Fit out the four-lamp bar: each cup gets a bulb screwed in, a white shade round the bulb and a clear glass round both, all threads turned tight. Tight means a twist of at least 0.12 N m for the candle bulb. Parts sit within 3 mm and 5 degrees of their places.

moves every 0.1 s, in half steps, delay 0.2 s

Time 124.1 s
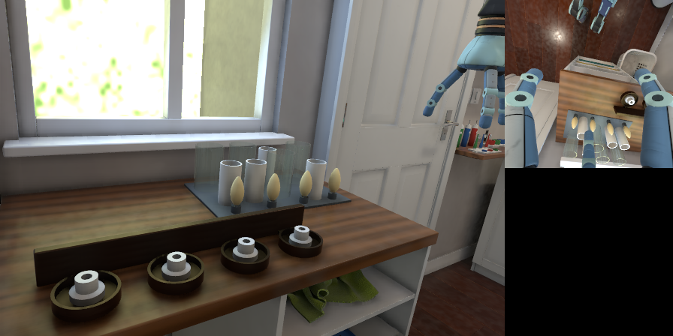C516 R611513421500600499403500477142t500418647i571541647m429541647e666423360

hold
R499492502
R499476502e500480500
R499460502502500501500e498460499
R498454506e498448499
R499464504e496452501
R501474498e495458503
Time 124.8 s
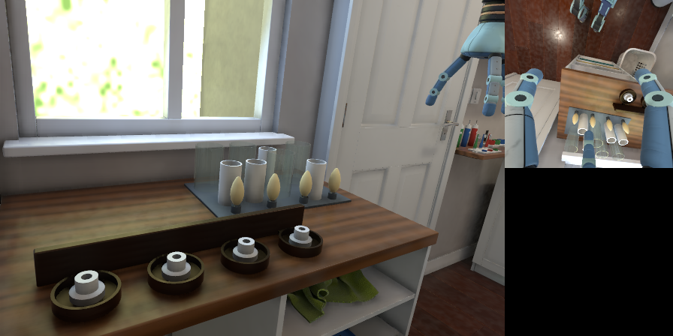C516 R611507421500600501403500477142t500418647i571541647m429541647e666419359

R502490494498500499500
R501502496
hold
hold
hold
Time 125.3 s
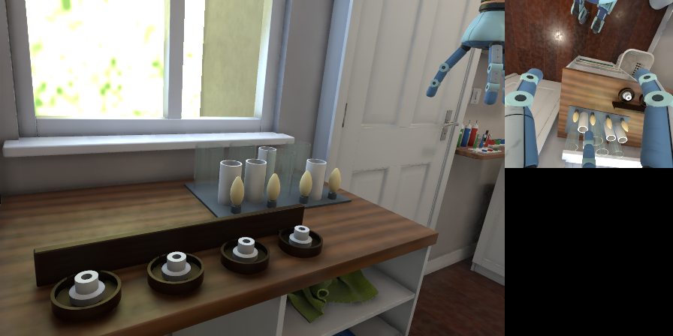C516 R611503421501600499403500477142t500418647i571541647m429541647e665410360

hold
B502502502
B505507506
B509512510
B513518514
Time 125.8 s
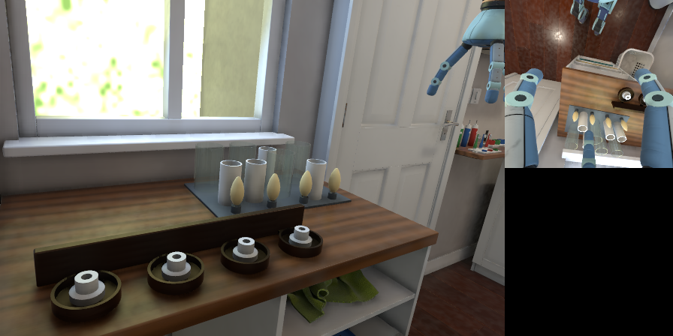C516 R611502421500600500403500476142t500418647i571541647m429541647e665411360

B516523518
B519526522
B521529525
B524533527
B525535528
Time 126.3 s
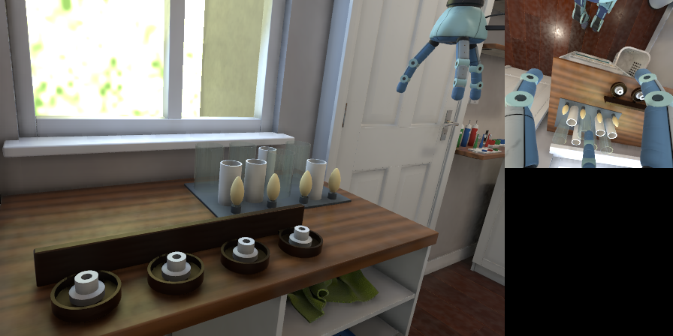C516 R593502422500600500405500470142t500418647i571541647m429541647e653411364

B526537530
B526537531
B526537531
B525537530
R500500500 B524535529
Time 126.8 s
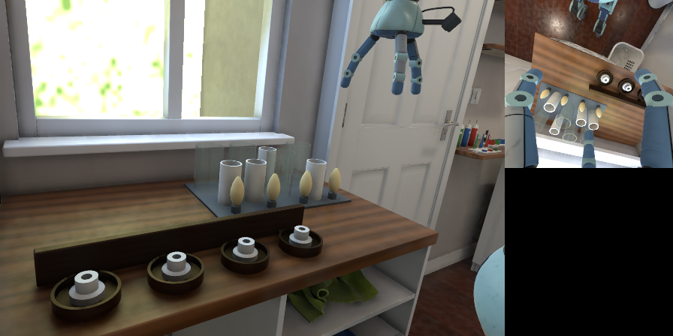C516 R564502422500600500409500459142t500418647i571541647m429541647e630411371

B523532527
B521529524
B519526521
B515521518
B512516514
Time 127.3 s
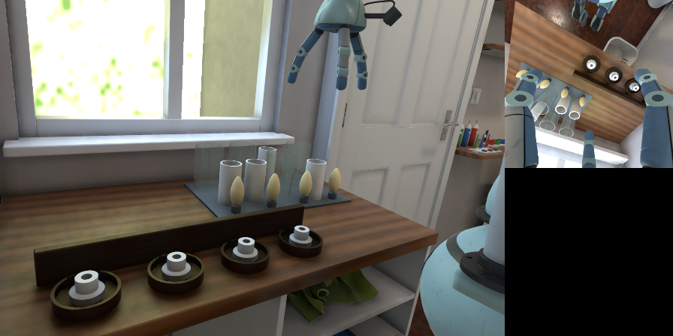C516 R537503419500600500413500450142t500418647i571541647m429541647e608411375

B508511509
B504506505
hold
hold
hold
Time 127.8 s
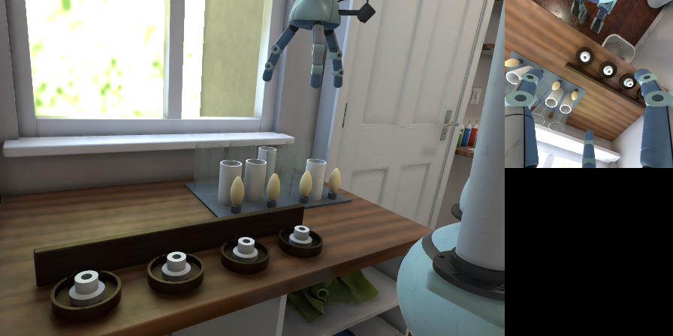C516 R527503417501600500415500447142t500418647i571541647m429541647e598411376

hold
hold
hold
hold
R489500515500498500500t500505500i495497500m505497500
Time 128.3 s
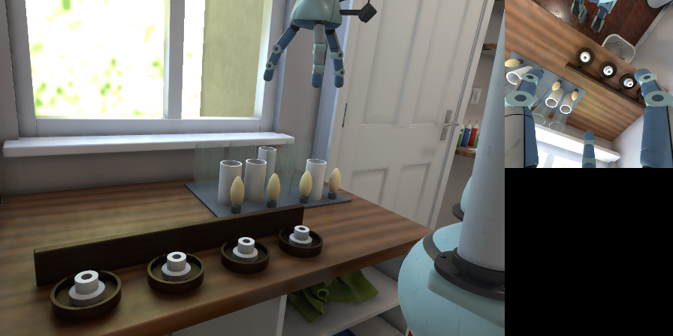C516 R527502417500600500415500447142t500418647i571541647m429541647e598411376

R472502535500496500500t500512500i490494500m510494500
R454506561500492500500t500511500i490494500m510494500
R440510580500490500500t500509499i491495499m509495499
R432520590502490501500t500506500i491495500m509495500
R429532593502488501500t500505500i490495500m510495500
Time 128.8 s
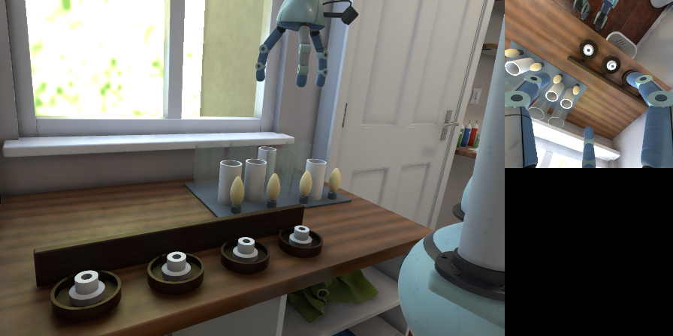C516 R520503426501600499418500443124t500430647i560535647m440535647e591412380

R434544584501488503500t500506500i490494500m510494500
R443554575501490503500t500507500i490494500m510494500
R454568559502490501500t500508500i490494500m510494500
R464582548502490501500t500508500i490494500m510494500
R475598532501490503500t500508500i490494500m510494500
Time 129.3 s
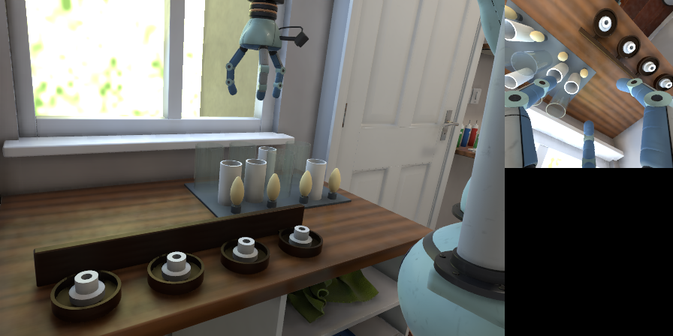C516 R504512447500600499423500436098t500439647i547527647m453527647e569421398

R486608517501488503500t500509500i490494500m510494500
R496606507502488501500t500509500i489494500m511494500
R500592500502490501500t500511500i495497500m505497500
R501568498t500512500i495497500m505497500
R500544500502496501500t500512500
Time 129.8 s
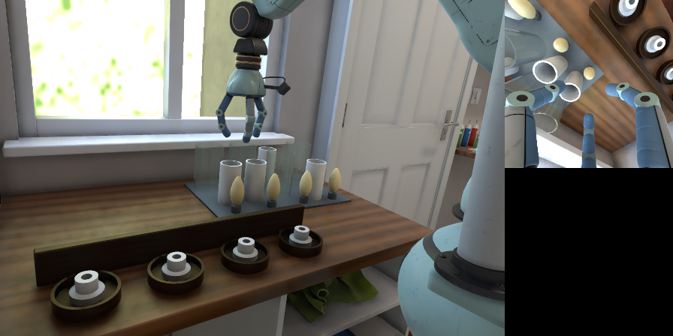C516 R499541454501600499431500428062t500454647i531518647m469518647e557431408

R500522500t500502500i495497499m505497499
Rt500509497i486492495m514492495
Rt500504499i496498499m504498499
Rt500510498i492495497m508495497
R500504500t500500501i507504502m493504502
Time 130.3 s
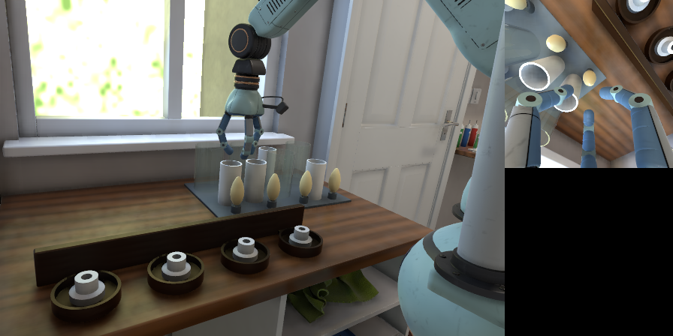C516 R499549454500600500433500426043t500465646i523513646m477513646e554435411

R500518500i507504502m493504502
R501538498
R501558498
R498574499499500502500
R500580500
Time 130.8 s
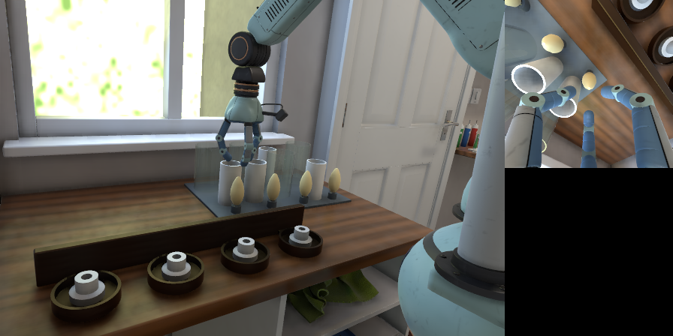C516 R499555454500600500433500426044t500470646i526515646m474515646e552437412

R500572500
R501558498
R500540500
R500520500
hold
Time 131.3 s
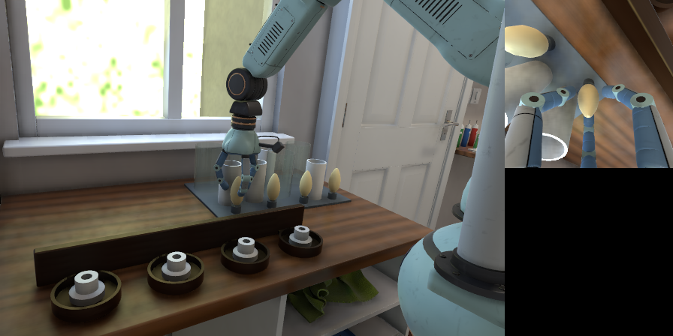C516 R499573454500600500433500426045t500469646i527515646m473515646e546446418

hold
Rt500504500i496498500m504498500
hold
Rt500504500i496498500m504498500
Rt500504500i496498500m504498500
Rt500504500i496498500m504498500
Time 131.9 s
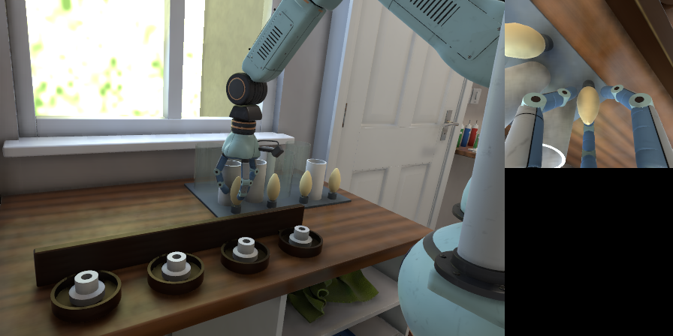C516 R499575454500600500433500426040t500472646i524514646m476514646e545447418

Rt500504500i496498500m504498500
Rt500499500i499499500m499500500
Rt500503499i495497498m505497498
Rt500507497i490494495m510494495
Rt500509497i489494495m512493495
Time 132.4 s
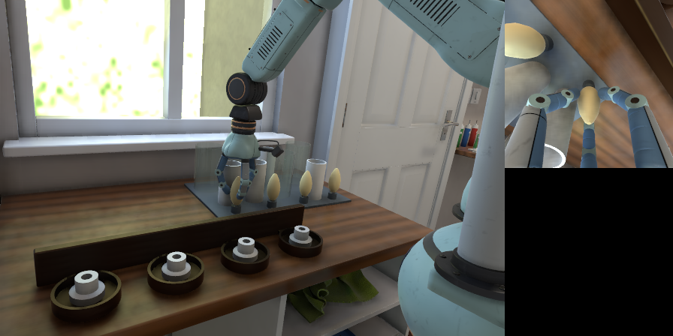C516 R499575454500600500433500426033t500476647i521512647m479513647e545447418

R500498500t500507497i492495496m509495496
R500484500
R501464498
R497442491
R488428479501498498500
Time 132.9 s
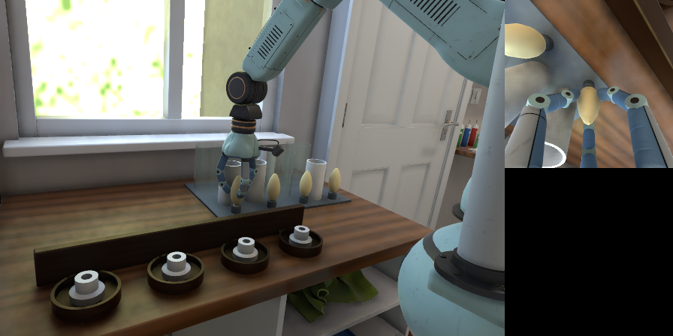C516 R498573454500600500433500426030t500477646i520511646m480512646e545446418

R471438451501482498500
R455454423500462500500
R441474400498438499500
R433488385498422499500
R432498382500416500500i491496496m509494496
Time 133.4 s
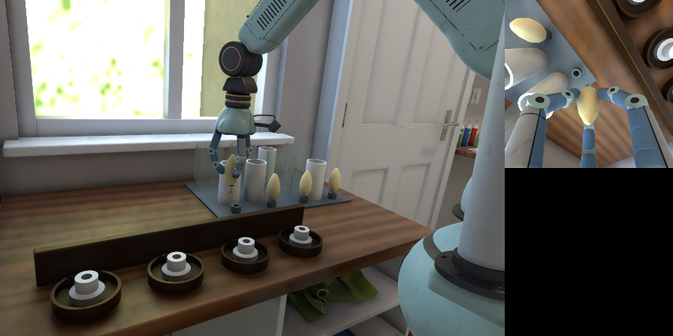C516 R493558444500600501443500418030t500477646i520511646m480512646e548438409

R434500383500416500500t500508497i489495495m510493495
R432502381498414499500t500509497i488494495m512492495
R434502383498416499500t500510496m513492494
R431500384499416502500
R434500383499416502500
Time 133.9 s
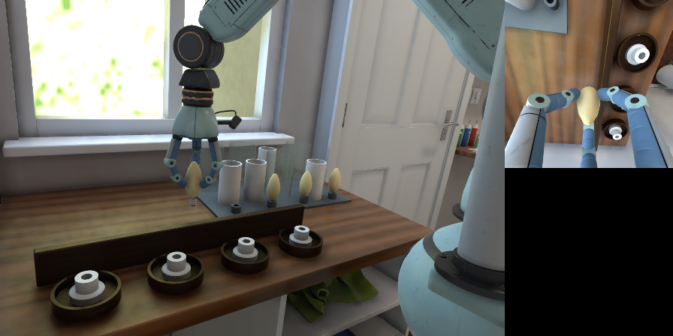C516 R475557412501600500518500402030t500477646i519511646m480511646e539439394

R432500381499414502500
R433500385498418499500
R436500388498420499500
R443502399499428502500
R457510422499444502500
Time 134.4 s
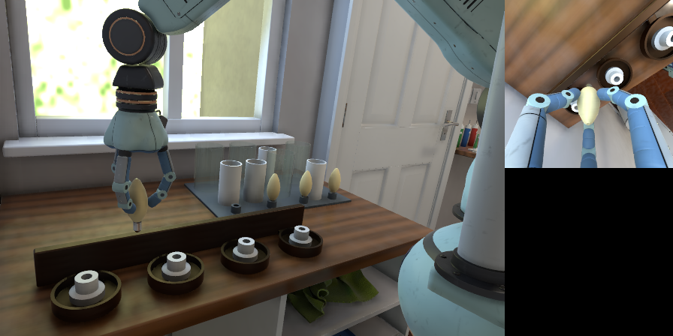C516 R457557380501600501583500444030t500477646i519511646m480511646e529446378

R470518449499462502500
R484526476497480501500
R494528492498492499500
R498518499500496500500
R500506500
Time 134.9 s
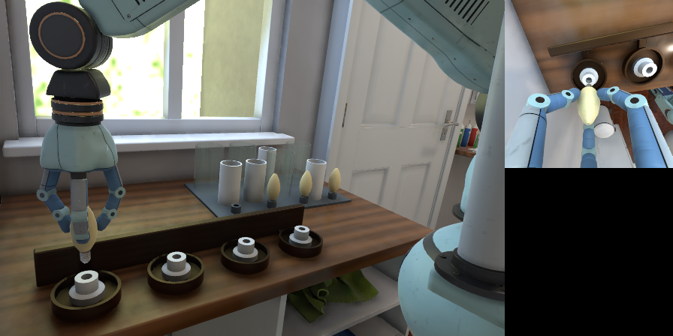C516 R446560362500600500599500487030t500477646i519511646m480511646e522455369

hold
hold
R501504504
R502510507
R501518504
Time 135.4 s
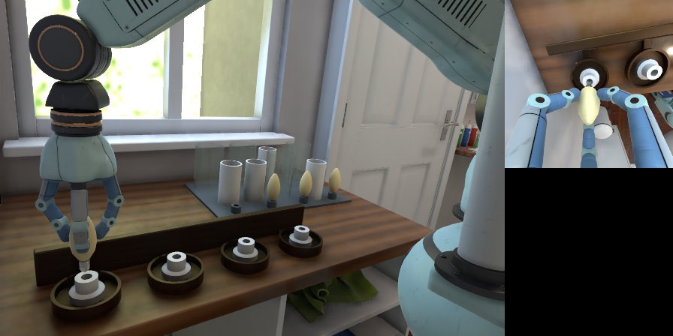C516 R446563361500600500599500489030t500477646i519511646m480511646e521456368

R499522502
R500520500
R500516500499502502500
R500512500500504500500
R500508500500514500500
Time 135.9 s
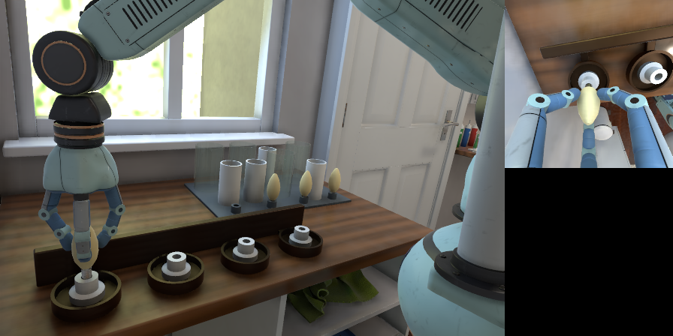C516 R446567362500600500599500488030t500477646i519511646m480511646e520458369

R500504500500554500500
R500502500500596500500
R500502500500616500500
R500504500500622500500
R500502500498618499500
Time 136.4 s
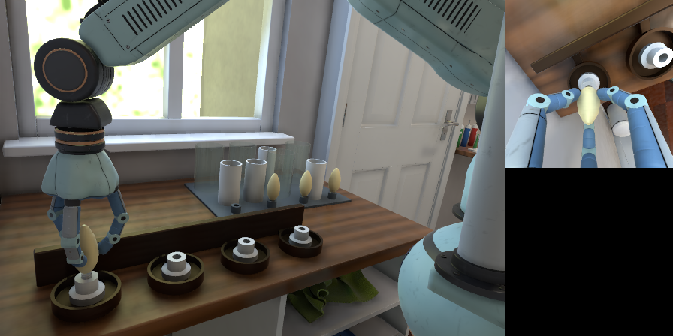C516 R446569362500600500592500462030t500477646i520511646m480512646e519459369

R500502500498620499500
R500504500500620500500
R500502500500620500500
R500502500500618500500
R500504500500618500500
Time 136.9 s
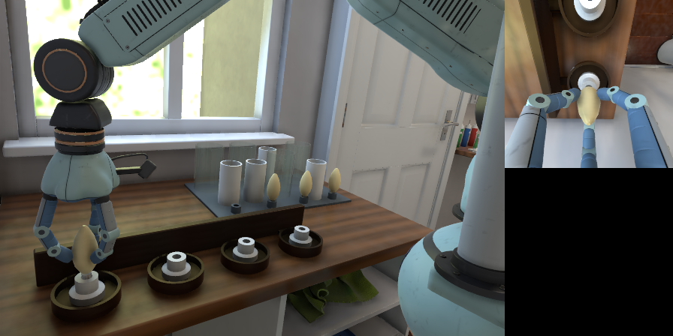C516 R446569362500600500494500400030t500477646i520511646m480512646e519459369

R500502500500618500500
R500502500498620499500
R500504500497618501500
R502502501500616500500
R502502501500618500500
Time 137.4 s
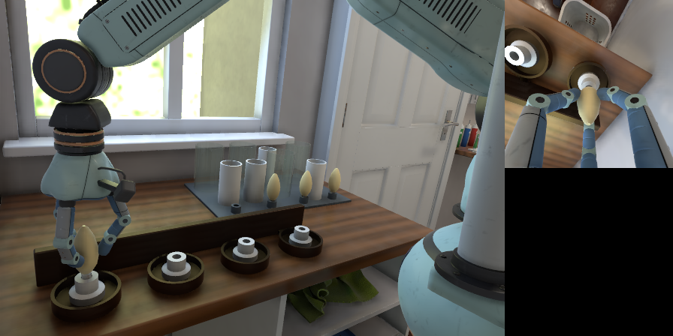C516 R446569362500600500407500463030t500477646i520511646m480512646e519459369

R500504500500618500500i487494494m511490494
R500502500498618499500
R500502500498618499500
R502502501500620500500
R502502501500618500500
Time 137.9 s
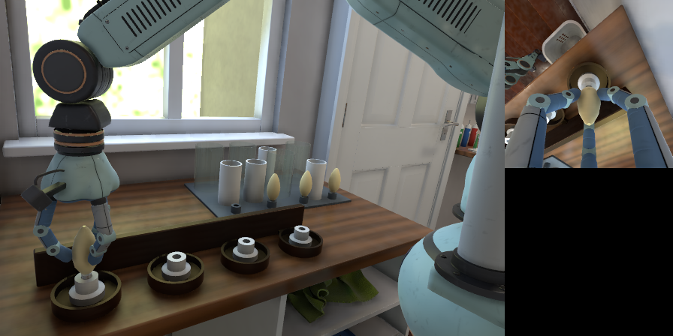C516 R446569362500600500418500557030t500477646i520511646m480512646e519459369

R502502501499620502500
R502502501500620500500
R501502498500622500500
R501502498500618500500
R503502499499620502500
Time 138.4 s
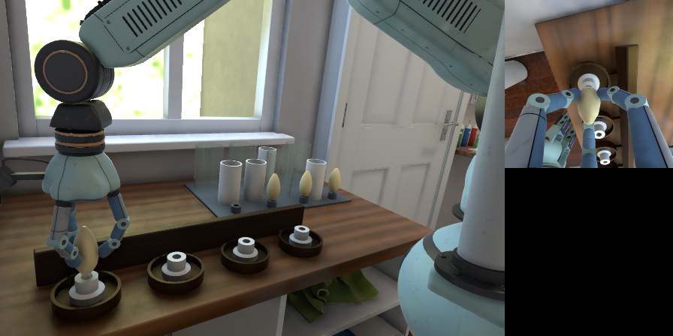C516 R446569362500600500527500596030t500477646i520511646m480511646e519459369

R501502498499610502500
R501502498498568499500
R501502498498526499500
hold
hold
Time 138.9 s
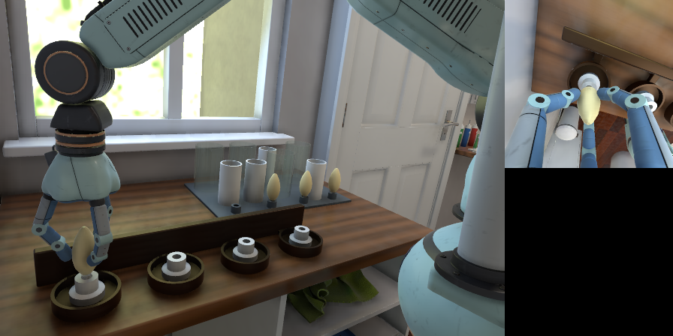C516 R446569362499600500593500536030t500477646i520511646m480511646e519459369

Rt500507497i490496496m509493496
Rt500503499i497499499m503498499
Rt500499500i501500500m499500500
R501502498501488498500t500497500i502502500m497501500
R500502500503446499500i502501500
R500502500502404501500m498501500
R500500500500384500500
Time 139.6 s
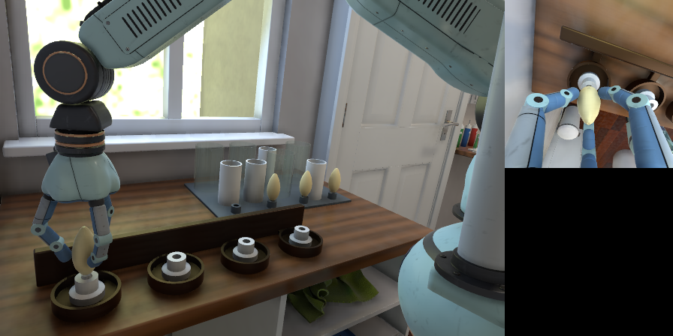C516 R447570362500600500592500539034t500474646i522512646m479512646e519459369

R500498500500380500500i501501500m499501500
R500498500500382500500
R500500500500382500500
R500500500500382500500t500499500i501501500m499501500
R500500500500382500500t500498501
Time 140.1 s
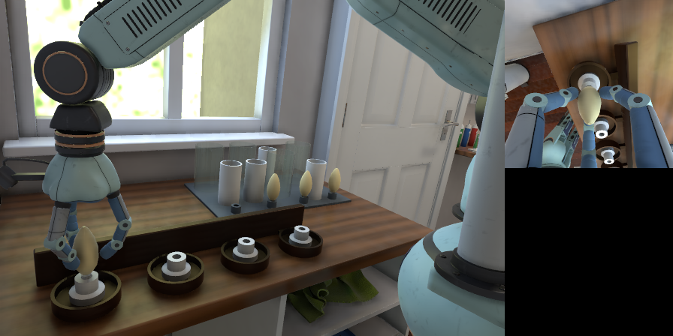C516 R447569362500600500520500598037t500474646i523513646m477513646e519459369

R500500500500380500500m499501501
R500500500500382500500
R500500500500382500500
R500500500502380501500
R500500500502380501500
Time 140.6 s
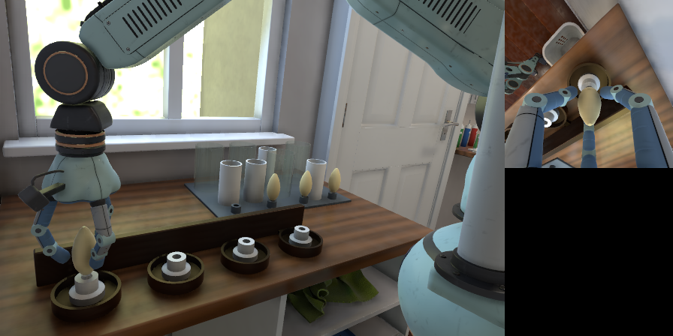C516 R446569362500600500415500552041t500472647i524514646m475514647e519459369

R500500500503382499500
R500500500501380498500
R500500500500380500500
R499500502500382500500
R500500500502380501500
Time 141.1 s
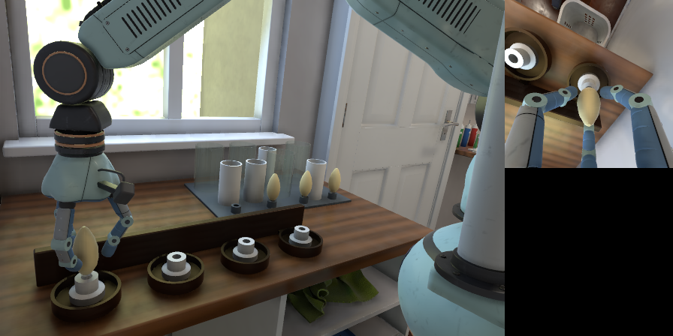C516 R447569362500600500416500446041t500472647i524514646m475514647e519459369

R500500500502382501500
R500498500500382500500
R500500500501382498500
R500500500502382501500
R500500500500382500500
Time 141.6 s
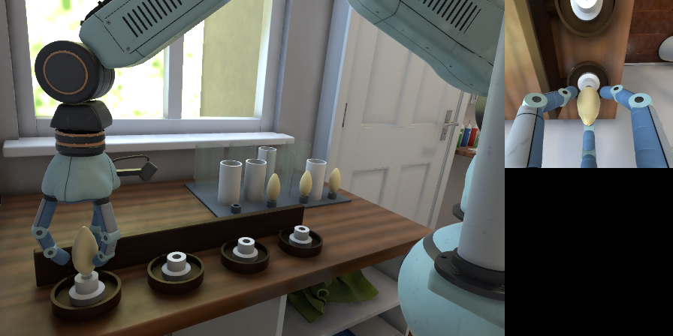C516 R446569362500600500513500401041t500472647i524514646m475514647e519459369

R500500500500382500500
R500500500500380500500
R500500500502386501500
R500500500502432501500
R500500500500476500500
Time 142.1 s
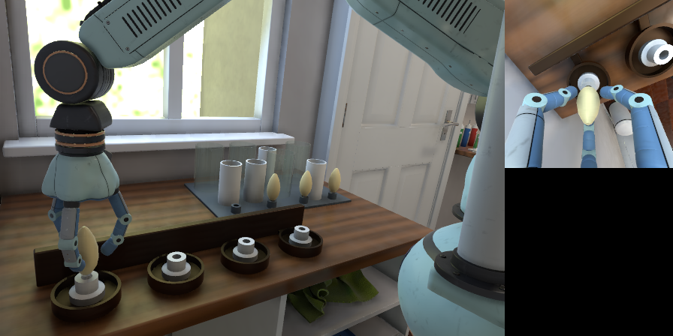C516 R446569362500600500595500468041t500472647i524514646m475514647e519459369

hold
hold
Rt500505500i497498501m505497500
hold
R500500500500502500500t500505500i496498500m505497500
R500500500500510500500t500501500i495497500m505497500
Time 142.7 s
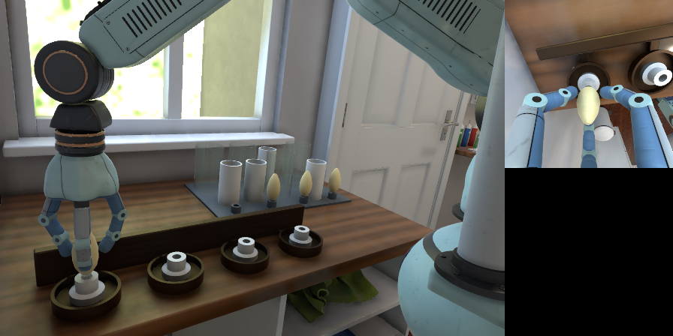C516 R446569362500600500599500487040t500472647i524514646m476514647e519459369

R500500500500550500500i495497500m501499500
R500500500500594500500t500503499i497499499m503497498
R500502500500616500500t500508497i493497496m509494495
R500502500500620500500t500512496i488494494m514491493
R500500500500618500500t500513495i486493493m515490492
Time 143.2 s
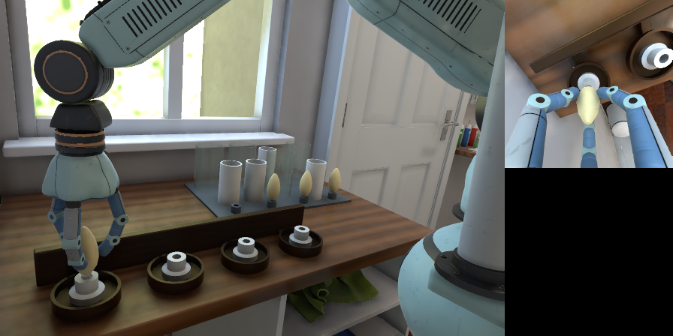C516 R447569362500600500588500453032t500475647i520511648m479512648e519459369

R500500500499618502500t500512495
R500500500497620501500
R500500500498620499500
R500500500498620499500
R500500500500618500500
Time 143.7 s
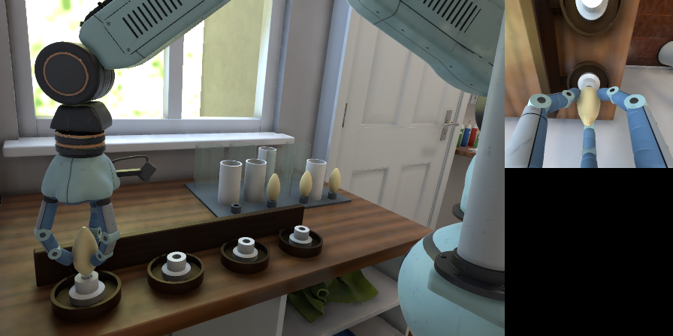C516 R446570362499600500496500400029t500477646i519511646m481512647e519459369

R500500500500620500500
R500500500500620500500
R500500500498620499500
R500500500497620501500
R500500500499620502500
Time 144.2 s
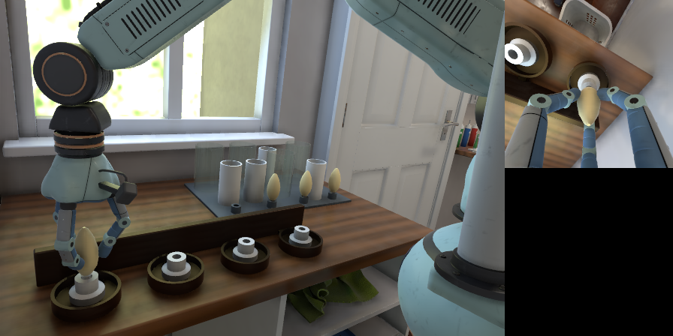C516 R446570362500600501408500460029t500477646i519512646m481512647e519460369

R500498500500622500500m514489493
R500500500498618499500
R502500501500618500500
R502498501500620500500
R500500500500622500500
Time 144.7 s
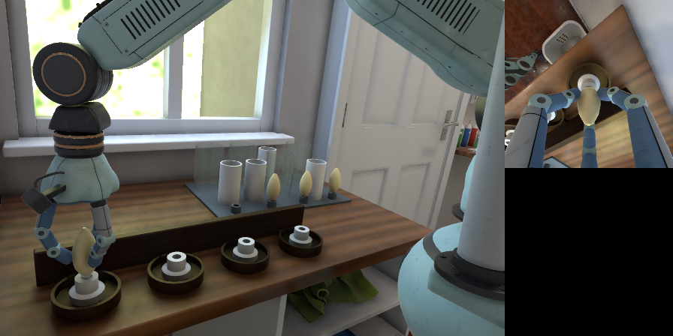C516 R446570362500600500425500566029t500477646i519512646m481512647e519460369

R500500500499622502500
R502500501499620502500
R502500501500618500500
R500500500498618499500
R500500500500620500500
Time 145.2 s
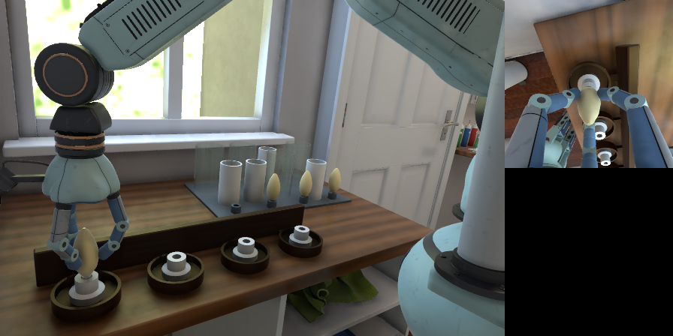C516 R446570362500600500527500596029t500477646i519511646m481512647e519460369

R500498500500610500500m513488493
R501500498500568500500
R500500500500526500500
R500498500500504500500t500509496i488494494m511490494
Rt500508497i491495496m509491495
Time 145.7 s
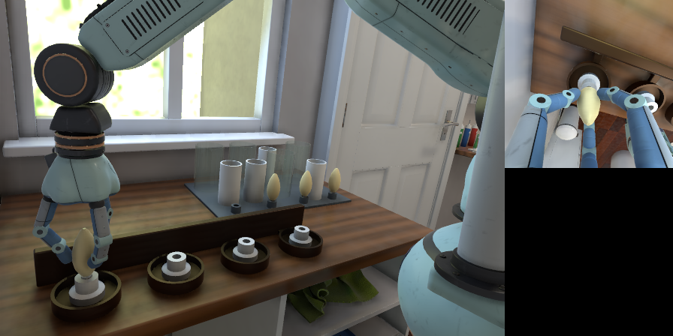C516 R446570362500600500594500533029t500477646i519511646m481512647e519460369

Rt500506498i493496497m507493497
Rt500502499i498499499m503498499
Rt500499500i501501500m499501500
R501500498500498500500t500497500i503502500m498502500
R501500498500490500500t500496500i503502500m496502500
R500500500500448500500
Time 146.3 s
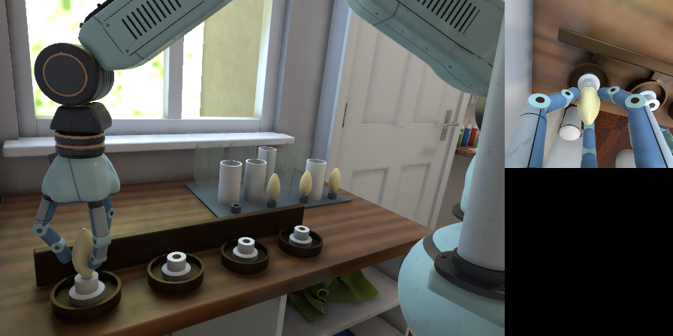C516 R446570362500600500595500532033t500475647i521512647m479513647e519460369

R500500500500404500500i502501500
R500500500502386501500
R500500500502384501500
R500500500500382500500i501500500
R500500500500380500500
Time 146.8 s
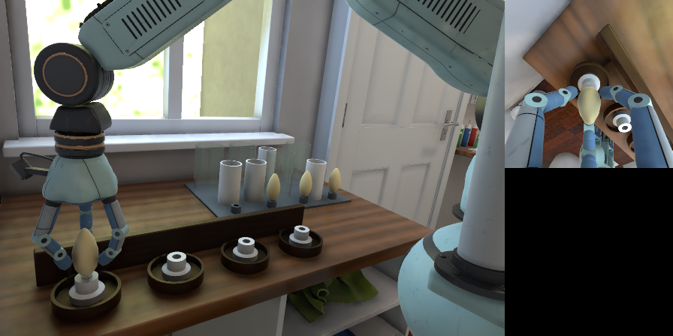C516 R446570362500600500552500586040t500472647i524514647m476514647e519460369

R499500502500382500500
R500500500501380498500
R500502500501380498500
R500500500500380500500
R500500500500380500500
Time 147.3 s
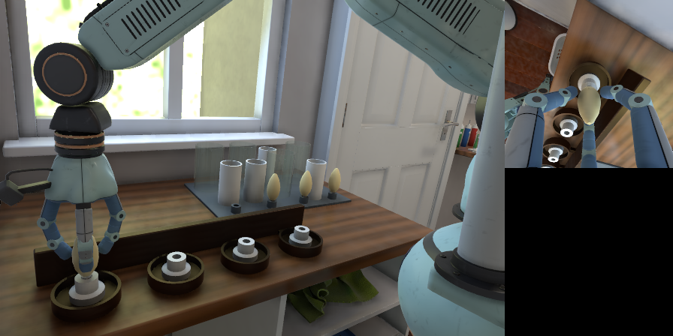C516 R446570362501600500446500584041t500472647i525514647m476514647e519460369

R500500500502378501500
R500500500500378500500
R500498500500382500500
R500500500500380500500
R500500500500382500500
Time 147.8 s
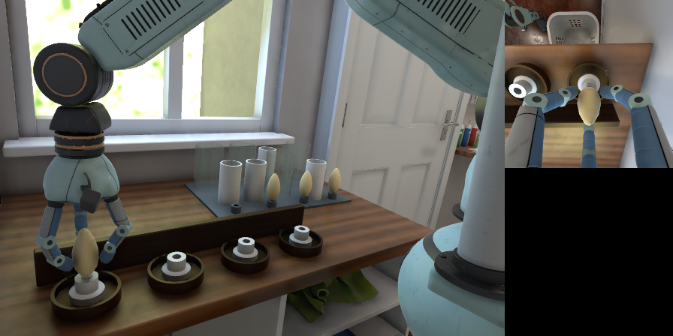C516 R446570362500600500401500486041t500472647i525514647m476514647e519460369

R500500500500382500500
R500500500502382501500
R500500500502382501500
R500500500500380500500
R500500500500380500500
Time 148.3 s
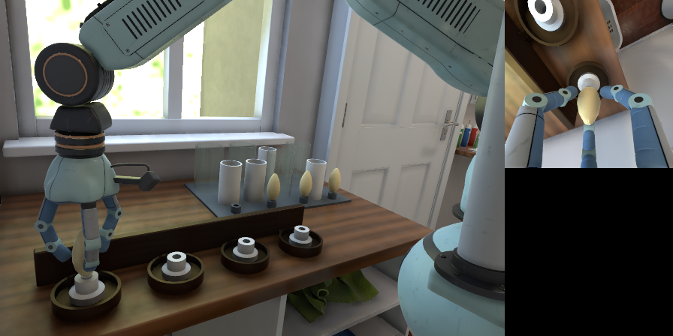C516 R446570362500600500468500405041t500472647i525514647m476514647e519460369

R500500500502380501500
R500500500502382501500
R500500500502380501500
R500500500500382500500
R500500500500388500500
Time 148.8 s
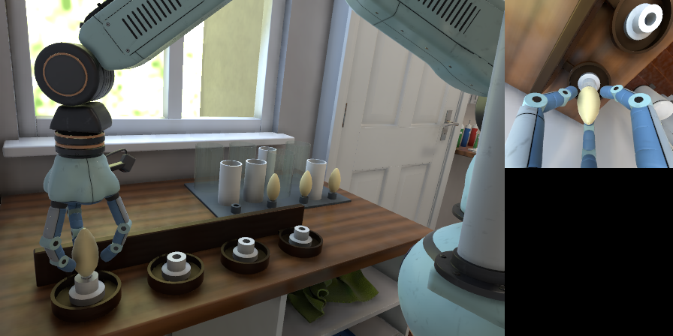C516 R446570362500600500572500430041t500472647i525514647m476514647e519460369

R500502500500430500500
hold
hold
R500498500500500500500
hold
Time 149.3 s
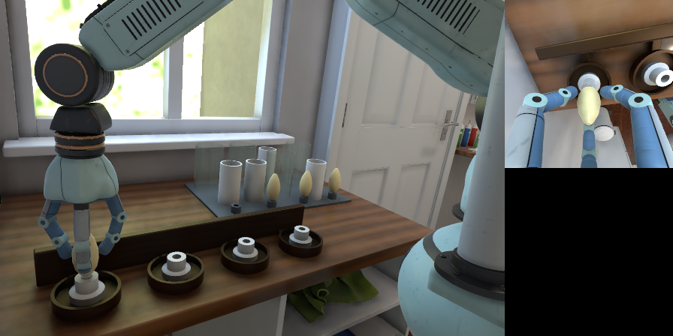C516 R446570362500600500599500488041t500472647i525514647m476514647e519460369

Rt500505500i496498500m505497499
hold
R500500500500502500500t500505500i496498500m505497500
Ri496497500m504497500
R500500500500510500500t500502499i498499499m502498499
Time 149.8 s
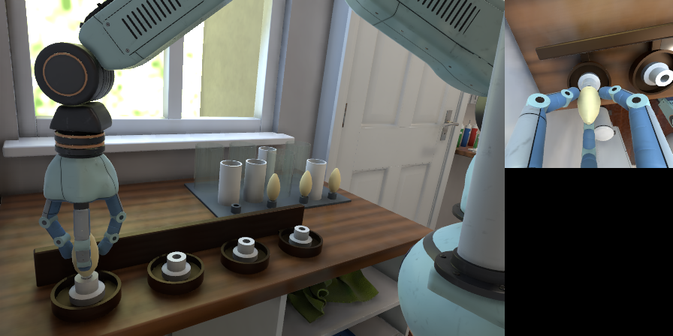C516 R446570362500600500599500487033t500475647i522513647m479512647e519460369

R500502500500550500500t500507497i493496496m507496496
R500502500500594500500t500511496i487494494m512493494
R500500500500614500500t500512495i486493493m513492493
R502500501500620500500i486493494
R502500501500622500500m513491494
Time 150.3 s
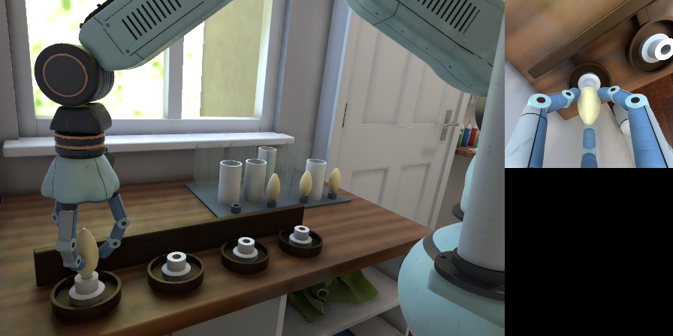C516 R446570362500600500582500443030t500477646i520511646m481512646e519460369

R500500500498618499500
R500500500498618499500
R500500500498620499500
R501500498500620500500
R500500500500620500500
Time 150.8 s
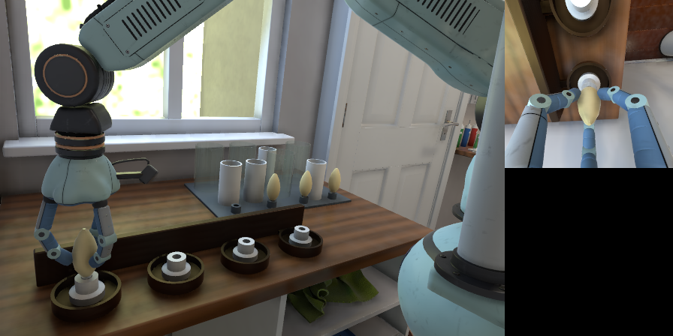C516 R446570362500600500484500401030t500478646i520511646m481512646e519460369

R500500500498622499500
R500500500498620499500
R500500500500620500500
R501500498500620500500
R500500500499618502500
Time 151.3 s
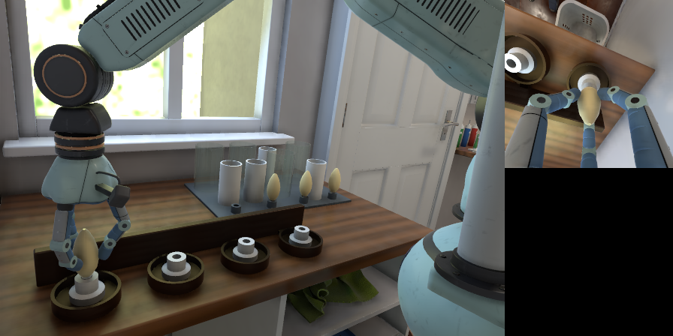C516 R446570362500600500404500471030t500478646i520511646m481512646e519460369

R500500500499620502500
R500500500498618499500
R500500500498620499500
R500500500500620500500
R500500500499620502500
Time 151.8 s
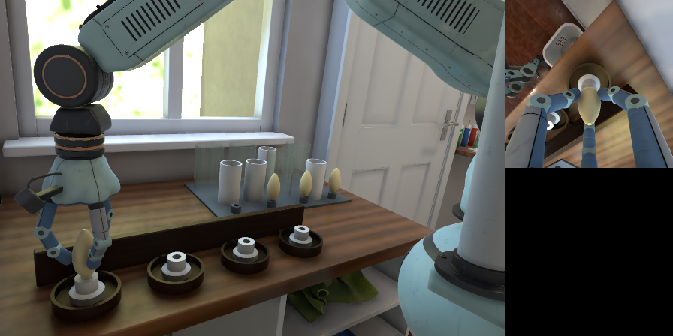C516 R446570362501600500432500574030t500478646i520511646m481512646e519460369

R500500500499618502500
R500500500500620500500
R500500500500620500500
R500500500500618500500
R500500500500618500500
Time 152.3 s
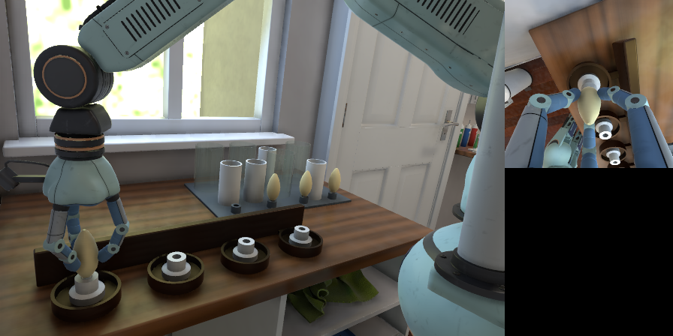C516 R446570362500600500527500596030t500478646i520511646m481512646e519460369

R500500500499612502500
R500500500499572502500
Rt500510496i486494494m513490493
R500500500500504500500t500508497i488496496m511492495
Rt500507498i490497497m508493496
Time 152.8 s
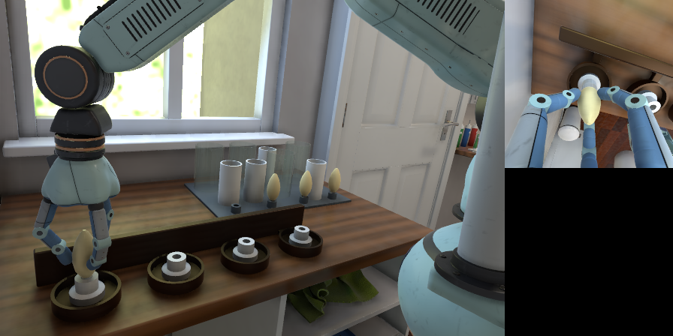C516 R446571362500600500595500532030t500477646i520511646m481512646e519460369

hold
Rt500505498i493497497m507495497
Rt500502499i498499499m503498499
R500500500500498500500t500499500i501500500m500501500
Rt500497500i503502500m498502500
R500500500500490500500t500496500i503502500m497502500
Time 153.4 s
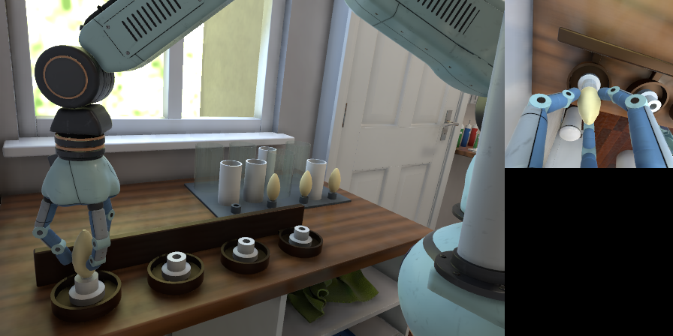C516 R446571362500600500595500531031t500477647i520512646m480512646e519460369

R500500500500452500500
R500500500500412500500m498501500
R500500500501392498500m498501500
R500500500503386499500i501500500
R500500500500386500500
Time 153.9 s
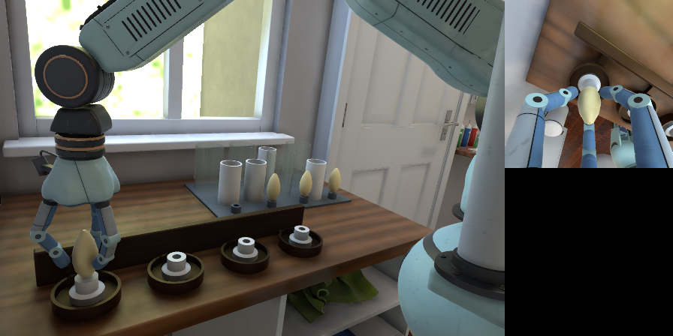C516 R446570362500600500578500562039t500472647i524514647m477514647e519460369

R500500500500388500500t500499500
R499500502500388500500
R500500500500388500500
R500500500500390500500
R500500500500388500500
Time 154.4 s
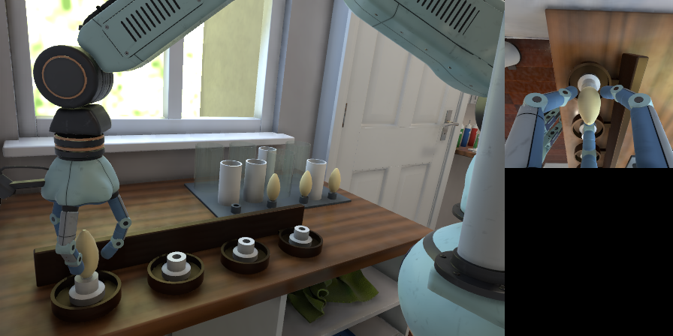C516 R446571362500600500484500599041t500472647i525514647m476515647e519460369

R500500500500386500500
R500500500500386500500
R500500500500388500500
R500500500502396501500
R500500500502434501500
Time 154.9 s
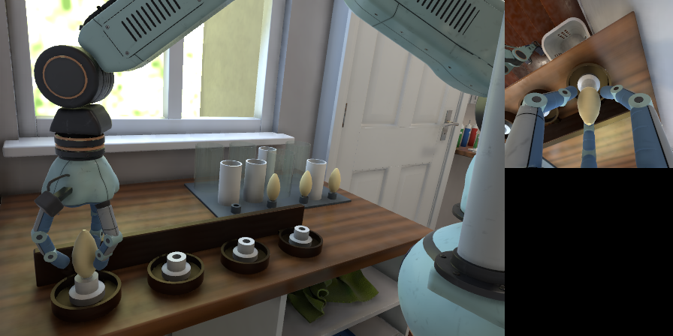C516 R446571362500600500406500534041t500471647i525514647m475515647e519460369

R500500500500476500500
hold
R500500500
Rt500506500i496497500m504497500
hold
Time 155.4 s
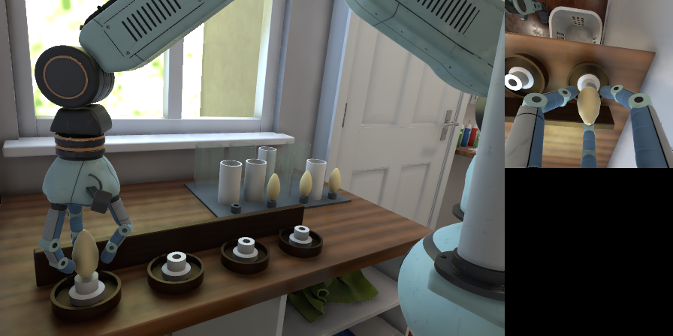C516 R446571362500600500401500485041t500471647i525514647m475515647e519460369

Rt500506500i495498500m504497500
R500500500500502500500t500501500i495498500m505497500
R500500500500510500500t500502499i498499499m502499499
R500500500500544500500t500507498i493496497m507496497
R500500500500580500500t500511496i488493494m512493494
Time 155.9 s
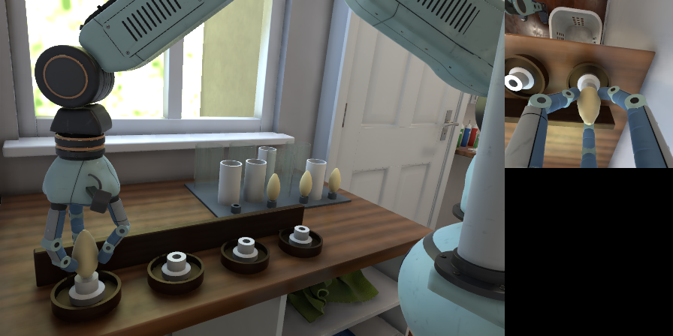C516 R446570362500600500401500487032t500476647i521512647m479512647e519460369

R500500500500598500500t500513495i485492493m514491493
R500500500498600499500
R500500500498602499500
R500500500500604500500
R500500500500602500500m513491493
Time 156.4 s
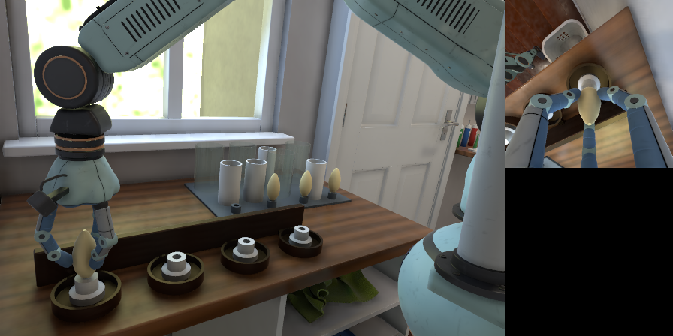C516 R446571362500600500420500560030t500478647i520511646m480512646e519460369

R500500500500602500500
R500500500500602500500
R500500500500604500500i483496493m510487494
R500498500499604502500i482499493m508485494
R499498502500596500500i481502493m507483494
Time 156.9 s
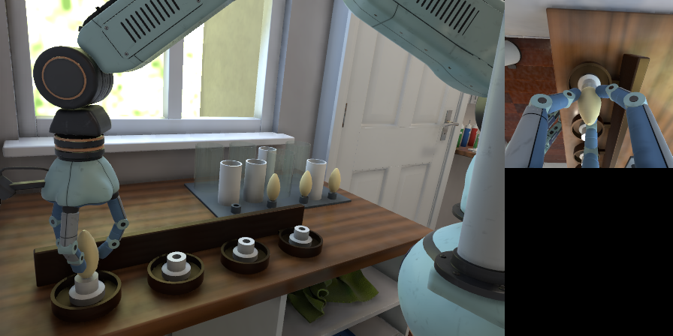C516 R446571362501600500503500600029t500478647i522507646m484516646e518460369

R502498501500562500500i481506494m505479494
Rt500512495i482507495m505478494
hold
hold
Rt500506497i493500497m504490497
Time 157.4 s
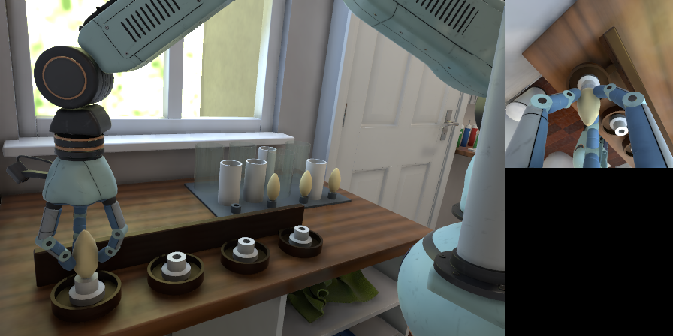C516 R446571362500600500555500584029t500478647i520506645m485518646e519460369

R503500499500504500500t500501500i501497500m500501500
Rt500498500i503498500m498502500
R501496498t500497500i504499500m496502500
R501478498t500492499i506504499m491502500
R500454500i505507500m492499501
R502426501500498500500t500496500i502507501m493497501
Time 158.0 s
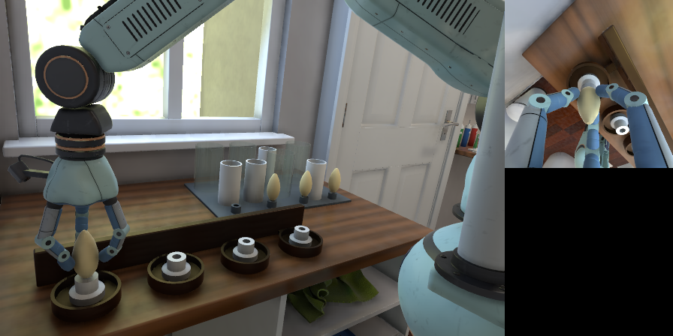C516 R446570362500600500556500583035t500475647i524507646m483519646e519460369

R503414503501492498500i500505501m496496500
R511426512501486498500
R523446526500480500500m499499500
R549472553500470500500i500501500
R572488577500462500500
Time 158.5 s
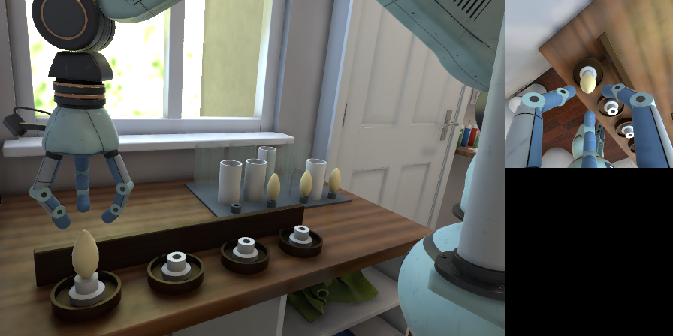C516 R447552363500600500552500586046t500469647i527514646m474516646e525450370

R587496592501458498500
R591498597501456498500m500499500
R593500600501454498500
R591500597501454498500
R594500601501454498500
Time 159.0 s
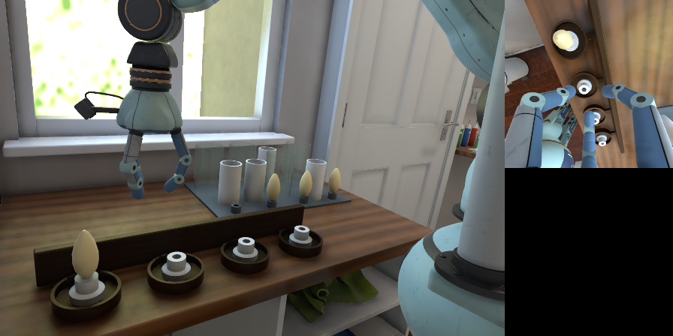C516 R467548384500600500519500598046t500469647i527515646m473516646e538436380

R596500601503454499500
R593500600503454499500
R593500600501454498500
R593500600501454498500
R593500600503454499500
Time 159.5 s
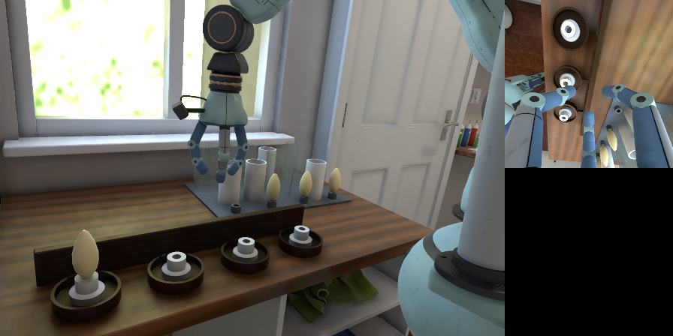C516 R492548411499600500476500597046t500469647i527515646m473515646e553427391

R593500598503454499500
R593500598501454498500
R591500599501454498500
R594502602503452499500
R596502603503452499500
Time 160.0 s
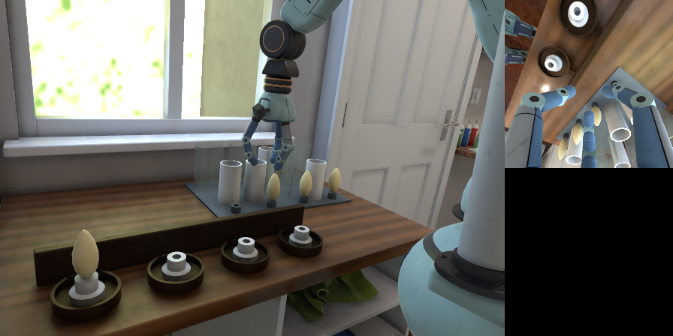C516 R515548435499600499441500581046t500469647i527515646m473515646e566423401

R594500601503454499500
R594500602503454497500
R592500602503454497500
R592500602501454498500
R591500597501456498500
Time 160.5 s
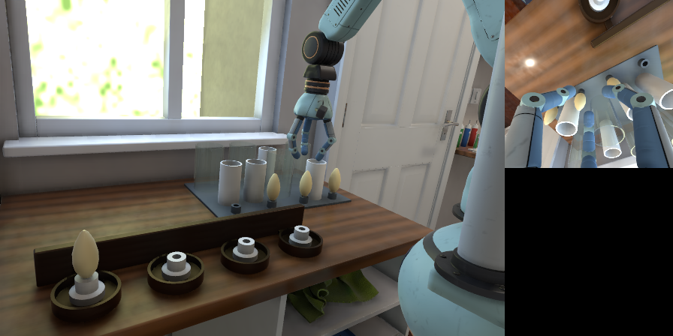C516 R543548465499600500410499544046t500469647i527515646m473515646e576425412

R585500591503458499500
R571500581503464499500
R552502560501474498500
R534502538501482498500
R517500520
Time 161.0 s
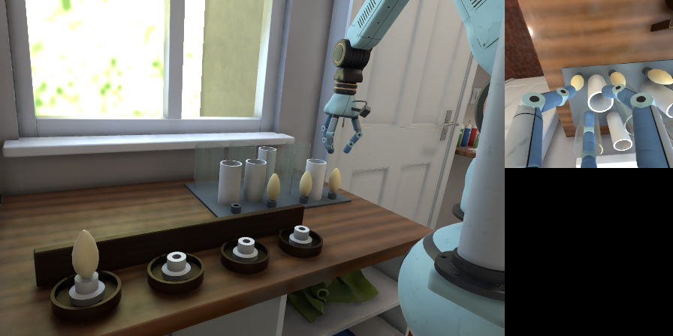C516 R566548490499600500400499505046t500469647i527515646m473515646e584431425

hold
hold
hold
R496518499
R495540496
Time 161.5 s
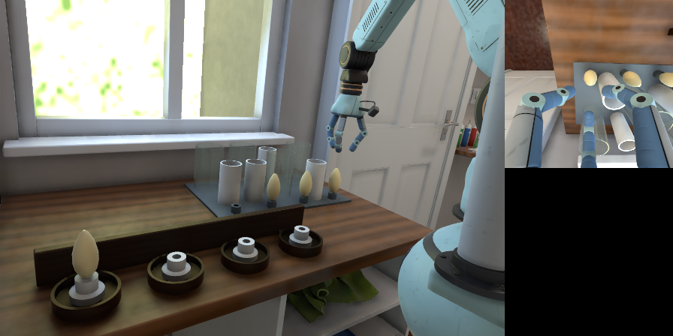C516 R571549495500600500400500497046t500469647i527515646m473515646e586433428

R495562496
R497576497
R498580499
R500574500
R500560500
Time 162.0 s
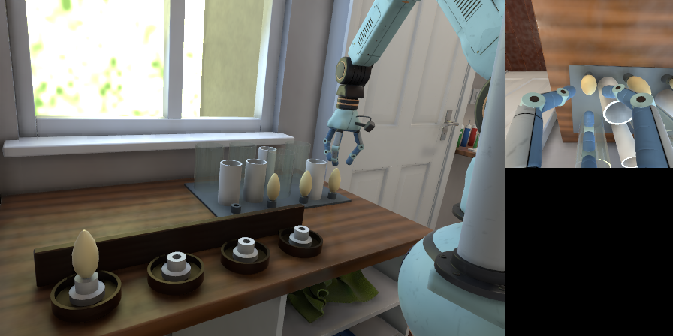C516 R570559494500600500400500497046t500469647i527515646m473515646e584438434

R500540500
R500518500
hold
hold
R500500500
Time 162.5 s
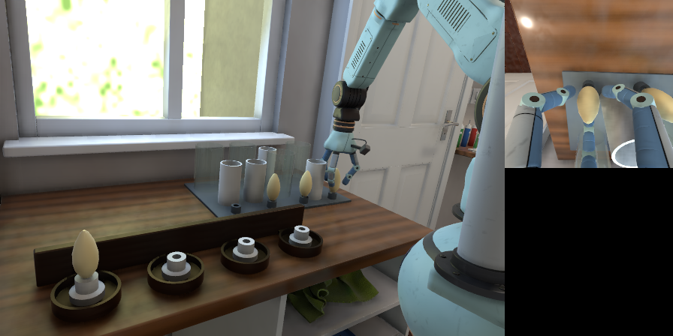C516 R570575494500600500400500498046t500469647i527515646m473515646e582445440

Rt500505500i496498500m504498500
hold
Rt500506500i496498500m504498500
Rt500505500i496498500m504498500
Rt500505500i496498500m504498500
Rt500506500i496498500m504497500
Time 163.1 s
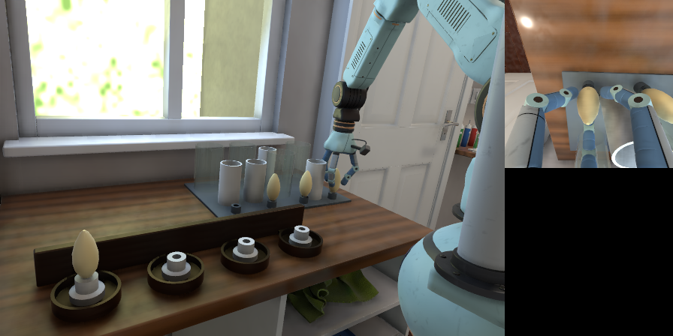C516 R570575494500600500400500498038t500474647i524514646m477513646e582445440

Rt500501500i496498500m499500500
Rt500504498i495497498m505497498
Rt500508496i491494495m511493495
Rt500509496
R500498500
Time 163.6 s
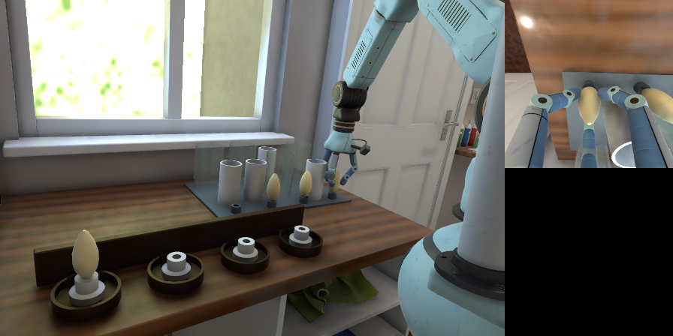C516 R570575494500600500400500498032t500477647i520512647m478513647e582445440

R500482500
R500460500503500499500
R501428498
R499402497500496500500
R490392486498482499500
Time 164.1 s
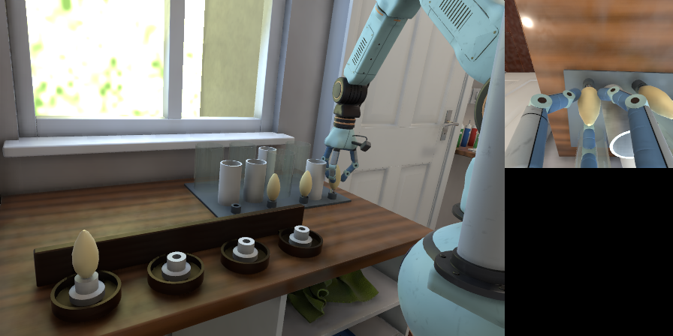C516 R570571494500600500400500497030t500478647i520512646m479512647e583443438

R477398472498466499500t500509497i490494496m512493495
R457414449500450500500t500510496i489493495m513492494
R438438429500442500500t500511495i488492494m514491493
R423460411498436499500
R416478401498432499500
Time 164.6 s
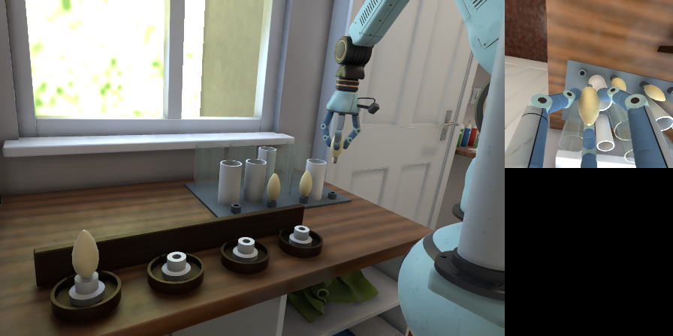C516 R565545488500600501403500474030t500478647i520512646m480512647e584428422

R412490397498430499500
R413498396497432501500
R413502396497432501500
R409502394499430502500
R409502394499430502500
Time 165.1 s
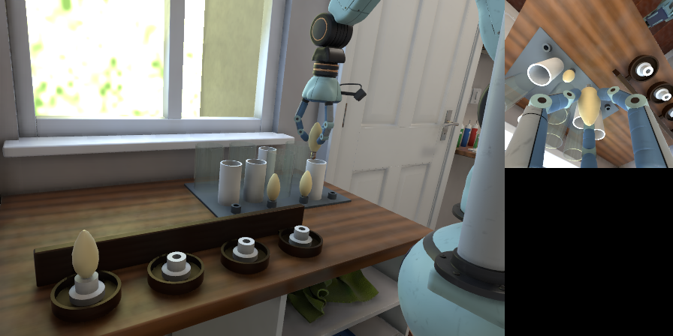C516 R543538461500600501437501422030t500478646i520511646m480512646e579420405

R409500394497430501500
R410500392498430499500
R410502392497430501500
R411502395497432501500
R412502397499432502500
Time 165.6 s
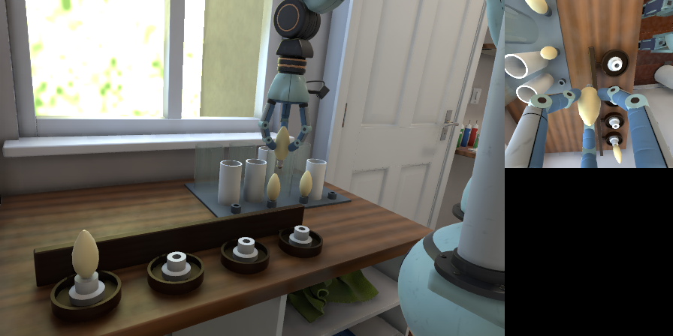C516 R519538432500600501499501400030t500478646i520511646m480512646e572419394

R409502394499430502500
R410504392497432501500
R413514396497432501500
R414526398497432501500
R423546411497436501500
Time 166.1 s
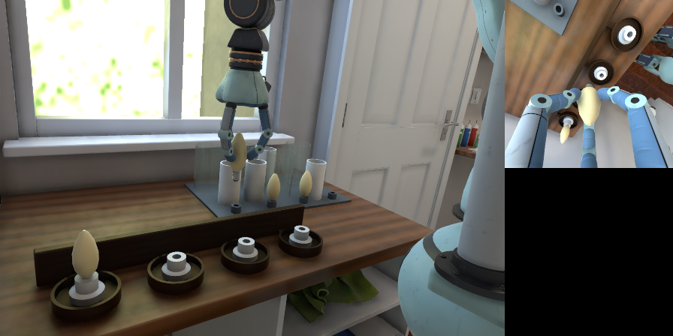C516 R496538404500600501559501419030t500478646i520511646m480512646e561421386

R435564425499440502500
R457578451499452502500
R473584471499464502500
R488566490497476501500
R497546497499484502500
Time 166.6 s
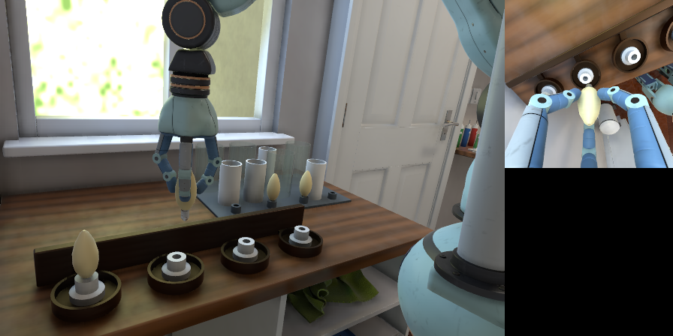C516 R478552382500600500594500465030t500478646i520511646m480512646e543432380

R500524500499492502500t500509497i490495496m512492495
Rt500507497i492496497m509493496
R500500500500500500500
Rt500508497
hold
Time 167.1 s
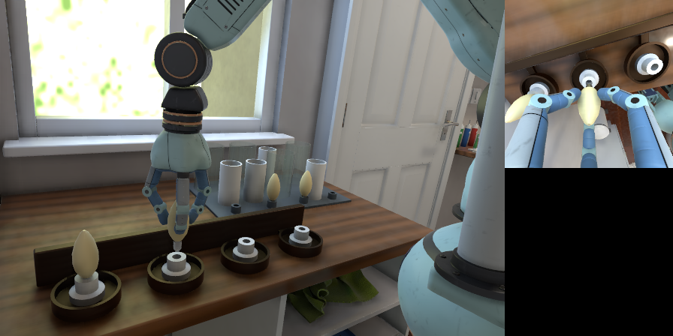C516 R476563381500600499597500478030t500478647i520512646m480512646e537437380

R499504502
R499510502
R500518500
R500522500
R498522499
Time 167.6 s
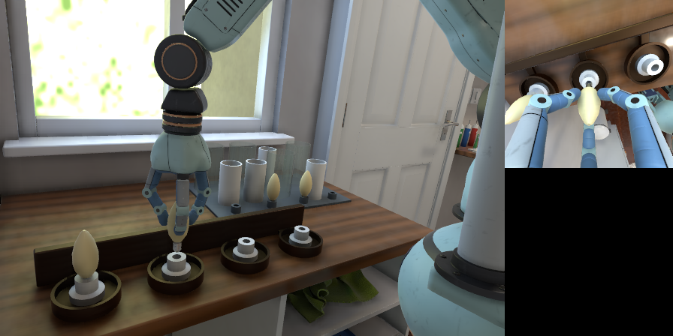C516 R476564381500600500597500478030t500478647i520512646m479512646e536438380

R498516499
R498510499500504500500
R500508500500514500500
R500504500500554500500
R500502500500596500500t500509497i490494496m511493495
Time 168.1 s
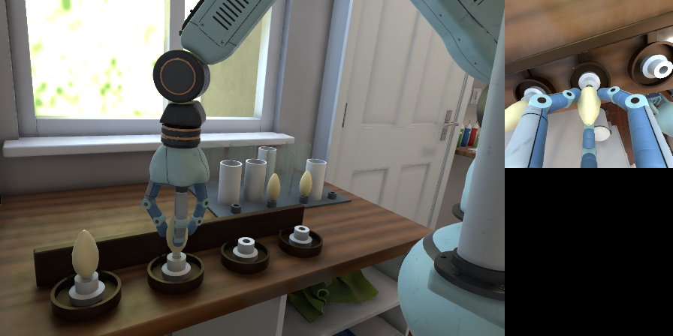C516 R476568381500600500597500476030t500478647i520512646m480512646e533440380

R500504500500614500500t500510496i489494495m512492494
R500504500500620500500t500511495i487493494m513491493
R500502500500620500500
R500502500498622499500
R500502500498618499500m512491494
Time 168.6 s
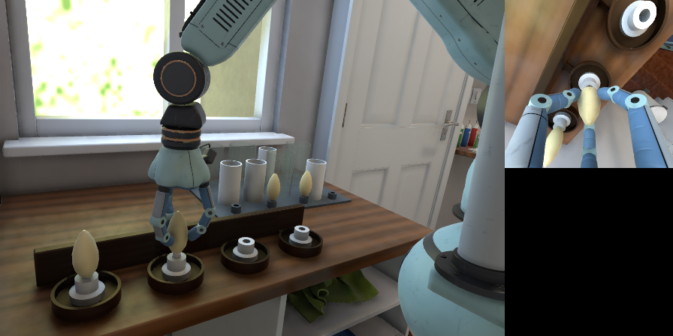C516 R476569381500600500549500413030t500478646i520511646m481512646e533441380

R500502500500620500500
R498502499500620500500
R498502499500620500500
R500502500499620502500
R500502500499620502500
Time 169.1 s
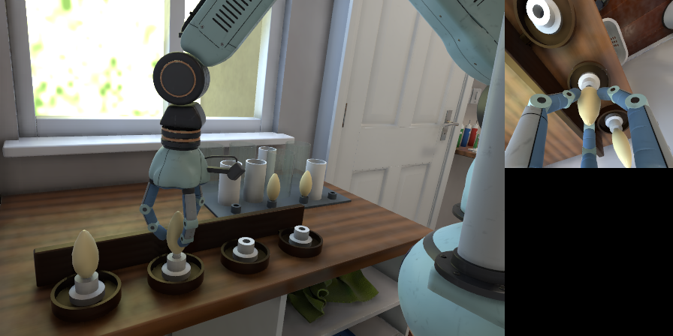C516 R476569381500600500443500418030t500478646i520511646m481512646e533441380

R498502499498620499500
R498502499498620499500
R500502500500618500500i487495495m512490494
R500502500500618500500
R500502500499618502500
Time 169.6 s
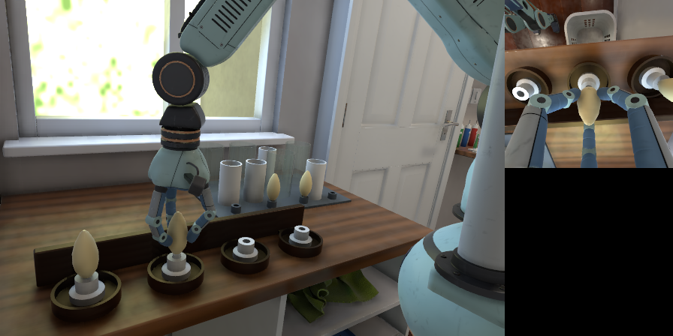C516 R476569381500600500401500516030t500478646i520511646m480512646e533441380

R500502500499618502500
R500502500500620500500
R500502500498622499500
R500502500497620501500
R500502500500620500500
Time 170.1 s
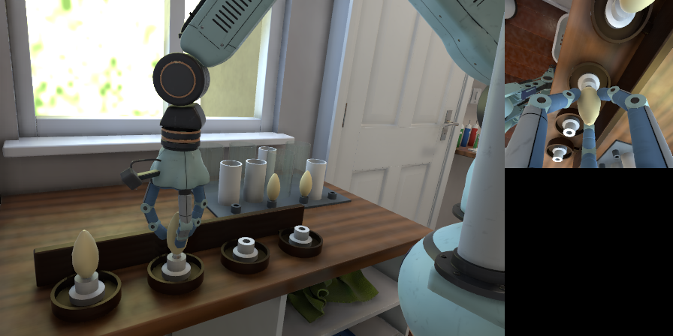C516 R476569381500600500470500595030t500478646i520511646m480512646e533441380

R500502500500618500500
R500502500500618500500
R502502501500620500500
R500502500500610500500
R501502498500568500500
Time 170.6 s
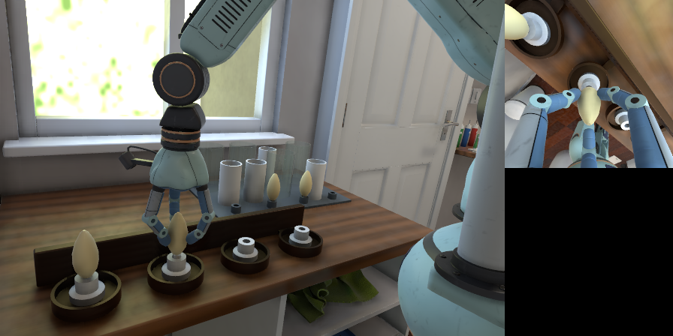C516 R476569381500600500573500568030t500478646i520511646m480512646e533441380

R501502498500524500500
hold
hold
Rt500509497i490495496m509493496
R500502500500496500500t500503499i497498499m503498499
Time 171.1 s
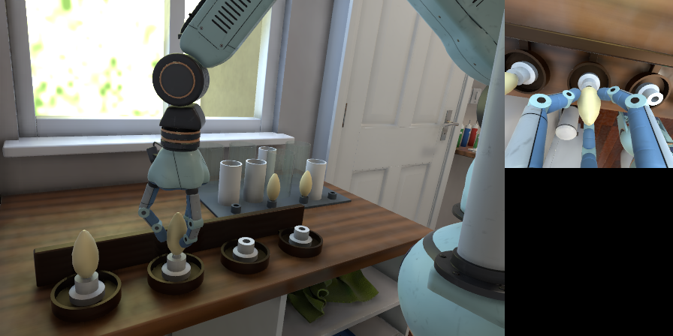C516 R476569381500600500598500521030t500478646i520511646m480512646e533441380

Rt500499500i501501500m499500500
R501502498500490500500t500497500i503502500m497502500
R501502498500448500500t500496500i503502500m497502500
R500502500500404500500
R500500500500384500500
R500498500500382500500t500499500
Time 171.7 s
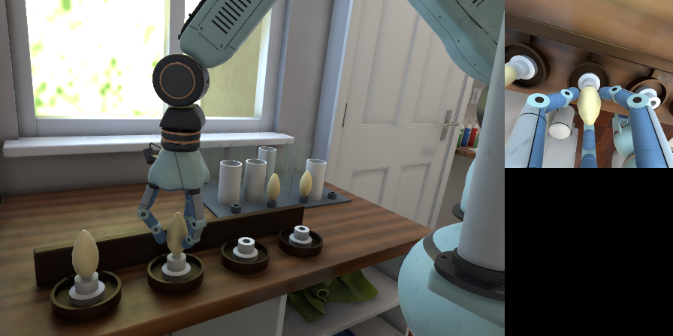C516 R476570381500600500593500537036t500474647i523513646m478513646e533441380

R500498500500380500500t500499500m499500500
R499500502500380500500i501500500
R499500502500382500500
R500500500500382500500
R500500500500380500500
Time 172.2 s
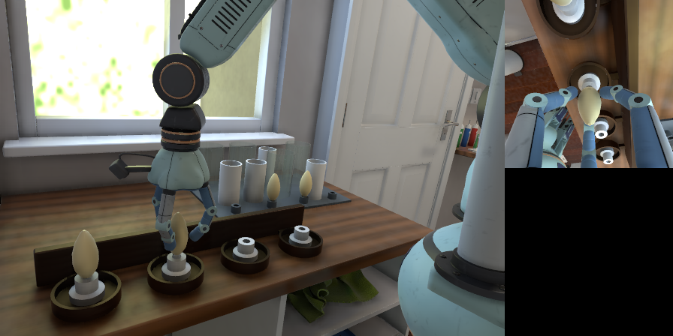C516 R476569381500600500519500598039t500472647i524514646m476514646e533441380

R500500500500380500500
R500500500500382500500i500501500
R500500500502380501500
R500500500502382501500
R500500500500382500500
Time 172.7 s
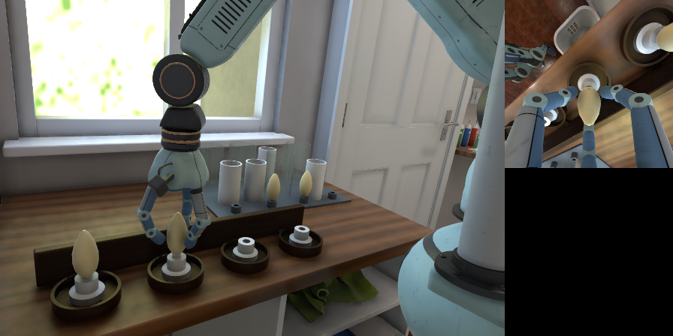C516 R476569381500600500420500560040t500472647i525514646m476514646e533441380

R500500500501382498500
R500500500501382498500
R500500500500380500500
R500500500500378500500
R500498500502382501500
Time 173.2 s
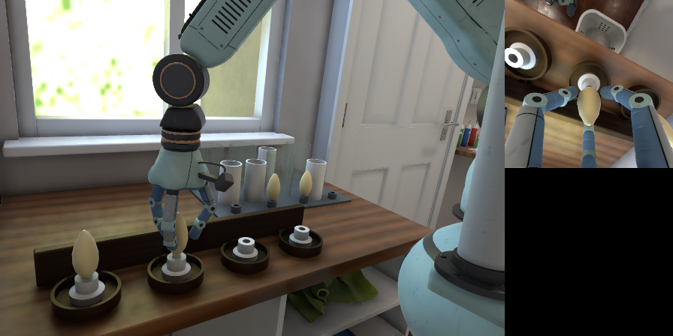C516 R476569381500600500416500445041t500472647i524515646m476514646e533441380

R500500500502382501500
R500500500500380500500
R500500500500380500500
R500500500500380500500
R500500500502382501500
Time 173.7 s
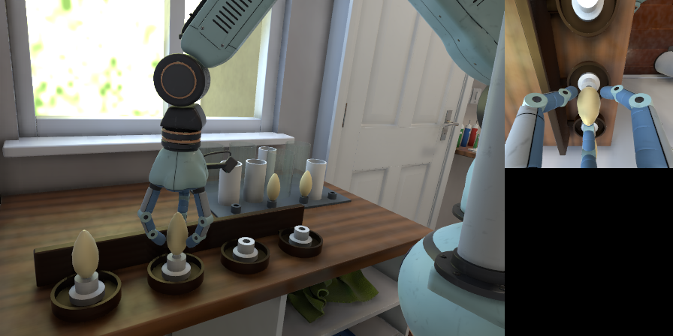C516 R476569381500600500514500401041t500472647i524515646m476514646e533441380

R500500500502382501500
R500500500500390500500
R500500500500430500500
R500500500500476500500
hold
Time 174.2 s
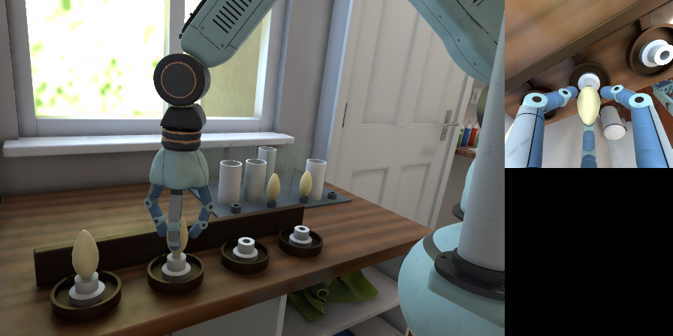C516 R476569381500600500595500468041t500472647i524515646m476514646e533441380

hold
Rt500505500i497498500m504498500
R500500500500502500500
Rt500505500i497498500
R500500500500510500500t500501500i497498500m504498500
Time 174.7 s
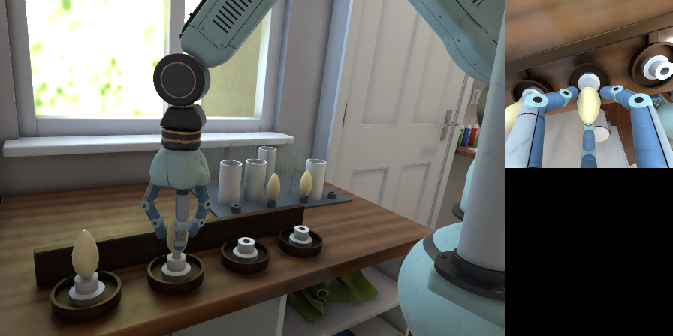C516 R476569381500600500597500478037t500474647i523514646m477513646e533441380

R500500500500552500500i497498500m504498500
R500500500500596500500t500502499i500499500m500499500
R500500500500614500500t500506498i495498498m505496498
R500502500500618500500t500510496i489495495m510493495
R500502500500620500500t500512495i486494494m513491493
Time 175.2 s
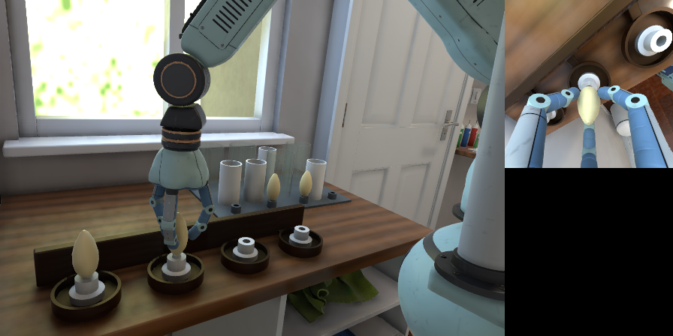C516 R476569381500600500576500435033t500476647i522511647m480513647e533441380

R500500500498618499500
R500500500498620499500
R500500500500620500500
R500500500500620500500m512491494
R500500500500618500500
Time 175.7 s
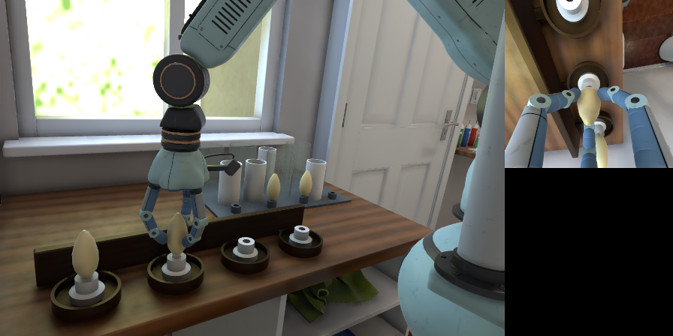C516 R476570381500600500486500401030t500478646i520511646m481512646e533441380

R500500500500618500500
R500500500499622502500
R500500500499622502500
R500500500498620499500
R500500500498618499500
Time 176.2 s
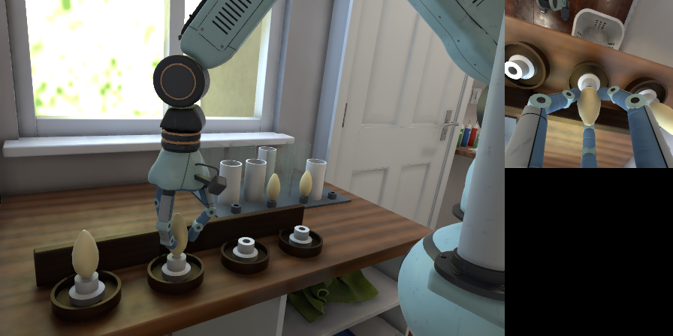C516 R476570381500600501402500482030t500478646i520511646m481512646e533441380

R500500500500620500500
R500500500500618500500
R500500500499620502500
R500500500499622502500
R500500500500620500500
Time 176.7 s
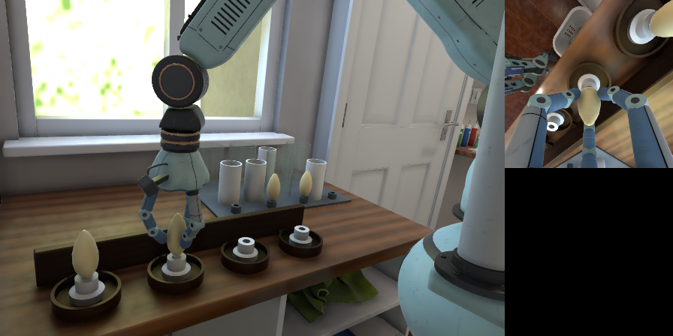C516 R476570381501600500431500572030t500478646i520511646m480512646e533441380

R500500500500618500500t500510496i487495494m512490493
R500500500500620500500
R500500500499620502500
R500500500499622502500
R502498501500620500500
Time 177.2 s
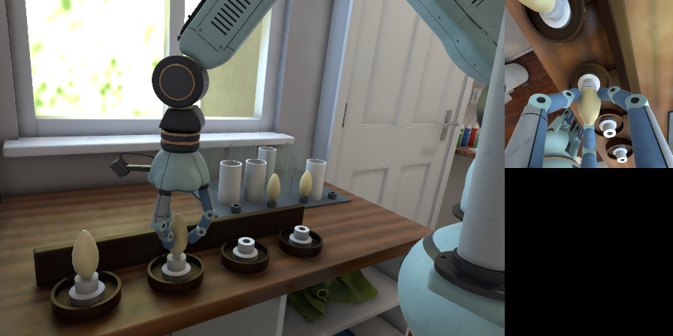C516 R476570381500600500535500594030t500478646i520511646m480512646e533441380

R500500500498612499500
R500500500500570500500
R500498500500524500500
hold
hold
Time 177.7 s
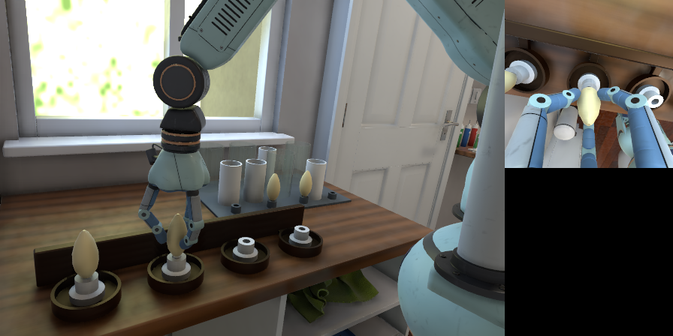C516 R476570381500600500598500522030t500477646i520512646m480511646e533441380

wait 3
R501498498
hold
hold
Rt500505498i494497498m507495497
Rt500499500i499500500m501500500
R500498500500498500500t500498500i502501500m498501500
R500498500500490500500t500497500i503502500m497502500
R500498500500450500500
R502500501500406500500t500498500
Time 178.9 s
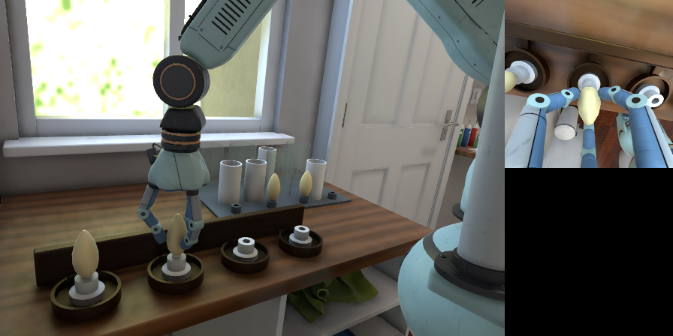C516 R476570381500600500597500524034t500475646i522513646m478512646e533441380

R500500500502386501500t500498500m499501500
R500500500502382501500i501500500m499501500
R500500500500382500500
R500500500500382500500t500499500m499500500
R500500500500382500500
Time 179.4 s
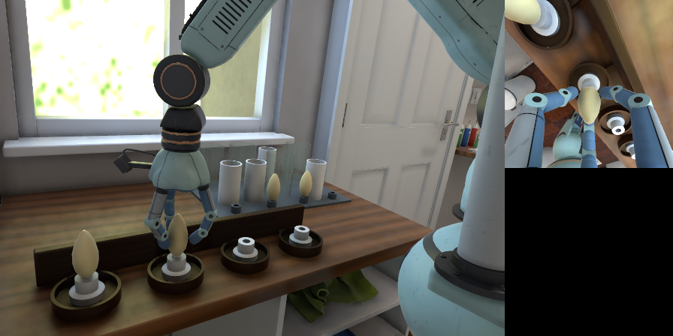C516 R476570381500600500540500592039t500472646i524514646m476514646e533441380

R500500500501382498500
R500502500503380499500i501501500
R500500500500380500500
R500500500500382500500
R500500500500384500500
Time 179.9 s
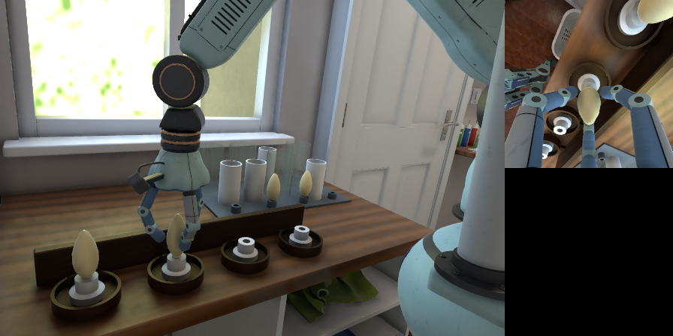C516 R476570381500600500435500576041t500472646i524514646m476514646e533441380

R500500500500382500500
R500500500500382500500
R500500500502382501500
R500500500502380501500
R500500500500380500500
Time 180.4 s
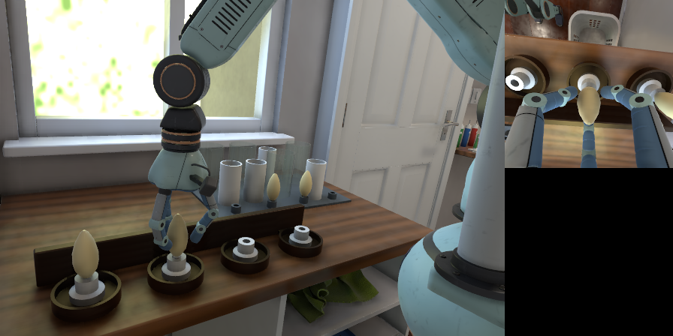C516 R476570381500600500403500476041t500472646i525515646m476514646e533441380

R500500500501380498500
R500500500503382499500
R500500500502380501500
R500500500500382500500
R500500500500380500500
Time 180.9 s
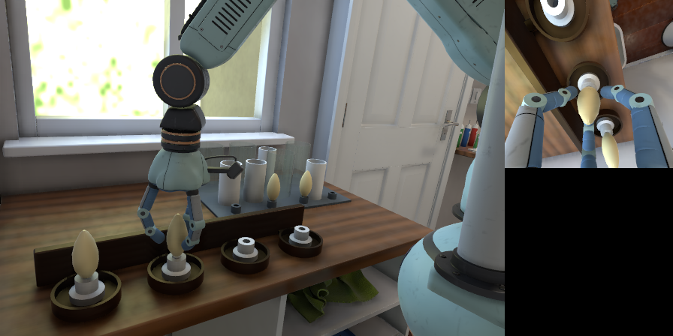C516 R476570381500600500480500402041t500472646i525515646m476514646e533441380

R500500500500380500500
R500500500500380500500
R500500500502380501500
R500500500502388501500
R500500500500430500500
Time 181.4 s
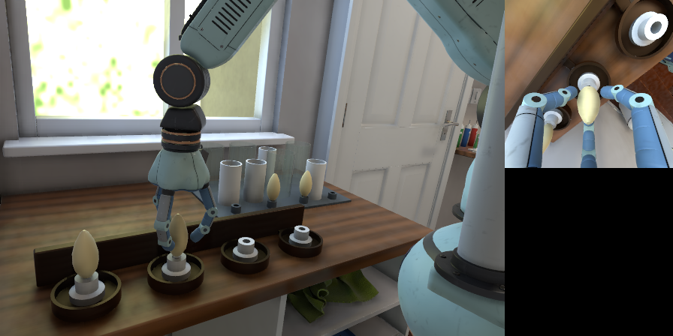C516 R476570381500600500572500431041t500472646i525515646m476514646e533441380

R500500500500476500500
hold
R500500500500500500500
hold
Rt500504500i497498500m504498500
hold
Rt500504500i497498500m504498500
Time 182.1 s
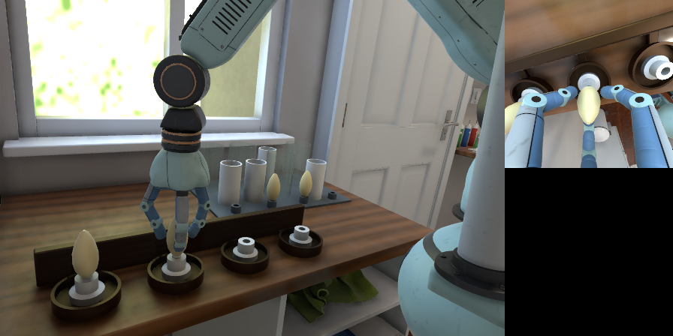C516 R476570381500600500598500478041t500472646i525515646m476514646e533441380

R500500500500502500500t500504500i496498500m504498500
R500500500500510500500t500502500m502499500
R500500500500552500500t500499500i496498500m499500500
R500500500500594500500t500504498i496498498m505496497
R500500500500616500500t500509497i491495496m511493495
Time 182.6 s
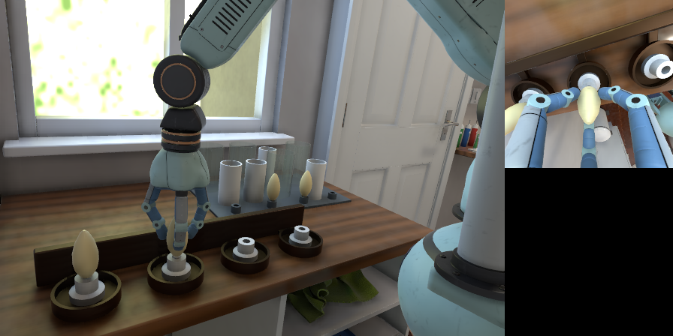C516 R476570381500600500597500475032t500476647i521512647m479512647e533441380

R500500500500618500500t500512495i487494493m515491493
R500500500498620499500t500511496i487494494
R500500500498620499500m513491494
R500500500500620500500
R500500500500622500500
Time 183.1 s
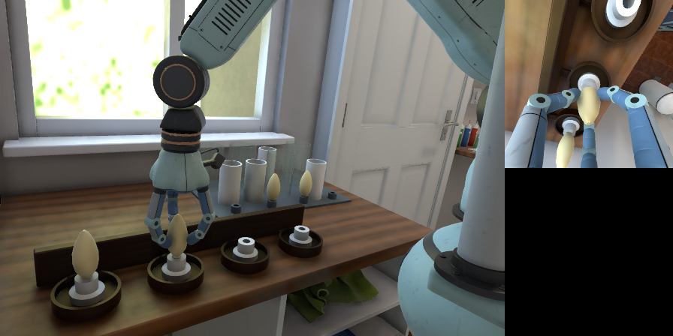C516 R476570381500600500530500405030t500477646i520511646m481512646e533441380

R500500500500620500500
R500500500500618500500
R500500500499620502500
R500500500499618502500
R500500500498618499500
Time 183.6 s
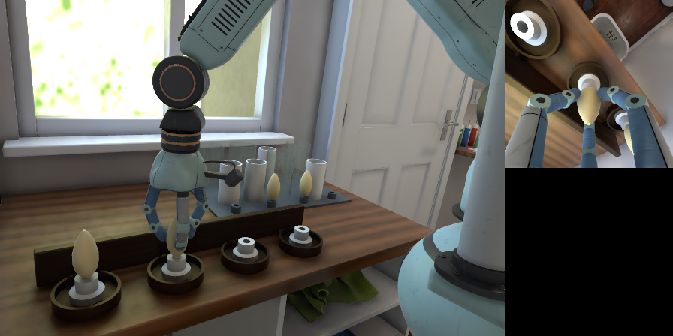C516 R476570381500600500435501424030t500477646i520511646m481512646e533441380

R500500500498620499500i487495494m513490493
R500500500500618500500
R500500500499618502500
R500500500499620502500
R500500500498618499500
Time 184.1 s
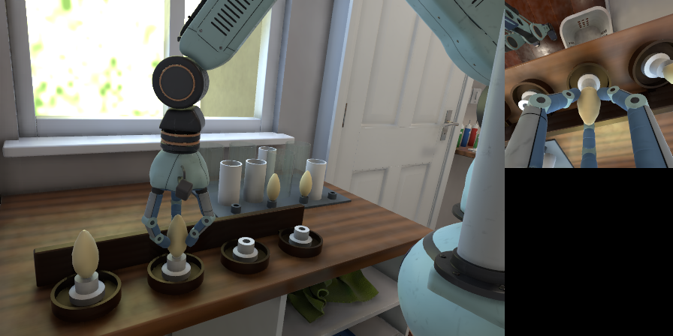C516 R476570381501600500407500536030t500477646i520511646m480512646e532442380

R500500500498620499500
R500500500500618500500
R500500500500620500500
R500500500499620502500
R500500500499620502500
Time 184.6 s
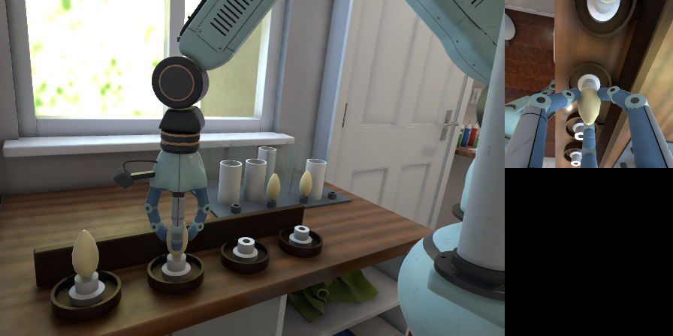C516 R476570381501600500492500600030t500477646i520511646m480512646e532442380

R500500500500622500500
R500500500500620500500i486496494m512490494
R500500500500612500500
R500500500500568500500
R500500500500526500500
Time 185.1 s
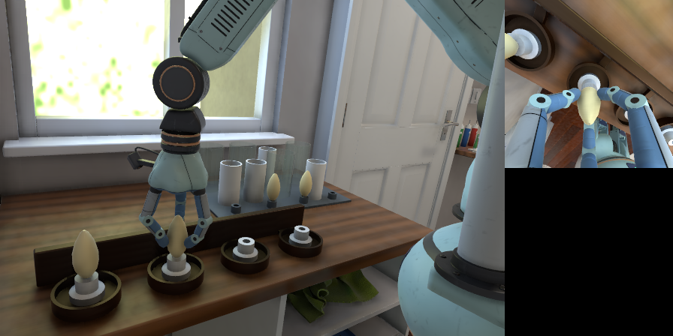C516 R476570381500600500586500550030t500477646i520511646m480512646e532442380

Rt500508497i489496496m511492495
Rt500507498i491497497m509493496
Rt500505498i493498497m507494497
Rt500502499i498499499m502498499
Rt500499500i501500500m499500500
R501500498500498500500t500497500i502501500m498501500
R501500498500490500500t500497500i503502500m497502500
R500500500500452500500
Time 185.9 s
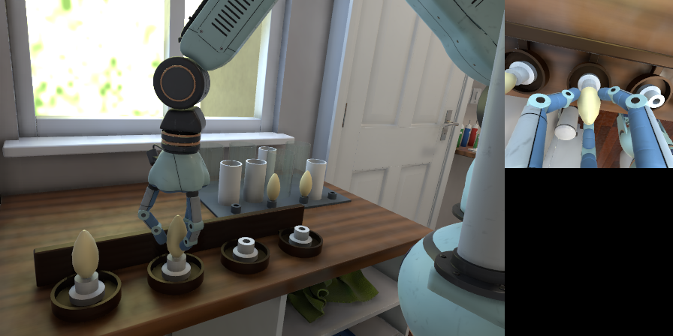C516 R476570381500600500598500522032t500476646i521512646m479512647e532442380

R500500500500410500500
R500500500502390501500t500499500
R500500500502388501500t500499500i501500500
R500500500500388500500t500499500
R499500502501388498500t500499500
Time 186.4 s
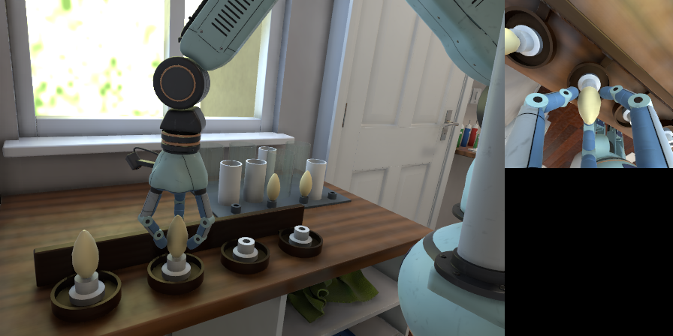C516 R476570381500600500571500571039t500473646i523514646m476514647e532441380

R499500502500386500500
R500500500500388500500
R500500500500388500500
R500500500500388500500
R500500500502386501500
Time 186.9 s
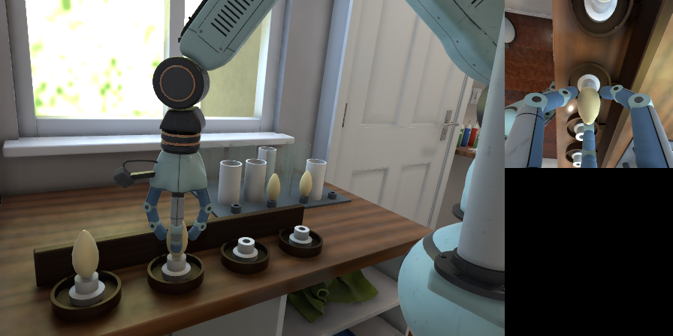C516 R476570381500600500473500596040t500472646i524514646m476514647e532442380

R500500500502388501500
R500500500500386500500
R500500500501396498500
R500500500500436500500
R500500500500476500500
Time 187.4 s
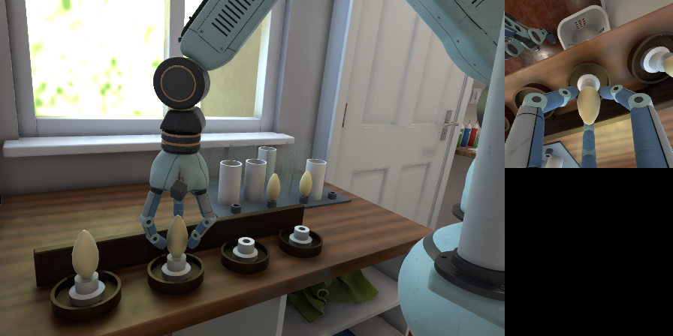C516 R476570381500600500403500523040t500472646i524514646m476514647e532441380

hold
hold
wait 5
R500502500t500505500i496498500m505498500
hold
R500500500500502500500t500505500m505497500
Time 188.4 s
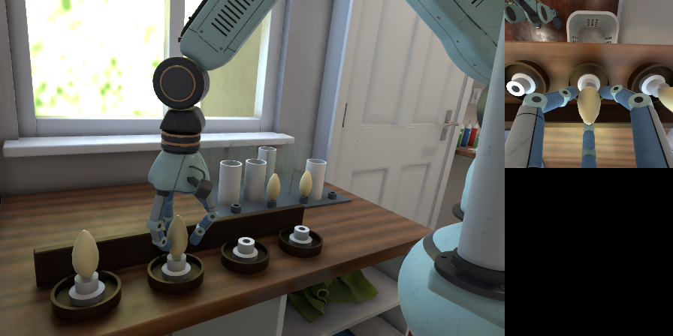C516 R476570381500600500400500495040t500472646i524514646m476514647e532442380

R500500500500510500500t500502500i496498500m502499500
R500500500500544500500t500502499i497498499m503498498
R500500500500580500500t500506498i493496497m508495496
R500500500500598500500t500508497i490495496m510493495
R500500500500602500500t500509496i489495495m511493495
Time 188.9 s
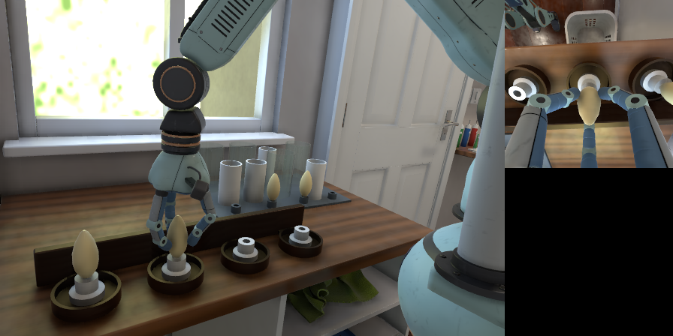C516 R476571381500600500400500509032t500476647i521512647m480513647e532442380

R500500500499602502500i489494495m511492495
R500498500499604502500
R500498500498602499500
R498498499498604499500i489495495
R498498499500600500500
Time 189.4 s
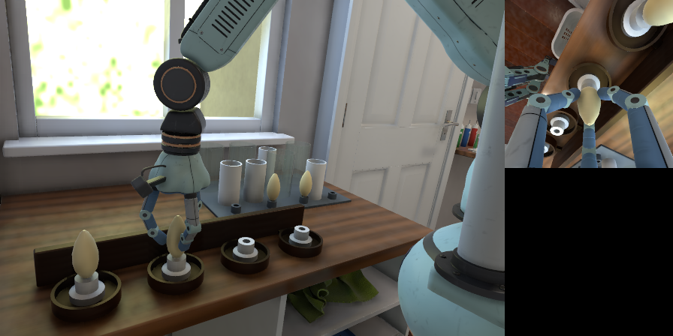C516 R476571381500600500448500586030t500477646i520511646m481512646e532442380

R498498499500602500500
R500498500500602500500i487499495m508489495
R500498500500596500500i486501496m507486495
R500500500500560500500i486502496m506484495
Ri487502496m505482495
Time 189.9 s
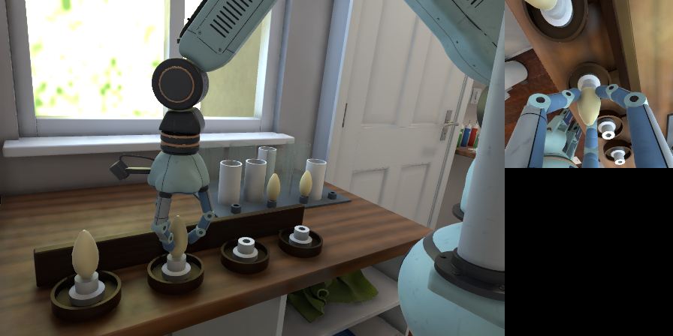C516 R476571381501600500541500591030t500477646i522507646m483516646e532442380

hold
Ri487504496m505482494
R503500499500502500500t500507498i492499498m507490496
Rt500502499i497499499m502496499
Rt500499500i502498500m499502500
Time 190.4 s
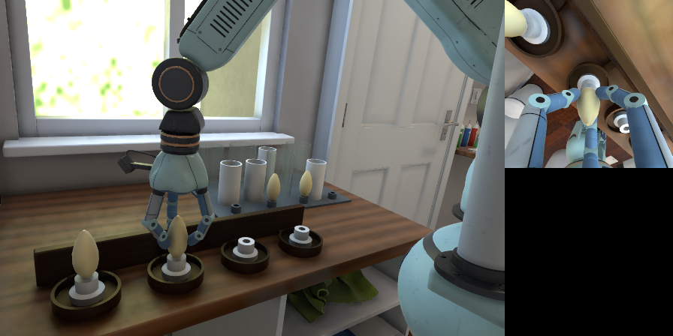C516 R476571381500600500563500578030t500477646i520510646m483515646e532442380

R500500500500502500500t500497500i503499500m497502500
R500496500t500496500i504501500m495503500
R500478500500498500500t500483500i515509500m484507500
R499454502500492500500t500484500i515511500m483506500
R501428509500476500500i511509500m487503500
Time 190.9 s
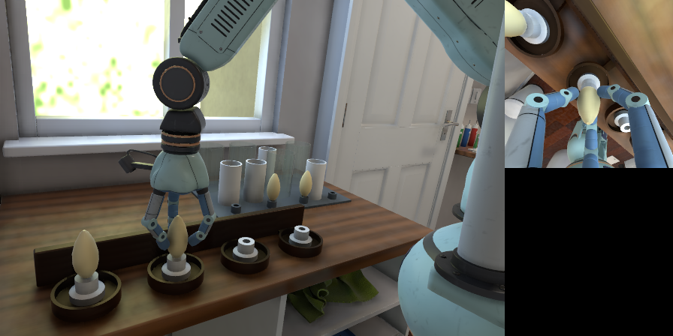C516 R476570381500600500564500577036t500473646i523510646m480517646e532442380

R505416525500460500500
R510426555500452500500i501502500m497499500
R517446587500446500500
R523468616500440500500
R525488629503436499500
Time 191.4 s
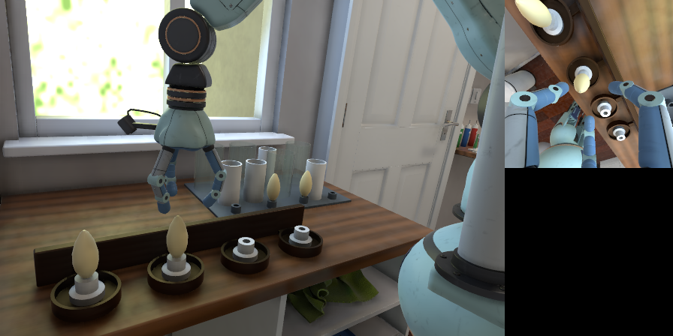C516 R477554385500600500546500589069t500457646i537520646m464522647e542433382

R526498634503434499500
R527500634501434498500
R527500634503434499500
R526500634502434501500
R526500634502434501500
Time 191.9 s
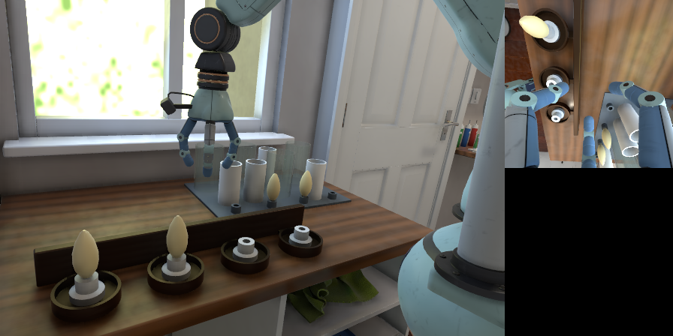C516 R484549421500600499483501599069t500457646i537521646m463521647e547432397

R526502632503436499500
R524502625503438499500
R521500607502446501500
R516500576502462501500
R511500552503474499500
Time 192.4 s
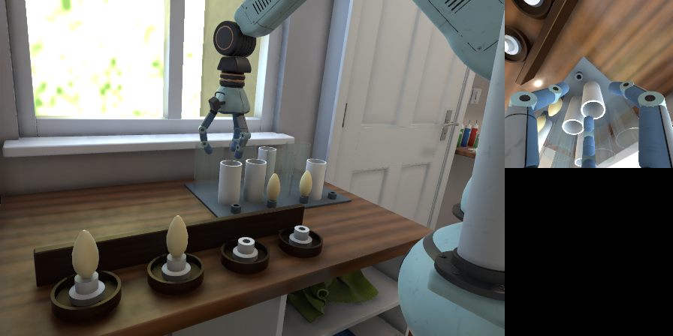C516 R491549457500600499430501571069t500457646i537521646m463521647e549440413

R503500524503486499500
R500500506
hold
hold
R498522499
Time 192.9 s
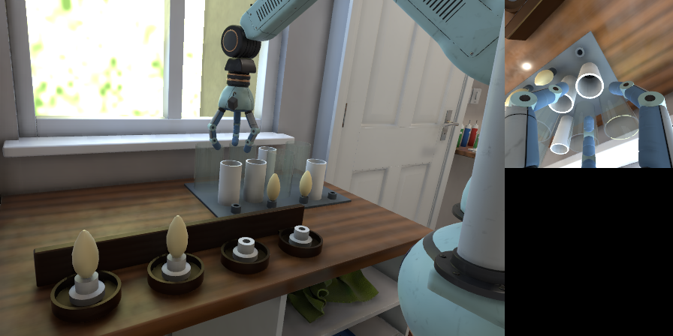C516 R493549469500600500416500555069t500457646i537521646m463521647e550443419

R496546499
R496570499
R498580499
R500566500
R502546501499500502500
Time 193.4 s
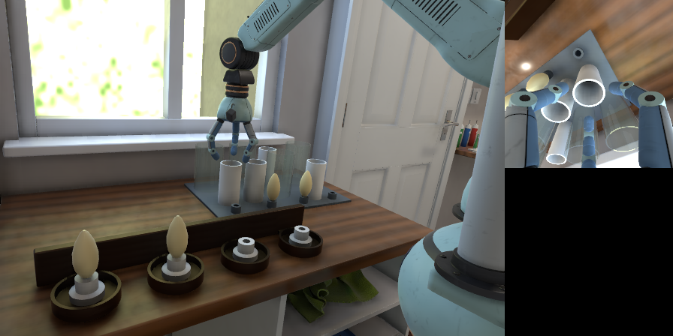C516 R493558469500600500416500555069t500457646i537521646m463521647e547447421

R502524501
R501508498
hold
hold
Rt500505500i496498500m504498500
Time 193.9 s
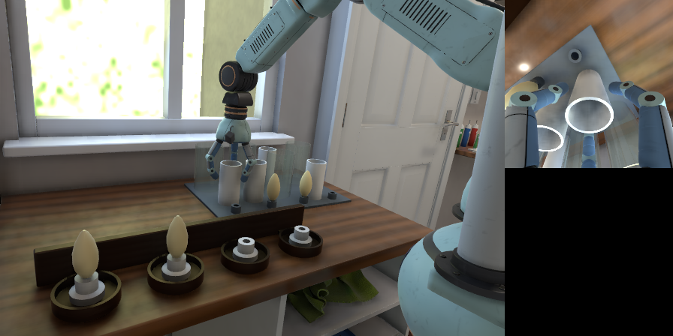C516 R493569469500600500416500555069t500457646i537521646m463521647e544453424

hold
Rt500505500i496498500m504498500
Rt500505500i496498500m504498500
Rt500505500i496498500m504497500
Rt500505500i496498500m504497500
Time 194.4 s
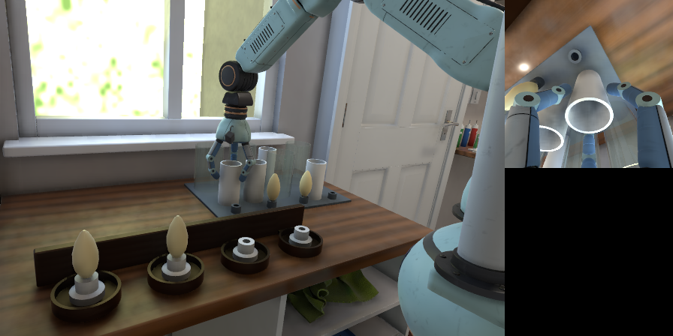C516 R493568469500600500416500555060t500463646i533519646m467519647e544453423

Rt500499500i496498500m500500499
Rt500502499i497499499m503498499
Rt500507498i492496498m509495497
Rt500512497i488493496m515492496
R500496500t500512497i487492496m515491496
R500478500
R500452500
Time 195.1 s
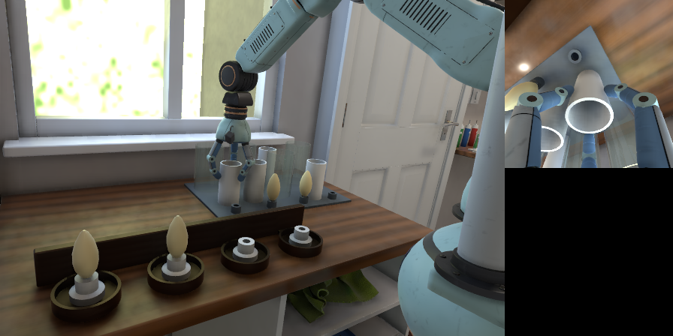C516 R493568469500600500416500555053t500467646i530517646m470518646e544453424

R500418500m514491495
R500390500500498500500
R497378491501494498500
R492378479501492498500
R480382456500492500500
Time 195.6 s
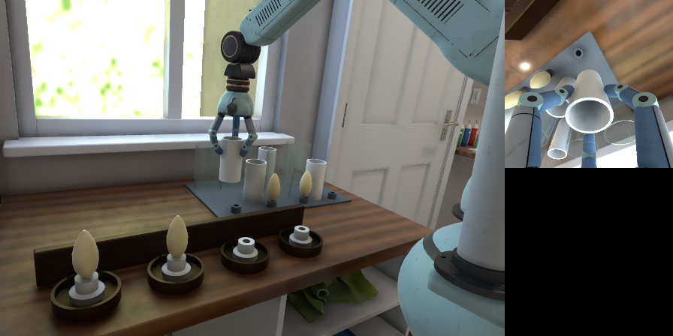C516 R493549469500600500416500554052t500467646i530517646m470518647e549445419

R471402432498494499500
R460422412498492499500
R454444398500492500500
R449464388500492500500
R448476383498492499500
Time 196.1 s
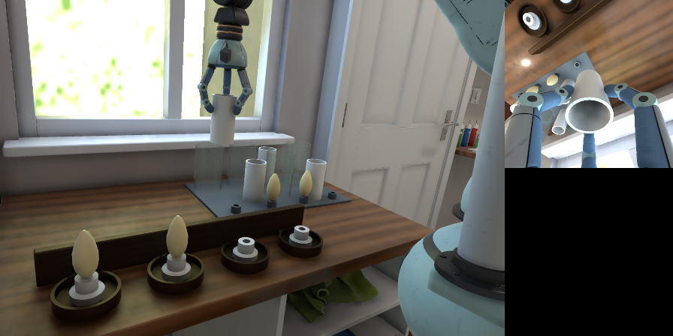C516 R485522452500600500412500547052t500467646i530517646m470518646e554433407

R447486381498492499500
R448494379498492499500
R446498376497492501500
R447500381499492502500
R449500382500492500500
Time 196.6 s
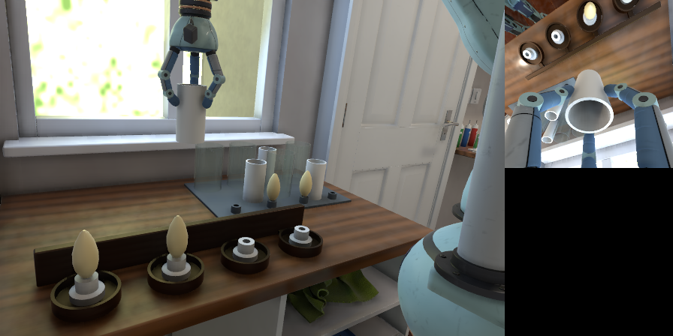C516 R473518423501600500409500541052t500467646i530517646m470518646e550429393

R448500379498492499500
R446498378497492501500i486493495m513490495
R449500382499492502500
R450502386499492502500
R450508390498492499500
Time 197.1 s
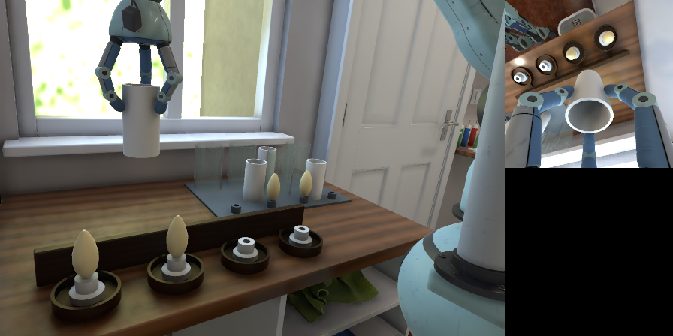C516 R457517387500600501406500534052t500467646i529517646m470517646e542433381

R460524412498494499500
R473542437499496502500
R485568468499494502500
R495590490497494501500
R499614497498494499500
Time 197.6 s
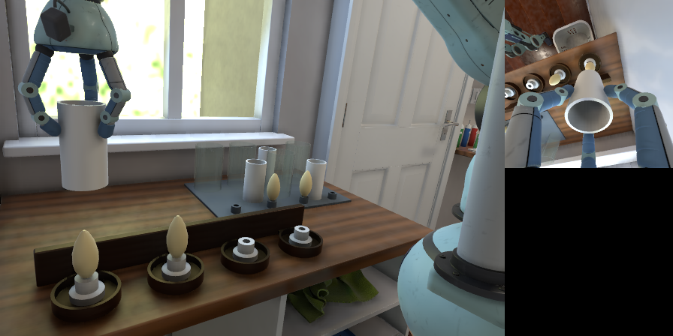C516 R447525363500600501404500528052t500467646i529517646m469517647e532442370

R500620500500492500500
R500614500499492502500
R499592502499494502500i488493496
R501564503
R502542501
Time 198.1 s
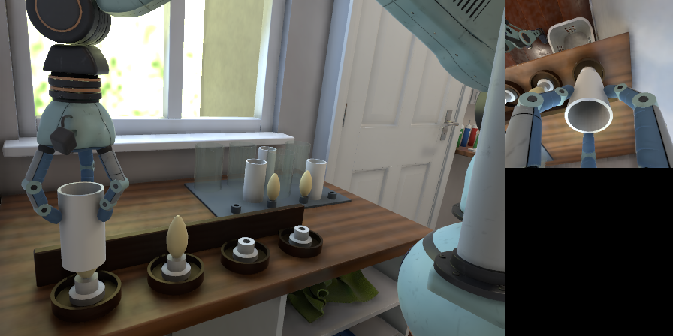C516 R446555362500600500402500522052t500467646i529517646m469517647e524452369

R501520498
hold
R500498500
hold
hold
R502500501i488492496m515492495
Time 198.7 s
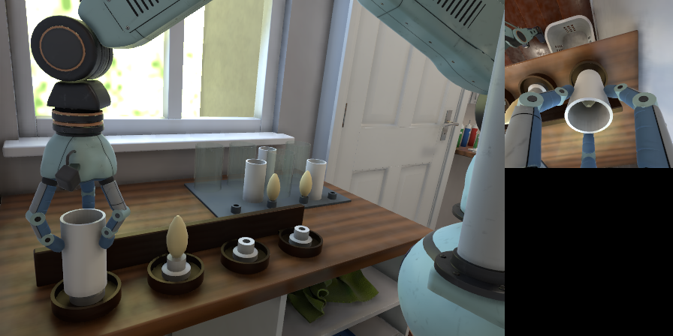C516 R446563362500600500402500521052t500467646i529517646m469517646e521456369

R501504503
R501510503
R502516501
R500514500
R500510500
R500508500
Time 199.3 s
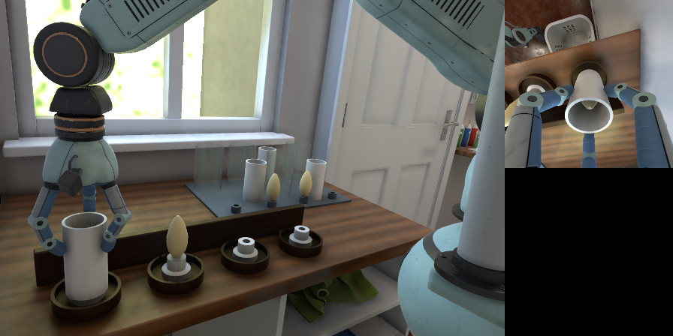C516 R447565362500600500402500521052t500467646i529516646m470518646e520457369

R500508500
hold
Ri487493496m513490495
R500500500
hold
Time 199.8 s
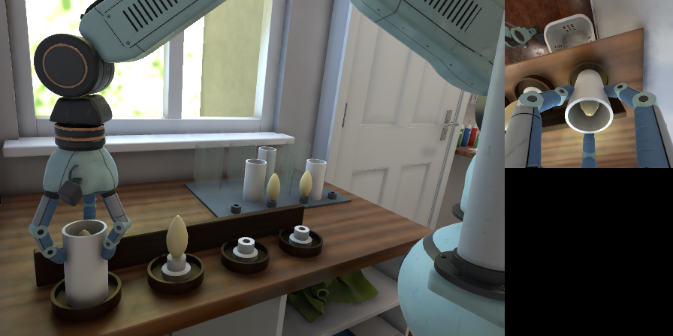C516 R446567362500600500402500521052t500467646i529516646m470518646e520458369

Rt500508498i491495497m510493497
Rt500503499i497498499m504498499
R500500500500502500500t500499500i501500500m499501500
Rt500497500i503501500m497502500
R502498501t500495500i504502500m496502500
R502480501t500491500i507504500m493504500
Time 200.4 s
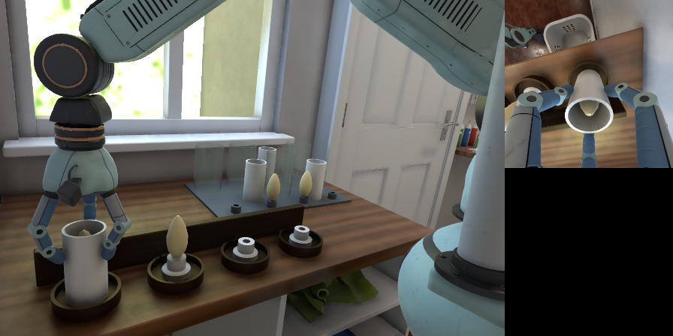C516 R446567362500600500402500522054t500466646i530517646m469518647e520458369

R500456500t500494500i505504500m496502500
R500434500
R503426503
R511436520
R521456540500498500500
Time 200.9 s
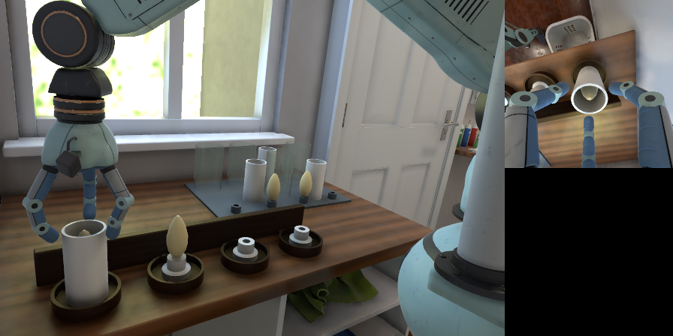C516 R447557363500600500402500522069t500457647i537521646m463521647e522454369

R537480570500496500500
R552492596501494498500
R560498609501494498500
R560500611500494500500
R563500614502492501500
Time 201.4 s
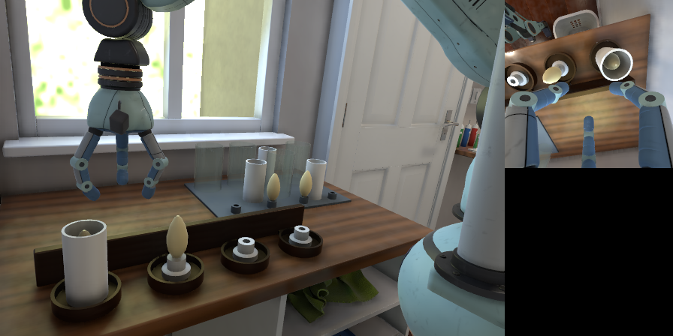C516 R454549377500600500402500519070t500457647i537522646m463521647e530443377

R563500614503492499500
R563500616501494498500
R561500613501494498500
R563500614503494499500
R563500614503494499500
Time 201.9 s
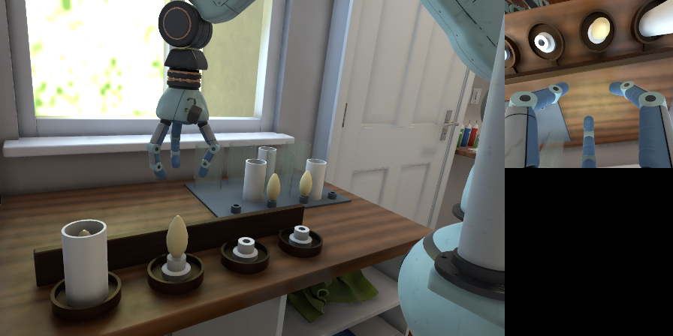C516 R473549411500600499401500512070t500457647i537522646m463521647e540436391

R563500614501494498500
R561500613500492500500
R559500613502492501500
R559500613503494499500
R563500614503494499500
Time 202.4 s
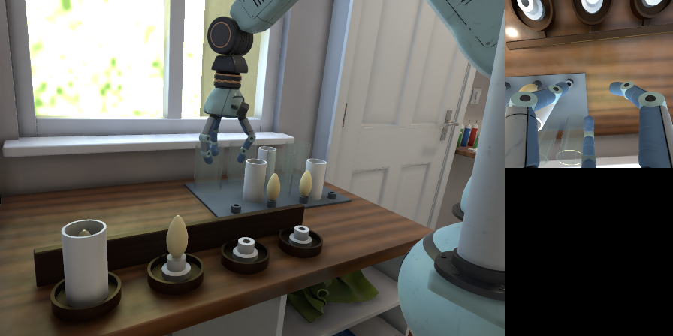C516 R490549442499600499400499505070t500457647i537522646m463521647e549435404

R560500609501494498500
R557500599501494498500
R547500586
R535500563502496501500
R521500540
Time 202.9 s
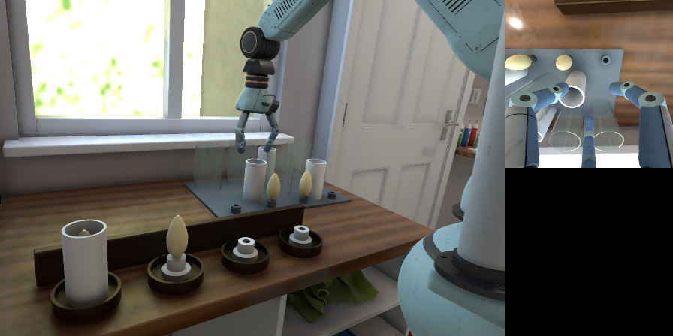C516 R506548471500600499400500499070t500457647i537522646m463521647e556438418

R511500520
hold
hold
hold
R500522500
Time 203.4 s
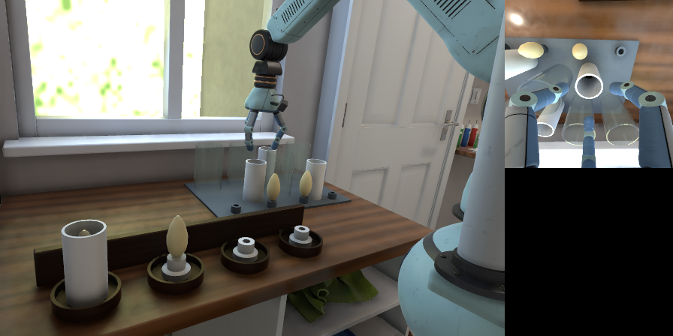C516 R510549479500600500400500498070t500457647i537522646m463521647e558440423

R498548499501500498500
R498570499
R498578499
R500568500
R500548500
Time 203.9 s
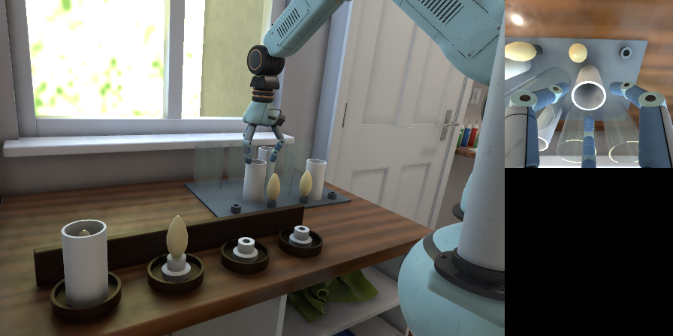C516 R509560478501600500400501498070t500457647i537522646m463521647e555444425

R500524500
hold
hold
hold
Rt500505500i496498500m504498500
hold
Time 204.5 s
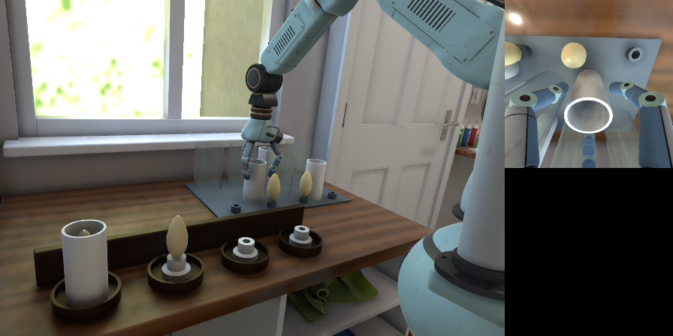C516 R509568478500600500400500498070t500457647i537522646m463521647e553450428

Rt500505500i496497500m504498500
Rt500505500i496497500m504498500
Rt500505500i496498500m504498500
Rt500505500i496498500m504498500
Rt500499500i496498500m504497500
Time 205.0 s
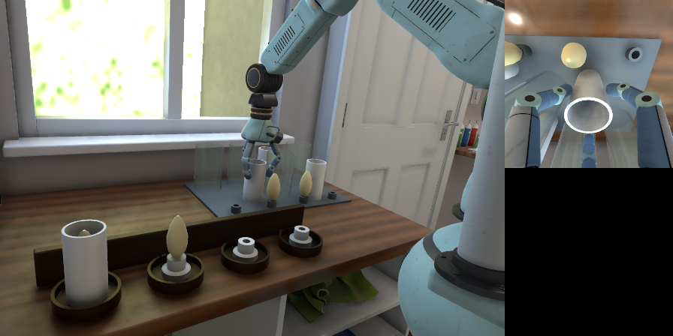C516 R509568478500600500400500498058t500464647i532518646m468519647e553449428

Rt500503499i497498499m504498499
Rt500507498i492495498m509495497
Rt500513496i487493495m514492495
R500488500i486492495m514492495
R500466500
R500434500i487492496
R500402500
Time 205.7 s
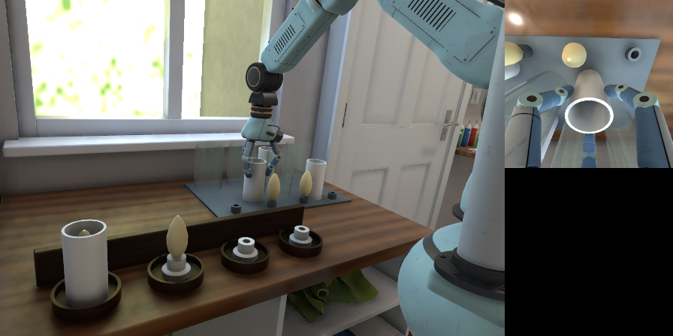C516 R509567479501600500400501498052t500467646i530517646m470517646e553449428

R499380496
R496370486
R487376467
R480394442
R473414418
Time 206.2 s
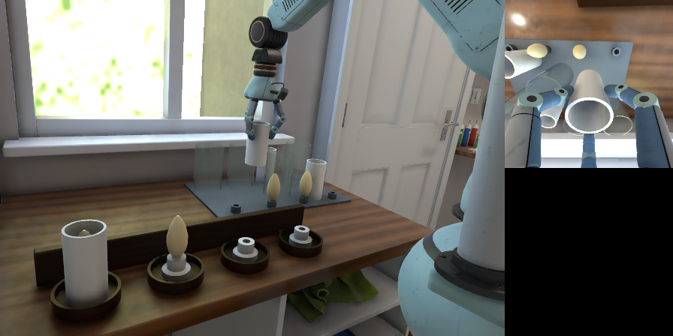C516 R509538476500600501400500498052t500467646i530517646m470517646e559437420

R466434399
R460452387
R458470380497500501500
R455482375
R457492376
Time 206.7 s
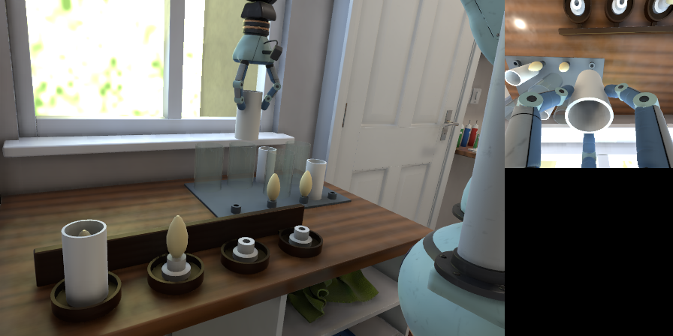C516 R500519451500600501400500498052t500467646i530517646m470517646e564425403

R457496376
R455500375
R454500373
R458500374
R458500374
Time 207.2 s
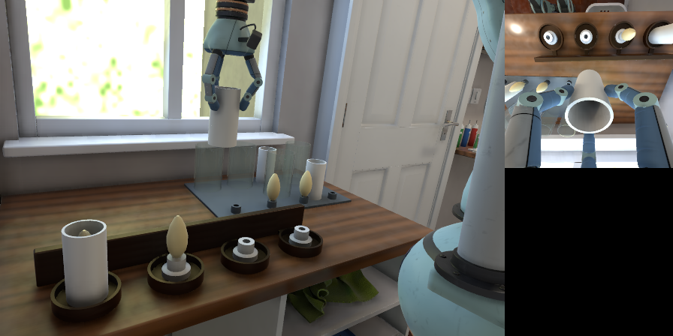C516 R490517420500600501400500498052t500467646i530517646m470517646e564421390

R458504380
R462516394
R470532420
R482554450
R490580478
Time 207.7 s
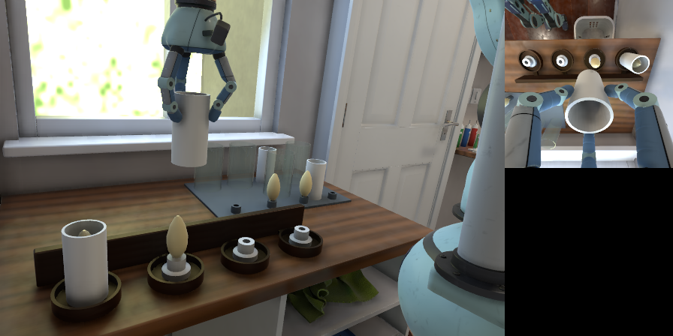C516 R478520385500600501400500498052t500467646i530517646m470517646e558422380

R495602494
R500620500
R502622501
R500608500
R500580500
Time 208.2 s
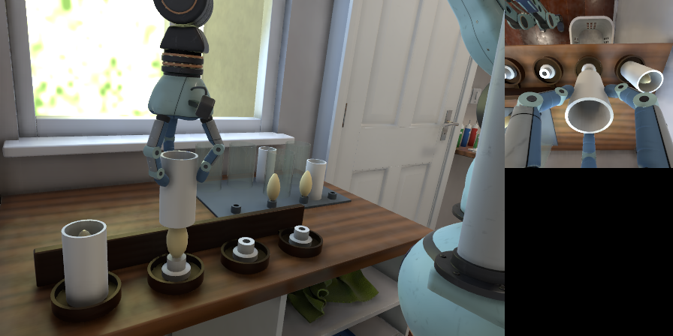C516 R476542381500600500400501498052t500467646i530517646m470517646e546429378

R502554501
R502530501
R500510500
hold
hold
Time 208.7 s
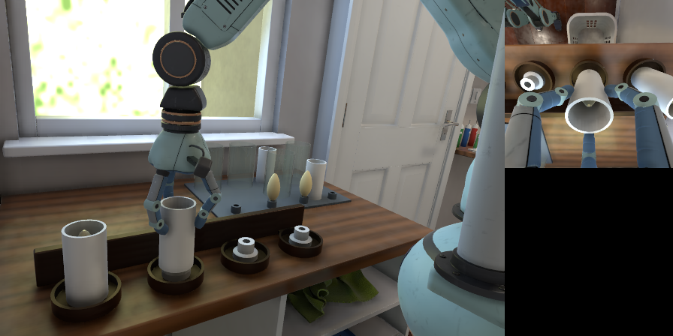C516 R476563381500600500400500498052t500467646i530517646m470517646e536437379

Ri487491495m513491495
R502500501
R502502501
R501508503
R501514503
R500514500
R500512500
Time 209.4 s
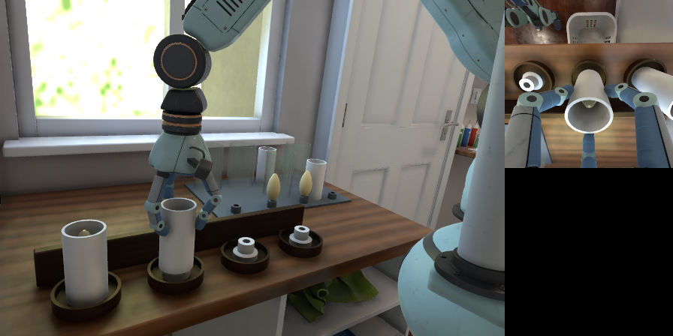C516 R476563381500600500400500498052t500466646i530517646m470517646e536438379

R500510500
R500510500
R500508500
hold
hold
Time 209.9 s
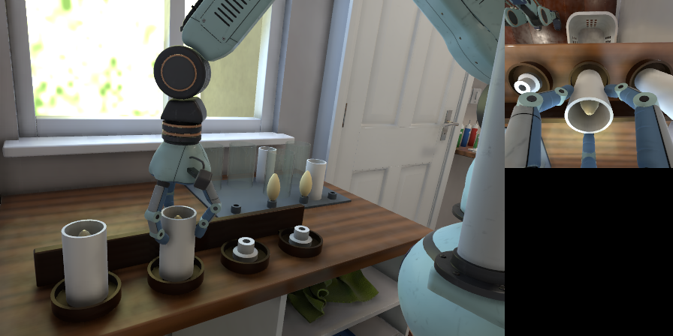C516 R476567381500600500400500498052t500466646i530517646m470517646e534440380

Rt500508498i490493497m509494497
R500502500500502500500t500503499i497498499m503498499
Rt500499500i501501500m499500500
R500496500t500497500i503501500m498501500
R500478500t500495500i504502500m496502500
R502454501t500492500i507504500m493504500
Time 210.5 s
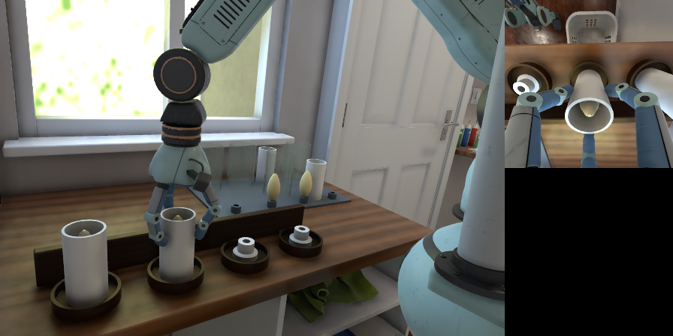C516 R476568381500600500400500499054t500466646i530518646m469518646e534440380

R502430501i505503500m495503500
R505420506
R515438526t500499500
R528462553500498500500
R543484583500496500500
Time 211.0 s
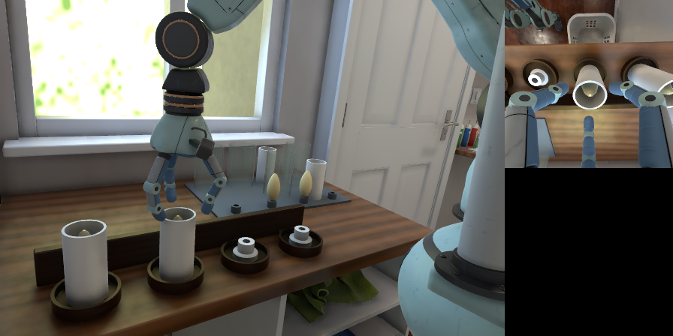C516 R477554381500600500400500499070t500457646i537521646m463521646e541433379

R555494605500494500500
R562500618501494498500
R565500623501494498500
R565500621501494498500
R566500623503494499500
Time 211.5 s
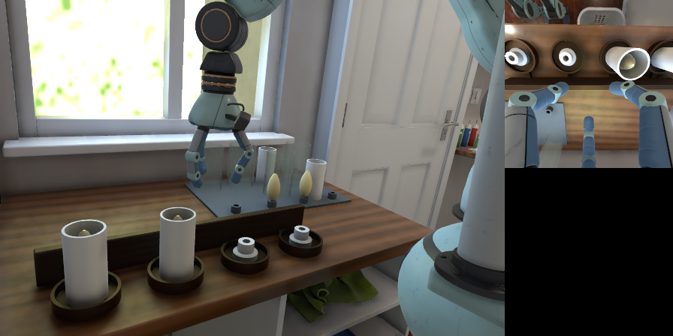C516 R489549404499600500400499495070t500457646i537521646m463521646e551427389

R566500623503494499500
R565500621503494499500
R563502620503494499500
R562502618503494499500
R560500611503494499500
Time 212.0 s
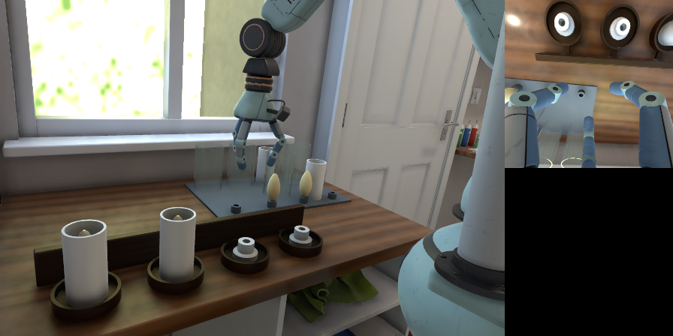C516 R507549438500600499401500489070t500457646i537521646m463521646e560427402

R551500593
R538502573500498500500
R525500548500498500500
R510500522503498499500
hold
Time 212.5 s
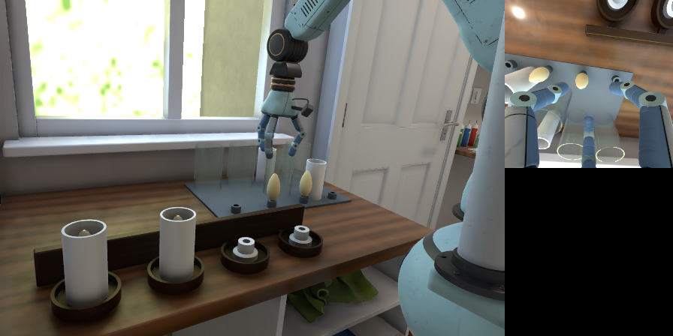C516 R521549464499600499401499485070t500457646i537521646m463521646e565430414

hold
hold
hold
R502518501t500511500i490495500m510494500
R502540501
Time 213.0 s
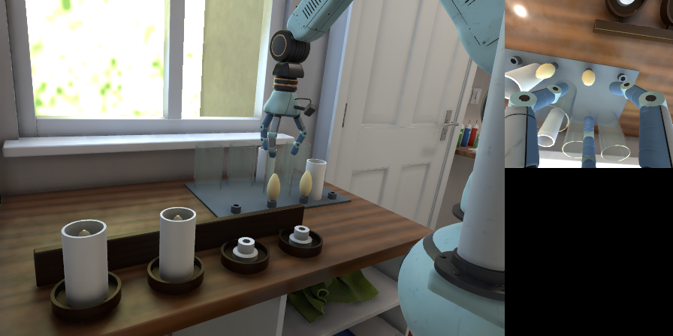C516 R522549467500600500401500484070t500457646i537521646m463521646e565431416

R500562500t500504500i497498500m503499500
R500574500t500503499i495497499m505497499
R500578500t500503500i497498500m503499500
R500574500i496498499m504497499
R500558500t500507499i492495498m509495498
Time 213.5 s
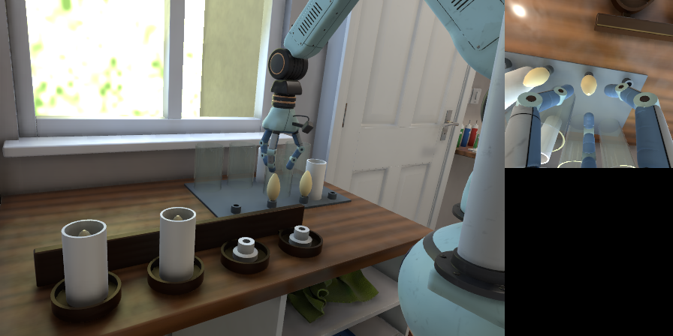C516 R522561467500600500401500484053t500466646i530517646m470517646e561436420

R500538500t500501500i499499500m502499500
R500520500t500504499i495497499m506497499
Rt500497501i503502502m496502502
hold
hold
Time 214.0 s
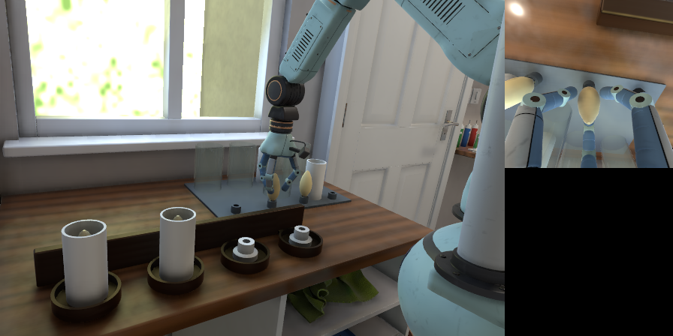C516 R522575467500600500401500484039t500472646i524514645m477513645e557444426

Rt500504500i497498500m504498500
hold
Rt500505500i496498500
Rt500504500i496498500m504498500
Rt500504500i496498500m504498500
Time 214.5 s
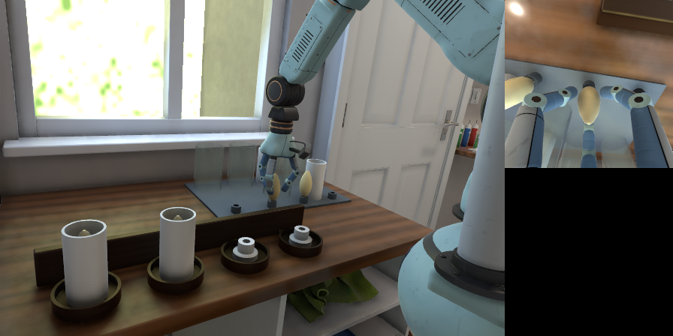C516 R522575467500600500401500484038t500473646i524513646m477513647e557444426

Rt500505500i496498500m501499500
Rt500503499i496497498m505497498
Rt500507497i491494495m510494495
Rt500510495i486492493m515491492
Ri487493494m514492493
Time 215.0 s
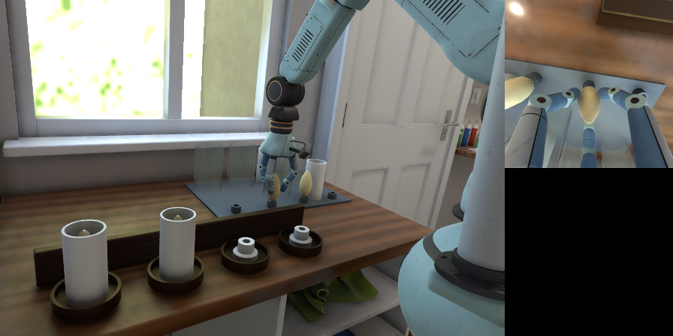C516 R522575467500600500401500484031t500476647i521512647m480512647e557444426

R500490500
R500474500
R499450496m513492494
R499422491
R495406475498480499500
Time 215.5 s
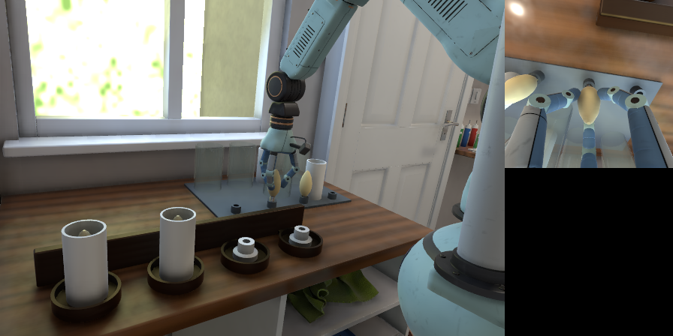C516 R522571467500600500401500484030t500477646i520511646m481511646e558442425

R489408455498444499500
R483420434500416500500
R478438416500402500500
R474454402499398497500
R472468393499396497500
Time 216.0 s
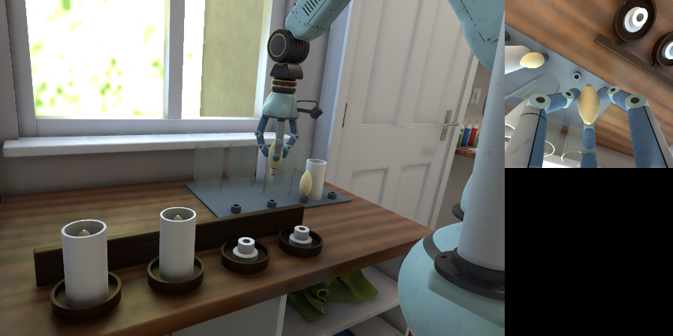C516 R520548456499600500419500442030t500477646i520512646m481511646e565428411

R473482391500398500500
R472490389500396500500
R472500389498396499500
R471510391498398499500
R472524395498398499500
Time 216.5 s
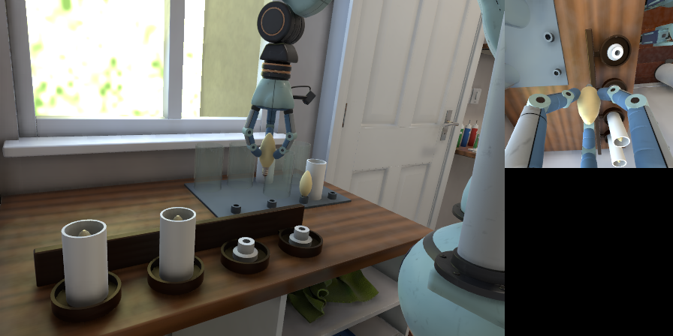C516 R513541429500600501493501400030t500477646i520512646m481511646e568420395

R475542404498400499500
R480562423498410499500
R486576452497430501500
R493572477497450501500
R499554491499466502500
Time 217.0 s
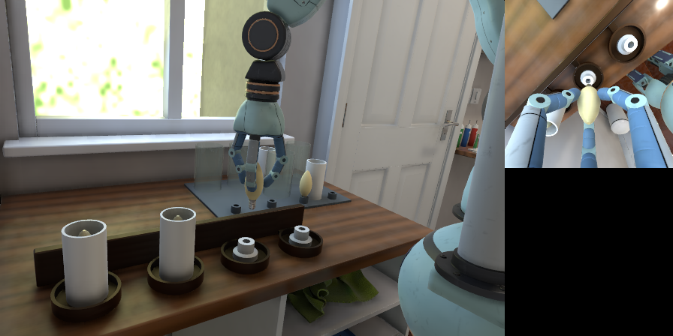C516 R506552401501600501580500440030t500477646i520512646m481511646e561422387

R501530498500482500500
R502514501500492500500
hold
hold
R499504497
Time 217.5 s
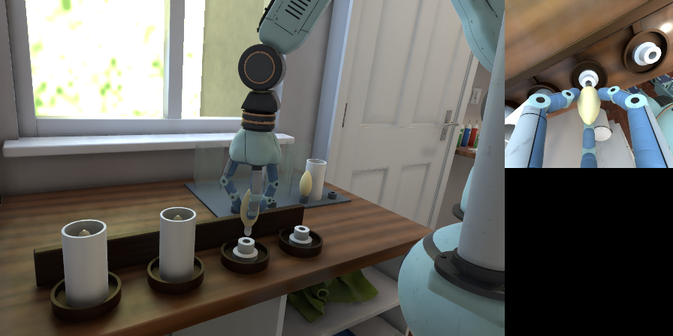C516 R506563399500600500592500460030t500477646i520512646m481511646e552427389

R499510497
R498518499
R500524500
R501520498
R501516498
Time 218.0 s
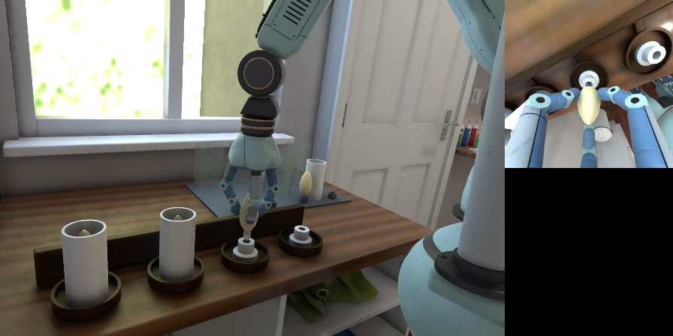C516 R506565399500600500592500460030t500477646i520512646m481511646e550428389

R501510498499504502500
R500508500499516502500
R500504500500554500500
R501502498498596499500i486495494
R501502498498616499500
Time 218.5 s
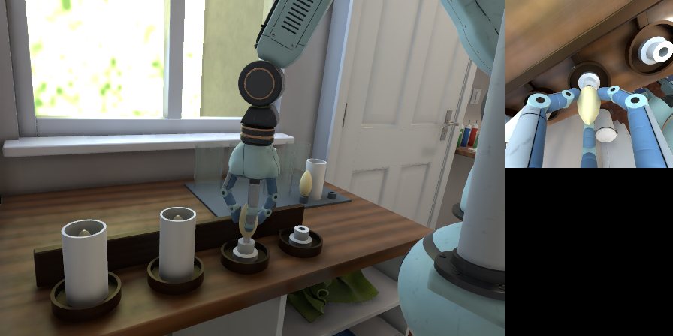C516 R506569399500600500587500451030t500477646i521511646m481511646e548430390

R500502500500622500500
R501502498500620500500
R501502498498620499500
R500502500498622499500
R501502498500620500500
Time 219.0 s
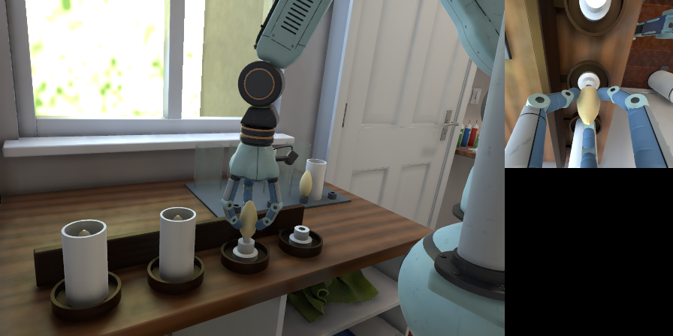C516 R506569399500600500511500401030t500476646i520511646m481511646e548430390

R501502498500620500500
R501502498498620499500
R501502498497620501500
R501502498499618502500
R501502498500620500500
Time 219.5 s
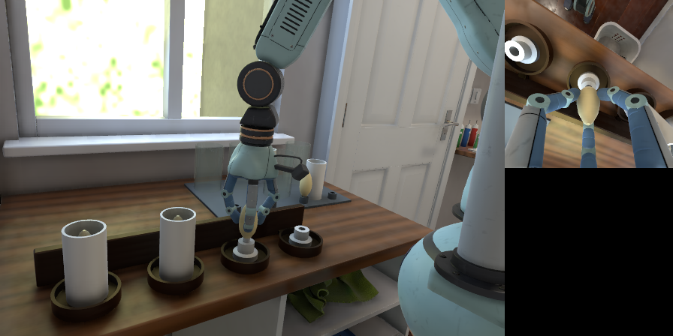C516 R506569399500600500410500457030t500477646i519511646m480511646e547430390

R501502498498622499500i488494495
R501502498498620499500
R501502498497620501500
R501502498499622502500
R501502498500622500500
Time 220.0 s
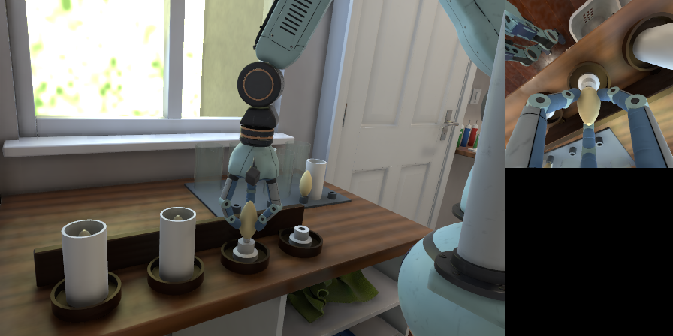C516 R506569399500600500421500562030t500477646i519512646m480511646e547430390

R501502498498620499500
R500502500498620499500
R500502500500618500500
R501502498500620500500
R501502498499620502500
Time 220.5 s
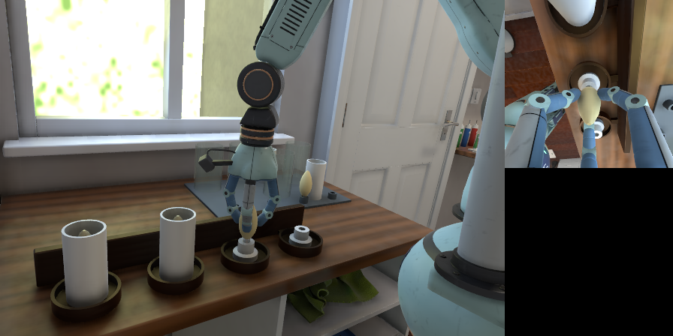C516 R506569399500600500521500598030t500477646i520512646m481512646e547431390

R500502500499620502500
R500502500498620499500
R500502500498612499500
R500502500500570500500
R501502498500524500500
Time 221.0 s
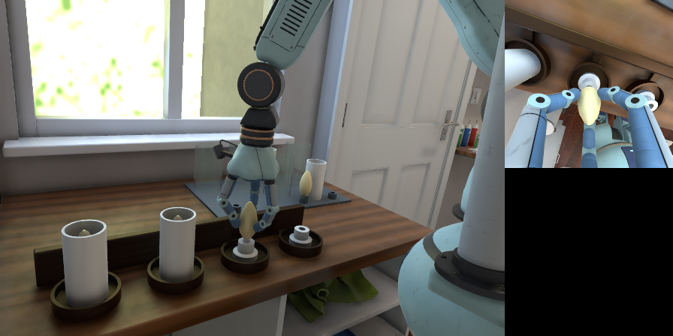C516 R506569399500600500597500524030t500477646i520512646m481512646e547431390

R501502498500506500500
hold
hold
Rt500507498i490495496m510494496
R500502500500498500500t500502499i496498499m503498499
Rt500499500i501501500m499501500
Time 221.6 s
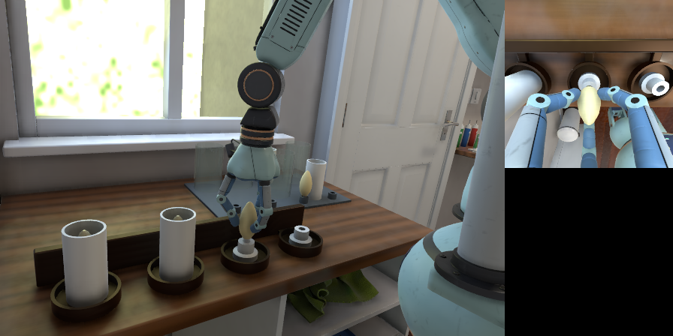C516 R506569399500600500600500504030t500477646i520512646m481512646e547431390

R500502500500490500500t500497500i503502500m497502500
R500502500500450500500
R500502500500406500500
R500500500500386500500t500499500m498501500
R500498500502380501500t500498500i501501500m498501500
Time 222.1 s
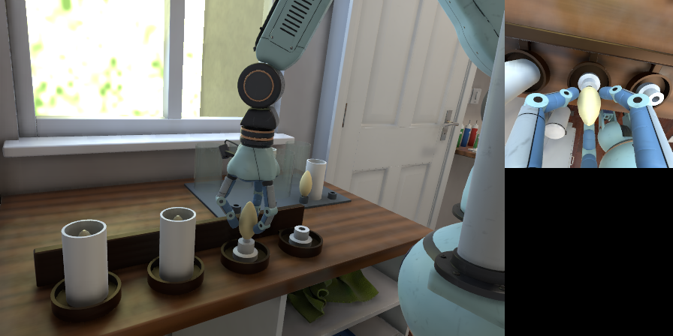C516 R506569399500600500596500530036t500474646i523513646m478513646e547431390

R500498500502382501500
R501500498501382498500
R500500500501380498500
R500500500500380500500m499500500
R500500500500382500500i501500500
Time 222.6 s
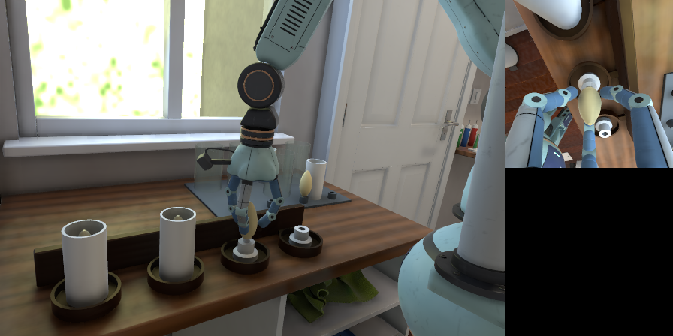C516 R506569399500600500515500599040t500472646i524514646m476514646e547431390

R500500500500382500500
R500500500500382500500
R500500500500382500500
R500500500500380500500
R500500500502382501500
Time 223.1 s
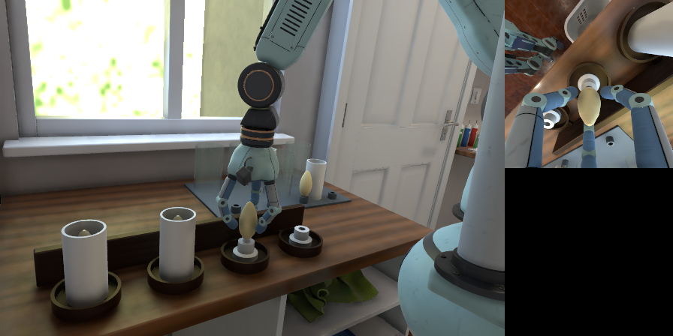C516 R506569399500600500417500556041t500472646i525514646m475514646e547431390

R500500500502380501500
R500500500501380498500
R498500499501380498500
R500500500500380500500
R500500500502382501500
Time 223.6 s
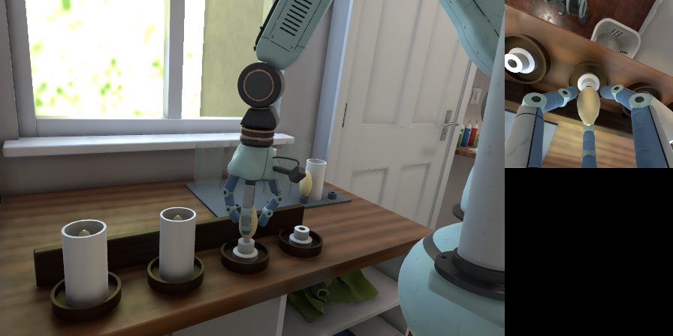C516 R506569399500600500408500461041t500472646i525514646m475514646e547431390

R500498500502380501500
R500498500500380500500
R500500500500382500500
R500500500502382501500
R500500500502382501500
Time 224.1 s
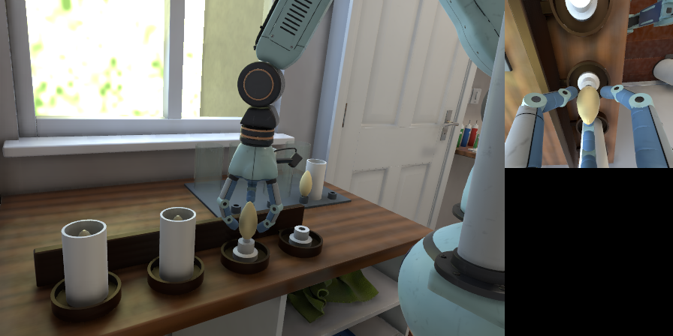C516 R506569399500600500507500400041t500472646i525514646m475514646e547430390

R500500500501380498500
R500500500501388498500
R500500500500430500500
R500500500500474500500
R500500500500496500500
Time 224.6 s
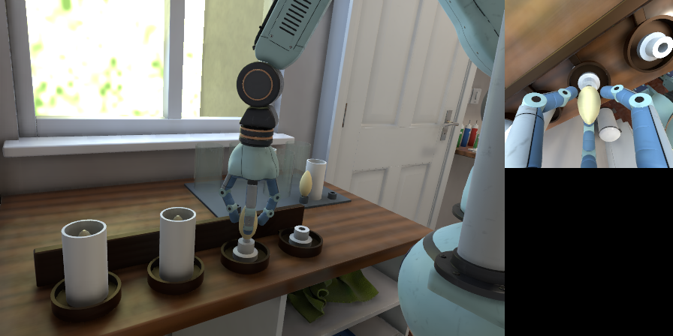C516 R506569399500600500590500456041t500472646i525514646m475514646e547431390

hold
Rt500504500i496498500m504498500
hold
Rm504498500
R502500501500502500500t500504500i496498500m504498500
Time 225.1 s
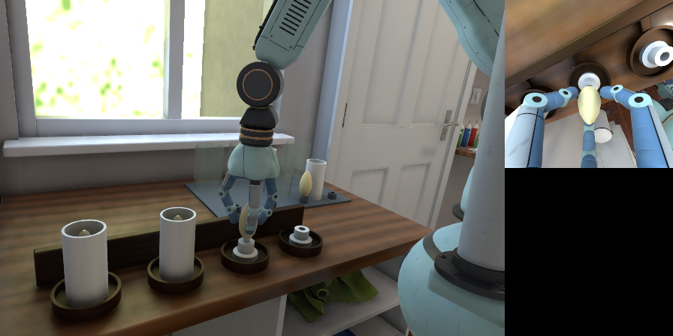C516 R506569399500600500592500460037t500474646i523513646m477513646e547431390

R500500500500510500500i501500500m504498500
R500500500500552500500t500499500i499499500m501499500
R500500500500594500500t500504498i494497497m506496497
R502502501500614500500t500508497i487494495m510493495
R500502500500620500500t500511496i486493494m512492494
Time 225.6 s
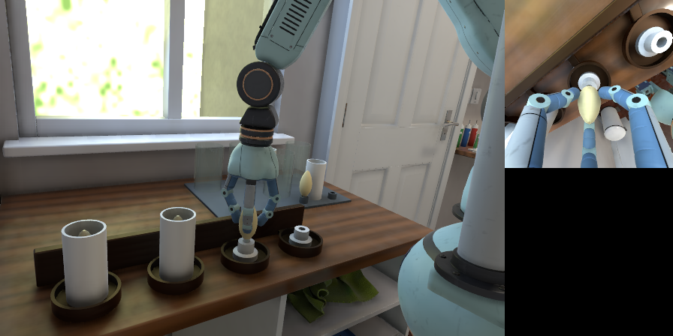C516 R506569399500600500578500437033t500475647i522512647m480512647e547431390

R500500500500620500500m512492494
R500500500499620502500
R500500500499620502500
R500500500498618499500
R500500500498620499500
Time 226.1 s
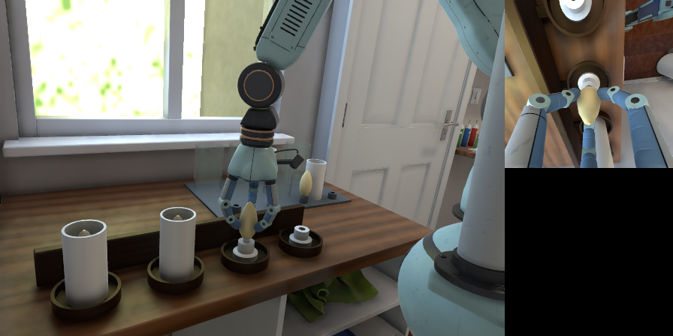C516 R506569399500600500479500402030t500477646i520511646m481512646e547431390

R500500500500622500500
R501500498500620500500
R501500498500620500500
R500500500497620501500
R500500500499618502500
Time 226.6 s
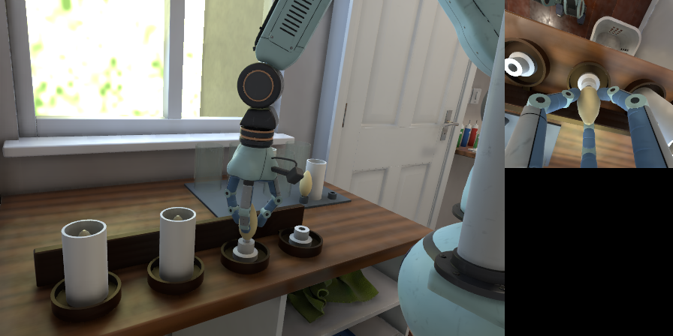C516 R506569399500600500403500477030t500477646i520511646m481511646e547431390

R501500498500620500500
R501500498500618500500
R500500500499620502500
R500500500499622502500
R500500500497622501500
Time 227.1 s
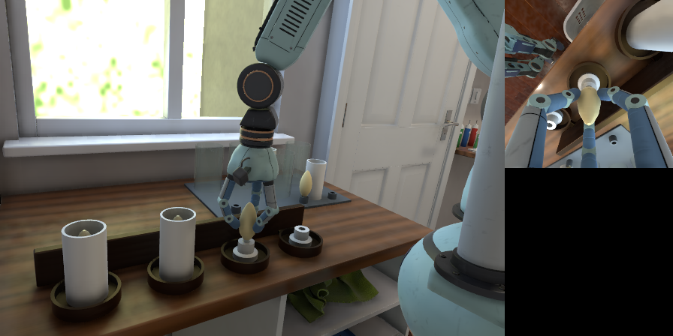C516 R506569399500600500436500577030t500477646i520512646m480512646e547431390

R500500500498620499500m512491494
R500500500500620500500
R501500498500618500500
R501500498500620500500
R500500500500620500500
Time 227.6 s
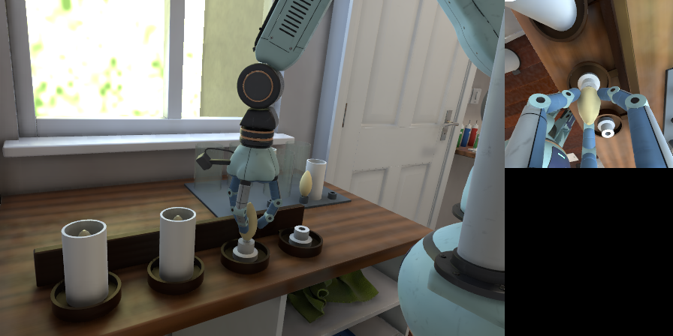C516 R506570399500600500542500591030t500477646i520512646m480511646e547431390

R500500500500618500500
R500500500500610500500
R500500500500572500500
hold
hold
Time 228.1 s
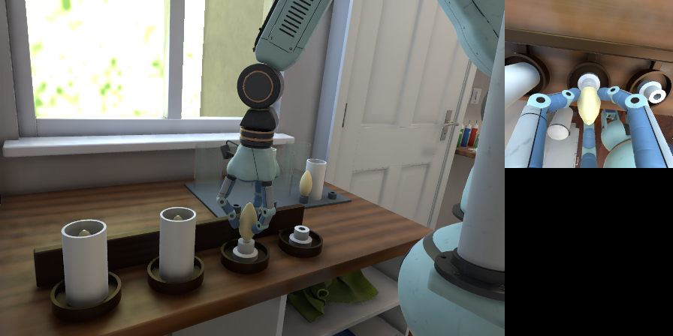C516 R506570399500600500600500509030t500477646i520511646m481511646e547431391

R500500500500500500500
Rt500507497i491495497m509493496
Rt500503499i497498499m503498499
R500500500500498500500t500499500i501501500m499501500
Rt500497500i503502500m497502500
R500500500500490500500t500497500
R500500500500450500500m498501500
R500500500500406500500t500498500i501501500m498501500
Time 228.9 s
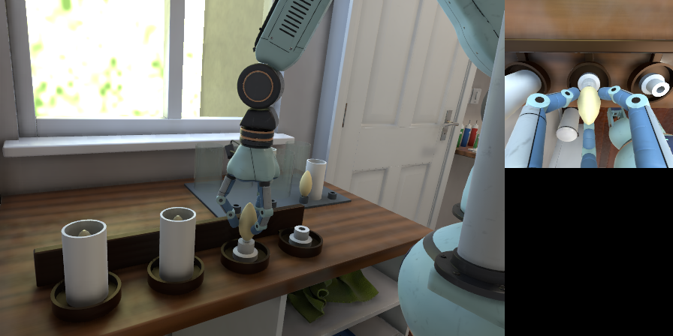C516 R506570399500600500600500504034t500475646i522513646m479513646e547431391

R500500500502384501500i501501500m498501500
R500500500502382501500
R500500500500382500500i501500500
R500500500500382500500
R500500500500382500500
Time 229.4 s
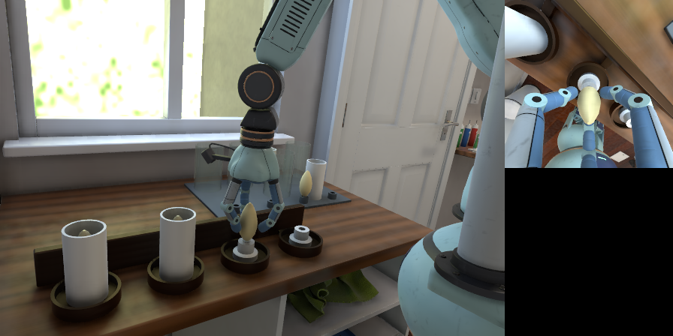C516 R506570399500600500565500576040t500472646i524514646m476514646e547431390

R500500500500380500500
R500500500501380498500
R500500500501380498500
R498500499500382500500
R500500500500380500500
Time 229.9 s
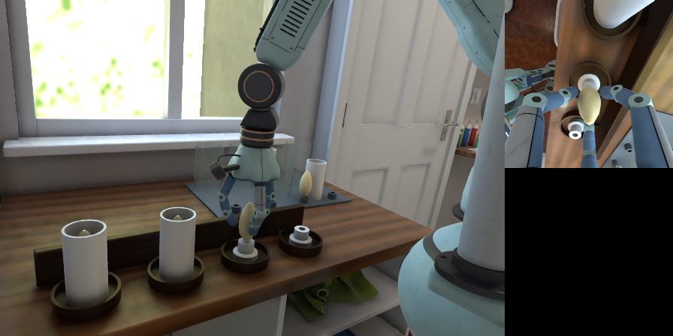C516 R506570399500600500460500592040t500472646i524514646m476514646e547431390

R500500500500378500500
R500500500500382500500
R500500500502382501500
R500500500502382501500
R500500500500382500500
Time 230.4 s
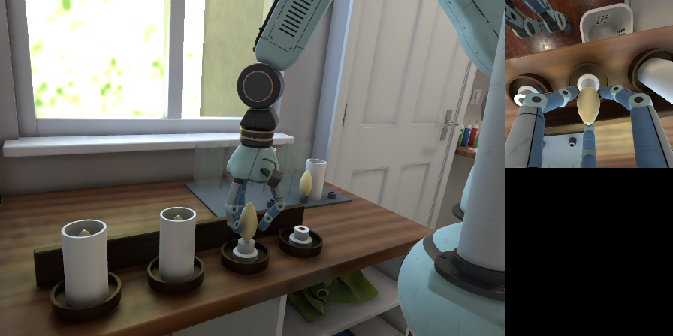C516 R506570399500600500400500504040t500472646i524514646m476514646e547431391

R500500500501380498500
R500500500503382499500
R500500500500380500500
R500500500500380500500
R500500500500382500500
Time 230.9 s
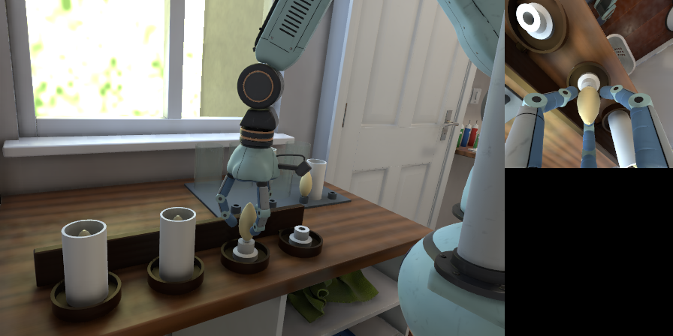C516 R506570399500600500453500412040t500472646i524514646m476514646e547431390

R500500500500380500500
R500500500502378501500
R500500500502378501500
R500500500500388500500
R500500500500430500500
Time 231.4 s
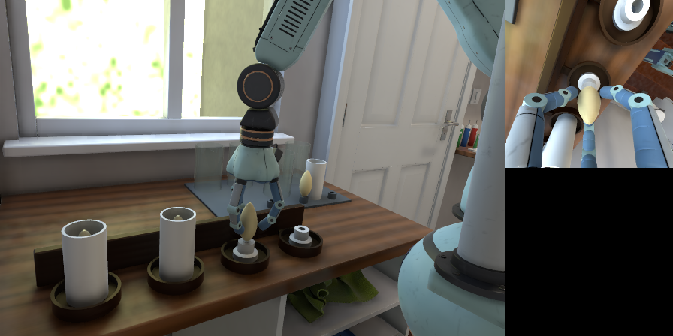C516 R506570399500600500559500419040t500472646i524514646m476514646e547431391

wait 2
R500500500500500500500
hold
Rt500504500i496498500m504498500
hold
R500500500500502500500t500504500i496498500m504498500
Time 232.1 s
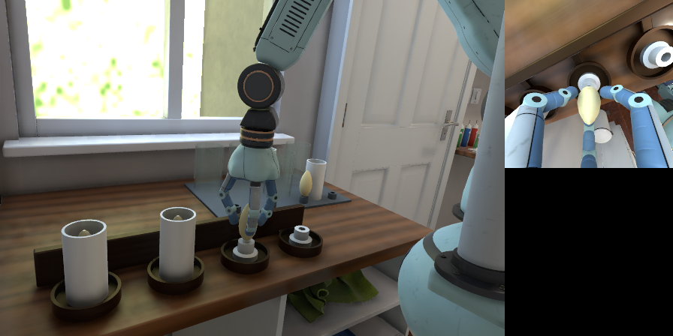C516 R506570399500600500592500461040t500472646i524514646m476514646e547431390

Rt500504500i496498500m504497500
R500500500500510500500t500499500i501500500m504497500
R500500500500552500500t500503499i495497498m504497498
R500502500500594500500t500507497i490495495m509495495
R500502500500614500500t500509497i489494495m509494495
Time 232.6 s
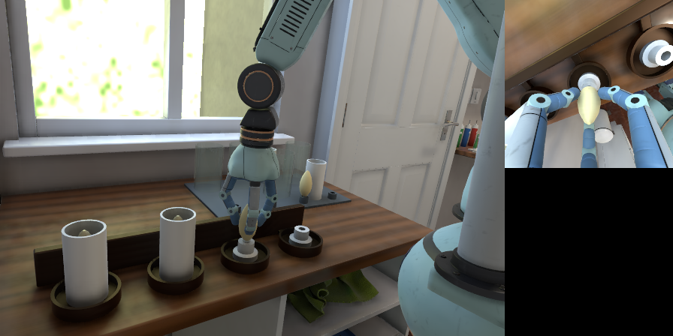C516 R506570399500600500591500459032t500476647i521512647m479512647e547431390

R500500500500618500500t500509496i488494495m510493495
R500500500498618499500t500510496i487494495m511492495
R500500500498618499500i487493494m512492494
R500500500500622500500
R500500500500620500500
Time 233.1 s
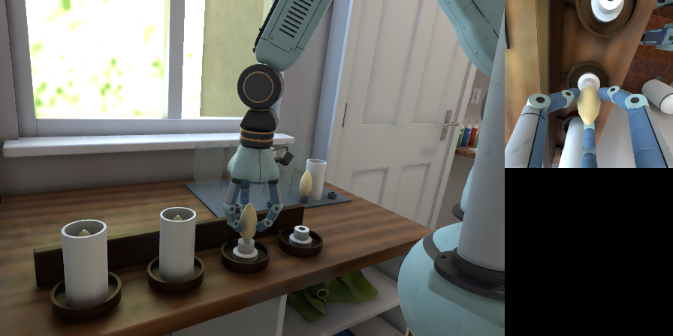C516 R506570399500600500513500401030t500477646i520511646m481512646e547431391

R500500500499620502500
R500500500500620500500
R500500500498618499500
R500500500499620502500
R500500500499618502500
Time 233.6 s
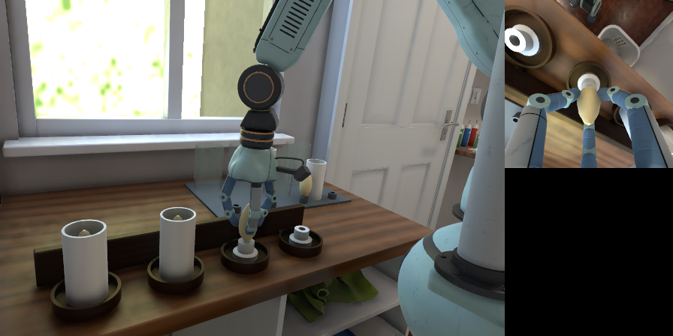C516 R506570399500600500422500437030t500477646i520511646m481512646e546431390

R501500498498618499500
R500500500498620499500
R500500500500618500500
R501500498500618500500
R501500498499620502500
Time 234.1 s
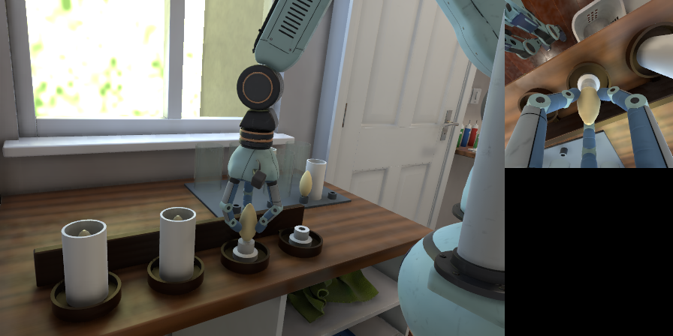C516 R506570399500600500415500553030t500477646i520511646m481512646e546431391

R500500500499618502500
R500500500500620500500
R498500499500620500500m512491494
R498500499500620500500
R500500500500618500500
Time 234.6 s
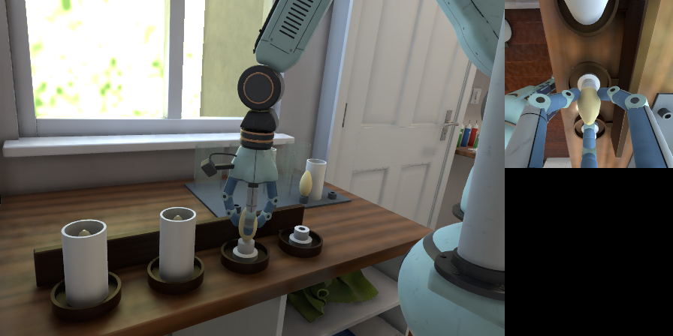C516 R506570399500600500510500600030t500477646i520511646m481512646e546431391

R500500500499622502500
R500500500499620502500
R498500499500612500500
R498500499500568500500
hold
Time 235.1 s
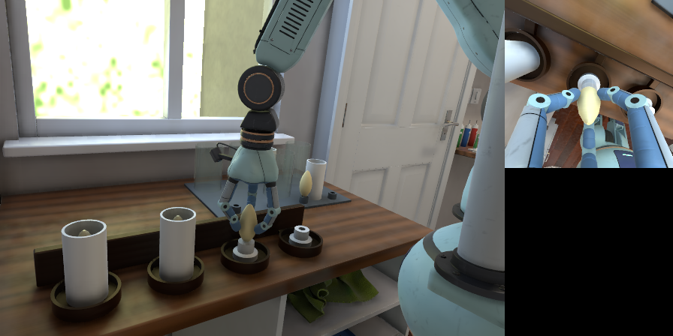C516 R506570399500600500594500533030t500477646i520511646m481512646e546431391

R500498500500504500500
hold
Rt500508497i490494496m509492495
Rt500507497i492495497m507493496
hold
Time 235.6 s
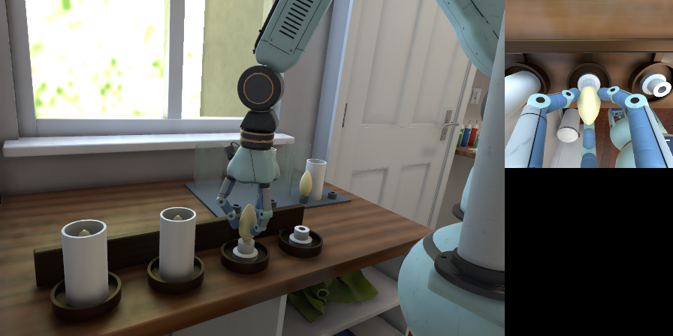C516 R506570399500600500600500503030t500477646i520511646m480511646e546431391

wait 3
Rt500504499i496497498m504497498
R498498499500498500500t500501500i499500500m501500500
Rt500498500i502501500m498501500
R500498500500490500500t500496500i503501500m497501500
R500500500500452500500
R500500500500410500500t500498500
R500500500500390500500i501501500m499501500
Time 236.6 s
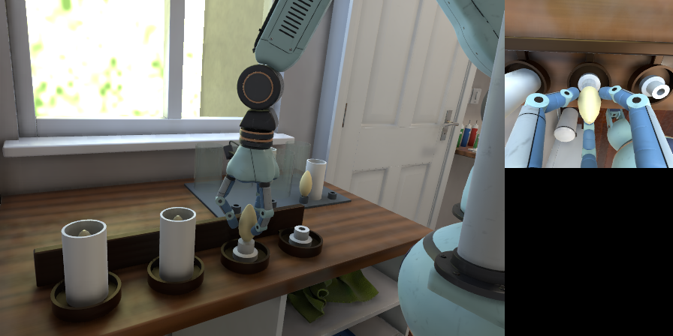C516 R506570399500600500599500512036t500474646i523513646m478513646e546431391

R500500500500390500500t500499500i501501500m499501500
R500500500500386500500m499501500
R500500500500388500500
R502500501502388501500m499500500
R502500501502386501500
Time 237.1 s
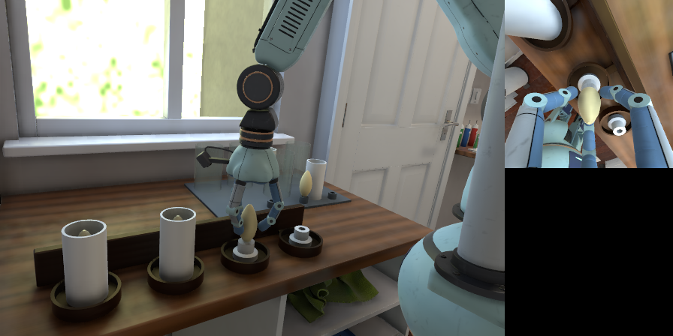C516 R505570399500600500542500591040t500472646i524514646m476514646e546431391

R500500500500388500500
R498500499501388498500
R500500500501388498500
R500500500500388500500
R500500500500386500500
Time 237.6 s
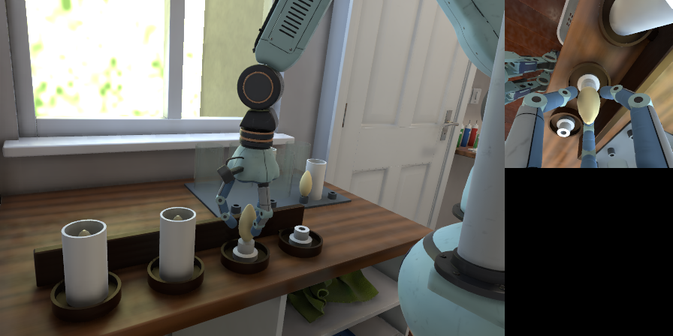C516 R506570399500600500442500582040t500472646i524514646m475514646e546431390

R500500500500396500500
R500500500500436500500
R500500500500478500500
hold
hold
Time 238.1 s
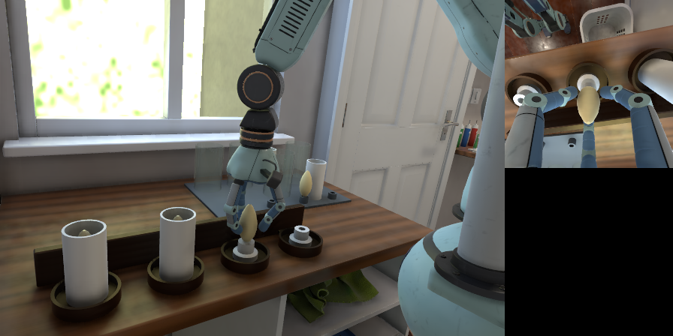C516 R506570399500600500401500513040t500472646i524514646m475514646e547431391

Rt500505500i496498500m504498500
hold
Ri496498500m504498500
R500502500500508500500t500499500i496498500m504498500
R500502500500544500500t500499500i496497500m501500500
R500500500500582500500t500505499i496497498m504497498
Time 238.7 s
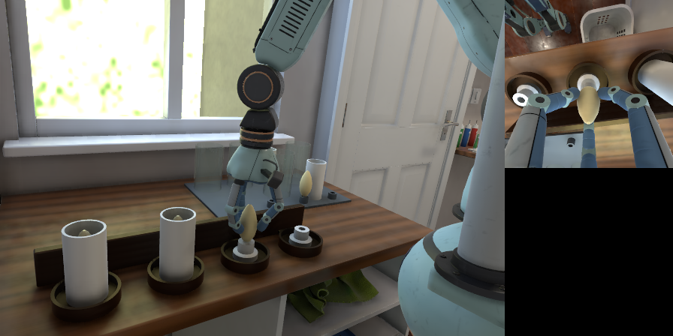C516 R506570399500600500401500514033t500475647i521512647m479512647e547431391

R500500500500600500500t500509497i490495495m509494495
R502500501500602500500t500512495i486493492m514491493
R502500501500602500500i486493493
R500500500500600500500
R500498500499600502500t500510496
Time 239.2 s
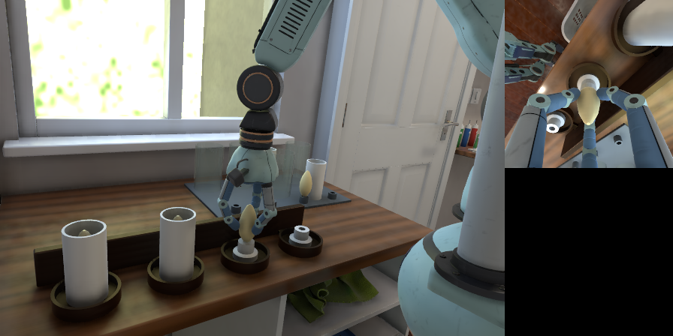C516 R506570399500600500440500580030t500477646i519510646m481513646e546431391

R500498500499602502500
R500498500500604500500
R500498500500602500500
R501498498500604500500i485497494m510488494
R501498498499596502500i483499494m509485494
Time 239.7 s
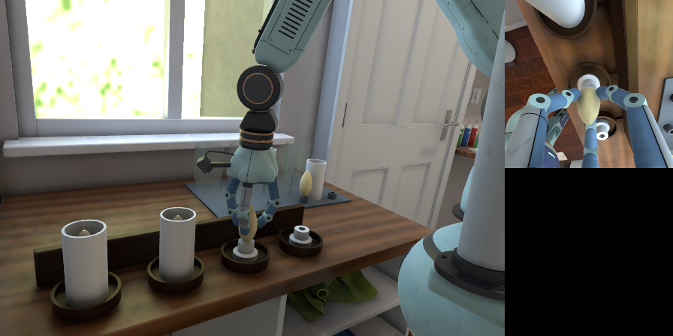C516 R506570399500600500531500595030t500477646i521508646m483515646e546431391

R500498500499562502500
Ri482503494m506481494
Ri482505494m505480494
Rm504479494
Rt500507497i488500496m506486496
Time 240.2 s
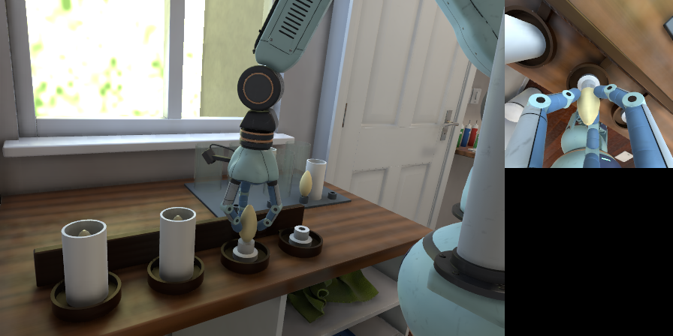C516 R505570400500600500576500565029t500478646i520506646m485518646e546431391

Rt500503499i496500499m502495499
R501500496501502498500t500499500i501499500m499501500
R501500496501504498500t500497500i503501500m497501500
R501496498t500495500i504502500m495502500
R502480501500498500500t500483500i514512500m483506500
R503460505500492500500t500473500i525520499m473508500
R505436518500478500500t500474501i523518500m473508501
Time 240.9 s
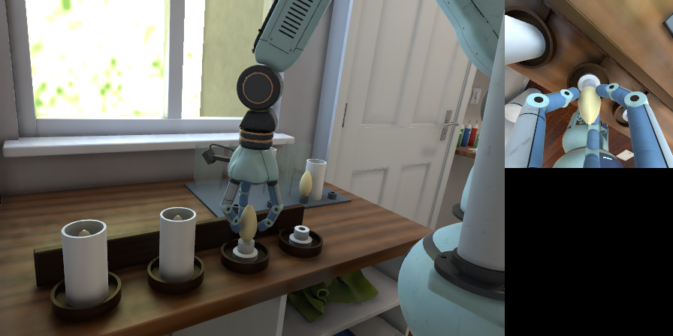C516 R506570399500600500577499564036t500474646i524507646m482520646e546431390

R508424534500462500500t500484500i514511500m482505500
R515430561500450500500m491502500
R519444586500444500500
R523462608501442498500
R528480618501438498500i500501500
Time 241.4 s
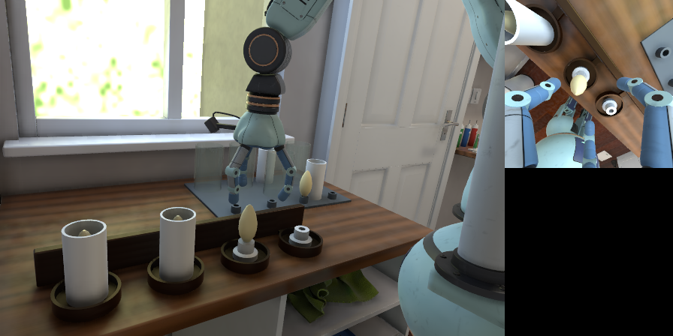C516 R508554407500600500558500582095t500444647i549527647m453529647e559423390

R529492622501436498500
R530498625503436499500
R530500625503438499500
R529500622503438499500
R528502620503438499500
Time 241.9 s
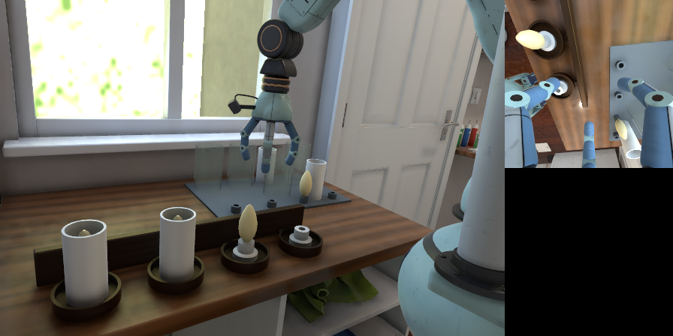C516 R514548435500600499510501599097t500444646i548528647m451528647e564424402

R529502622503436499500
R529502624502436501500
R529500622502438501500
R526500606503444499500
R522500591503452499500
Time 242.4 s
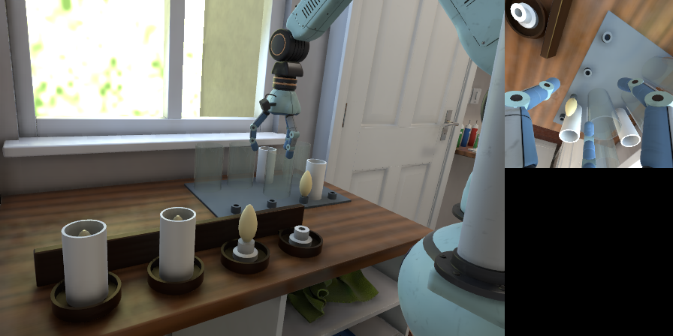C516 R522548471500600499448500585097t500444646i548528647m451528647e565432418

R515502565503466499500
R510502543502478501500
R504500520500488500500
hold
hold
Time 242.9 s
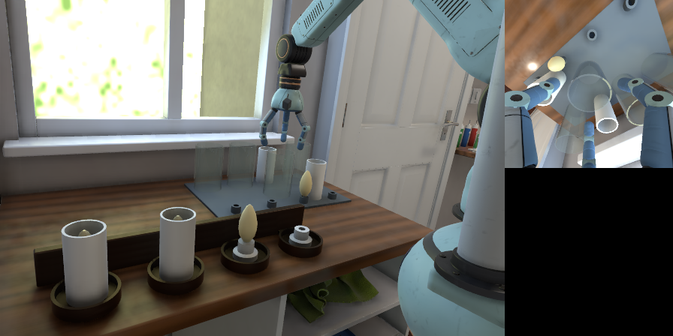C516 R528548493500600500419500559097t500444646i548528647m451528647e566441429

hold
R497516501
R497536501502500501500
R497554501
R498562499
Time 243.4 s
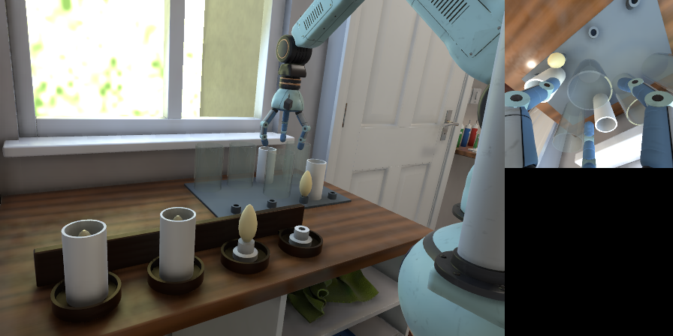C516 R528549494500600500418500558097t500444646i548528647m451528647e566442430

R500550500
R500534500
R500518500
hold
hold
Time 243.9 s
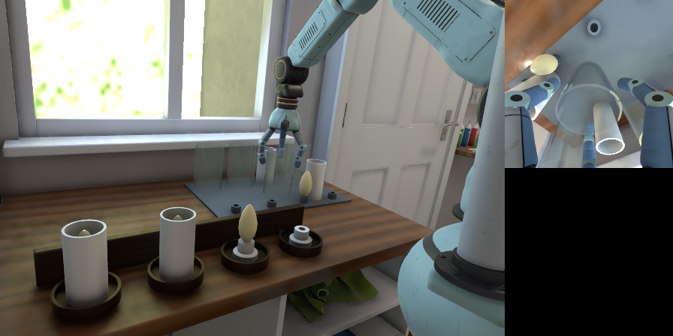C516 R527562494500600500418500558097t500444646i548528647m451528647e563448434

Rt500505500i496497500m504497500
hold
Ri496498500m504497500
Rt500503500i496498500m504498500
Rt500504500i496498500m504498500
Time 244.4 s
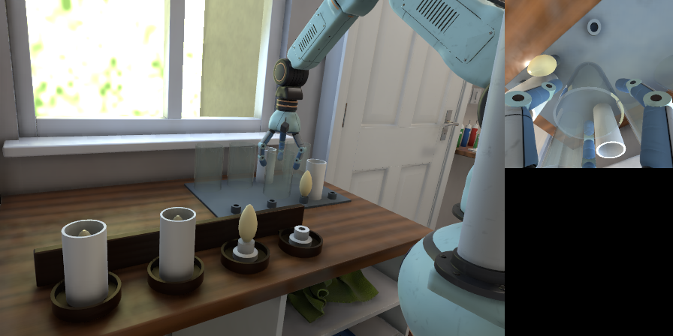C516 R527564494500600500418500558089t500448646i545526647m454526647e563448435

Rt500505500i496498500m504498500
Rt500505500i496497500m504498500
Rt500501500i499500500m501500500
Rt500504499i494497499m506497499
Rt500509499i488493498m512493498
R500496500t500512498i485491497m515491497
R500476500
R501448498
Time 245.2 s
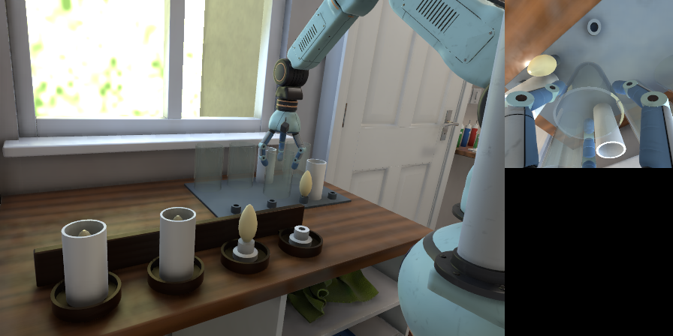C516 R527564494500600500418500558079t500453646i541524646m459524646e563448435

R499412496500496500500
R495384490500494500500
R483380474500494500500
R471390453498492499500
R455408428499492497500
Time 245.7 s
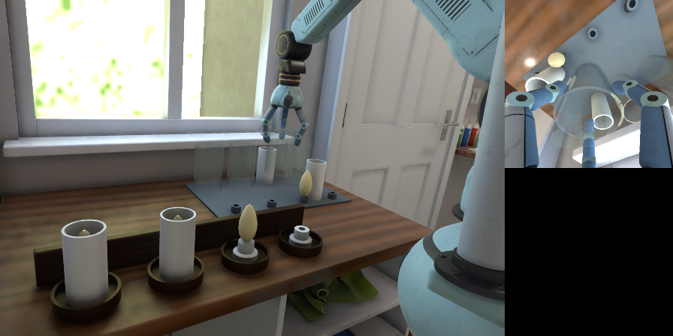C516 R526543493499600501417499556078t500453646i540524646m459524646e566440428

R444428409500492500500
R436450396500492500500
R430466388498492499500
R427480385498492499500
R427490383498494499500
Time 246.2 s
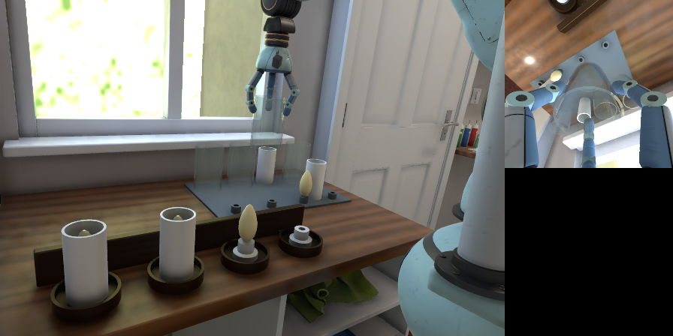C516 R512523470500600501413500549078t500453646i540524646m459524646e567428412

R426496381497492501500
R428500381497492501500
R427498383499492502500
R427498385499492502500
R426500381498492499500
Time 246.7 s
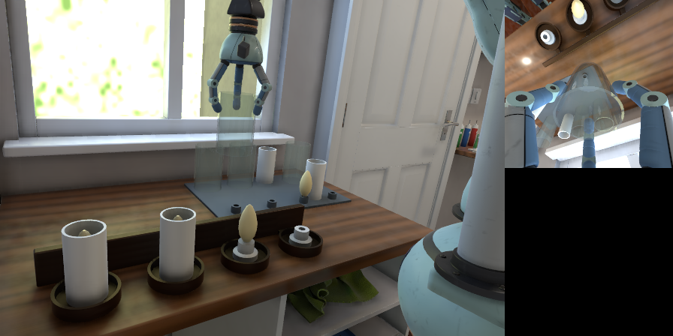C516 R495521441500600501410500543078t500453646i540524646m459524646e562424398

R426500381498492499500
R424500380497492501500
R426500381497492501500
R426500381499492502500
R426500381499492502500
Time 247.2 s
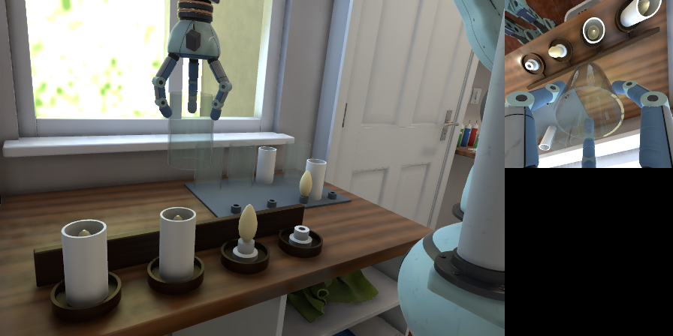C516 R475521409501600501407500537078t500453646i540524646m459524646e553426388

R426500381497492501500
R429500386497492501500
R435502394499494502500
R444508411500494500500
R463526443
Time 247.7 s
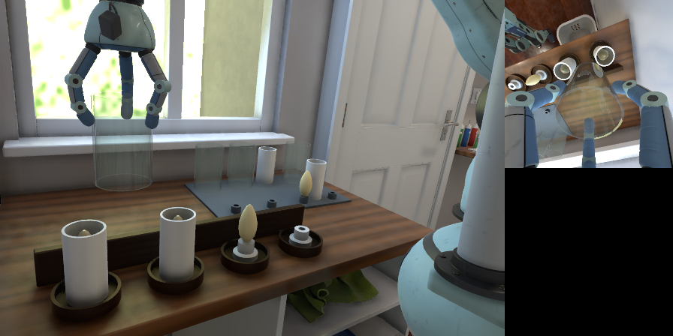C516 R454521373500600501404500529078t500453646i540524646m459524646e539435376

R480552469497496501500
R493584489497494501500
R498608499499494502500
R499612502499494502500
R500598500500494500500
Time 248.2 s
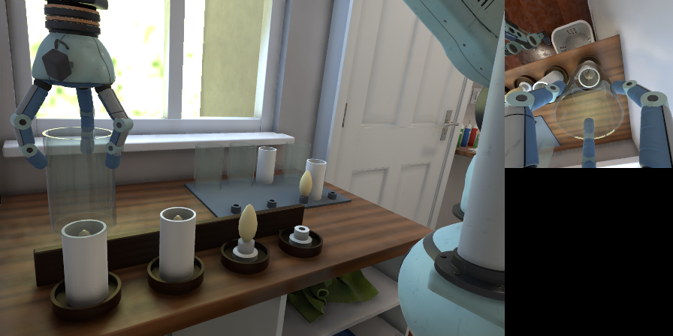C516 R446536362501600500403501524078t500453646i540524646m459524646e529445369

R500572500
R502544501
R502520501
hold
hold
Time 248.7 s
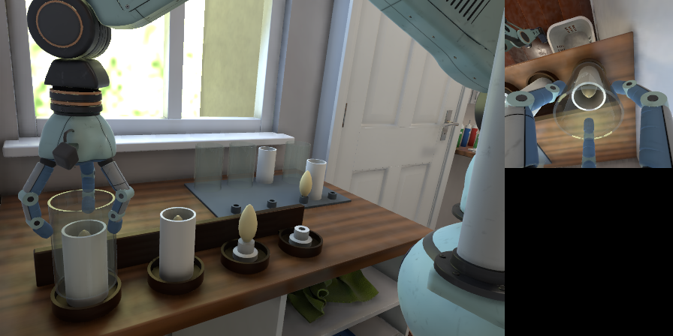C516 R447557362501600500402501521078t500453646i540524646m459524646e523453369

R499500502
R497504501
R497510501i486490498m514491498
R500514500
R502516501
R500514500
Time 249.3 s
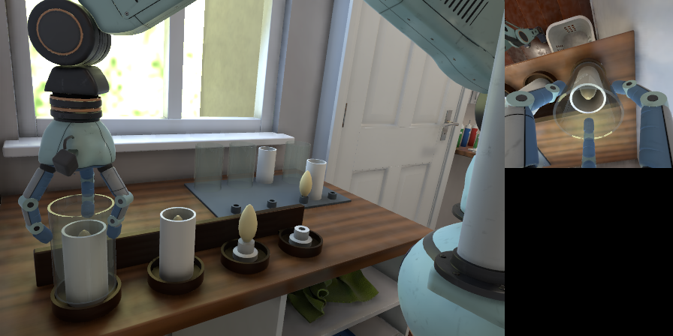C516 R446559362500600500402500521078t500453646i541523647m459523646e522454369

R500512500
R500510500
hold
hold
R500502500t500509499i489494498m510494498
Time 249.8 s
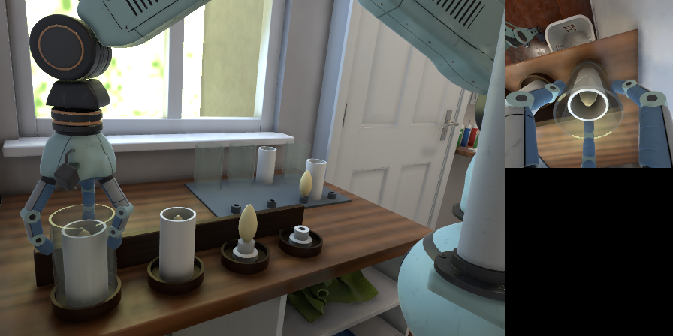C516 R446563362500600500402500521078t500453646i541523647m460523646e521456369

Rt500503500i496498500m503498500
R500502500500502500500t500499500i501501500m499501500
R500498500t500497500i503502500m497502500
R500478500t500495500i504502500m496503500
R500454500t500491500i508505500m492505500
R501434503499500502500t500494500i506504500m494504500
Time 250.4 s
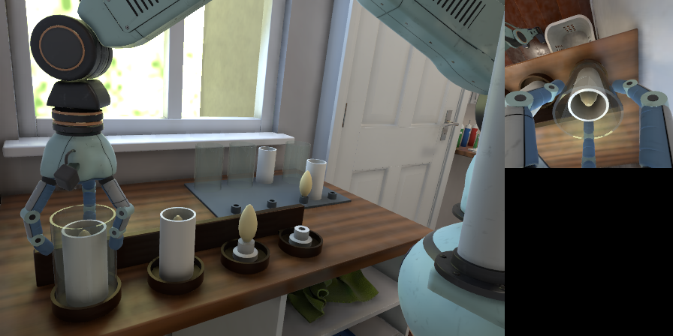C516 R446562362500600500403500522082t500450646i542524647m458524647e521456369

R508430509m497502500
R523444528
R543466551501498498500
R564486576501496498500
R579496596500496500500
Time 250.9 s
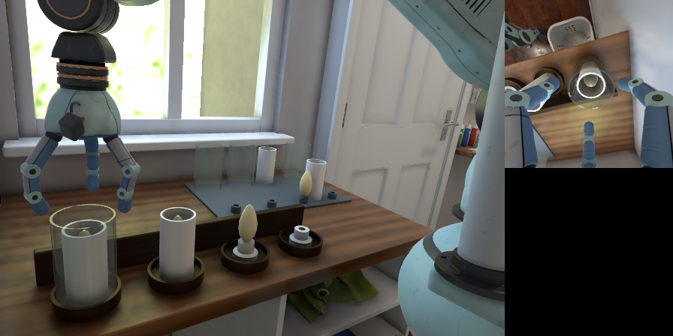C516 R448548365499600500402499522097t500443646i549528647m451528647e527447371

R588500603500496500500
R589500603501496498500
R589500605501496498500
R586500602501496498500
R589500605503496499500
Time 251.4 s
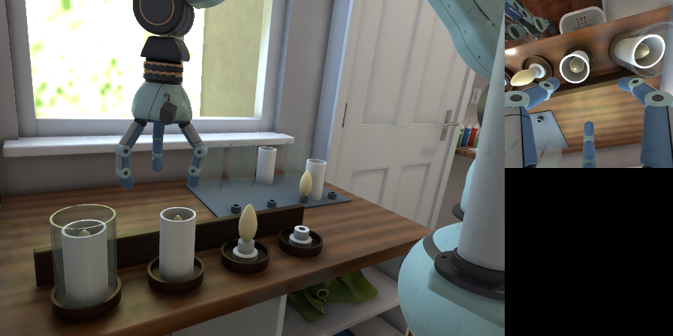C516 R467546387499600500402499519097t500443646i549528647m451528647e541434383

R589500605503496499500
R589500605501496498500
R588500603501496498500
R589500605
R587500604503496499500
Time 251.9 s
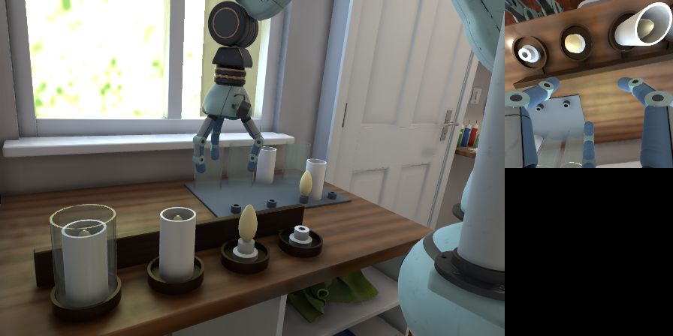C516 R493546418499600500401499515097t500443646i549528647m451528647e555427394

R587500604
R588500603501496498500
R589500605501496498500
R587500604503496499500
R587500604503496499500
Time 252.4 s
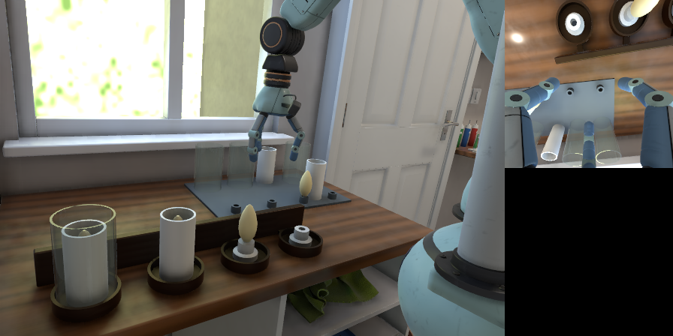C516 R517546446499600499401499511097t500443646i549528647m451528647e566425404

R584500601501496498500
R576502593501496498500
R566504579
R541512550503498499500
R521518527
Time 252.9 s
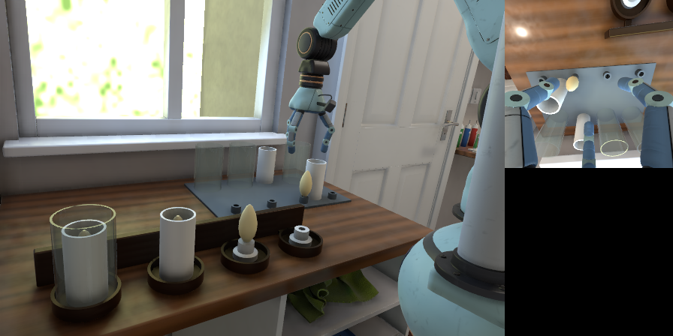C516 R540546473499600499400499507097t500443646i549528647m451528647e574427416

R507514511
hold
hold
hold
Rt500513500i490494500m510494500
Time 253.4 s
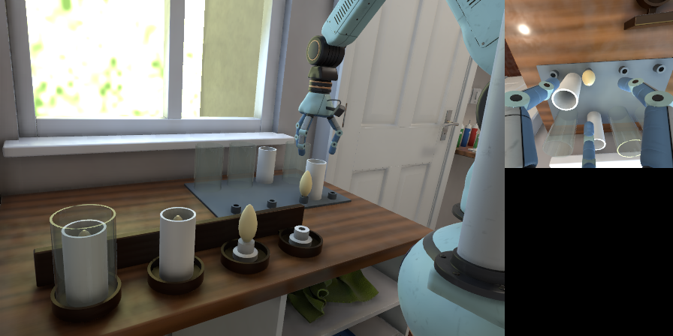C516 R546549481500600500400500506097t500443646i549528647m451528647e576430421

hold
R500500500500502500500t500512500i490494500m510494500
R500504500t500511500i490494500m510494500
R500520500500500500500t500511500i489494500m510494500
R500540500500498500500t500511500i489494500m510494500
R500560500t500504499i495497499m505497499
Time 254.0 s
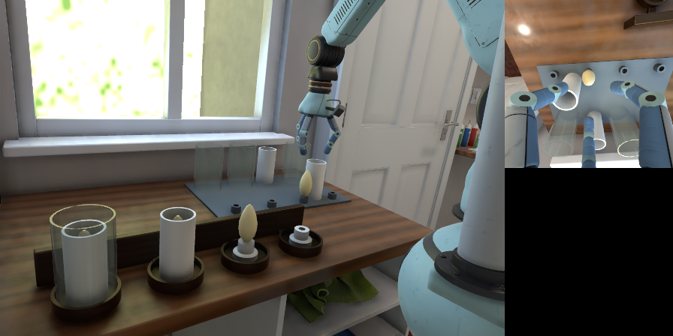C516 R546549481500600500400500507073t500457647i539522647m462522647e576430421

R500574500t500503500i496498500m504498500
R500578500t500503500i495497499m504498499
R500576500t500508498i491495497m509495497
R500556500t500502499i497498499m503498499
R500538500t500498501i503502501m498501501
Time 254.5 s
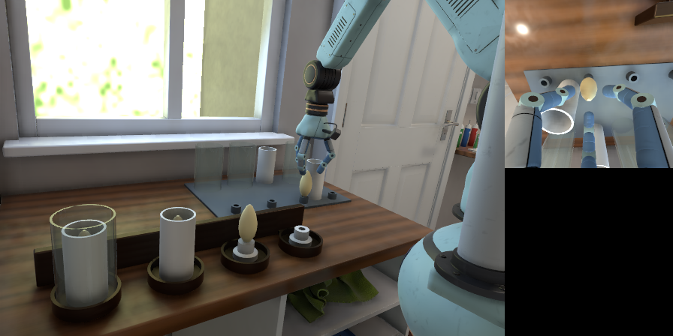C516 R546566481500600500400500506047t500469646i527515647m473516646e572438429

R500520500
hold
Rt500499500
hold
Rt500505500i496497500m504498500
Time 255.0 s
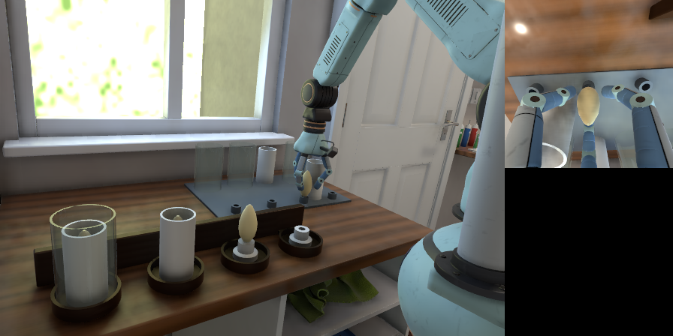C516 R546575481500600500400500506045t500469647i527516647m474515646e569443433

hold
Rt500505500i496497500m504498500
Rt500505500i495498500m504498500
Rt500505500i495498500m504498500
Rt500505500i495498500m504497500
Rt500502499i497498499m502498499
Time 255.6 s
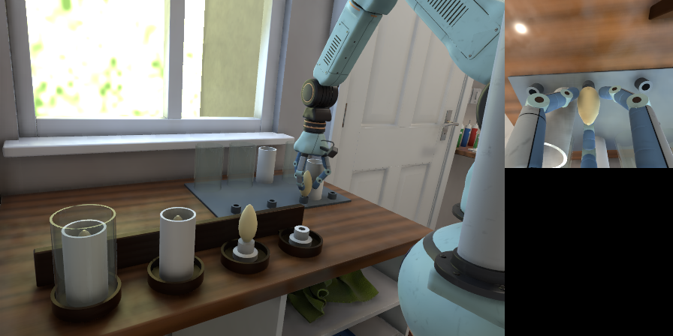C516 R546575481500600500400500506035t500475647i522512647m478513646e570443433

Rt500506497i492495496m508495496
Rt500510495i487492493m513492493
Rt500511495i487492493m514492493
R500498500
R500484500m513493494
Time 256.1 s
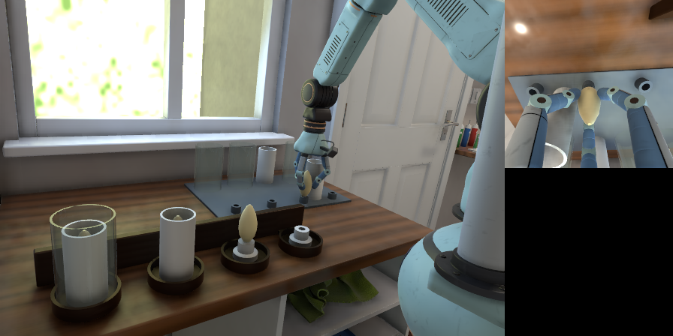C516 R546575481500600500400500506030t500477646i520511646m479512646e570443433

R500464500
R500434494
R498408485501496498500
R496404467501476498500
R491412447498452499500
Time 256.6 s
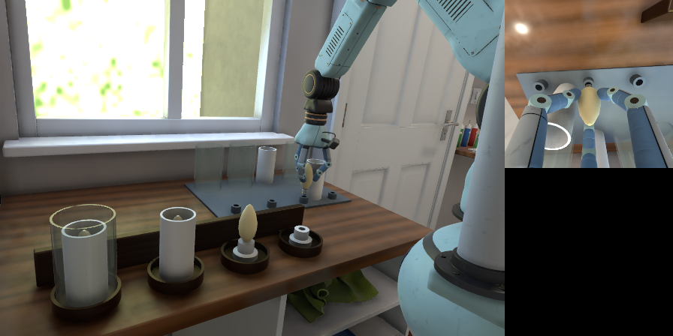C516 R546567480499600500400499506030t500478646i520511646m480512646e571438429

R486430429498426499500
R484444416498406499500
R483462407500398500500
R483476400500398500500
R481486398499396497500
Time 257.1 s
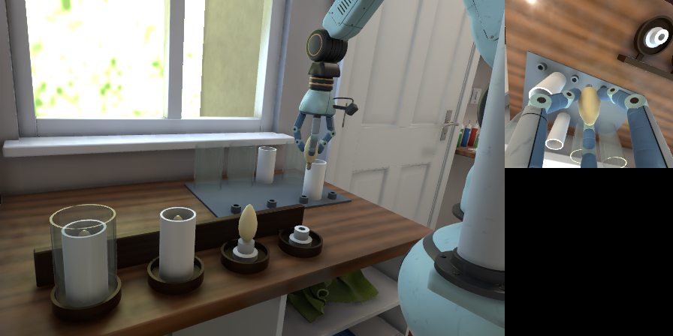C516 R543545465500600500411500454030t500478646i520511646m480512646e577423410

R480494395499396497500
R481506398498398499500
R483516400498398499500
R483534407498400499500
R484552417498402499500
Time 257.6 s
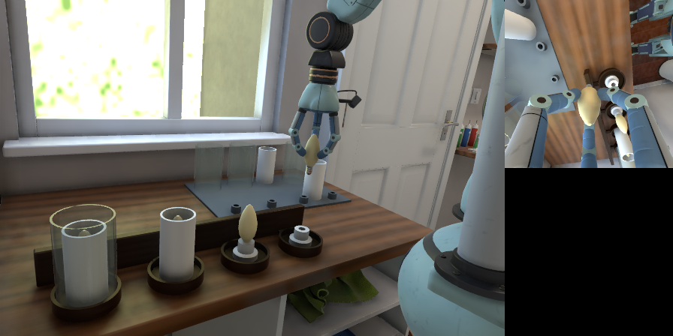C516 R539542437500600501487501401030t500478646i520511646m480512646e580416394

R489570442497414501500
R494576467497432501500
R498562487499456502500
R499540496500476500500
R500520500500490500500
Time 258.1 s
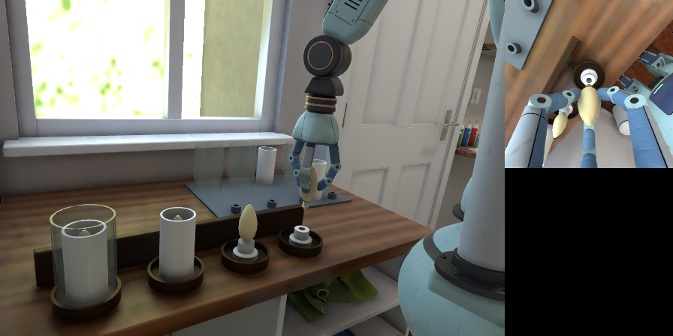C516 R536557418500600500565500424030t500478646i520511646m480512646e572419395

hold
hold
hold
R501504498
R499510497
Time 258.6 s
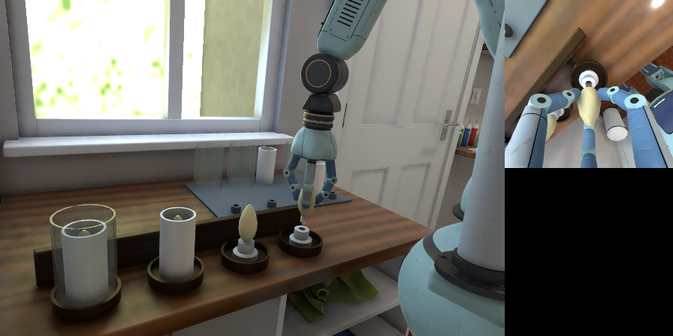C516 R536562418500600500573500432030t500478646i520511646m480512646e567421398

R499518497
R498522499
R499520502
R499516502
R499512502502502501500
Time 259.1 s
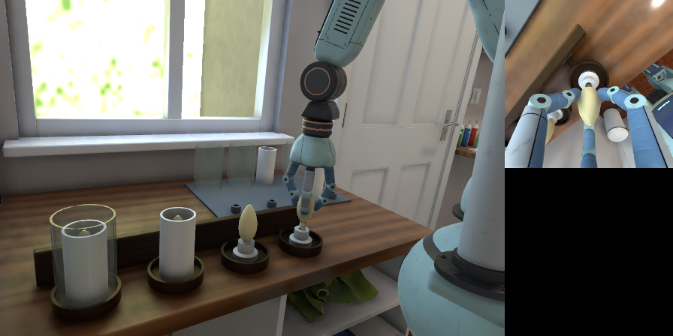C516 R535566417500600500573500432030t500478646i520511646m480512646e564423399

R500508500500514500500
R500504500499554502500
R500502500499596502500
R500502500500618500500
R500502500500622500500
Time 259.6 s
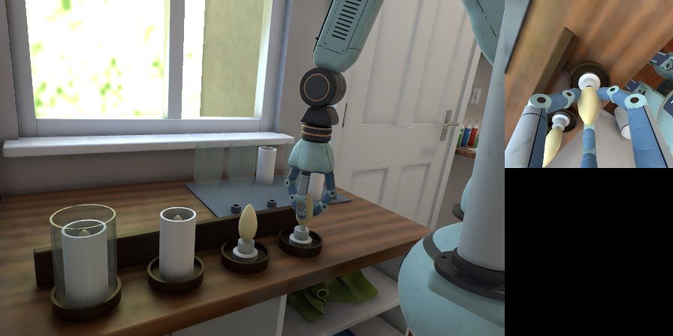C516 R535569418500600500560500420030t500478646i520511646m480512646e562425401

R500502500500618500500
R500502500500618500500
R500502500499618502500i486494494m512492495
R500502500499618502500
R500502500498620499500
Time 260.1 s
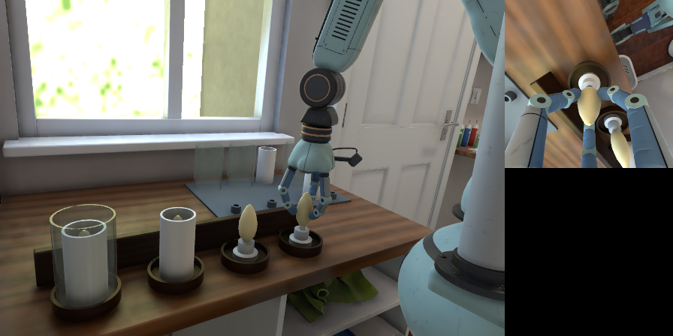C516 R535569418500600501446501416030t500478646i520511646m481512646e562425401

R498502499498620499500
R498502499499620502500
R500502500499618502500
R500502500500620500500
R498502499500618500500
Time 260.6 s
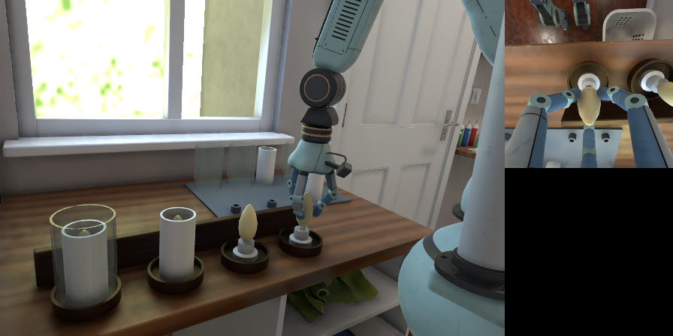C516 R535569418500600500401500512030t500478646i520511646m480512646e562425401

R500502500500620500500
R499502502499620502500
R500502500499618502500i486494494m512491494
R500502500499620502500
R500502500498620499500
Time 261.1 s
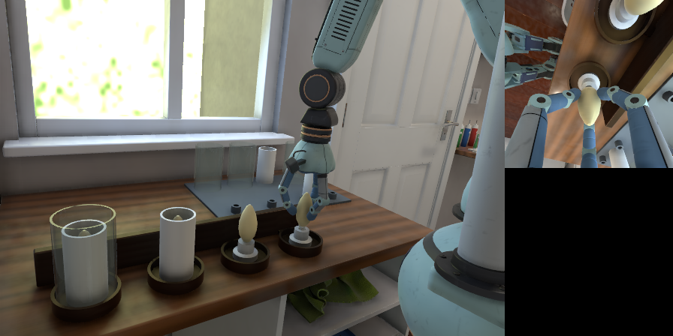C516 R535569418500600500466500594030t500478646i520511646m480512646e562425401

R500502500498618499500
R500502500499618502500
R500502500499618502500
R502502501500618500500
R500502500500618500500
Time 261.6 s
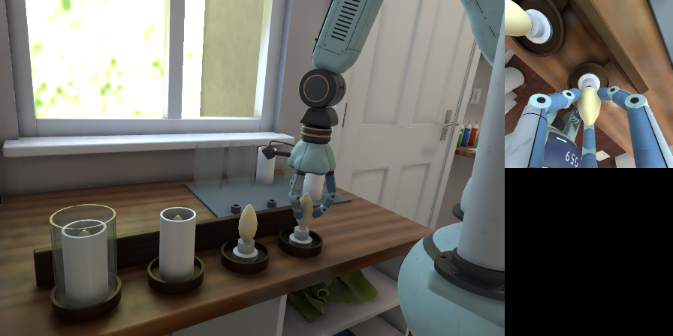C516 R535569418500600500570501571030t500478646i520511646m480512646e562425401

R501502498500618500500
R501502498500610500500
R501502498500570500500
hold
R501502498500504500500
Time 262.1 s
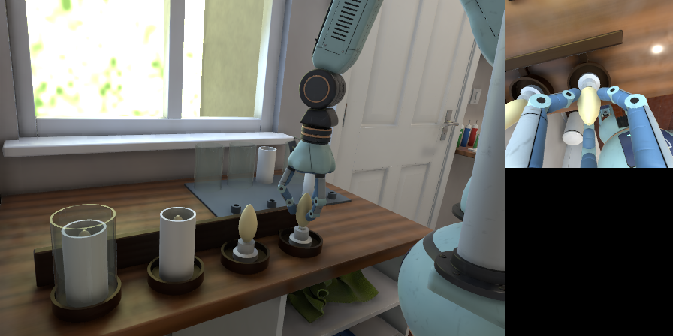C516 R535569418500600500597500475030t500478646i520511646m480511646e562425401

hold
hold
Rt500508497i489496496m509494496
R501502498500496500500t500503499i496499499m503498499
Rt500499500i501500500m499500500
R501502498500490500500t500497500i503501500m497502500
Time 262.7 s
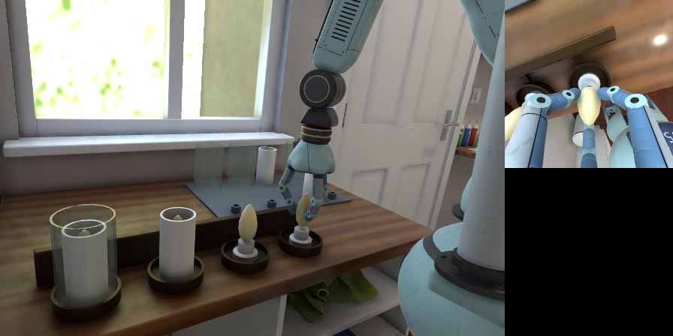C516 R535569418500600500595500470030t500477646i520511646m480512646e562425401

R500502500500448500500t500497500i503502500m497502500
R500500500500404500500
R500500500500382500500
R500500500500382500500t500498500
R500500500500382500500m499500500
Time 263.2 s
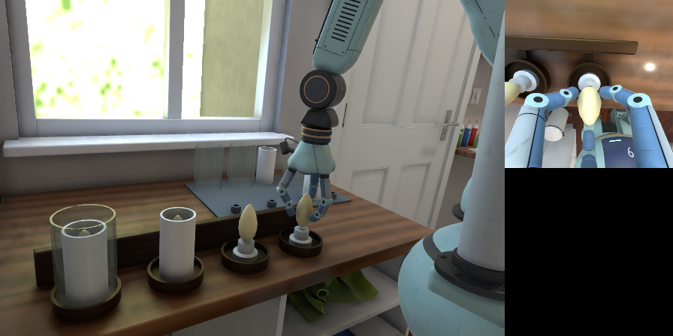C516 R535569417500600500598500519038t500474646i524513646m477514646e562425401

R500500500500380500500i501501500
R500500500501380498500
R500500500503380499500
R500498500500382500500
R500498500500382500500
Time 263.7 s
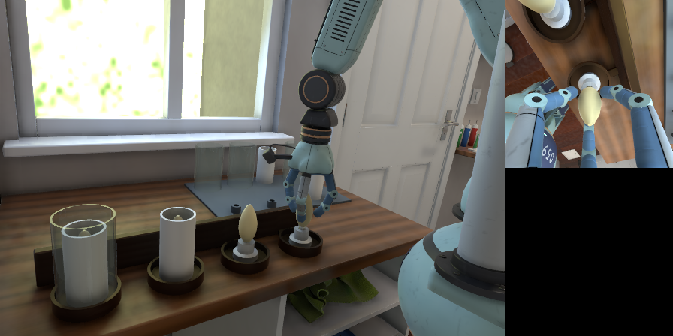C516 R535569417500600500536500593040t500472646i525514646m476514646e562426401

R499500502500382500500
R500500500500382500500
R500500500500378500500
R500500500500380500500
R500500500501380498500
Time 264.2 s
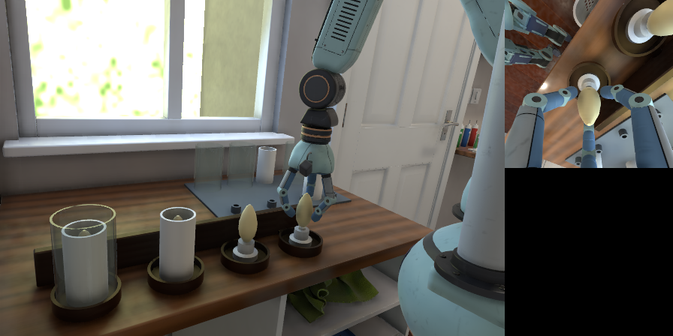C516 R535569417500600500424500565040t500472646i525514646m476514646e562425401

R500500500501380498500
R500500500500382500500
R500500500500382500500
R500500500502382501500
R500500500502380501500
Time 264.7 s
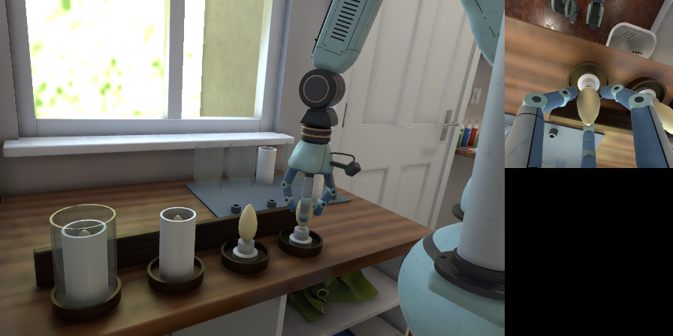C516 R535569417500600500408500461040t500472646i525514646m476514646e562425401

R500500500500378500500
R502500501501382498500
R502500501501380498500
R500500500500380500500
R500500500500380500500
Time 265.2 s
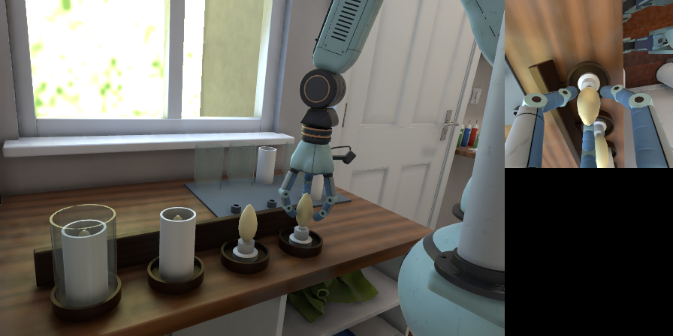C516 R535569418500600500496500400040t500472646i525514646m476514646e562425401

R500500500502388501500
R500500500502430501500
R500500500500476500500
hold
hold
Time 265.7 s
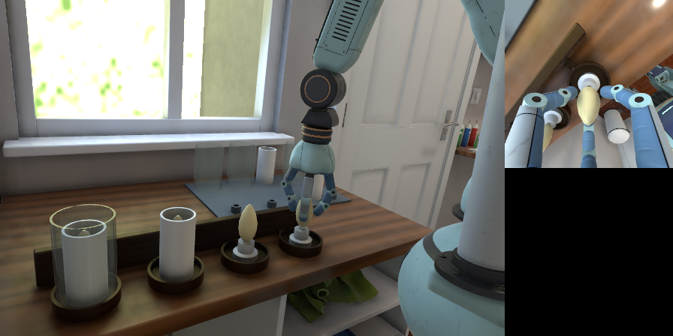C516 R535569418500600500574501433040t500472646i525514646m476514646e562425401

hold
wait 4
Rt500505500i496498500m503498500
R500500500500502500500
Rt500505500i496498500
R500500500500510500500t500499500i496498500m503498500
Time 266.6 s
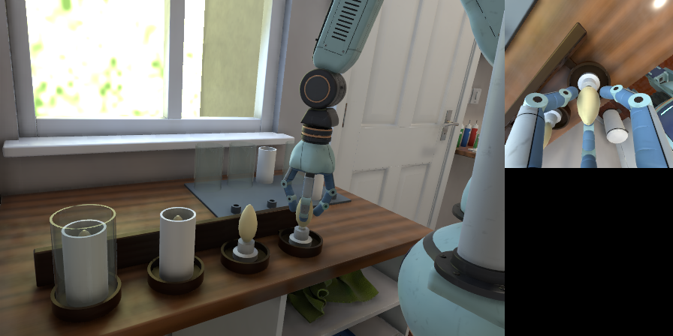C516 R535569418500600500574500433037t500474646i523513646m477513646e562425401

R500502500500550500500t500499500i496498500m503498501
R501502498500594500500t500503499i498499499m501499500
R500500500500614500500t500508498i493496497m507496497
R500500500500620500500t500512496i488494494m512493494
R500500500499618502500t500512495i486493493m513492493
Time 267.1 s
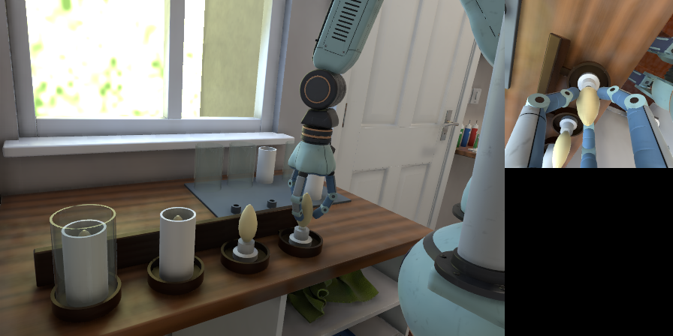C516 R535569417500600500534500406032t500475647i521511647m479512647e562425401

R500500500499620502500
R500500500498620499500t500510496
R500498500498620499500
R500498500500618500500
R500500500500618500500
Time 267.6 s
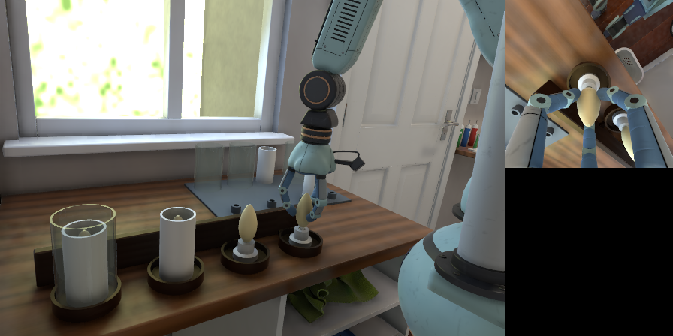C516 R535570418500600500430500429030t500478646i520511646m480512646e561426402

R500498500499618502500
R500498500499620502500
R500500500500620500500
R500498500500618500500
R502498501499620502500
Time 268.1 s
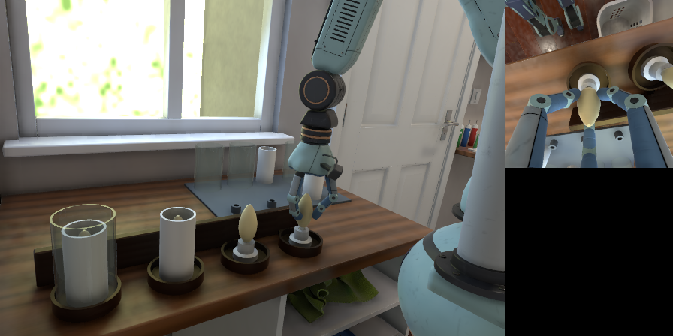C516 R535570418500600500405500532030t500478646i520511646m480513646e561426402

R502500501499618502500i486494494
R502498501500620500500
R502498501500618500500
R502500501500620500500
R502498501499618502500
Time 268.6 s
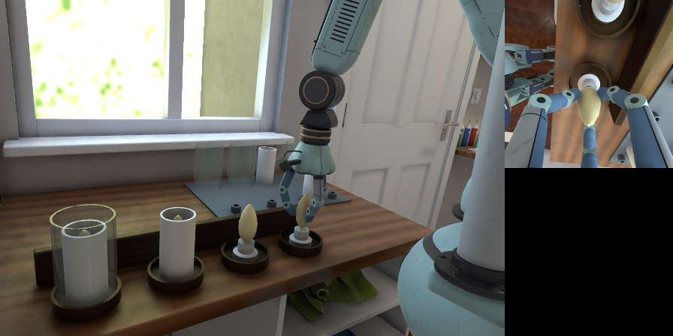C516 R535570418500600500487500599030t500478646i520511646m481513646e561426402

R502498501499620502500
R503500499500620500500
R501500498500620500500i485495494m511492495
R503498499500620500500
R503498499498620499500
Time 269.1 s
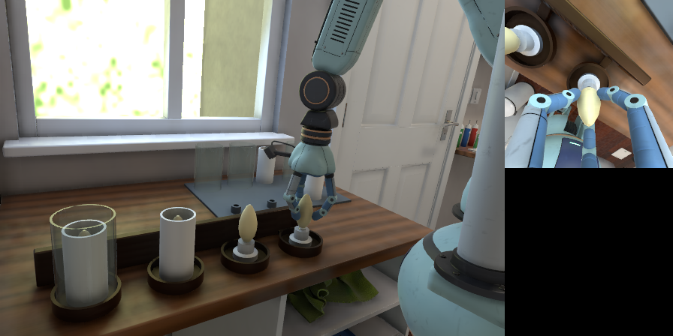C516 R535570418500600500583500555030t500477646i520511646m481512646e561426402

R501500498498610499500
R501500498500570500500
R501498498500526500500
hold
hold
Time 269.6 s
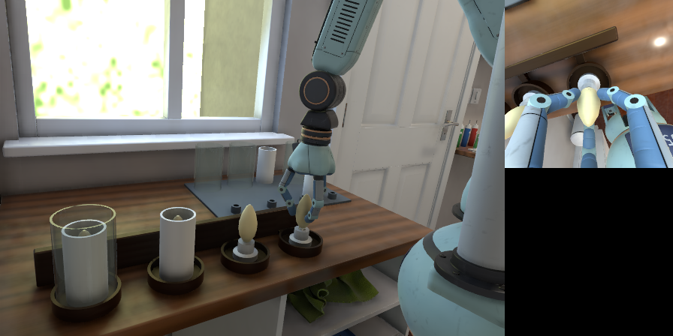C516 R535570418500600500596500471030t500477646i519511646m480512646e561426402

R501498498500498500500t500508497i489496496m509494496
Rt500503499i496499499m503498499
R501498498500496500500t500499500i501500500m499501500
R501500498500488500500t500497500i503502500m497502500
R501500498500448500500t500496500i503502500m497502500
R500500500500406500500
R500500500500386500500i502501500
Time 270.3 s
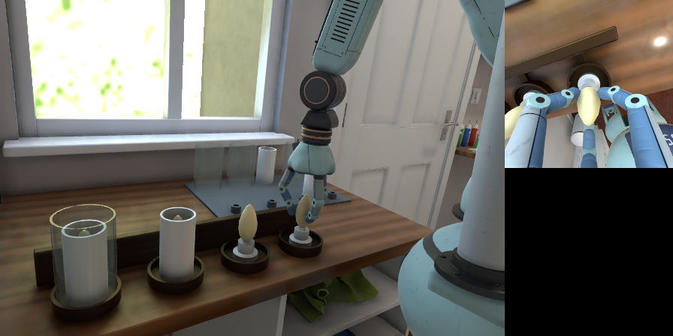C516 R535570418500600500597500474034t500475647i521512647m479513647e561426402

R500500500500382500500t500499500m499500500
R500500500502382501500
R500500500502382501500
R500500500501380498500
R500500500501380498500
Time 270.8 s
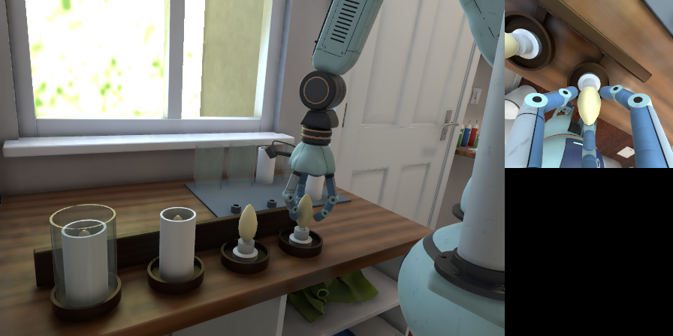C516 R535570418500600500573501568040t500472647i524514647m476514647e561426402

R500500500500380500500
R500500500500382500500
R500500500500380500500
R500500500500382500500
R500500500500380500500
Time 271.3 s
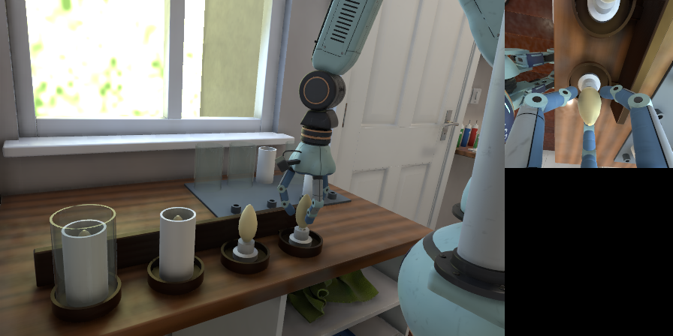C516 R535570417500600500470500595040t500472647i524514647m476514647e561426402

R500500500501380498500
R500500500503382499500
R500500500500380500500
R500500500500382500500
R499500502500380500500
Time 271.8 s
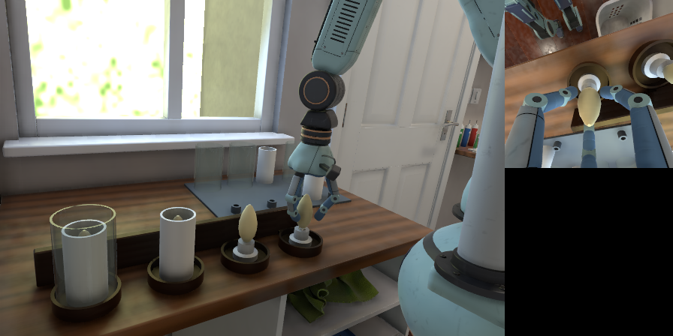C516 R535570417501600500403501526040t500472647i524514647m476514647e561426402

R500500500500380500500
R500500500501382498500
R500500500503380499500
R500500500502380501500
R500500500500382500500
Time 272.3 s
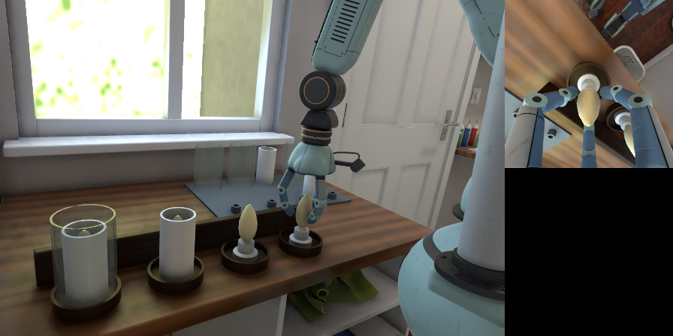C516 R535570418500600500443500418040t500472647i524514647m476514647e561426402

R500500500500378500500
R500500500500378500500
R500500500500390500500
R500500500500432500500
R500500500500474500500
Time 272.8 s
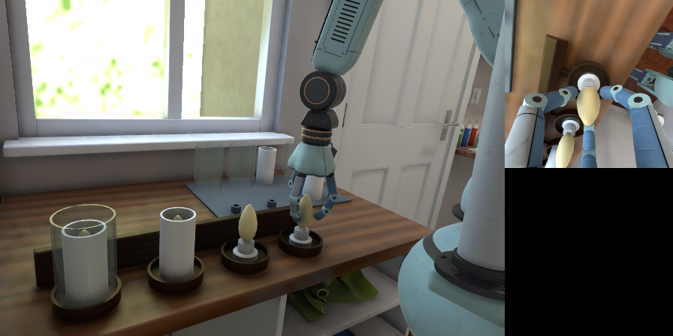C516 R535570417500600500550500413040t500472647i524514647m476514647e561426402

hold
hold
R500500500500502500500t500505500i495497500m504497500
hold
R500500500500502500500t500505500m504497500
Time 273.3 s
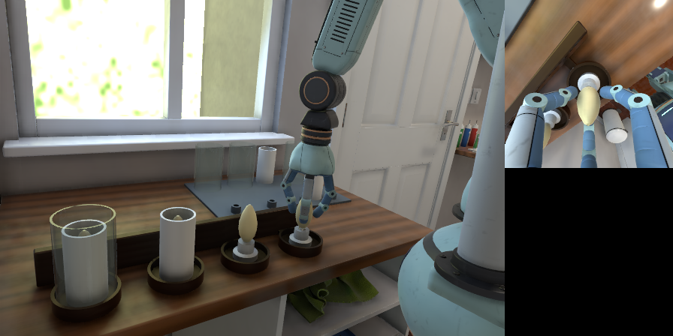C516 R535570417500600500574500433040t500472647i524514647m476514647e561426402

R500500500500510500500t500501500i499500500m505497500
R500500500500552500500t500503499i496498499m503498499
R500500500500596500500t500507497i491495496m508496496
R502500501500616500500t500511496i486492494m512493494
R502500501500616500500t500512495i485492493m513492493
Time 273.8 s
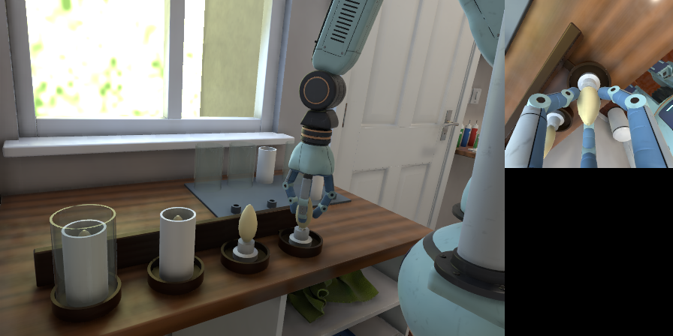C516 R535570418500600500568500427032t500476647i521512647m480512647e561426402

R500500500500618500500
R500500500500620500500
R500500500500618500500
R500500500499620502500
R500500500499620502500
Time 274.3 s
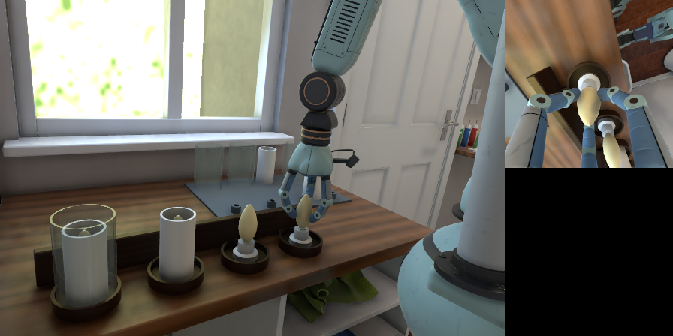C516 R535570418500600500468500405030t500477646i520512647m480511646e561426402

R502500501498620499500
R501500498498618499500
R501500498500618500500
R500500500500618500500
R500500500499618502500
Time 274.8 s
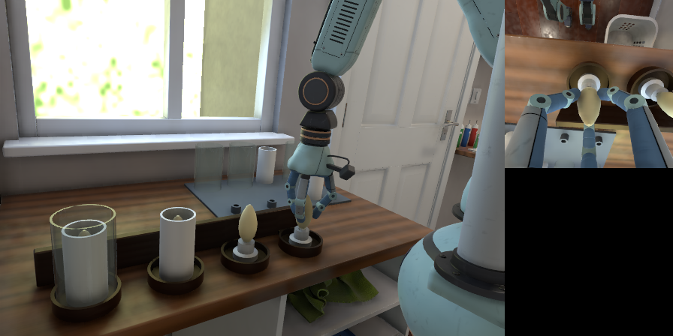C516 R535570418501600500400501499030t500477646i519512647m480512646e561426402

R500500500499618502500
R500500500500620500500
R500500500500618500500
R501500498500618500500
R500500500499618502500
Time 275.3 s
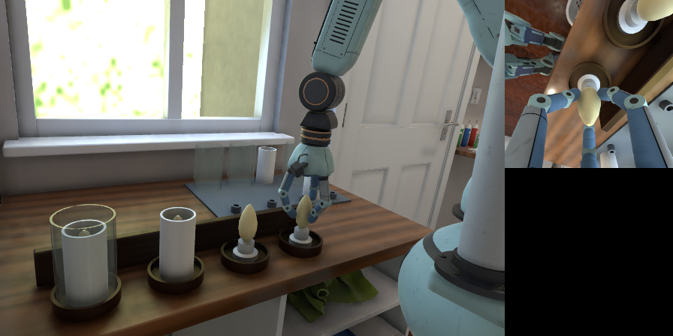C516 R535570418500600500455500589030t500477646i520512647m480512646e561426402

R500500500499620502500
R500498500500620500500
R500500500500618500500
R500500500500620500500
R500498500500618500500
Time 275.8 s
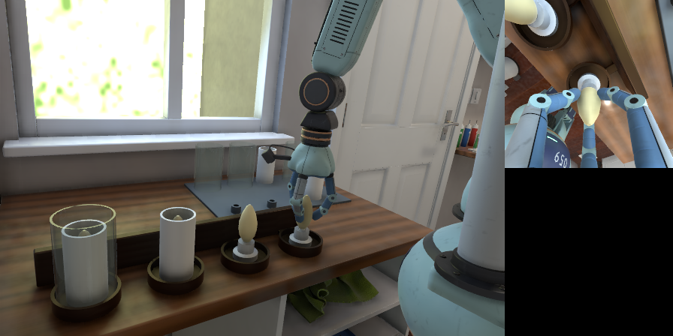C516 R535571418500600500561500579030t500477646i520512647m480512646e561426402

R500500500499620502500
R500500500499612502500
R500498500500568500500
R500498500500526500500
R500500500500504500500t500509497i488492494m511493495
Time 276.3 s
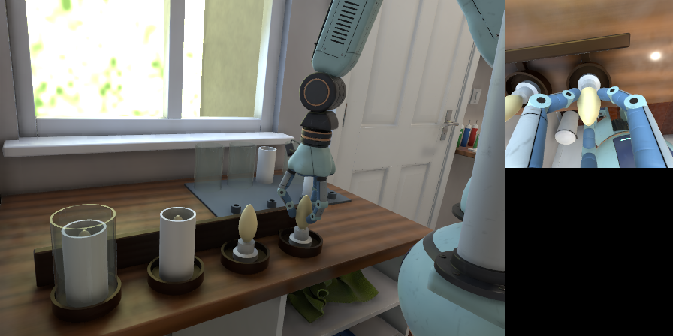C516 R535571418499600500598501482030t500477646i520512647m480512646e561426402

Rt500507497i490493495m509494496
Rt500505498i493495497m507495497
Rt500502499i497498499m502499499
R500498500500498500500t500499500i501501500m499501500
Rt500497500i502502500m498502500
R500500500500490500500t500496500i503502500m497502500
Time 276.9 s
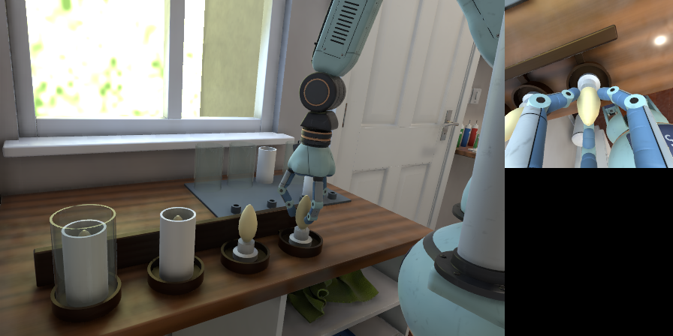C516 R535571418500600500596500471030t500476647i520511647m480511646e561426402

R500500500500452500500
R500500500500410500500i503501500
R500500500500390500500
R500500500500388500500m499500500
R500500500501388498500
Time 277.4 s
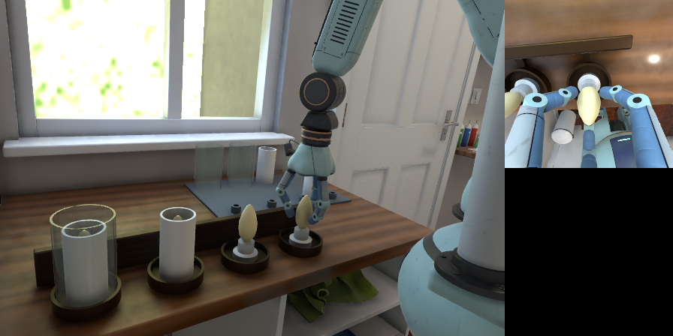C516 R535570418500600500600500506039t500472647i524514647m477514647e561426402

R500500500501386498500
R500500500500384500500
R500500500500388500500
R502500501500386500500
R500500500500386500500
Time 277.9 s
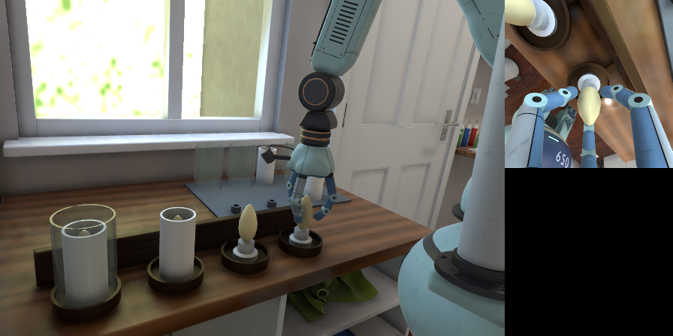C516 R535570418500600500544500590041t500472647i525514647m476514647e561426402

R500500500500388500500
R500500500500388500500
R500500500500388500500
R500500500500394500500
R500500500500434500500
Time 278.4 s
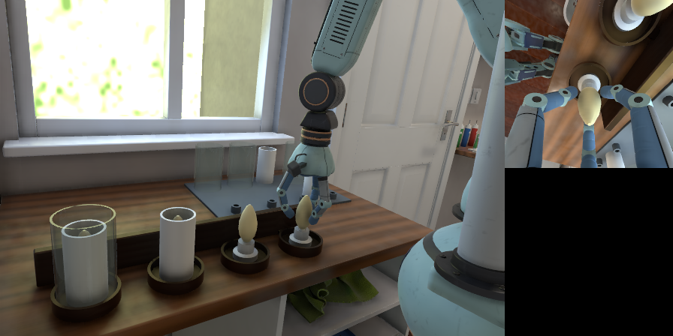C516 R535570418500600500443500582041t500472647i525514647m476514647e561426402

hold
hold
hold
Rt500505500i495497500m504498500
hold
Rt500505500i495497500m504498500
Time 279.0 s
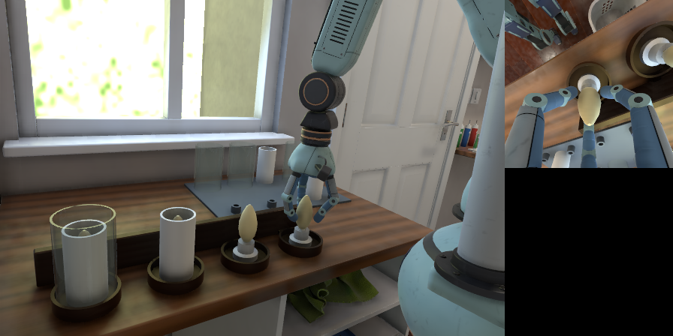C516 R535570418500600500410500544041t500472647i525514647m476514647e561426402

R500500500500508500500t500505500i495497500m504497500
R500500500500544500500t500502499i496498498m503498499
R500500500500582500500t500506497i490495495m508495496
R500502500500598500500t500510495i485492492m513492493
R500500500500602500500t500511495i484492492m514492493
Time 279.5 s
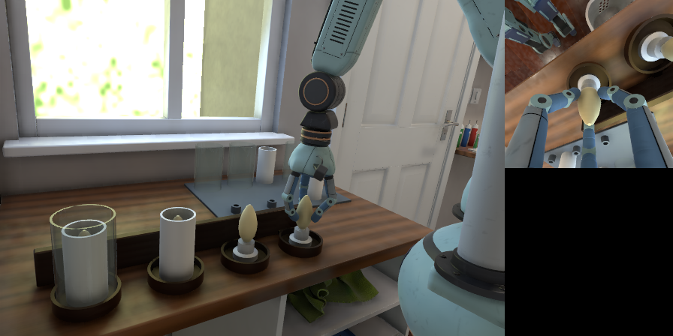C516 R535570418500600500418500557032t500477647i521512648m479512647e561426402

R500500500500602500500i485493493
R500500500500602500500
R500498500500602500500
R502498501499604502500
R502500501499602502500
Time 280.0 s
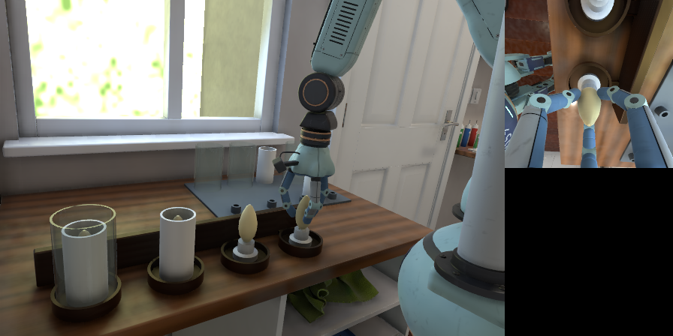C516 R535571418500600500497500600030t500478646i520511646m480512646e560426402

R500500500500604500500i484494493m512491494
R500498500500604500500i483496493m510490494
R499498502500594500500i482498493m509488494
R502500501500562500500i481500493m508485494
R503500499500524500500i481503494m506482494
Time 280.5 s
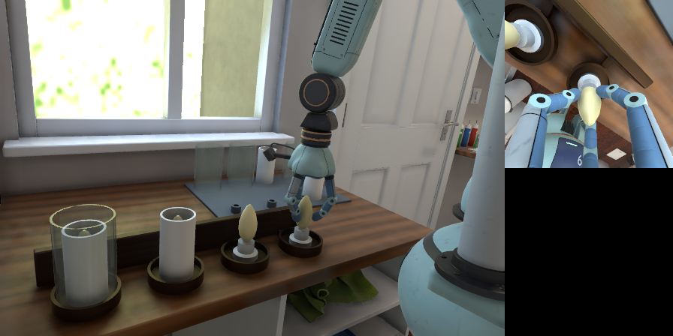C516 R535571417500600500580500560030t500478646i522507646m483515646e561426402

hold
Ri482506495m505479494
Rt500508497i487501496m506487495
R503498499500502500500t500503499i495501499m502495499
Rt500499500i501500500m499501500
R503500499500502500500t500497500i502502500m497501500
R501496498t500495500i503503500m495502500
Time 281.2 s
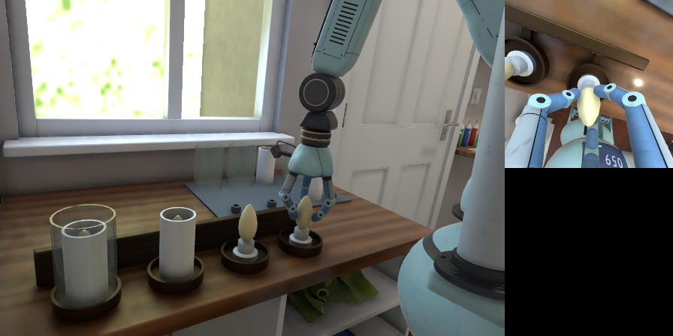C516 R535571418500600500593500536030t500477646i522504646m484518646e561426402

R500476500t500483500i514513500m484505501
R501454504500492500500t500482500i516517500m482504501
R506432521500476500500t500488500i511513500
R512420543500460500500i504506500m492501500
R521430575501450498500m497500500
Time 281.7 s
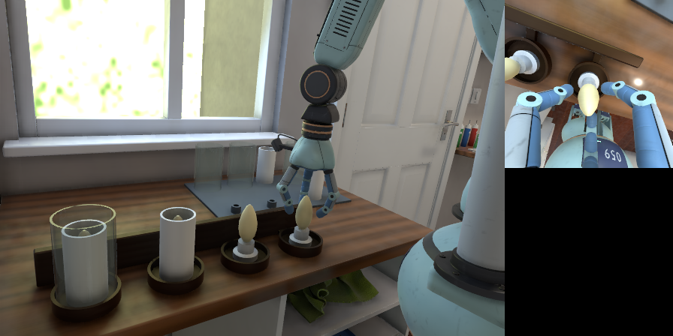C516 R535566418500600500593500538059t500461647i534515647m471521647e565423399

R527448603501444498500
R530468620501442498500
R532486627501440498500m499500500
R534496632501438498500
R534500632501438498500i499501500
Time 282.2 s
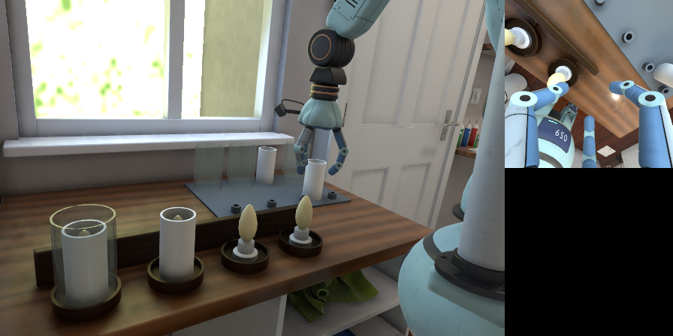C516 R540550437499600500570501572070t500457647i538521646m464522647e577419400

R535502630503438499500
R534502628503440499500
R532502621503444499500
R528502607503450499500
R520502577503464499500
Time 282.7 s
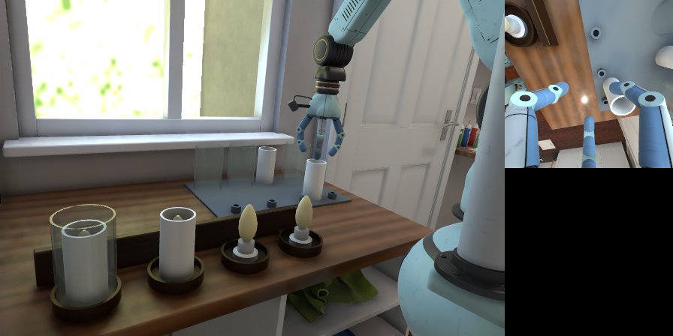C516 R549549472500600499520501598070t500457647i537522646m463522647e578427418

R510502547502478501500
R505502525502488501500
hold
hold
hold
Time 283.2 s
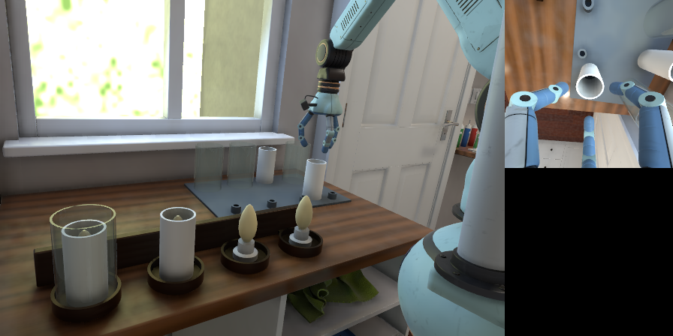C516 R555549494500600499485501599070t500457647i537522646m463522647e579435428

R498522499
R498546499
R498568499
R500578500
R500568500
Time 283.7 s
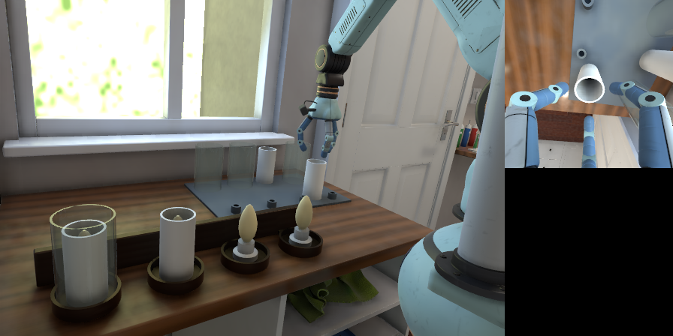C516 R554552494500600500485500599070t500457647i537522646m463522647e578437430

R500546500
R501524498
hold
R500500500
hold
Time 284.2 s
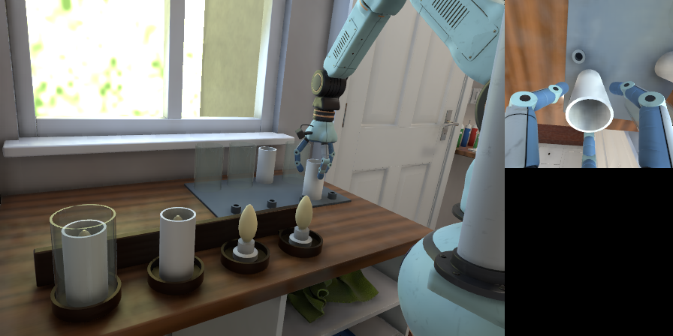C516 R554569494500600500485500599070t500457647i537522646m463522647e575444437

Rt500505500i496497500m504497500
hold
Rt500505500i496497500m504497500
Rt500505500i496497500m505497500
Rt500505500i496498500m505497500
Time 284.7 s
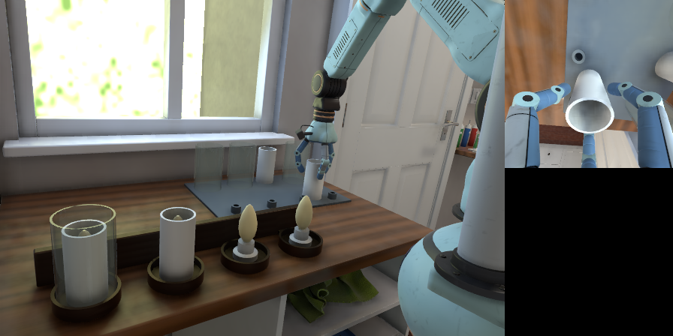C516 R554569494500600500485500599062t500461647i534520647m466520647e575444437

Rt500505500i496498500m505497500
Rt500501500i499500500m501499500
Rt500505499i494496499m506496498
Rt500509497i488493496m512493496
Rt500512496i485491495m515491494
R500496500i486492495
R500478500m514492495
R500454500501498498500
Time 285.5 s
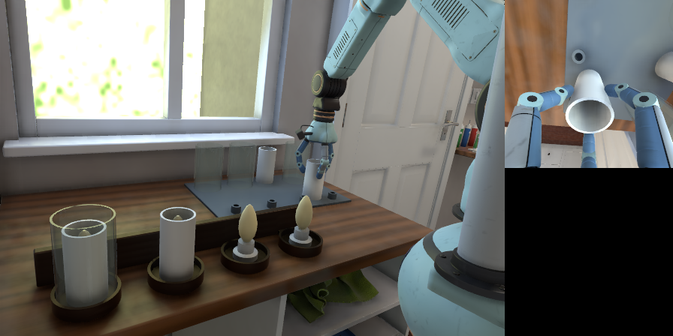C516 R554569494500600500485500599053t500467646i530517646m470517646e575444437

R500420500501490498500
R497394495500484500500
R491380481500482500500
R482384465498482499500
R470400442498482499500
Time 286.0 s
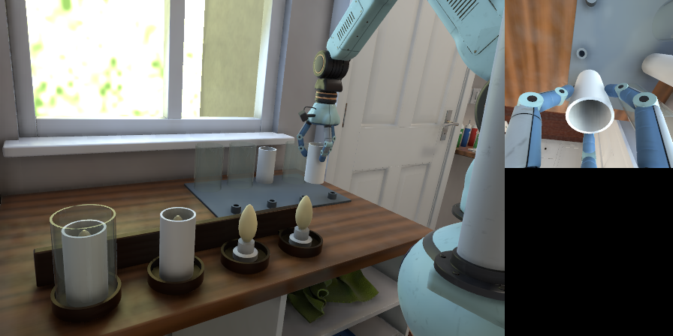C516 R554553494500600500478500598052t500467646i530517646m470517646e578436429

R459418422500482500500
R451438403500482500500
R445458393498482499500
R441472387498480499500
R439484387498480499500
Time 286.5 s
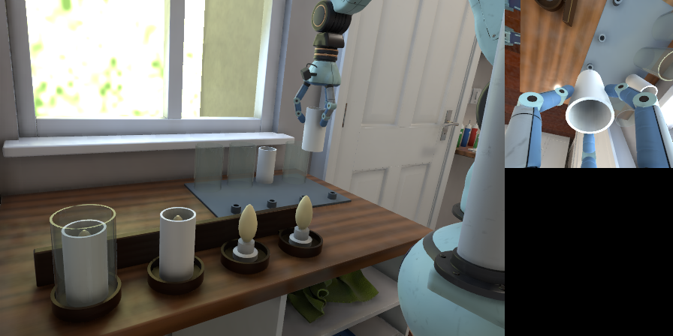C516 R545528476500600501462499592052t500467646i530517646m471517646e580422409

R437492384497480501500
R439498385497482501500
R438500382497480501500
R438500382497480501500
R439500380497480501500
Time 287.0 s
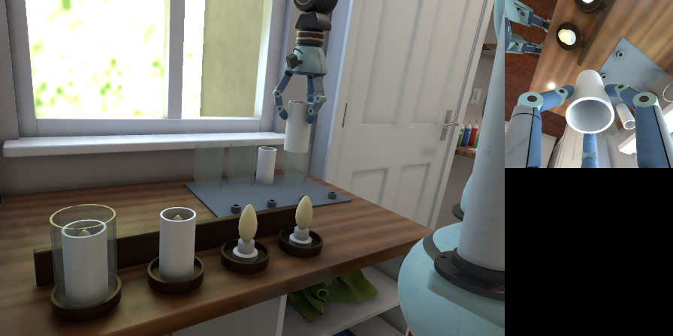C516 R529523445501600501446500584052t500467646i530517646m471517646e582415392

R438500382497482501500
R439502387498482499500
R445504395498482499500
R454512412497484501500
R465524437497488501500
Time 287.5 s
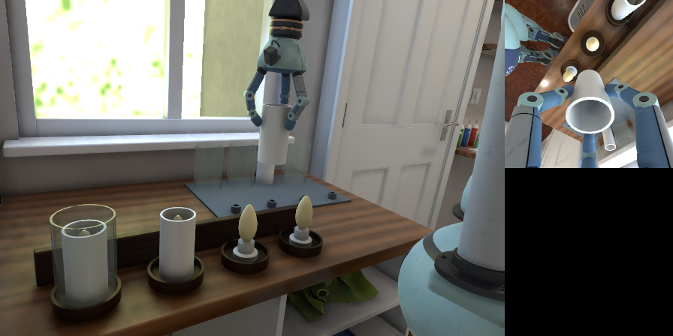C516 R514523414501600501431500573052t500467646i530517646m471517646e580414384

R480550464497488501500
R492574487499488502500
R497600497499486502500
R498614499499484502500
R500612500500484500500
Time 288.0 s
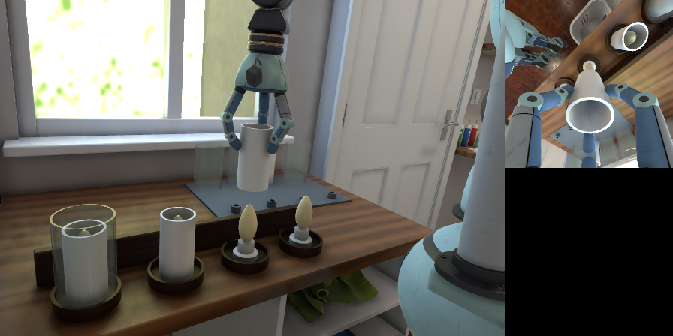C516 R506534399501600501422500563052t500467646i530517646m471517646e571417383

R500592500500486500500
R500566500
R502540501
R502518501
R500504500
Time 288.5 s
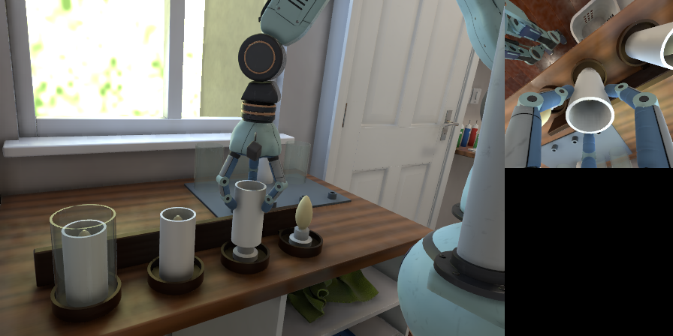C516 R506559399501600500415500553052t500467646i530517646m471517646e554426388

hold
hold
R501502498
R501506498
R500510500
R500514500
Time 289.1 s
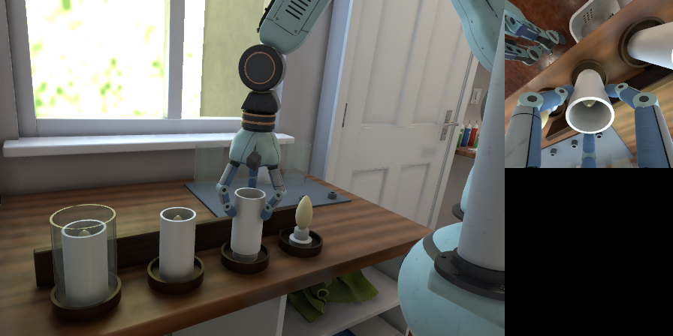C516 R506563399500600501415500553052t500467646i530517646m471517646e552427389

R500514500
R500512500
R502510501
R502510501
R500506500
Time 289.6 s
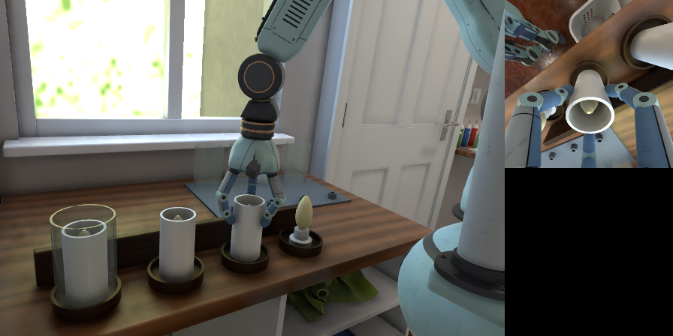C516 R506566399500600500415500553052t500467646i530517646m471517646e549429389

hold
hold
Rt500508498i490493497m510494497
Rt500503499i496498499m504498499
R500502500500502500500t500499500i501501500m499500500
R500498500t500497500i503502500m498501500
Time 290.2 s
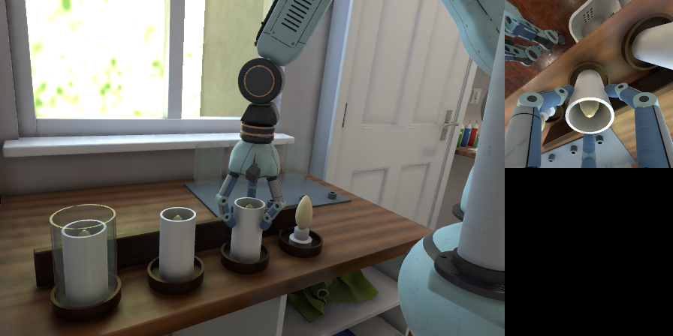C516 R506568399500600500415500553053t500467646i530517646m470517646e548430390

R500478500500498500500t500495500i504502500m496502500
R501454504500492500500t500482500i514508500m485509500
R499436523500480500500t500480500i516509500m483510500
R498428547500466500500
R496438580500456500500t500494500
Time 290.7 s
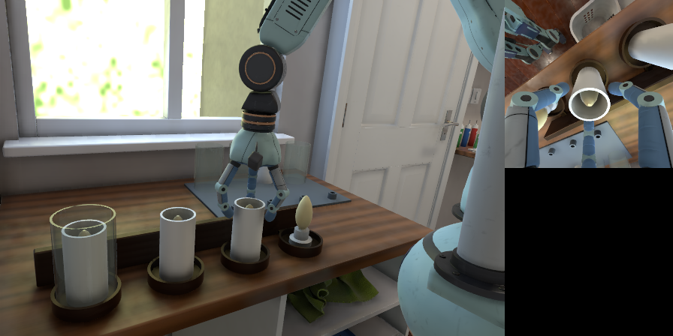C516 R506561400500600500413500550076t500454647i539523647m461523647e552427389

R493458609500452500500m498501500
R494478628501448498500
R495492632501446498500
R493498638503444499500
R493502638503444499500
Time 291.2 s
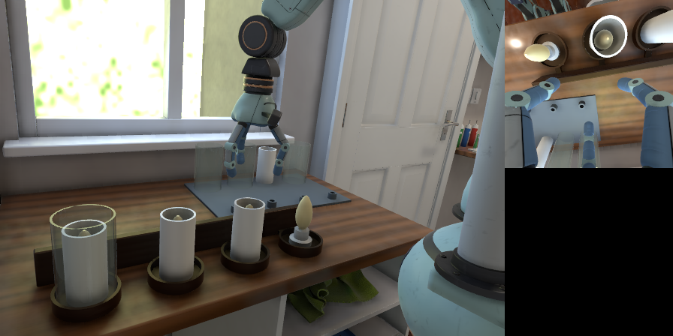C516 R505549422500600499401500514097t500444647i548528646m451528647e560424396

R493502638502446501500
R492502640502446501500
R492502640502444501500
R493502638503444499500
R494502634504446499500
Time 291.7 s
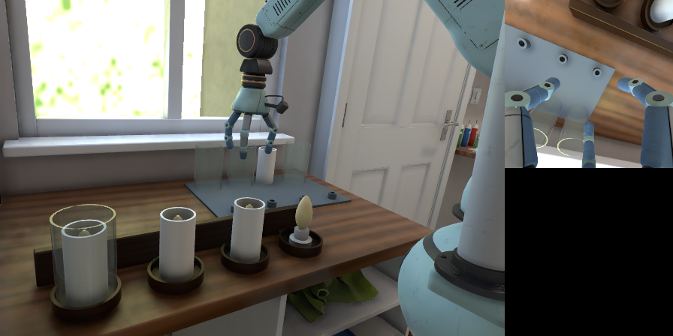C516 R502548463500600499409499458097t500444647i548528646m451528647e556435414

R493504632504446501500
R494504622502450501500
R494502607502458501500
R495502578502470501500
R495502549502480501500
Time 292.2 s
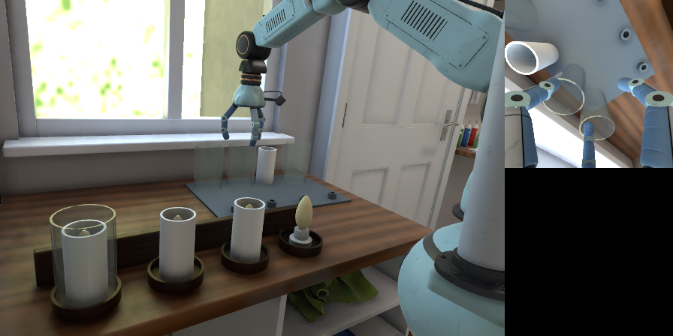C516 R501548499500600499440499420097t500444647i548528646m451528647e552456433

R497502522502490501500
hold
R500500500
hold
R499504502
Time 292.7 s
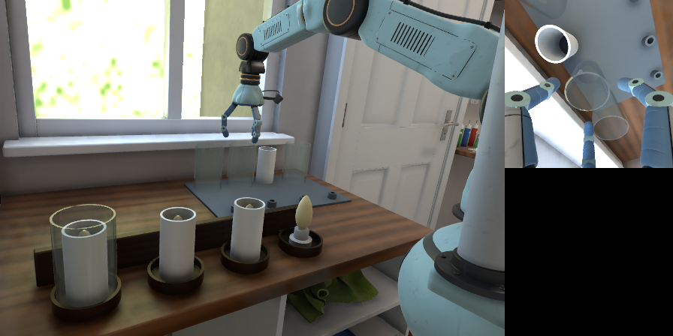C516 R500549508500600500451500413097t500444647i548528646m451528647e550468440

R497516503
R494532505
R495548503
R497558501
R498552499
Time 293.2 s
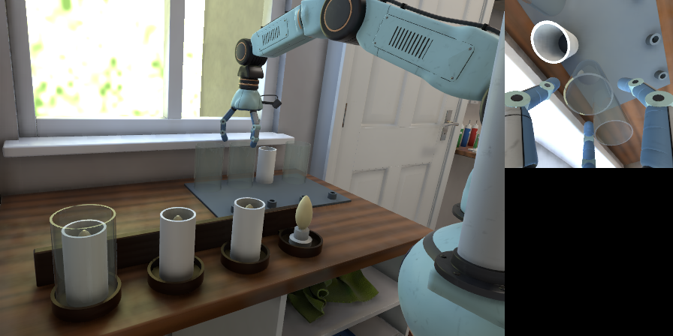C516 R499552508500600500450500413097t500444647i548528646m451528647e550470441

R500538500
R500520500
hold
hold
hold
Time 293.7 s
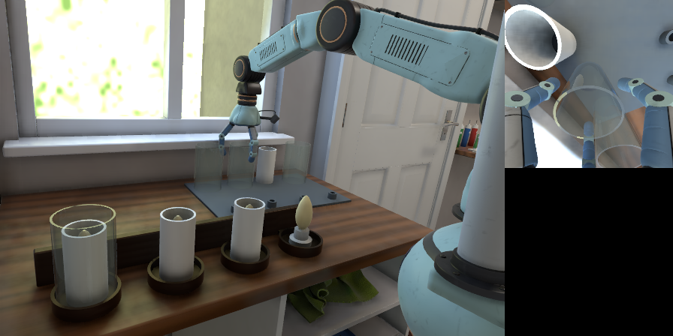C516 R499564509500600500450500413097t500444647i548528646m451528647e549475442

Rt500506500i495497500m504498500
hold
Rm504498500
Rt500504500i495497500m504498500
Rt500504500m504497500
Rt500504500i496497500m504497500
Rt500499500i501500500m504497500
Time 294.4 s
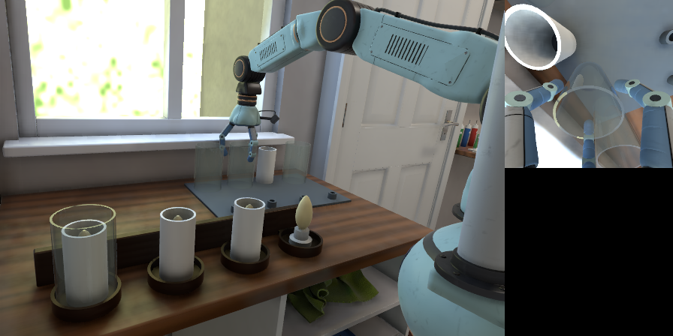C516 R499564508500600500450500413086t500449647i544525646m455526647e549475442

Rt500499500i501500500m501500500
Rt500505499i494497499m505497499
Rt500510499i488493499m511494499
Rt500513498i484491497m515491497
hold
R500488500
R500464500
R500430500
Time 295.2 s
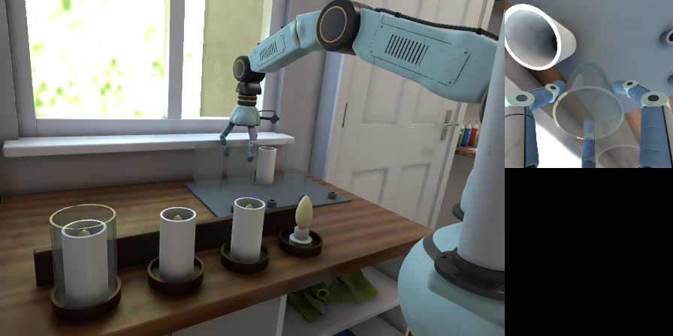C516 R499564508500600500450500413078t500453646i541524646m460523646e549475442

R500396500
R499376491
R497374476501498498500
R491382453
R485398426500500500500
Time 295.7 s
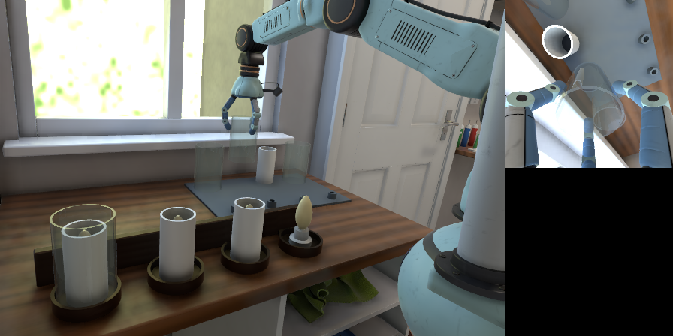C516 R499540507500600500450500413078t500453646i541524646m460523646e550467439

R482422402
R478440382
R477460371
R476474367
R476486367
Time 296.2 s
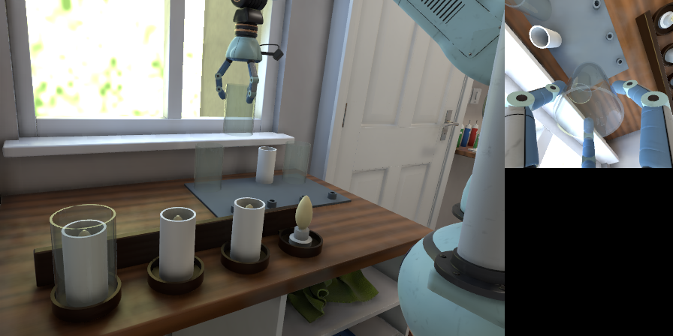C516 R494518483500600501451501413078t500453646i541524646m460523646e553444423

R474494368m515493497
R474498366
R473498364498498499500
R474498366
R475498365
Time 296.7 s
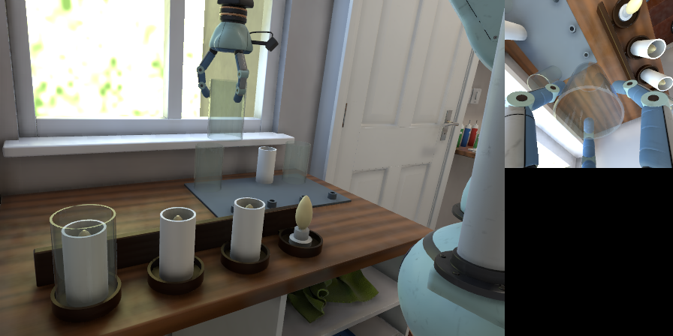C516 R488515447500600501451501413078t500453646i541524646m460523646e558428403

R476498367
R476498367497500501500
R473500364
R474500368
R477506378
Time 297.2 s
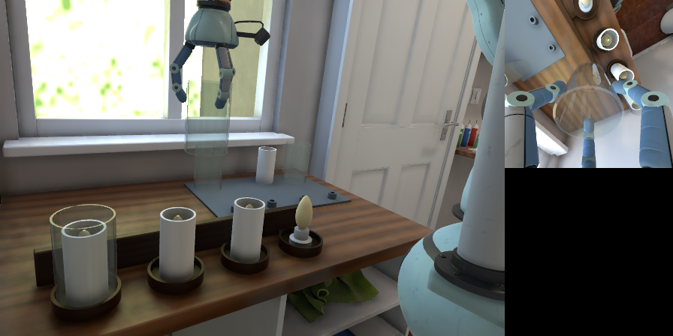C516 R481515410500600501451501413078t500453646i541524646m460523646e560422388

R481518393
R484538424
R490562457
R495592482
R497616495
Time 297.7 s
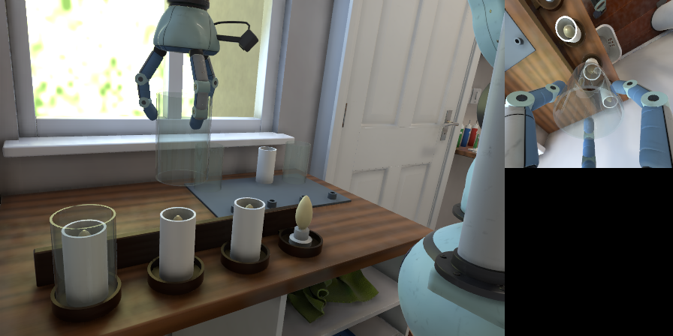C516 R476521382500600501451501413078t500453646i541524646m460523646e556423378

R499620502
R501612503
R500584500
R500558500
R502530501
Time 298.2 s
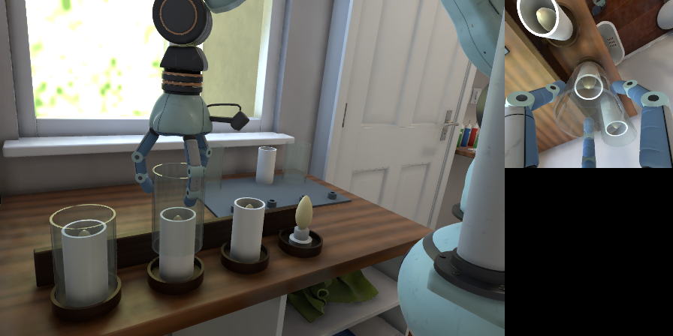C516 R476551381500600500451501413078t500453646i541524646m460523646e543431379

R502512501
hold
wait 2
R498500499
R498504499
R498510499
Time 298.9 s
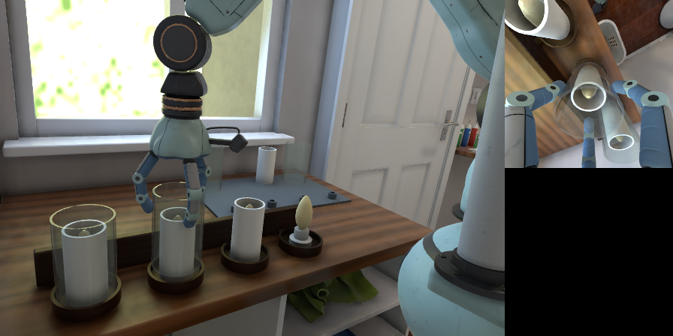C516 R476557381500600500451500413078t500453646i541524646m460523646e539435379

R500514500
R500514500
R500514500
R500512500
R500510500
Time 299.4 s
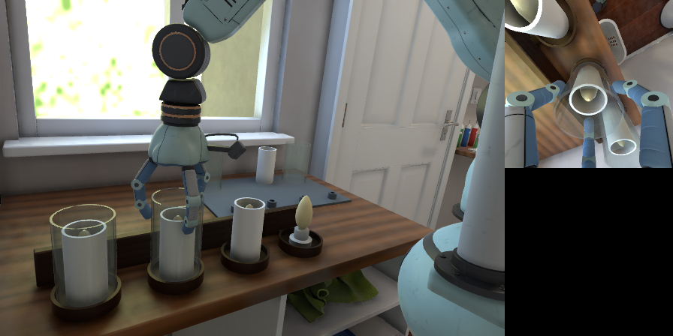C516 R476560381500600500451500413078t500453646i541524646m460523646e537436379

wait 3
R500500500t500506499i492496499m507496499
Rt500501500i500500501m500500501
Rt500498500i502501500m498501500
R503496499500502500500t500496500i503502500m497502500
R503480499t500491500i507504500m492505500
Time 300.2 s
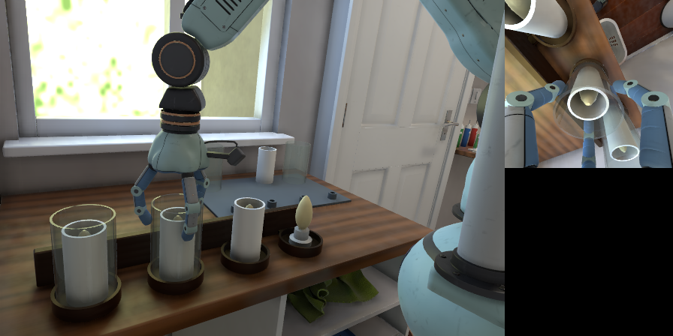C516 R476563381500600500451500413080t500452646i542524647m459524647e536438379

R500458500
R499438502t500496500i504502500m495503500
R503430509
R509444530
R518466556
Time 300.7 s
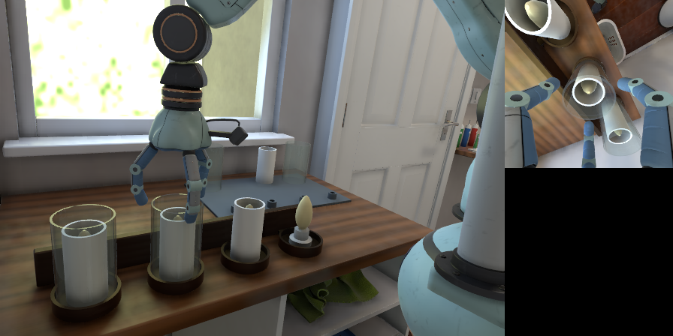C516 R476552381500600501451500413097t500443646i549528647m451528647e541433379

R527486588
R534496613
R538500627
R540500628
R541500626
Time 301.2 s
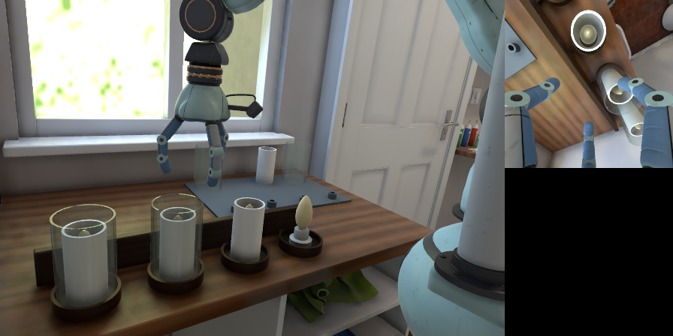C516 R482546402500600500451500413097t500444646i549528647m451529647e548429386

R538500627501498498500
R538500627
R539502625
R539500625
R539500625
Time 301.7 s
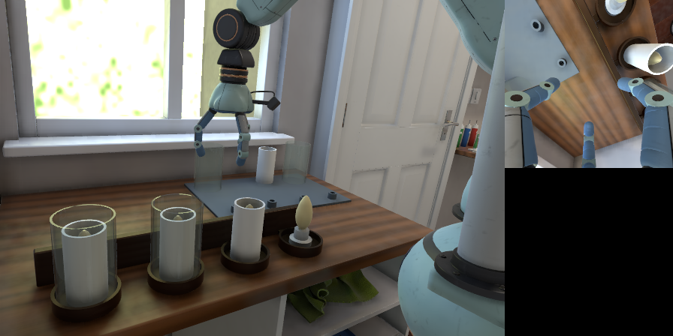C516 R492546433500600499452499412097t500444646i549528647m451529647e553431401

R541500626
R539500625
R539500625
R539502625
R540502628
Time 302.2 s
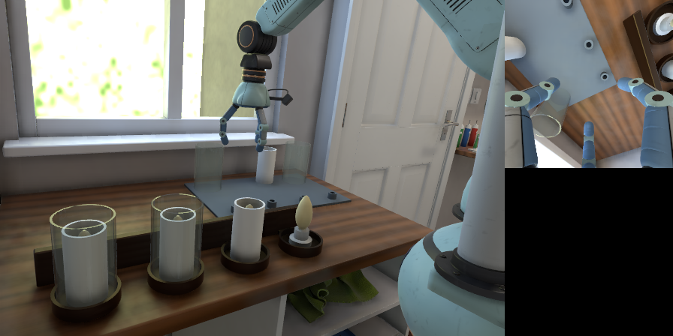C516 R503546471500600499452499413097t500444646i549528647m451529647e555437417

R539500623502498501500
R539500625
R536500620
R532502606
R527506588
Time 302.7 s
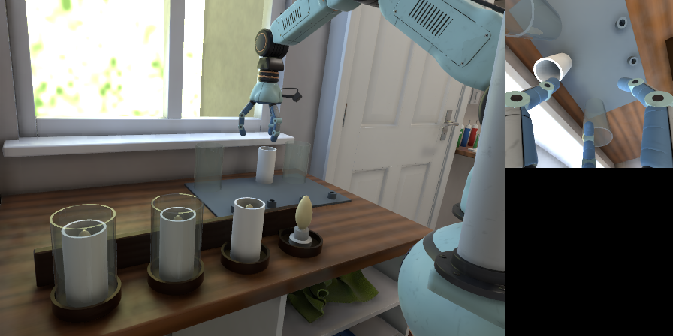C516 R514546505500600499452499412097t500444646i549528647m451529647e558452435

R518512558
R508518530
R502512513
R501506504
hold
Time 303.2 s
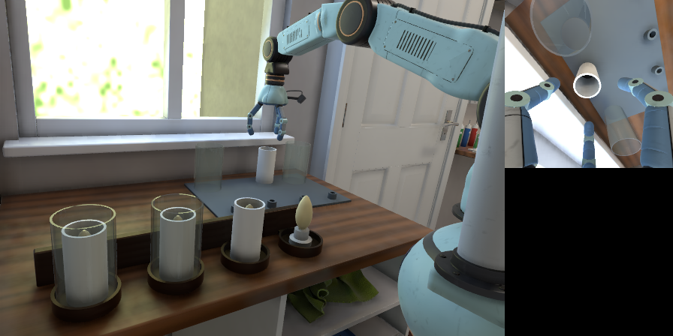C516 R519549522500600499452499412097t500444646i549528647m451529647e560471447

hold
Rt500507500i495497500m504497500
R498502499t500513500i490494500m510494500
R498522499t500512500i490494500
R500544500t500504500i496498500m504498500
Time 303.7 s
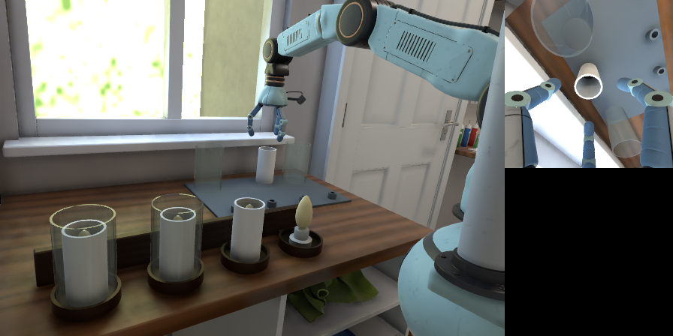C516 R519549523500600500452500412091t500448647i546527647m453527647e560471447

R500566500t500502500i496498500m504498500
R500578500502500501500t500502500i496498500m504498500
R500568500t500507499i492495499m509495499
R500546500t500502500i497498500m503498500
R500522500t500499500i501501500m499500500
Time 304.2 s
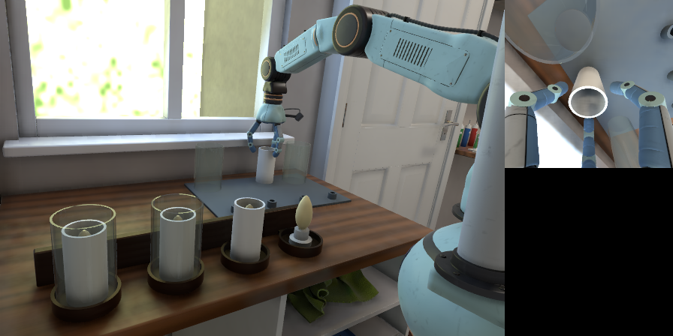C516 R519562522500600500452500412073t500456647i538522647m461523647e559476449

R500508500
Rm498501500
hold
Rt500505500i496497500m505498500
hold
Rm505497500
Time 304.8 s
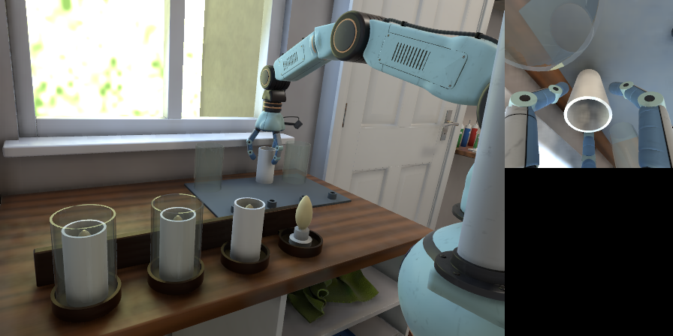C516 R519568523500600500452500412069t500458646i536521646m463521647e558479450

Rt500505500i496498500m505497500
Ri496498500m505497500
Rt500505500i496498500m505497500
Rt500499500i499499500m500499500
Rt500504499i495497499m506496498
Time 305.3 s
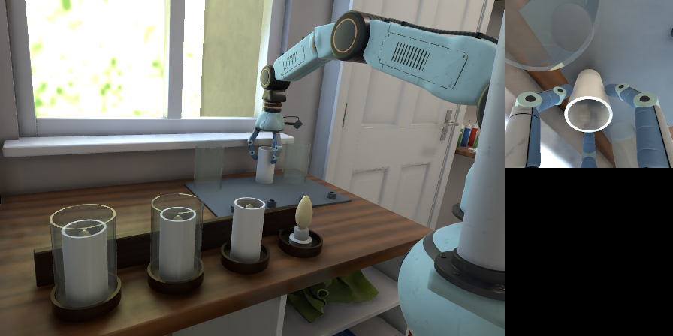C516 R519568523500600500452500412055t500465647i531518647m470518647e558479450

Rt500509498i489494497m511493496
Rt500513496i485492495m515491494
R500496500
R500478500t500511497i487492495
R500454500m514491495
R501420498
R499392496
R502384480
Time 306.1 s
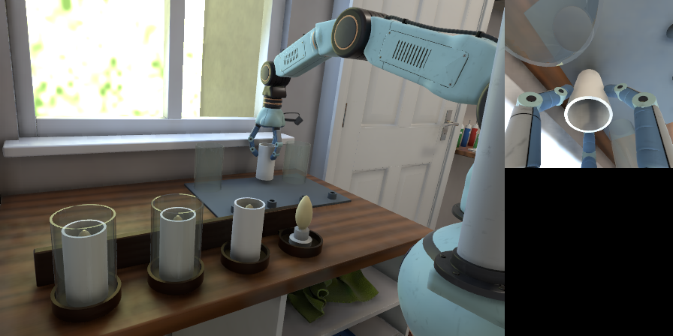C516 R519564523500600500452500412052t500466646i529517646m471517646e559477449

R506384460
R511400437
R514418414
R516438394499502497500
R516454381
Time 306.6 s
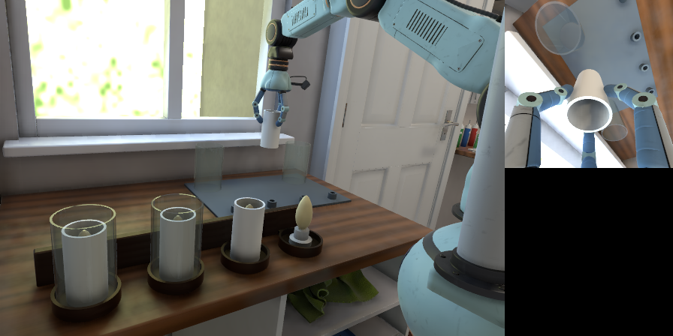C516 R520535514499600501452501412052t500466646i529517646m471517646e562455439

R518470374498500499500
R518484374
R519492372
R519496370
R519498370
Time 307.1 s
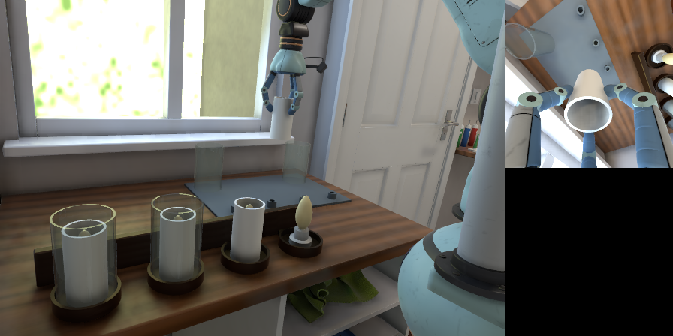C516 R525524483500600501452501412052t500466646i529517646m471517646e571428416

R519500370
R518500369498502499500
R517500371
R518500374
R518500382
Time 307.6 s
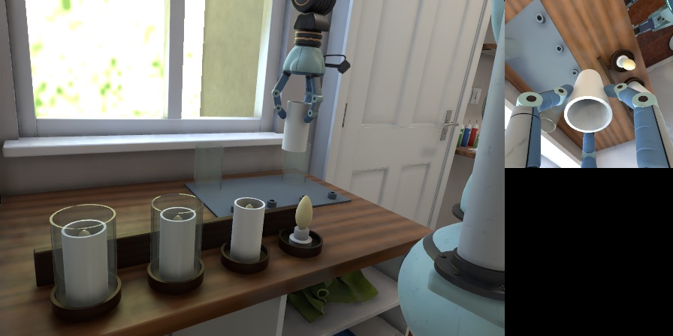C516 R531523448500600501451501413052t500466646i529517646m471517646e582416393

R513510404
R509524430
R504548461
R498574485
R499600497i487493495m513490495
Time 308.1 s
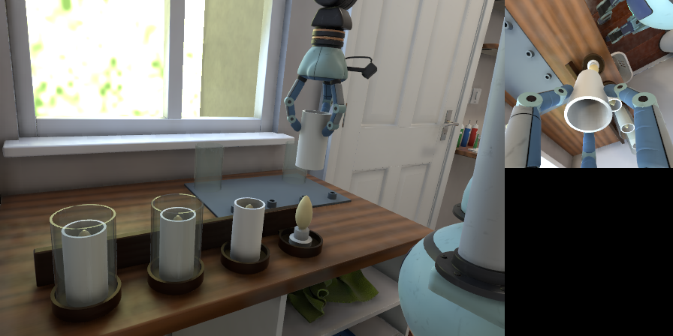C516 R535526420500600501451501413052t500466646i529517646m471517646e592411380

R500614500
R500610500
R500594500
R500564500
R500538500
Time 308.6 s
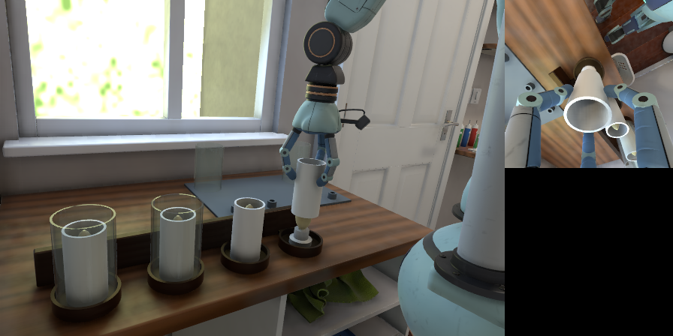C516 R535552417501600500451501413052t500465647i529517646m470516646e575417392

R500518500499502502500
hold
R500498500500500500500
R500498500
hold
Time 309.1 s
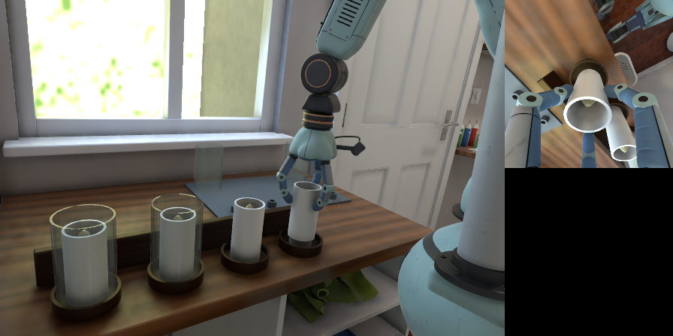C516 R535563417500600500450500413052t500465647i529517646m470516646e567421397

hold
R499502502
R499506502i488492496m514492495
R499510502
R502514501
R500514500
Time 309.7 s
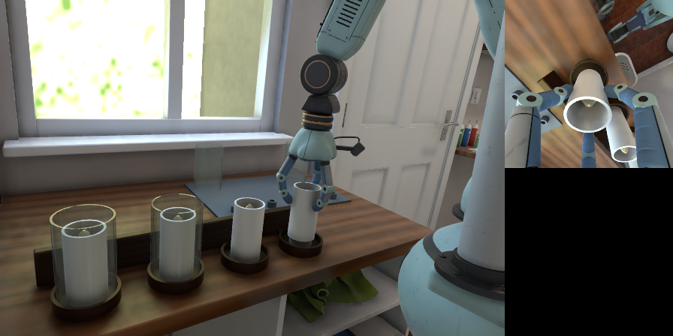C516 R535563418500600500451500413052t500465647i529517646m470517646e567422398

R500512500
R500510500
R500508500
R500504500
hold
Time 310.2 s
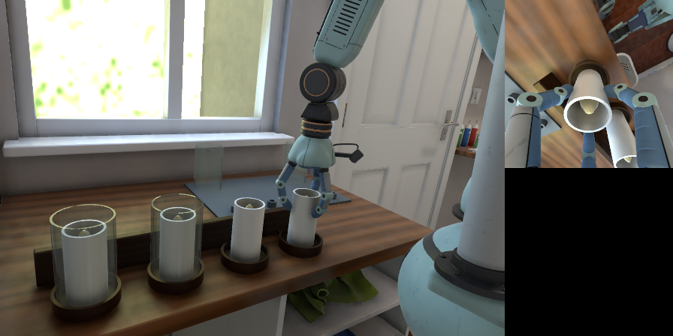C516 R535567418500600500450500413052t500465647i529516646m471517646e564424400

hold
R500502500t500506498i494496498m507495498
R500502500500502500500t500499500i499500500m501500500
Rt500498500i502501500m498501500
R500498500t500496500i503502500m496502500
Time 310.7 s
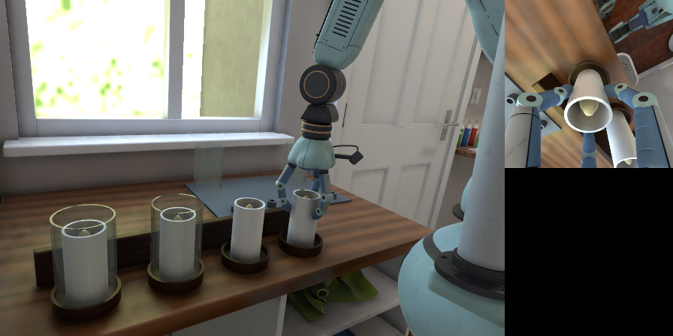C516 R535567418500600500450500413053t500465646i530517646m471517646e563424400

R500480500t500490500i509505500m491505500
R499456502t500479500i519511500m481510500
R499432504501500503500t500483500i516510500m484509500
R493422510i510506500
R477432528502500501500
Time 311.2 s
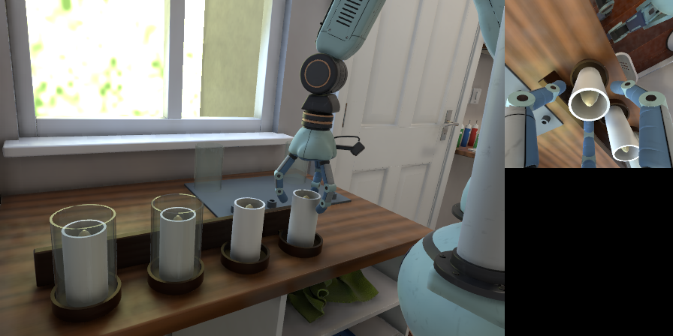C516 R535561418500600500450500414084t500448647i543524647m457525647e567422398

R459454552502500501500m499501500
R437474581503500503500
R426492596
R420500603503500503500
R417502606505500504500
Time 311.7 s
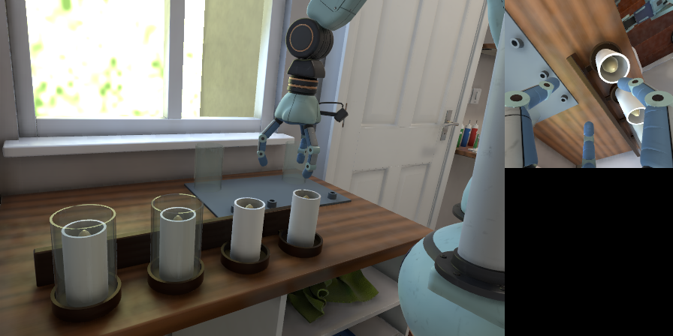C516 R524547432498600502450501414098t500443647i549528647m451529647e573418395

R417500606505500504500
R419500605505498504500
R419502605505498504500
R417502606505500506500
R414502607505500506500
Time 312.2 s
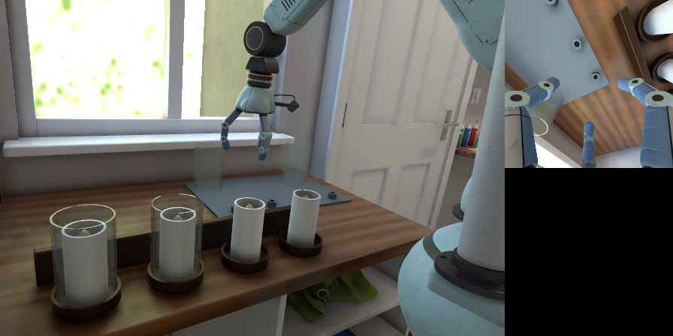C516 R502547460495600505450502413098t500443647i549528647m451529647e559431410

R417502604505500504500
R427502595505500504500
R437502581
R452500560503500503500
R467502540
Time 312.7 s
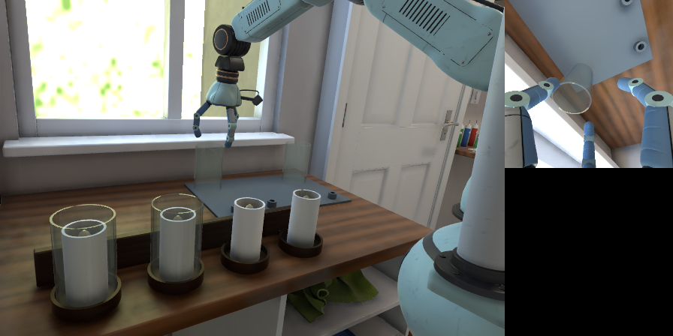C516 R480547487493599507450503413098t500443647i549528647m451529647e545453425

R483500520
hold
hold
hold
R503518499
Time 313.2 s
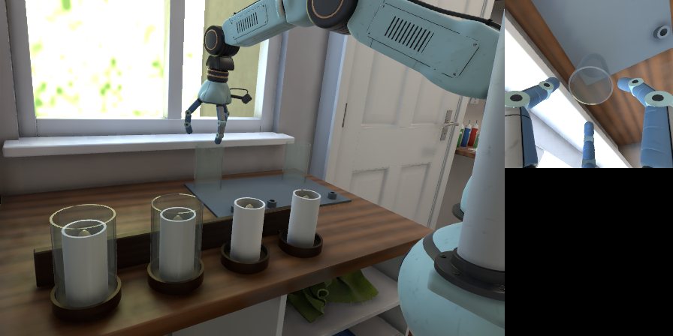C516 R474547495492599508451503413098t500443647i549528647m451529647e541467431

R504538499
R504556501
R502566501
R500558500
R500540500
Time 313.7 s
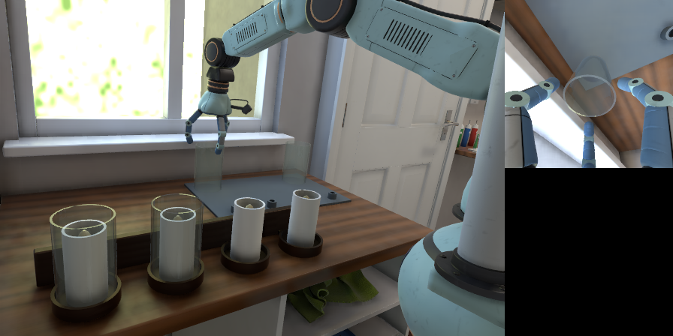C516 R475556495492599508451503413098t500443647i549528647m451529647e540468431

R500518500
R500506500
hold
R500500500
Rt500506500i496498500m504497500
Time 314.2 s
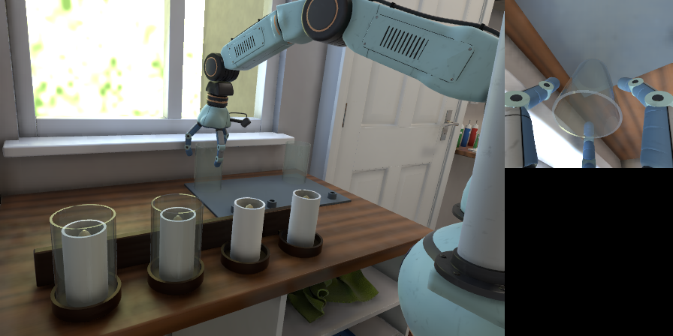C516 R475564495492599509450503413098t500443647i549528647m451529647e539472432

hold
Ri496498500m504498500
Rt500503500i496498500m504498500
Rt500504500i496498500m504498500
Rt500504500i496497500m504498500
Rt500505500i496497500m504498500
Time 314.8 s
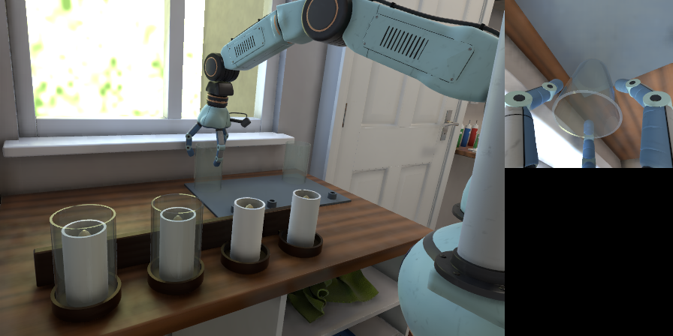C516 R475564495492599509450503413088t500449647i545526647m455526647e539472432

Rt500499500i500500499m504498500
Rt500502500i497498500
Rt500507499i491495499m508495499
Rt500512499i485491498m513492498
Rt500512498i484491497m514492497
R500496500
R500478500m514492497
R500452500
R501416498
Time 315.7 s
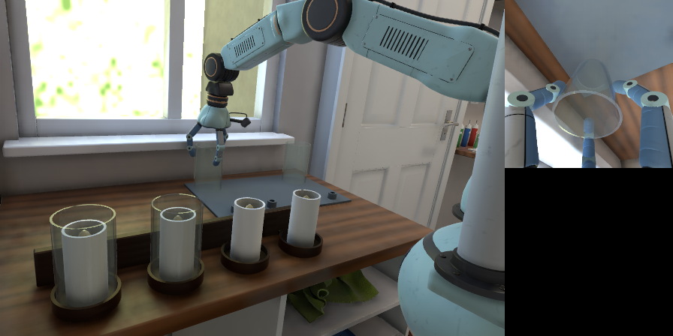C516 R475564495492599509450503413078t500453646i541524647m459523647e539472432

R503390490
R508382473
R515384452
R523402426
R530424404
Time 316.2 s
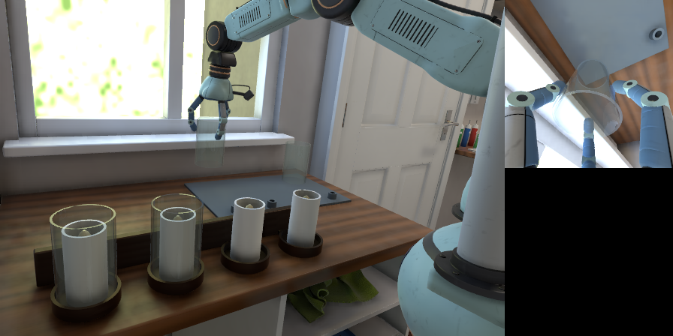C516 R476541492491599509450503413078t500453646i541524647m459523647e543460428

R534444389
R537462380
R538478378
R539486374498498499500
R540494372
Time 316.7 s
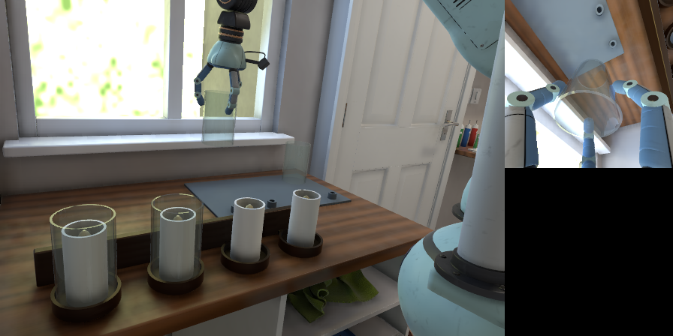C516 R484523467491599509450504413078t500453646i541524647m459523647e555434410

R542498373
R540500372
R540498372
R540500372
R539500376498500499500
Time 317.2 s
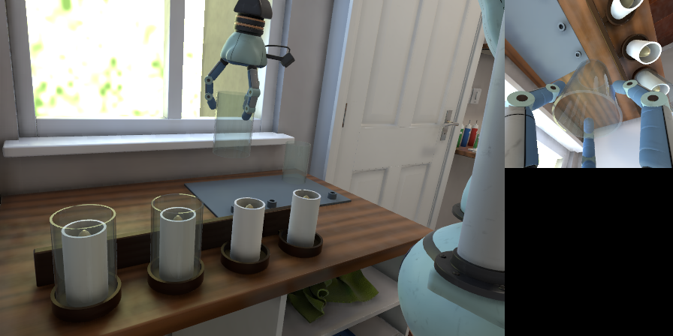C516 R495521433491599509451504413078t500453646i541524647m459523647e569419391

R533506393i486490497
R527514414
R515536444
R506558473
R501590490
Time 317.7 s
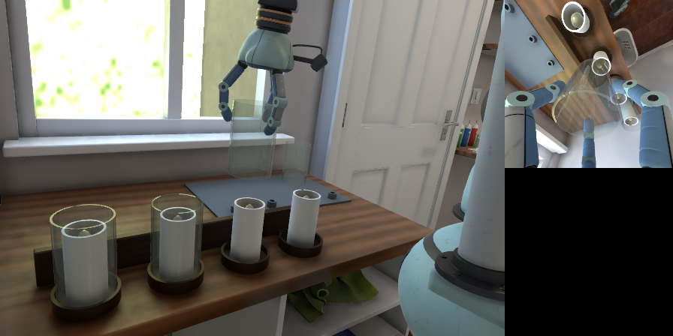C516 R505522403491599510451504413078t500453646i542523647m460523646e582413380

R499610497
R500608500
R500592500
R502568501
R500540500
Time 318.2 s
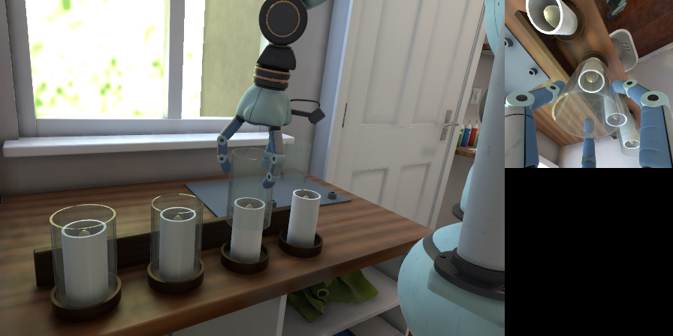C516 R506546399492599509451504413078t500453646i542523647m460523646e567418383

R500516500
hold
Ri485492498
hold
R500500500
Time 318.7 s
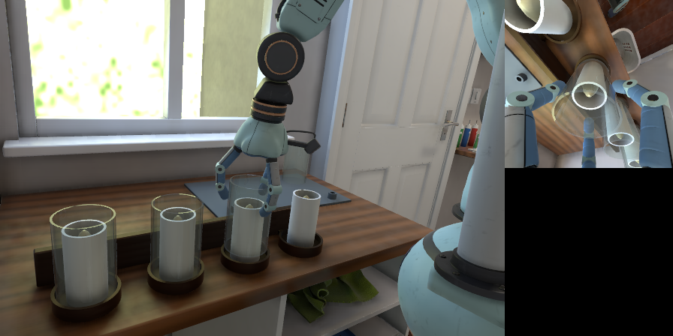C516 R506557399491599509451503413078t500453646i542523647m460523646e559422385

R500502500
R502506501
R503510499
R503514499
R500516500
R500516500
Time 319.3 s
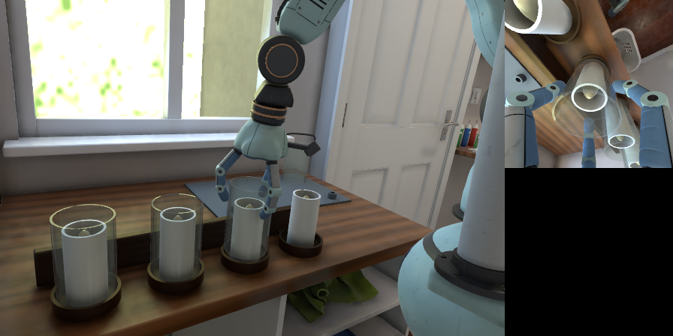C516 R506558399491599509451503413078t500453646i542524647m460523646e558423385

R500514500
R500512500
R500506500
hold
hold
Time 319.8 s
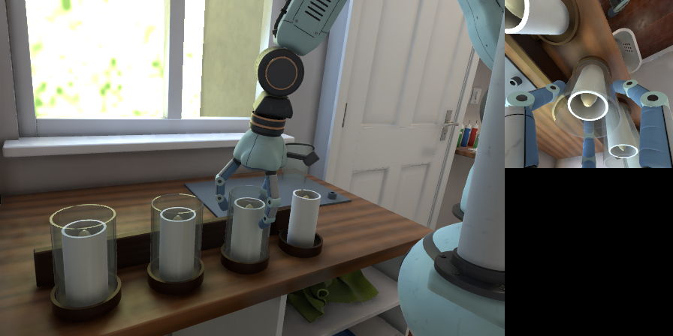C516 R506563399491599509451503413078t500453646i541524647m460523646e554425386

Rt500506499i493495499m507496499
Rt500499500i500499500m501500500
Rt500498500i502501500m498501500
R502498501500502500500t500496500i504502500m497502500
R500480500t500491500i508505500m493505500
R500456500i507504500m492505500
R501436503t500495500i504502500m495503500
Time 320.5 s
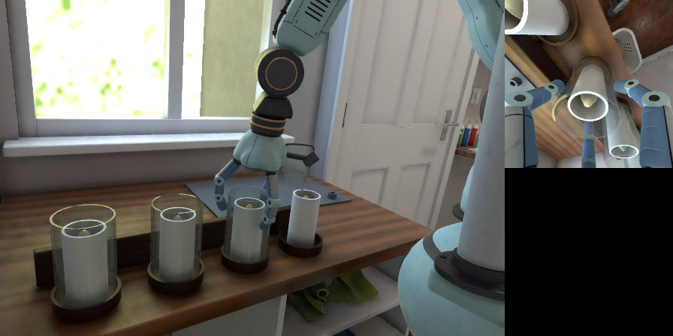C516 R506562399492599509450503413085t500449646i544525647m456525646e554425386

R503430509m499501500
R511446533500502500500
R516468562498504499500
R525484594499506497500
R533496617499508497500
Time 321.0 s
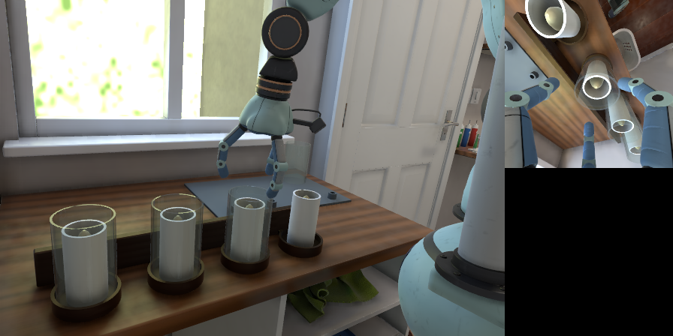C516 R508547404491599509449503414098t500443646i549528647m450529647e566419384

R539500625499510497500
R539500629499510497500
R539500629499510497500
R537502629499510496500
R539502629499510496500
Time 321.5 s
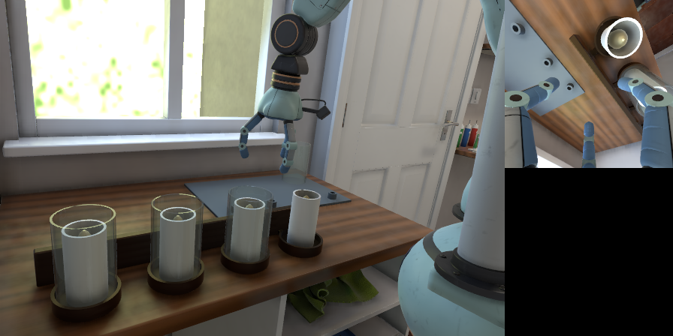C516 R517546436493600506443501418098t500443646i549528647m451529647e570420396

R539502629499510497500
R539502631499510497500
R539502631499510497500
R539500631501510498500
R539500631501510496500
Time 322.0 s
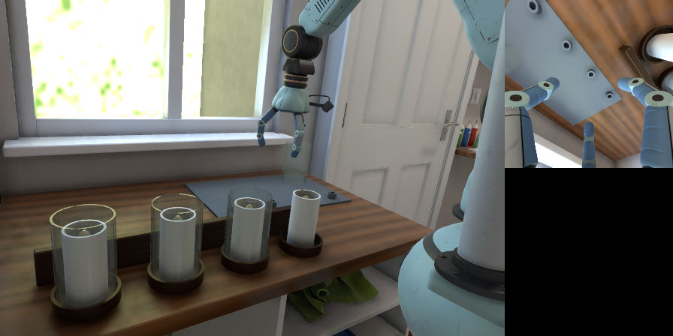C516 R527546471496600504436500423098t500443646i549528647m451529647e569427413

R537502629499510496500
R537502629499510497500
R538500627498510499500
R537502624499510497500
R533504611501510498500
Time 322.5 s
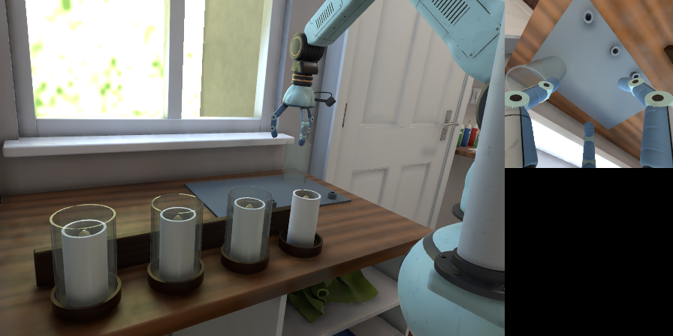C516 R537546506498600501429500430098t500443646i549528647m451529647e571442433

R528506592501508498500
R519512560
R508518534500502500500
R502512513
hold
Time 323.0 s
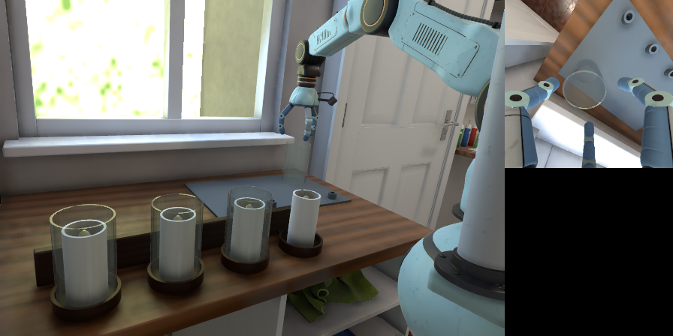C516 R545548530500600500424500434098t500443646i549528647m451529647e573464450

hold
hold
R497516501t500501500
R497534503
R497552501
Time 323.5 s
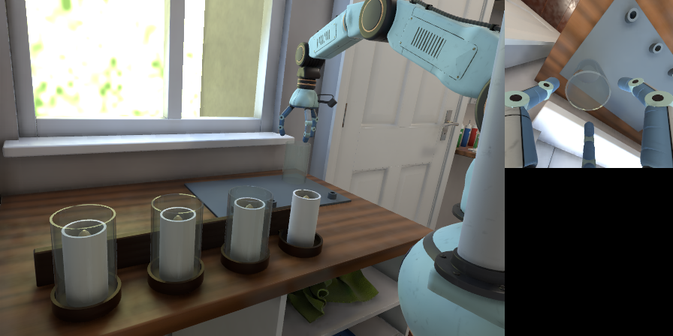C516 R545549531500600500424500435098t500443646i549528647m451529647e573467451

R500558500
R500550500
R500534500
R500518500
hold
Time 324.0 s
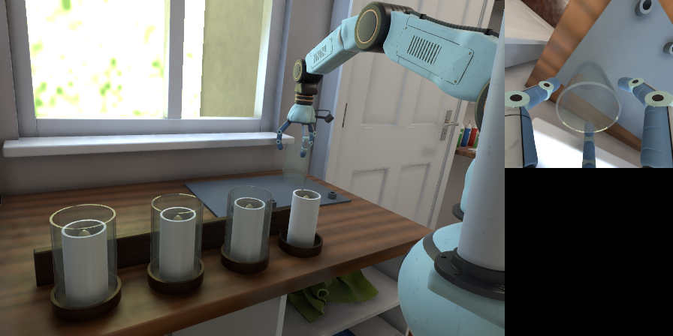C516 R544562531500600500424500435098t500444646i549528647m451529647e572473453

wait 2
Rt500504500i496498500m504497500
hold
Rt500504500i496498500m504497500
Ri496498500m504497500
Rt500503500i496498500m504498500
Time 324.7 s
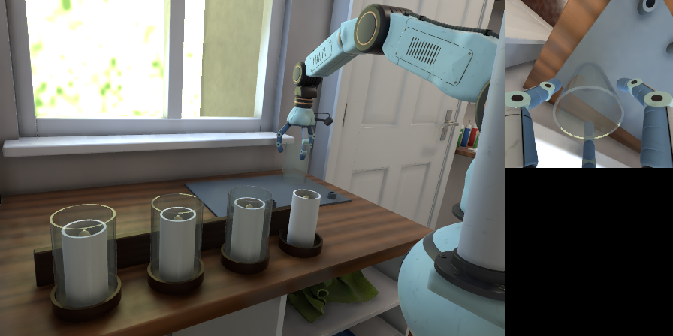C516 R545564531500600500424500435092t500446646i547527647m453527647e572474454

Rt500505500i496498500m504498500
Rt500505500i496497500m505498500
Rt500505500i496497500m504498500
Rt500502500i497498500m503498500
Rt500506500i492495499m508495499
Rt500511499i486492498m514492498
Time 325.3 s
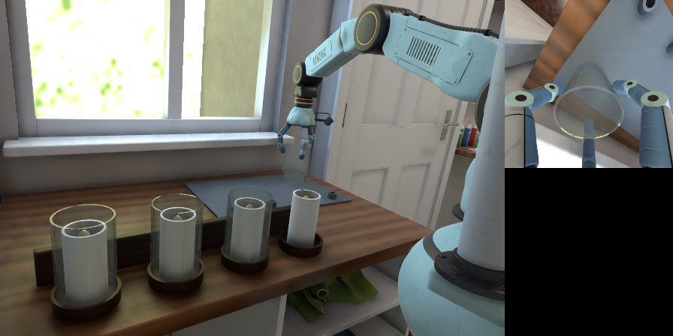C516 R545564531500600500424500435080t500452647i541524647m459524647e572474454

Rt500512498i485491497m515491497
R500488500
R500468500i485492497
R500436500503500499500
R501404498
R500382492500502500500
R499376483
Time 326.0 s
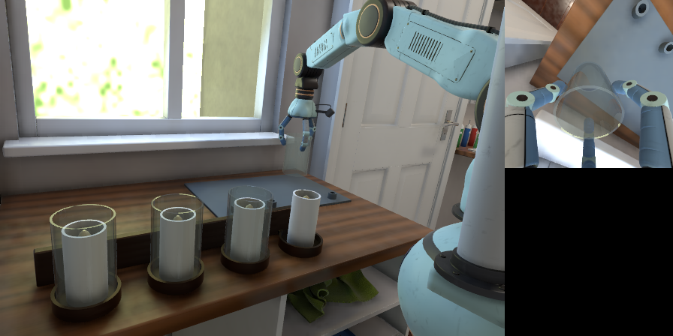C516 R544554531500600501424501435078t500453646i541524647m459523647e572470452

R497384461
R495398436
R492418412
R489440394
R489456379
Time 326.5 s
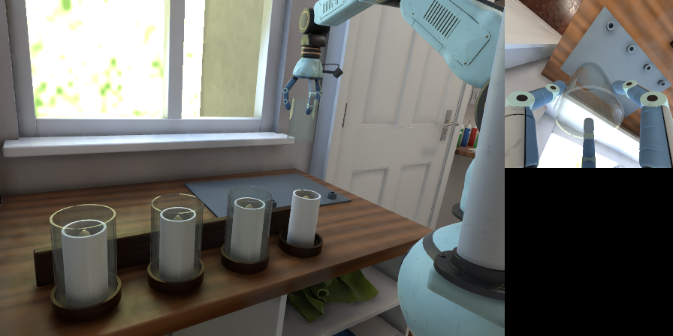C516 R544526523500600501424501436078t500453646i541524647m459523647e574451442

R490470376
R490482371
R487490368
R488496371
R488498371
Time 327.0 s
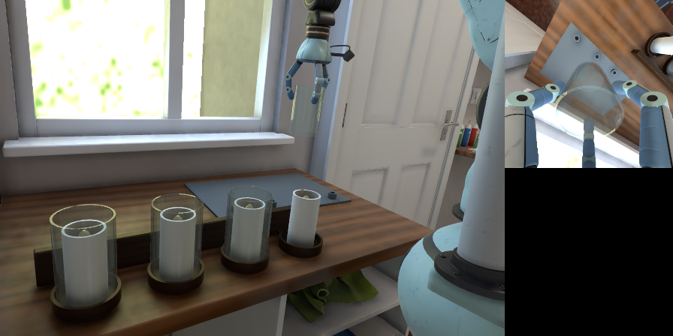C516 R541515488500600501424501436078t500453646i541524647m459523647e578426416

R488500371497502501500
R487500368
R488498369
R488498369
R489500375
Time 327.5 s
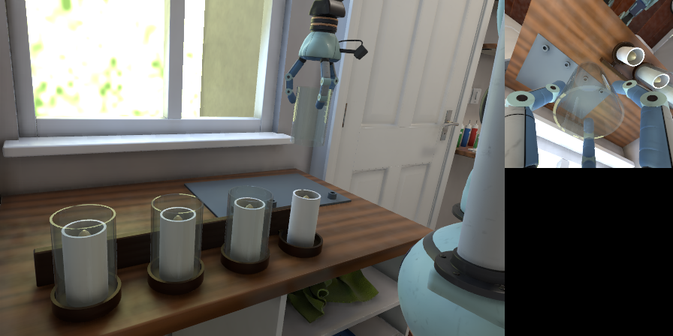C516 R538515452500600501423501436078t500453646i541524647m459523647e586415392

R487500379
R489508400
R491522428
R494544458
R497572484
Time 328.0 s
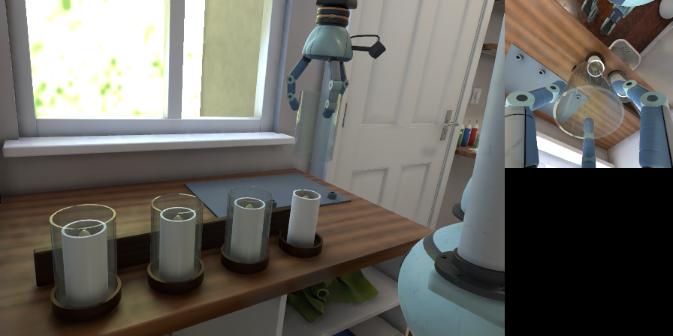C516 R536516423500600502423501436078t500453646i541524647m459523647e597411377

R497598497
R497616501
R500616500500502500500
R500600500
R500578500
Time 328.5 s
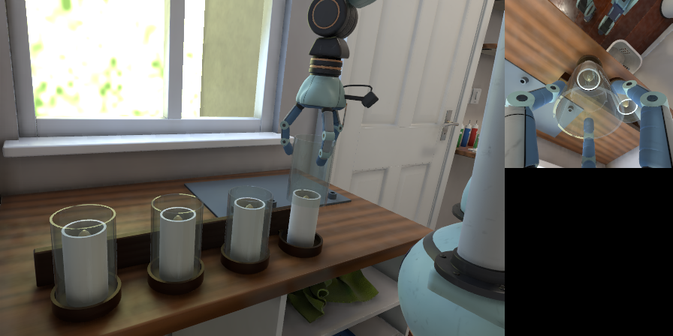C516 R535541418500600500423500436078t500453646i541524647m459523647e586413384

R500552500
R501528498
hold
R500500500
hold
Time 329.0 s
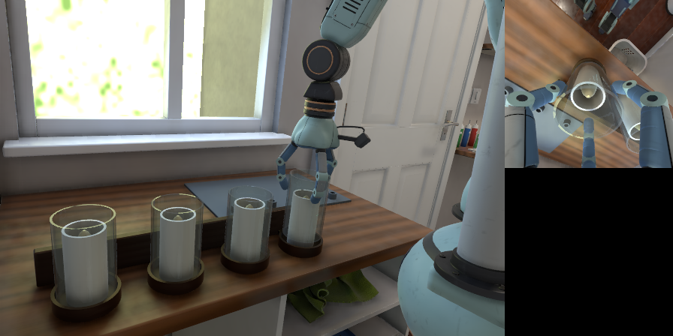C516 R535557417500600500422501437078t500453646i541524647m459523647e572419394

hold
R499500502
R499504502
R499510502
R500516500
R500516500
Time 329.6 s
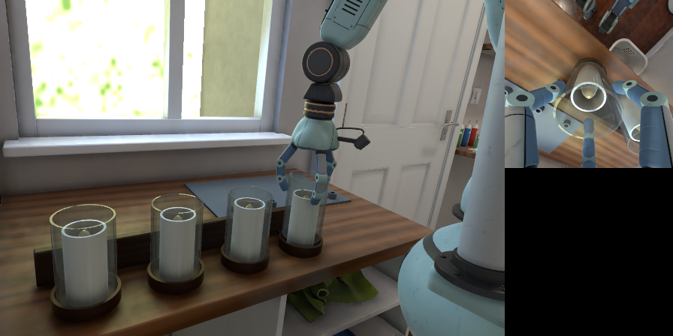C516 R535558418500600501422500437078t500453646i541524647m459523647e571419394

R498514499
R500512500
R500512500
hold
hold
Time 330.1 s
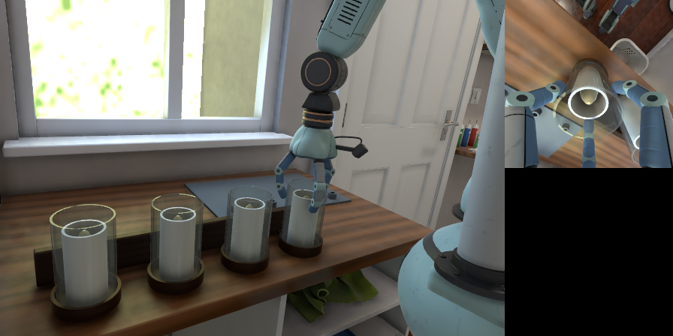C516 R535562418500600501422500437078t500453646i541524647m459523647e568421397

R501502498t500508499i489494498m511494498
Rt500503500i496498500m504498500
R500500500500502500500t500499500i501501500m499501500
R500498500t500497500i503502500m498502500
R500482500t500495500i504502500m496502500
R500462500t500485500i514508500m487508500
R500438500t500488500i511506500m489507500
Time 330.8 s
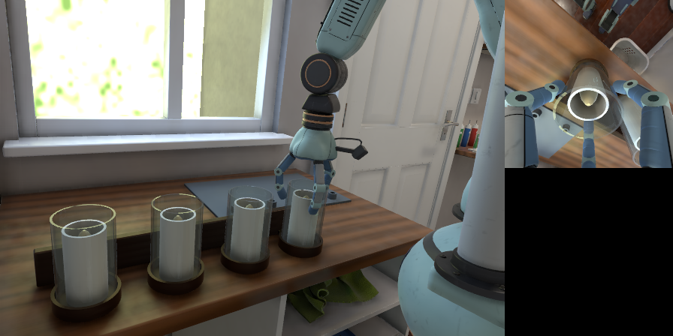C516 R535562418500600501422500438081t500451647i542524647m458524647e567421397

R497422501
R489426509m498501500
R475440519
R448460538
R428476551498498499500
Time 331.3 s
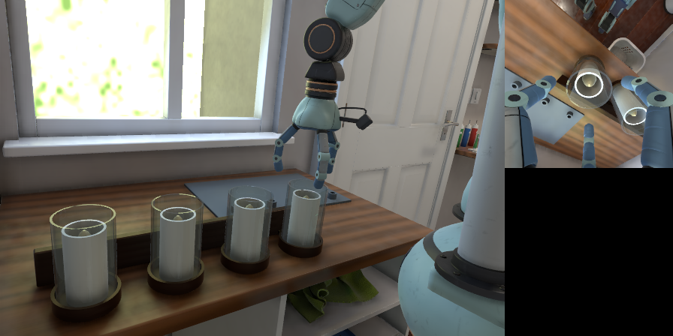C516 R534546418500600501422500438109t500438647i554531647m446531647e579415389

R425492554
R432498550
R451500537
R470500524
R486500510
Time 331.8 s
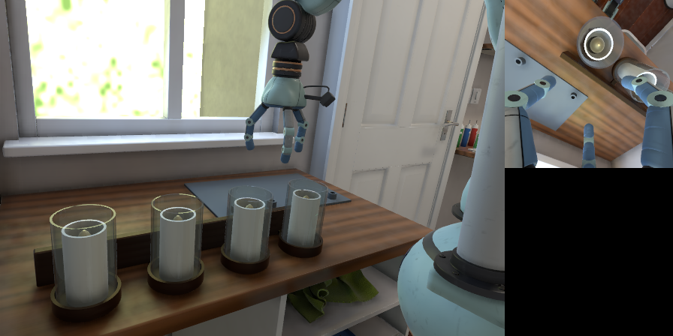C516 R519540429500600500422500437109t500438647i554531647m446531647e571419395

R495500503
hold
R500500500
hold
hold
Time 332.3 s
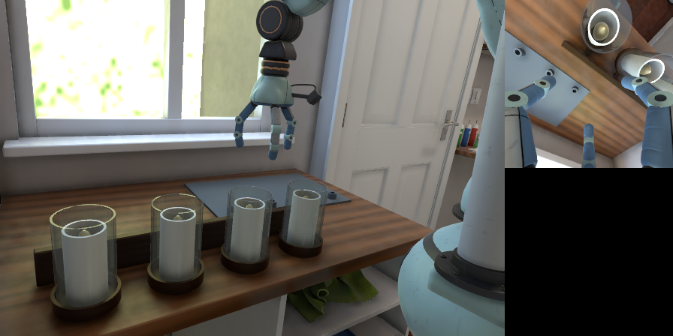C516 R513540434500600500422500437109t500438647i554531647m446531647e568421397

hold
hold
hold
hold
hold
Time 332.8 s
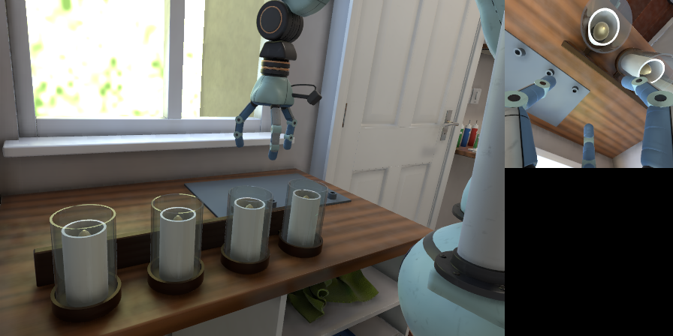C516 R513540434500600500422500437109t500438647i554531647m446531647e568421397

done
